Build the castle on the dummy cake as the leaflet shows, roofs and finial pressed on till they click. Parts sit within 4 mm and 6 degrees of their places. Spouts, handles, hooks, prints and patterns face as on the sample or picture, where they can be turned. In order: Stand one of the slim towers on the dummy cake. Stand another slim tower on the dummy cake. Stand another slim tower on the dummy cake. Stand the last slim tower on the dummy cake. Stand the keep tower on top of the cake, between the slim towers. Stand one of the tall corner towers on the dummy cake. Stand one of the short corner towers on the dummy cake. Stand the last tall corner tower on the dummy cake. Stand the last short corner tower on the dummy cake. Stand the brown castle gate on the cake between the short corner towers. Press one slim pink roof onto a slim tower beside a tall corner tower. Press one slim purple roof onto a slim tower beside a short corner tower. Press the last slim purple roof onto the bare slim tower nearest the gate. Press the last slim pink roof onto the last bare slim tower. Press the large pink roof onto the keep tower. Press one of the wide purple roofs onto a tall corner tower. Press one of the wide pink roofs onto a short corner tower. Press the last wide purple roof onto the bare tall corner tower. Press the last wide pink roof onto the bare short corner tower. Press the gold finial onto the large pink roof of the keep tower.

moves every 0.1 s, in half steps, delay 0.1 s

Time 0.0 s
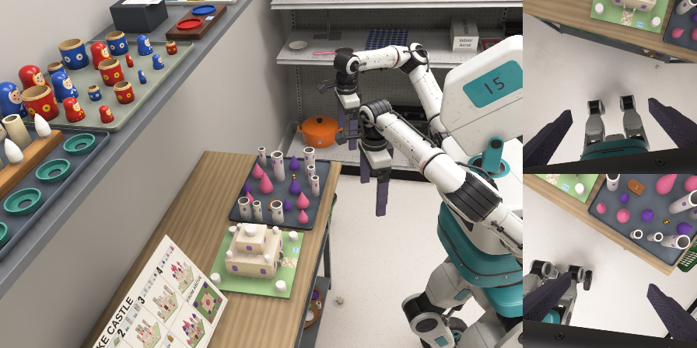C538 R546732580500600500488500599128e607687619 L551725494500600500488500599128e588672430

hold
R500496500 L500496500
R500482500e500482500 L500482500e500482500
R500466500e500466500 L500466500e500464500
R500454500e500456500 L500454500e500456500
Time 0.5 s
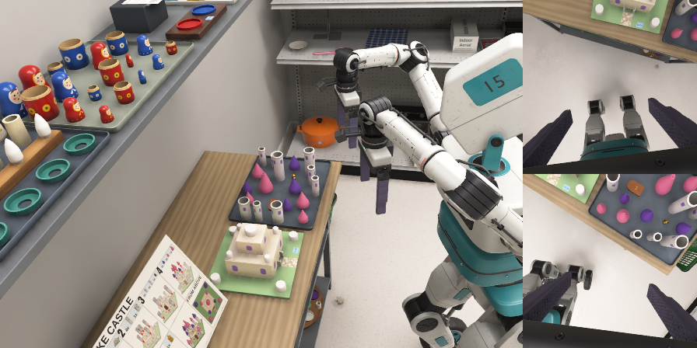C538 R546729580500600500488500599128e607685619 L551721494500600500488500599128e588671430

R500448500e501454497 L500448500e501456502
R500452500e501454497 L500452500e501458502
R500458500e500458500 L500458500e500460500
R500460500e500460500 L500462500e500460500
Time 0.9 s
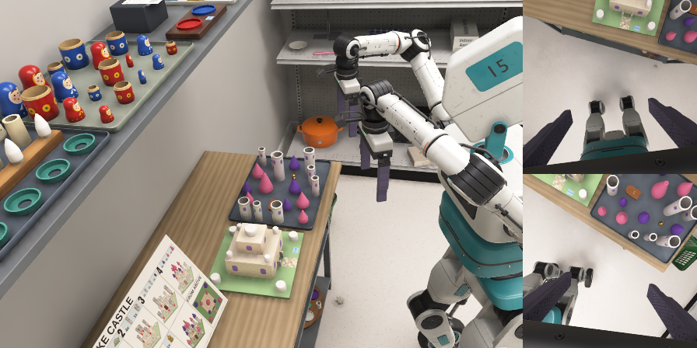C538 R546719580500600500488500599128e607675619 L551711494500600500488500599128e588661430

R500462500e500460500 L500462500e500460500
R500468500e499464503 L500468500e499462498
R500482500e500474504 L500482500e499470496
hold
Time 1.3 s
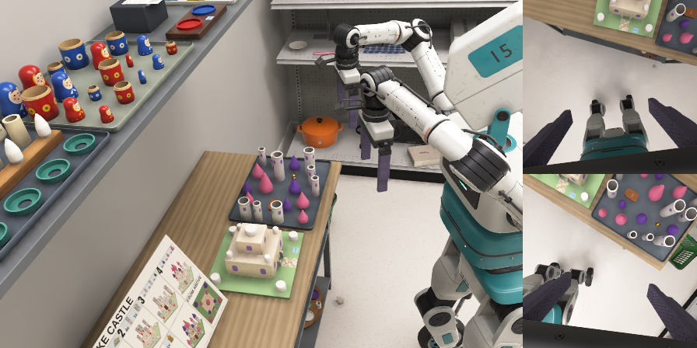C538 R546711580500600500488500599128e607665619 L551703494500600500488500599128e588651430

hold
hold
hold
L501498497
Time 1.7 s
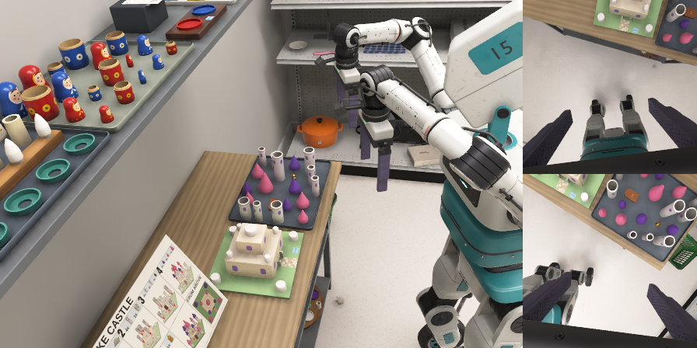C538 R546711580500600500488500599128e607665619 L551703494500600500488500599128e588651430

L506502489
L511506474
L520514452
L529520431
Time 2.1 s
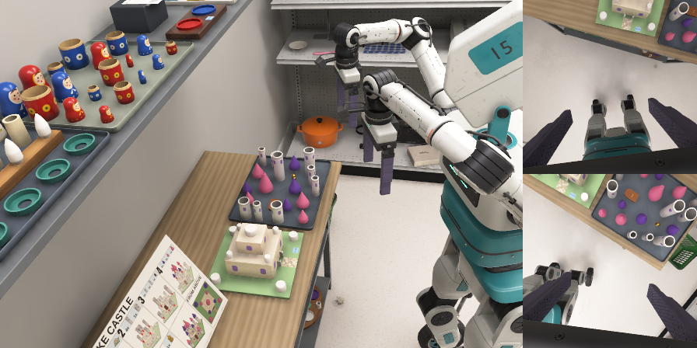C538 R546711580500600500488500599128e607665619 L553704490500600500488500599128e589651426

L535522418e529506414
L537524413e536510411
L538524410e539516412
L538524410e542524413
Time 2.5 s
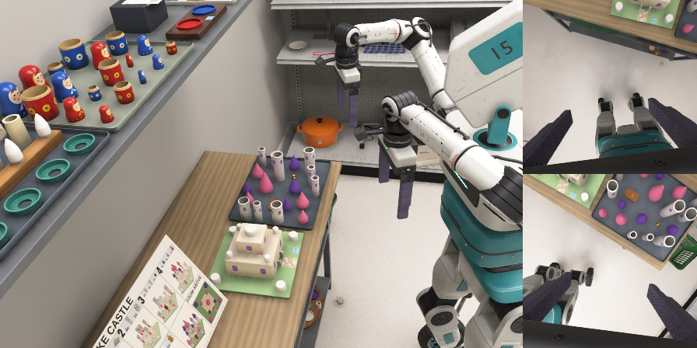C538 R546711580500600500488500599128e607665619 L561710472499600501488499599128e595652408

L540526410e543530417
L540526410e546534420
L538524410e550540425
L538524410e554546430
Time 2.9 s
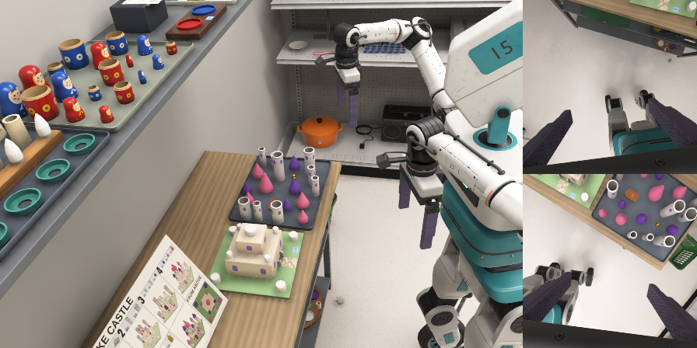C538 R546711580500600500488500599128e607665619 L569715452499600501488499599128e605659389

L538524408e558552433
L538524410e559558437
L538526410e561564442
L538526410e562568450
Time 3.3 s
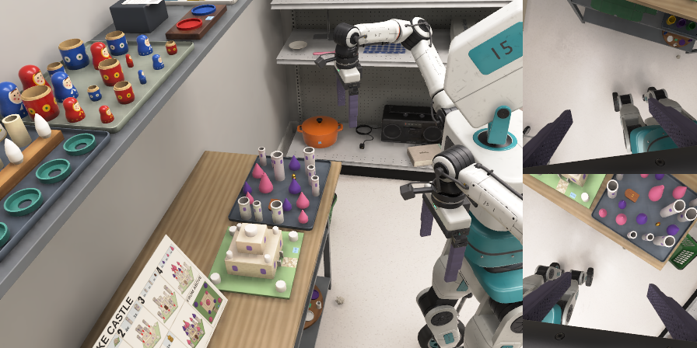C538 R546711580500600500488500599128e607665619 L579722429499600501488499599128e621675370

L536522415
L531520426
L522514445
L514510465
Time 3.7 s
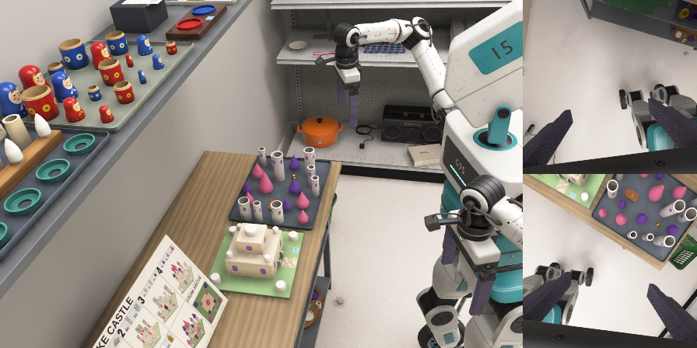C538 R546711580500600500488500599128e607665619 L585726414500600501488499599128e631687363

L507504484
L500500496
hold
hold
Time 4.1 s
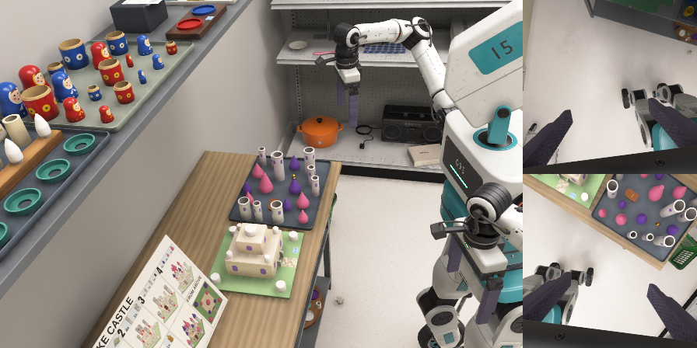C538 R546711580500600500488500599128e607665619 L587727411500600500488500599128e634691362

hold
R501500502500502500500
R501502508500506500500
R501504515500512500500
R504506522499518503500e516508509
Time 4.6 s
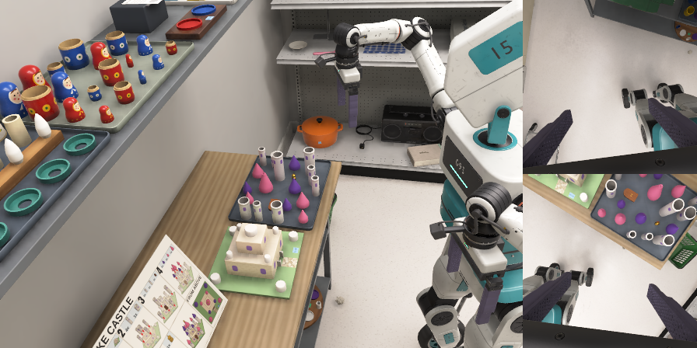C538 R547711581500600500490500599128e607666620 L587727411500600500488500599128e634691362

R507508529499524503500e522512513
R509512535498530501500e523516515
R508516538498534501500e526520518
R509520541496538501500e527524520 L500500500
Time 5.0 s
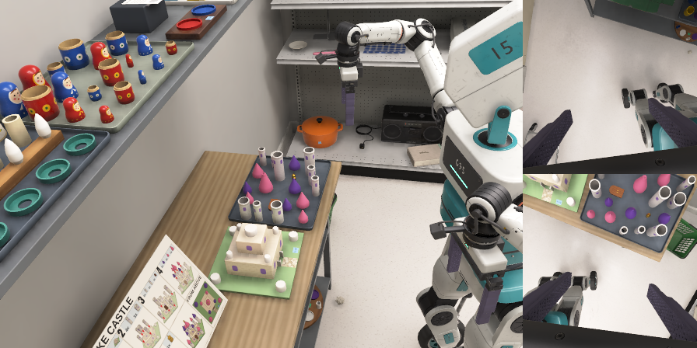C538 R548713587499600499508501600128e611669622 L587727411500600500488500599128e634691362

R512526543496542500500e528530522
R513532540496544500500e528536522
R512538536493546498500e525540520
R512542532492548497500e521544520
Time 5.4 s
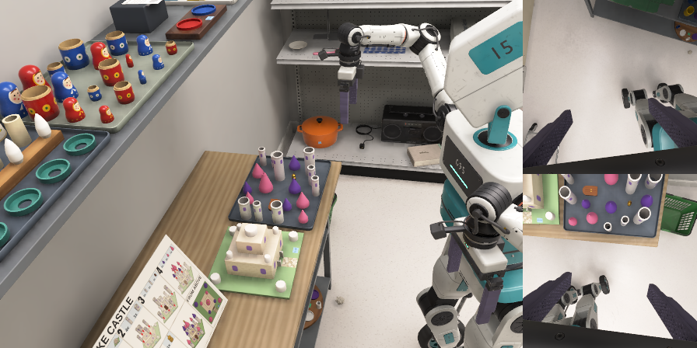C538 R551720597497600495542506590128e619678628 L587727411500600500488500599128e634691362

R512548525493548494500e518546519
R509552518492546495500e511550517
R505554509492544495500e508552516
R501556497493542492500e499552513
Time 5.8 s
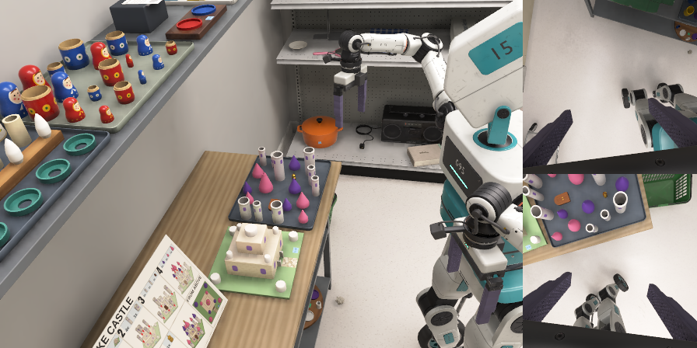C538 R553729601498599489569509572128e621687632 L587727411500600500488500599128e634691362

R498556488494540490500e485552510
R495554481494538490500e479554508
R492550473496536491500e474550506
R488546468499532492500e469544503
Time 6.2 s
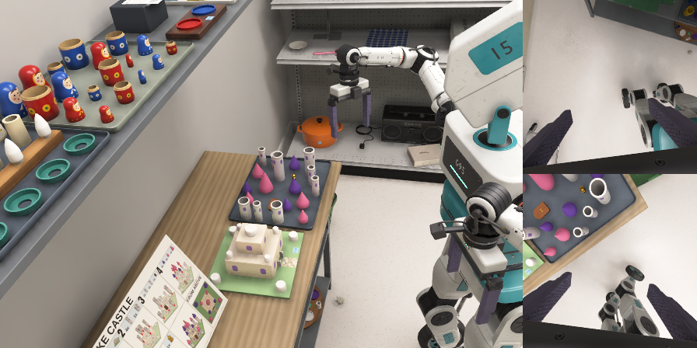C538 R552741599500599484588507547128e619698634 L587727411500600500488500599128e634691362

R486542463501530491500e465536498
R485536461502528493500
R485530461504524494500e461526494
R483524462507522495500e460518492 Le503498501
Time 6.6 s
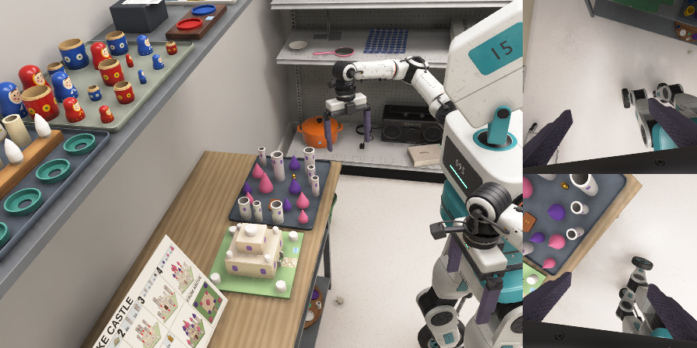C538 R549751591503599484597501525128e612706634 L587727411500600500488500599128e634691362

R484520463507520497500e460510492
R482514464510520498500e462502489 Le501500502
R486512469511518500500e466498490
R486508475510516503500e469498491
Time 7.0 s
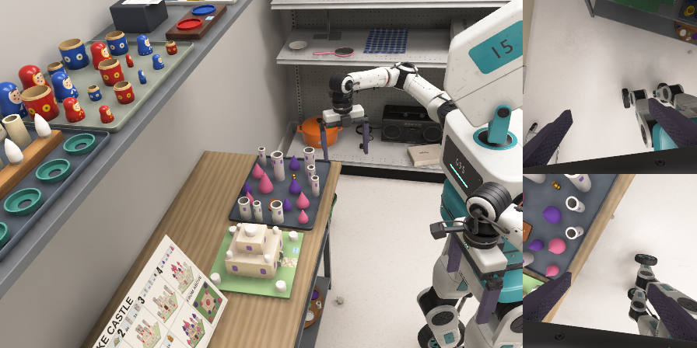C538 R546755583504599489600498509128e603709632 L587727411500600500488500599128e634690362

R490506480509514501500e475494490 Le500500500
R492504484507512502500e477492492
R491502488507510502500e483492494 Le502500499
R495502491505506502500e486492492
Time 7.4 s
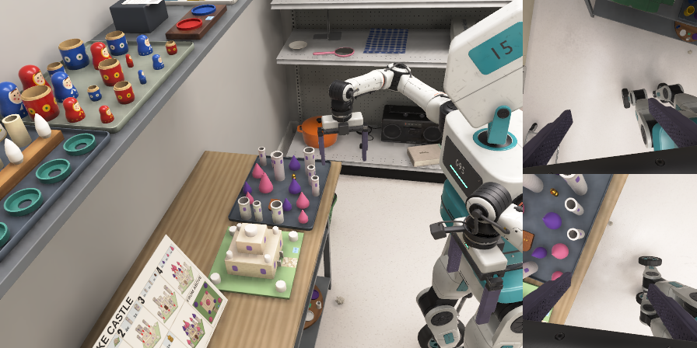C538 R543757578501600497600499497128e595708629 L587727411500600500488500599128e635690362

R495500493505504502500e492494497
R497500497503504501500
hold
hold
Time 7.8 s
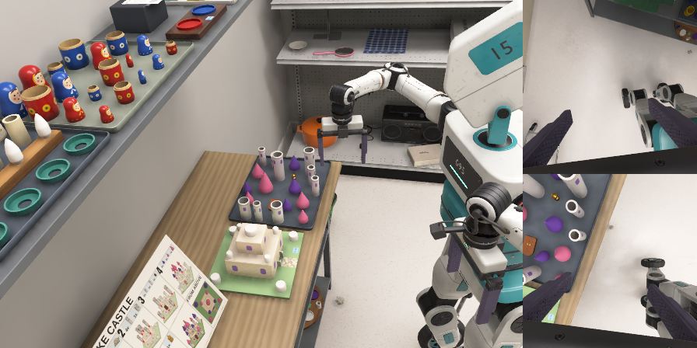C538 R542757577500600500600500493128e594707629 L587727411500600500488500599128e635690362

hold
B504500500
B513500500
R497502499 B526500500
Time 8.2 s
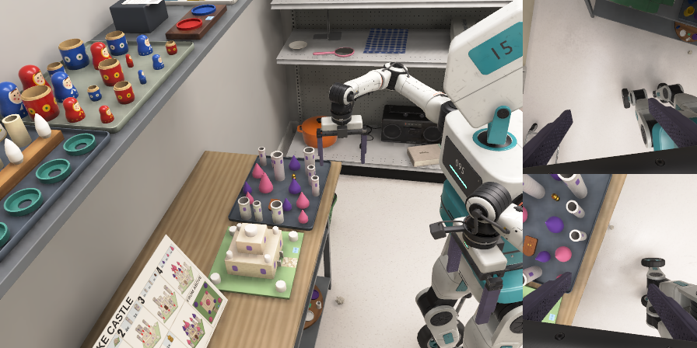C538 R541757577500600500600500493128e594707629 L586727411500600500488500599128e634690362

B539500501
B550500501
B557500501
B560500500
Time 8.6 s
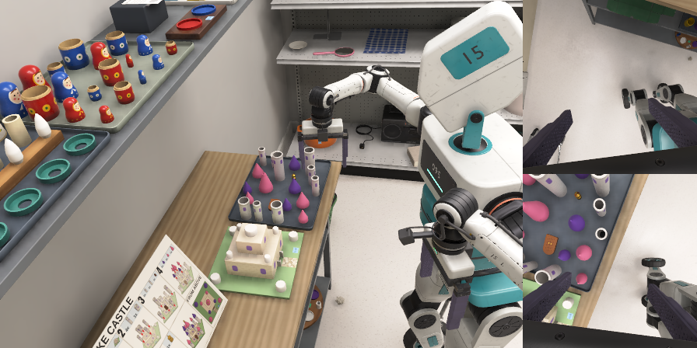C538 R523757574500600500600500493128e578707627 L568727409500600500488500599128e619690360

R500500500 B561500500
B559500501
B554500501
B546500501
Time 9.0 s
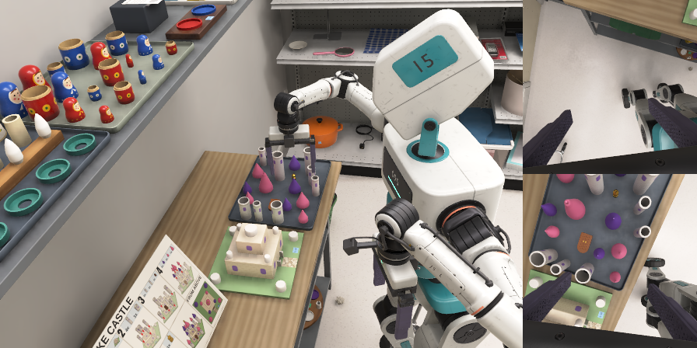C538 R493757571500600500600500494128e545707622 L538727405500600500488500599128e587690356

B535500500
B523500500
B510500500
hold
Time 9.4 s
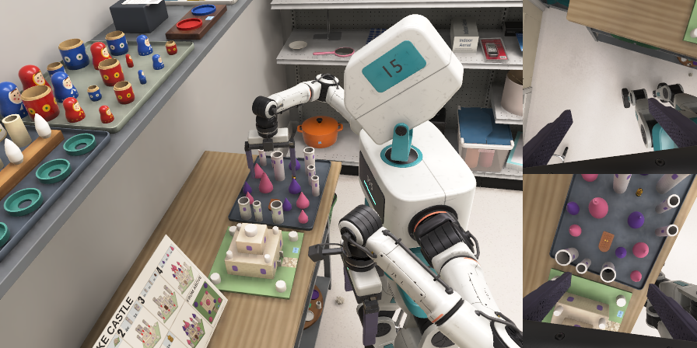C538 R482757569501600500600499494128e534707621 L527727403500600500488500599128e576690355

hold
B501500500 E495500
E478500
E459500
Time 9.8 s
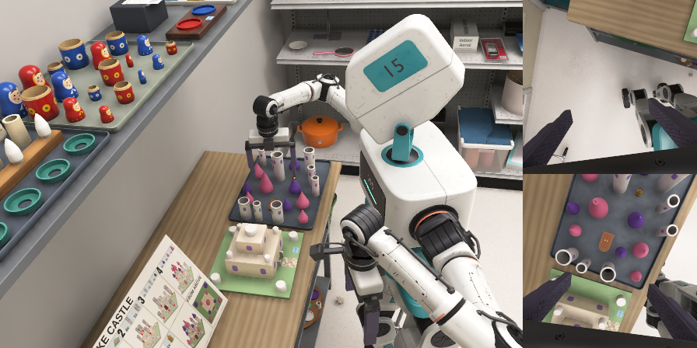C538 R482757569500600500600500494128e534707621 L528727404500600500488500599128e576690355

E450500
E461500
hold
hold
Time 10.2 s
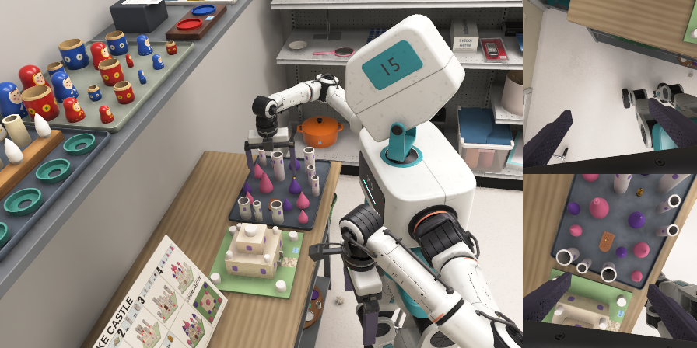C538 R482757569500600500600500494128e534707621 L527727403500600500488500599128e575690355

hold
hold
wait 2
R508506509
R519512521
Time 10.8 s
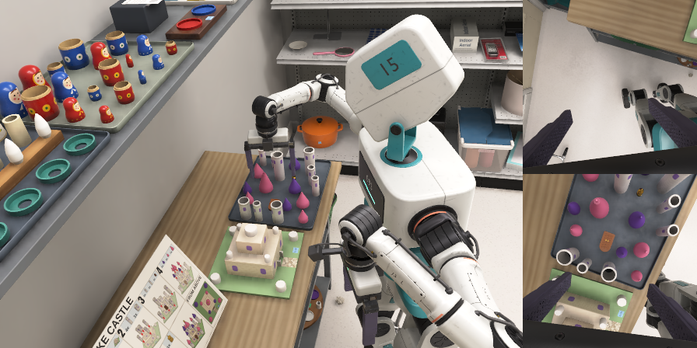C538 R482757569500600500600500494128e534707621 L527727403500600500488500599128e575690355

R534520542
R548530559
R555536570
R558538575500500500460
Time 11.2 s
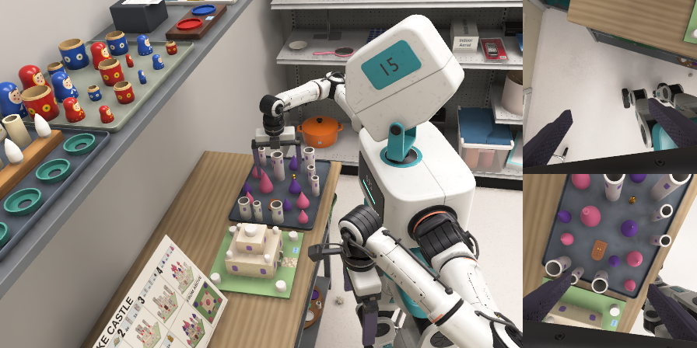C538 R489761578500600500600500494128e546708625 L527727403500600500488500599128e575690355

R561538575500500500460
R561540575502500499460
R561540575e594500494
R559540573500500500460e591500486
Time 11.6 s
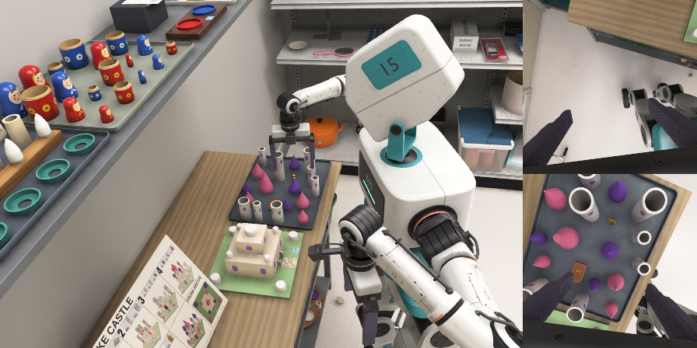C538 R502770594500600500600500494111e569707627 L527727403500600500488500599128e575690355

R555538570500500500460
R550536563502500499471
R535530544
R521522525
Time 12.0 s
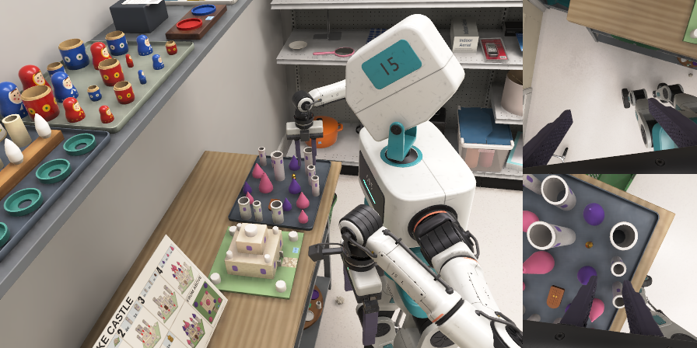C538 R514779610500600500600500494042e588706624 L527727403500600500488500599128e575690355

R508512512
hold
hold
hold
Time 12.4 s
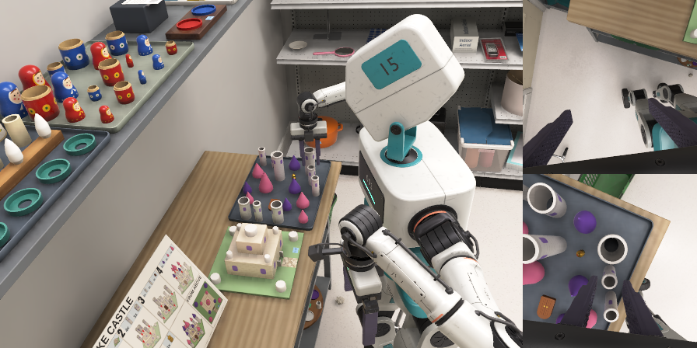C538 R517782613500600500600500494042e591705623 L527727403500600500488500599128e575690355

R499512498
R499524498498502501500
R500532500
R500534500
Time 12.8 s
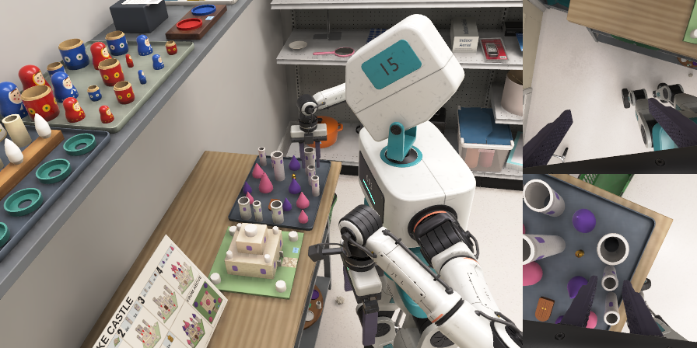C538 R516785613500600500600500493042e590705623 L527727403500600500488500599128e575690355

R500530500
R500524500e494506502
R500512500
hold
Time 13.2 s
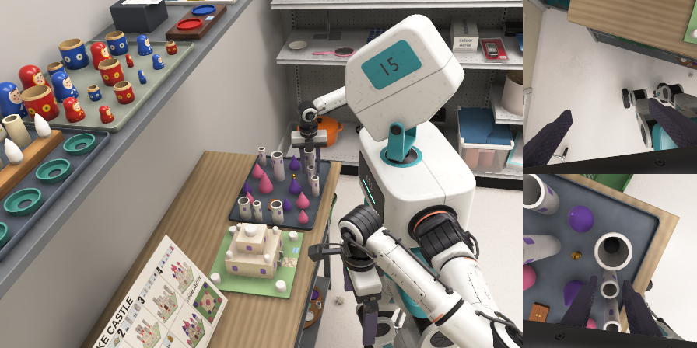C538 R517791613500600500600500493042e589705623 L527727403500600500488500599128e575690355

hold
R500500500500500500480
hold
hold
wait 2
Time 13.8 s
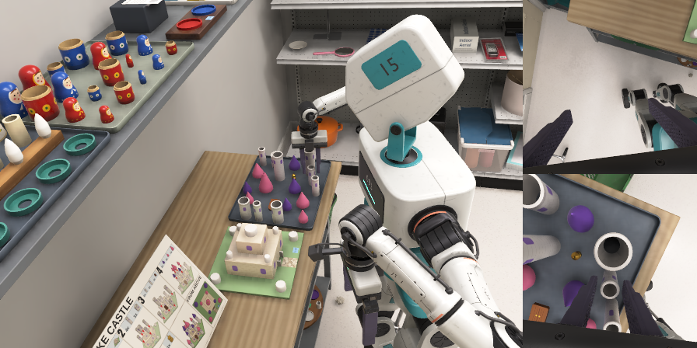C538 R516791613500600500600500493038e589706623 L527727403500600500488500599128e575690355

hold
R500498500500500500494
R499486498
R495472492
R481458474
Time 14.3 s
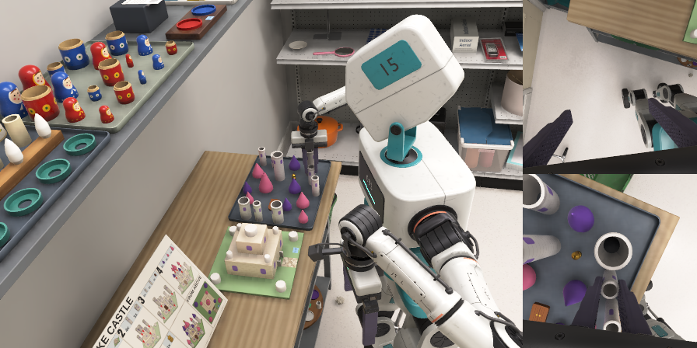C538 R516790613500600500600500493025e589705623 L527727404500600500488500599128e575690355

R468448454
R454448437
R447450425500502500500
R443452420500506500500
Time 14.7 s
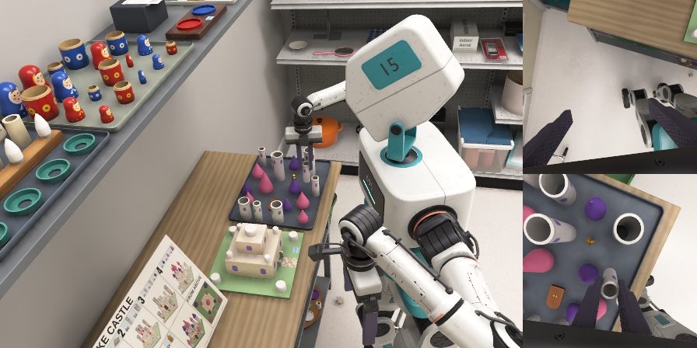C538 R510780603500600500600500493025e582706625 L527727403500600500488500599128e575690355

R442456418500508500500
R442458418500512500500
R441460417498516501500
R441462417498518501500
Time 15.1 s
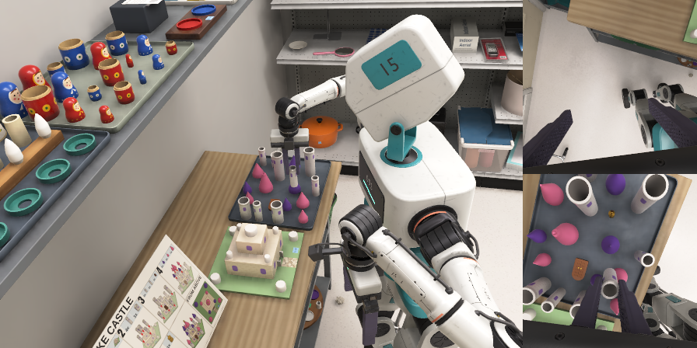C538 R497770586500600501599500487025e559708627 L527727403500600500488500599128e575690355

R441464417500518500500
R441464417500518500500e390490462 Le500500500
R440464415498520501500
R438466416498520501500
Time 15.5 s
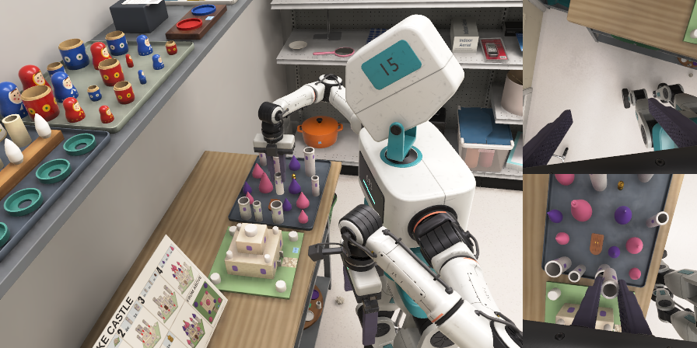C538 R484761567500600500596500473025e534707621 L527727404500600500488500599128e575690355

R440470415500518500500
R439470413500518500500
R439470413499518503500
R439474413499518503500
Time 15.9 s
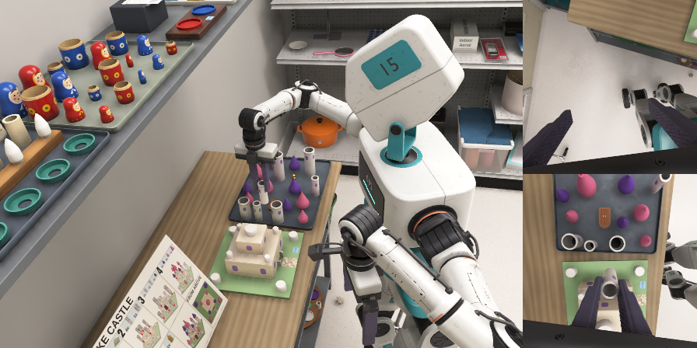C538 R471754548501600500591499459025e513704607 L527727403500600500488500599128e575690355

R439476413499518503500
R439482413498516501500
R437486414498512501500
R440494418499508503500
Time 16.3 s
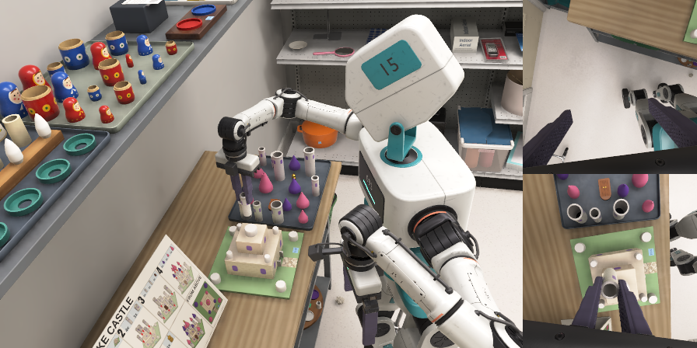C538 R458749529501600500585499447025e498701589 L527727403500600500488500599128e575690355

R446504423499504503500
R455518438499502503500
R463532455
R476550470
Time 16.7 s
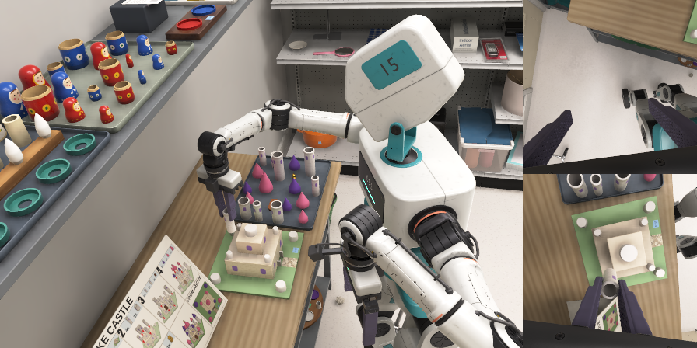C538 R446749512501600500583499444025e490699570 L527727403500600500488500599128e575690355

R486562483
R492556491
R496540498
R500520500
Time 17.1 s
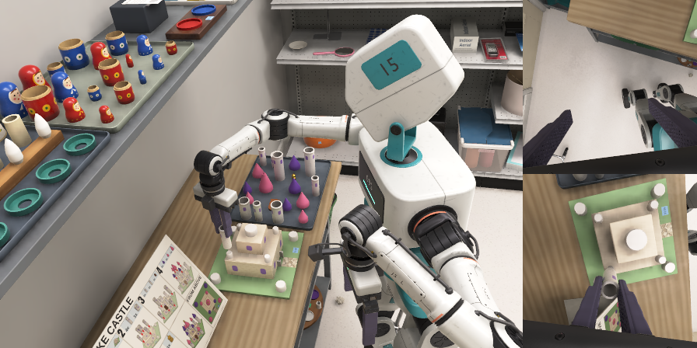C538 R442762507500600500583500444025e489705566 L527727403500600500488500599128e575690355

hold
hold
R503508501
R504516500
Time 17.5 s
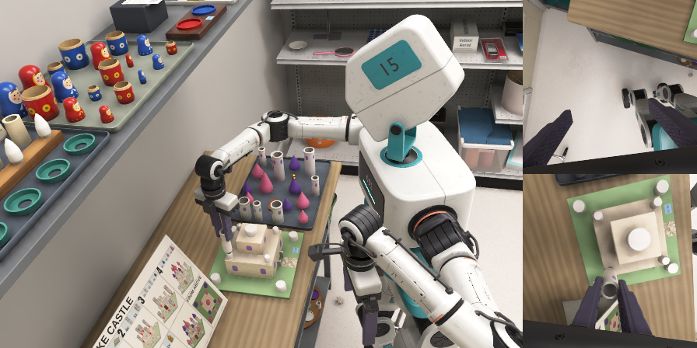C538 R443764507500600500583500444025e489706566 L527727403500600500488500599128e575690355

R504520500
R502520499e500504504
R500520500e500502504
R500520500
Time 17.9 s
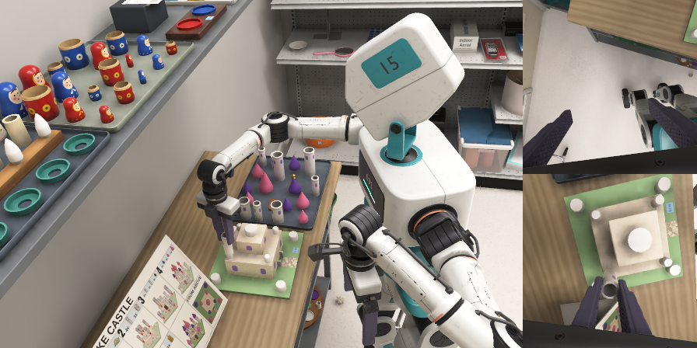C538 R443768507500600500583500444025e489707567 L527727403500600500487500599128e575690355

R500518500
R500512500
R500508500
R500506500
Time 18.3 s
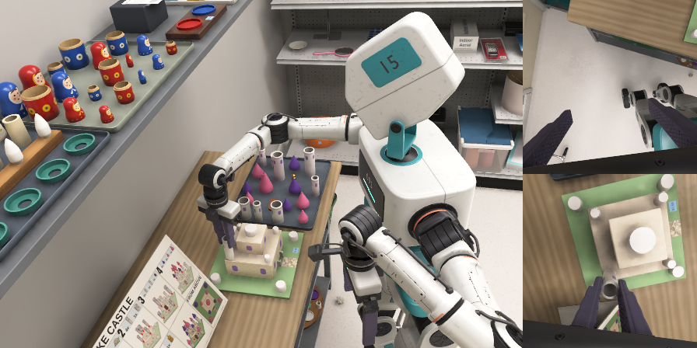C538 R443771507500600500583500444025e489708567 L527727403500600500488500599128e576690355

hold
hold
R500502500500500500517
hold
hold
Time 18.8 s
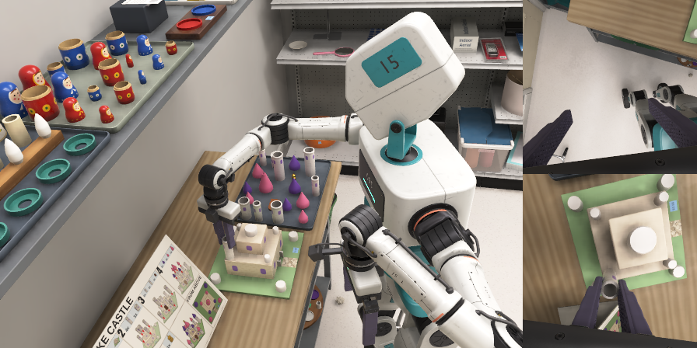C538 R443772507500600500583500444025e489709567 L527727403500600500488500599128e576690355

hold
hold
hold
R500496500
R500484500
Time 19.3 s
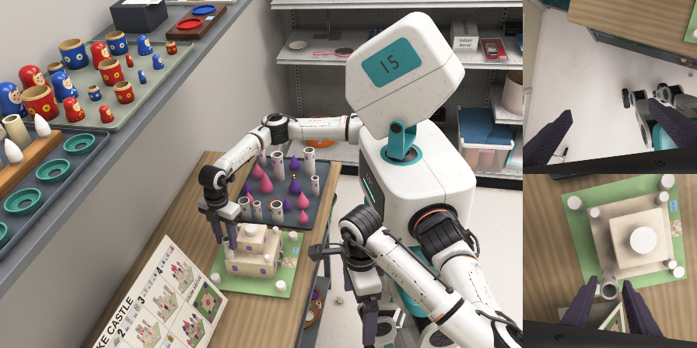C538 R443772507500600500583500444042e489709567 L527727403500600500488500599128e576690355

R501468502
R504452509
R508444519500496500500
R513456539500490500500
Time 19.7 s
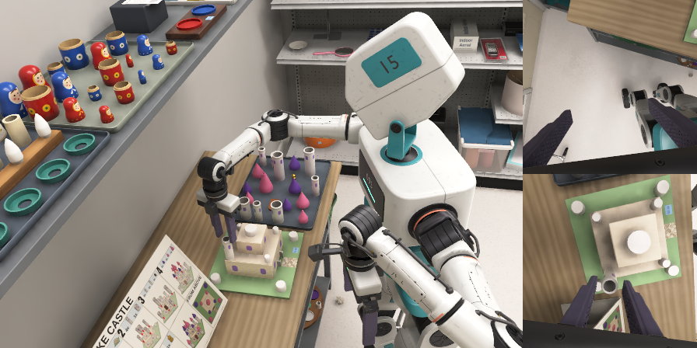C538 R444764508500600500583500444042e489706568 L527727403500600500488500599128e576690355

R519476559500480500500
R527500578500462500500
R532516589500448500500
R533526591501442497500
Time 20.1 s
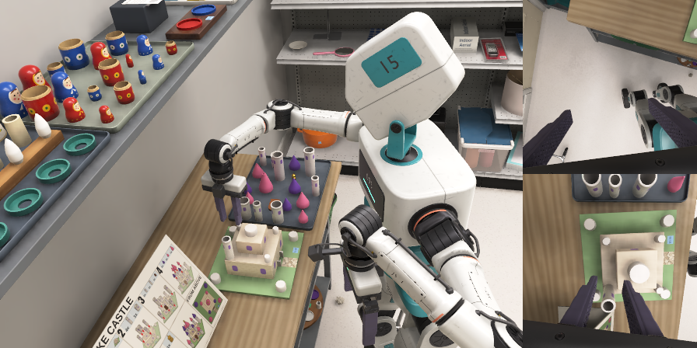C538 R448760522499600499593501464042e493704580 L527727403500600500488500599128e576690355

R532532589501438497500
R530536588502438499500
R530538588502438499500
R530540588500440500500
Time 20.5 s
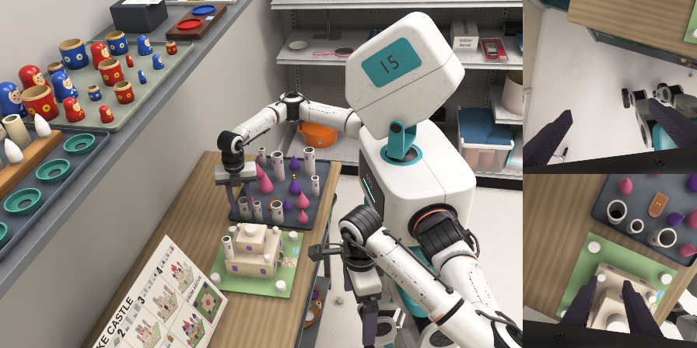C538 R455768542499600500600501509042e503708597 L527727403500600500488500599128e576690355

R530544588500448500500
R529546586502464499500
R527544578502480499500
R520536556
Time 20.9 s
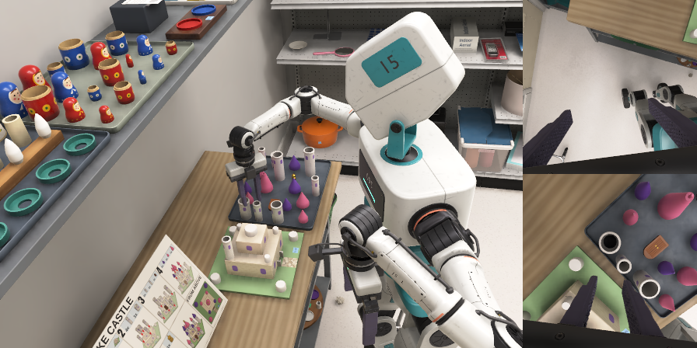C538 R462777561500600500591501542042e516711611 L527727404500600500488500599128e576690355

R512526533500498500500
R504514514
hold
hold
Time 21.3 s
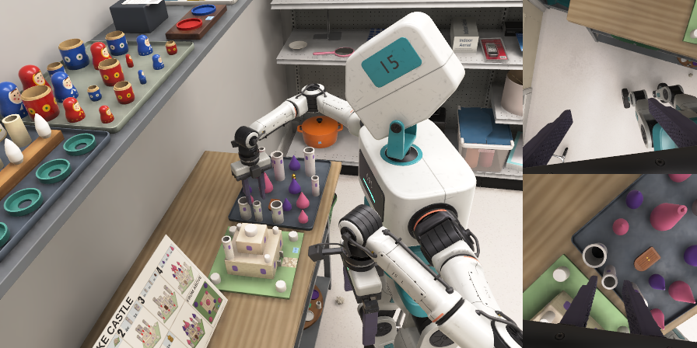C538 R464782568499600499590501544042e523712615 L527727403500600500488500599128e576690355

hold
R499510498
R499522498502500499500
R499532498
R500534500
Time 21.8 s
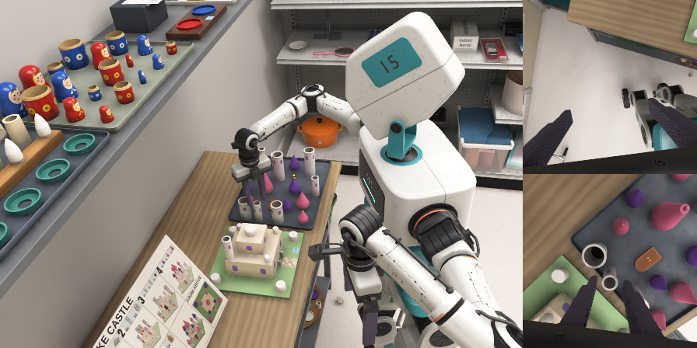C538 R464785567500600500590500544042e522713615 L527727403500600500488500599128e576690355

R503530501
R500522500
hold
R500502500
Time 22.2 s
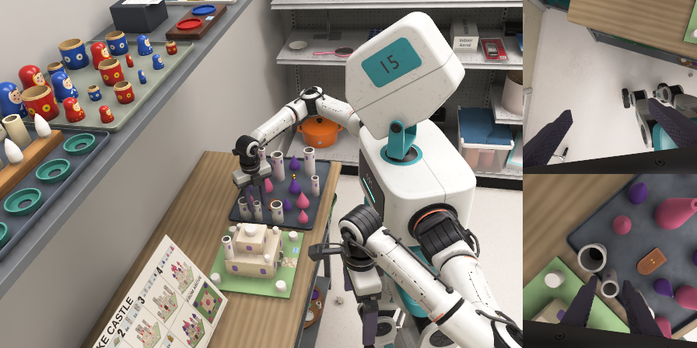C538 R464791567500600500590500544042e522715614 L527727403500600500488500599128e576690355

R500500500500500500479
hold
hold
hold
hold
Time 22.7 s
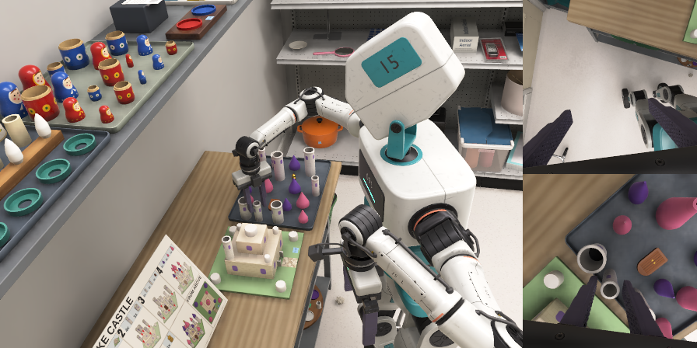C538 R464791567500600500590500544034e522715614 L527727403500600500488500599128e576690355

hold
R500496500
R500486500500500500494
R501470497
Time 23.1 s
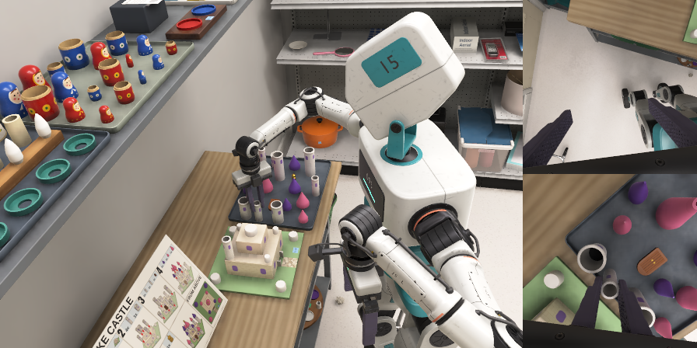C538 R464791567500600500590500544026e522715614 L527727403500600500488500599128e576690355

R505450490e498480501
R513434480
R523428461499504498500
R530428443499506498500
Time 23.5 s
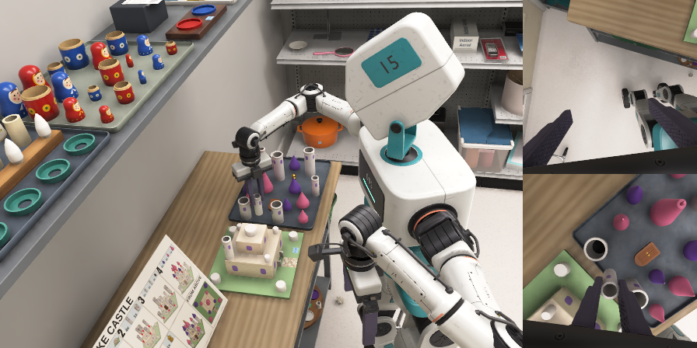C538 R466779564500600500590500543026e522711615 L527727403500600500488500599128e576690355

R532434427500506500500
R533440419500508500500
R533446414501510497500
R526450412499512498500
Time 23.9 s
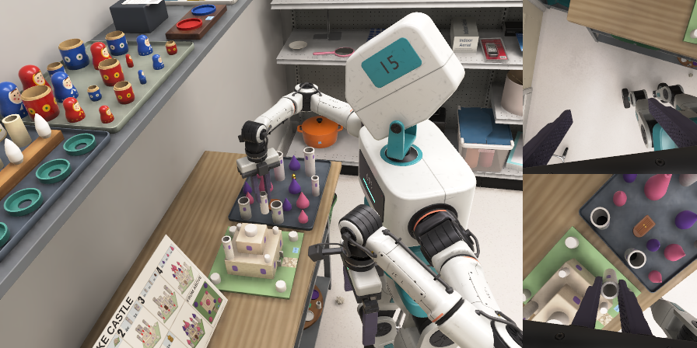C538 R474763545500600501593500537026e513707608 L527727403500600500488500599128e576690355

R518452407499512498500e445474445
R512456404500510500500e442468433
R504462402500510500500
R498468401497512499500
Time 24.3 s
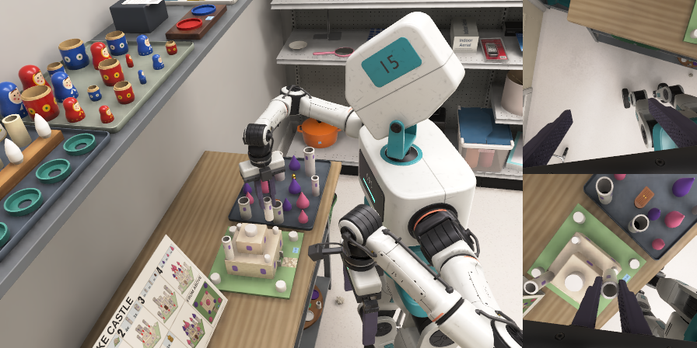C538 R477754527500600501595499530026e504702598 L527727403500600500488500599128e576690355

R490476404498510501500
R486488409498506501500
R484506424498504501500
R486524442
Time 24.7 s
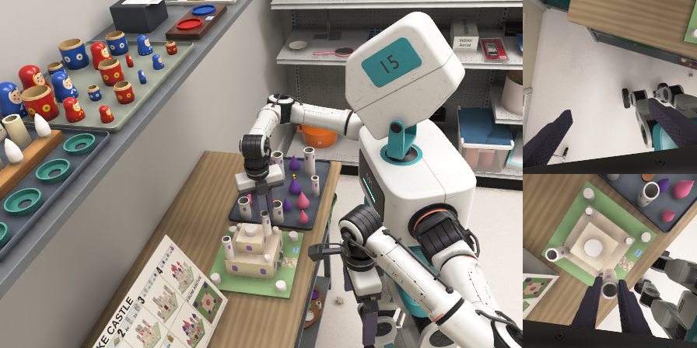C538 R474751505501600501597499523026e492699576 L527727403500600500488500599128e576690355

R491546463
R494558480
R497552492
R499536498500500500500
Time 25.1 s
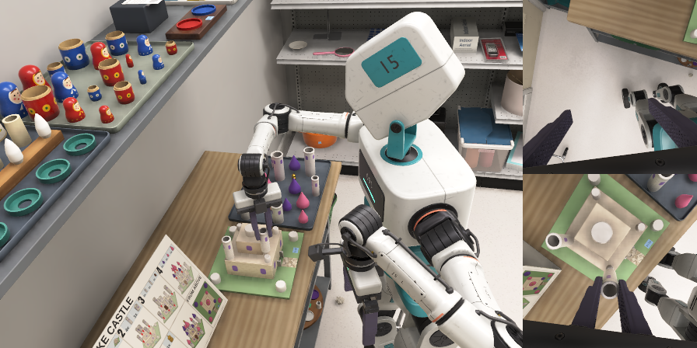C538 R473760499500600500597499523026e490702572 L527727403500600500488500599128e576690355

R500518500
R500506500
hold
hold
R499506503
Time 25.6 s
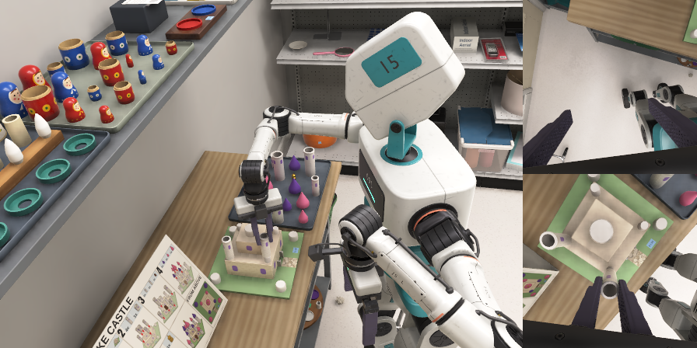C538 R473764499500600500597500523026e490705572 L527727403500600500488500599128e576690355

R500514504
R501520502
R500520500
R500518500
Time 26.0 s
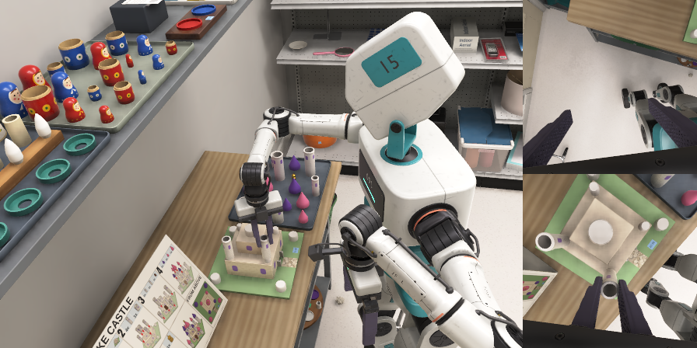C538 R473768500500600500597500523026e490707572 L527727403500600500488500599128e576690355

R501518502
R501516502
R500514500
R500510500
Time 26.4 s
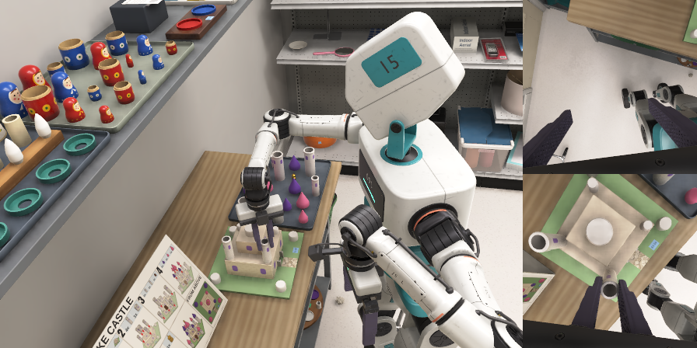C538 R473771500500600500597500523026e490709573 L527727403500600500488500599128e576690355

R500506500
hold
hold
R500502500500500500517
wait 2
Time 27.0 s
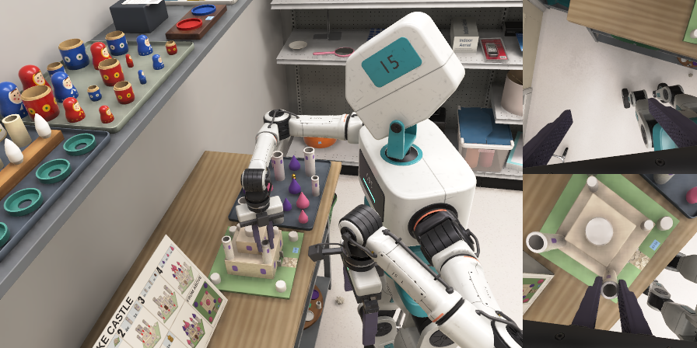C538 R473772500500600500597500523026e490709573 L527727403500600500488500599128e576690355

hold
hold
hold
R500492500
R500478500
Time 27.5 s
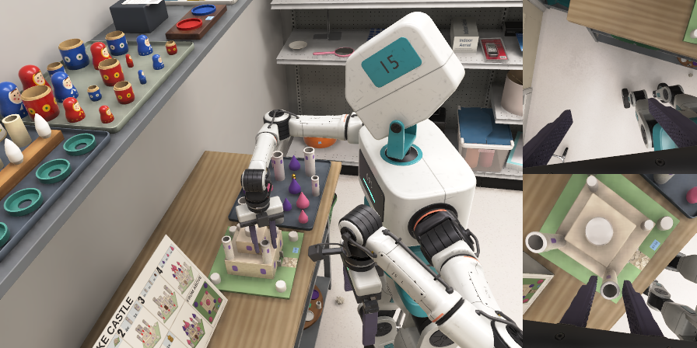C538 R473772500500600500597500523043e490709573 L527727403500600500488500599128e576690355

R501460502
R504440507
R509436521
R516446532
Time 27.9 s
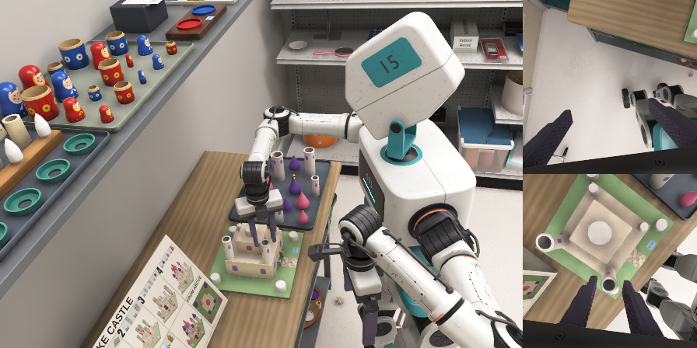C538 R473764501500600500597500523043e491705573 L527727403500600500488500599128e576690355

R522464545
R529478560
R536492574e536494574
R542502587
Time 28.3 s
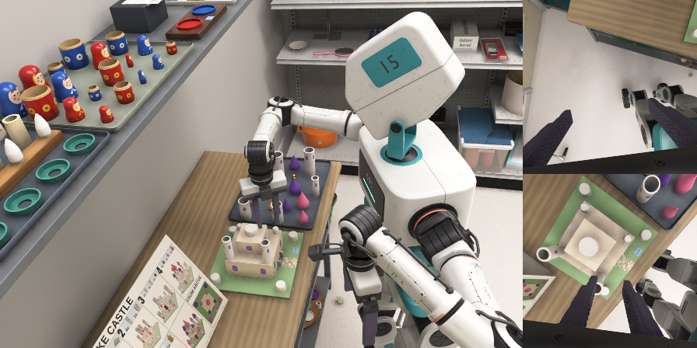C538 R478755510500600500597500523043e494702583 L527727403500600500488500599128e576690355

R544512593
R545518595
R546522594
R545526592
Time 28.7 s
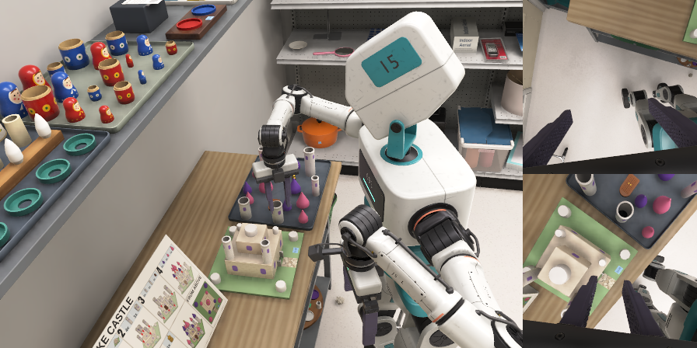C538 R487757530500600500597501523043e507703602 L527727403500600500488500599128e576690355

R544528590
R544530590
R544530590500500500500
R544532590
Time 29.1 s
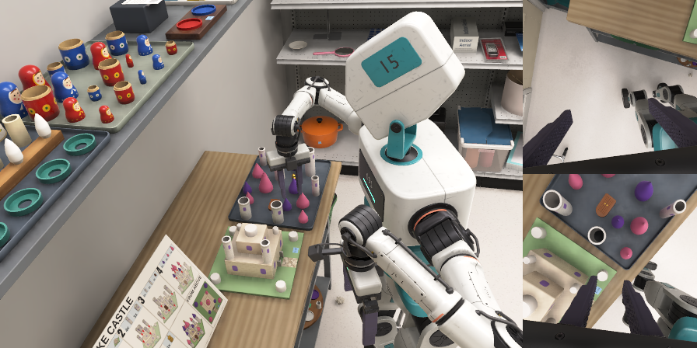C538 R499764553500600500597500523043e535707622 L527727403500600500488500599128e576690355

R543534592
R543534592
R544534590e626494511
R544536590e626494500
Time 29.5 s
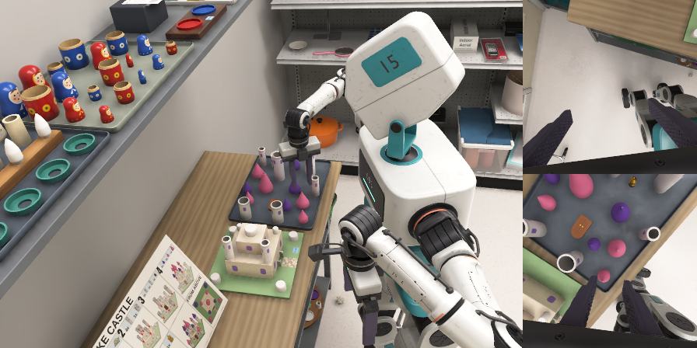C538 R507770571499600499597501523043e558706627 L527727403500600500488500599128e576690355

R541536585e609492489
R539536582e595490484
R531532566
R520526542
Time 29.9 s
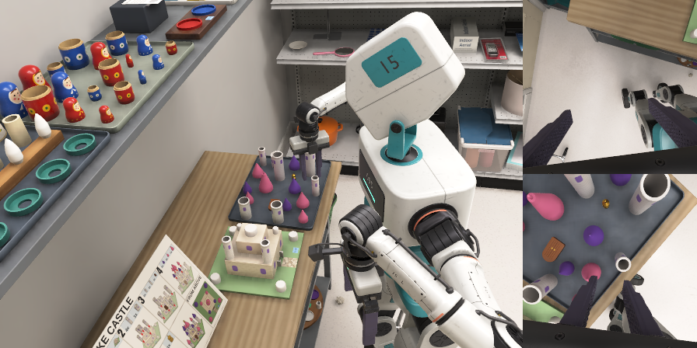C538 R517779592500600499597501523043e586704624 L527727403500600500488500599128e576689355

R510516522
R503506508
hold
R500500500
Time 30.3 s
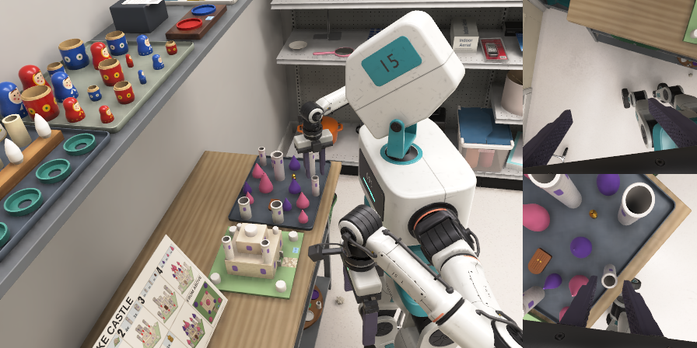C538 R519782596500600500597500523043e588703624 L527727403500600500488500599128e576689355

hold
R498506501e500516500 Le497508502
R498516501
R498524501
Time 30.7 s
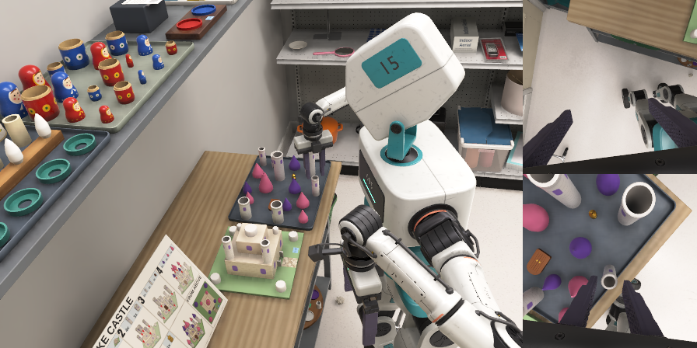C538 R519784596500600500597500523043e588704624 L527727403500600500488500599128e576690355

R498532501
R500532500
R500526500
R500518500
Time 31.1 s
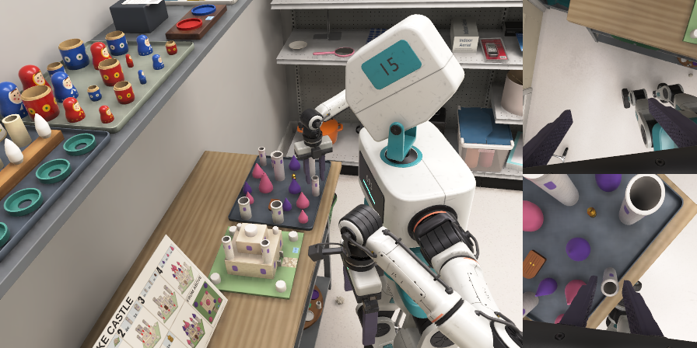C538 R519790596500600500597500523043e586704624 L527727403500600500488500599128e575690355

hold
hold
R500498500502500499479
hold
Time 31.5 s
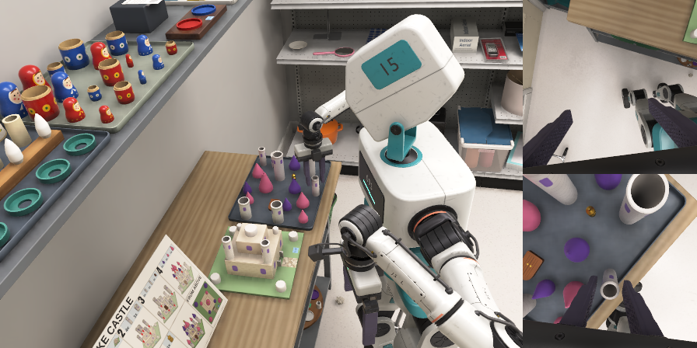C538 R519791596500600500597500523043e586704624 L527727403500600500488500599128e575690355

R500500500500500500500
hold
hold
hold
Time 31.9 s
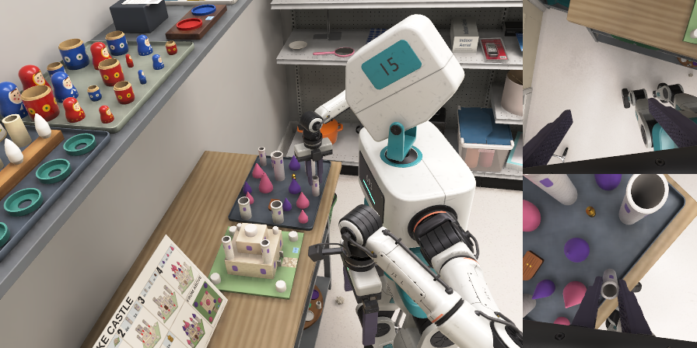C538 R519791596500600500597500523026e585704624 L527727403500600500488500599128e575690355

R500498500
R500486500500500500494
R499470498
R493450493e504510500
R484438486
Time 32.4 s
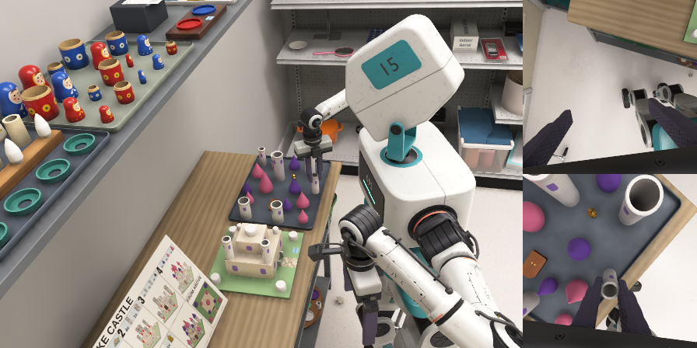C538 R518787596500600500597500523025e586704624 L527727403500600500488500599128e575690355

R469438475
R454444463500496500500
R441454450500490500500
R430462440500486500500
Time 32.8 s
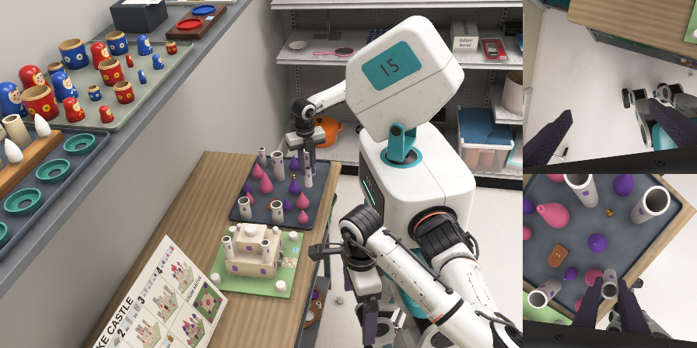C538 R511773589500600500597500525025e579706626 L527727403500600500488500599128e575691355

R423468436500484500500
R422474434500482500500
R420478432500480500500e379502478
R420482432498480501500e383498471
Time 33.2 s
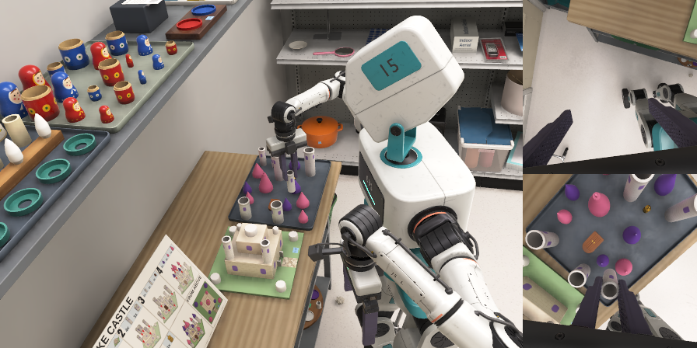C538 R494767575501600501593499537025e551708626 L527727403500600500488500599128e575691355

R419484431498480501500e394496461 Le502500499
R419486431499480503500
R419488431499482503500
R420490432499484503500
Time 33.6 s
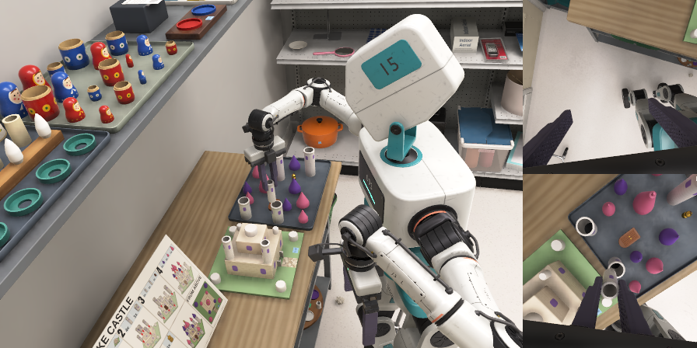C538 R476763560501600500586499551025e527708618 L527727403500600500488500599128e575690355

R419492433501486502500
R418494432501490502500
R424500435
R434504443
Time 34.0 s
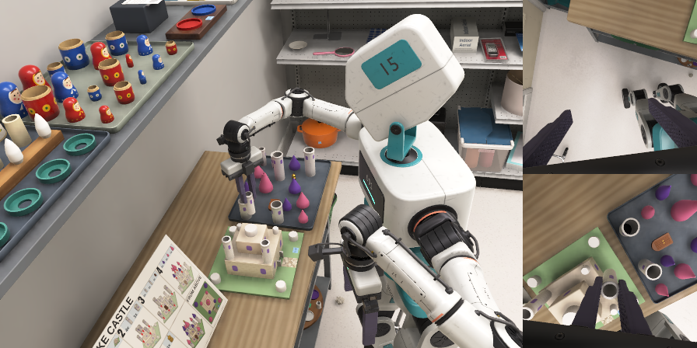C538 R459762545501600501581499558025e508708603 L527727403500600500488500599128e575690355

R454510463
R475514483e487496480
R490512495498500501500
hold
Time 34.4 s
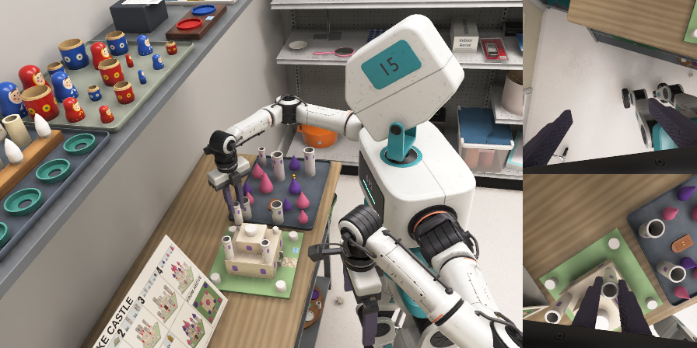C538 R450764537500600501581499558025e500707592 L527727403500600500488500599128e575690355

hold
hold
R502506499
R502514499498498501500
R502518499
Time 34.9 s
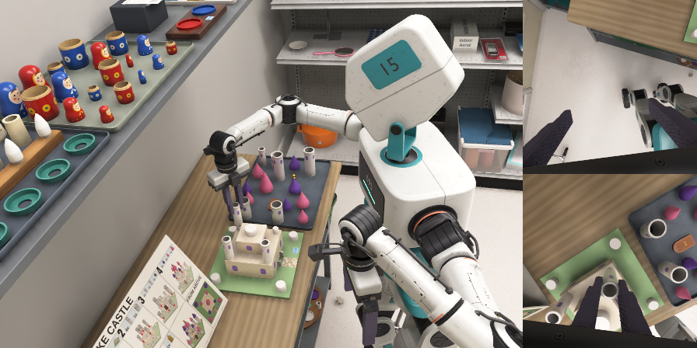C538 R450765537500600500581500558025e500708593 L527727403500600500488500599128e575690355

R501518502
R500518500
R500518500
R500518500
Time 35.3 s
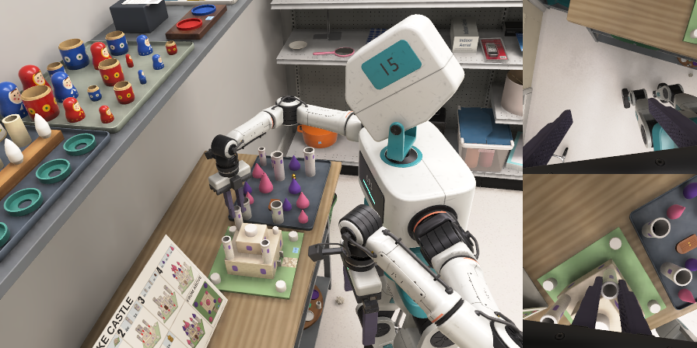C538 R450769537500600500581500559025e500709593 L527727403500600500488500599128e575690355

R500514500
R500510500
R500506500
hold
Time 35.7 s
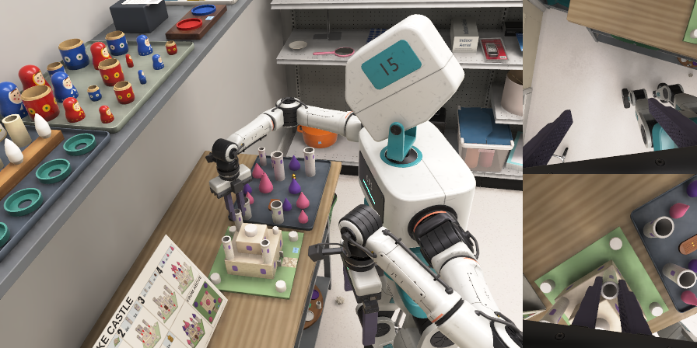C538 R450772537500600500581500559025e500711593 L527727403500600500488500599128e575690355

hold
R500502500500500500518
hold
hold
hold
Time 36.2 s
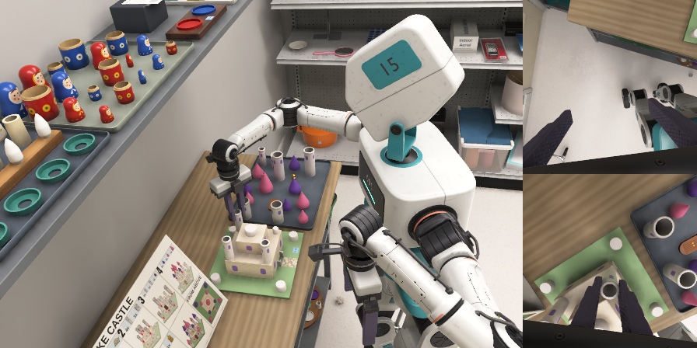C538 R450772537500600500581500559038e500711593 L527727403500600500488500599128e575690355

hold
hold
R500492500
R500478500
R499460503
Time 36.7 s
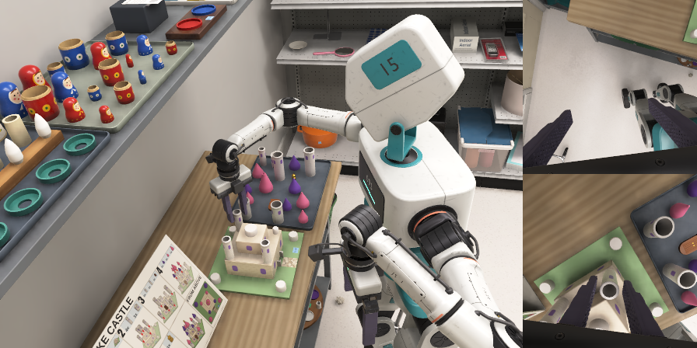C538 R450772537500600500581500559043e500711593 L527727403500600500488500599128e575690355

R499446510
R497450525
R497466547
R497484573
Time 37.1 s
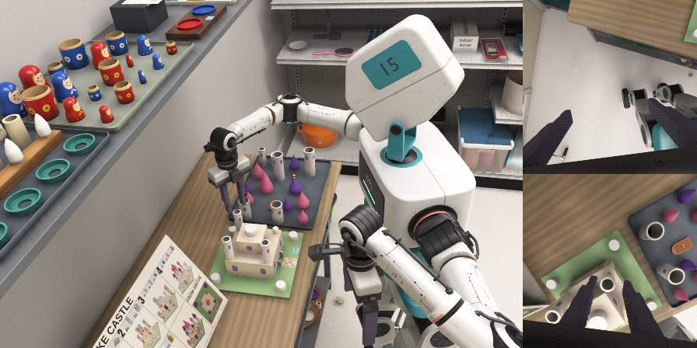C538 R450762540499600500581501559043e501707594 L527727403500600500488500599128e575690355

R496500593499502498500
R498510604502504499500
R501514609502504499500
R504516609500504500500
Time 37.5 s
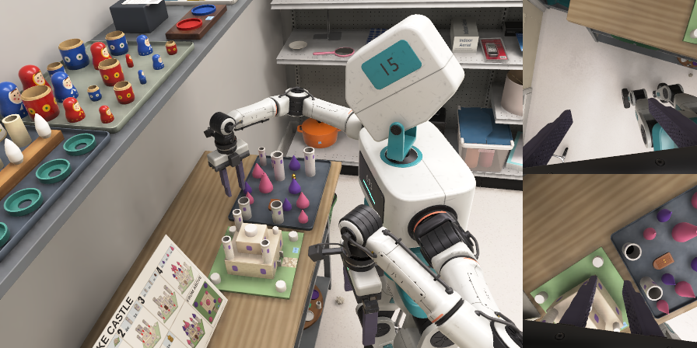C538 R449761559500600500582500558043e508707604 L527727404500600500488500599128e575690355

R507520607500506500500
R509522606
R512522607502504499500
R515522607502506499500
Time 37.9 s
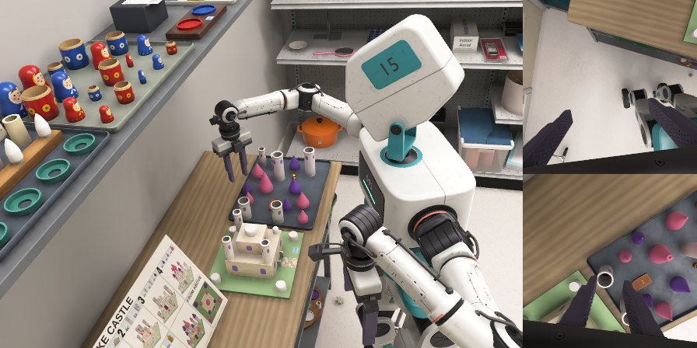C538 R451765583500600499583500555043e519709613 L527727404500600500488500599128e575690355

R516522606501506502500
R520522604501506502500
R525522605502506499500
R527522604502504499500
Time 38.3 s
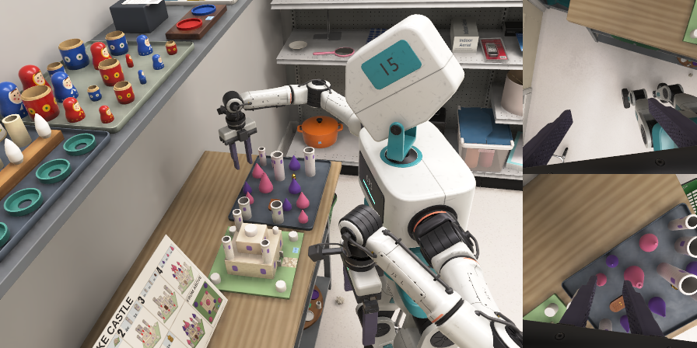C538 R454770606500600499586500551043e528710618 L527727403500600500488500599128e575690355

R529522603500504500500
R530522602500504500500
R533524603503504501500
R534524597
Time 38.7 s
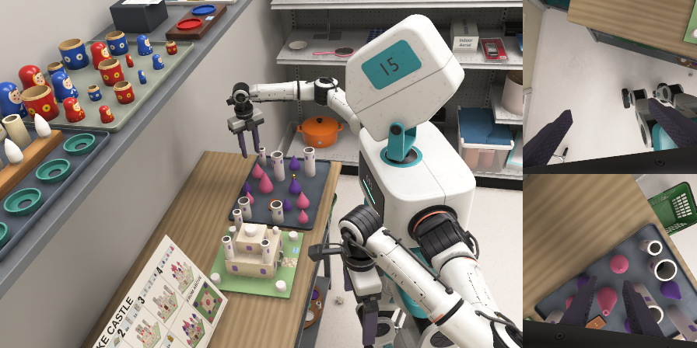C538 R461774629501600499587500549043e535710622 L527727403500600500488500599128e575690355

R534524590
R528522573
R518520546
R509516521
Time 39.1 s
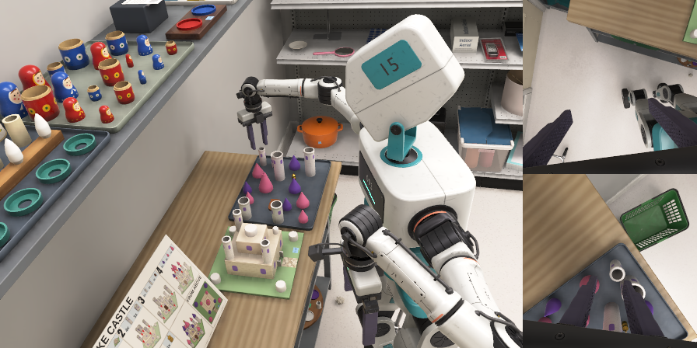C538 R468780649500600500588500548043e538711623 L527727404500600500488500599128e575690355

hold
hold
hold
R499512498
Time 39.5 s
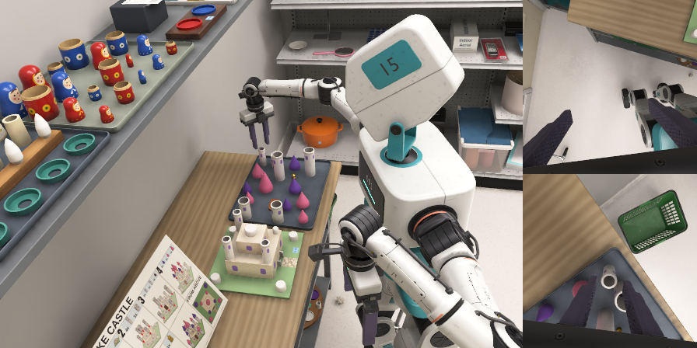C538 R469782651500600500588500548043e538711623 L527727403500600500488500599128e575690355

R497526499
R497534499
R499534498
R500528500
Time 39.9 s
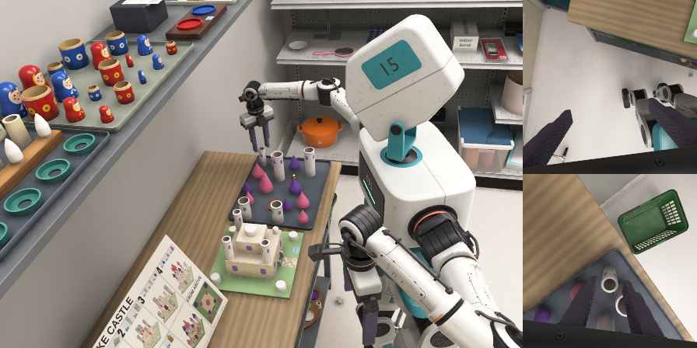C538 R469788651501600500588499548043e537713622 L527727403500600500488500599128e575690355

R501522502
R500512500
hold
hold
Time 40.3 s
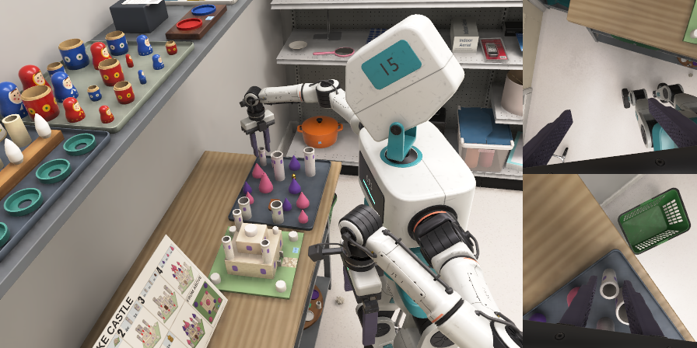C538 R469791651501600500588499548043e537713622 L527727403500600500488500599128e575690355

R500500500498500501479
hold
hold
hold
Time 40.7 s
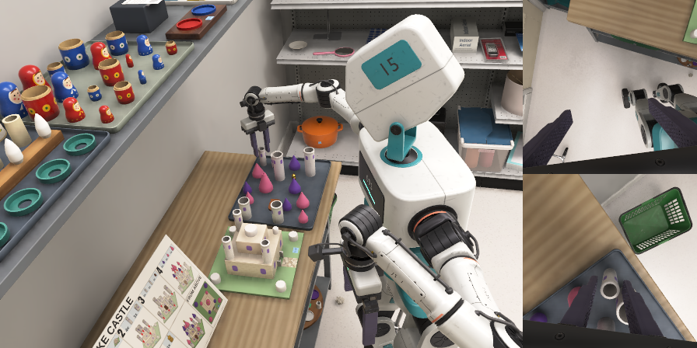C538 R469791651500600500588500548031e537713622 L527727403500600500488500599128e575690355

R500500500502500499493
hold
R500492500500500500500
R500480500
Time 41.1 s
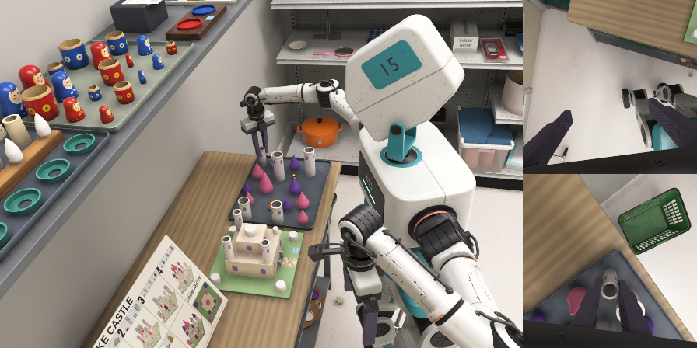C538 R469791651501600500588499548026e537713622 L527727403500600500488500599128e575690355

R500458496
R501436490
R503430479
R503436465
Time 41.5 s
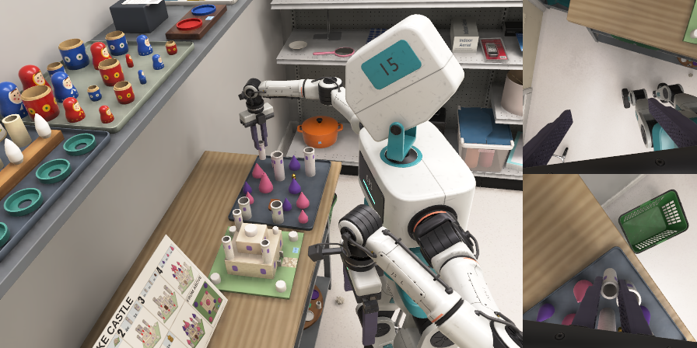C538 R469781650500600500588500548026e539712623 L527727403500600500488500599128e575690355

R505444449500504500500
R506452432500508500500
R509460415499514498500
R509468404497520499500
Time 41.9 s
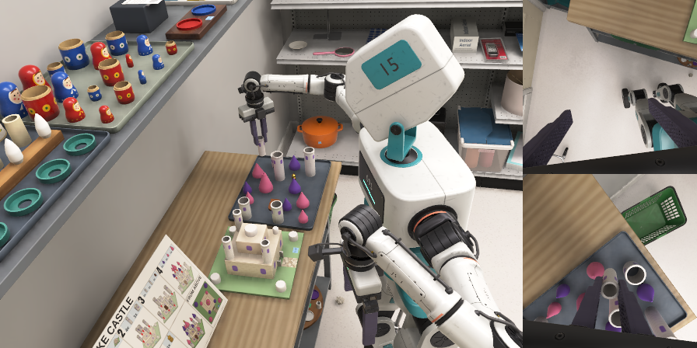C538 R470769637500600501590500544026e544709625 L527727403500600500488500599128e575690355

R508474397497524499500
R510480394497526499500
R510484394497528499500
R510488394497528499500
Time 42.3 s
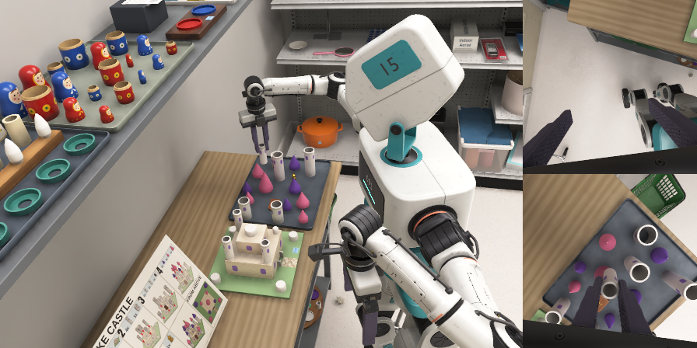C538 R472763615500600501596500526026e546708625 L527727403500600500488500599128e575690355

R509490392497528499500e477494494 Le500502500
R510494391499528498500
R510492394499528498500
R510496394497528499500
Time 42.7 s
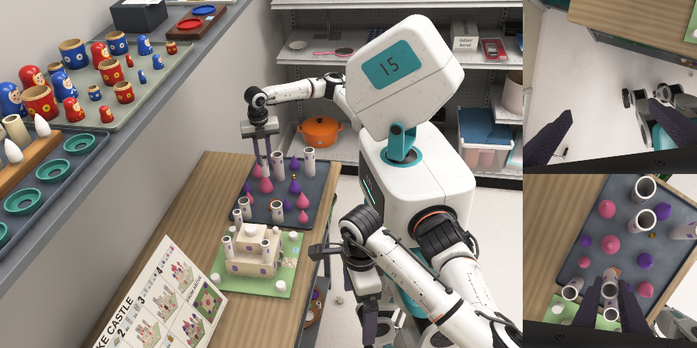C538 R474761591500600501600500505026e542708624 L527727403500600500488500599128e575690355

R509496392497528499500
R509498392497528499500
R510500394500526500500e443496470
R510500394500522500500e437492465
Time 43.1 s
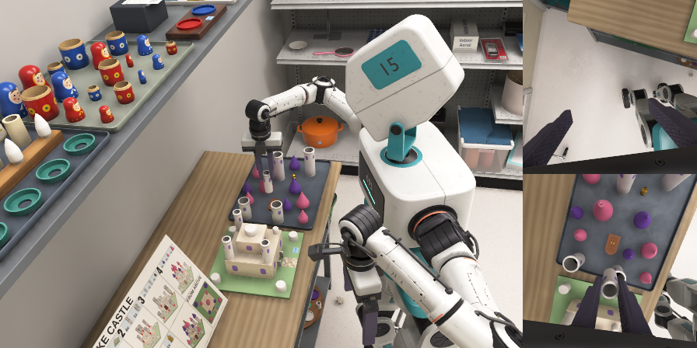C538 R477760565500600501598500482026e527708618 L527727403500600500488500599128e575690355

R510502394498518501500e434494457
R510504394497512499500e432498451
R509506399e435500447
R507508405e439496442
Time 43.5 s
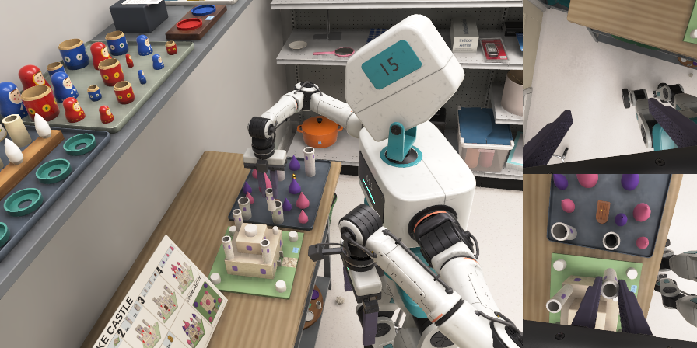C538 R479761544500600501596500474026e516707610 L527727403500600500488500599128e575690355

R508512424e455502456
R506514453
R503514479
hold
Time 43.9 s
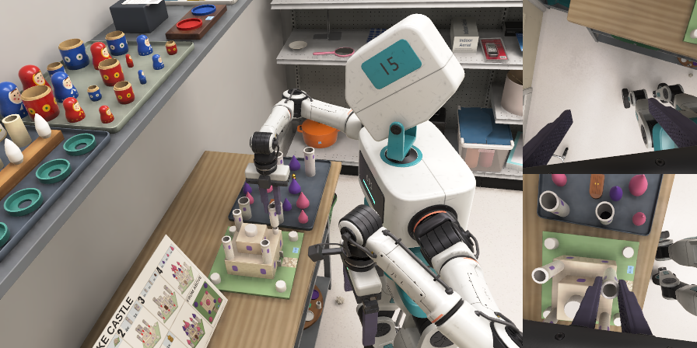C538 R480764530501600500596500474026e506707600 L527727403500600500488500599128e575690355

hold
R498500501
hold
R500504500
R500510500499502503500
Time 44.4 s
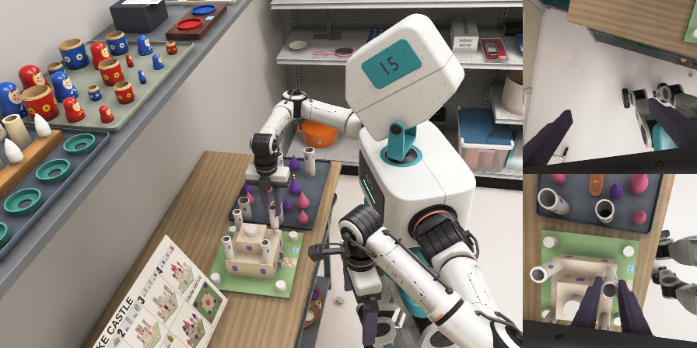C538 R480764530500600500596500474026e505708600 L527727403500600500488500599128e575690355

R500516500
R501518502
R501520502
R500520500
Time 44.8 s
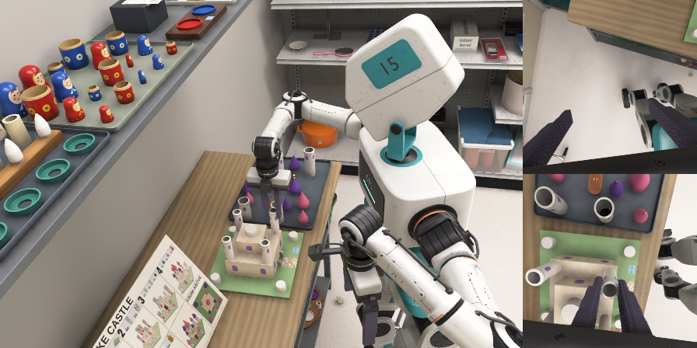C538 R480768530499600500596501473026e506709601 L527727403500600500488500599128e575690355

R500518500
R500514500
R500510500
R500508500
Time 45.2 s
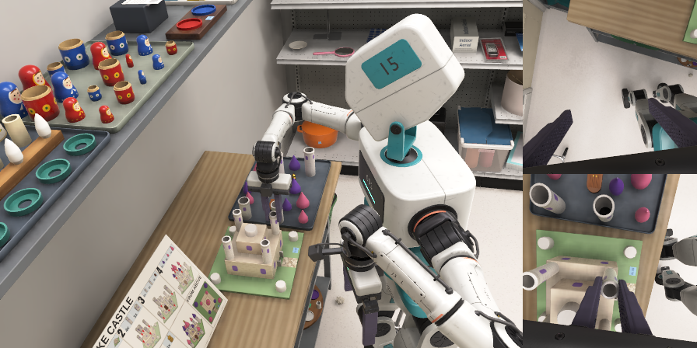C538 R480771530499600500596501473026e506711601 L527727403500600500488500599128e575690355

hold
hold
R500502500500500500517
hold
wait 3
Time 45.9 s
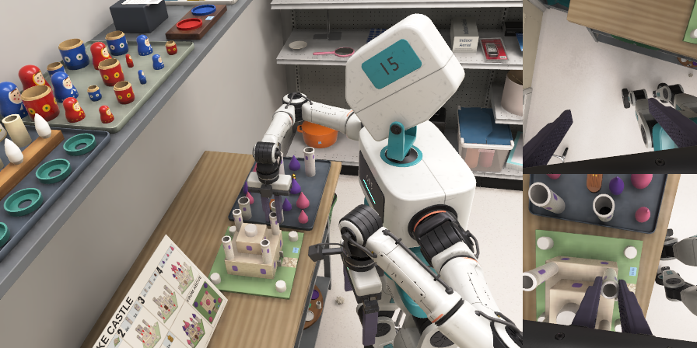C538 R480772530499600500596501473036e506711601 L527727403500600500488500599128e575690355

hold
R500498500
R500486500
R499468503
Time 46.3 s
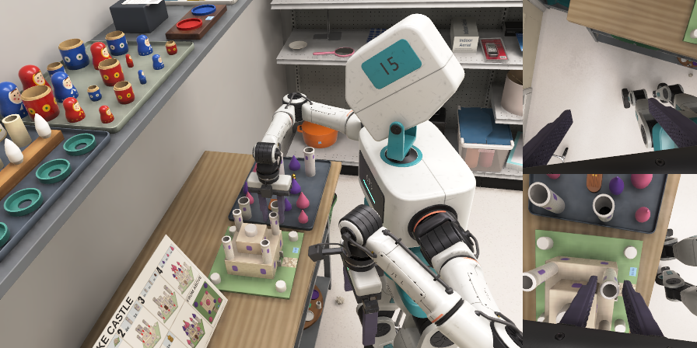C538 R480772530499600500596501473043e506711601 L527727403500600500488500599128e575690355

R502450511
R506440520
R511448538
R515462557
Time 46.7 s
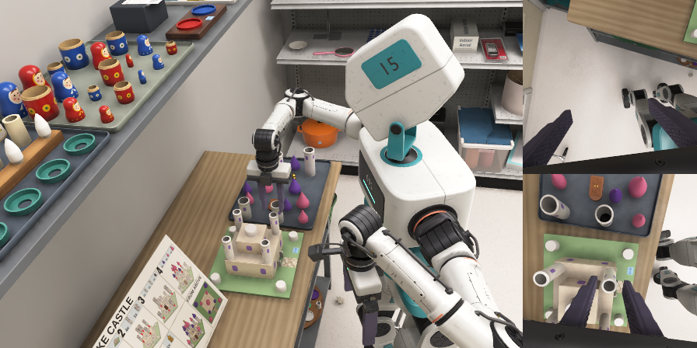C538 R481761533499600499596501473043e507707602 L527727403500600500488500599128e575690355

R518476576
R521488591
R522498600
R522506605
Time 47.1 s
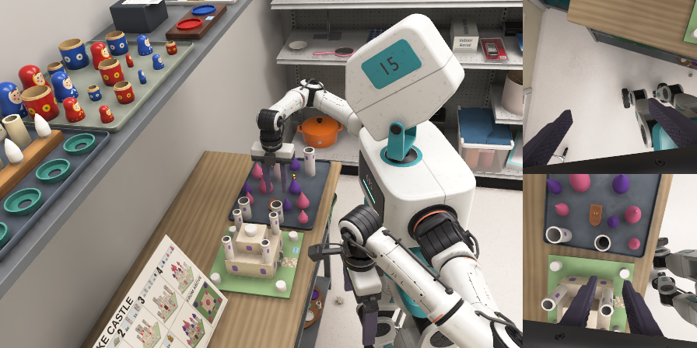C538 R485756551499600499596501473043e520706613 L527727403500600500488500599128e575690355

R519512607
R515516607
R511518605
R508518604502500499513
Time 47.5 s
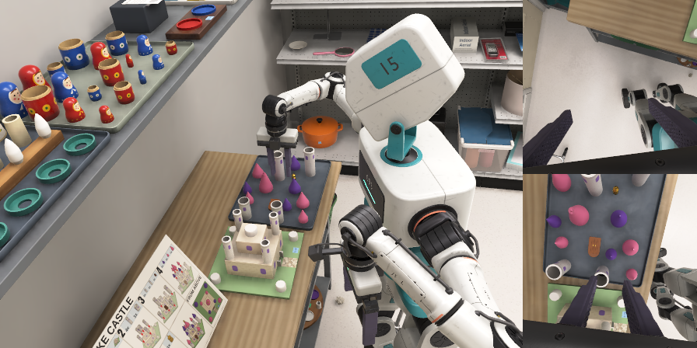C538 R489760577499600499596501473043e546707625 L527727403500600500488500599128e575690355

R505520607
R502524606502500499520e559502510
R499524605e547504506
R494524604e535502503
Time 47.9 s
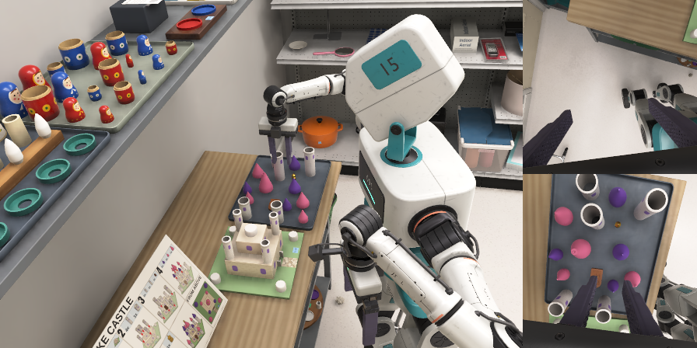C538 R490764598500600499596500473049e557707627 L527727403500600500488500599128e575691355

R491526604e525500503
R491530604e514502503
R485532602
R484534601
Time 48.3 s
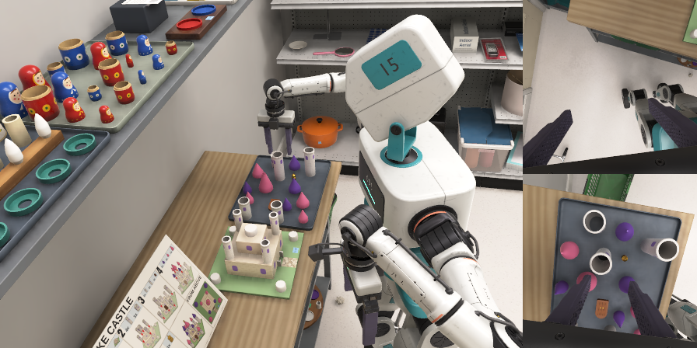C538 R488770621500600499596500473063e563708627 L527727403500600500488500599128e575691355

R484540596
R482544590
R483546573
R487548549
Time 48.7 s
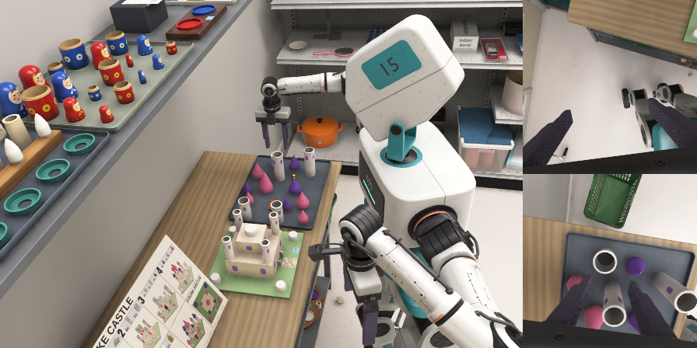C538 R485779642500600499596499473063e559708627 L527727403500600500488500599128e575691355

R490542525
R495534508
R498520501
hold
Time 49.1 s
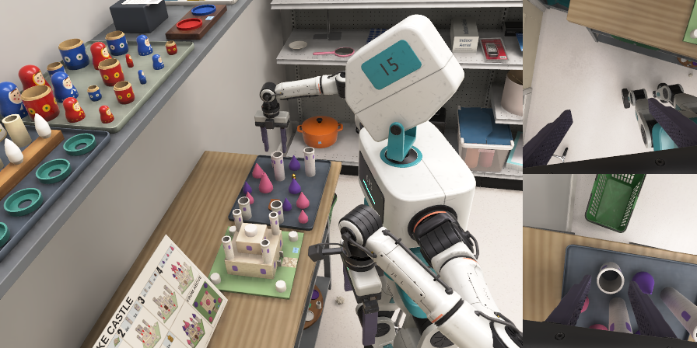C538 R483787647500600500596500473063e555709627 L527727403500600500488500599128e575691355

R499500498
hold
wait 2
R500514500
R502528499
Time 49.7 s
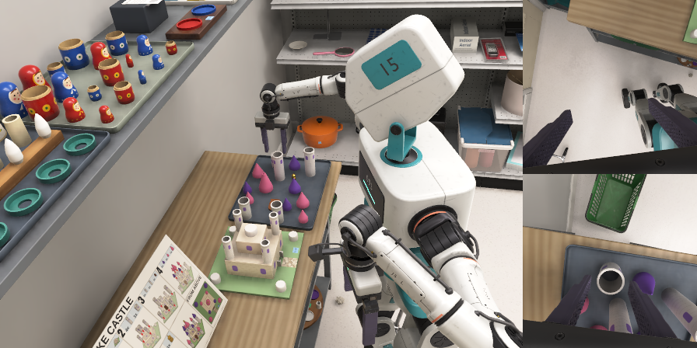C538 R483788647500600500596500473063e555709627 L527727403500600500488500599128e575690355

R502538499
R500538500
R500534500
R500524500
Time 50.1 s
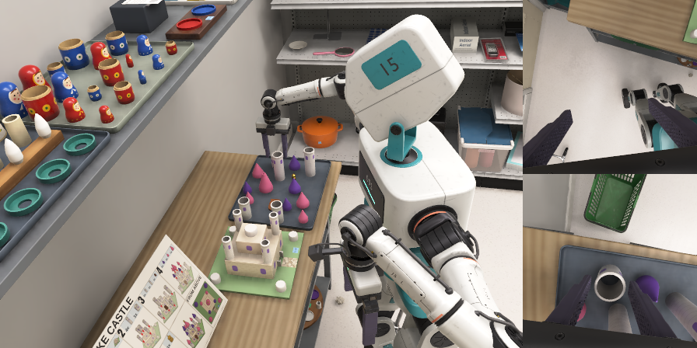C538 R484795647500600500596500473063e554709627 L527727403500600500488500599128e575690355

R500514500
R500504500
hold
R500498500500500500480
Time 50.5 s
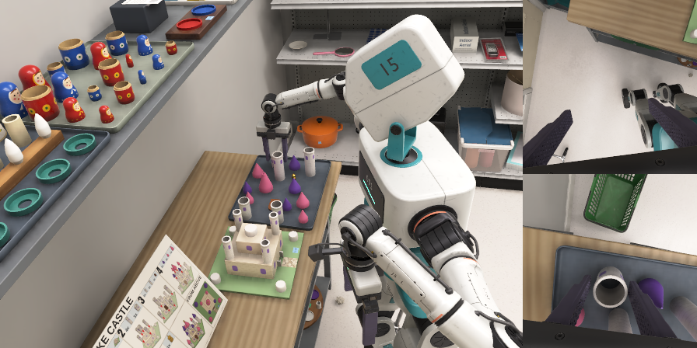C538 R484798646500600500596500473063e553709627 L527727403500600500488500599128e575690355

hold
R500500500
hold
hold
hold
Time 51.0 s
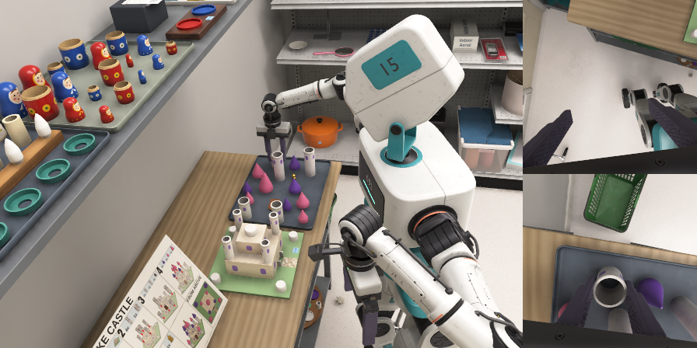C538 R484798646500600500596500473047e553709627 L527727403500600500488500599128e575690355

R500498500
R500486500500500500494
R500466500
R500438500
R499414498
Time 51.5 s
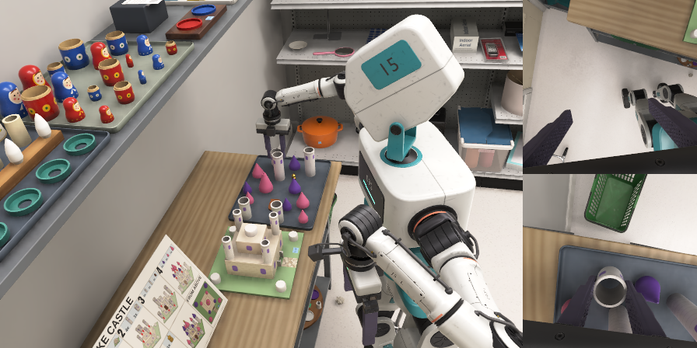C538 R484793646500600500596500473047e554709627 L527727404500600500488500599128e575690355

R500404493
R499408487
R496420479
R493434467500498500500
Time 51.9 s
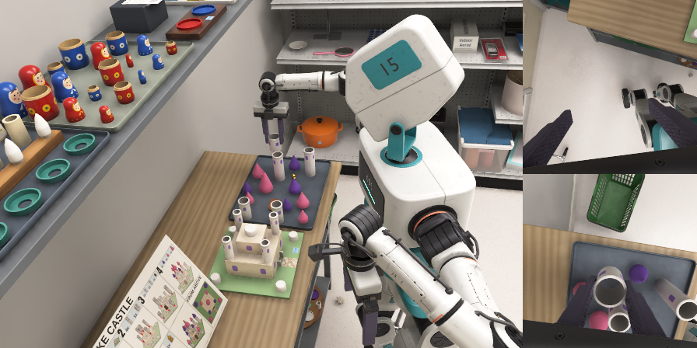C538 R483773645499600500596500473047e557708627 L527727403500600500488500599128e575690355

R492446451
R489456436499498498500
R486464419499496498500
R484470405499496498500
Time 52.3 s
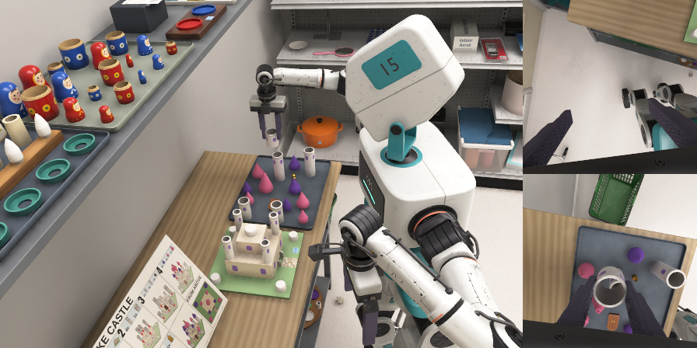C538 R481761633500600500597500474047e556707627 L527727403500600500488500599128e575690355

R483474397500496500500
R482480395500496500500
R481486393497494499500
R481490393497494499500e452498488
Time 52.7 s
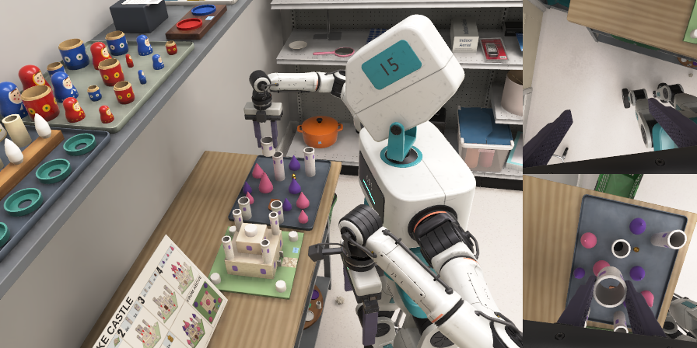C538 R477756610500600501597500477047e550707626 L527727403500600500488500599128e575690355

R481492393e448492486 Le503498501
R483492392500496500500
R481492393498496501500
R481496393497496499500
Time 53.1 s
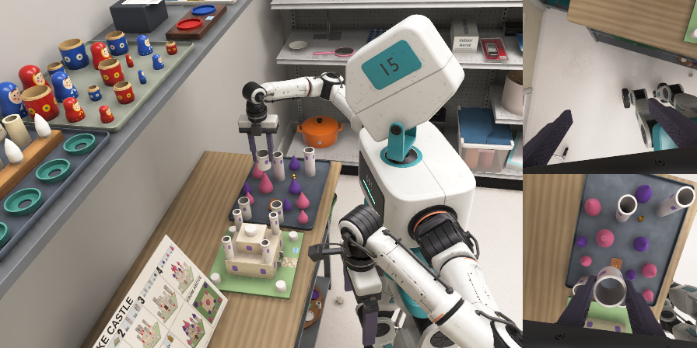C538 R473754586500600501598500481047e538707623 L527727403500600500488500599128e576690355

R481496393499496498500
R483496392500494500500
R483498392
R481498393498496501500
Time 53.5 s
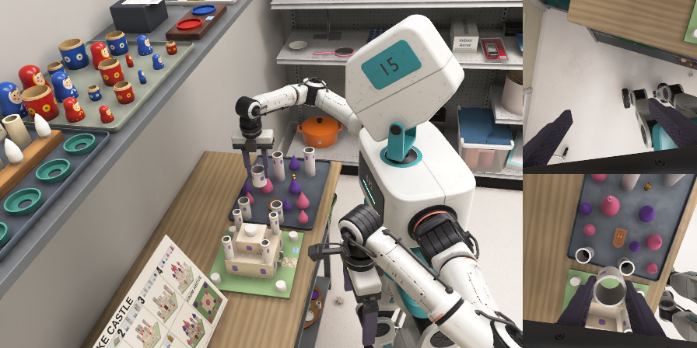C538 R469753562500600501599500484047e522706615 L527727403500600500488500599128e576690355

R481498393
R481500393498498501500e438486438
R481502393e440486429
R482500395
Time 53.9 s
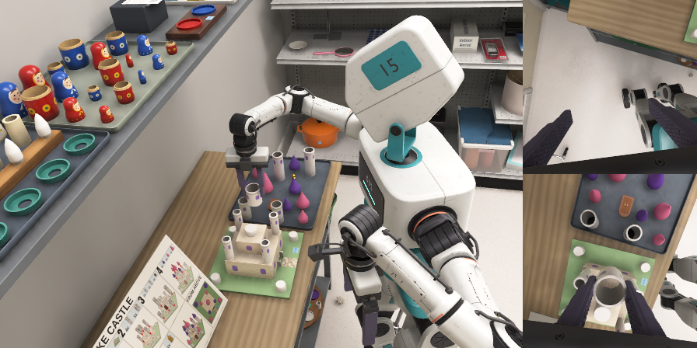C538 R465753539500600501599500486047e507704602 L527727403500600500488500599128e575690355

R484504405
R486510423
R491518453
R496520479
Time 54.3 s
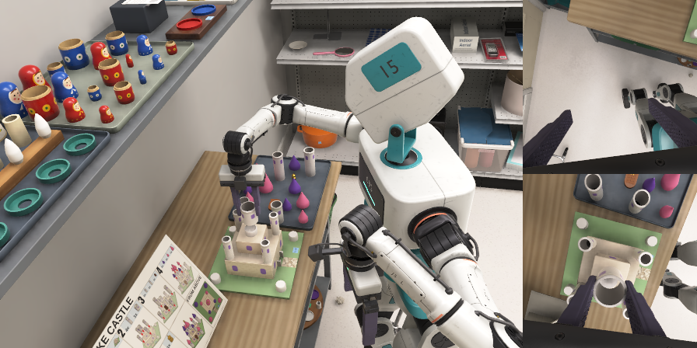C538 R462755520500600501599500486047e496703586 L527727403500600500488500599128e575691355

R500514493
hold
R501500502
hold
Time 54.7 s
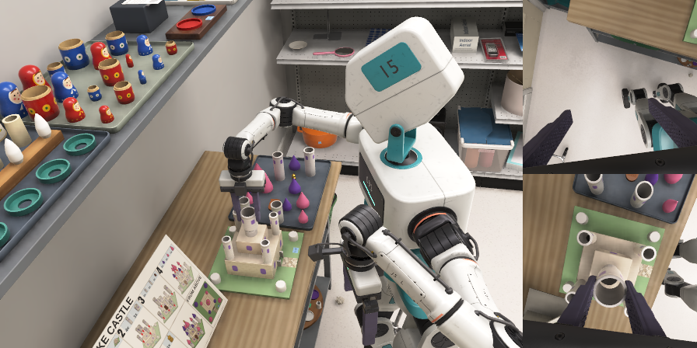C538 R462757518500600500599500486047e495704584 L527727403500600500488500599128e575691355

hold
hold
R498506501
R497514502
R497518502499500498500
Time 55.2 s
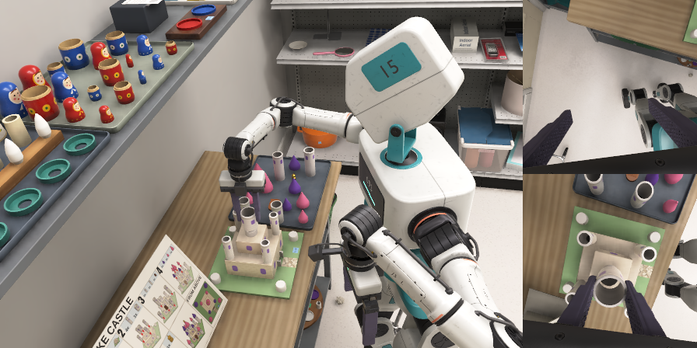C538 R462758518500600500599500486047e495705584 L527727403500600500488500599128e575691355

R500518500
R500520500
R500520500
R500516500
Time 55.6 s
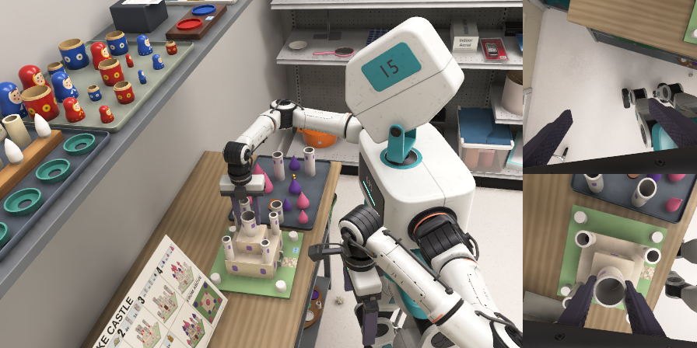C538 R462762518501600500599499486047e495707585 L527727403500600500488500599128e575691355

R500512500
R500508500
R500506500
hold
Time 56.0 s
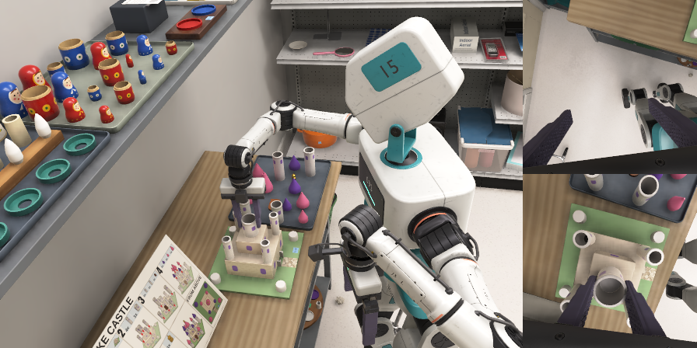C538 R462765518500600500599499486047e495708585 L527727403500600500488500599128e575691355

hold
R500502500500500500517
hold
hold
hold
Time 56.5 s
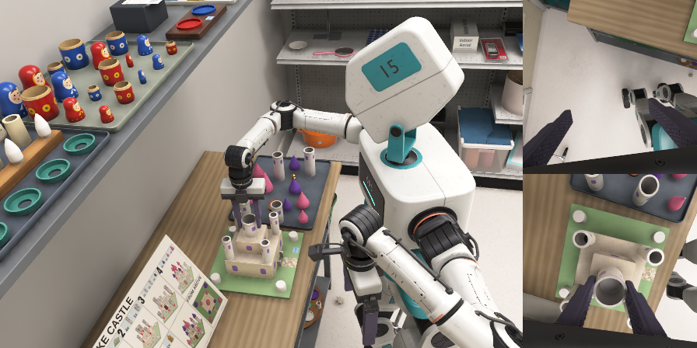C538 R462765518500600500599500486059e495708585 L527727403500600500488500599128e575691355

R500496500
R500484500
R501468502
R503454512
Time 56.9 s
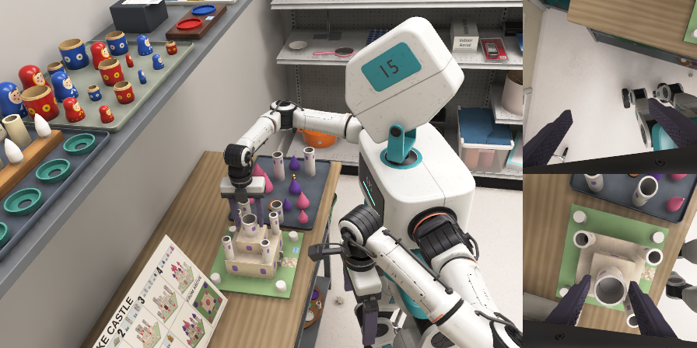C538 R462763519500600499599500486064e495708585 L527727403500600500488500599128e575691355

R506448527
R511456550
R516472573
R521488591500500500500
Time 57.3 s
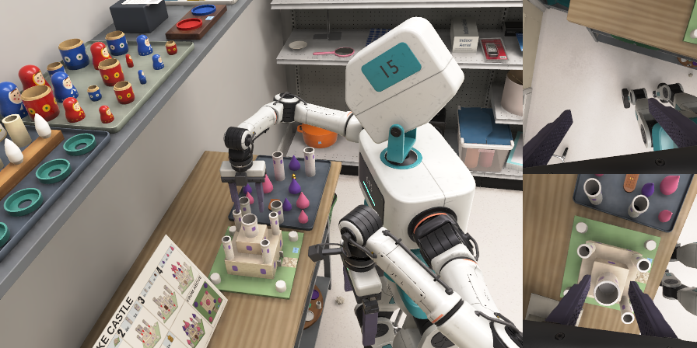C538 R463753527500600499599500486064e498704589 L527727403500600500488500599128e575691355

R523498602
R524508606
R524514606
R524516606
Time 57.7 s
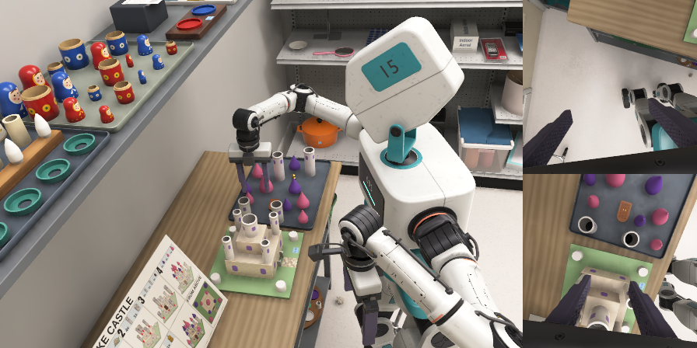C538 R468753549500600499599500486064e511705606 L527727403500600500488500599128e575691355

R524518606502500499494
R524520606
R524522606502500499491
R522524605
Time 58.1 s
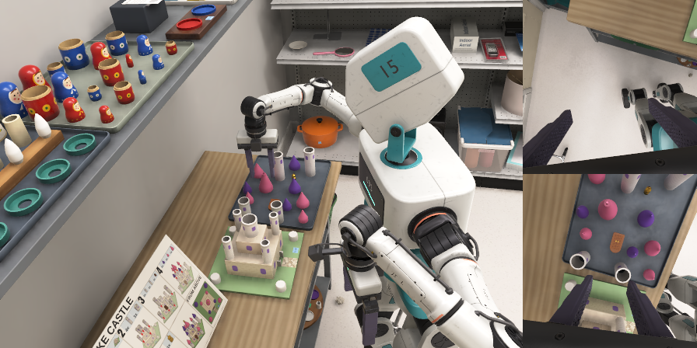C538 R474758576500600499599500486055e532709620 L527727403500600500488500599128e575691355

R522524605
R522524605501500502500
R522526605
R524528604
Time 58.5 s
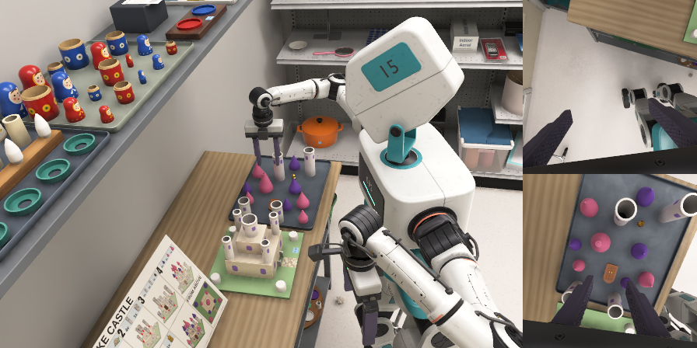C538 R479763596499600499599501487055e545709625 L527727403500600500488500599128e575691355

R524530604
R522530600
R518528591
R514524565e519504504
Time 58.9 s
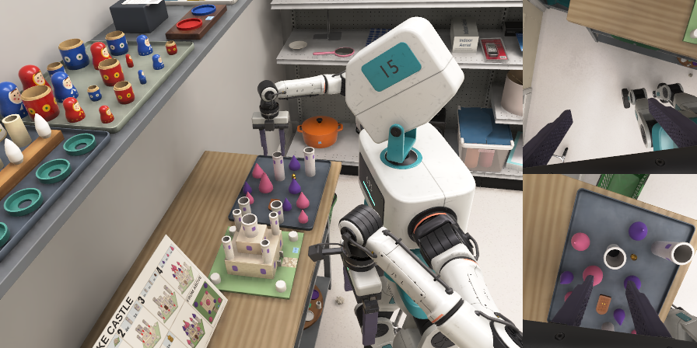C538 R484770618499600499599500486055e558708627 L527727403500600500488500599128e575691355

R508518538e511506502
R503508515
R500502504
hold
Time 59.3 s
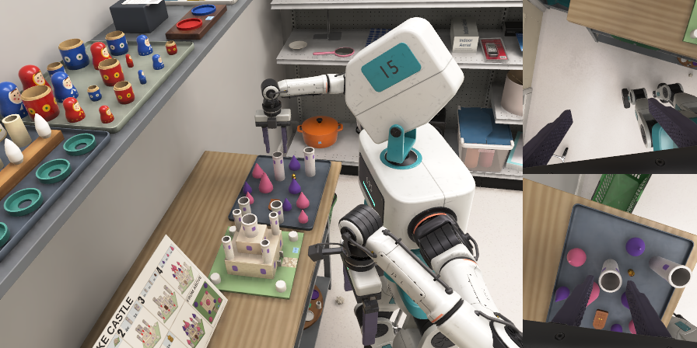C538 R485773626499600499599501487055e561709627 L527727403500600500488500599128e575691355

hold
R502514499502502499500e498488501
R502530499
R500540500
R500540500
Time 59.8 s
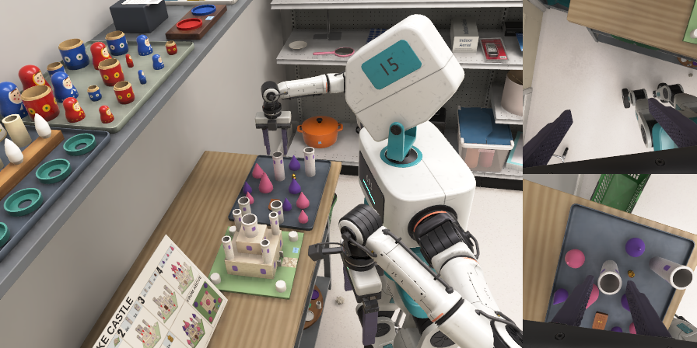C538 R485776626500600500599500486055e561707627 L527727403500600500488500599128e576690355

R500534500
R500526500
R500514500
hold
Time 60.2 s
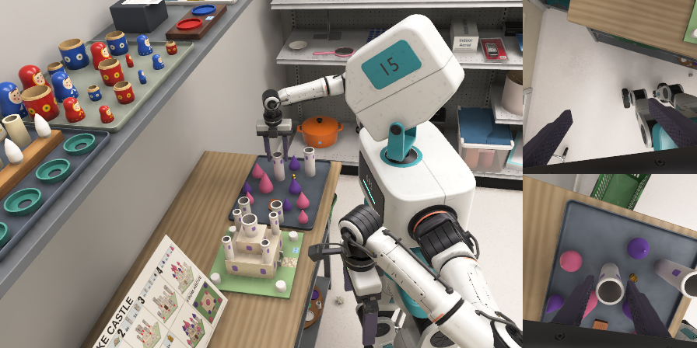C538 R485784626500600500599500486055e560707627 L527727403500600500488500599128e576690355

hold
R500498500500500500480
hold
R500500500
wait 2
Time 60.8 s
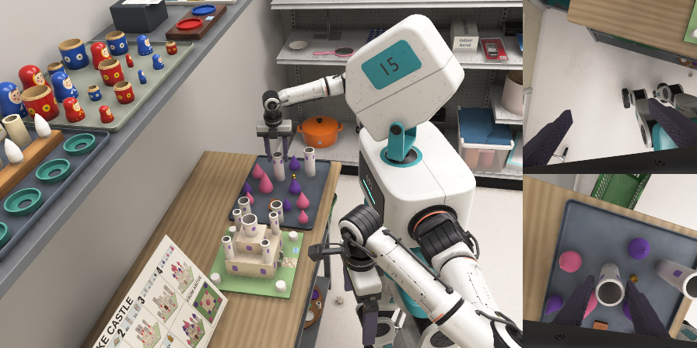C538 R485784626500600500599500486042e560707627 L527727403500600500488500599128e576690355

hold
R500498500
R500484500500500500494
R499466498
R497444495
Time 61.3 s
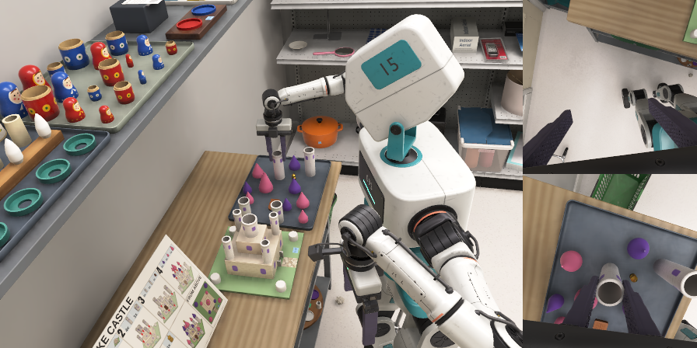C538 R485782626500600500599500486039e560707627 L527727404500600500488500599128e576690355

R493428490
R488428482
R481436474
R472442461
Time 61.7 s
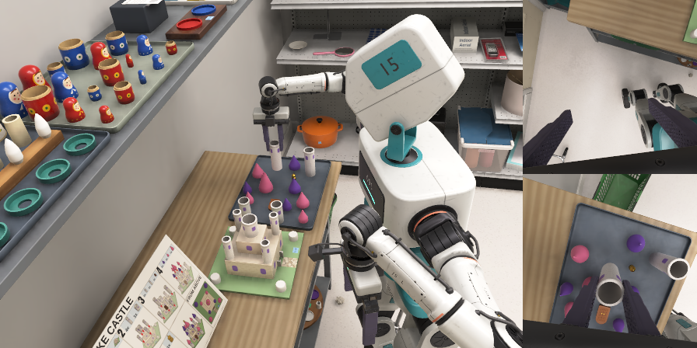C538 R483767623500600500599500486039e559707627 L527727403500600500488500599128e576690355

R463444450
R456448436499502498500
R448452424
R445458414500504500500
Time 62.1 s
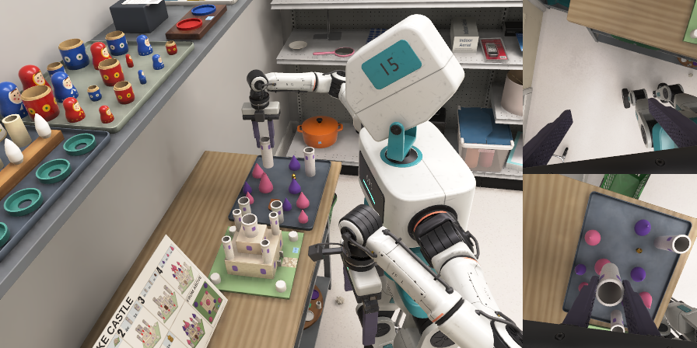C538 R475755610500600500599500485039e548707626 L527727403500600500488500599128e576690355

R442464411e420490468
R444470410500504500500
R445474407500506500500
R447478403500506500500
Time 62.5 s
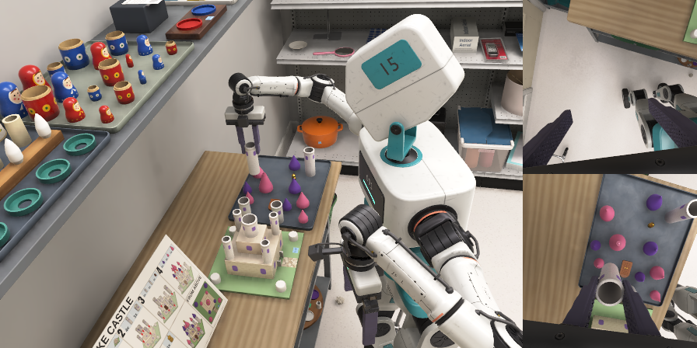C538 R462747591501600500598499482039e529706619 L527727403500600500488500599128e576690355

R449480402499504503500e429476449
R451482403499504503500e441466450
R453484402498506501500e441462443
R454488399498506501500e445464438
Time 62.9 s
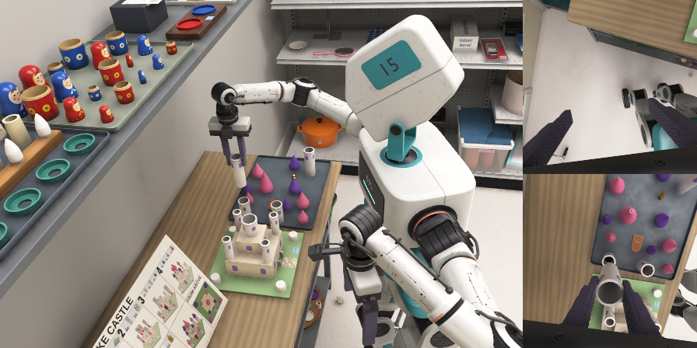C538 R451743569500600500597500478039e513701608 L527727403500600500488500599128e575690355

R455490398500504500500e447468429
R460492397501504502500e448474424
R461496396499506503500e456480424
R464500397498506501500e456492417
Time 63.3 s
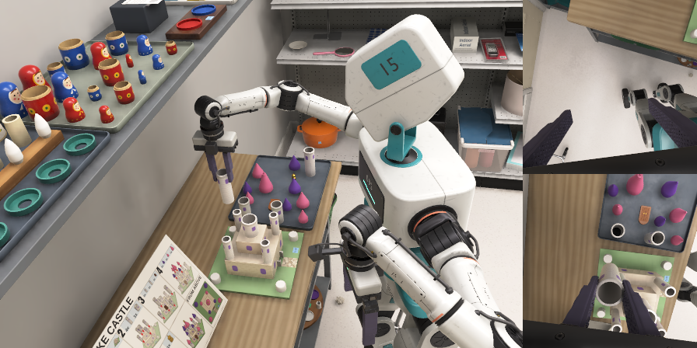C538 R442741546501600501596500474039e501694592 L527727403500600500488500599128e576690355

R466504396498504501500e460496412
R468510395499504503500
R470516395501504502500
R473524403
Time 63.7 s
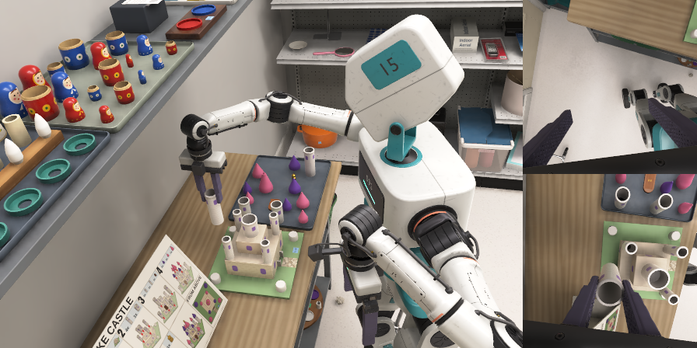C538 R435742523501600500595500470039e492692572 L527727403500600500488500599128e576690355

R477532413498502501500
R482540428
R487546444499502503500
R490558459
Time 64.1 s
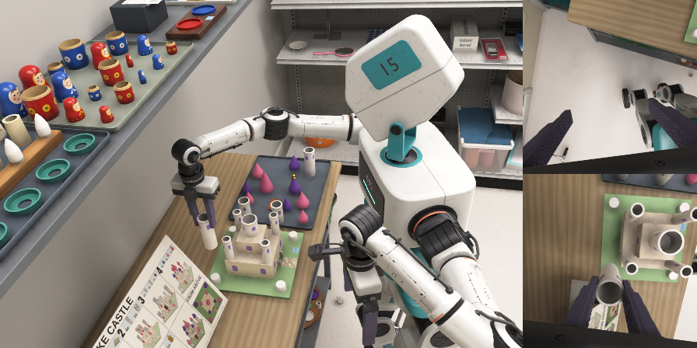C538 R430750505501600500595499469039e488695552 L527727403500600500488500599128e576690355

R491568468
R494580480
R497584488
R500568496
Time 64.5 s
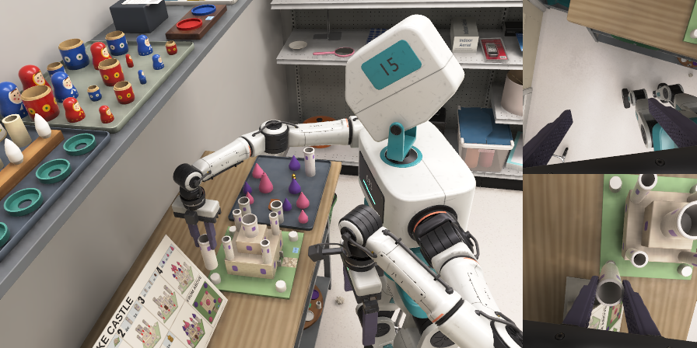C538 R429766499500600501595500468039e487702546 L527727403500600500488500599128e576690355

R500544500
R500520500
R500504500
hold
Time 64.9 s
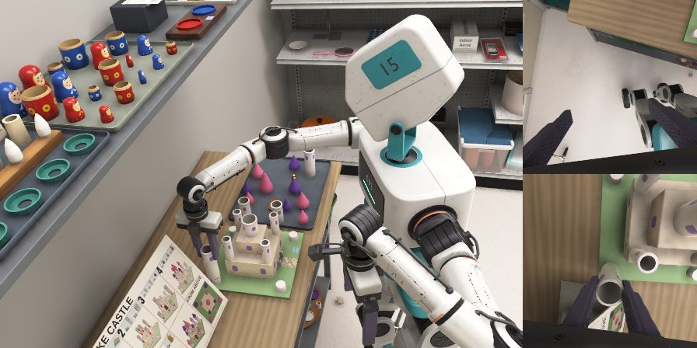C538 R429775498500600500595500468039e487707546 L527727403500600500488500599128e576690355

hold
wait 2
R503506501
R504512500
R503516501
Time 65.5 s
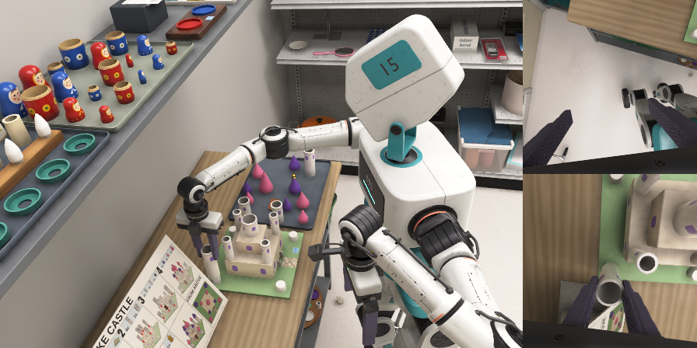C538 R429775499500600500595500468039e487707546 L527727403500600500488500599128e576690355

R500518500
R500520500
R500520500
R500516500
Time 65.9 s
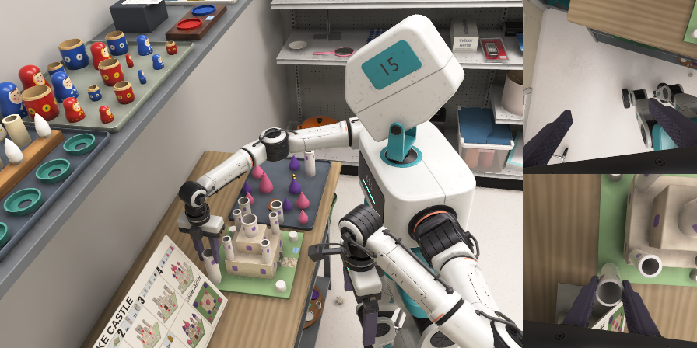C538 R429779499500600500595500468039e487709547 L527727403500600500488500599128e576690355

R500512500
R500508500
R500506500
hold
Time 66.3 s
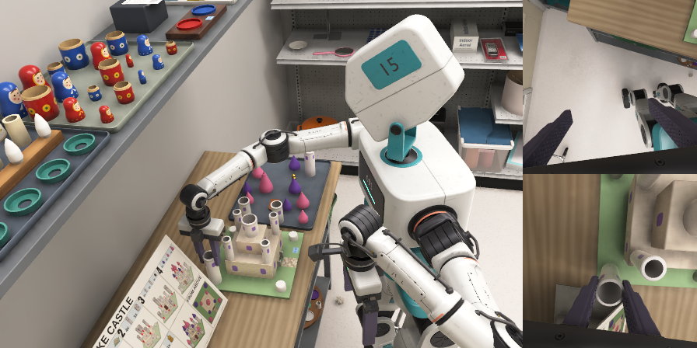C538 R429782499500600500595500468039e487711547 L527727403500600500488500599128e576690355

hold
hold
R500500500500498500517
hold
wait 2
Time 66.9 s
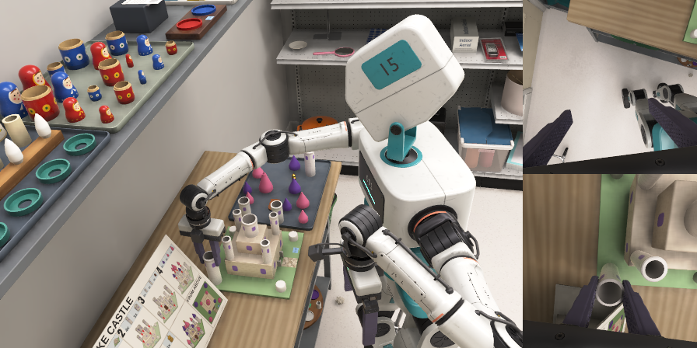C538 R429782499500600500595500469039e487711546 L527727403500600500488500599128e576690355

hold
hold
R500494500
R500480500
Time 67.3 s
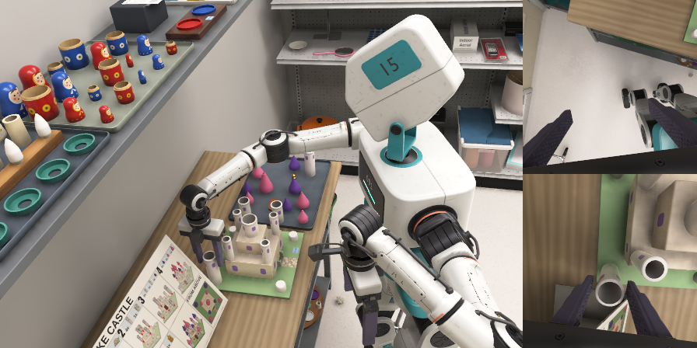C538 R429782499500600500595500469056e487711546 L527727403500600500488500599128e576690355

R501456502
R503432505
R506424513
R509430525
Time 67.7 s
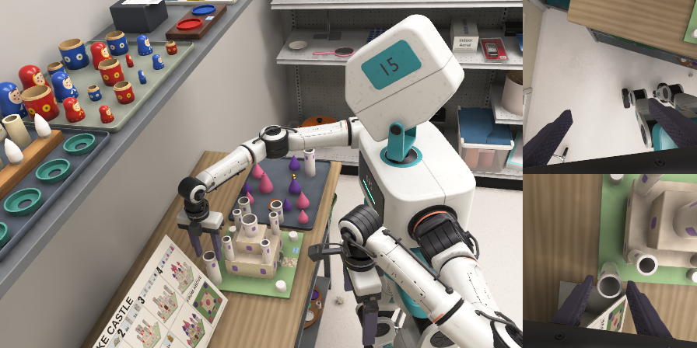C538 R429773499500600500595500469056e487707548 L527727403500600500488500599128e576690355

R514442541
R521456555
R528470570
R536482581
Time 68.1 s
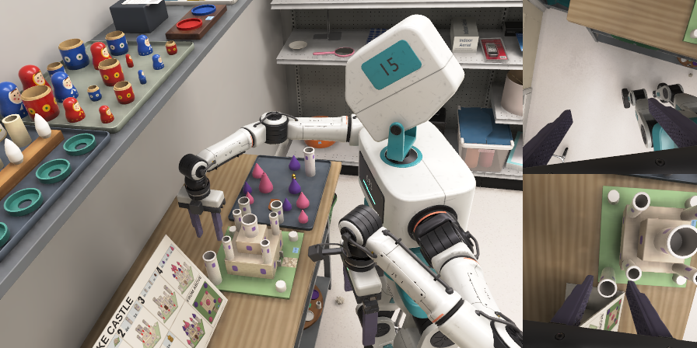C538 R432760507499600500595501469056e488700558 L527727403500600500488500599128e576690355

R545494588
R551504591
R559512591
R564518587
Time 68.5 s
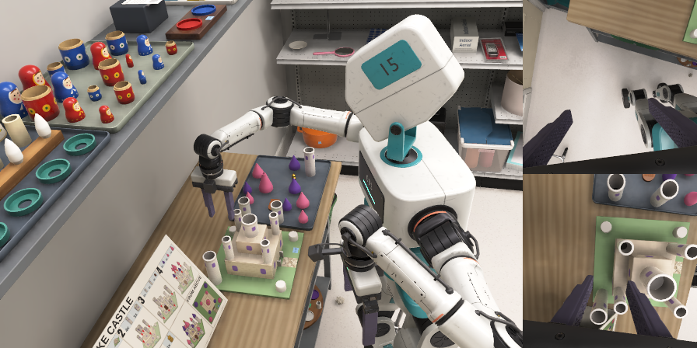C538 R442758526499600500595501469056e494700581 L527727403500600500488500599128e576690355

R566522584
R569524577
R573528572
R578532569
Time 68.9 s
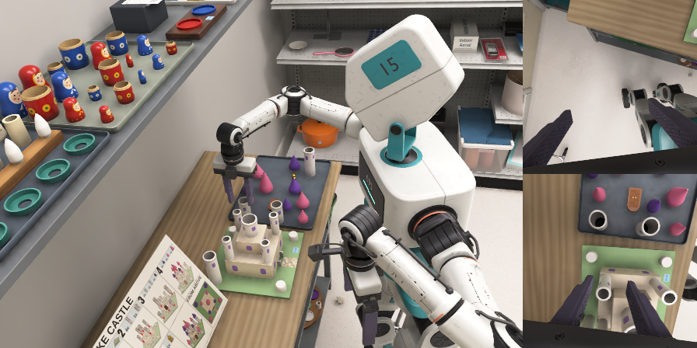C538 R456762545499600500595501469056e506703601 L527727403500600500488500599128e576690355

R579538563
R579542559
R569548548
R553554535
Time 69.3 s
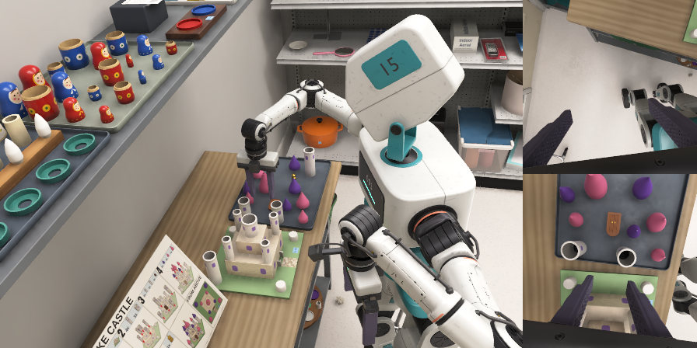C538 R475771561499600500595501469056e527708618 L527727403500600500488500599128e576690355

R533550522
R514542510499500498500
R504528502
hold
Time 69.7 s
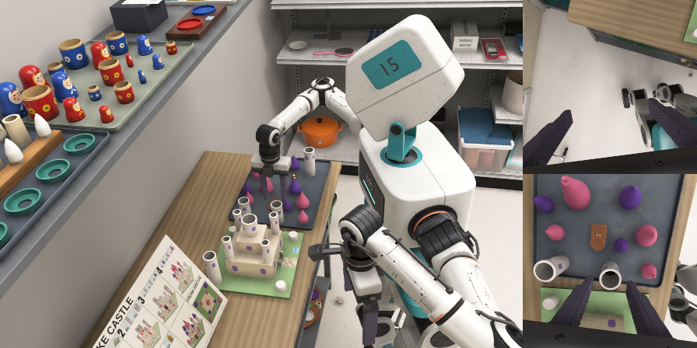C538 R481781564500600500595500469056e532710620 L527727403500600500488500599128e576690355

R500502500
hold
hold
R499514498502502499500e491496497
R499530498
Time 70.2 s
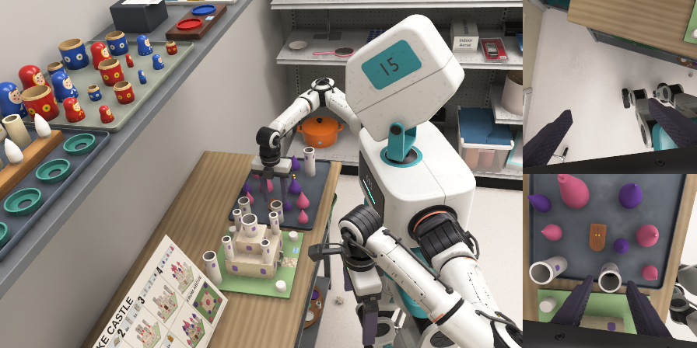C538 R482782565500600500595500469056e532710620 L527727403500600500488500599128e576690355

R500538500
R501540502
R500534500
R500526500
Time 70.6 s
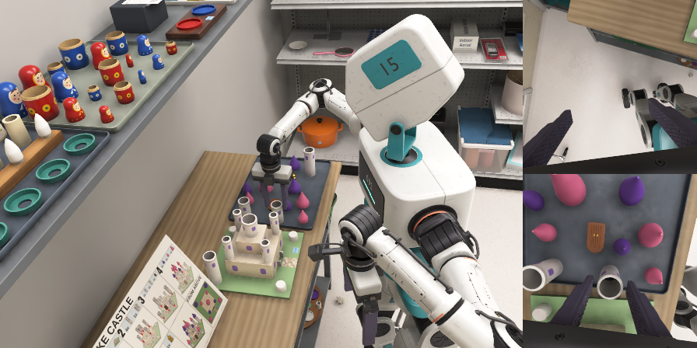C538 R482791565501600501595500468056e531712620 L527727404500600500488500599128e576690355

R500514500
hold
hold
R500500500500500500479
hold
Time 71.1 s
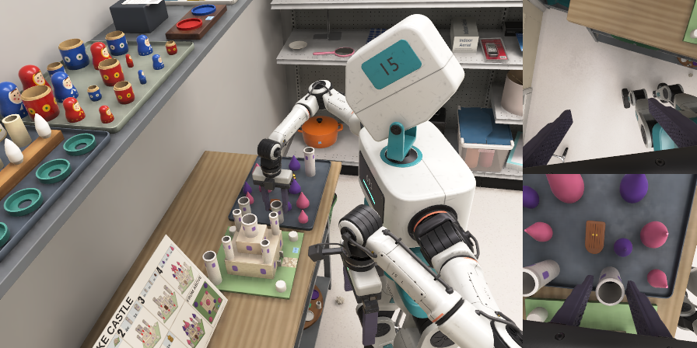C538 R482794564500600500595500468056e530712619 L527727403500600500488500599128e576690355

hold
hold
hold
hold
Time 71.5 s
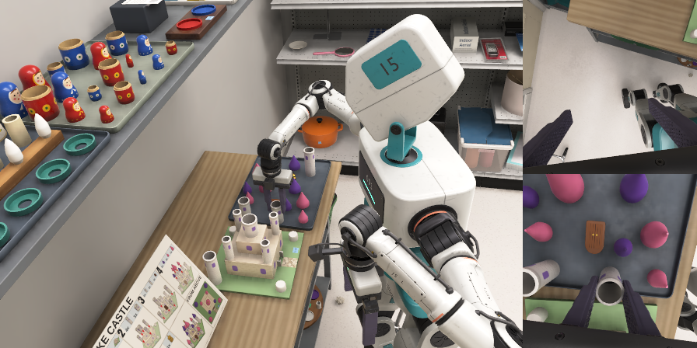C538 R481794564500600500595500468039e530712619 L527727403500600500488500599128e576690355

R500498500
R500486500500500500493
R501472497500500500504
R508456490
R516446480
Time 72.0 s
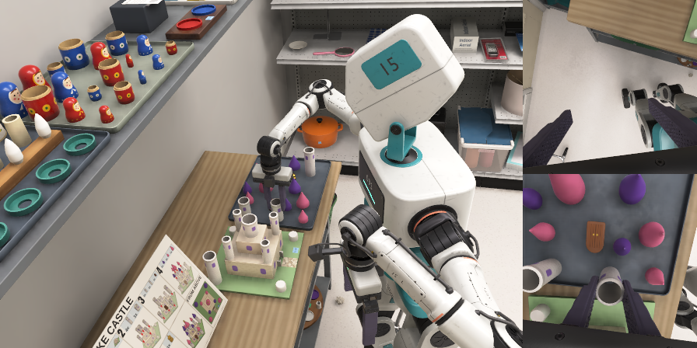C538 R482789564500600500595500468039e531712620 L527727403500600500488500599128e576690355

R529448464
R538454449
R548464434499498498500
R550470420499496498500e455486474 Le498500501
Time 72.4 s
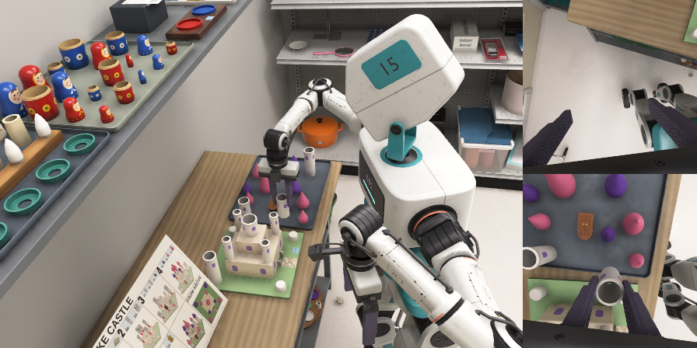C538 R489778555500600501595500468039e529710619 L527727403500600500488500599128e576690355

R548476412499496498500
R541480409500496500500
R530484407500494500500
R518486407499494498500
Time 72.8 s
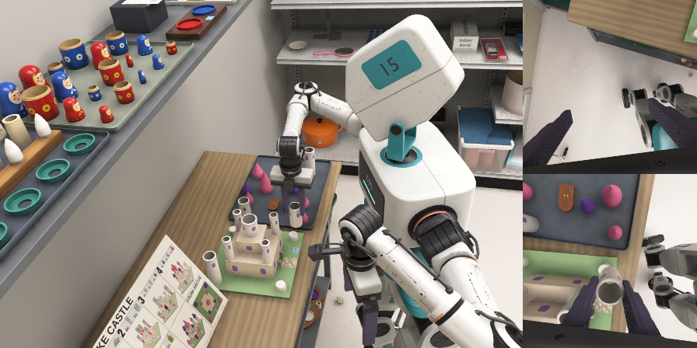C538 R499773536500600501596501472039e516707611 L527727403500600500488500599128e575690355

R503490410499496498500
R491492408497496499500e438486419
R480496406497496499500
R467498405498496501500
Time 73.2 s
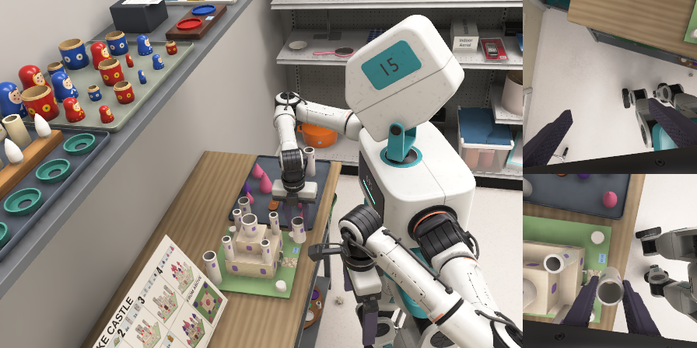C538 R499771515501600501597499475039e500705592 L527727403500600500488500599128e575690355

R455504408498494501500
R448508412
R446516423498498501500
R449524435
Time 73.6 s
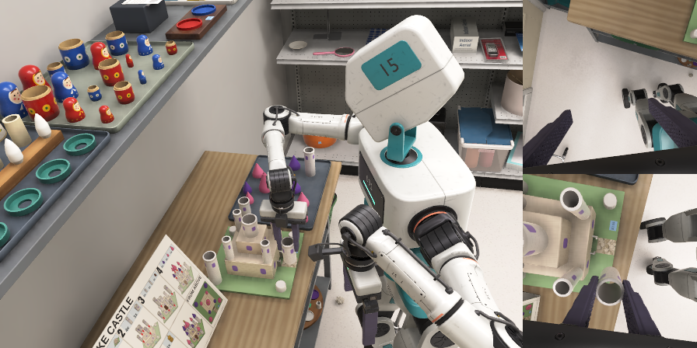C538 R489772495501600501598499478039e490705572 L527727403500600500488500599128e575690355

R460536452
R472544471
R485542488
R493534497
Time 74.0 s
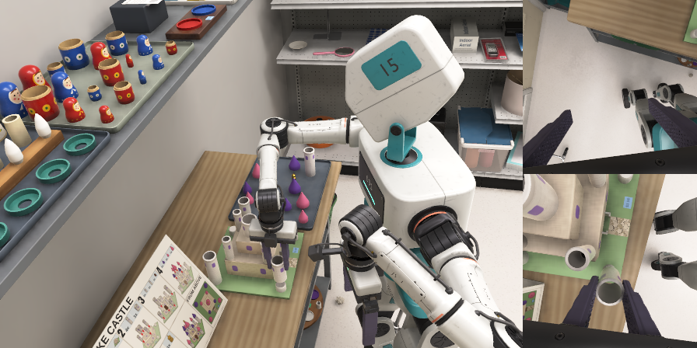C538 R482780486501600501598499478039e488709561 L527727403500600500488500599128e575690355

R498518501
hold
hold
R500500500
R500502500
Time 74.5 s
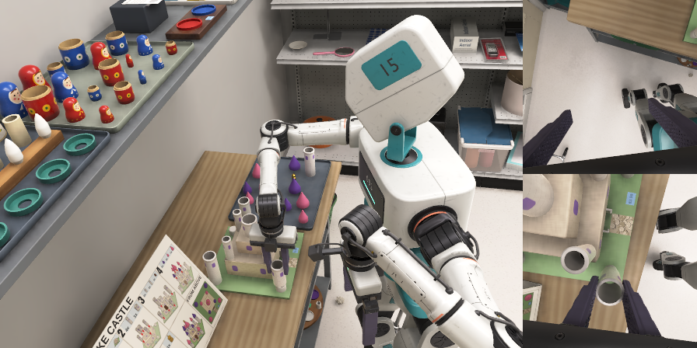C538 R481784486500600500598500478039e488711561 L527727403500600500488500599128e575690355

R500508500501498502500
R503514501
R503516501
R500518500
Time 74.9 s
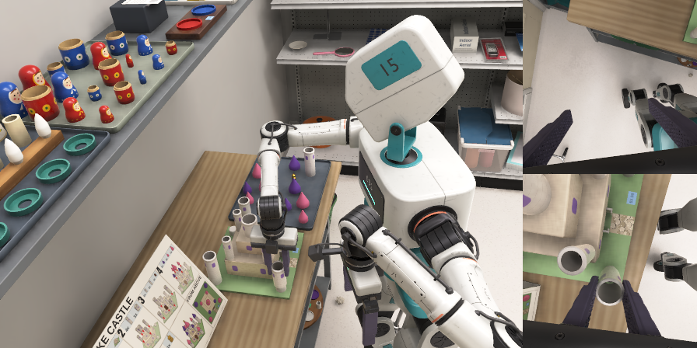C538 R482786486500600501598500479039e488712560 L527727403500600500488500599128e575690355

R500518500
R500518500
R500516500
R500514500
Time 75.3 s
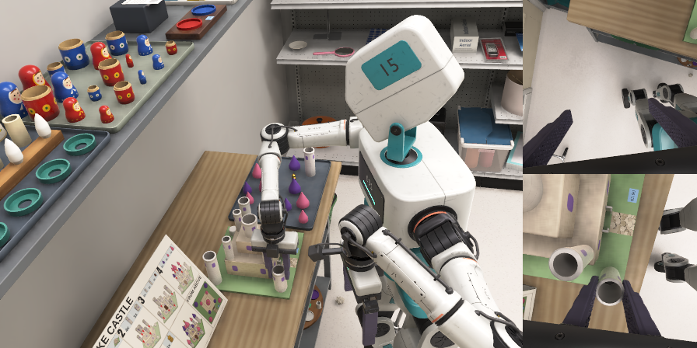C538 R482790486500600501598500479039e488714560 L527727403500600500488500599128e575690355

R500510500
R500506500
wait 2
R500502500500500500517
hold
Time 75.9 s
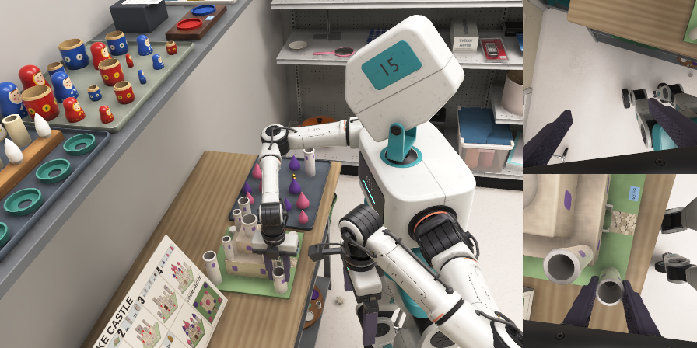C538 R482792486500600501598501479039e488715560 L527727403500600500488500599128e575690355

hold
hold
hold
hold
R500492500
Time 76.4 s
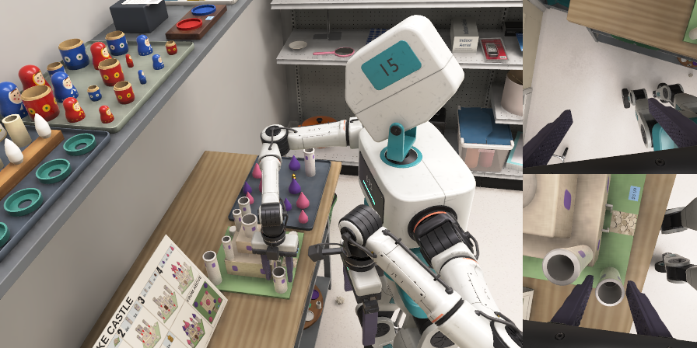C538 R482792486500600501598500479056e488715560 L527727403500600500488500599128e575690355

R500478500
R498454501
R499426503
R502408506
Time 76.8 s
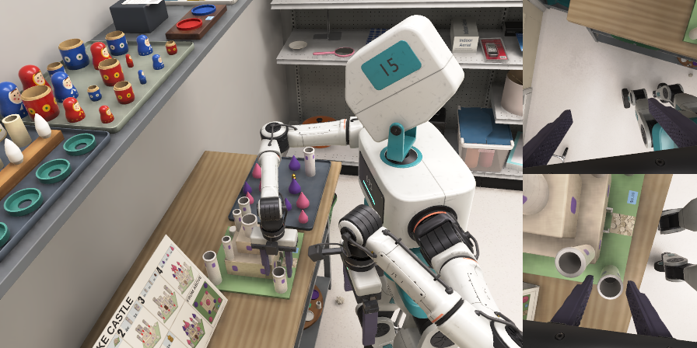C538 R481784486500600500598500479056e488713560 L527727403500600500488500599128e575690355

R505402511
R506408517
R506420524
R508434535500498500500e511462531
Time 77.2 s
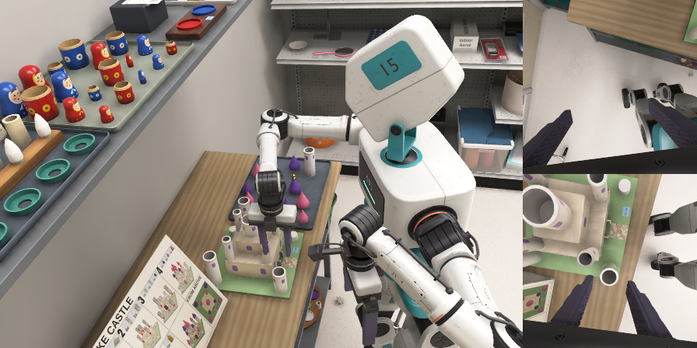C538 R482764489499600500598501479056e488703563 L527727403500600500488500599128e575690355

R511444543
R513452553
R515460564502498499500
R518468576
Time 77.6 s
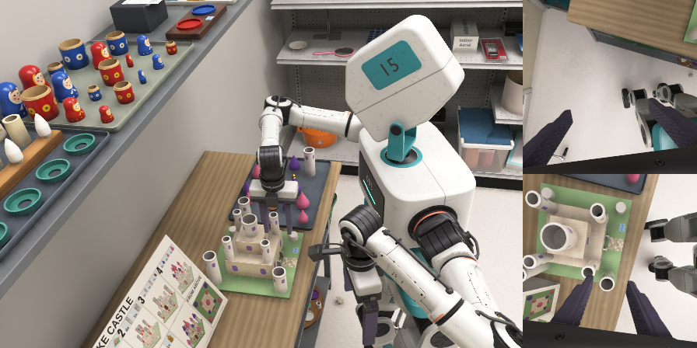C538 R485751502499600500598501481056e493695576 L527727403500600500488500599128e575690355

R519478585501498497500
R522486593499496498500
R524494599502496499500
R526500602502496499500
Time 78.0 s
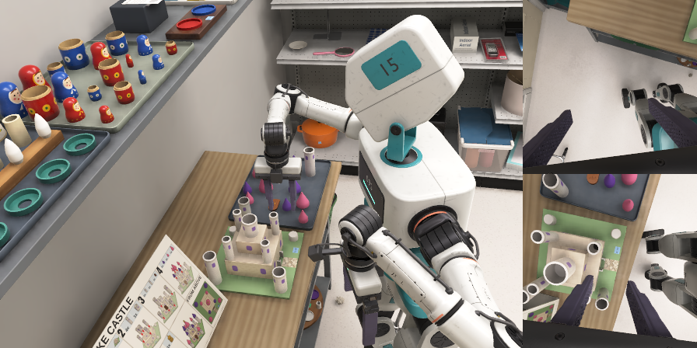C538 R489747519499600499598501483056e499696590 L527727403500600500488500599128e576690355

R526504602502496499500e573512586
R527510604502496499500
R526512602
R526514602502498499500
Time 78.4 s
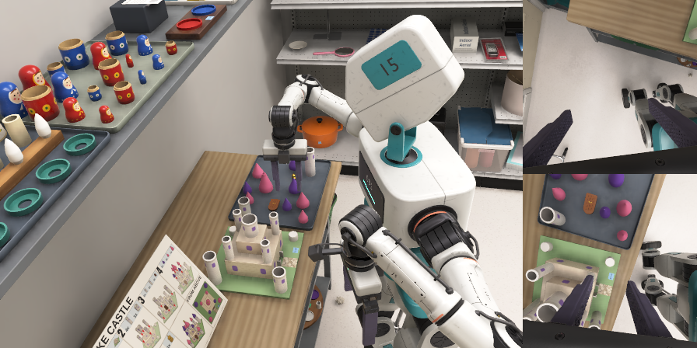C538 R495749542499600500599501486056e515699609 L527727403500600500488500599128e576690355

R524518604502496499500
R523520602502496499500
R525522601502496499500
R525522601
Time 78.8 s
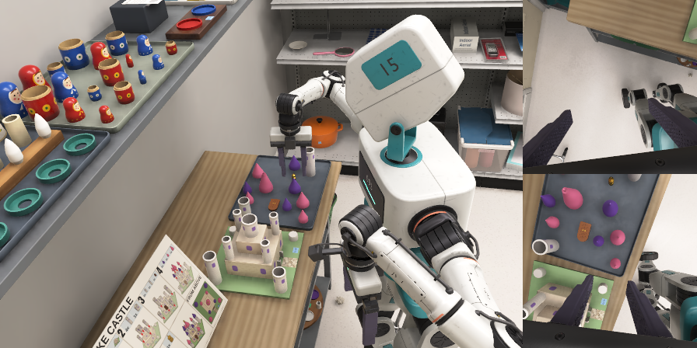C538 R500753564500600500599500488056e539705623 L527727404500600500488500599128e576690355

R525524601500496500500
R525526601
R525528601502498499500e595514500 Le500498500
R524528599503498501500
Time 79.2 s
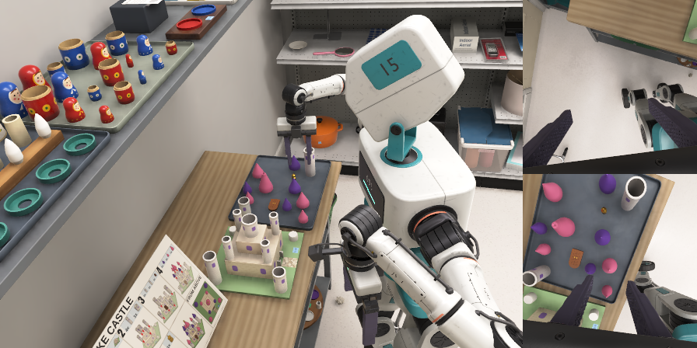C538 R506758587500600499600500490056e565708627 L527727403500600500488500599128e576690355

R524528599503496501500
R524530599
R524530599e558506486
R523532595e542508487
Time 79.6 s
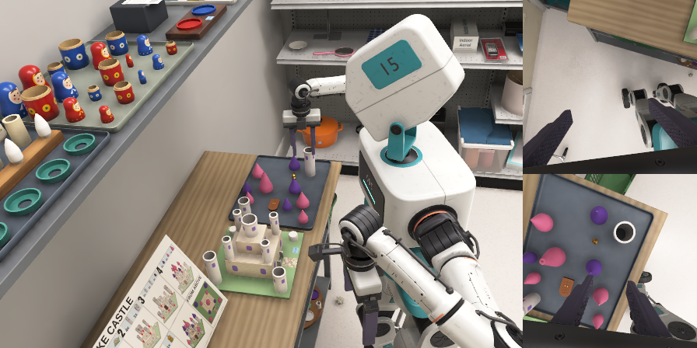C538 R511765609500600500600500492056e582710625 L527727403500600500488500599128e576690355

R520532590e531506489
R516528573
R512522547
R506514524
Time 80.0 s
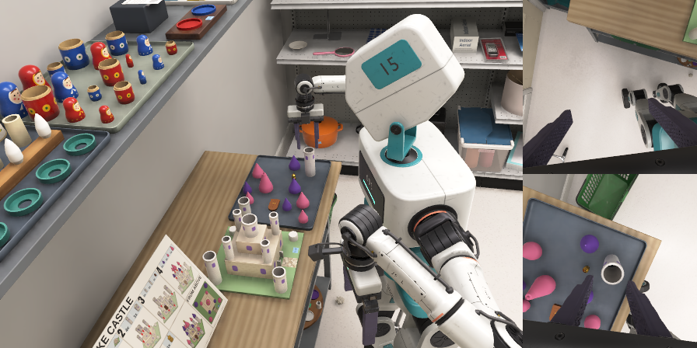C538 R516772627500600500600500492056e591711623 L527727404500600500488500599128e576690355

R501506509
R498502501500500500500
R500500500
hold
R501506497
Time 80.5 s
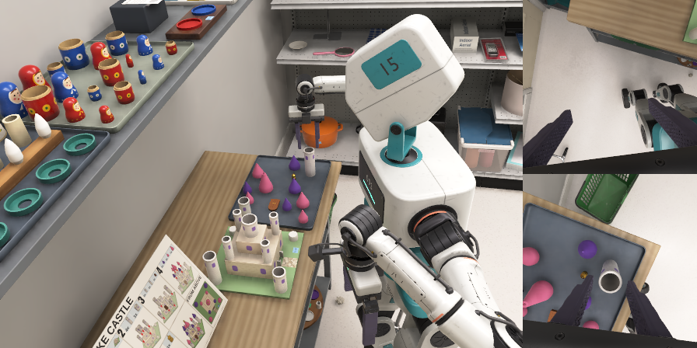C538 R516773628500600500600500492056e591711623 L527727403500600500488500599128e576690355

R501520497
R502534499
R500540500
R500538500
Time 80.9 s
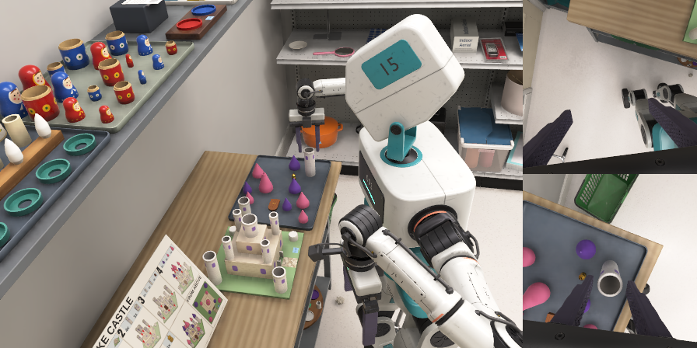C538 R516779628500600500600500492056e591711623 L527727403500600500488500599128e576690355

R500532500e500504500
R500520500e502510499
Re500502500
hold
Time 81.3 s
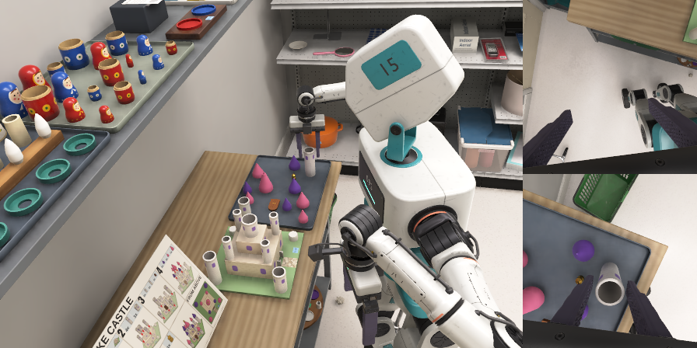C538 R516784628500600500600500492056e591711623 L527727404500600500488500599128e576690355

hold
R500500500500500500479
hold
hold
hold
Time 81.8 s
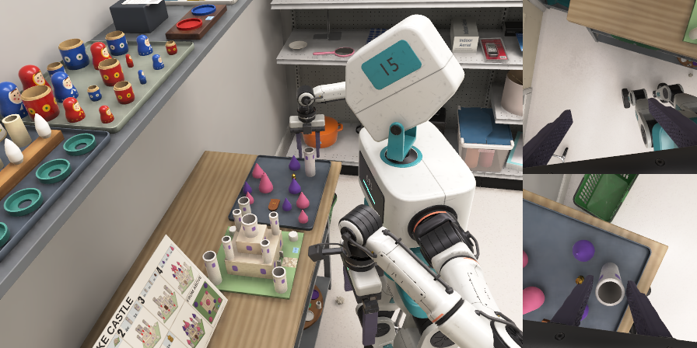C538 R516784628500600500600500492056e591711623 L527727403500600500488500599128e576690355

hold
R500500500500500500495
R500492500
R500476500
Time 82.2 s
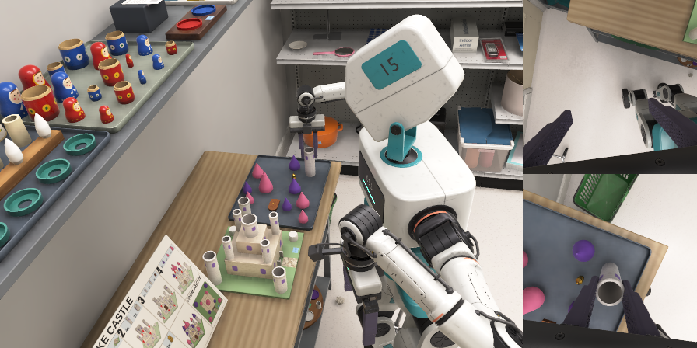C538 R516784628500600500600500492038e591711623 L527727403500600500488500599128e576690355

R495458496
R490442488e486502504
R476438475e470502510
R461442461500502500500e457498514
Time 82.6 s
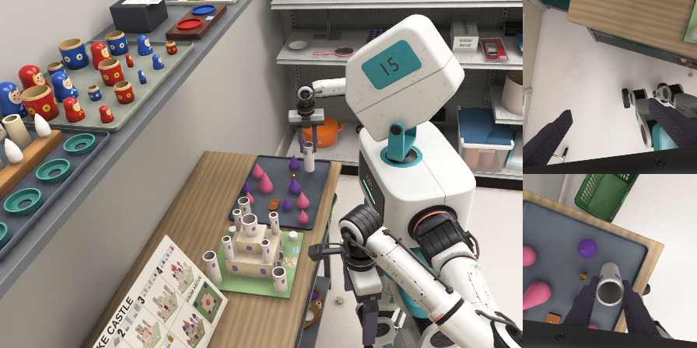C538 R515775627500600500600500492038e590711623 L527727403500600500488500599128e576690355

R449452447500504500500e442496516
R437460436500506500500e423494517
R429468427500510500500
R424472423500514500500
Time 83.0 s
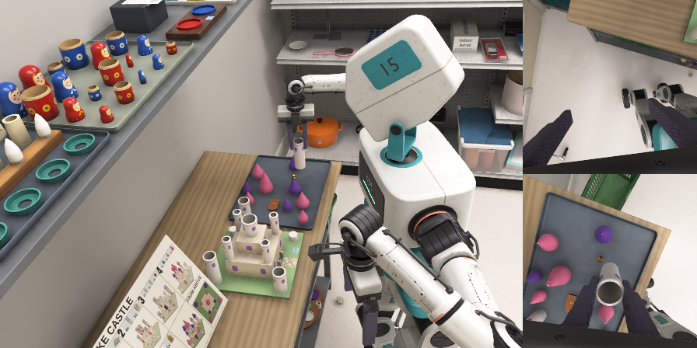C538 R504764616500600500599500490038e578710626 L527727403500600500488500599128e575690355

R425478420500516500500
R425484420498516501500
R424486423498516501500
R424488423500516500500
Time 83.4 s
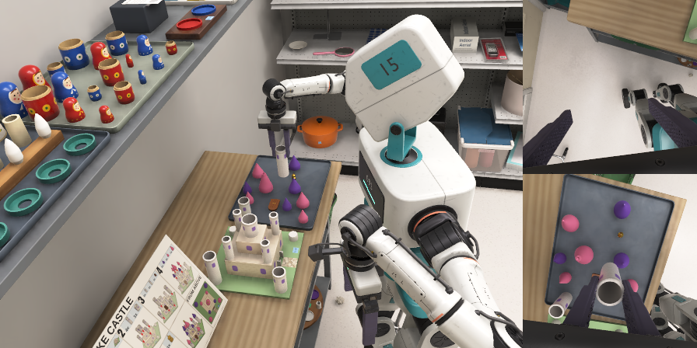C538 R488759599500600500598500478038e555708627 L527727403500600500488500599128e575690355

R423492421500516500500
R423496421499516503500e404488462
R423498421499514503500e411486458
R423500421499514503500
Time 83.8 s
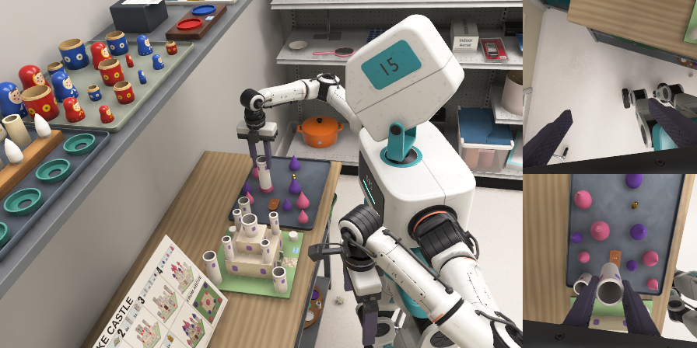C538 R471757581501600500594499466038e532706620 L527727403500600500488500599128e576690355

R423506421501514502500
R423512421501512502500
R428518425499508503500
R436528434499504503500
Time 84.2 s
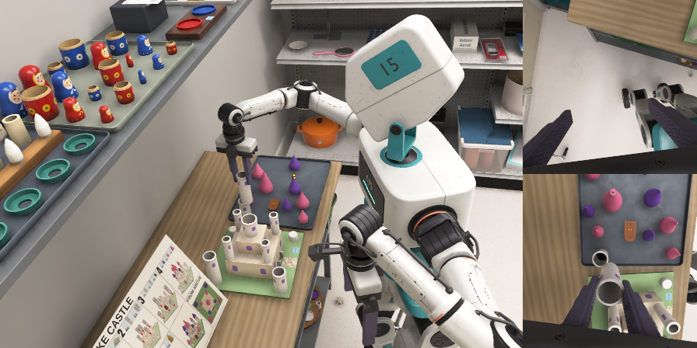C538 R454759564501600501590499457038e513704607 L527727403500600500488500599128e576690355

R450542449
R467554467
R480552484
R492544495498500501500
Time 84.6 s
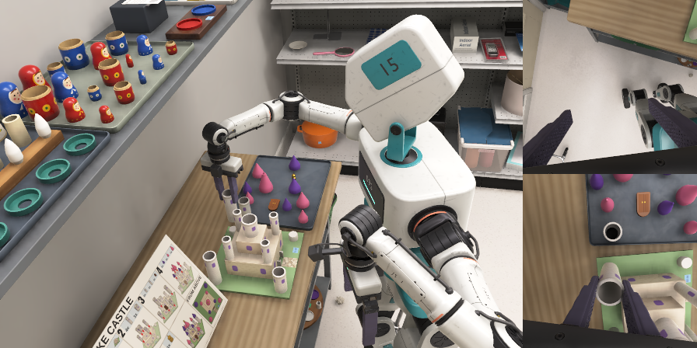C538 R443767552500600501589500455038e502707596 L527727403500600500488500599128e576690355

R499530498
R500512500
hold
hold
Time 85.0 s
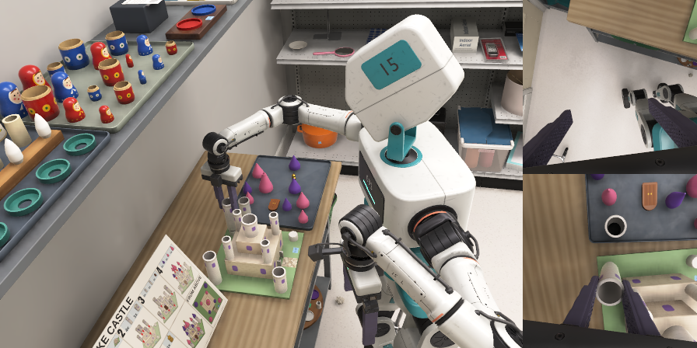C538 R442774551500600500589500455038e502710596 L527727403500600500488500599128e576690355

R500506500
R500514500
R500518500498500501500
R500518500
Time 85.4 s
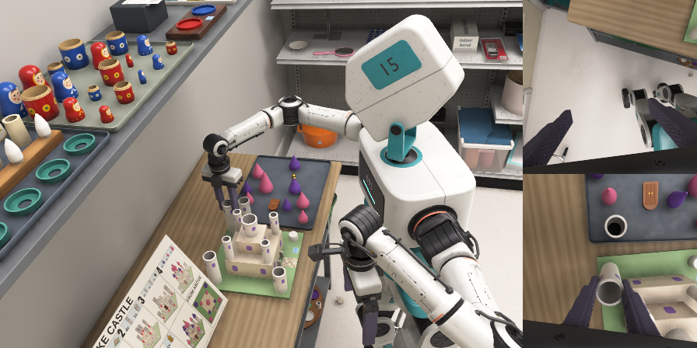C538 R442776551500600500589500455038e502711596 L527727403500600500488500599128e576690355

R501518502
R500518500
R500516500
R500514500
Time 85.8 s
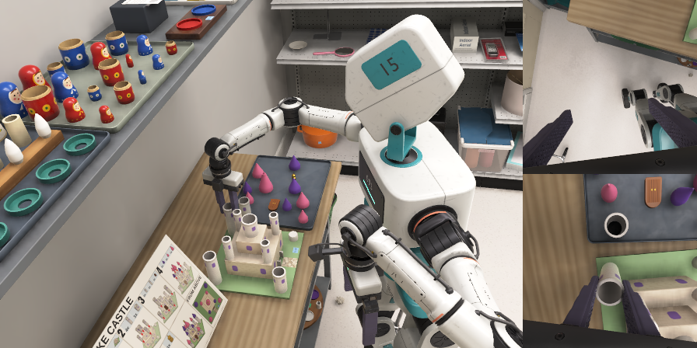C538 R442780551500600499589500455038e502712596 L527727403500600500488500599128e576690355

R500510500
R500506500
hold
hold
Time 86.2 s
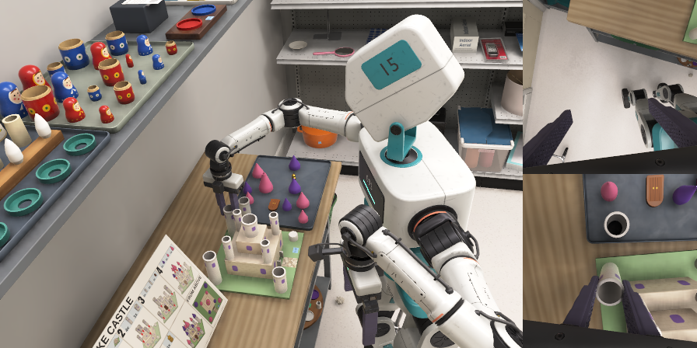C538 R442782551499600499589500455038e502713596 L527727403500600500488500599128e576690355

R500500500500500500518
hold
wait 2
R500498500
R500486500
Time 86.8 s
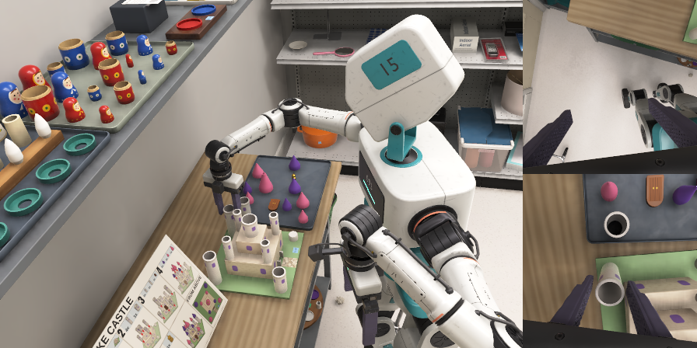C538 R442782551499600499589500455056e502713596 L527727403500600500488500599128e576690355

R500470500
R503448505500502500500e499474503
R505434511500504500500e504470507
R510448522502506499500e510476512
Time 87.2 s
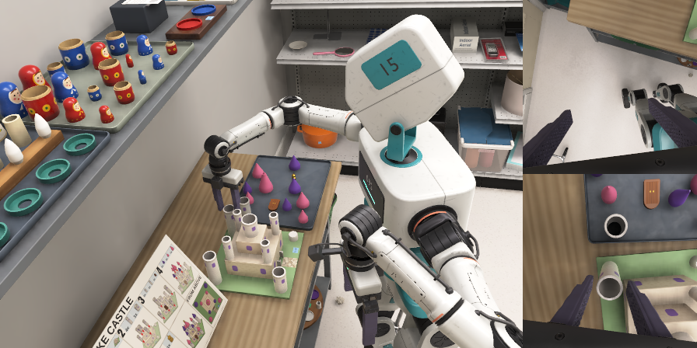C538 R442775551499600499589500455056e503710597 L527727403500600500488500599128e576690355

R516474535502508499500
R525508553500510500500
R532534568500510500500
R534550571501510497500
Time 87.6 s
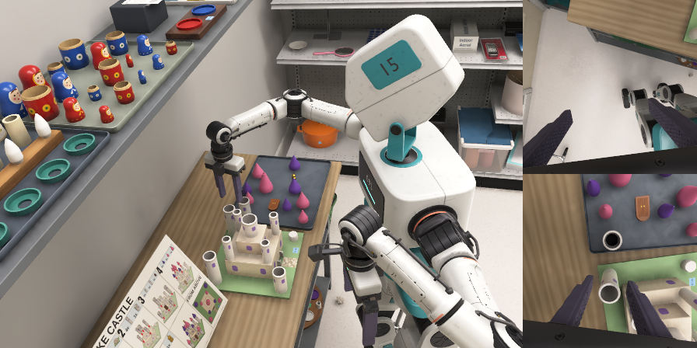C538 R445769559499600500586501449056e507708602 L527727403500600500488500599128e576690355

R530556564501510497500
R519548545
R511532524
R505516508
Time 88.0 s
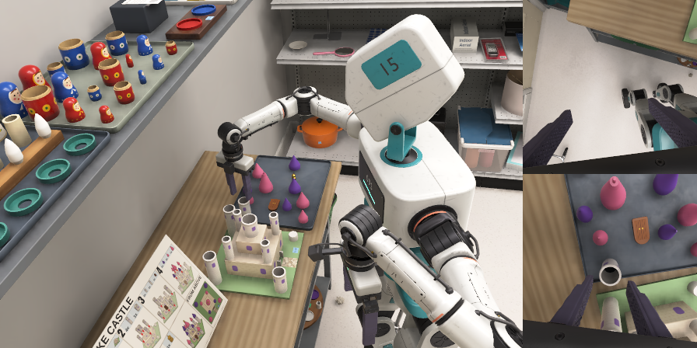C538 R451780572500600500583500444056e516711610 L527727404500600500488500599128e576690355

hold
hold
hold
R499514498
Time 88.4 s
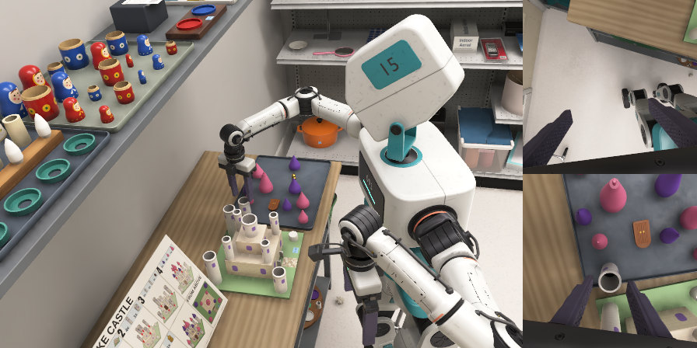C538 R452782574500600500583500444056e517712611 L527727403500600500488500599128e576690355

R499530498
R500540500
R498540501
R500534500
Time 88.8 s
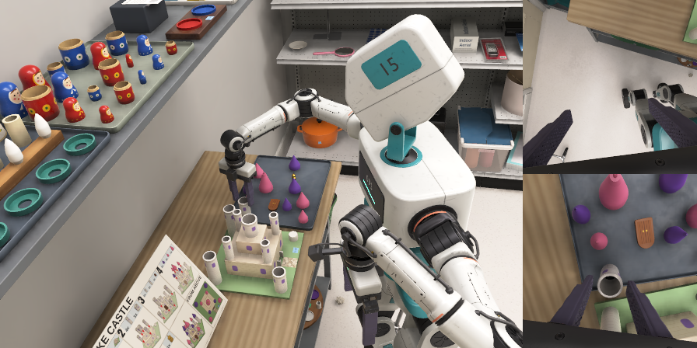C538 R452790573501600500583500444056e516714611 L527727403500600500488500599128e576690355

R500524500
R500514500
hold
R500500500
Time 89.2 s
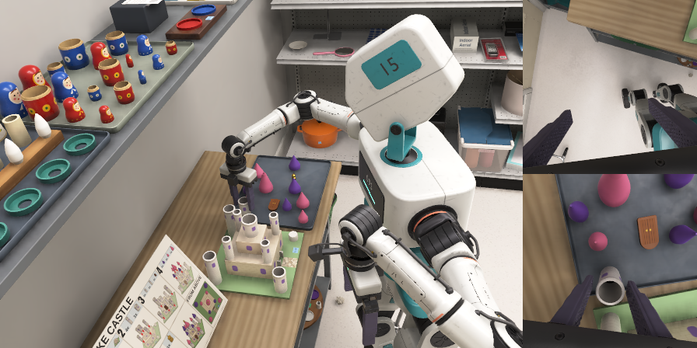C538 R452794573501600500583500444056e516715610 L527727403500600500488500599128e576690355

R500500500499500503479
hold
R500500500500500500500
hold
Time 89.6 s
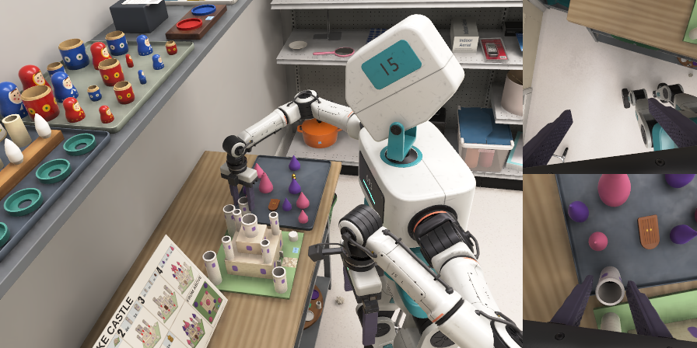C538 R452794573500600500583500444054e517716611 L527727403500600500488500599128e576690355

hold
R500500500500500500494
R500496500
R502486499
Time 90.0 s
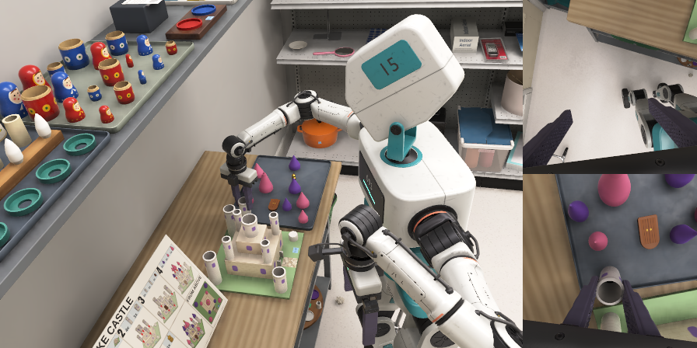C538 R452794573500600500583500444038e517716611 L527727403500600500488500599128e576690355

R505474497
R516464487
R531460475500496500500
R549464459500486500500
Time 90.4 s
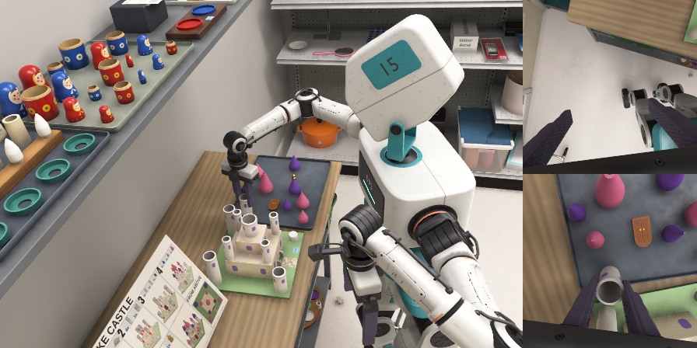C538 R456786570499600500584501445038e518713612 L527727403500600500488500599128e576690355

R563472447499476498500
R568482444501468497500
R567488445501466497500e506492506
R565492446499466498500e500488500
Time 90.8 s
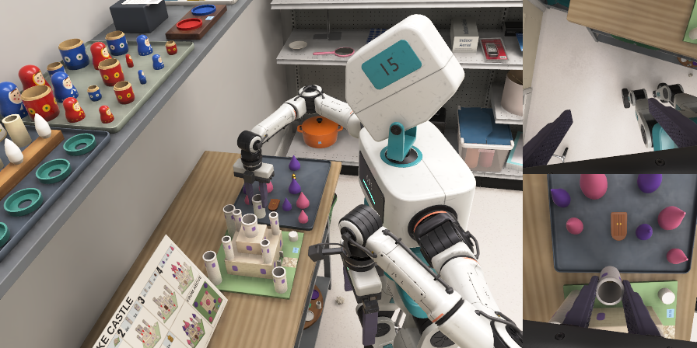C538 R468782560499600501592501462038e521712614 L527727403500600500488500599128e576690355

R564494444499466498500e496494498
R567496442499466498500
R569498441499468498500
R567502445499480498500
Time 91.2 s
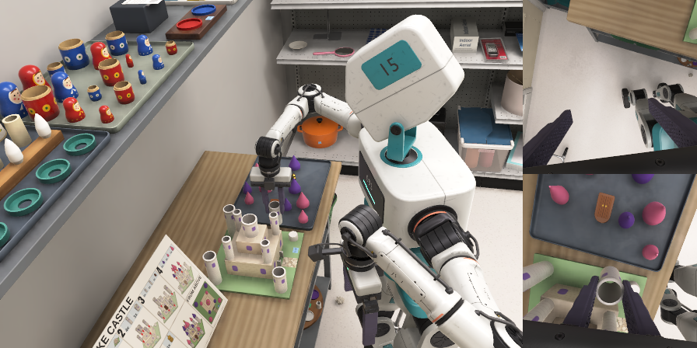C538 R483781548499600500599501487038e520711613 L527727403500600500488500599128e575690355

R559506452499490498500
R540512467
R520516483
R507512493
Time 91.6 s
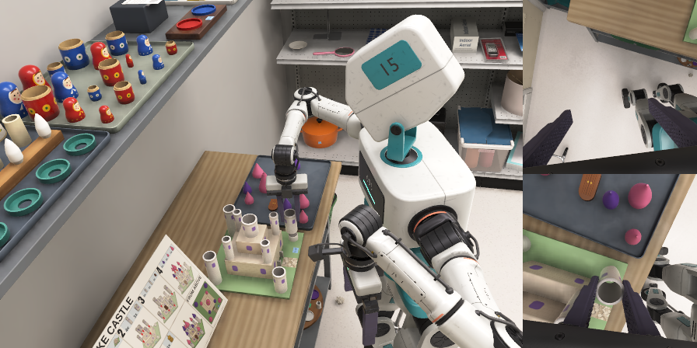C538 R494782539500600500600500494038e516712611 L527727403500600500488500599128e575690355

hold
hold
hold
R498508501
R498516501
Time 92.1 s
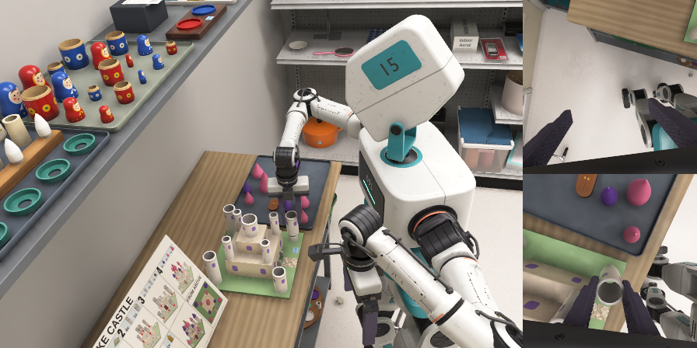C538 R494784538500600500600500494038e516713610 L527727403500600500488500599128e576690355

R498518501
R500518500
R500520500
R500520500
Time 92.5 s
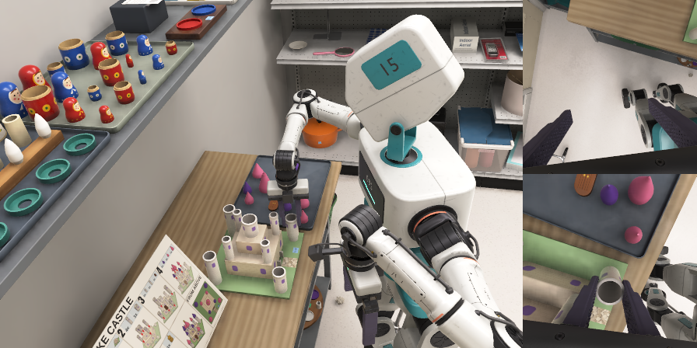C538 R494787538500600500600500494038e516715610 L527727403500600500488500599128e576690355

R500516500
R500512500
R500508500
R500506500
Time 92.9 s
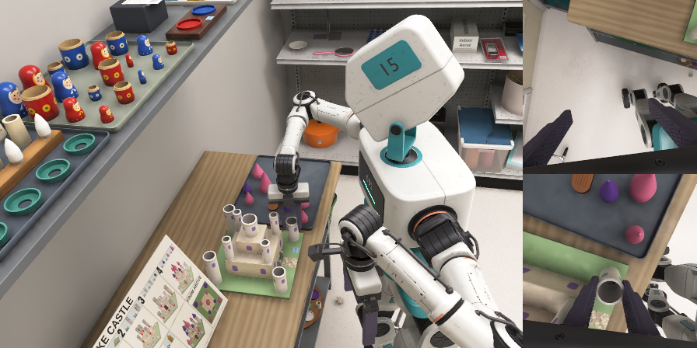C538 R494791538500600500600500494038e516716610 L527727403500600500488500599128e576690355

R500504500
hold
hold
R500502500500500500518
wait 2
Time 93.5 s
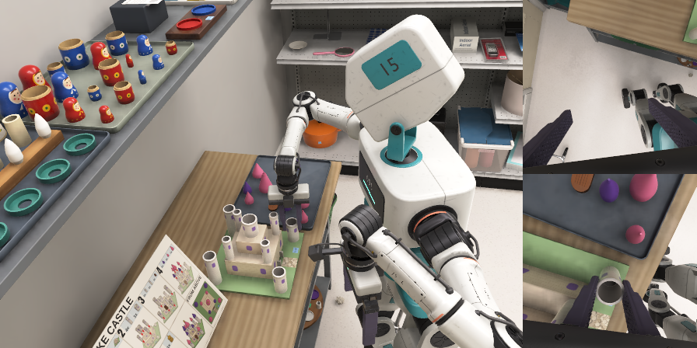C538 R494792538500600500600500494038e516716610 L527727403500600500488500599128e576690355

hold
hold
hold
R500492500
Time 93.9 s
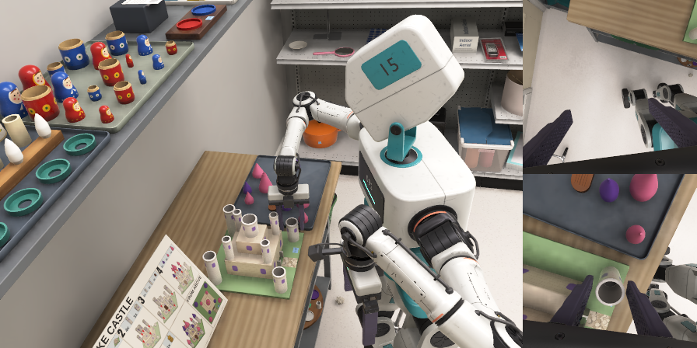C538 R494792538500600500600500494056e516716610 L527727403500600500488500599128e576690355

R500476500
R498454501498508501500
R497428502497520502500
R495426503494534502500
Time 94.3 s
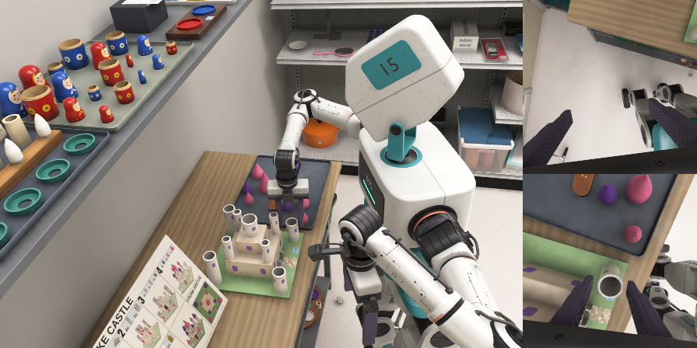C538 R494784539499600499599501489056e517715611 L527727403500600500488500599128e576690355

R488444508489550502500
R483466514488560503500
R479482519489562505500e534488523
R476494518490562507500
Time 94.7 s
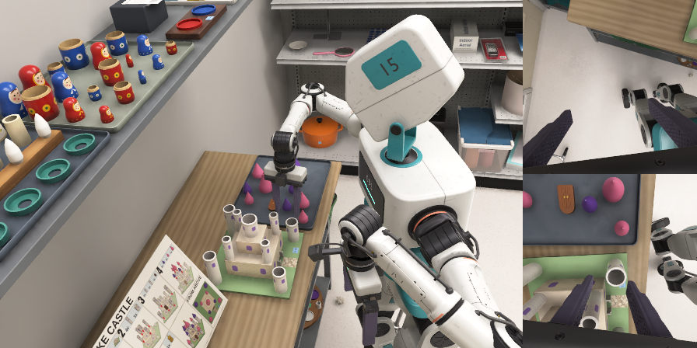C538 R491773541495600492588501452056e522711615 L527727404500600500488500599128e575690355

R476500518491562508500
R476504522491562508500
R476506522492562510500
R478508521495562510500
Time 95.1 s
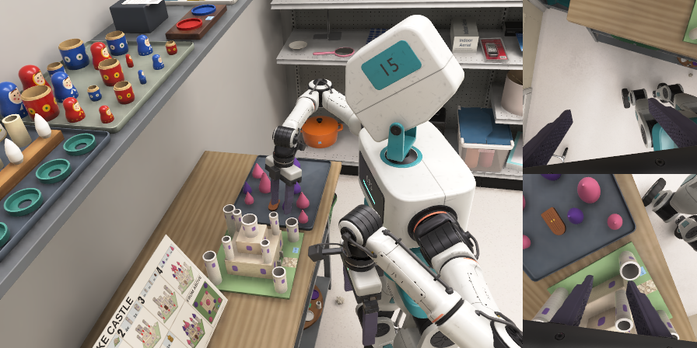C538 R485773545485598490556500417056e529710619 L527727403500600500488500599128e575690355

R479508523496562512500
R480510525496562512500
R480512525499562513500
R481512526500562512495
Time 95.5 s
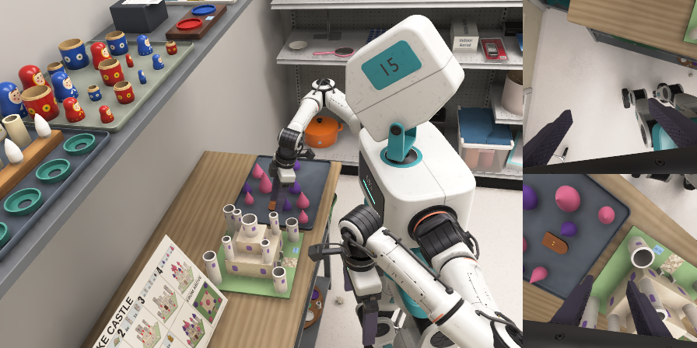C538 R481775550473596497512500401056e532711620 L527727403500600500488500599128e575690355

R483512525500562512500e484504494
R485510529501562513491e477504486
R486512530504562514500e468504483
R488512529505562511488e461508477
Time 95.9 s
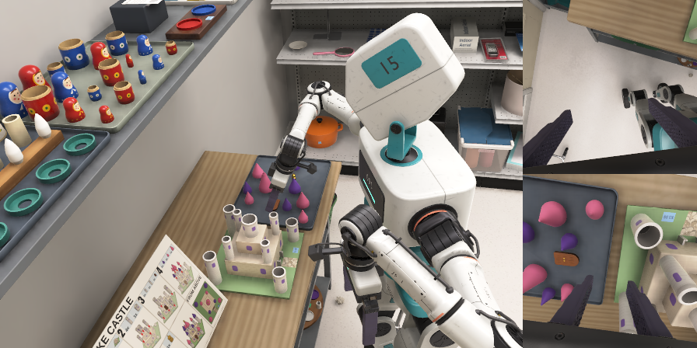C538 R477778556466593512465500406049e529712619 L527727403500600500488500599128e576690355

R488510529507562510500e458516472
R491512530508562509500e455518467
R493516530508564509500e456518464
R496514531510564508500e459516467
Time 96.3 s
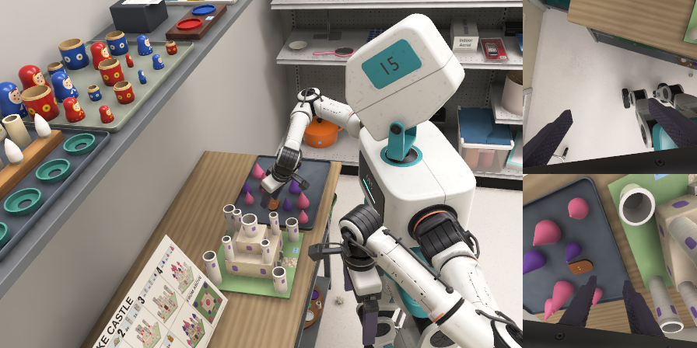C538 R475781564471589536422500437044e518716611 L527727403500600500488500599128e576690355

R500514529512562507500
R501514528510562505500e464508466
R502516529512562504500e464490466
R503516531513562501500e466476470
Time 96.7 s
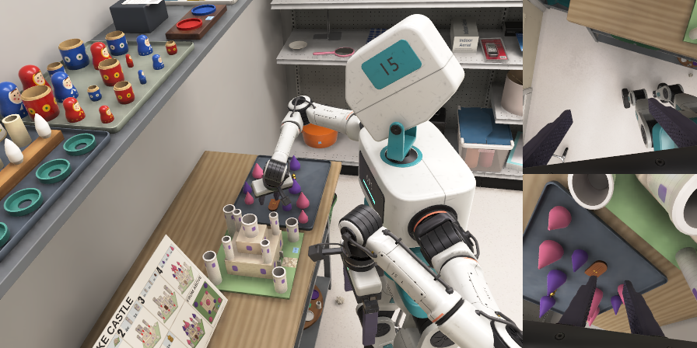C538 R475784570486585551403500475044e512718606 L527727403500600500488500599128e576690355

R506520534513562501500e471476474
R508530542510556501500e486488485
R509540554507544500500e500498500
R510544553504528500500e507508507
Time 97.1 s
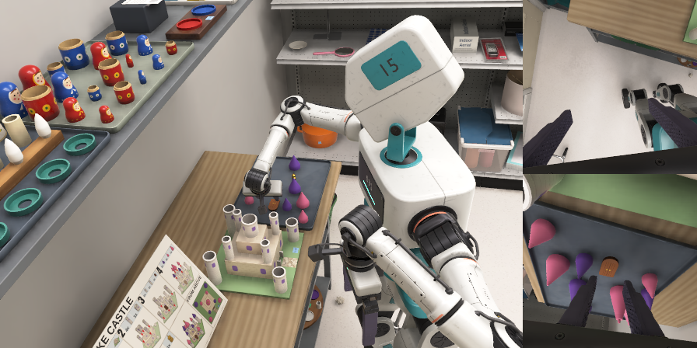C538 R476790578511580559402500519044e506714600 L527727403500600500488500599128e575690355

R507538533e511518510
R504522514e505508504
R502510503e500500500
R500502500500500500500e499502498
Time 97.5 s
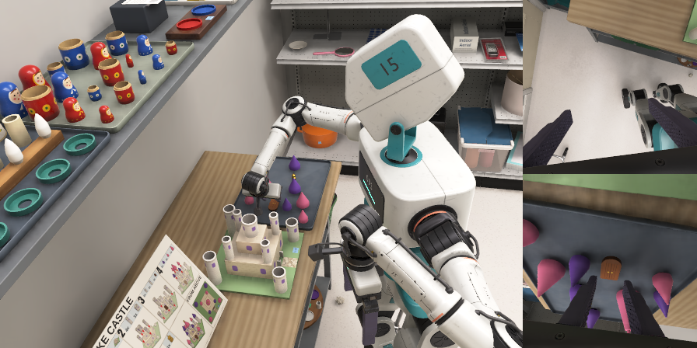C538 R478797585516579559404500527044e507716602 L527727404500600500488500599128e576690355

Re499500498
hold
R499506498
R499516498
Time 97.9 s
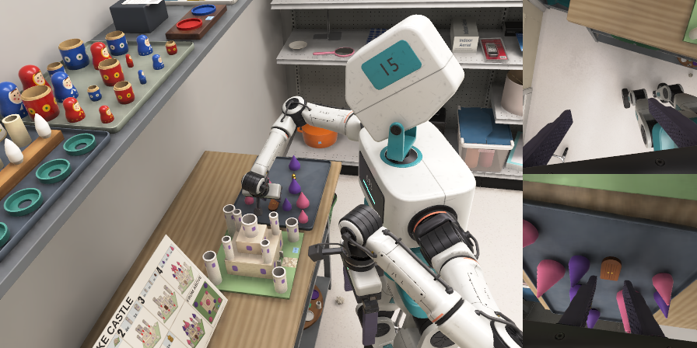C538 R477797585517579559404500527044e507716601 L527727403500600500488500599128e575690355

R499524498
R500526500
R500522500
R500516500
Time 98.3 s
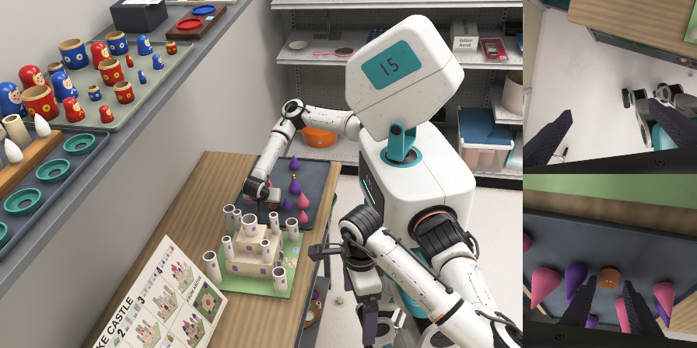C538 R477802584517579559404500527044e506718601 L527727403500600500488500599128e576690355

R500510500500498500485
hold
R500502500
hold
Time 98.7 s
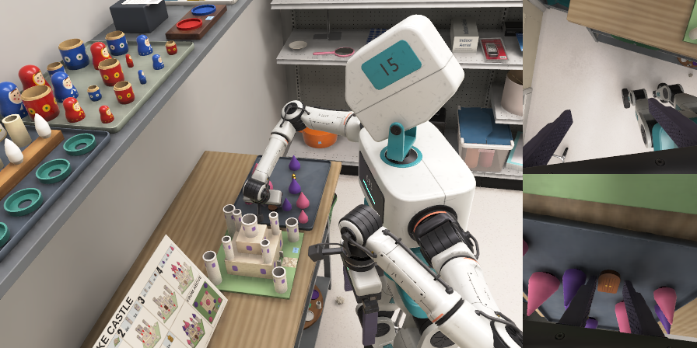C538 R477804584516579559404500526037e506719600 L527727403500600500488500599128e575690355

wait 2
R500492500
R500478500500500500490
R500454500
R502428499500498500500
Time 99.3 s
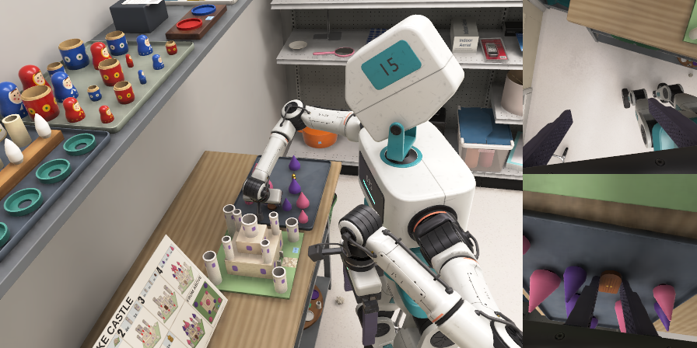C538 R477802584516579559403500526035e506718601 L527727403500600500488500599128e575690355

R502412496496484500500
R503412493488464500500
R507426486484450501500
R513446480483444499500
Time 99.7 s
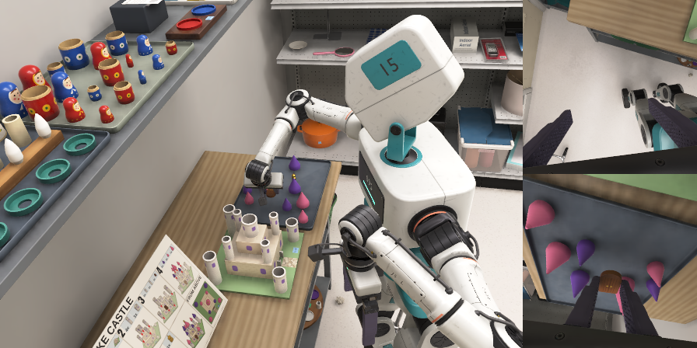C538 R478784583507582557401500512035e512711607 L527727403500600500488500599128e575690355

R515462476482444498500
R519474474482444495500
R520484473483442492500
R521488470482442490500
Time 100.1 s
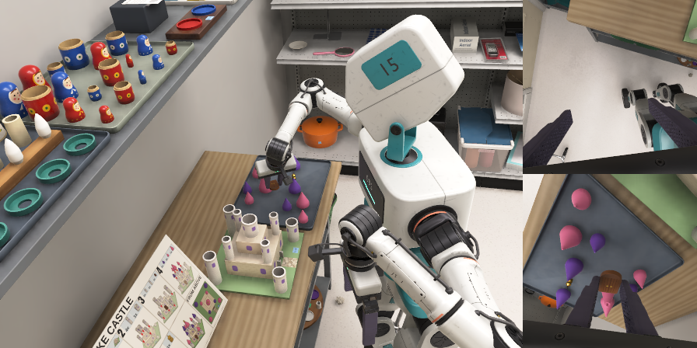C538 R481775578486589544405500469035e524707616 L527727403500600500488500599128e575690355

R521490470484442489500
R523492469485442488500
R523494469486442485500
R523494469487442484500
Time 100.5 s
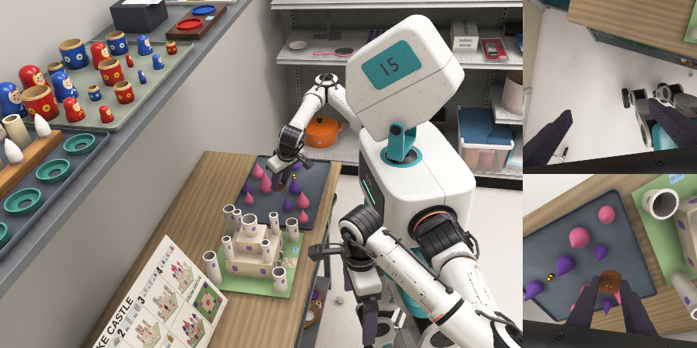C538 R487772571478595521431500427035e539707623 L527727403500600500488500599128e575690355

R524494470489442483500
R525494469491442482500
R524496468492442481500
R523496469495442482500
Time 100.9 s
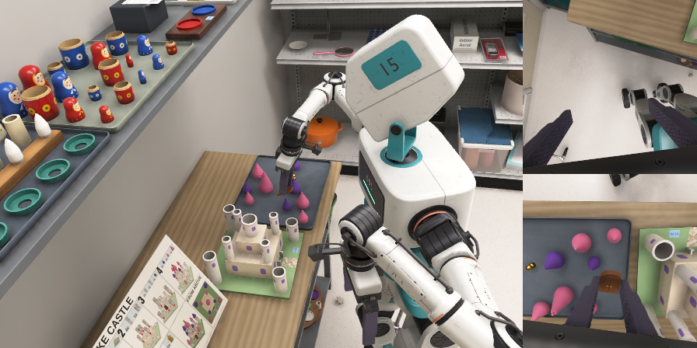C538 R491771565483598507464500407035e542707624 L527727403500600500488500599128e575690355

R523498469499442479500e475488490
R524498470500442478500e464486488
R521496470501442480500e455490482
R519496471502442482500e448490474
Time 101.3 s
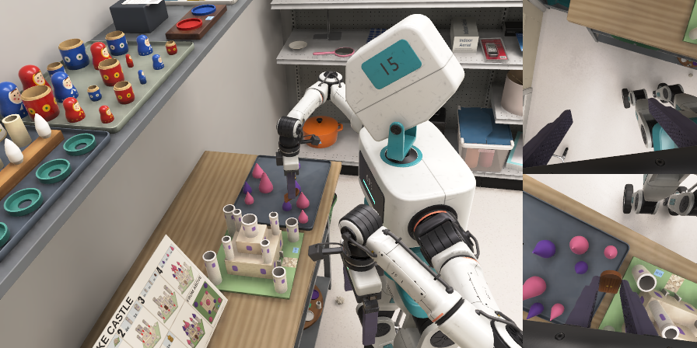C538 R496770558497600500508501400035e537706622 L527727403500600500488500599128e576690355

R516496470505442482500e443484470
R515498471508442483500e436486463
R511496474511442484500
R509496473512444485500
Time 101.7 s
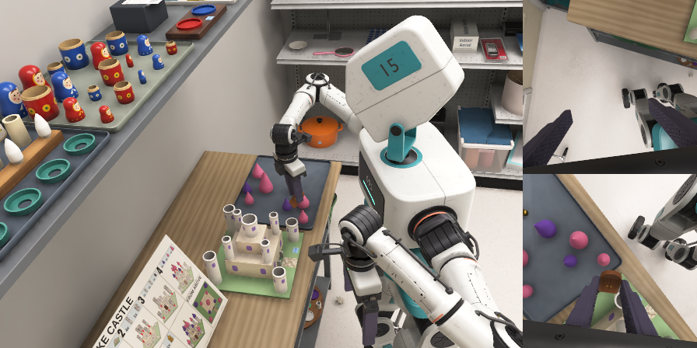C538 R500769551510599506551500414035e524703616 L527727403500600500488500599128e575690355

R506498472513444487500
R503498472514442489500
R501498473517442489500
R497496473518442491500e442472425
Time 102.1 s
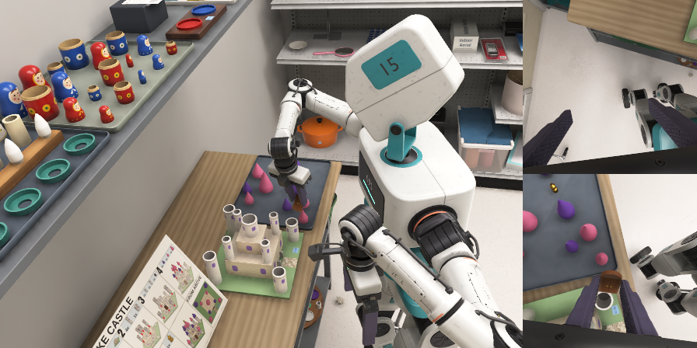C538 R502769545514597522583501444035e509701604 L527727403500600500488500599128e575690355

R494498473517442494500e452444419
R492496472517444496500e461442418
R489496472518444498500e468446414
R484498472519444500500e476446411
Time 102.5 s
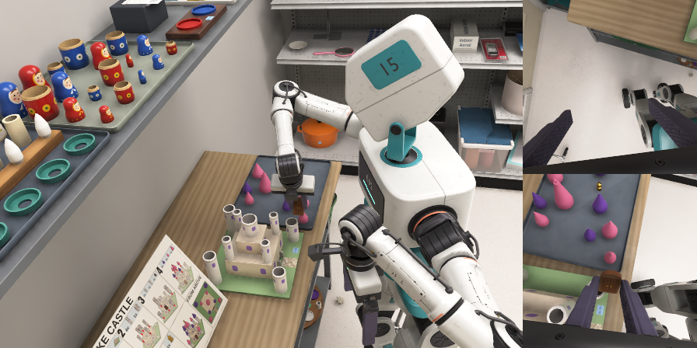C538 R501768539505591540599501485035e498692586 L527727403500600500488500599128e575690355

R482498471518442502500e483454411
R480498470518442502500e486472419
R479500468518444505500e493470419
R478500469517444508500e501464421
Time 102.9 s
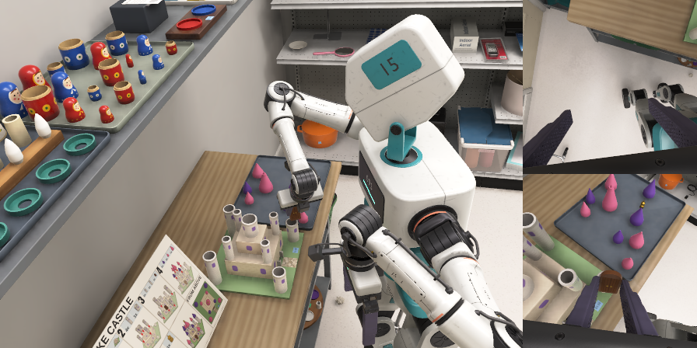C538 R497768533484584551596501529035e493682566 L527727403500600500488500599128e575690355

R477500468515442509500e503476431
R474502464514442510500e503490438
R471506459513442513500
R471510455513442516500
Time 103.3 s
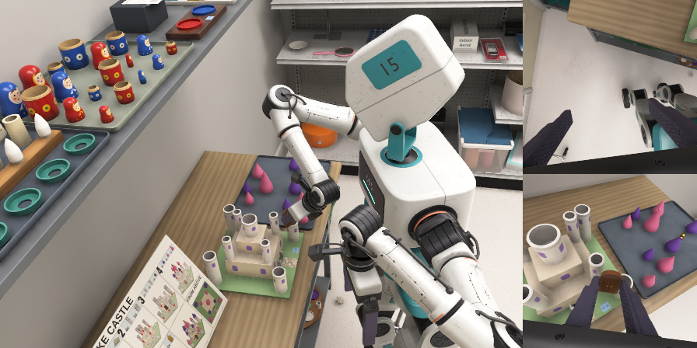C538 R492768526456576548574500568035e494677550 L527727403500600500488500599128e575690355

R471520455510446515500
R472534461507450515500
R480552470506456513500
R489568479504466509500
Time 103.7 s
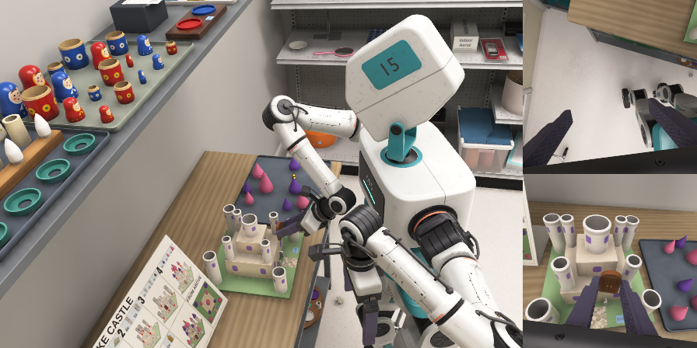C538 R485773516431565530540500592035e494679538 L527727403500600500488500599128e575690355

R495566489502478506500e489558464
R498550497e486552490
R498528501
R500512500
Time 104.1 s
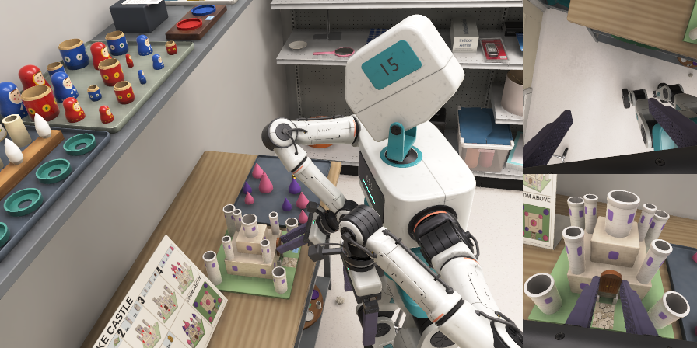C538 R483787513423561518523500597035e491692530 L527727403500600500488500599128e576690355

hold
hold
hold
R498502501
R497506502503500501500
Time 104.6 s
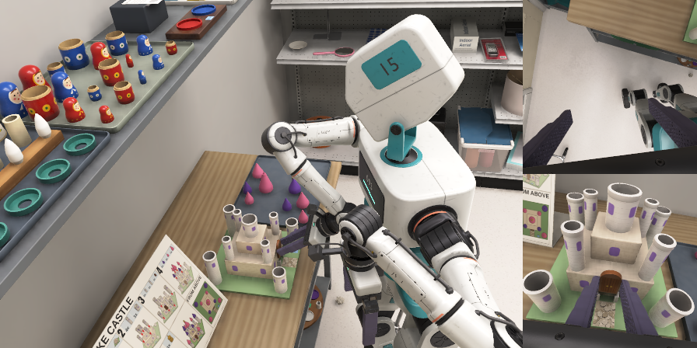C538 R483787513423561518523500597035e491693530 L527727403500600500488500599128e576690355

R498508501
R500510500
R501510502
R501510502
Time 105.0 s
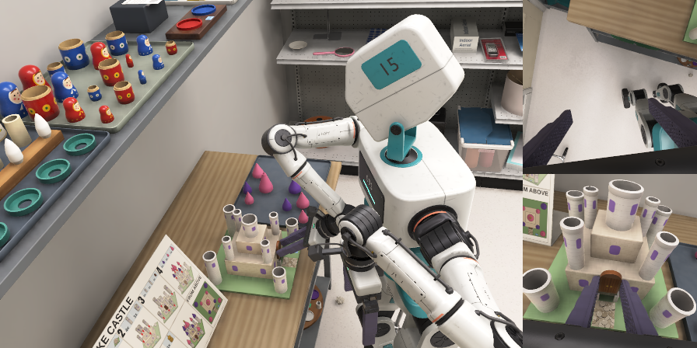C538 R483789513423561519523499597035e491694529 L527727403500600500488500599128e576690355

R500510500
R500510500501500497500
R500510500
R498510501
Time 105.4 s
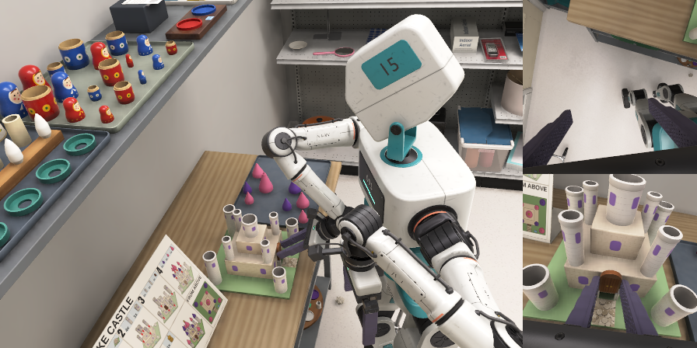C538 R483791513423561519523499597035e491696528 L527727403500600500488500599128e576690355

R500512500
R500512500
R500510500499500498500
R500510500
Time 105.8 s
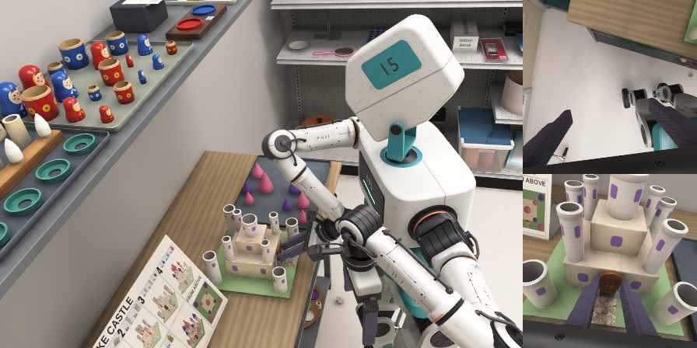C538 R483794513423561519523499597035e491698528 L527727403500600500488500599128e576690355

R500510500
R500508500
R500506500
hold
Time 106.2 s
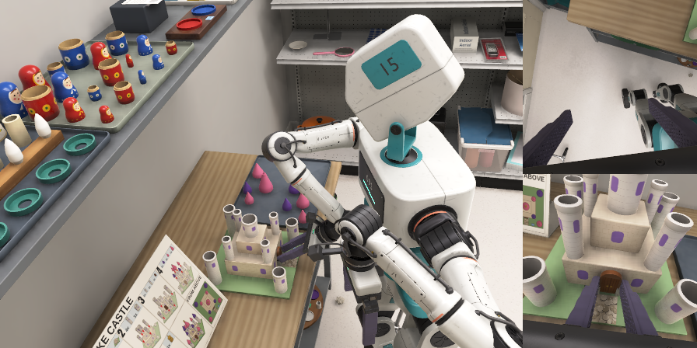C538 R483796513424562519523499597035e491699528 L527727403500600500488500599128e576690355

hold
R500504500500500500511
hold
hold
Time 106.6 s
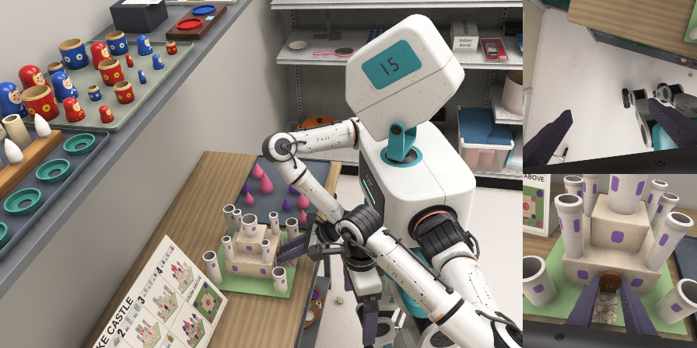C538 R483796513423561519523499597035e491700527 L527727403500600500488500599128e576690355

hold
hold
hold
R503496501
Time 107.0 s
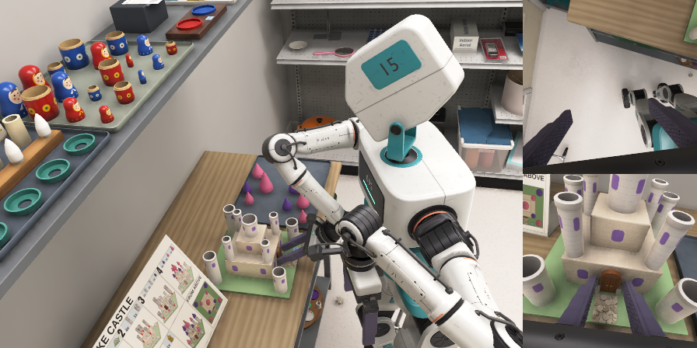C538 R483796513424561519523499597046e491700527 L527727403500600500488500599128e576690355

R506484498
R511470498498500497500
R519450497497504488500
R527438497495506477500
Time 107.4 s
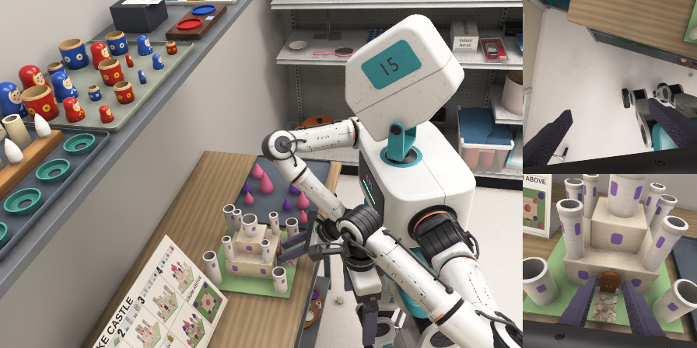C538 R484793513424562519523499597046e491697528 L527727403500600500488500599128e576690355

R527442497492508469500
R525452498490510466500
R523456499490512466500
R522458500488512467500
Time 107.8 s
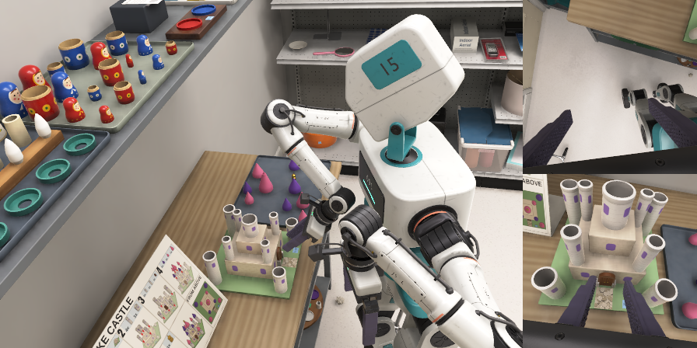C538 R491779513443580519530499595046e493679550 L527727403500600500488500599128e576690355

R521456503487510465500
R520456506487510465500
R517456508485512467500
R515456512485512467500
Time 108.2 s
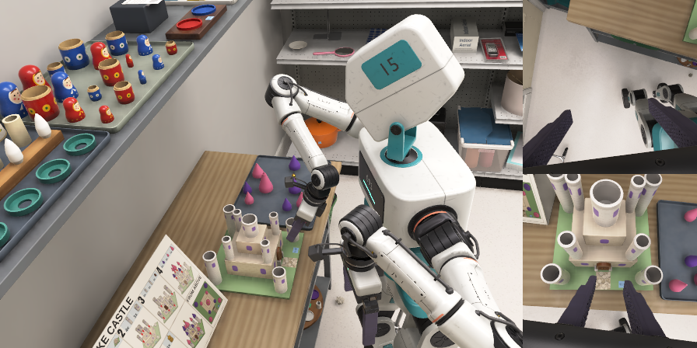C538 R495769513467593514537500593046e498675572 L527727404500600500488500599128e576690355

R511460521485510467500
R505464530484510468500
R495470544487510473500
R485478555490508478500
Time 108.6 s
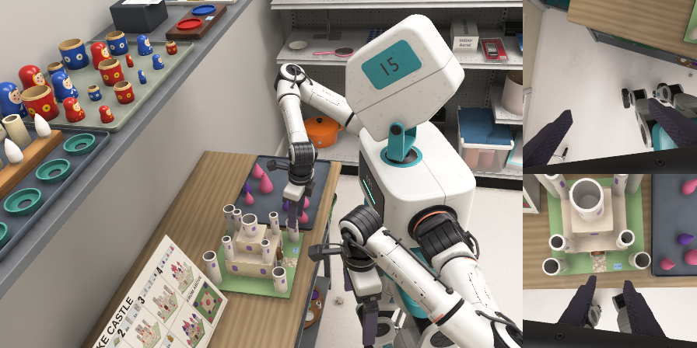C538 R497761518489599505544500590046e504678588 L527727403500600500488500599128e576690355

R472488568494504487500
R461498580
R452510588e548526555
R448520593502500499504
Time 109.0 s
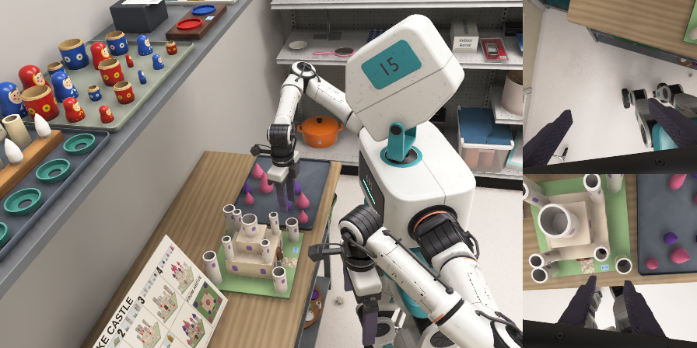C538 R490758535500600499547501588046e517687607 L527727404500600500488500599128e576690355

R445526592
R445532592
R444536591
R443538589
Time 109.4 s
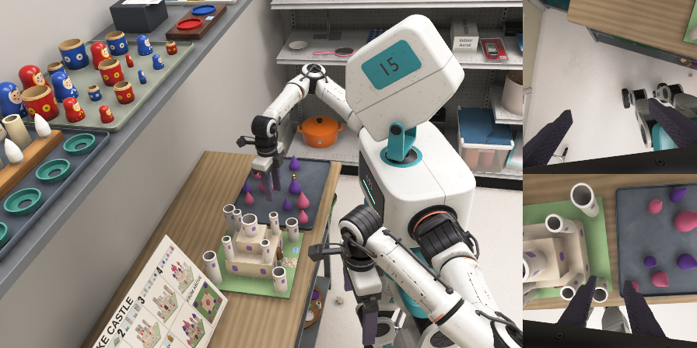C538 R480764553501600499547500588047e523693614 L527727404500600500488500599128e576690355

R444540586
R444544586e510512508
R444546586
R443548582
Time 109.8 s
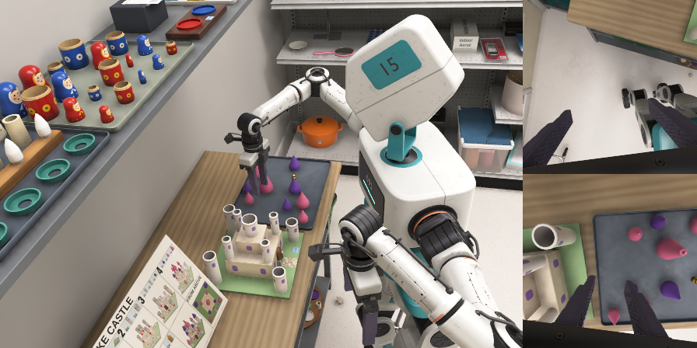C538 R468773572502600499547500588050e527698617 L527727403500600500488500599128e576690355

R449552576
R454552565
R468544542
R483534518
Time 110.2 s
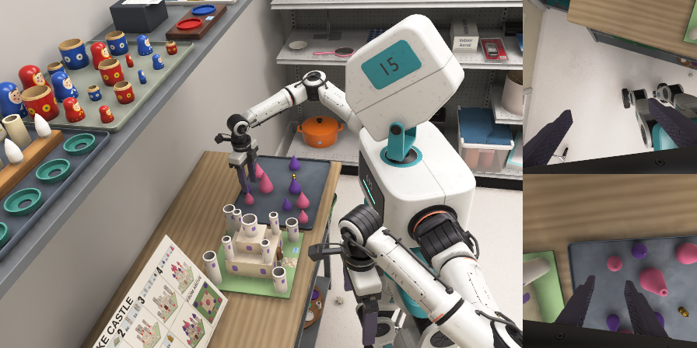C538 R457784589502600499547500588050e525701616 L527727404500600500488500599128e576690355

R493518504
hold
hold
R499498498501500502500
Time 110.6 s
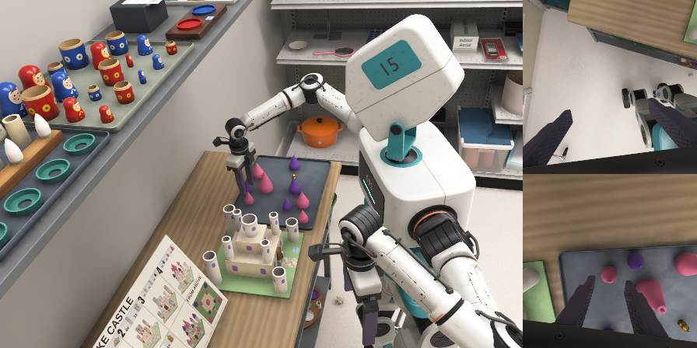C538 R455788592501600500547500588050e523703615 L527727403500600500488500599128e576690355

hold
R499506498
R499520498
R499536498
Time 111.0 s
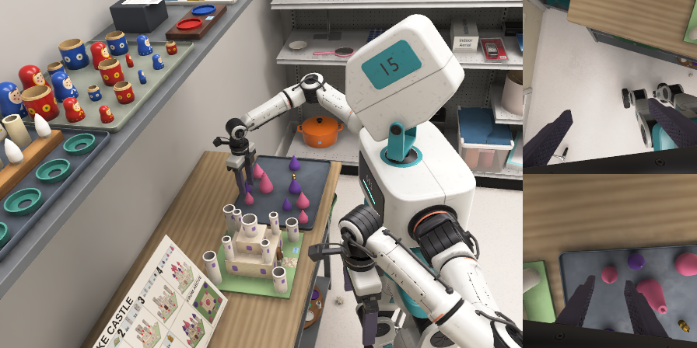C538 R455789592500600500547500588050e523703615 L527727403500600500488500599128e576690355

R500550500501500502500
R500552500e495508496
R500546500e491506494
R499534498e491504494
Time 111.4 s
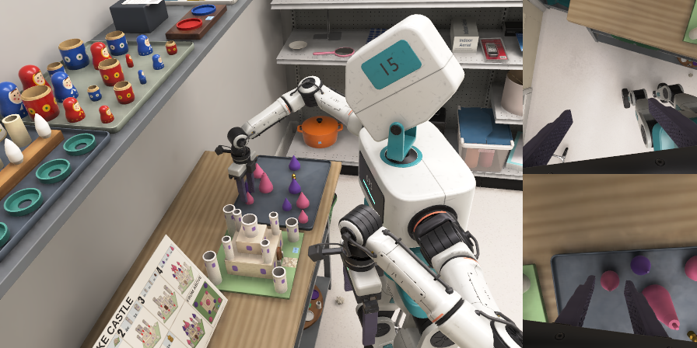C538 R455799592500600501547500588050e521705614 L527727403500600500488500599128e576690355

R500528500
R500518500
hold
R500500500
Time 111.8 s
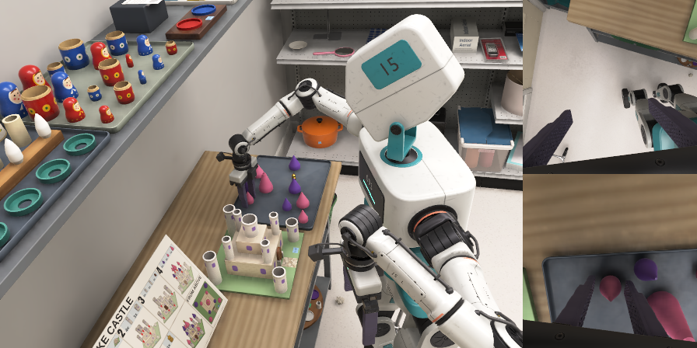C538 R454805591500600501547500588050e519706613 L527727403500600500488500599128e576690355

R500500500498500501473
hold
hold
hold
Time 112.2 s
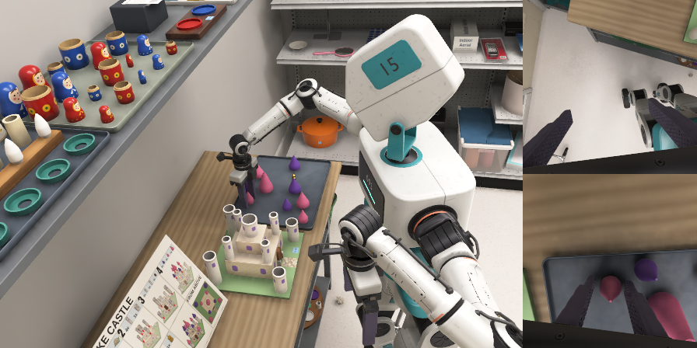C538 R454805591499600500547500588050e520706613 L527727403500600500488500599128e576690355

hold
hold
R500498500
R500486500
R500470500
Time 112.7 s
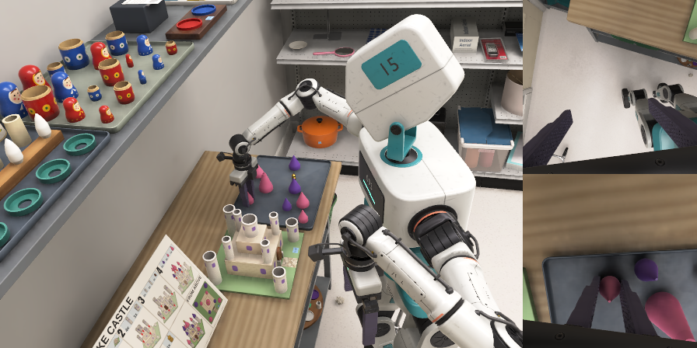C538 R454805591499600500547500588033e520706613 L527727403500600500488500599128e576690355

R501444497
R500422493
R499416487
R498418478
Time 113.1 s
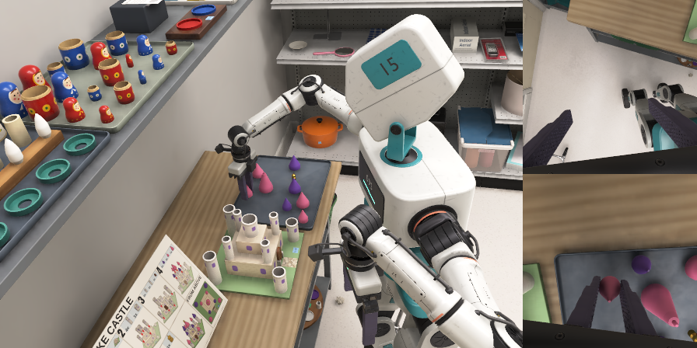C538 R454793591499600500547501588033e523704615 L527727404500600500488500599128e576690355

R496426464
R493434452
R491442434e473470477
R489448421e466466470
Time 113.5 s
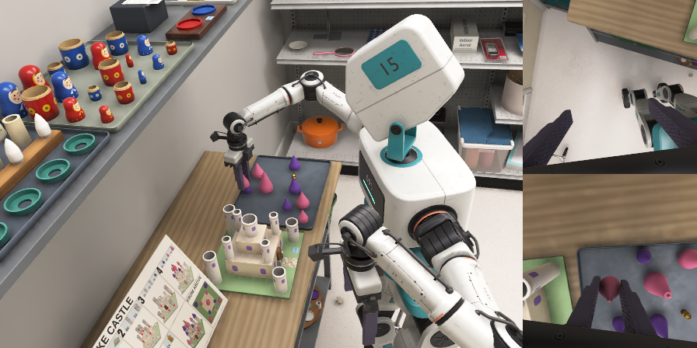C538 R453777583499600500547500588033e522699614 L527727403500600500488500599128e576690355

R488454412
R487462406
R486470402
R486476402
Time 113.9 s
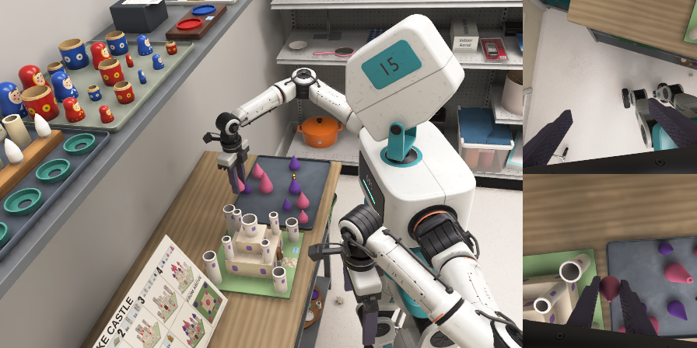C538 R451766564499600500547500588033e514693606 L527727403500600500488500599128e576690355

R487480399
R484484398e455478434
R484488398500500500500
R485488400
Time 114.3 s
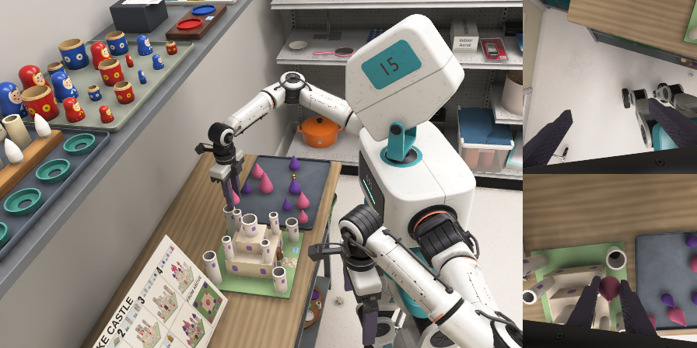C538 R448762542500600500547500588033e503688593 L527727404500600500488500599128e576690355

R487492399
R485496400
R487502406
R489506417
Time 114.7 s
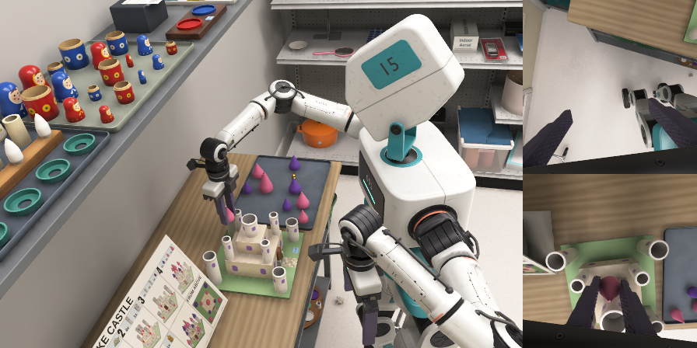C538 R445760520500600501547499588033e495687575 L527727403500600500488500599128e576690355

R492510443
R496516472
R496510491
R499504498
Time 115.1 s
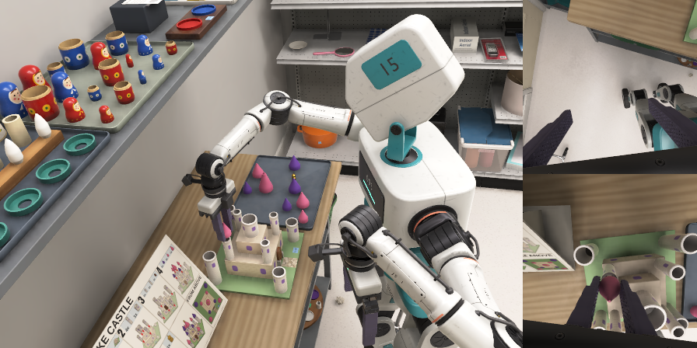C538 R443762507500600501547500588033e491689564 L527727403500600500488500599128e576690355

hold
hold
R498506504
R497512507
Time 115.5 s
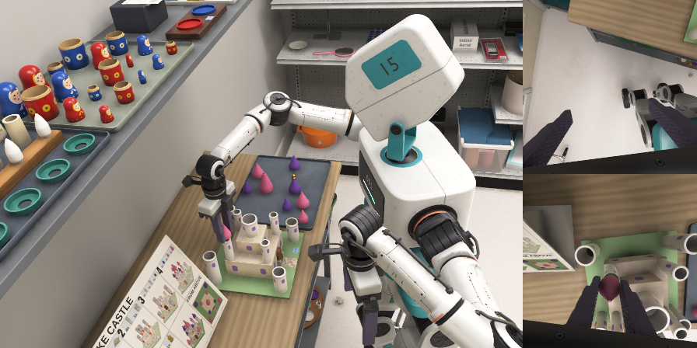C538 R443763506500600500547500588033e491689564 L527727403500600500488500599128e576690355

R498516504e501500502
R500518500
R502518499
R500520500
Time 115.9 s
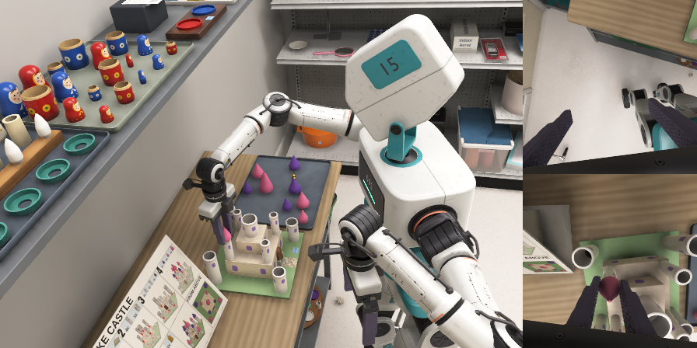C538 R443766507500600500547500588033e491689564 L527727403500600500488500599128e576690355

R499522503
R499530503
R499538503
R499546503
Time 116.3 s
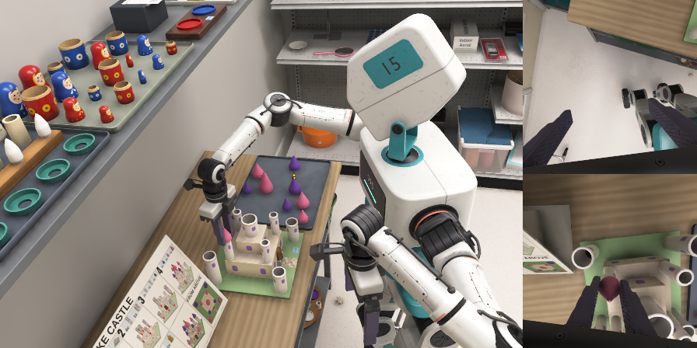C538 R443767507499600500547501588033e491690565 L528727403500600500488500599128e576690355

R499548503
R501546502501500497500
hold
hold
R501524502
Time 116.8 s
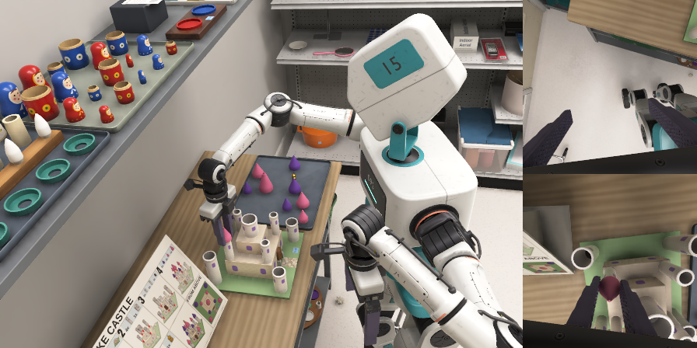C538 R443767507498600500548501588033e490690565 L528727404500600500488500599128e576690355

R500504500501500497518
R500500500
hold
hold
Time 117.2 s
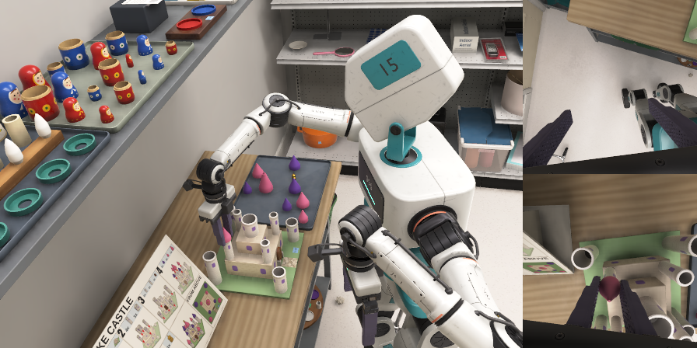C538 R443767507500600500548500588033e491690565 L527727403500600500488500599128e576690355

hold
hold
hold
hold
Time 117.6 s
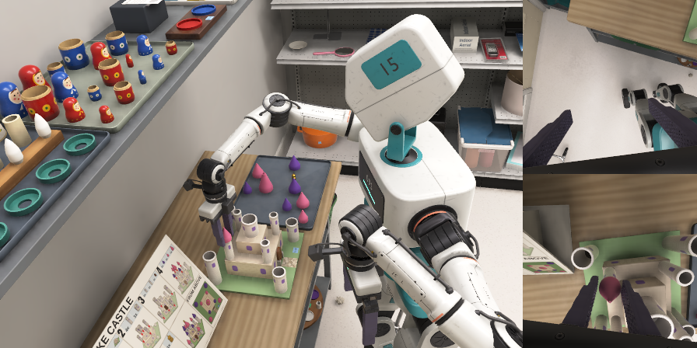C538 R443767507499600500548500588051e491690565 L527727403500600500488500599128e576690355

R500498500
R500484500
R500466500
R502442503
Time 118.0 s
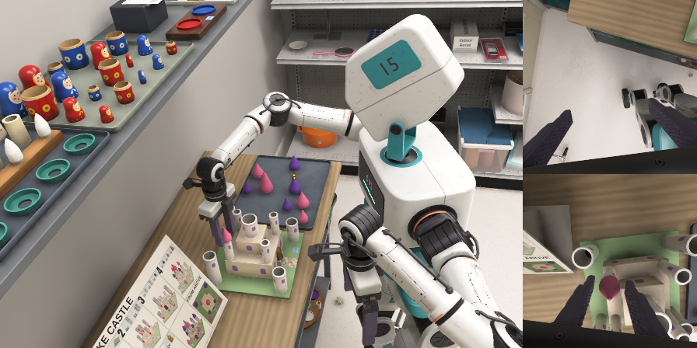C538 R443764507499600500548500588051e491690565 L527727403500600500488500599128e576690355

R504424507
R510426515
R516440525
R525462539e521474539
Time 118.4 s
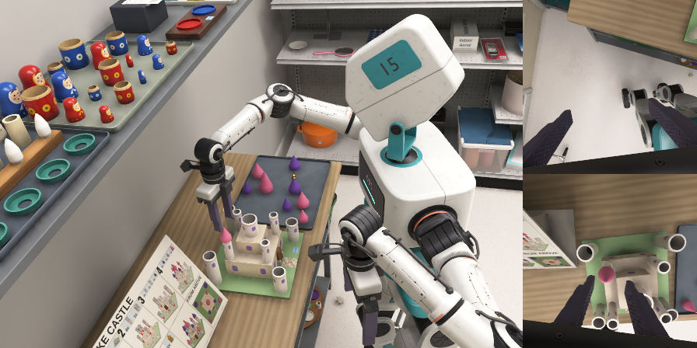C538 R445748510499600500548501588051e494682568 L527727403500600500488500599128e576690355

R534480549
R544500564
R551518574
R555534581
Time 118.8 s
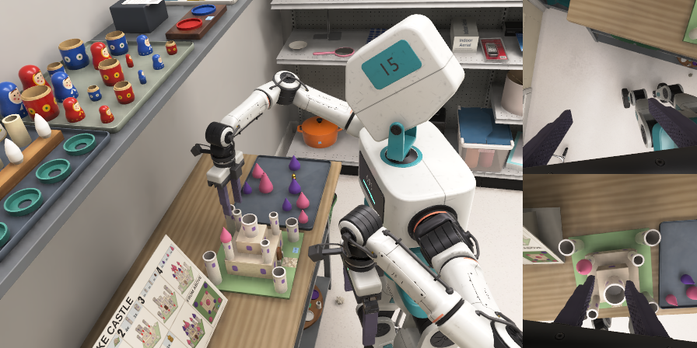C538 R453746522499600500548501588051e498680579 L527727403500600500488500599128e576690355

R556542583
R555548581
R554552580e552530573
R553554578e555532567
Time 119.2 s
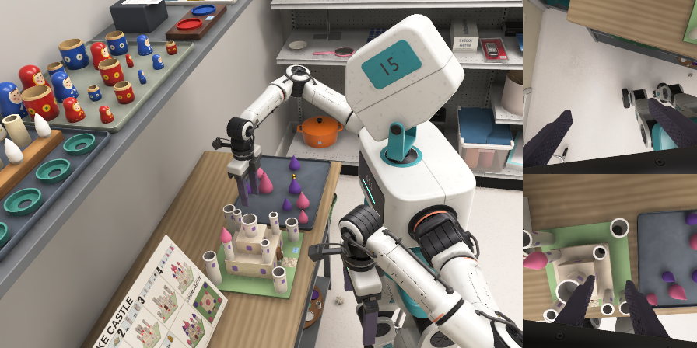C538 R465756540499600500548501588051e509685598 L527727403500600500488500599128e576690355

R553556578e561536565
R553558578
R552560576
R552562576
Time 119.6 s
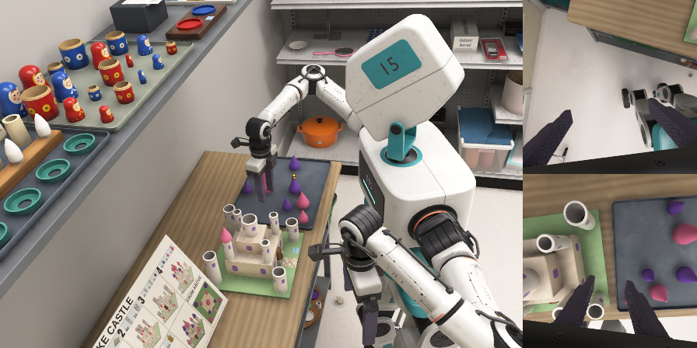C538 R478770559499600499548501588051e527696617 L527727403500600500488500599128e576690355

R551562574
R548560571
R543558563
R531546544
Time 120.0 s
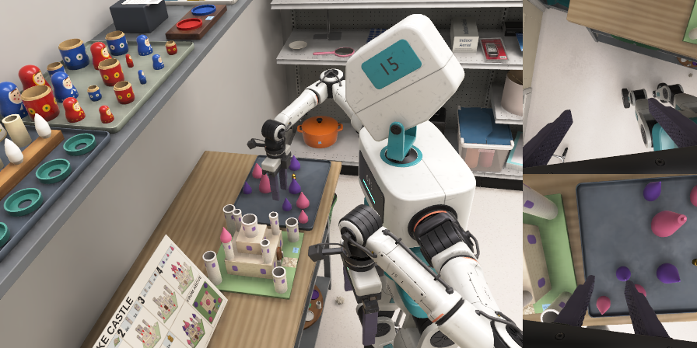C538 R487782573499600499548501588051e540705623 L527727404500600500488500599128e576690355

R517530527
R507514510
R501504502
R500500500
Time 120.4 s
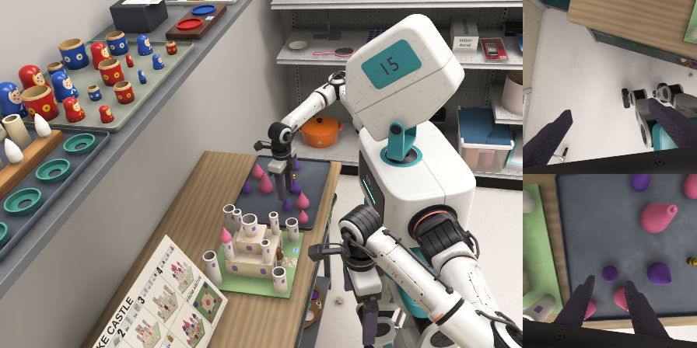C538 R490788578499600500548501588051e548709626 L527727403500600500488500599128e576690355

hold
R500502500
R498512501
R498528501501500497500
R498544501
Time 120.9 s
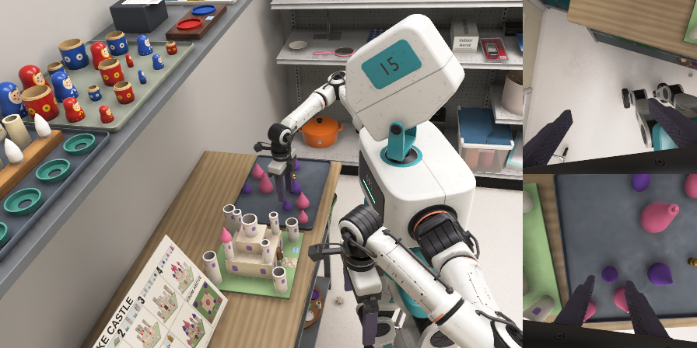C538 R490790578500600500548500588051e548709626 L527727403500600500488500599128e576690355

R498554501
R500552500
R500542500
R500532500
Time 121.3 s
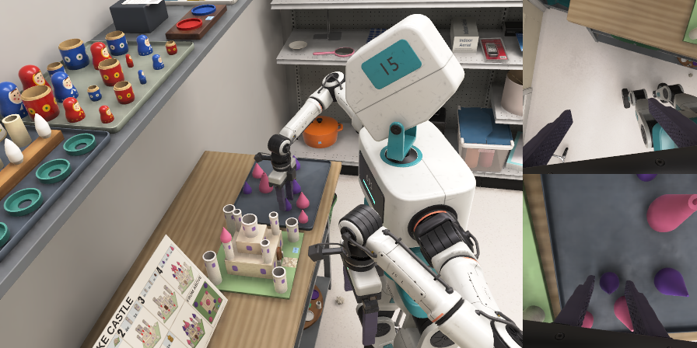C538 R490801578501600500548499588051e544708625 L527727403500600500488500599128e576690355

R500524500
R500512500
hold
hold
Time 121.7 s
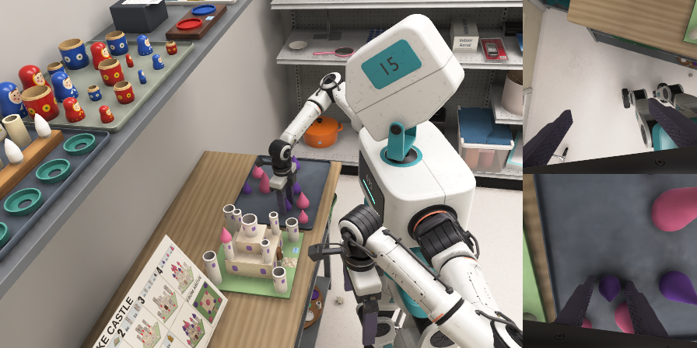C538 R490805578501600500548499588051e542709624 L527727403500600500488500599128e576690355

R500500500500500500472
hold
hold
hold
hold
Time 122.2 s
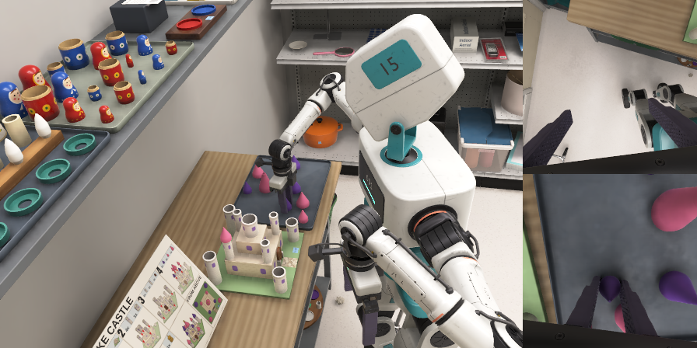C538 R490805578501600500548499588033e542709624 L527727403500600500488500599128e576690355

hold
R500498500
R500486500
R500470500
R499444498
R498422494
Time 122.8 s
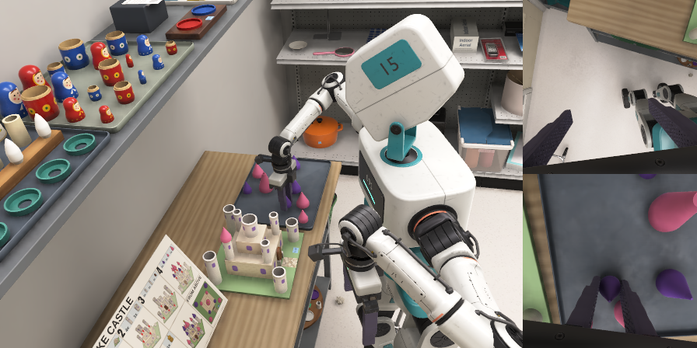C538 R490800578501600500548500588033e543709625 L527727403500600500488500599128e576690355

R499414487
R495416477
R492424465
R488430453
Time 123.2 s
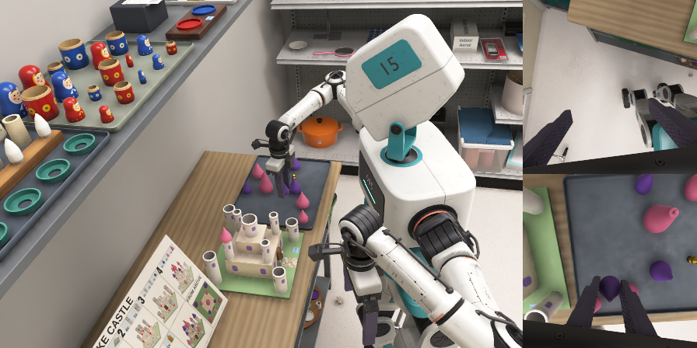C538 R489782574500600500548500588033e545707625 L527727403500600500488500599128e576690355

R486438438
R483444425
R481450415
R479458409
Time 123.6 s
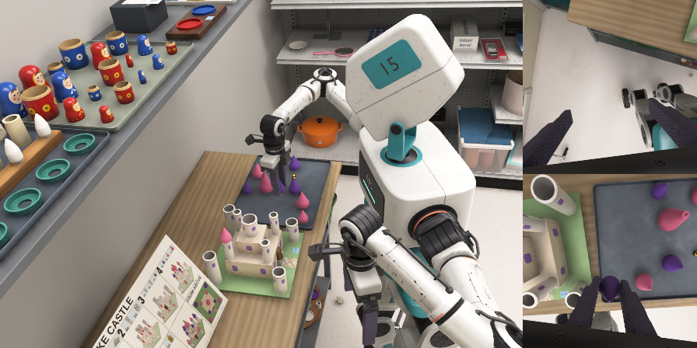C538 R486768560501600501548499588033e533701620 L527727403500600500488500599128e576690355

R479466404
R479470404
R477476403e432464432
R476480401e437462424
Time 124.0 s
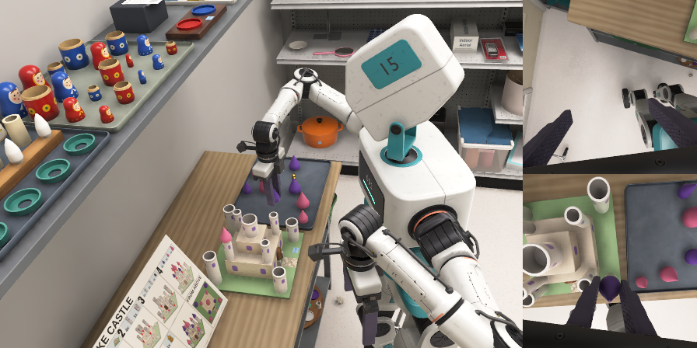C538 R481761539501600501548499588033e515693608 L527727403500600500488500599128e576690355

R478484400
R478488400
R478494400
R477500403
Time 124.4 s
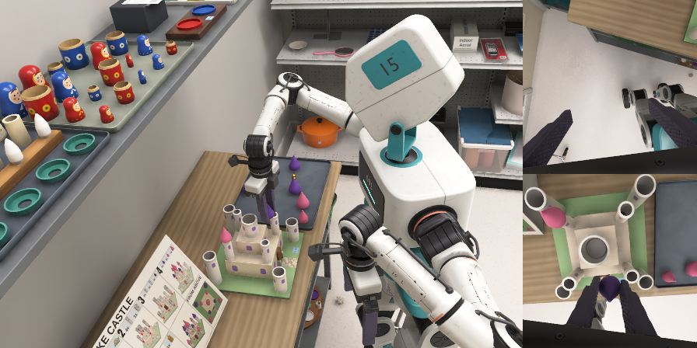C538 R476757517501600501548499588033e502687590 L527727403500600500488500599128e575690355

R481508419
R485518440
R491524468
R497524488
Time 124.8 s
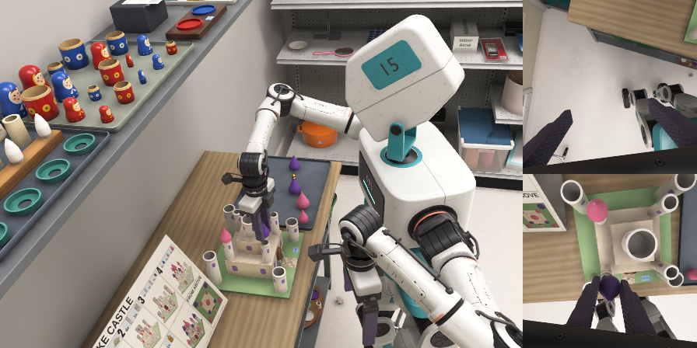C538 R473760501501600501547499588033e494687573 L527727403500600500488500599128e575690355

R500516496
hold
hold
hold
R501504502
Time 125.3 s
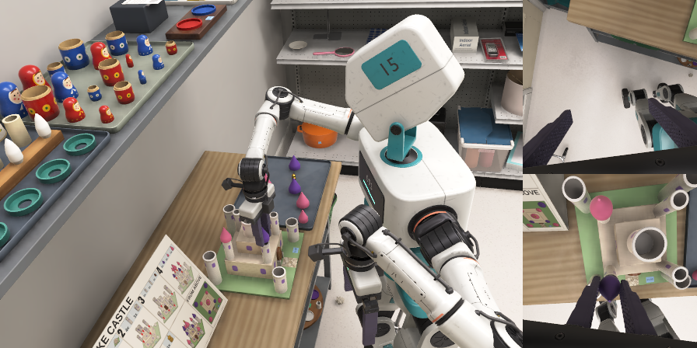C538 R473763500501600500548500588033e493689572 L527727403500600500488500599128e576690355

R504510502498500501500e502496503
R503516501
R500516500
R500518500
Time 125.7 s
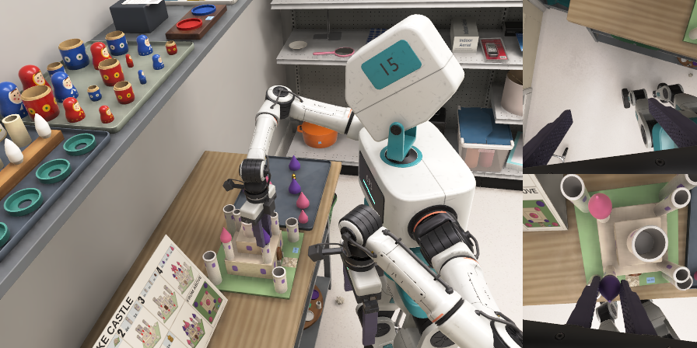C538 R473765500500600499548500588033e493688572 L527727403500600500488500599128e576690355

R500516500
R500516500
R501524502
R501530502
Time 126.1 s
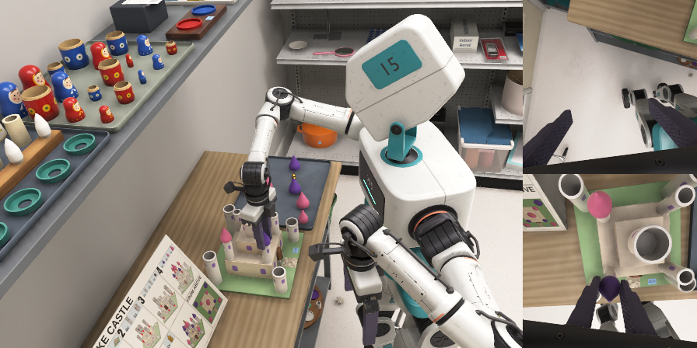C538 R473767500500600499548501588033e493689572 L527727404500600500488500599128e576690355

R501536502
R501538502
hold
hold
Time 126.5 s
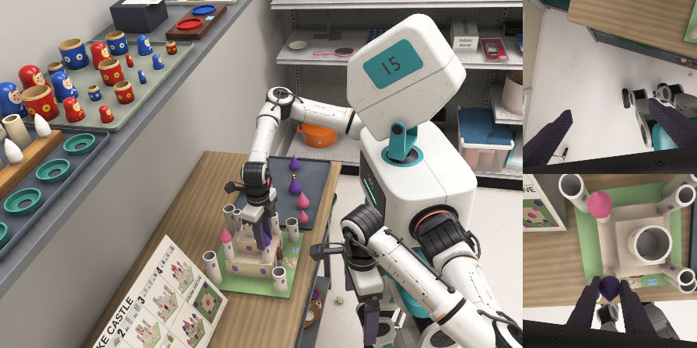C538 R473767500499600499548501588033e493690572 L528727404500600500488500599128e576690355

R501518502
R501502502501500497518
R500500500
R500500500
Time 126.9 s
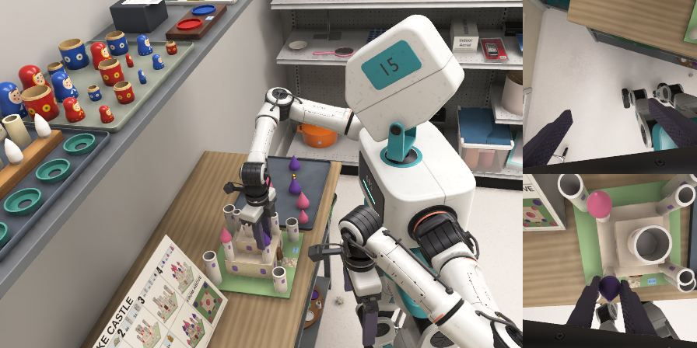C538 R473767500501600499548500588037e493690572 L527727403500600500488500599128e576690355

hold
R500496500
R500486500
R498470501
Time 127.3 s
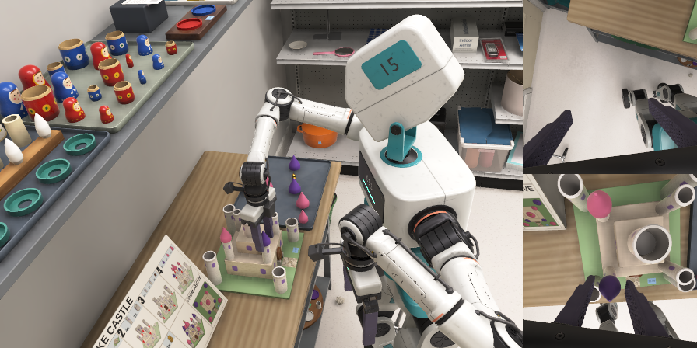C538 R473766500501600499548500588051e493689572 L527727403500600500488500599128e576690355

R498444504
R498426508
R498428518
R495440532
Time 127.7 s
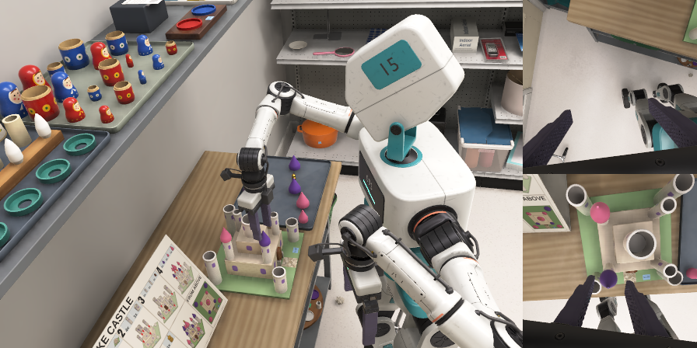C538 R473753501500600499548501588051e494685573 L527727403500600500488500599128e576690355

R491458549e521482536
R490474561e523492547
R486492578500498500500e526506559
R482508593501496502500e532516568
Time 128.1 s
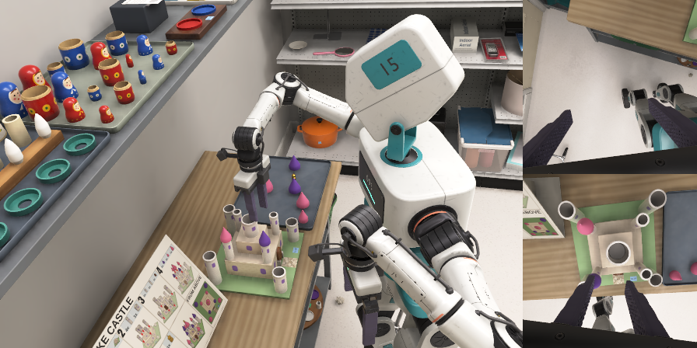C538 R470745515500600499547501588051e500682585 L527727403500600500488500599128e576690355

R481520600503496501500e536522570
R481528600502496499500
R480534598500494500500
R482538597
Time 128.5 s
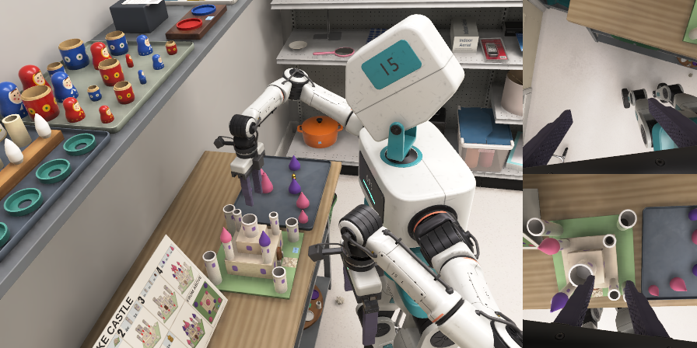C538 R466750535500600499544501590051e506687596 L527727403500600500488500599128e576690355

R484540596502496499500
R481542596503496501500
R481544596501496502500e539524539
R483544595501496502500e539520534
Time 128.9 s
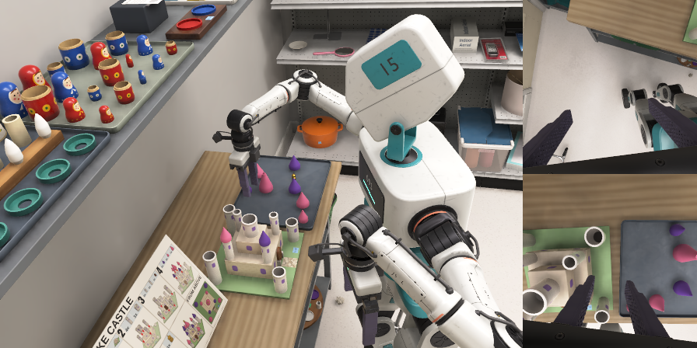C538 R462759556500600499541501591051e515694608 L527727403500600500488500599128e576690355

R483544595503494501500
R482546593
R483548592500496500500
R483550592500496500500
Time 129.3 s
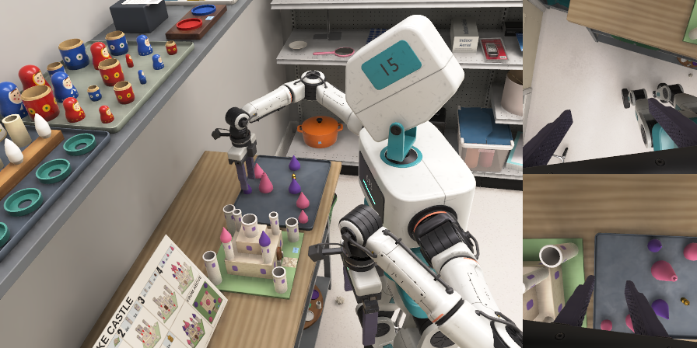C538 R458770579500600499537501593051e524701616 L527727403500600500488500599128e576690355

R483550592
R482550590501498502500
R483550585
R485546576
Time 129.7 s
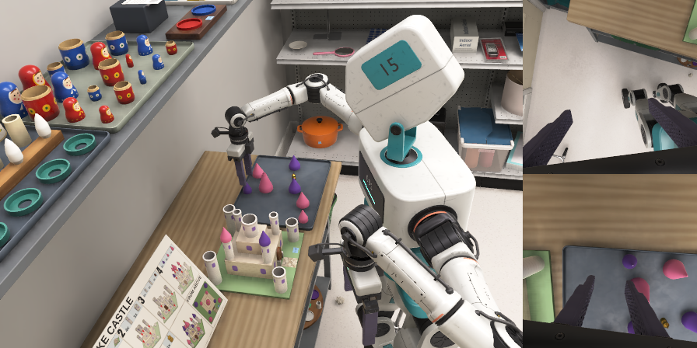C538 R454782599500600499536501593051e527705618 L527727403500600500488500599128e576690355

R490536554e499500498
R493524530e496496498
R496512512e497504499
Re500504500
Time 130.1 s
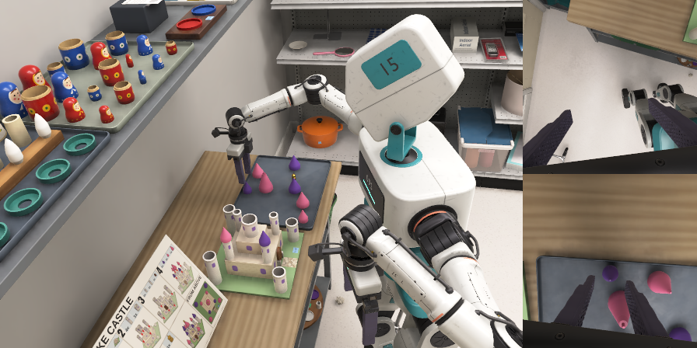C538 R453787607500600499536501593051e526705617 L527727403500600500488500599128e576690355

R500500500
hold
hold
hold
R500514500
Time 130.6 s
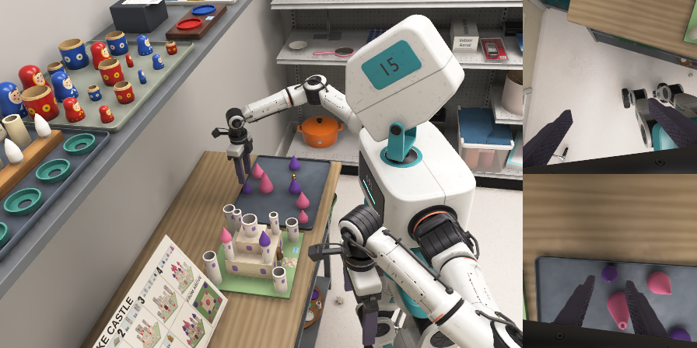C538 R453788607500600500536500593051e526706617 L527727403500600500488500599128e576690355

R499530498
R499546498
R500556500
R500552500
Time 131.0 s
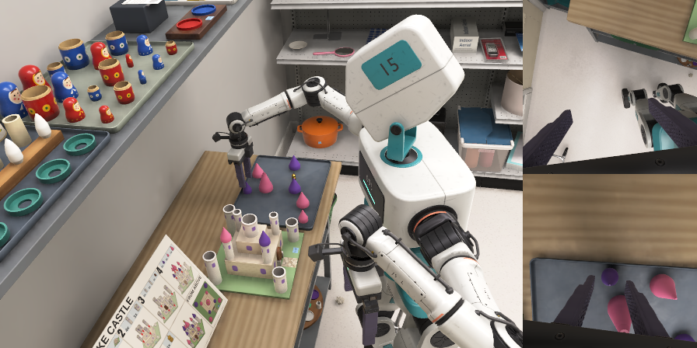C538 R453794607500600500536500593051e525707617 L527727403500600500488500599128e576690355

R500542500
R500532500
R500524500
R500512500
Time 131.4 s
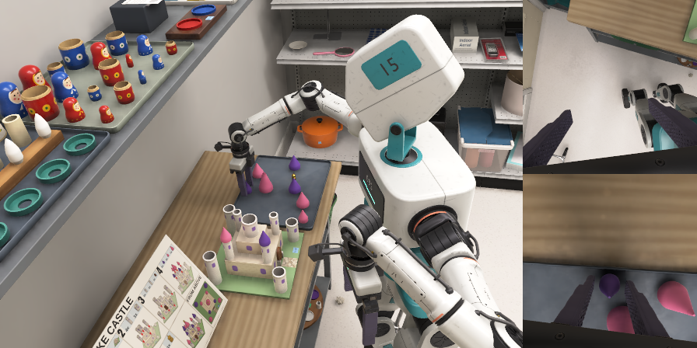C538 R453803607500600500536500593051e523710615 L527727403500600500488500599128e576690355

hold
hold
R500500500502500499472
hold
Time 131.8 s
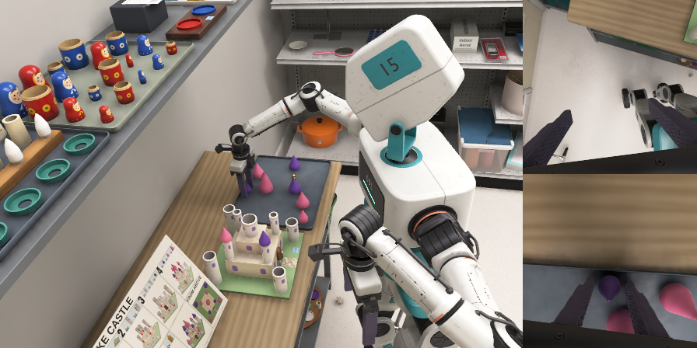C538 R453805607500600500536500593051e523711615 L527727403500600500488500599128e576690355

hold
hold
hold
hold
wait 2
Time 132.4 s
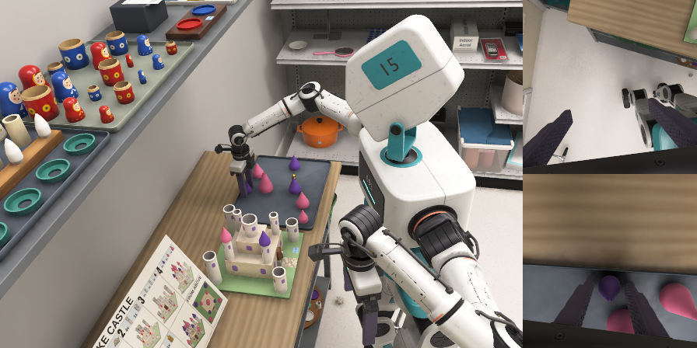C538 R453805607500600500536499593045e522711615 L527727403500600500488500599128e576690355

hold
hold
R502498499
R501486494
R503472486
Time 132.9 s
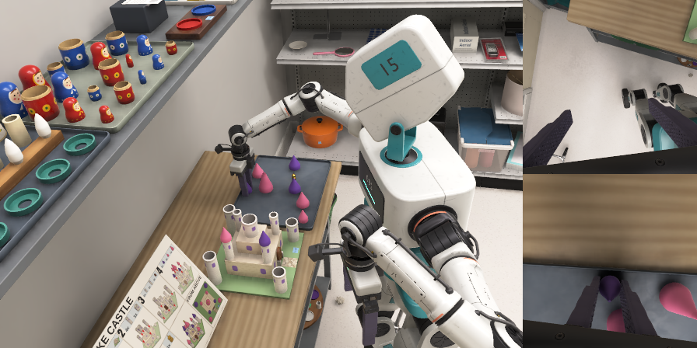C538 R453805607500600500536499593033e522711615 L527727403500600500488500599128e575690355

R512456464
R522444438
R528440422
R531442416
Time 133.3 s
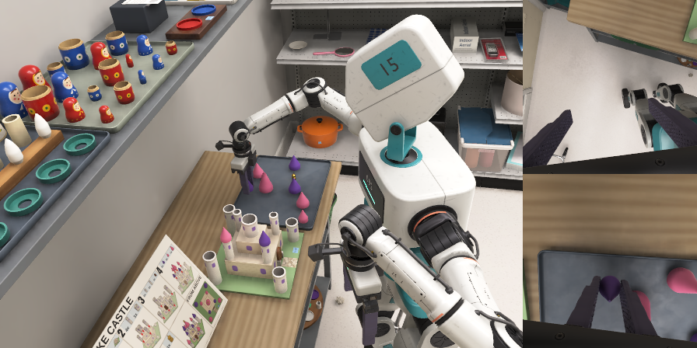C538 R456794597500600501536499593033e526708617 L527727403500600500488500599128e575690355

R532444413e503482501
R532446410e495478496
R533446407
R534448409
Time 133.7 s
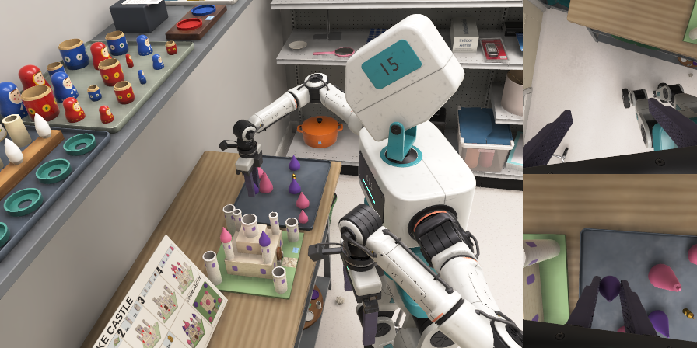C538 R463782578499600501536499593033e526704617 L527727403500600500488500599128e575690355

R532450410
R531450408
R532450406e467472474
R532452406e462468467
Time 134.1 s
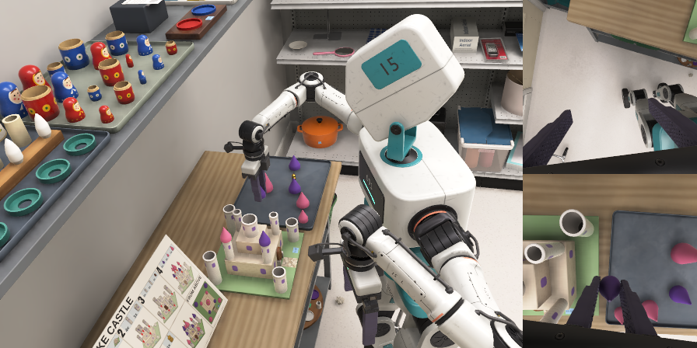C538 R471769555500600501536499593033e519698612 L527727403500600500488500599128e576690355

R533456407e462466463
R531460408
R529472419
R523488435
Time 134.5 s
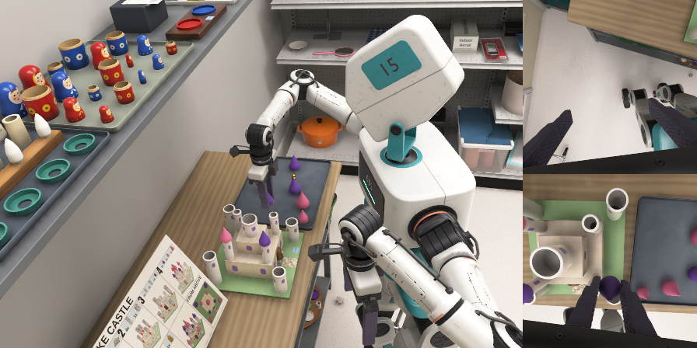C538 R478760535500600501536499593033e510692603 L527727403500600500488500599128e575690355

R514506460
R505518482
R502514496
hold
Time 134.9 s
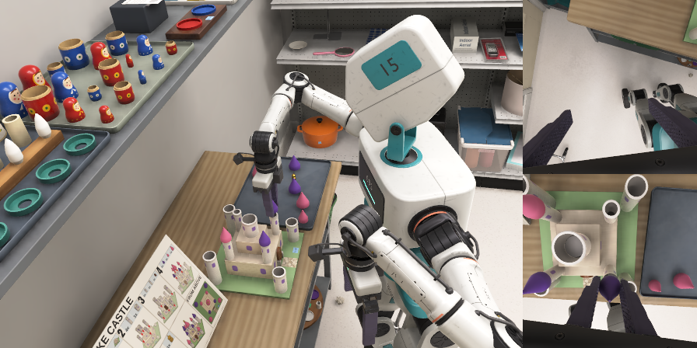C538 R480762530500600501536499593033e507691599 L527727403500600500488500599128e575690355

R500502500
hold
hold
hold
R501506502498500501500
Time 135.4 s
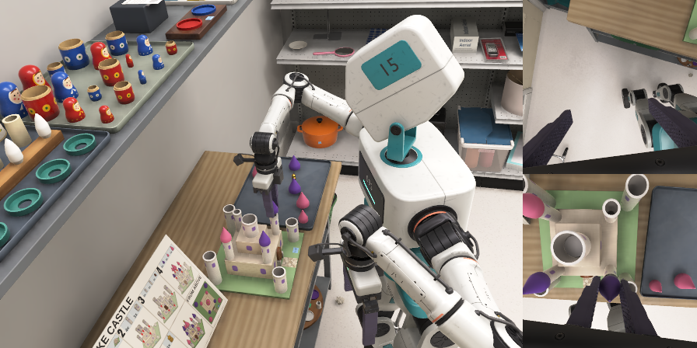C538 R480763530500600500536500593033e507692599 L527727403500600500488500599128e575690355

R499512503
R499516503
R498516501
R500516500
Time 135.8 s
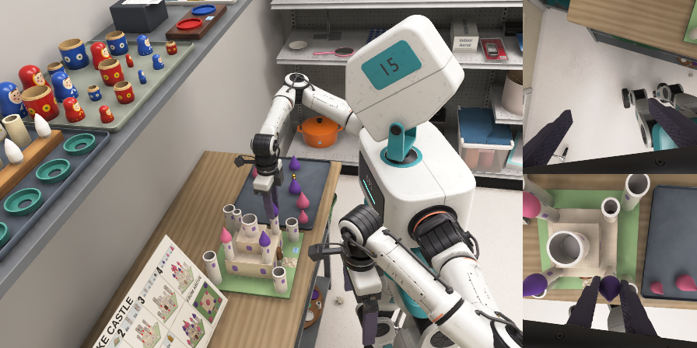C538 R480765530500600500536500593033e508693600 L527727403500600500488500599128e575690355

R500514500
R500514500
R500520500
R500526500
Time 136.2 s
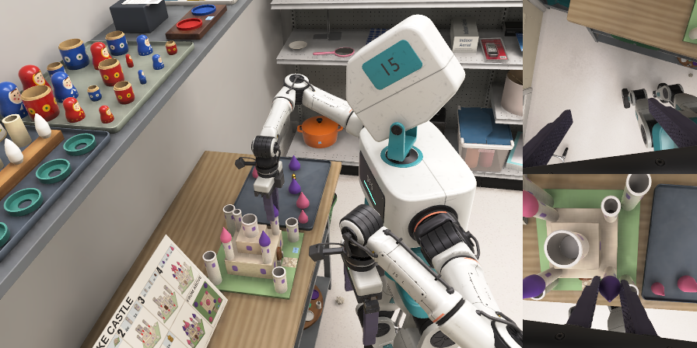C538 R480767530499600500536501593033e507694600 L528727403500600500488500599128e575690355

R500532500
R501534502
hold
hold
R501516502
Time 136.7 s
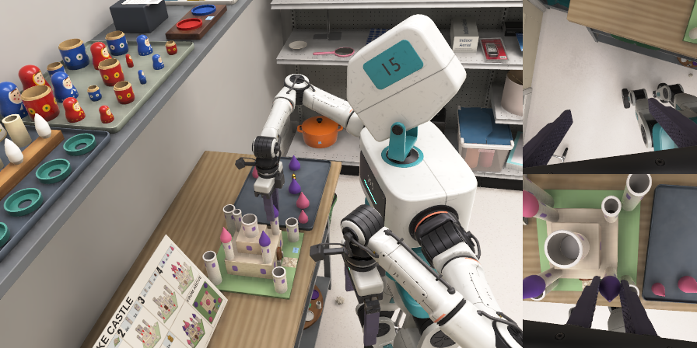C538 R480767530499600500536501593033e507694600 L528727403500600500488500599128e576690355

R501502502501500497518
R500500500499500498500
hold
hold
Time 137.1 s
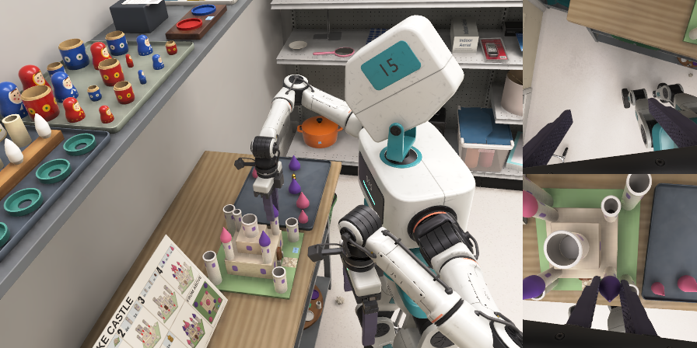C538 R480767530500600499536500593037e507694600 L527727403500600500488500599128e575690355

hold
hold
R500496500
R500484500
R498468501
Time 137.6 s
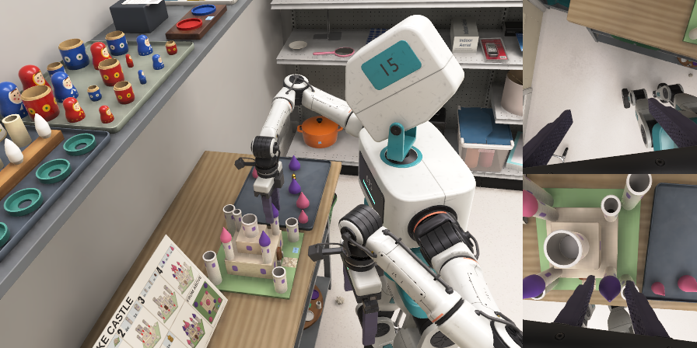C538 R480767530500600499536501593051e507694600 L527727403500600500488500599128e575690355

R502444503500502500500e509474503
R507426507500506500500e514464503
R513432516502510499500
R522452526502516499500
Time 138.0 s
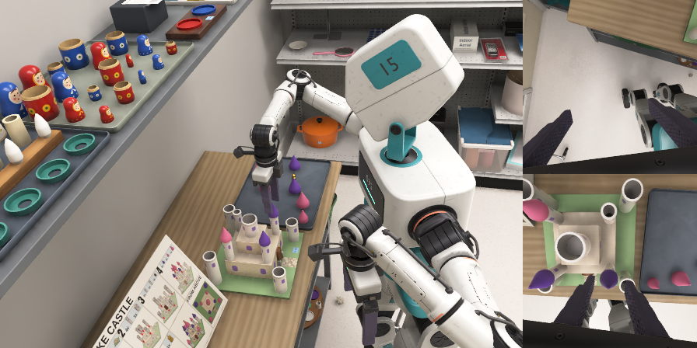C538 R481755531500600499538501593051e509689601 L527727403500600500488500599128e576690355

R529478538500522500500
R538502547500528500500
R540524550499534498500
R540538550499536498494
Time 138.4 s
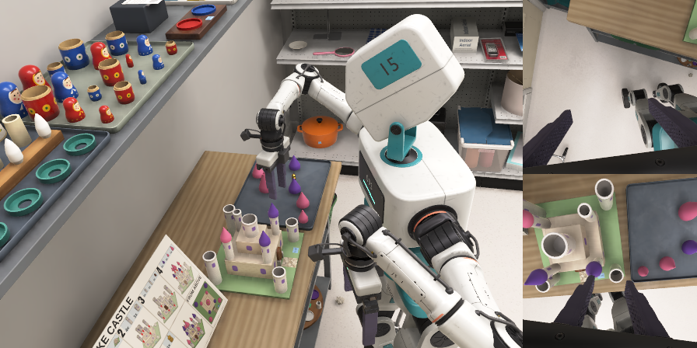C538 R487749539499600499552501585051e517689608 L527727403500600500488500599128e576690355

R539546546502536499500
R537548545502536499492
R534552542502536499500
R532556539500536500500
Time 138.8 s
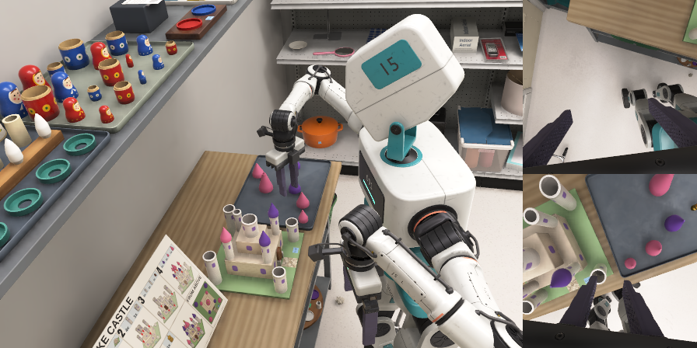C538 R495759549500600499574501567043e528696617 L527727403500600500488500599128e576690355

R531564537500534500500
R528574536502532499500
R523582528500522500500
R515582519500512500500
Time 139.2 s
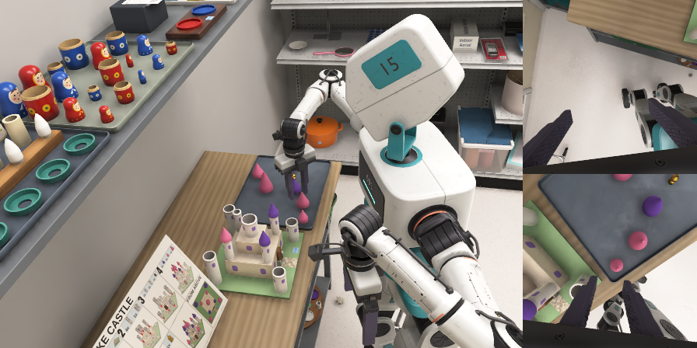C538 R502773558500600500589500545043e539705623 L527727403500600500488500599128e576690355

R508564509
R501540502
R497518499
R500506500
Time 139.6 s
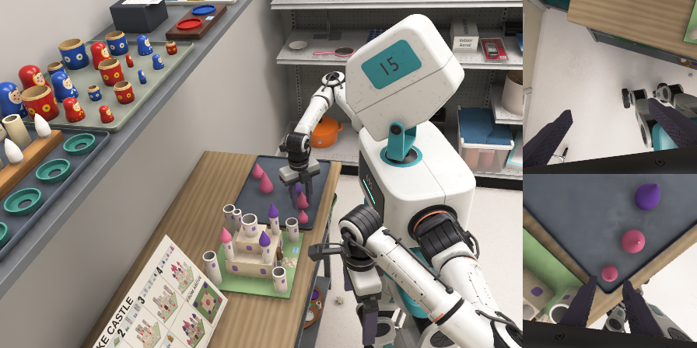C538 R504788560500600500591500541043e542708624 L527727403500600500488500599128e576690355

hold
hold
R500512500
R500528500
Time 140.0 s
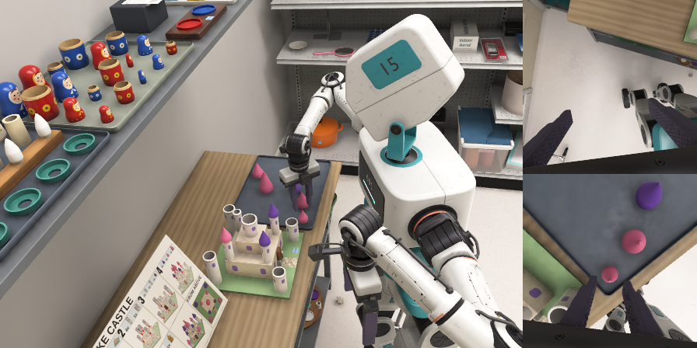C538 R504788560500600500591500541043e542708624 L527727403500600500488500599128e576690355

R500544500500502500500
R500554500
R500552500e481502496
R500542500e482500495
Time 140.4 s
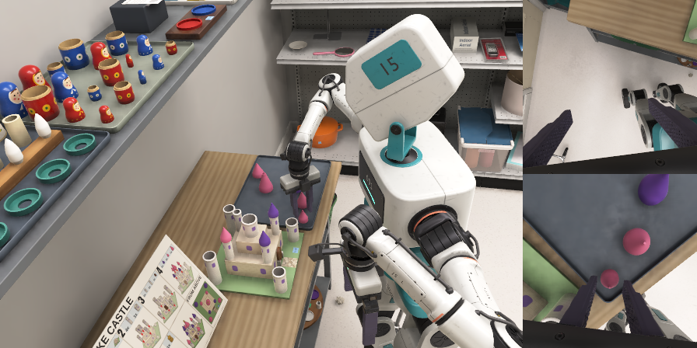C538 R504797560500600500592500540043e540709623 L527727403500600500488500599128e576690355

R500530500
R500522500
R500512500
hold
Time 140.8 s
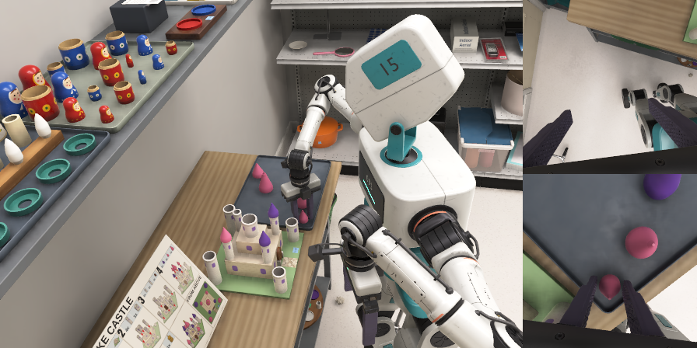C538 R504804560500600500592500540043e537710622 L527727403500600500488500599128e576690355

hold
R500500500500500500480
hold
hold
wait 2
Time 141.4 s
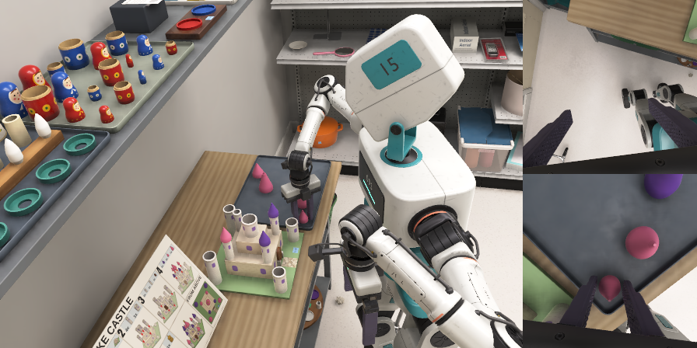C538 R504805560500600500592500540037e537710622 L527727403500600500488500599128e576690355

hold
R500496500
R500484500
R497470499
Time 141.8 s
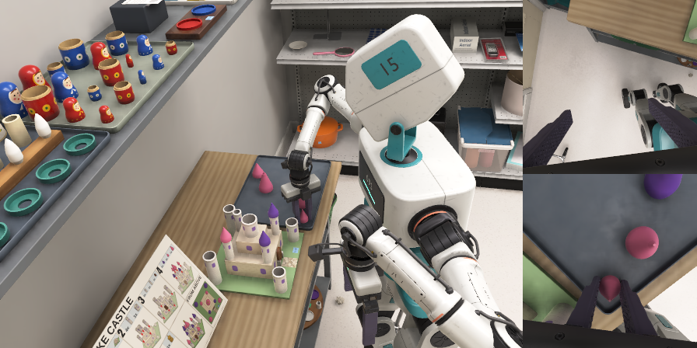C538 R504803560500600500592500540033e537710623 L527727403500600500488500599128e576690355

R487448494
R472430490
R454422480
R438424474
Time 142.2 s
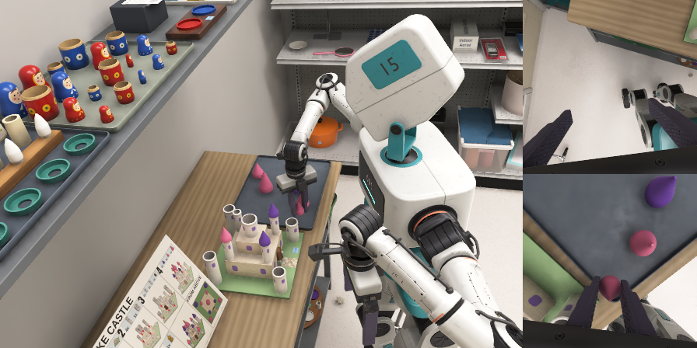C538 R500791558500600500592501540033e538708623 L527727403500600500488500599128e576690355

R427430468e440462470
R422436467
R419438467
R418442465
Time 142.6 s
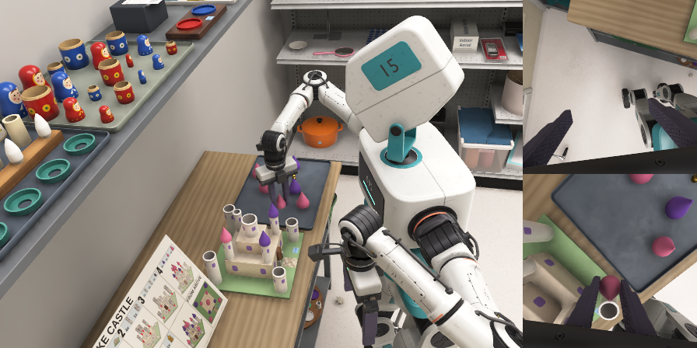C538 R484776552500600500592500540033e525701616 L527727403500600500488500599128e575691355

R416446466
R413448466
R412452464
R415460464e448476438
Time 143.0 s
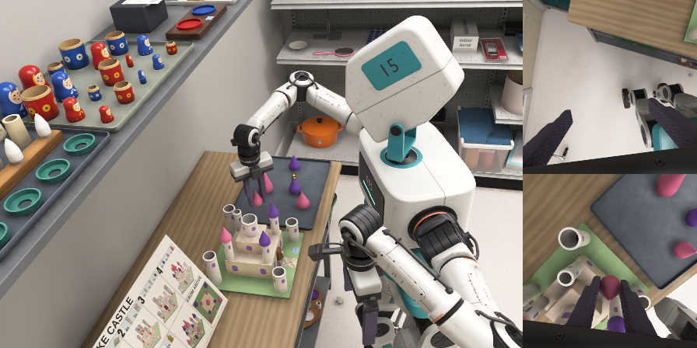C538 R465764544501600500592500540033e512694605 L527727403500600500488500599128e575690355

R428476470e461478447
R445492478e471490459
R466510488
R485520495
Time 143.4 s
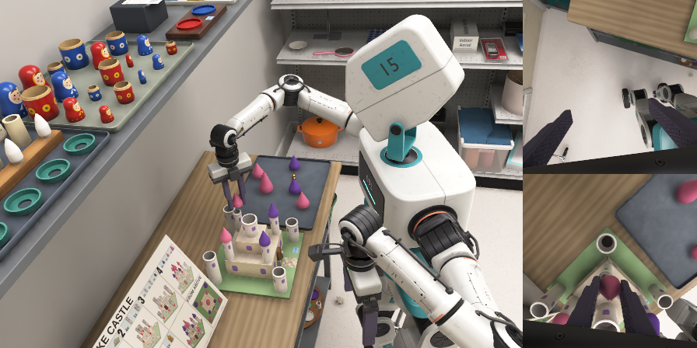C538 R451760538500600500592500540033e503690593 L527727403500600500488500599128e575690355

R496516500
hold
hold
hold
R502508499
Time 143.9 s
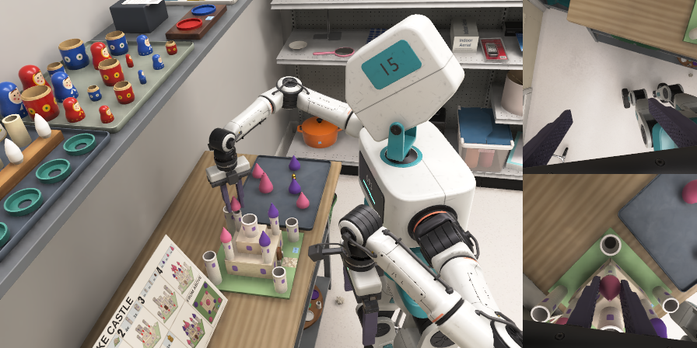C538 R450762537500600500592500540033e502692592 L527727403500600500488500599128e576690355

R503516498
R503518498
R502518499
R500518500
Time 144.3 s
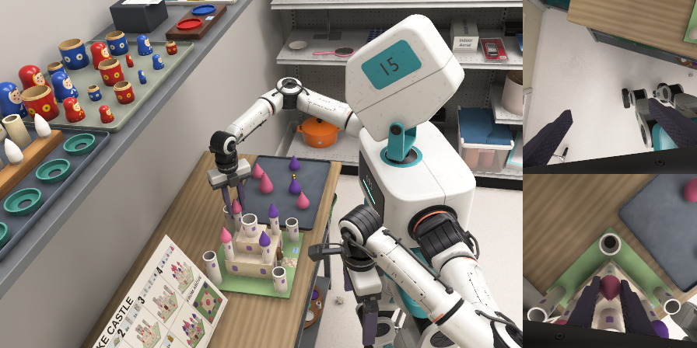C538 R450765537500600500592500540033e501693592 L527727403500600500488500599128e576690355

R498518501
R501520502
R501528502
R501536502501500497500
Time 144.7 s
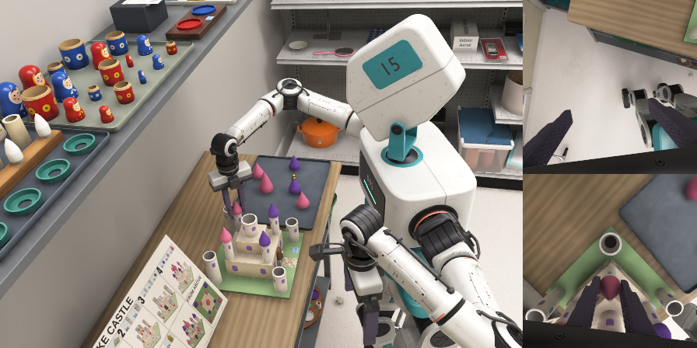C538 R450767537499600500592501540033e501694592 L528727403500600500488500599128e576690355

R502542503
R501542502
hold
R502542503
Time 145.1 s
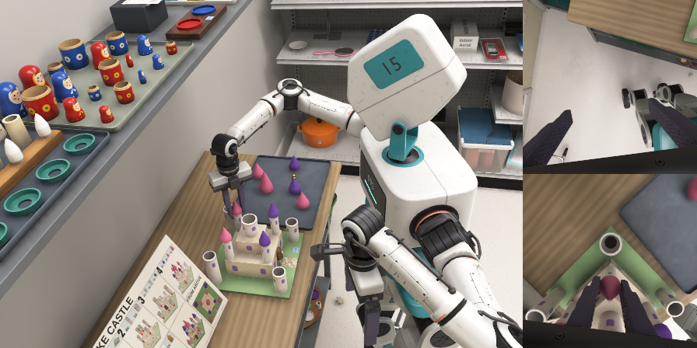C538 R450767537499600500592501540033e501694592 L528727403500600500488500599128e576690355

hold
R502538503
R502522503
R502504503501500497518
R501500502
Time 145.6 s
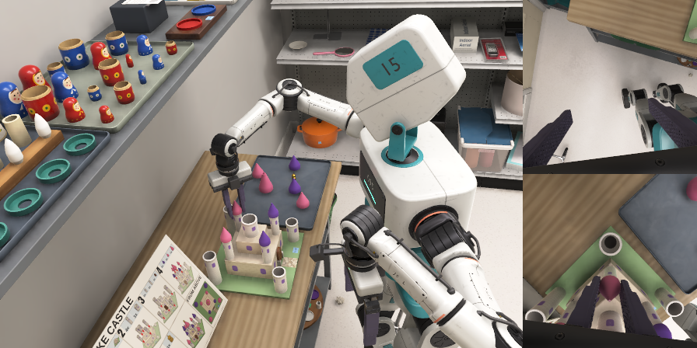C538 R450767537499600500592501540033e501694592 L528727403500600500488500599128e576690355

hold
hold
hold
hold
R500498500
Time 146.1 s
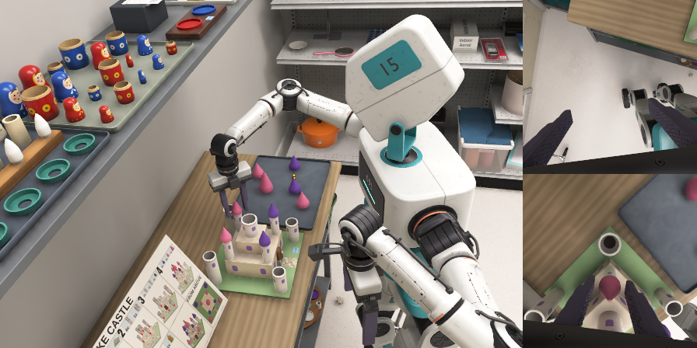C538 R450767537500600500592500540051e501694592 L527727403500600500488500599128e575690355

R500484500
R500466500
R502444506
R504430514
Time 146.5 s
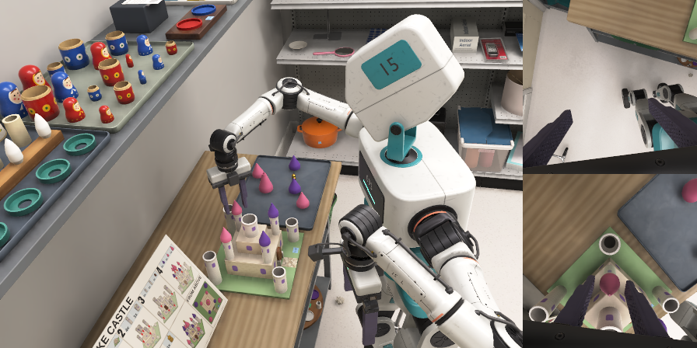C538 R450762537500600500592500540051e502692592 L527727403500600500488500599128e576690355

R510438530
R513458546e525484527
R519484566501502497500e537496543
R524504585502506499500e545512554
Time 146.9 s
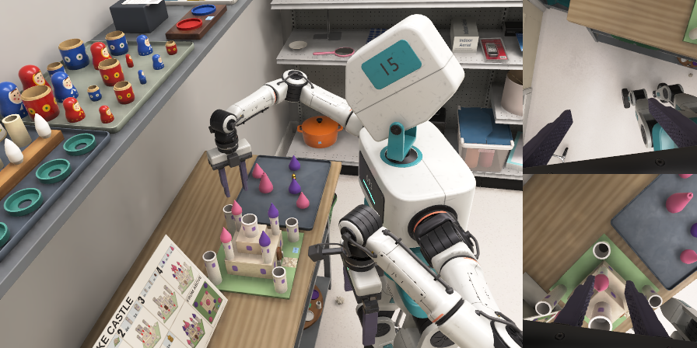C538 R453750545500600500592500540051e506688596 L527727403500600500488500599128e576690355

R529520596500506500500e555522562
R529532600500506500515
R529540600502508499500
R530544597502508499520
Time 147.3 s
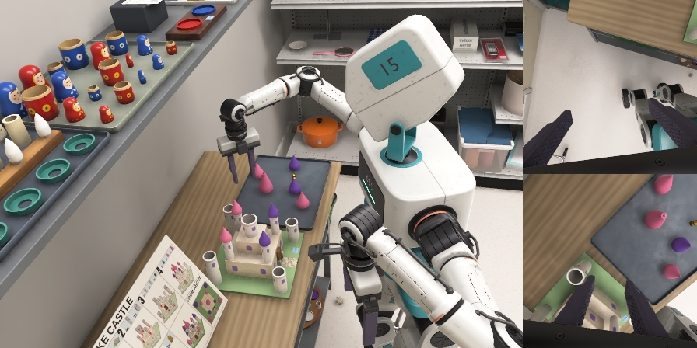C538 R459755566500600500594500535051e518692609 L527727404500600500488500599128e576690355

R529546596500508500500
R529550596500506500500
R528552594502506499500
R526552592502506499500
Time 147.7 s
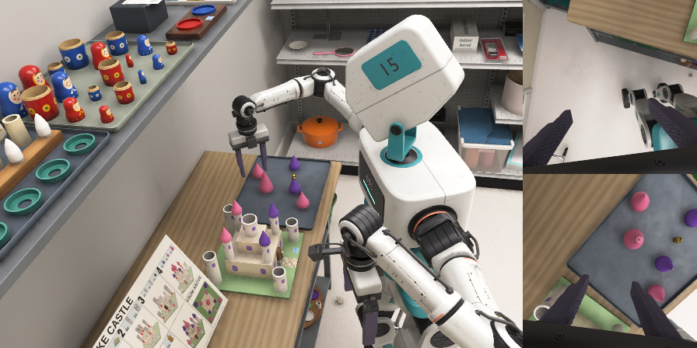C538 R465765588500600500595500530071e531701620 L527727404500600500488500599128e576690355

R526552588
R523550580
R515540557
R509528532
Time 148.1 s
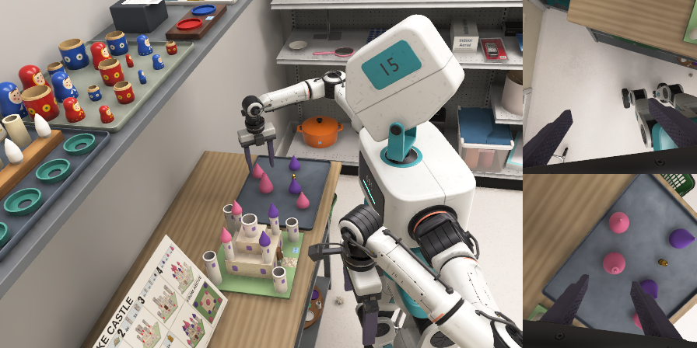C538 R470777606500600500596500528071e542706624 L527727404500600500488500599128e576690355

R503514512
hold
R500500500
hold
R500502500
R500514500
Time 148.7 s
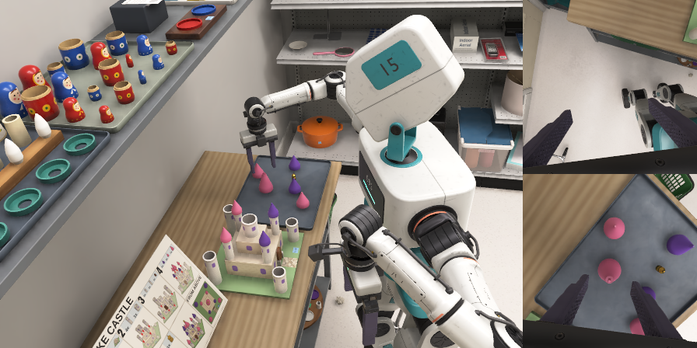C538 R471779609500600500596500528071e544707625 L527727403500600500488500599128e575690355

R500530500500502500500
R500548500
R500564500
R500568500
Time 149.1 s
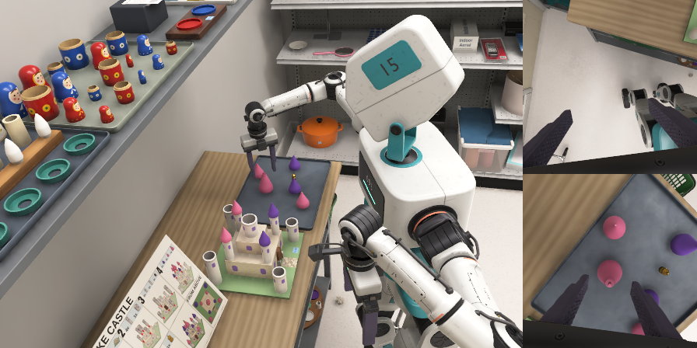C538 R471786609500600500596500527071e544708625 L527727403500600500488500599128e575690355

R500564500
R500552500e489500498
R500542500e489498498
R499532498e492500498
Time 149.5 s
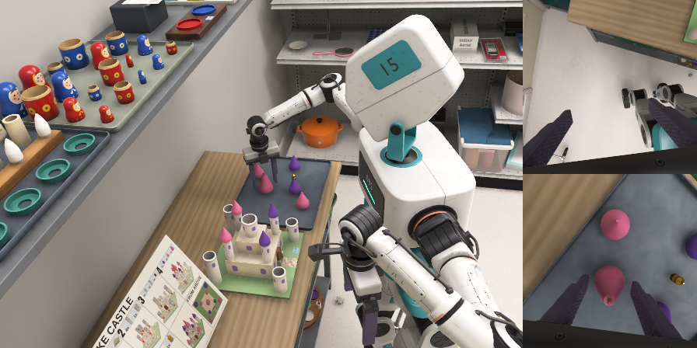C538 R471799609501600500596499527071e541709624 L527727403500600500488500599128e576690355

R500524500e494502499
R500512500e498502501
R500504500e501500502
Re500498500
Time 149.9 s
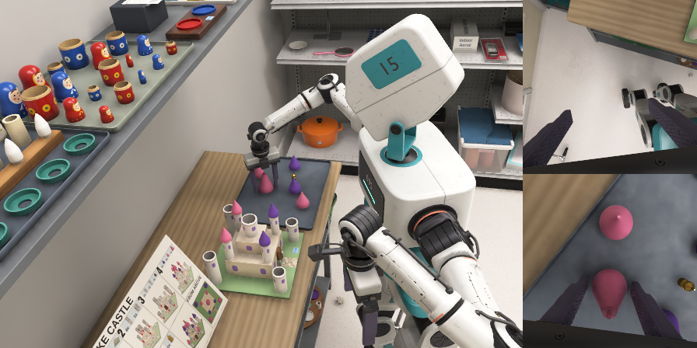C538 R471805609500600500596500527071e539709623 L527727403500600500488500599128e576690355

R500498500500500500473
hold
hold
hold
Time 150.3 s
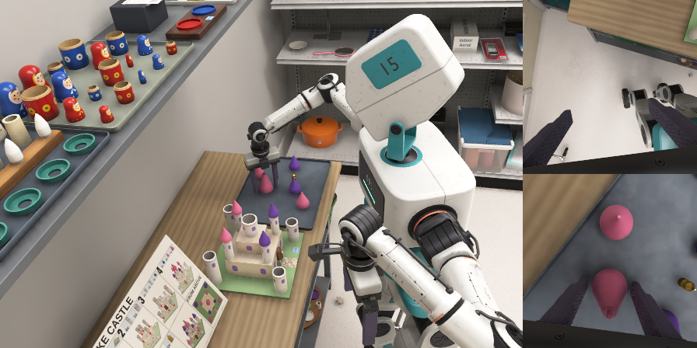C538 R471805609500600500596500527067e539709623 L527727403500600500488500599128e576690355

hold
hold
R500498500
R500488496
R499472487
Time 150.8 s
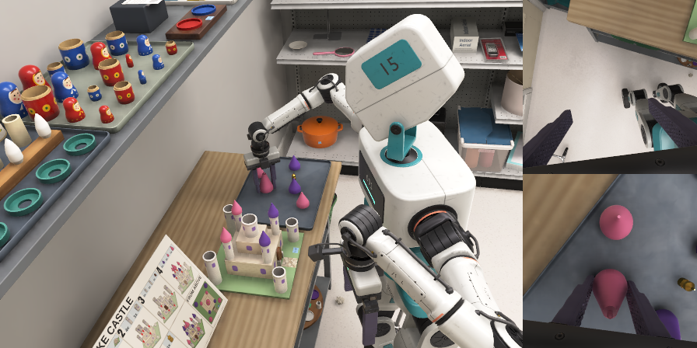C538 R471805609500600500596500527054e539709623 L527727403500600500488500599128e576690355

R496452464
R492436441
R492430424
R491430416
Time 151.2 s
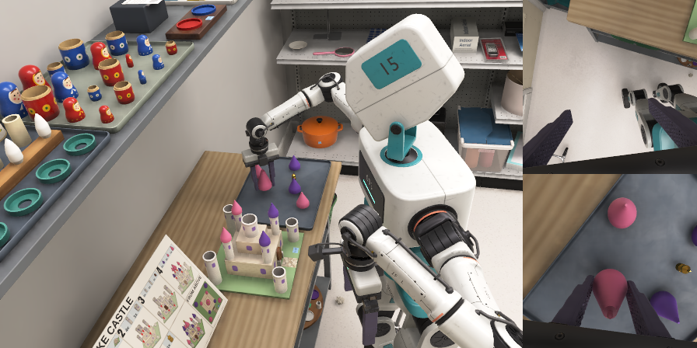C538 R470795601500600500596500527054e539708623 L527727404500600500488500599128e576690355

R490434414
R491434413e462472482
R491436413
R490436411
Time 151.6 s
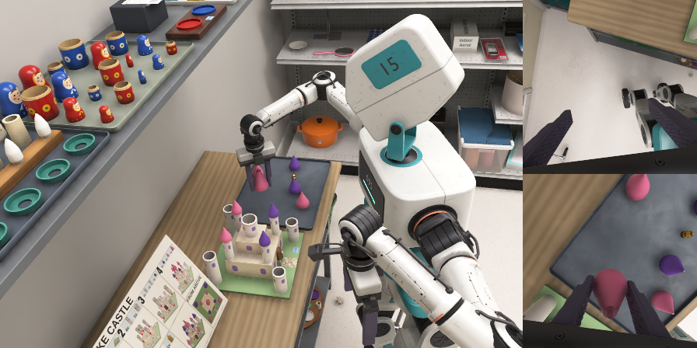C538 R468780582500600501596500527054e532703620 L527727404500600500488500599128e576690355

R490438411
R490438411
R489438409
R490440407e450458452
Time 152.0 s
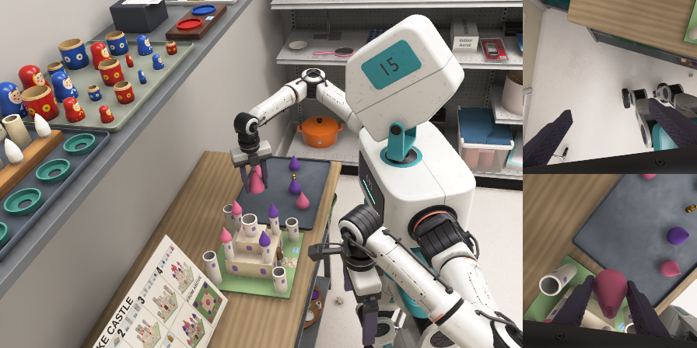C538 R466766563500600501596500527054e522697613 L527727403500600500488500599128e575690355

R490444407e451456446
R490444407e453460442
R489448405e454464437
R489454405
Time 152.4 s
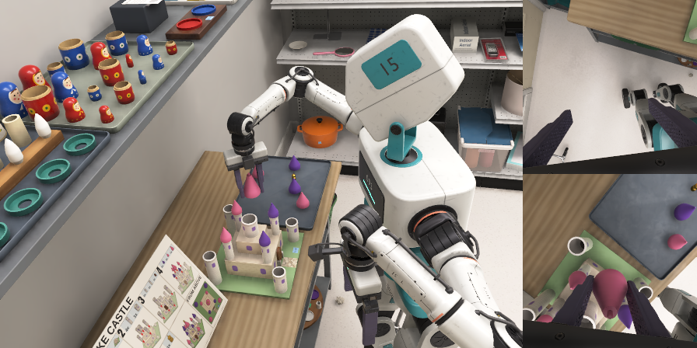C538 R464753542500600501596500527054e510688601 L527727403500600500488500599128e575690355

R490468414
R492488424
R493514445
R495536467
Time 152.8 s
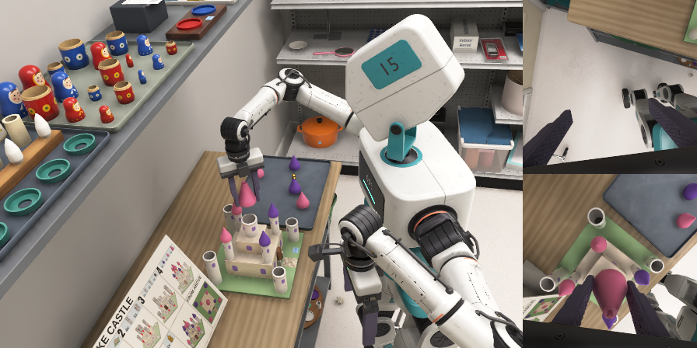C538 R462746523500600501596499527054e501682587 L527727403500600500488500599128e576690355

R499540487
R500534496
R500520500
hold
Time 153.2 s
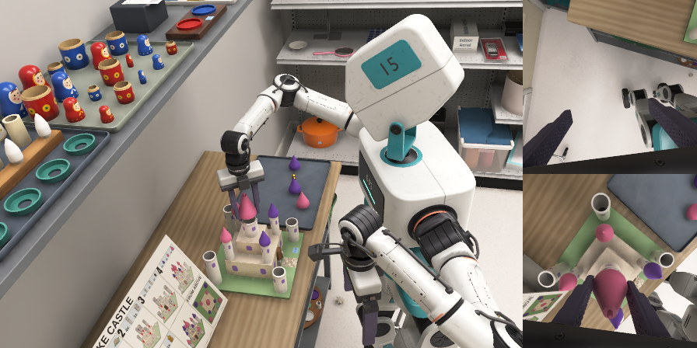C538 R461754518500600500596500527054e499686584 L527727404500600500488500599128e576690355

hold
hold
R500506500
R503512501498500501500
R503516501
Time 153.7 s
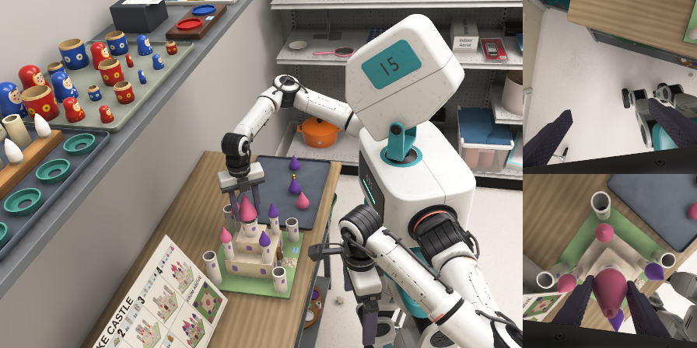C538 R461755518500600500596500527054e499686584 L527727403500600500488500599128e576690355

R500516500
R500516500e499500498
R500518500
R500518500
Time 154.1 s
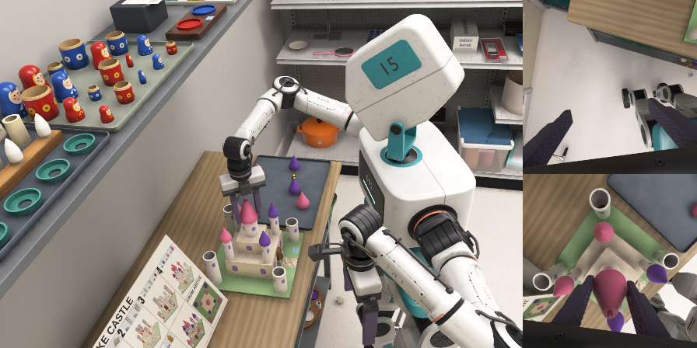C538 R462758519500600499596500527054e499687585 L527727403500600500488500599128e576690355

R500526500
R500532500
R500538500
R500538500
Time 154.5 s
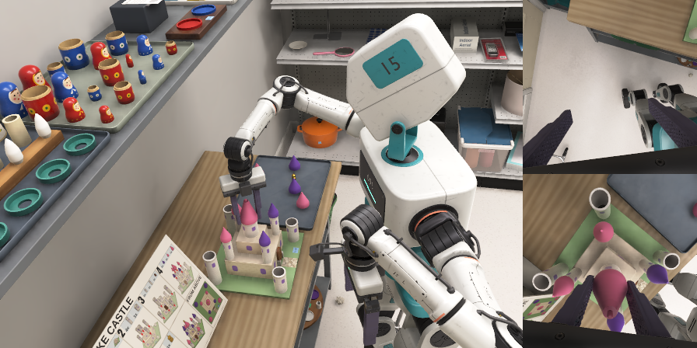C538 R462759518499600500596501527054e498687584 L528727403500600500488500599128e576690355

hold
hold
R500520500
R500504500499500498518
R500500500
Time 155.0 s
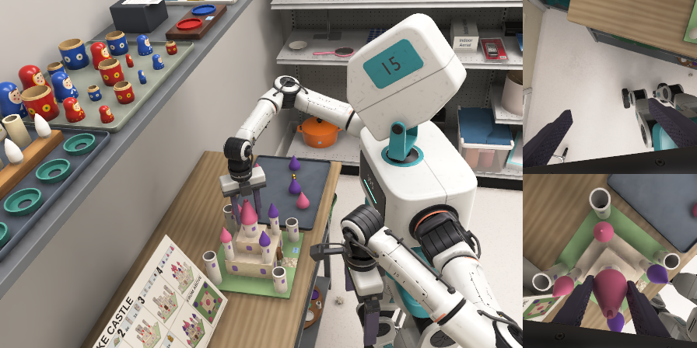C538 R462759518500600500596500527054e498687584 L528727403500600500488500599128e576690355

hold
hold
hold
hold
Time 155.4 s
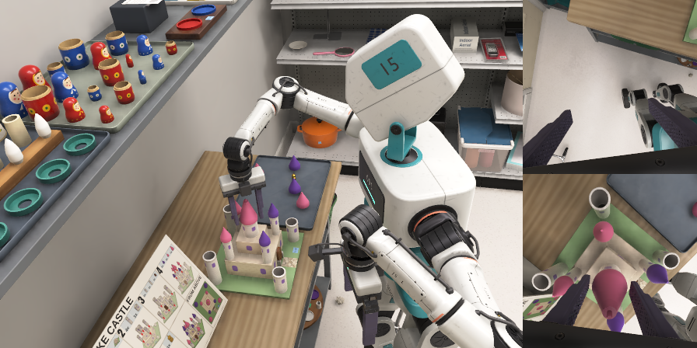C538 R462759518500600499596500527072e498687584 L527727403500600500488500599128e576690355

R500496500
R500486500
R500470500
R500448504
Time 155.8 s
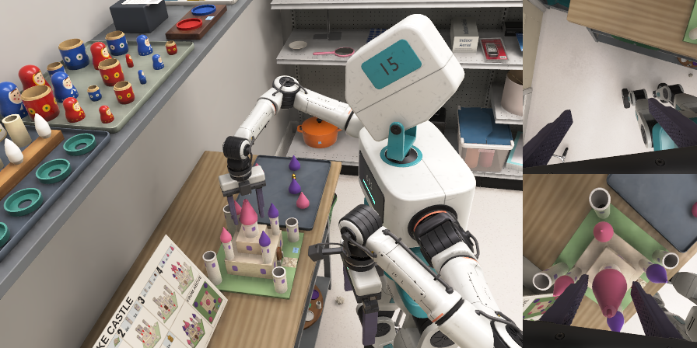C538 R462757518500600499596500527072e499687585 L527727403500600500488500599128e576690355

R501432509
R503436519
R503450531e520478516
R507468548502502499500
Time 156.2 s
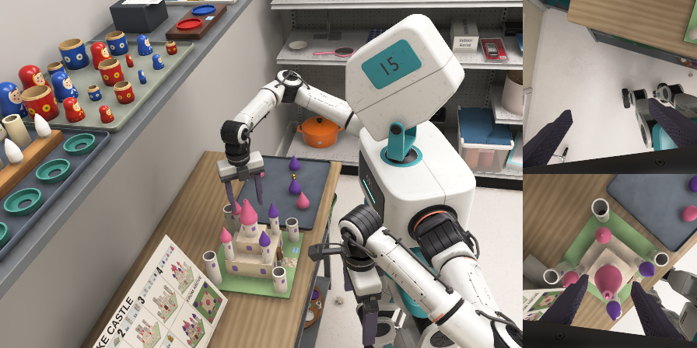C538 R462744521500600499596501527072e501682586 L527727403500600500488500599128e576690355

R511486564502506499500
R513506580500508500500
R517522589500512500500
R522534593502514499500
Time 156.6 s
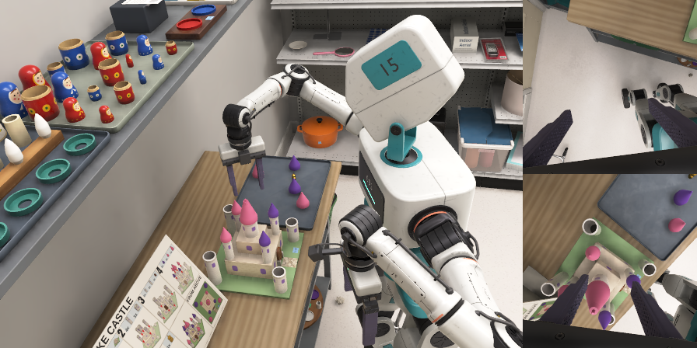C538 R464741534500600499597501524072e508682596 L527727403500600500488500599128e575690355

R525540594502514499497
R527546590500516500497e559534562
R530548588500516500500
R535550584502516499500
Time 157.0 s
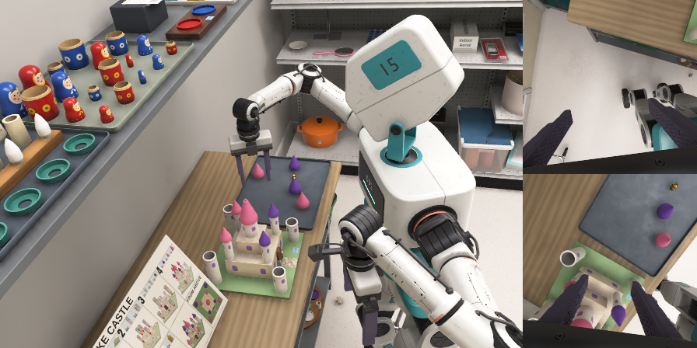C538 R469749555500600499599501512072e520690611 L527727403500600500488500599128e576690355

R539554582502516499500
R539554579502516499494
R543554577502516499500
R546554575500514500500
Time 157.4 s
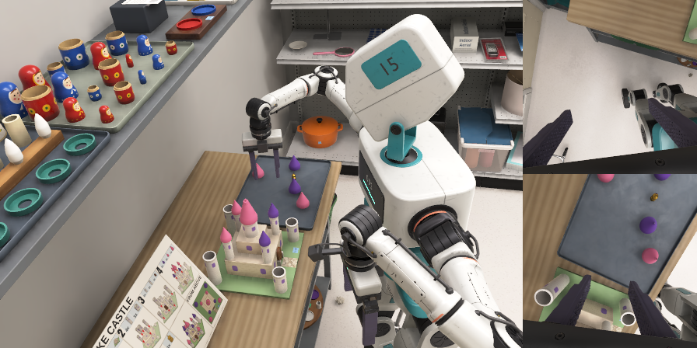C538 R477761573500600499600500500063e535700621 L527727403500600500488500599128e576690355

R548554574500514500500
R552556573502510499500
R553556571502506499500
R551554565502504499500e579540504
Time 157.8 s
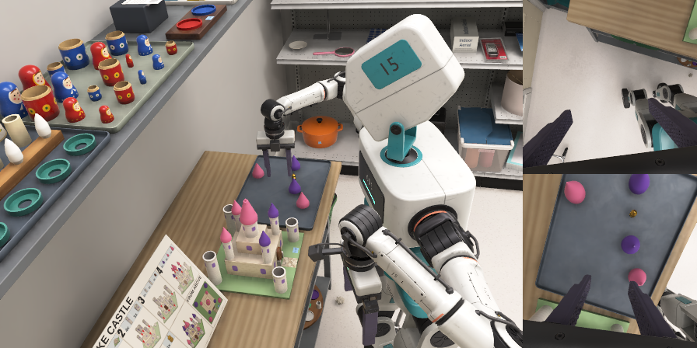C538 R490775592500600500599500490063e559712627 L527727403500600500488500599128e576690355

R546550556
R532538539
R521526522
R508514509
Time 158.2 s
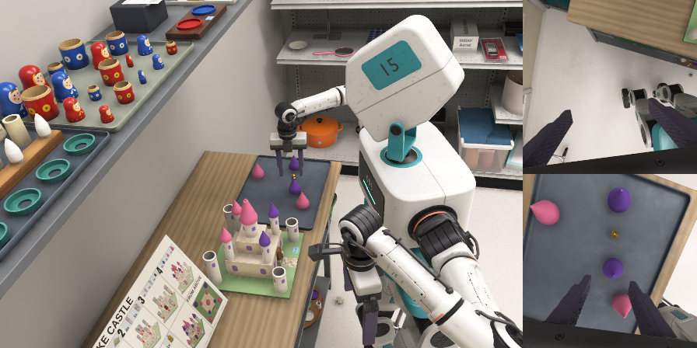C538 R498784602500600500599500488063e570717627 L527727404500600500488500599128e575690355

hold
hold
hold
R500514500
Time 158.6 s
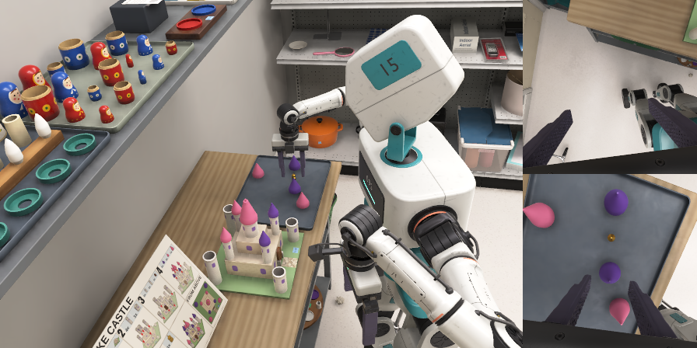C538 R499785603500600500599500488063e570717627 L527727403500600500488500599128e575690355

R500532500
R498552501
R498564501
R500558500
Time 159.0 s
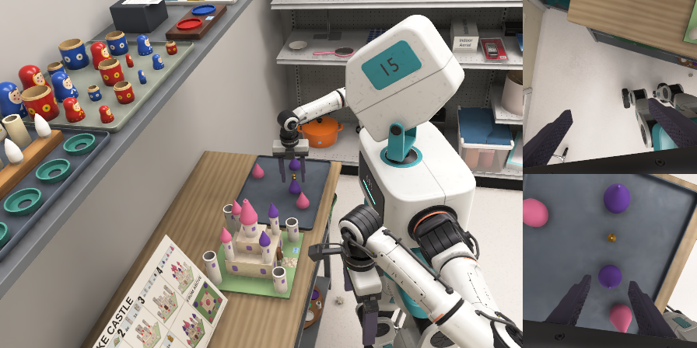C538 R499794603500600500599500488063e569716627 L527727403500600500488500599128e575690355

R500546500
R500536500
R500526500
R501514502
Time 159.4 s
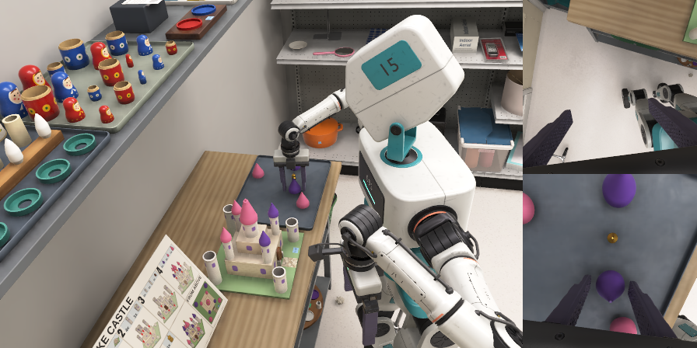C538 R499804603500600500599500488063e567715627 L527727403500600500488500599128e575690355

hold
hold
R500498500500502500473
hold
hold
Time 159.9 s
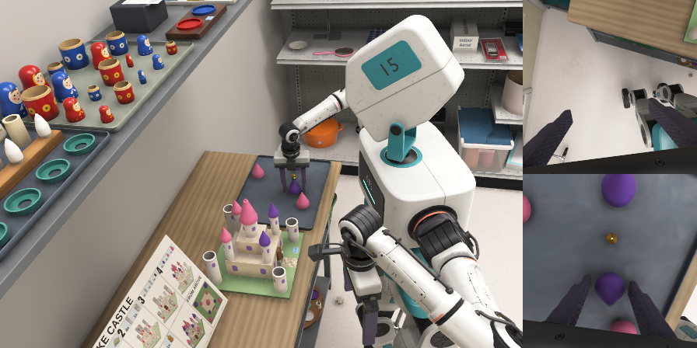C538 R499805603500600500599500488063e566715627 L527727403500600500488500599128e575690355

hold
hold
hold
R500498500
R499486498
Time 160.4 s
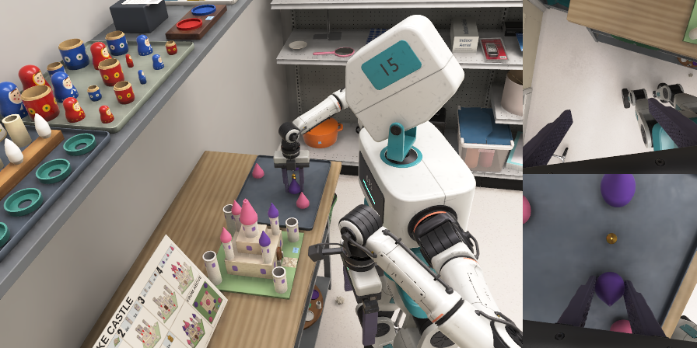C538 R499805603500600500599500487046e566715627 L527727403500600500488500599128e575690355

R499468498
R496444493
R493424485
R484416475
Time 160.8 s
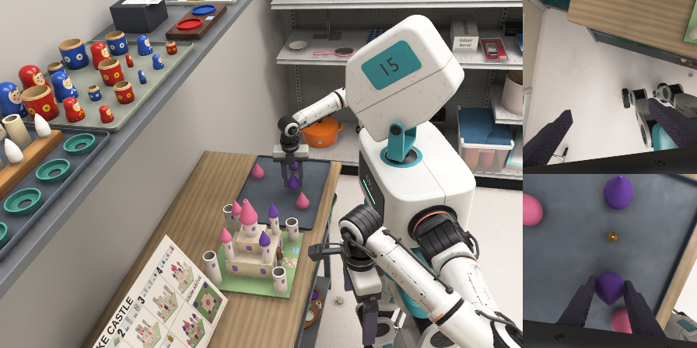C538 R498795602500600500599500488046e568715627 L527727404500600500488500599128e575690355

R474416460
R462422446
R456426436
R452432429
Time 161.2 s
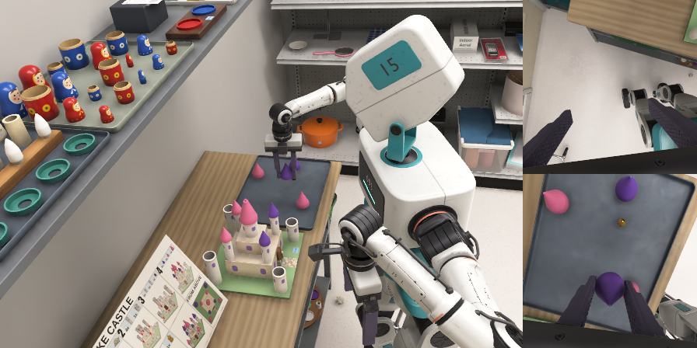C538 R492777592500600500599500487046e560712627 L527727403500600500488500599128e575690355

R449436426
R447440422e413454476
R446446420
R445448419
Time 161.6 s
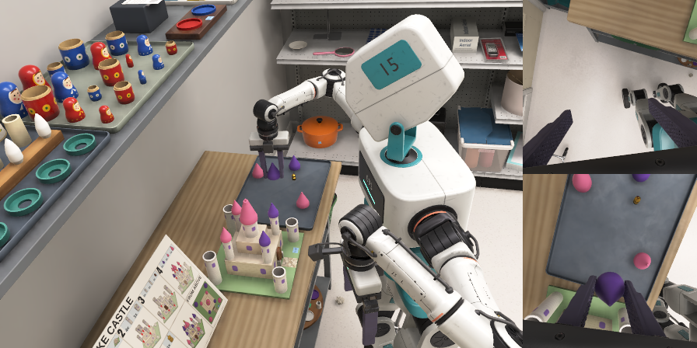C538 R480763575500600501599500488046e541704624 L527727404500600500488500599128e575690355

R444452417
R444454417
R443456415e428456440
R442458414e432456432
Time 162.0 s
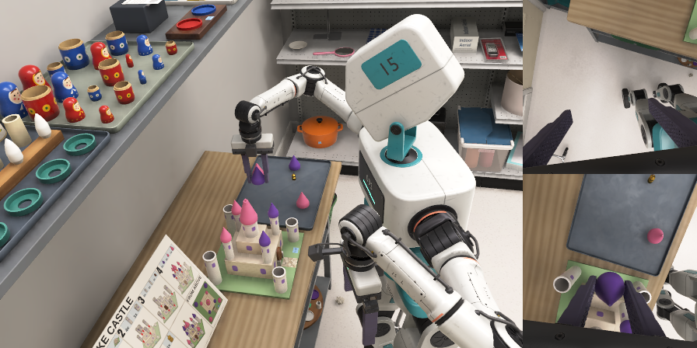C538 R468753557501600500599499488046e521694613 L527727403500600500488500599128e576690355

R442460414
R442464414
R441468412
R439474413
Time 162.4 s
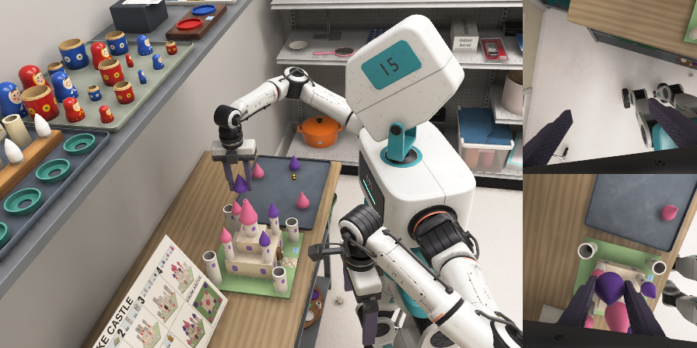C538 R455744538501600500599499487046e506686596 L527727403500600500488500599128e575690355

R440478410
R440486410
R439494413
R446504423
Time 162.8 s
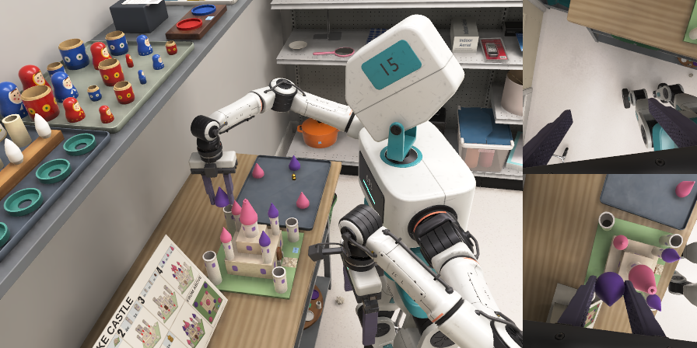C538 R442740518501600500599499487046e495683573 L527727403500600500488500599128e575690355

R453516435
R459528448
R466542455
R473560465
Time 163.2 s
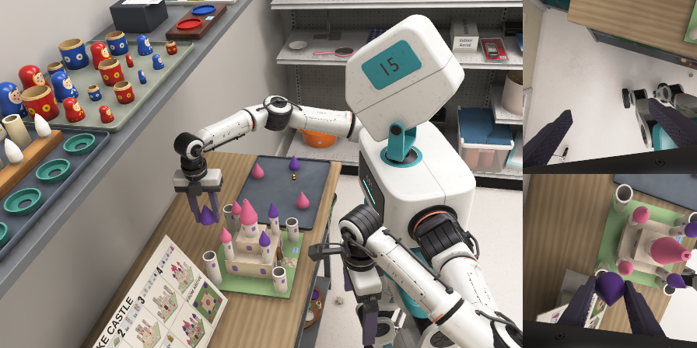C538 R432746503501600500599499488046e490688549 L527727403500600500488500599128e575690355

R479576475
R487588484
R493590493
R498570497
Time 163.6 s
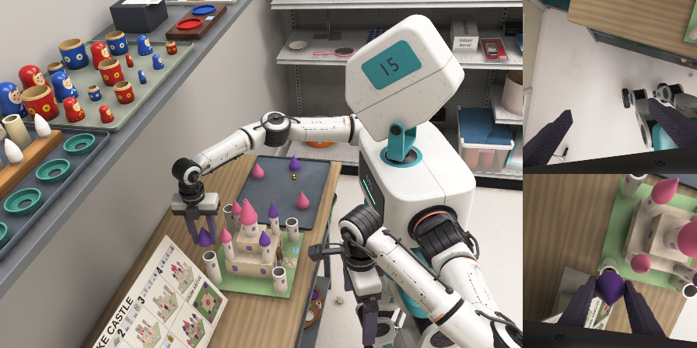C538 R429762499501600500599499488046e488695545 L527727403500600500488500599128e576690355

R499544498
R500520500
hold
hold
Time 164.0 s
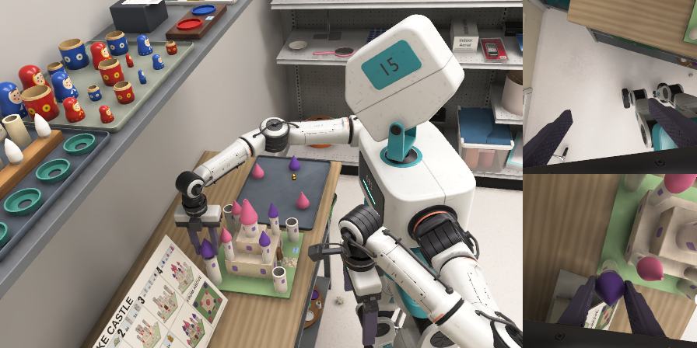C538 R429770499500600500599500488046e487700546 L527727403500600500488500599128e576690355

hold
R500508500498500501500
R501516502
R501518502
R500518500
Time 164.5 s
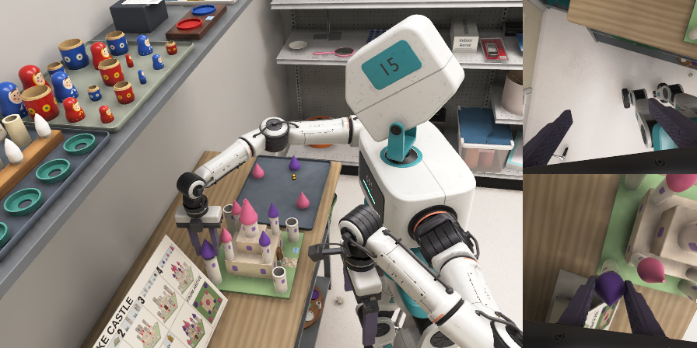C538 R429772499500600499599500488046e487701547 L527727403500600500488500599128e576690355

R500520500
R500520500
R500526500
R500534500
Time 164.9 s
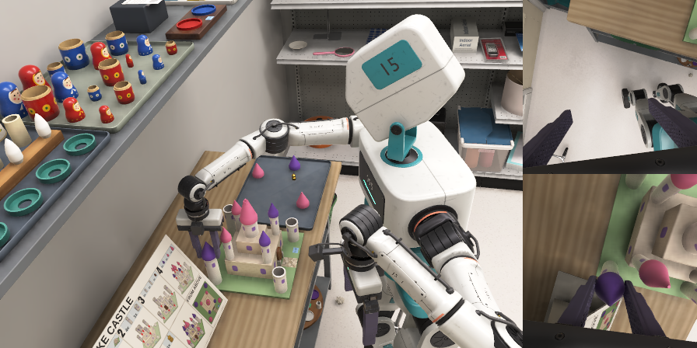C538 R429774499499600499599500488046e487702547 L527727403500600500488500599128e576690355

R500542500
R500550500
hold
hold
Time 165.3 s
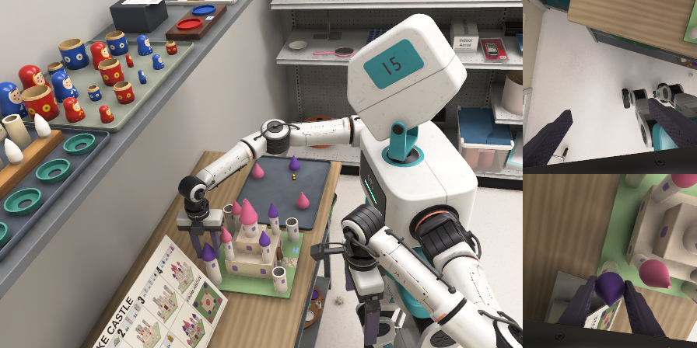C538 R429775499499600499599501487046e487703546 L528727404500600500488500599128e576690355

R501550502501498497500
hold
R501546502
R501526502
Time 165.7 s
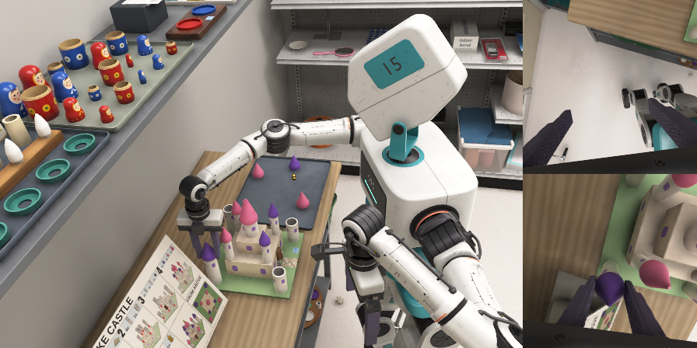C538 R429775499498600499599501487046e487703547 L528727403500600500488500599128e576690355

R501504502501500497518e499490498
R501500502
hold
hold
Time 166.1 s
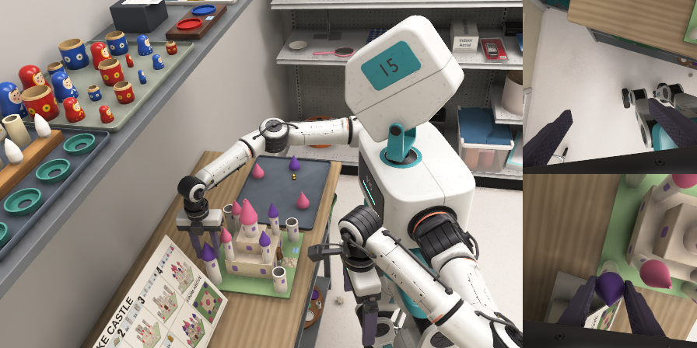C538 R429775499500600499599500488046e487701547 L527727403500600500487500599128e575690355

hold
hold
R499496498
R499486498
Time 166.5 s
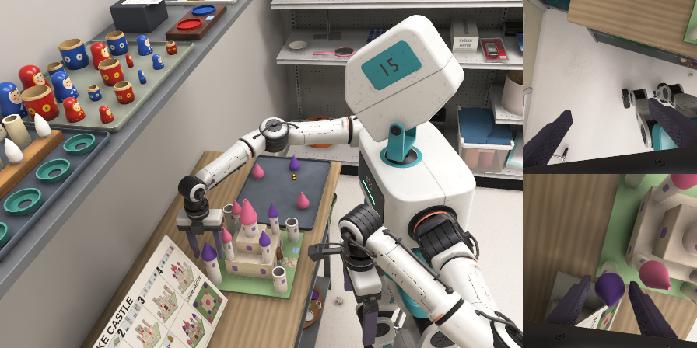C538 R429775499500600499599500488064e487701547 L527727403500600500488500599128e575690355

R500468500
R501442502
R502418503
R504410507
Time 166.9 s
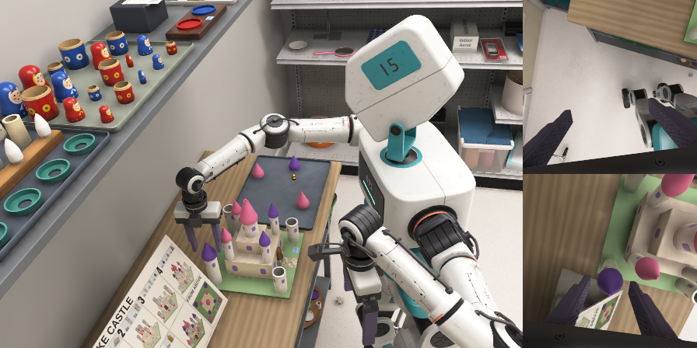C538 R429765499500600499599500488064e488698547 L527727403500600500488500599128e575690355

R507414510
R509426518
R514440525
R520452535
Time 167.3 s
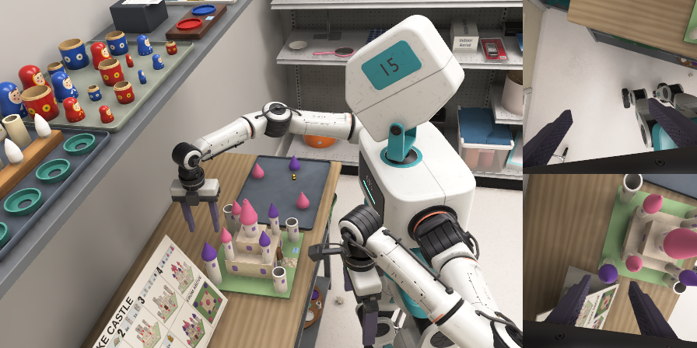C538 R431746503499600499599500488064e490687550 L527727403500600500488500599128e575690355

R525462543
R528474551
R532486558
R542502568
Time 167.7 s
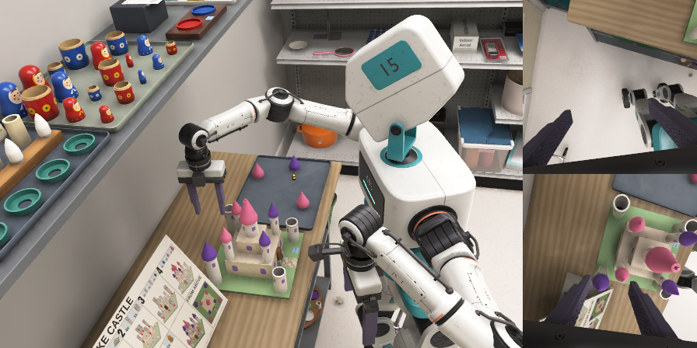C538 R436740512499600499599501488064e492683560 L527727403500600500488500599128e575690355

R550512577
R555522581
R558530582
R559538581
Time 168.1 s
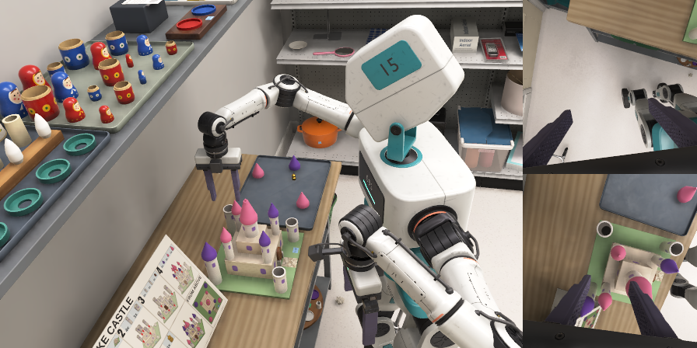C538 R448743529499600499599501488064e498684582 L527727404500600500488500599128e575690355

R562542577e552516583
R564546573e553520575
R564546570
R566548569502500499500
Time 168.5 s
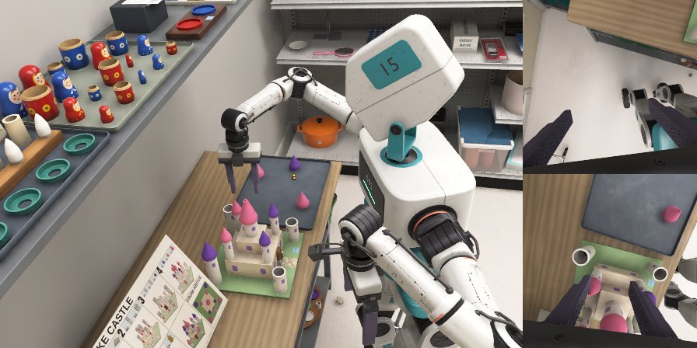C538 R463753548499600499599501488064e513690605 L527727403500600500488500599128e576690355

R568550568
R567552564
R570552560
R571552559
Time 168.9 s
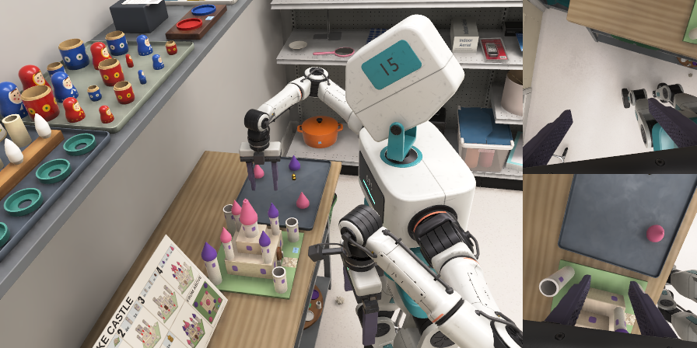C538 R476763560499600499599501488064e525697616 L527727403500600500488500599128e576690355

R573552558
R575552557
R572552553
R570552550
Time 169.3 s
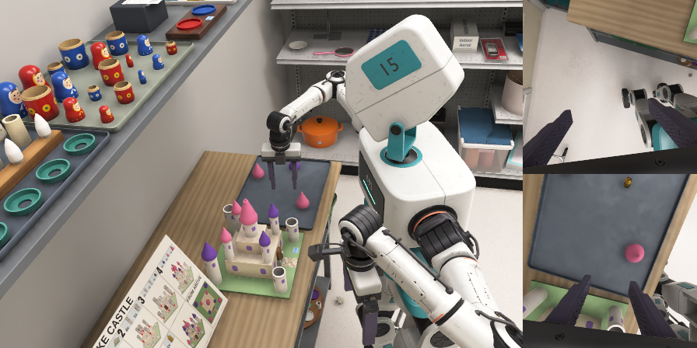C538 R492775573499600499599501488064e545707625 L527727403500600500488500599128e576690355

R564548544
R546538530
R525526517e532514498
R510514508e511510498
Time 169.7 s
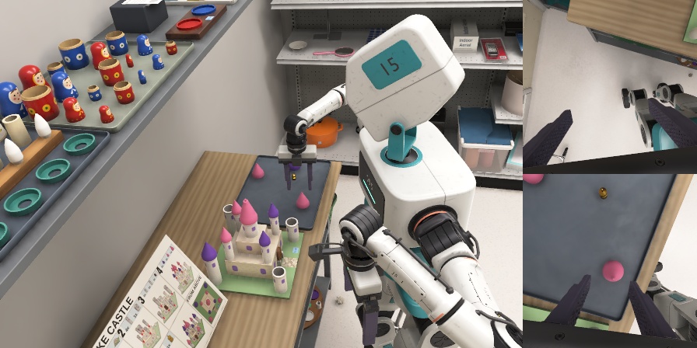C538 R504784581499600499599501487064e564713627 L527727404500600500488500599128e576690355

R501504502502500499500
hold
hold
R502514499
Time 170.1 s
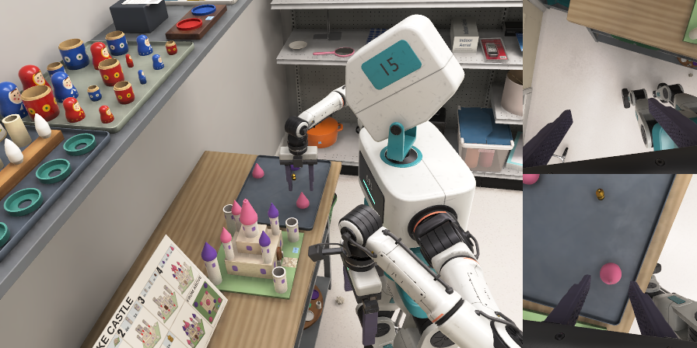C538 R505786582499600500599501488064e565714627 L527727403500600500488500599128e576690355

R503532498
R502552499
R500562500499500498500
R500558500
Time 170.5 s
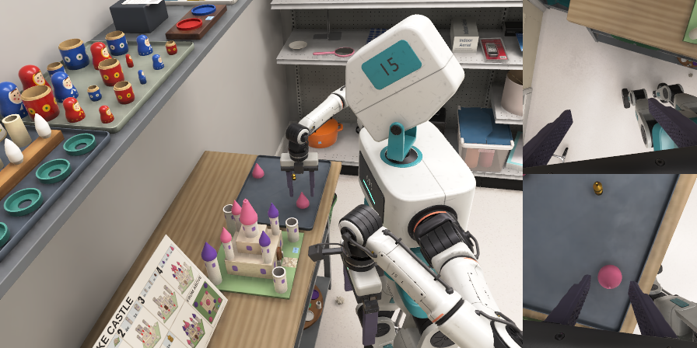C538 R505794581500600500599500488064e564713627 L527727403500600500488500599128e576690355

R500548500
R500534500
R500524500
R500514500
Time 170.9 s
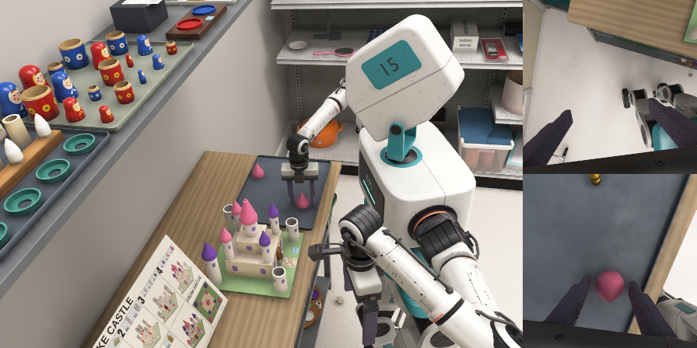C538 R505804581501600500599499488064e560712627 L527727403500600500488500599128e576690355

hold
hold
R502500499500500500472
hold
R500500500
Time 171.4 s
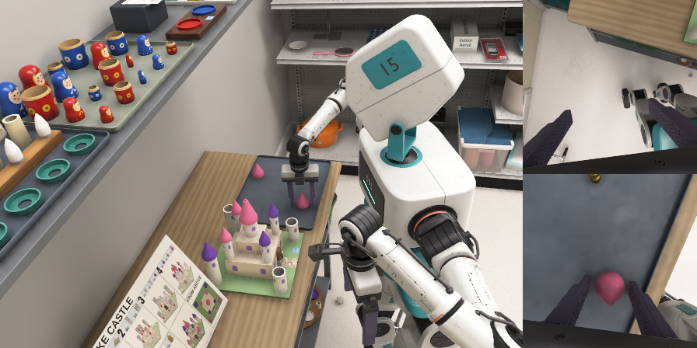C538 R505805581500600500599500488064e559712627 L527727403500600500488500599128e576690355

hold
R500496500
R500486500
R500470500
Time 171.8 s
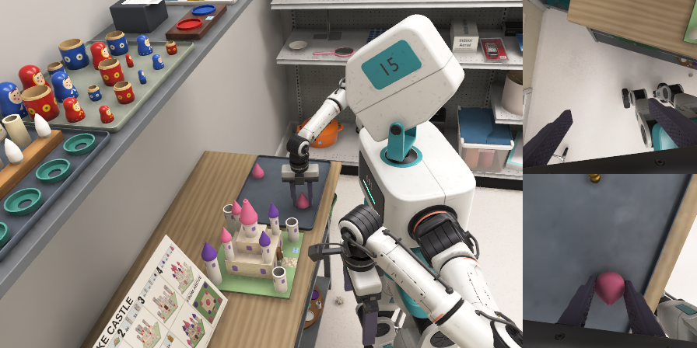C538 R505805581500600500599500488046e559712627 L527727403500600500488500599128e576690355

R501446497
R500428493
R499424484
R500426474
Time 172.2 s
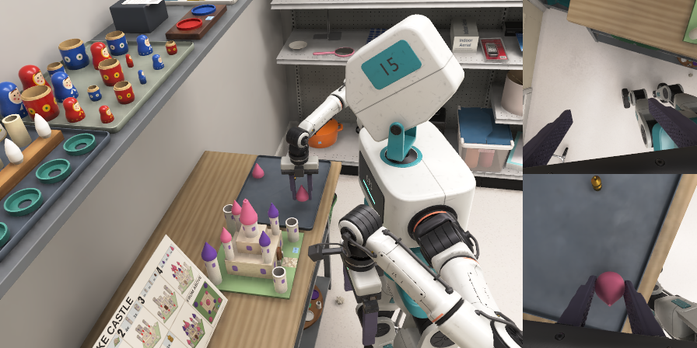C538 R505794581500600500599500488046e563712627 L527727403500600500488500599128e576690355

R500432464
R502434451
R502436437
R499438425
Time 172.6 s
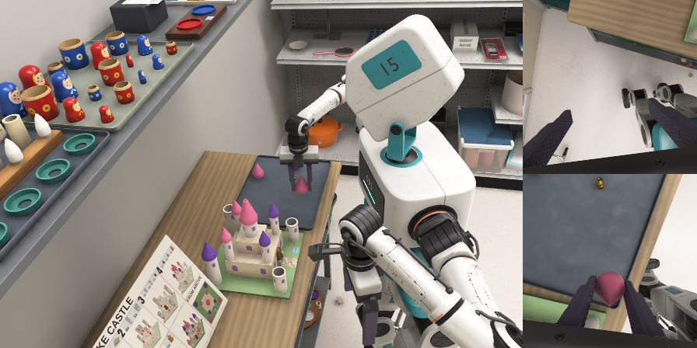C538 R505778573500600500599500488046e558711627 L527727404500600500488500599128e575690355

R495442415
R493448409e396448465
R491454406e399436454
R489458405
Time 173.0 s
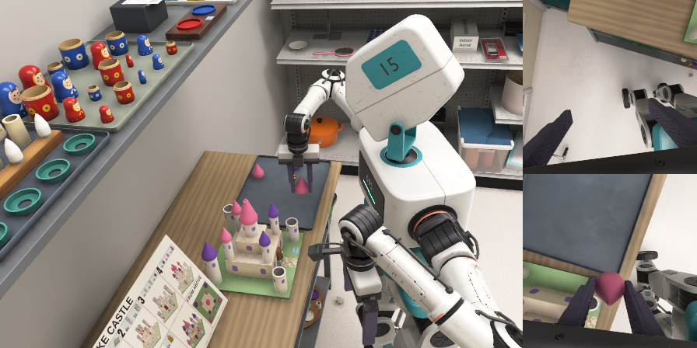C538 R505765554500600500599500488046e537702622 L527727404500600500488500599128e575690355

R485462403
R480464403
R475468402
R472472401
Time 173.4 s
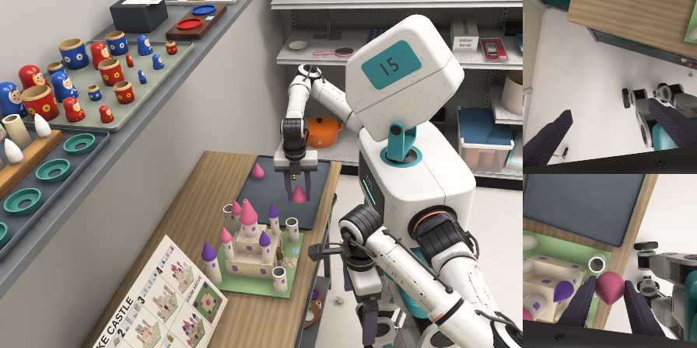C538 R502756533501600500599499488046e516689607 L527727403500600500488500599128e575690355

R468478402e441464409
R464484404e450470408
R461492406e455482408
R457502408e461492411
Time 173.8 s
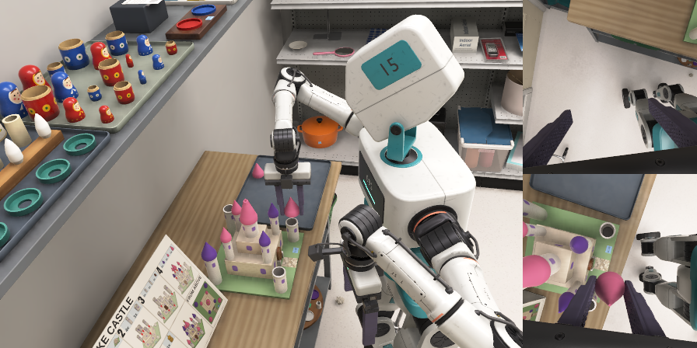C538 R494751509501600500599499488046e499681581 L527727403500600500488500599128e575690355

R458514420
R462524434
R469534449
R474546460499500503500
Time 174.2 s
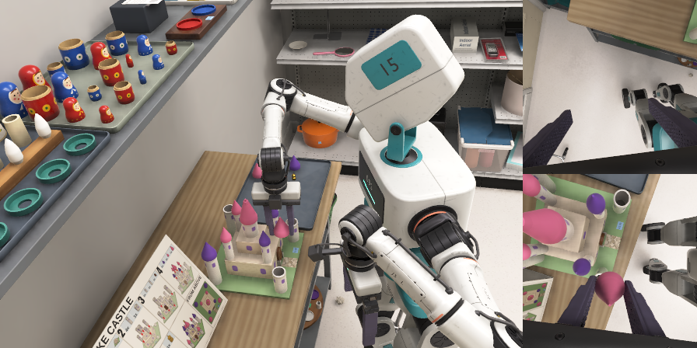C538 R486754494501600500599499487046e494682568 L527727403500600500488500599128e575690355

R482558471
R488568482
R492578488
R496582493
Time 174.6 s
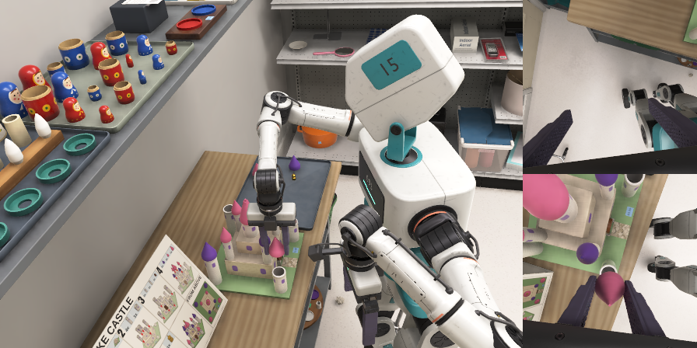C538 R482766487500600500599500487046e491688560 L527727403500600500488500599128e575690355

R499564498
R500540500
R500518500
R500504500
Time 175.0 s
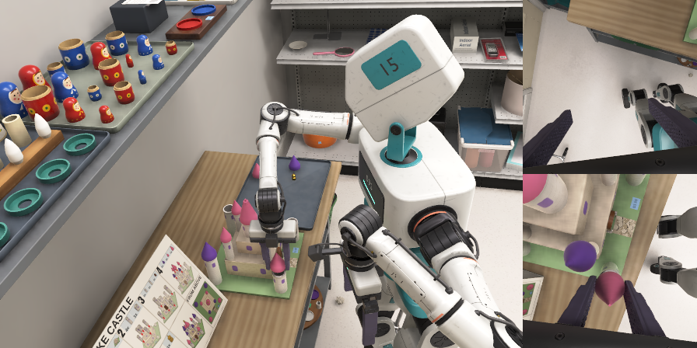C538 R482780486500600500599500487046e489695559 L527727403500600500488500599128e576690355

hold
hold
R500506500
R500514500
R500518500
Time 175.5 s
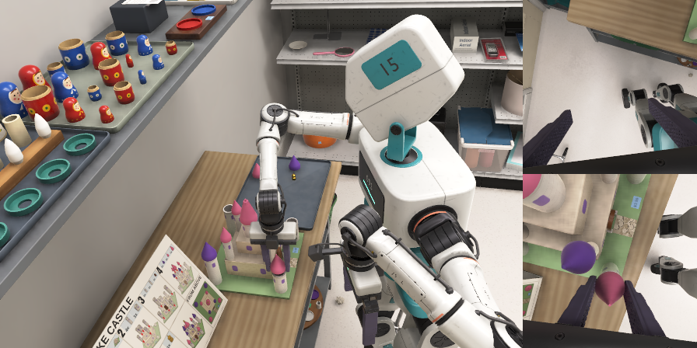C538 R482781486500600500599500487046e488696559 L527727403500600500488500599128e576690355

R500518500
R500516500
R500516500
R500518500
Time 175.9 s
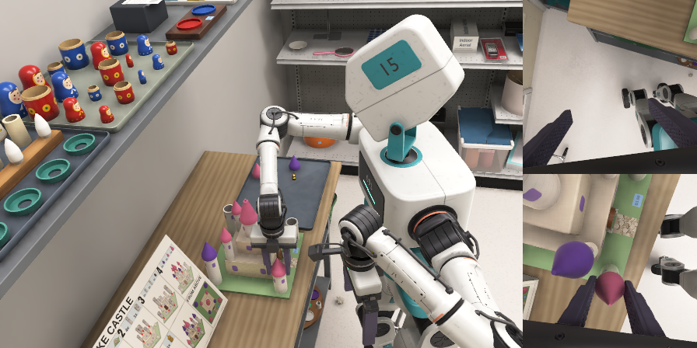C538 R482785486500600500599500487046e488698558 L527727403500600500488500599128e576690355

R501524502
R501532502e499506498
R501536502499500498500e498514497
R501536502e497520499
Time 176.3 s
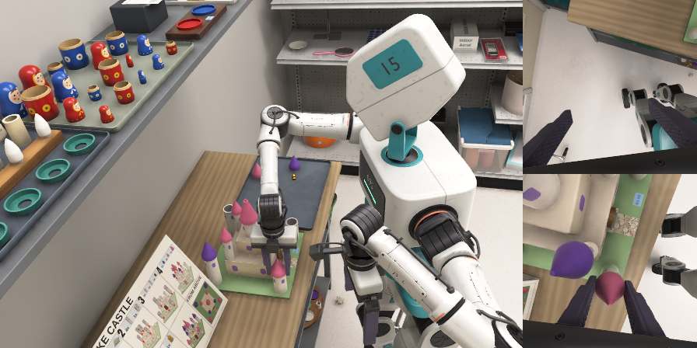C538 R481785486500600499599500487046e488697558 L528727404500600500488500599128e576690355

Re498518497
hold
hold
R501518502
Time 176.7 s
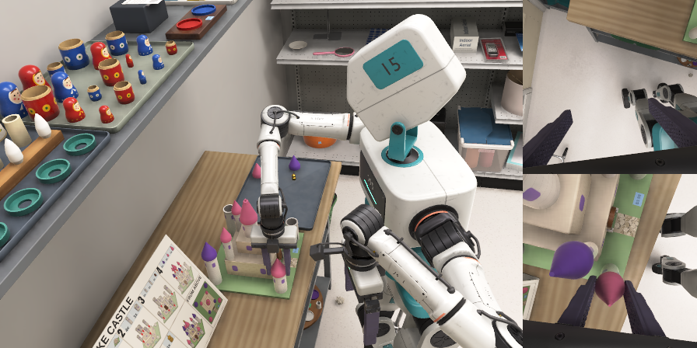C538 R481785486499600499599500487046e488697558 L528727404500600500488500599128e576690355

R501504502502500499518
R501500502
hold
hold
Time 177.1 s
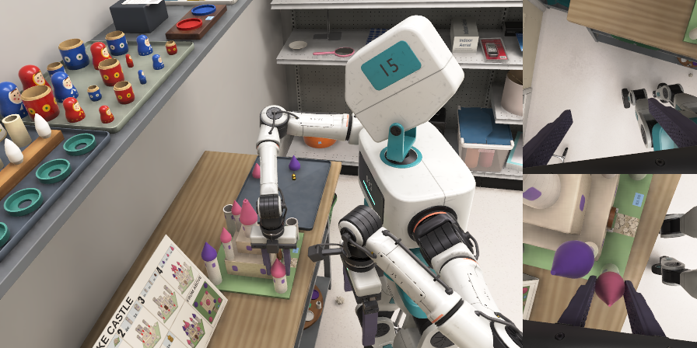C538 R482785486500600500599500487047e488697558 L527727403500600500487500599128e575690355

hold
hold
R500496500
R500484500
R500468500
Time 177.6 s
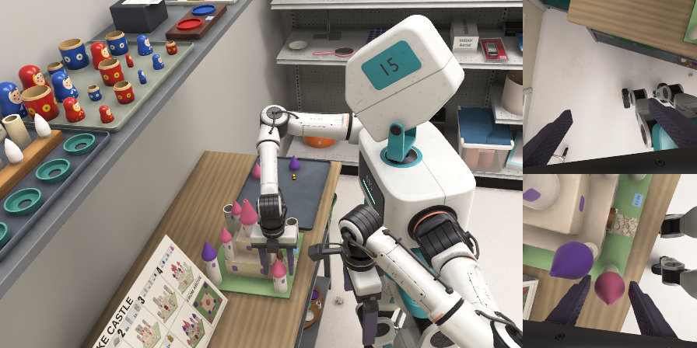C538 R482785486500600500599500487064e488697558 L527727403500600500488500599128e575690355

R500440500
R500416500
R499402503
R500400507
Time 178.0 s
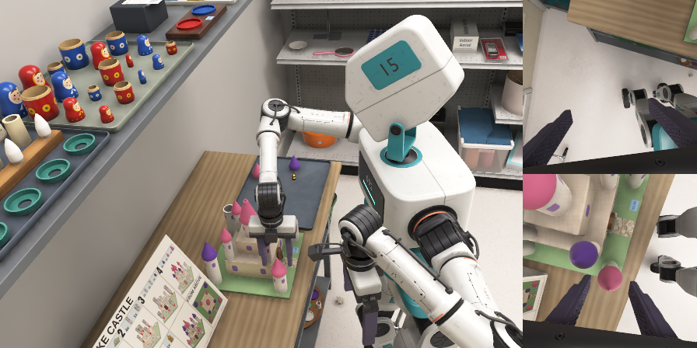C538 R482772486500600500599500487064e490691560 L527727403500600500488500599128e575690355

R501412513
R503426519e516462521
R503440531e517468530
R507454543
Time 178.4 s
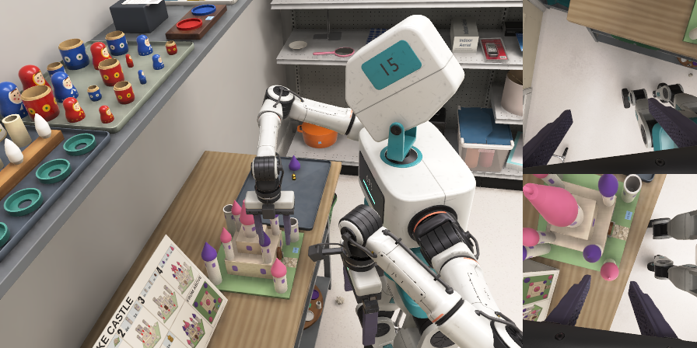C538 R482752489500600500599500487064e493682564 L527727403500600500488500599128e576690355

R508470559
R509480573
R510492586
R513504597
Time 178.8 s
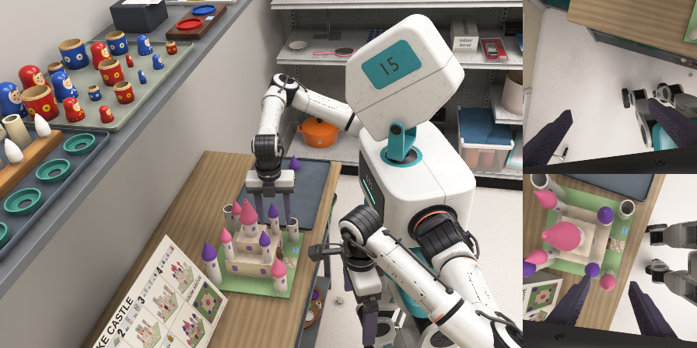C538 R483745501500600499599500487064e497679576 L527727403500600500488500599128e576690355

R514512603
R514518606e554524591
R514522606e561528587
R514524603e565534582
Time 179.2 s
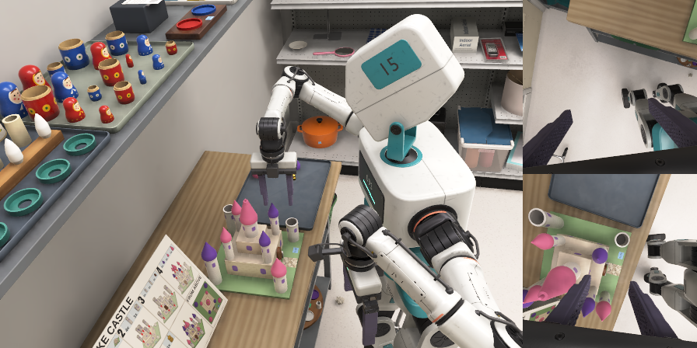C538 R487747527499600499599500488064e511686601 L527727403500600500488500599128e576690355

R514526603
R514528603
R514530603
R514530603
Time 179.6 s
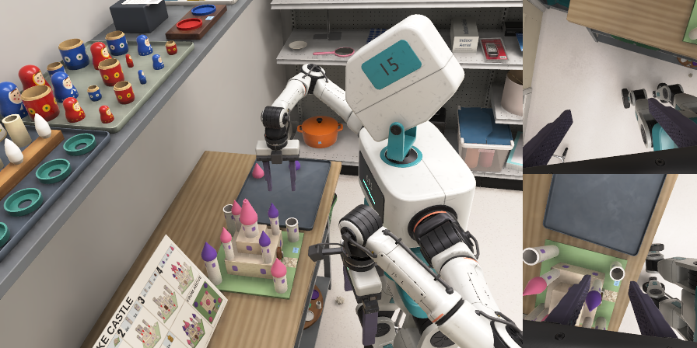C538 R489752547500600499599500488064e523693614 L527727403500600500488500599128e576690355

R514530603
R514532603
R511532602
R511532602
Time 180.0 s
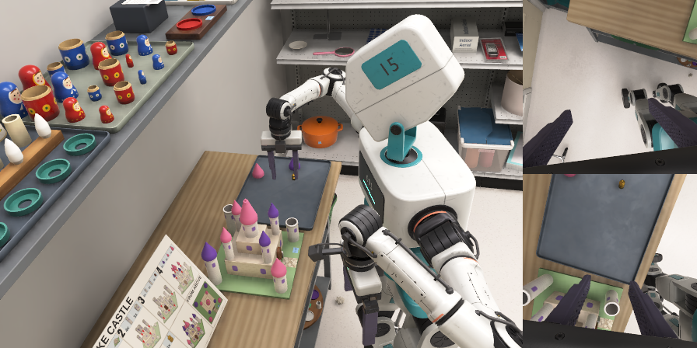C538 R492759569500600499599500488064e543704624 L527727403500600500488500599128e576690355

R513534601
R513534601
R513534601e562528500
R513534601e553532497
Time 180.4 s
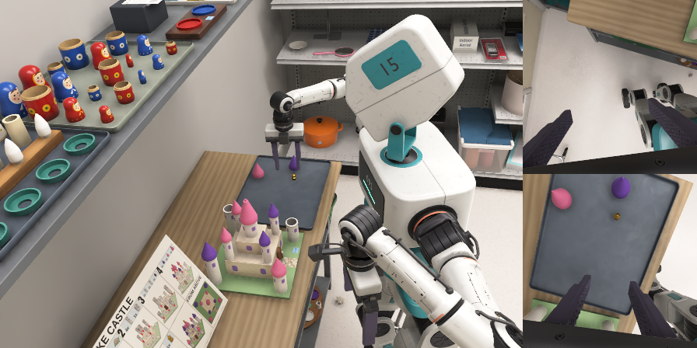C538 R495767592500600499599500487064e561712627 L527727403500600500488500599128e576690355

R513534601e546520497
R513536601e543512496
R515536600e533512495
R511534598e521510496
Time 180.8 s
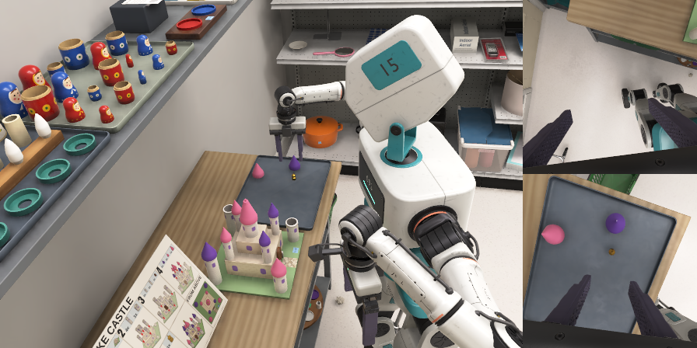C538 R499775617500600499599500487064e574717626 L527727403500600500488500599128e576690355

R511536595
R509534584
R508528559
R503522531
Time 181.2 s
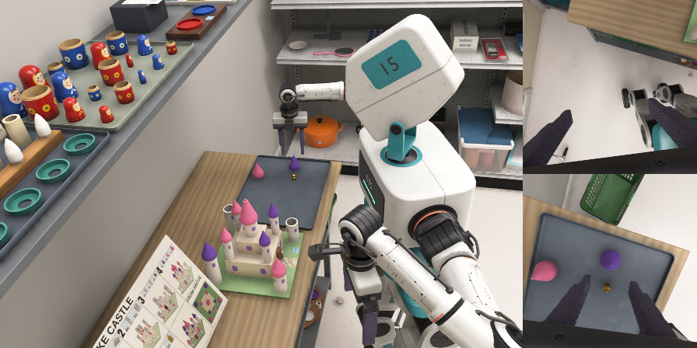C538 R501782635500600499599500487064e576718626 L527727403500600500488500599128e576690355

R500512512
hold
hold
hold
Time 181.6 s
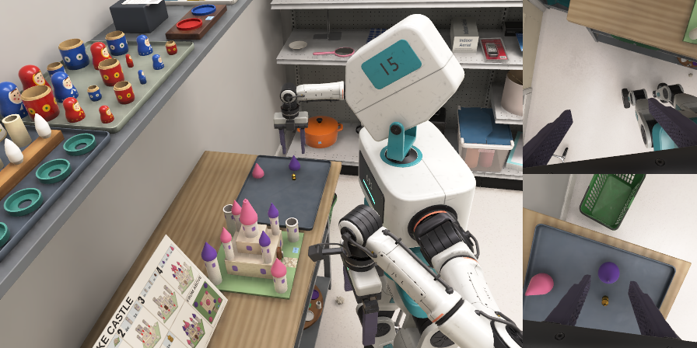C538 R502785639500600500599500487064e576717626 L527727403500600500488500599128e576690355

R500500500
R500502500
R498510501
R498520501
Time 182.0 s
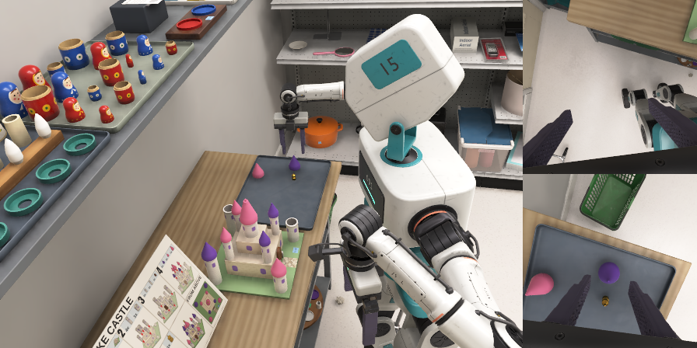C538 R501786639500600500599500487064e576717626 L527727403500600500488500599128e576690355

R497538499
R498552501e491504501
R498554501e491504501
R500548500500500500500e491502501
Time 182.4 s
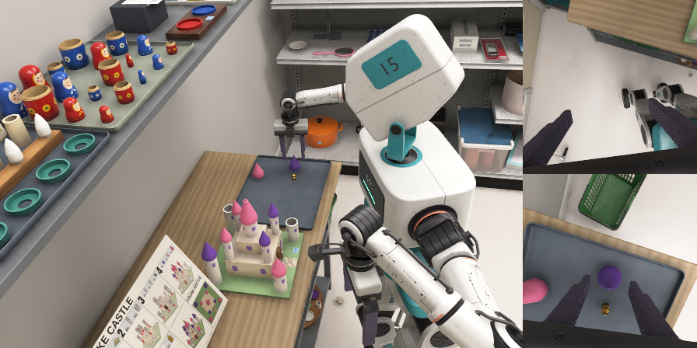C538 R501795640500600500599500487064e575717626 L527727403500600500488500599128e576690355

R502538499
R500530500
R500526500
R500520500
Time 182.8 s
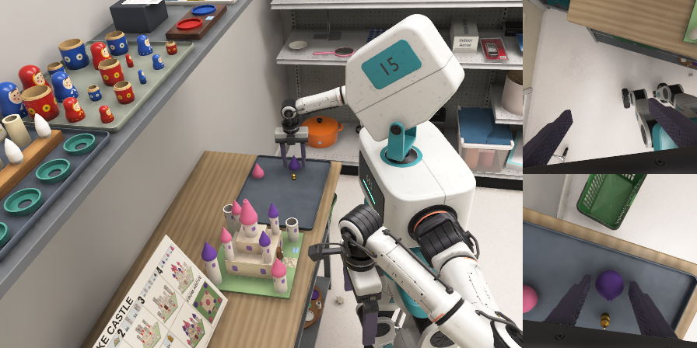C538 R501803639500600500599500487064e573717626 L527727403500600500488500599128e576690355

R500510500
hold
hold
R500500500500500500472
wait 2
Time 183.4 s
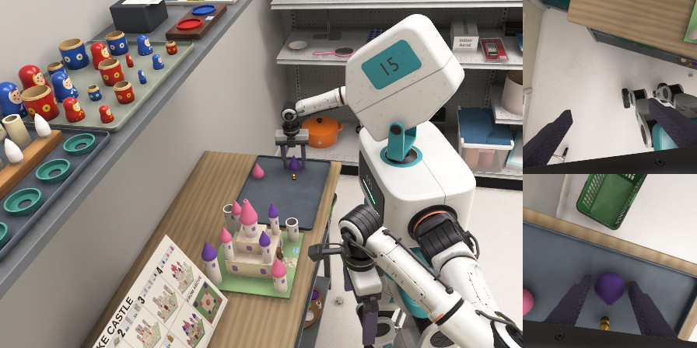C538 R501805639500600500599500487064e572717627 L527727403500600500488500599128e576690355

hold
hold
hold
R500498500
R498488497
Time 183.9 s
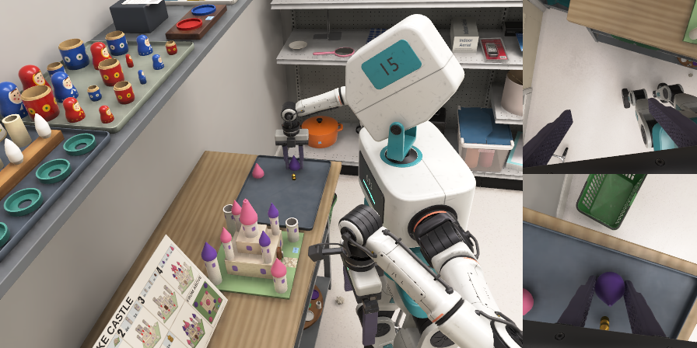C538 R501805639500600500599500487046e572717627 L527727403500600500488500599128e576690355

R492476488
R478466466
R462458446
R453456431
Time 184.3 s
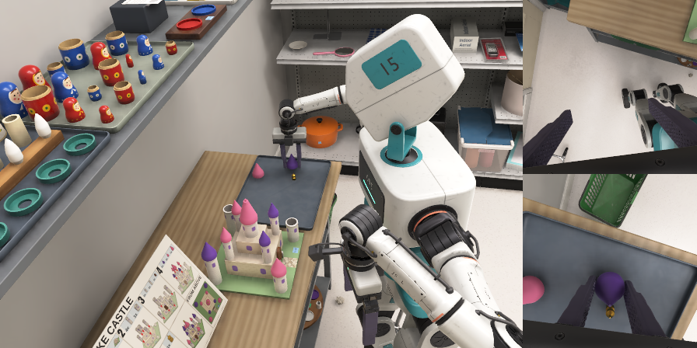C538 R496798633500600500599500487046e570716627 L527727403500600500488500599128e576690355

R447458422
R445460419
R444462417
R444462417
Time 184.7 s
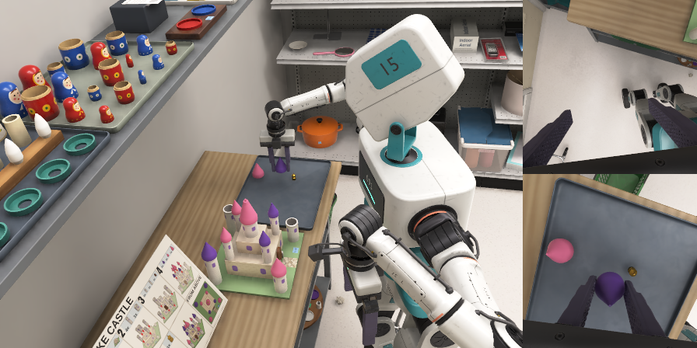C538 R486790617500600500599500487046e561713627 L527727403500600500488500599128e576690355

R444464417
R442464418
R444466417
R444466417e426466474
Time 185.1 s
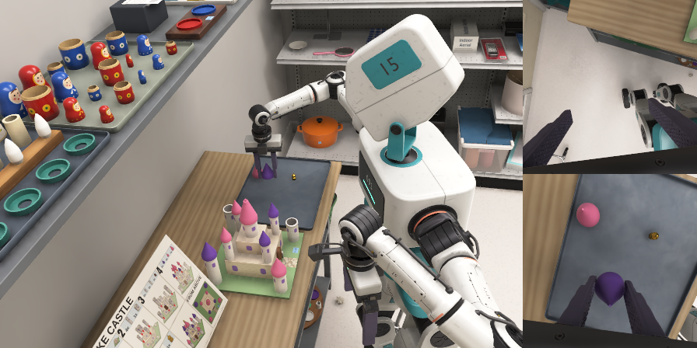C538 R473782599500600500599500487046e546708625 L527727403500600500488500599128e576690355

R444466417e424460468
R442466418
R444468417
R443470415
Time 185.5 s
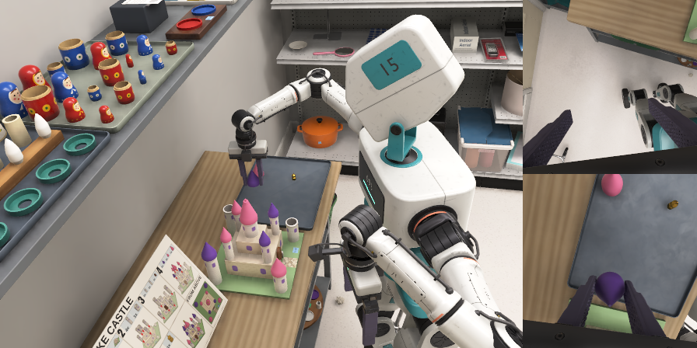C538 R461774580501600500599499487046e528700618 L527727403500600500488500599128e575690355

R443472415
R441474417
R442478418
R452488429
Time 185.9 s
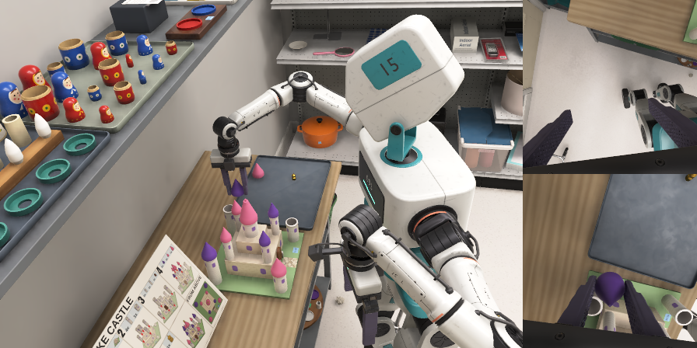C538 R448768562501600500599499487046e512695605 L527727403500600500488500599128e575690355

R464500445
R479512468
R490520488e489500486
R496514498
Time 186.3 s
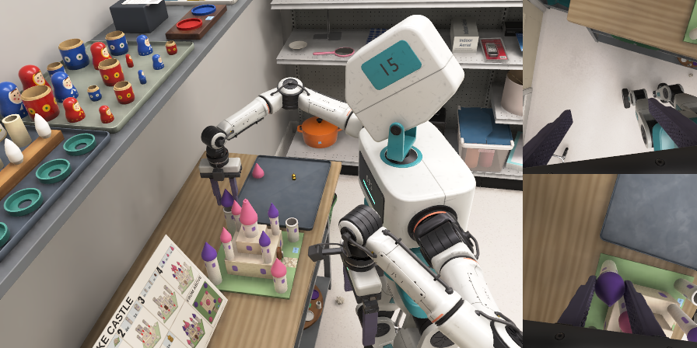C538 R442769551501600500599499487046e503694595 L527727403500600500488500599128e575690355

hold
R500500500
hold
R500502500
R502508499
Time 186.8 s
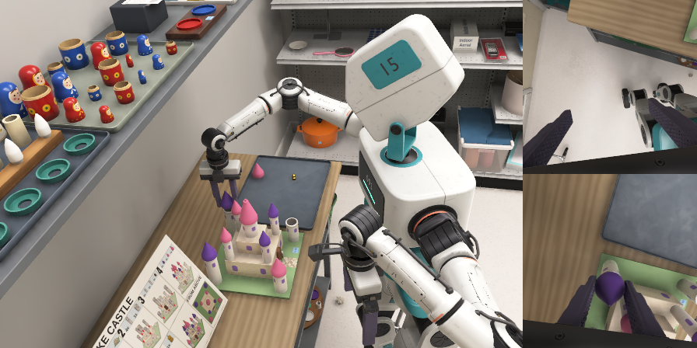C538 R441771551500600500599500487046e503694594 L527727403500600500488500599128e576690355

R502514499
R502518499
R500518500
R500518500
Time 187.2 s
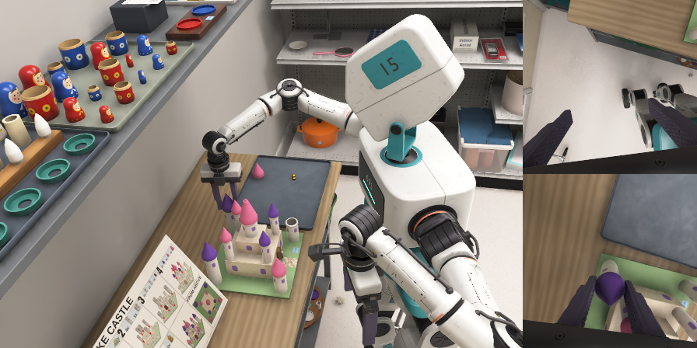C538 R442774551500600500599500488046e502695594 L527727403500600500488500599128e576690355

R500518500
R500522500
R500530500
R500538500
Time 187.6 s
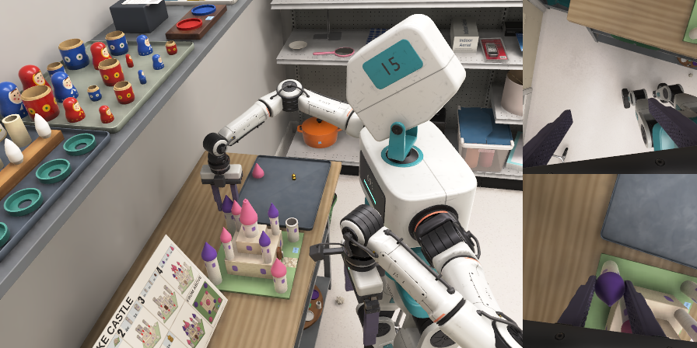C538 R442775551500600500599500487046e502696594 L528727403500600500488500599128e576690355

R503544501
R501544502
hold
R501544502
hold
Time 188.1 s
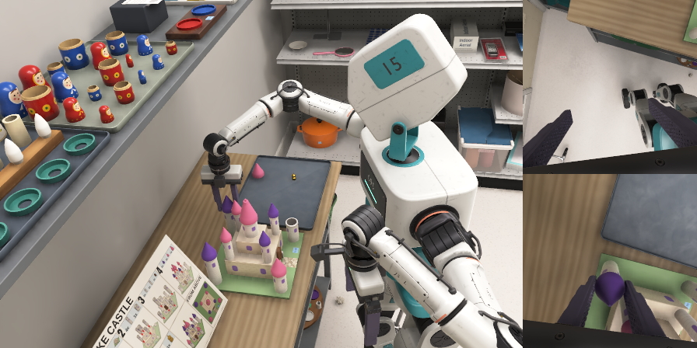C538 R442775551500600500599500487046e502696594 L528727403500600500488500599128e576690355

R501540502
R501522502
R501506502499500498518
R500500500
hold
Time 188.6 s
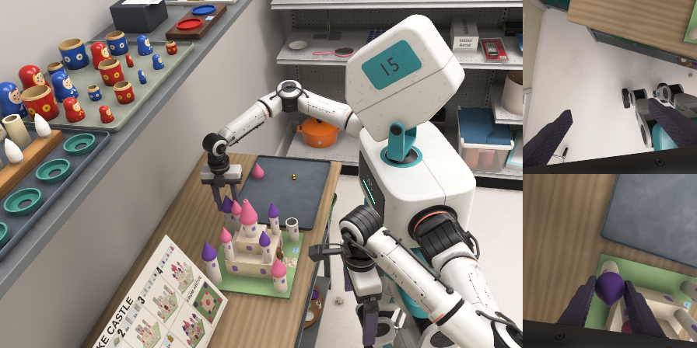C538 R441775551500600500599500487046e502696594 L527727403500600500488500599128e576690355

hold
hold
hold
R501498502
R501486502
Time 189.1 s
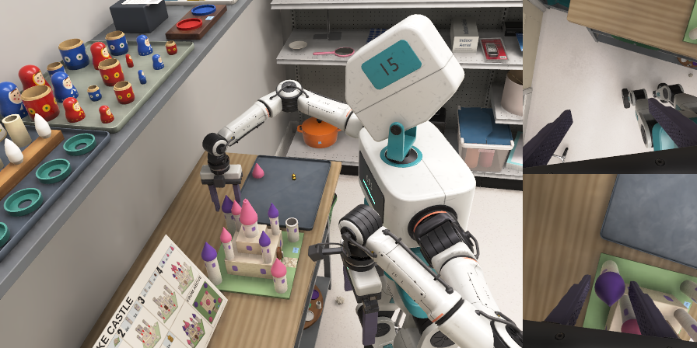C538 R442775551500600500599500487064e502696594 L527727403500600500488500599128e576690355

R500474504
R505466516
R509464532500502500500
R515476557500510500500
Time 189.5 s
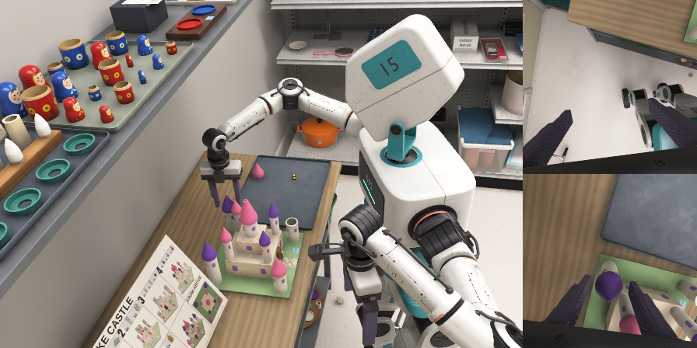C538 R442770552500600500599500487064e503694596 L527727403500600500488500599128e576690355

R519490578500518500500
R524504589500536500500
R525510591500550500500e547506546
R523514587502558499500e544504538
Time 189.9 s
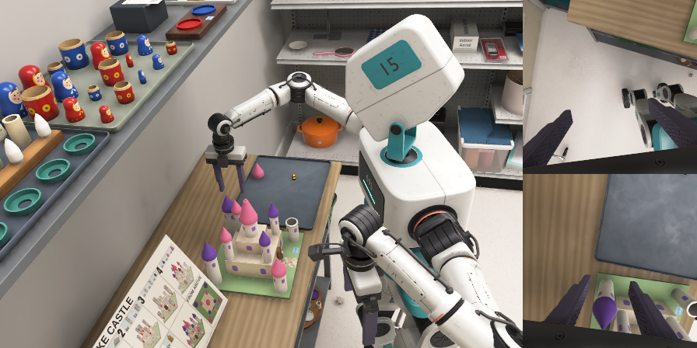C538 R446767568500600499596500472064e512695605 L527727403500600500488500599128e576690355

R522516579502560499500
R521518577502560499500
R522520579500560500500
R521520580500560500500
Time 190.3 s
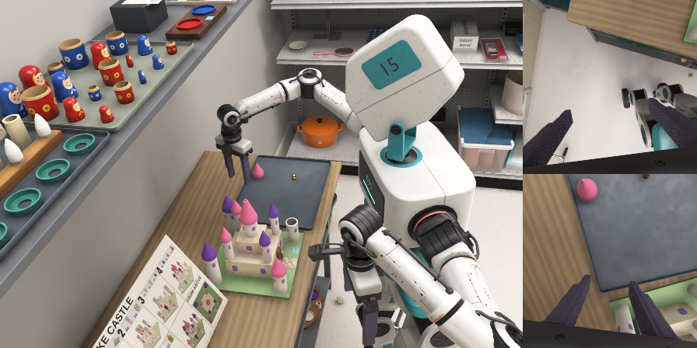C538 R452771588500600500570500429064e524698615 L527727403500600500488500599128e576690355

R521520577502560499500
R521522577502560499500
R521524580500558500500
R522526586500554500500
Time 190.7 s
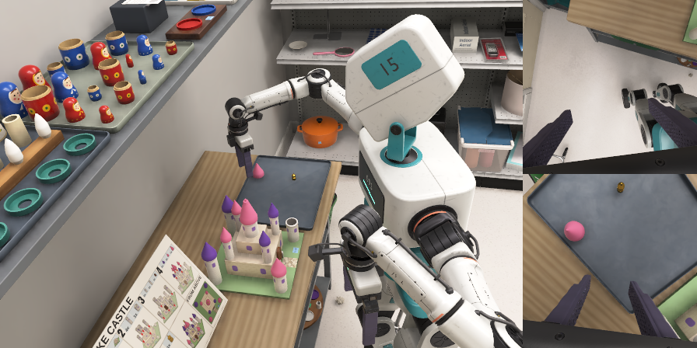C538 R456776606500600500531500405064e531702620 L527727403500600500488500599128e576690355

R525528591502548499500
R524530589503530501500
R522528581501514502500
R515524560
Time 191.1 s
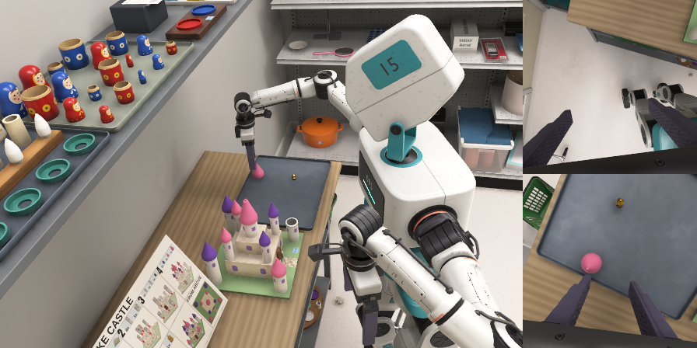C538 R461781623500600500502500400064e536704622 L527727403500600500488500599128e576690355

R508520535
R504510514
R502502503502500499500
hold
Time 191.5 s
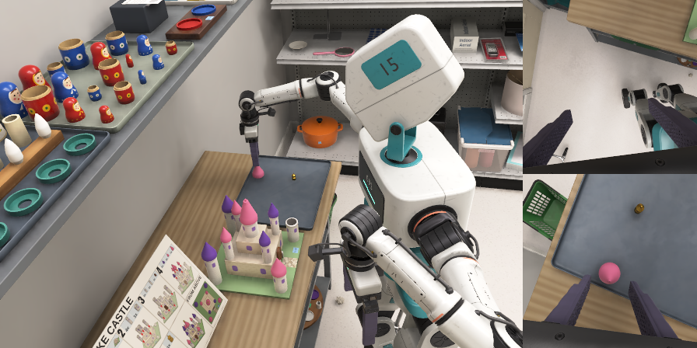C538 R464785632500600500500500400064e537706623 L527727403500600500488500599128e576690355

hold
R499510498
R497522499
R498540501e491498494
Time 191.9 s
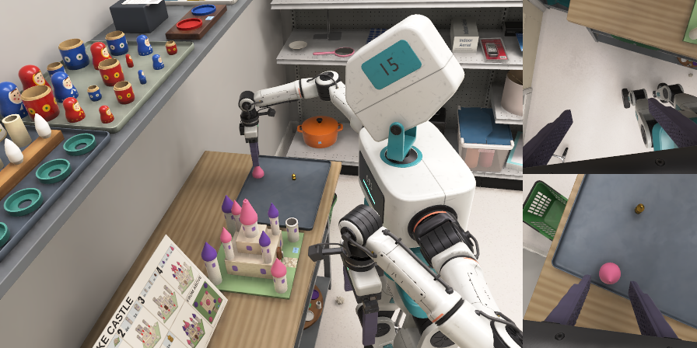C538 R463786632500600500500500400064e537706622 L527727403500600500488500599128e576690355

R500552500500498500500
R498552501
R500550500
R499540498
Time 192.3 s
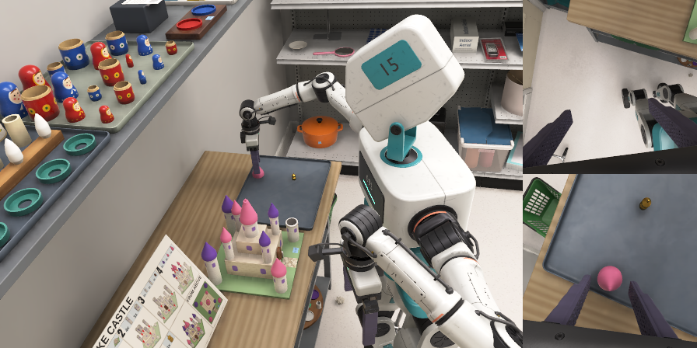C538 R463796632500600500501500400064e534707621 L527727403500600500488500599128e576690355

R500532500
R500524500
R500518500
R498510501
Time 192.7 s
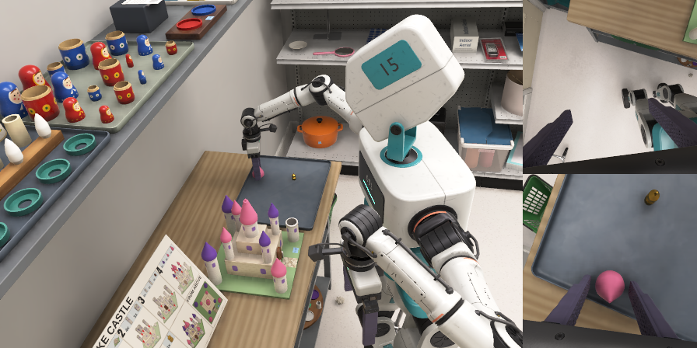C538 R463804632500600500501500400064e532708620 L527727403500600500488500599128e576690355

hold
hold
R500500500500500500472
hold
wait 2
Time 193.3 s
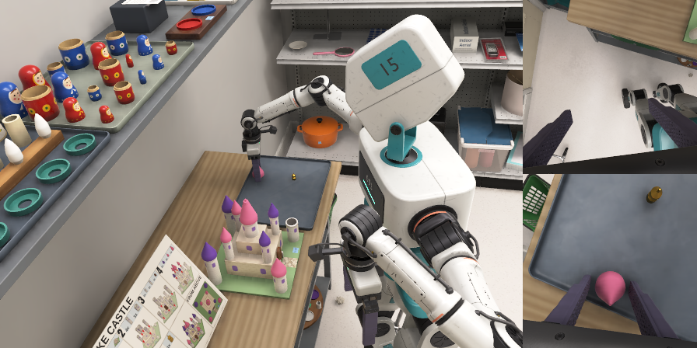C538 R463805632500600500501500400064e531709620 L527727403500600500488500599128e576690355

hold
hold
R502498499
R502490496
R504478488
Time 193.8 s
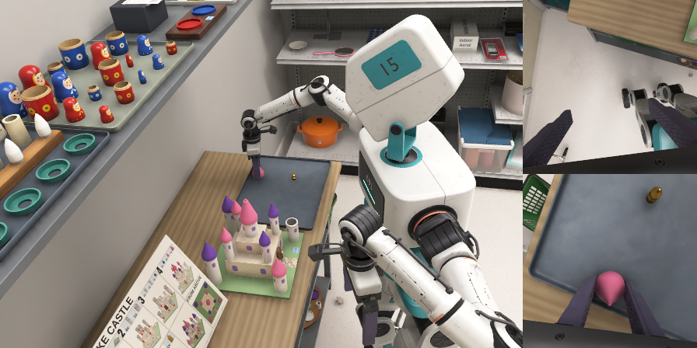C538 R463805632500600500501500400046e532709620 L527727403500600500488500599128e576690355

R510470465
R519466440
R525466422
R531470411
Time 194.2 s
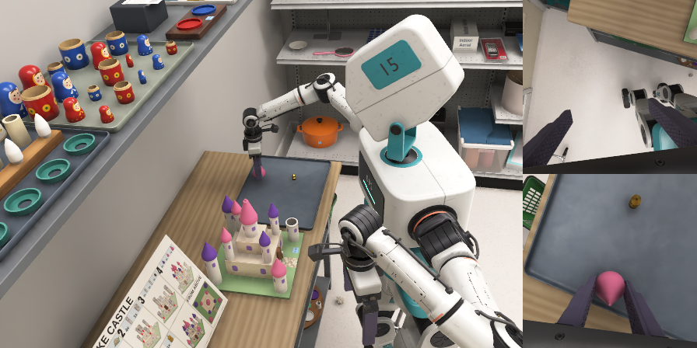C538 R465799625500600501501501400046e537707622 L527727403500600500488500599128e575690355

R532472406
R533474404
R532474406
R531476404
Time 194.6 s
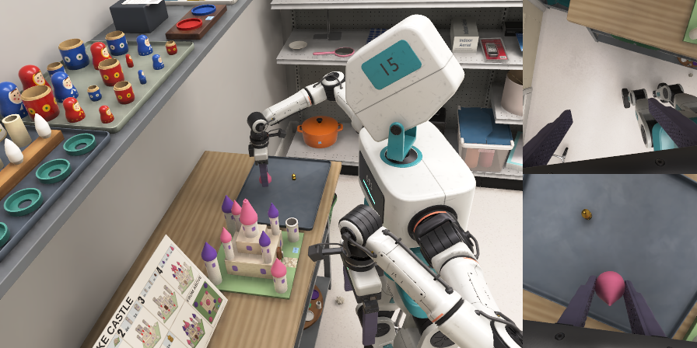C538 R472792604500600501501501400046e543708624 L527727403500600500488500599128e575690355

R532476403
R533478404
R531478404
R532480403
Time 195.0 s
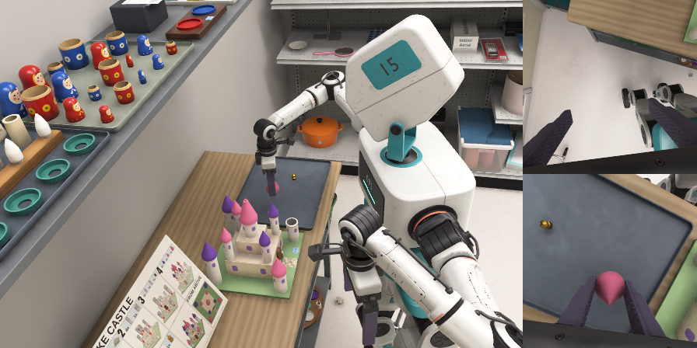C538 R479787583499600501501501400046e541707624 L527727403500600500488500599128e575690355

R532480403
R532480403e450478478
R531480404e444472472
R532482406e439474465
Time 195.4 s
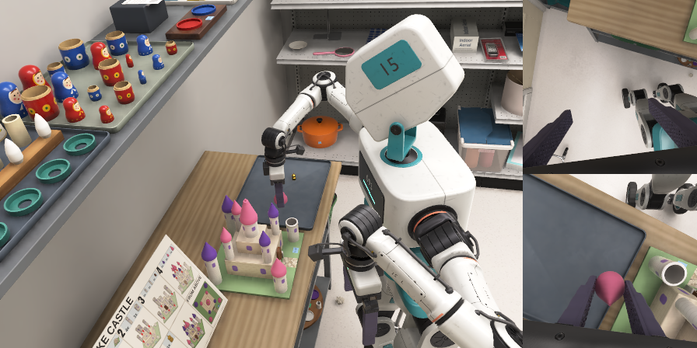C538 R487782559500600501501501400046e529702618 L527727403500600500488500599128e576690355

R531486411e439478461
R527492420
R519502445
R509510470
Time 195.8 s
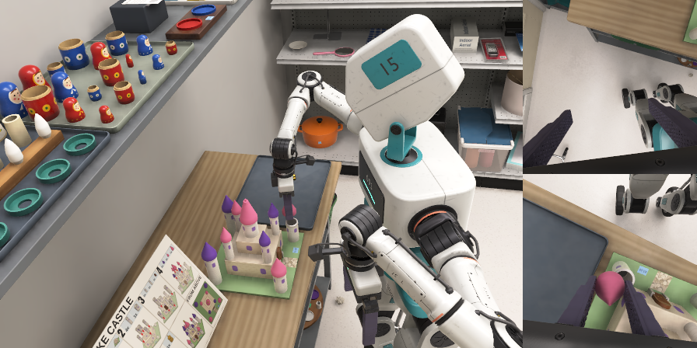C538 R493779543500600501501501400046e518699612 L527727403500600500488500599128e576690355

R504508488
hold
hold
hold
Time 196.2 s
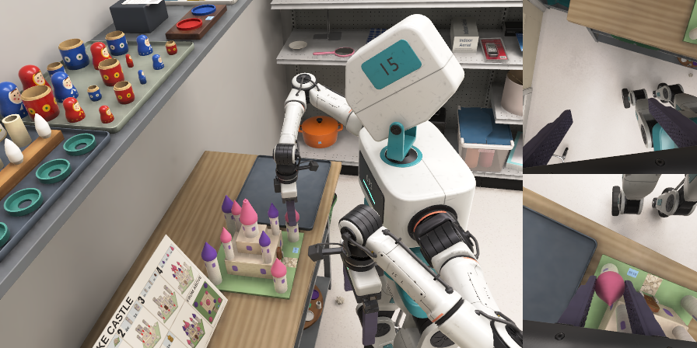C538 R495781538500600500501500400046e515699609 L527727403500600500488500599128e576690355

R496506500
R493514500
R496518500
R498516501
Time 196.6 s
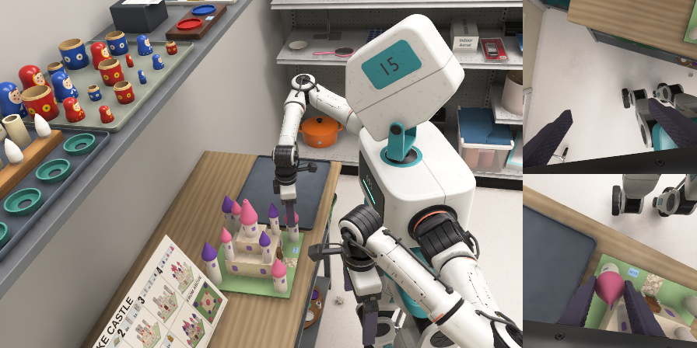C538 R494783538500600500501500400046e515699609 L527727403500600500488500599128e576690355

R500518500
R500520500
R500524500
R500532500
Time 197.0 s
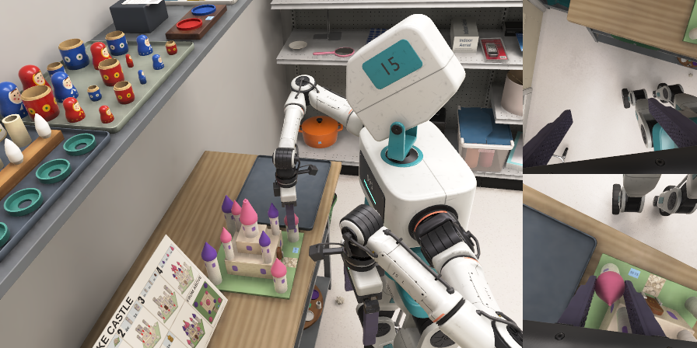C538 R494785538500600500501500400046e514700609 L528727403500600500488500599128e576690355

hold
hold
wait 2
R498516501
R498504501500500500518
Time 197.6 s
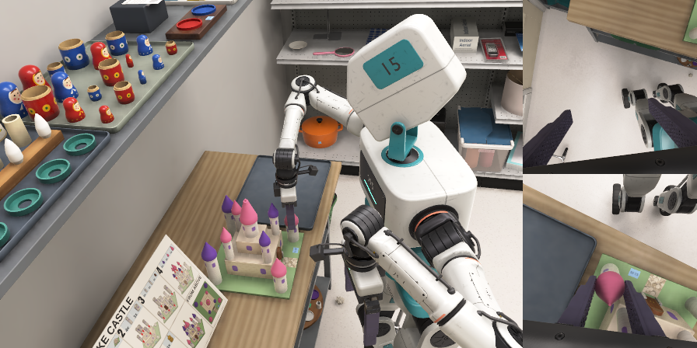C538 R494785538500600500501500400046e514700608 L528727403500600500488500599128e576690355

R500502500
R500500500
hold
R500496500
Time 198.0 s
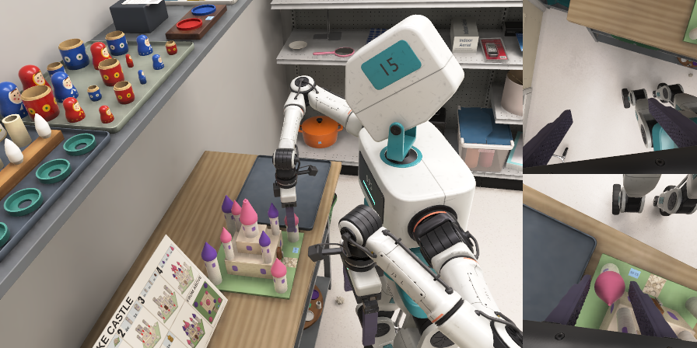C538 R494785538500600500501500400064e514701608 L527727403500600500488500599128e576690355

R498486501
R498470501
R501444502e514474510
R503424508e519470511
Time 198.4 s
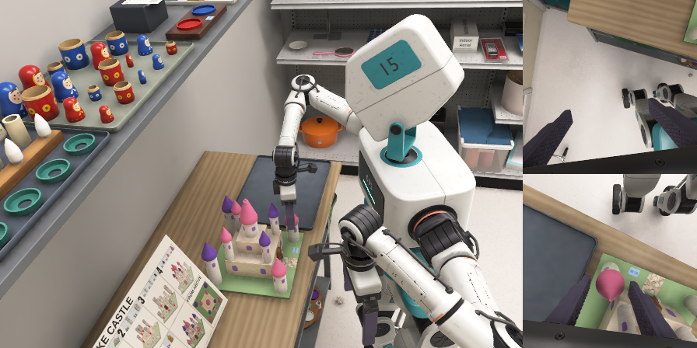C538 R493782538500600500501500400064e515699609 L527727403500600500488500599128e576690355

R501424516e525478517
R501436528e533484522
R503454541
R503470553
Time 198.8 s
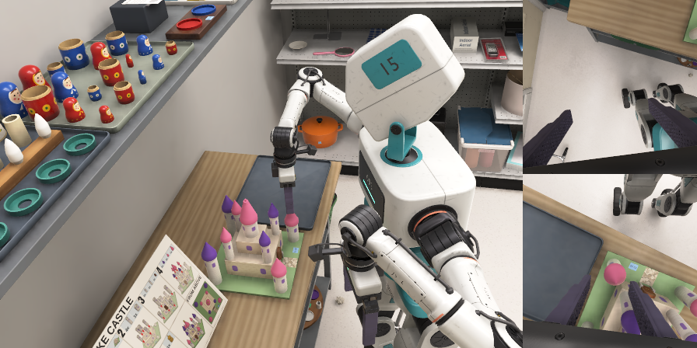C538 R494766542499600500501500400064e521694612 L527727403500600500488500599128e576690355

R504488569
R506504582500500500500
R508518593
R506528598500500500482
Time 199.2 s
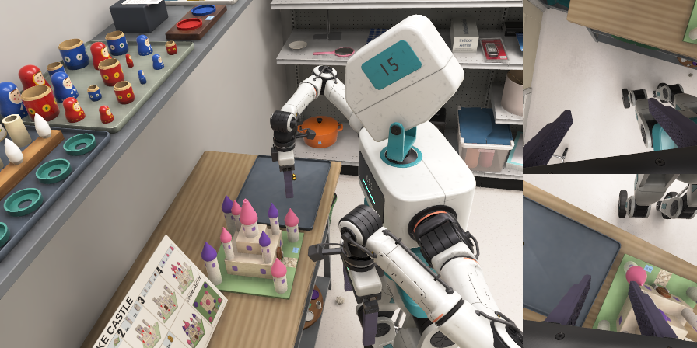C538 R495762557499600500501500400064e535700621 L527727403500600500488500599128e576690355

R506534598
R506538598502500499467
R506542598
R507546596
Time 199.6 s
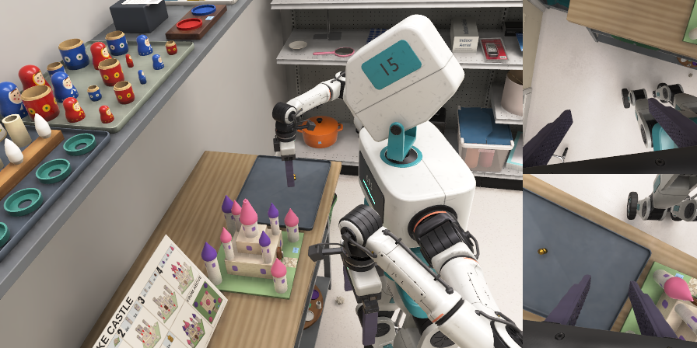C538 R496769578500600499501499400064e554710627 L527727403500600500488500599128e576690355

R506548594e559530500
R505548592e551526498
R504550590e543520496
R505552589
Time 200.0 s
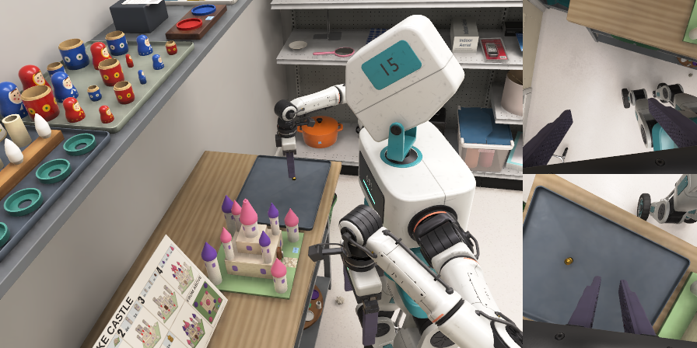C538 R498781602500600499501499400031e570717627 L527727403500600500488500599128e576690355

R505550585
R505548578
R503538553
R502524529
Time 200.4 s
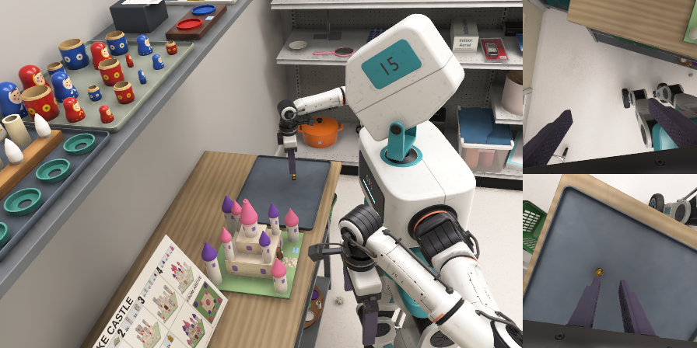C538 R499791618500600499501499400031e573717626 L527727403500600500488500599128e576690355

R500512514
hold
R499500498
hold
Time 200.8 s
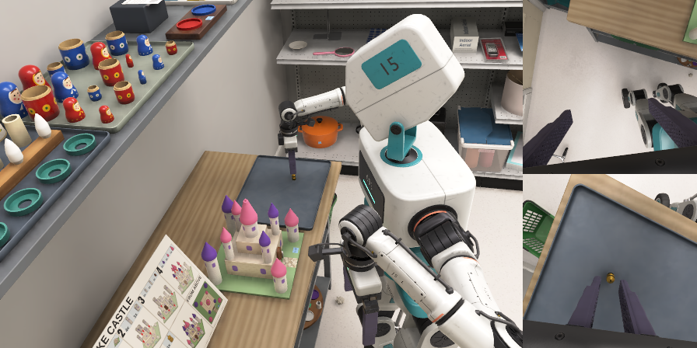C538 R499794622500600500501500400031e574717626 L527727403500600500488500599128e576690355

hold
hold
R500514500e500504500
R502528499e497508499
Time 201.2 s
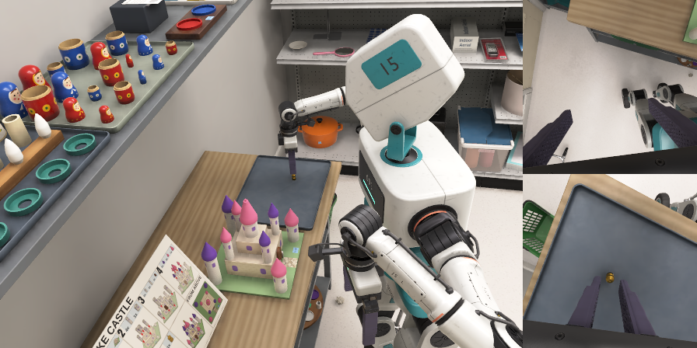C538 R499795622500600500501500400031e574717626 L527727403500600500488500599128e576690355

R500536500
R500538500
R500534500
R500524500
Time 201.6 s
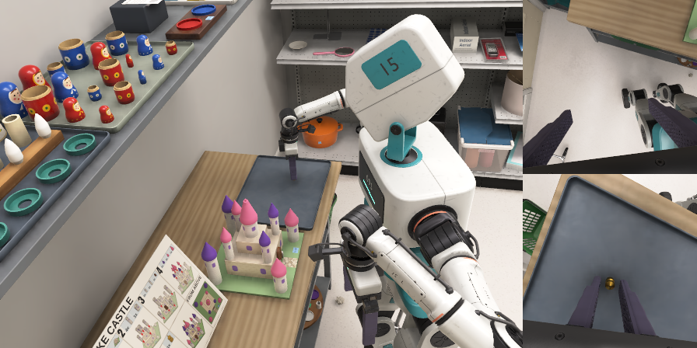C538 R499803622500600500501500400031e572717627 L527727403500600500488500599128e576690355

R500512500
hold
hold
R500500500500500500476
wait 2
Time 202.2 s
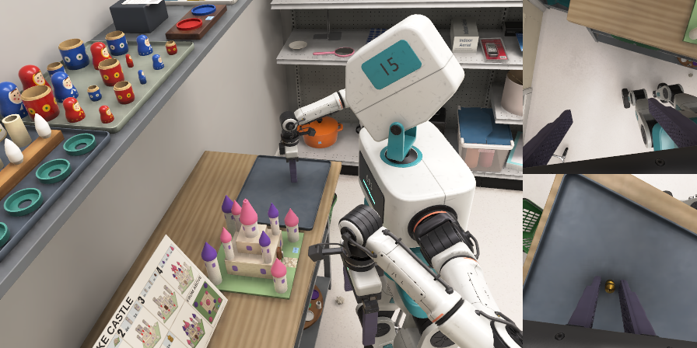C538 R499805622500600500501500400031e571717627 L527727403500600500488500599128e576690355

hold
hold
hold
R500498500
R498486494
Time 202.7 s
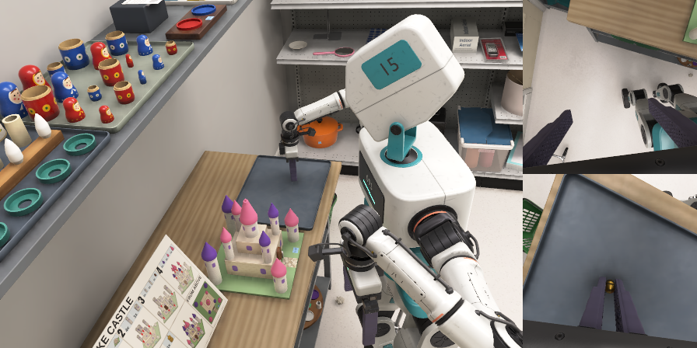C538 R499805622500600500501500400015e571717627 L527727403500600500488500599128e576690355

R496472486
R486454464
R478440440
R473434425
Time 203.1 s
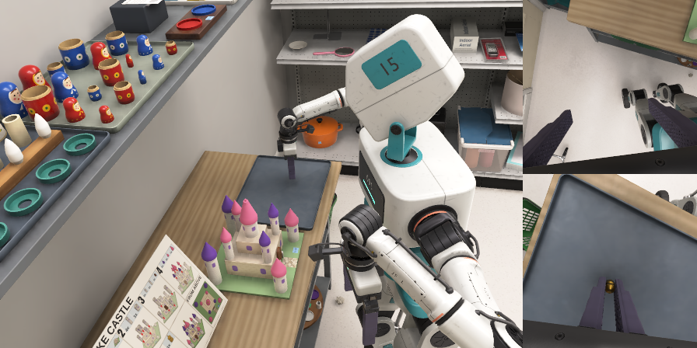C538 R497797616500600500501500400015e571717627 L527727404500600500488500599128e576690355

R471434419
R470434417
R469436415
R469438415
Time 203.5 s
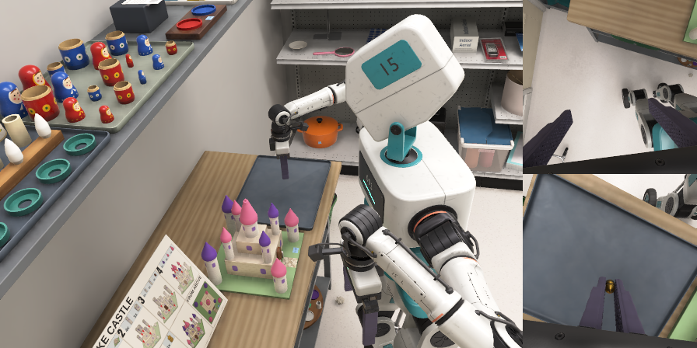C538 R491782598500600500501500400015e562713627 L527727403500600500488500599128e576690355

R469438415
R468438414
R468438414e420456476
R468440414e422448472
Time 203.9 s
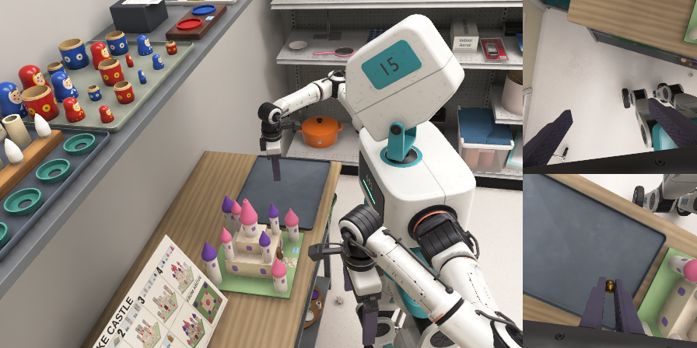C538 R484769579500600500501500400015e546707625 L527727404500600500488500599128e575690355

R467438416
R469440415
R468442414
R467442412
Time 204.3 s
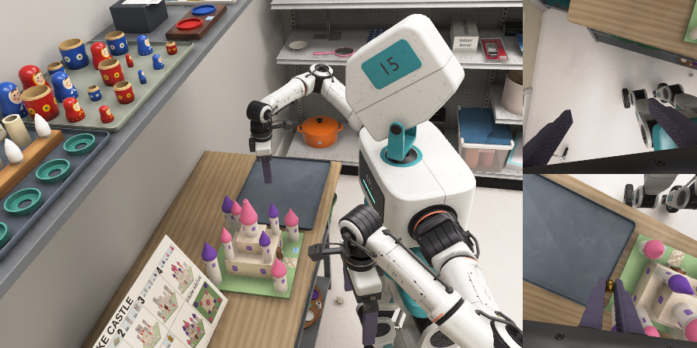C538 R477755561500600500501500400015e529695618 L527727403500600500488500599128e576690355

R467442412e436450439
R470442412e442448433
R468442411e446454428
R467446412e450458423
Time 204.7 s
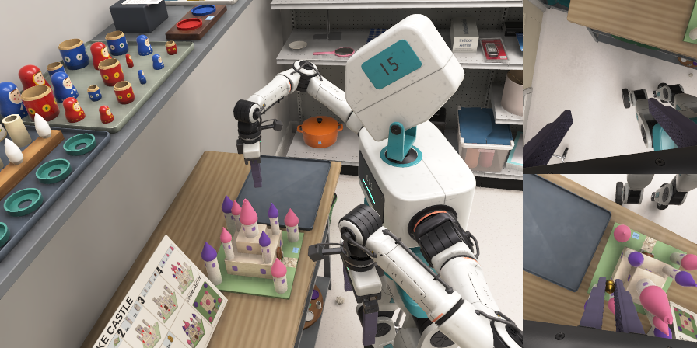C538 R470742541500600500501500400015e514684604 L527727403500600500488500599128e576690355

R467450412e456462421
R469460420
R475474433
R484496458
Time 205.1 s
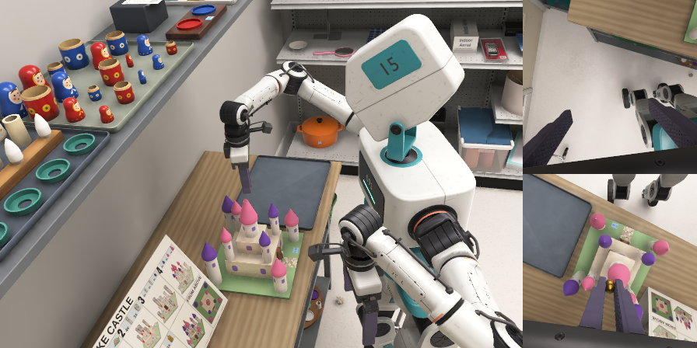C538 R463732522500600500501500400015e504676587 L527727403500600500488500599128e576690355

R492514481
R497514495
hold
hold
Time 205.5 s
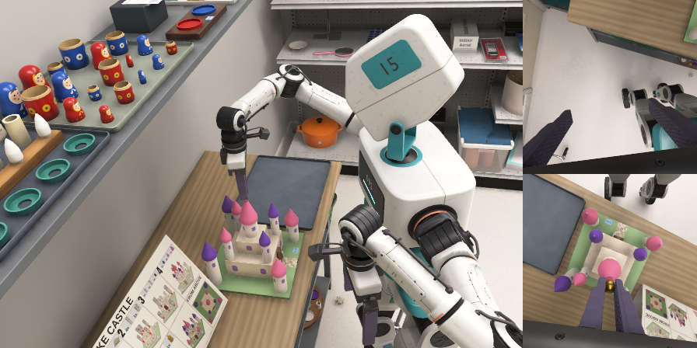C538 R461734518500600500501500400015e502676581 L527727404500600500488500599128e576690355

R501506502
R502514503
R501518502
R500518500
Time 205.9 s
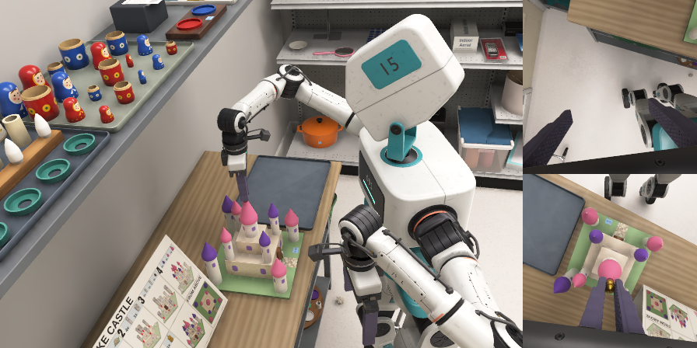C538 R462736519500600500501500400015e502676582 L527727403500600500488500599128e576690355

R500518500
R500518500
R501518502502500499500
R501526502
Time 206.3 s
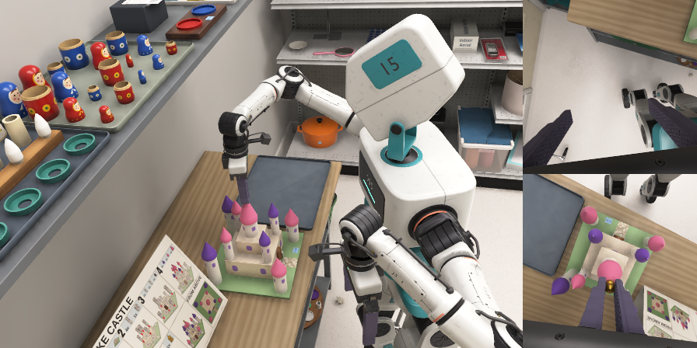C538 R462738518499600500501500400015e501678582 L527727403500600500488500599128e576690355

R501532502
R501538502
R501540502
hold
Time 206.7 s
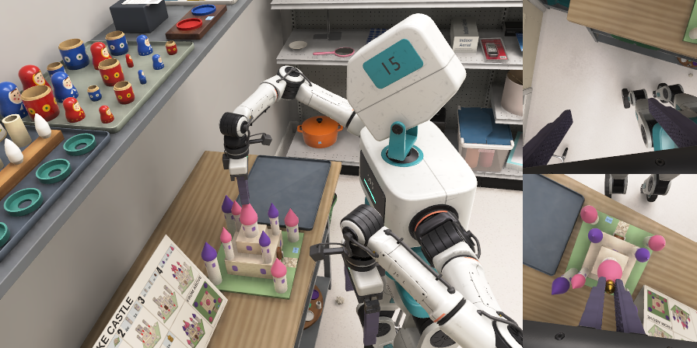C538 R462739518498600500501500400015e501678582 L528727403500600500488500599128e576690355

hold
hold
R501516502
R501504502501500497517
R501500502
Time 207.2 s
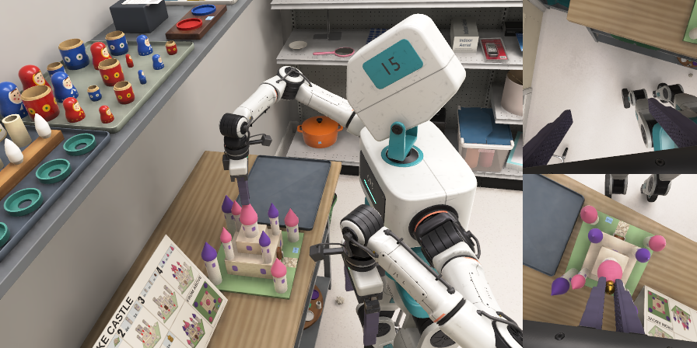C538 R462739518499600500501500400015e501678582 L528727403500600500488500599128e576690355

hold
hold
R500498500
R500486500
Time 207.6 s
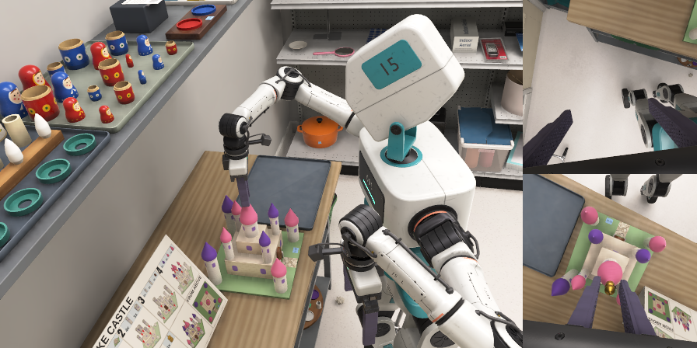C538 R462739519500600500501500400032e501678582 L527727403500600500488500599128e576690355

R500470500
R504454502
R513446508
R528458525e523480521
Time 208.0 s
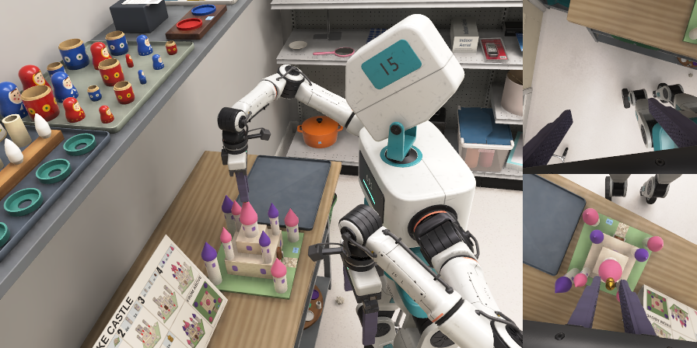C538 R462733519500600500501500400032e502676582 L527727403500600500488500599128e576690355

R546476542e533488543
R563492557e541502564
R574502566499500498540e548514574
R576510570501500497540e554522577
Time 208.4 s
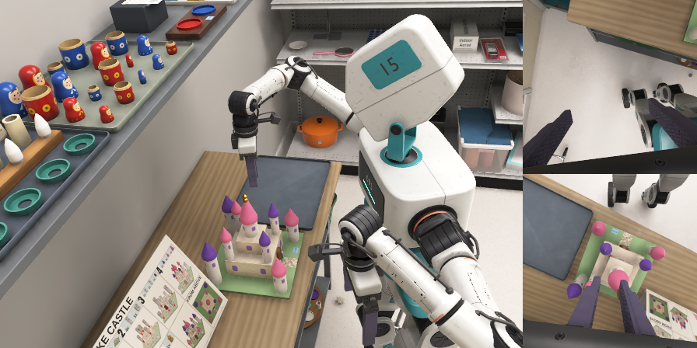C538 R474727529499600500501500400032e512675596 L527727403500600500488500599128e576690355

R579514570502500499540
R579516570502500499540
R578516569501500497540
R574518566501500497524
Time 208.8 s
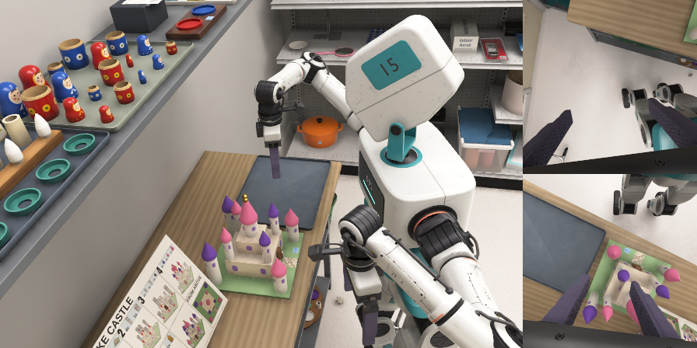C538 R489729543499600500501500400075e522680608 L527727403500600500488500599128e576690355

R568516561
R551512546
R530508528
R513504513
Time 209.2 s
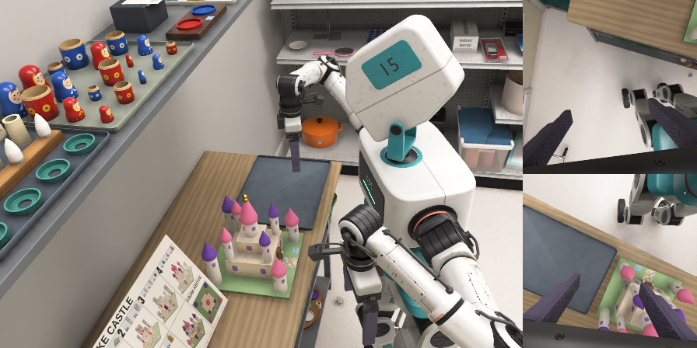C538 R503732555499600500501500400099e535690619 L527727404500600500488500599128e576690355

hold
hold
hold
hold
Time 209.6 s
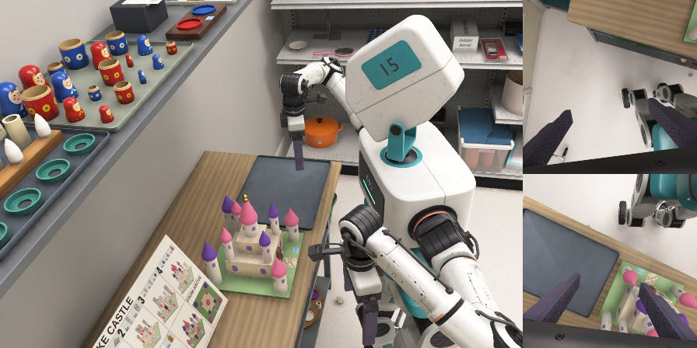C538 R504733557500600501501501400099e536691620 L527727403500600500488500599128e575690355

hold
hold
hold
hold
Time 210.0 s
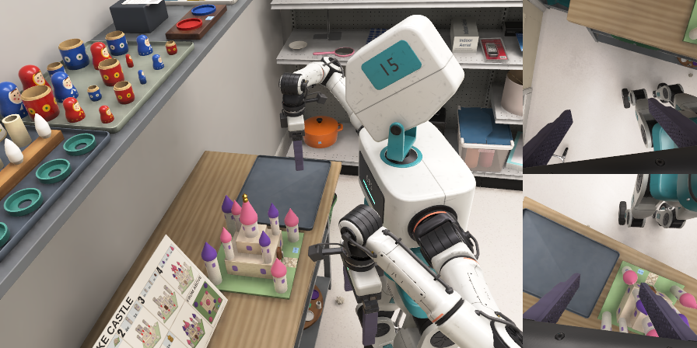C538 R504733557500600501501501400099e536691620 L527727403500600500488500599128e575690355

hold
hold
hold
hold
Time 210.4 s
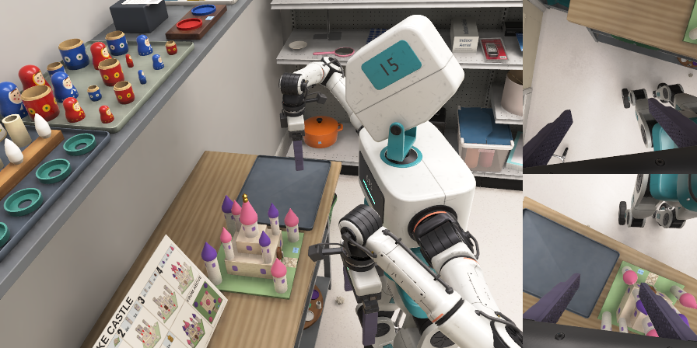C538 R504733557500600501501501400099e536691620 L527727403500600500488500599128e575690355

done
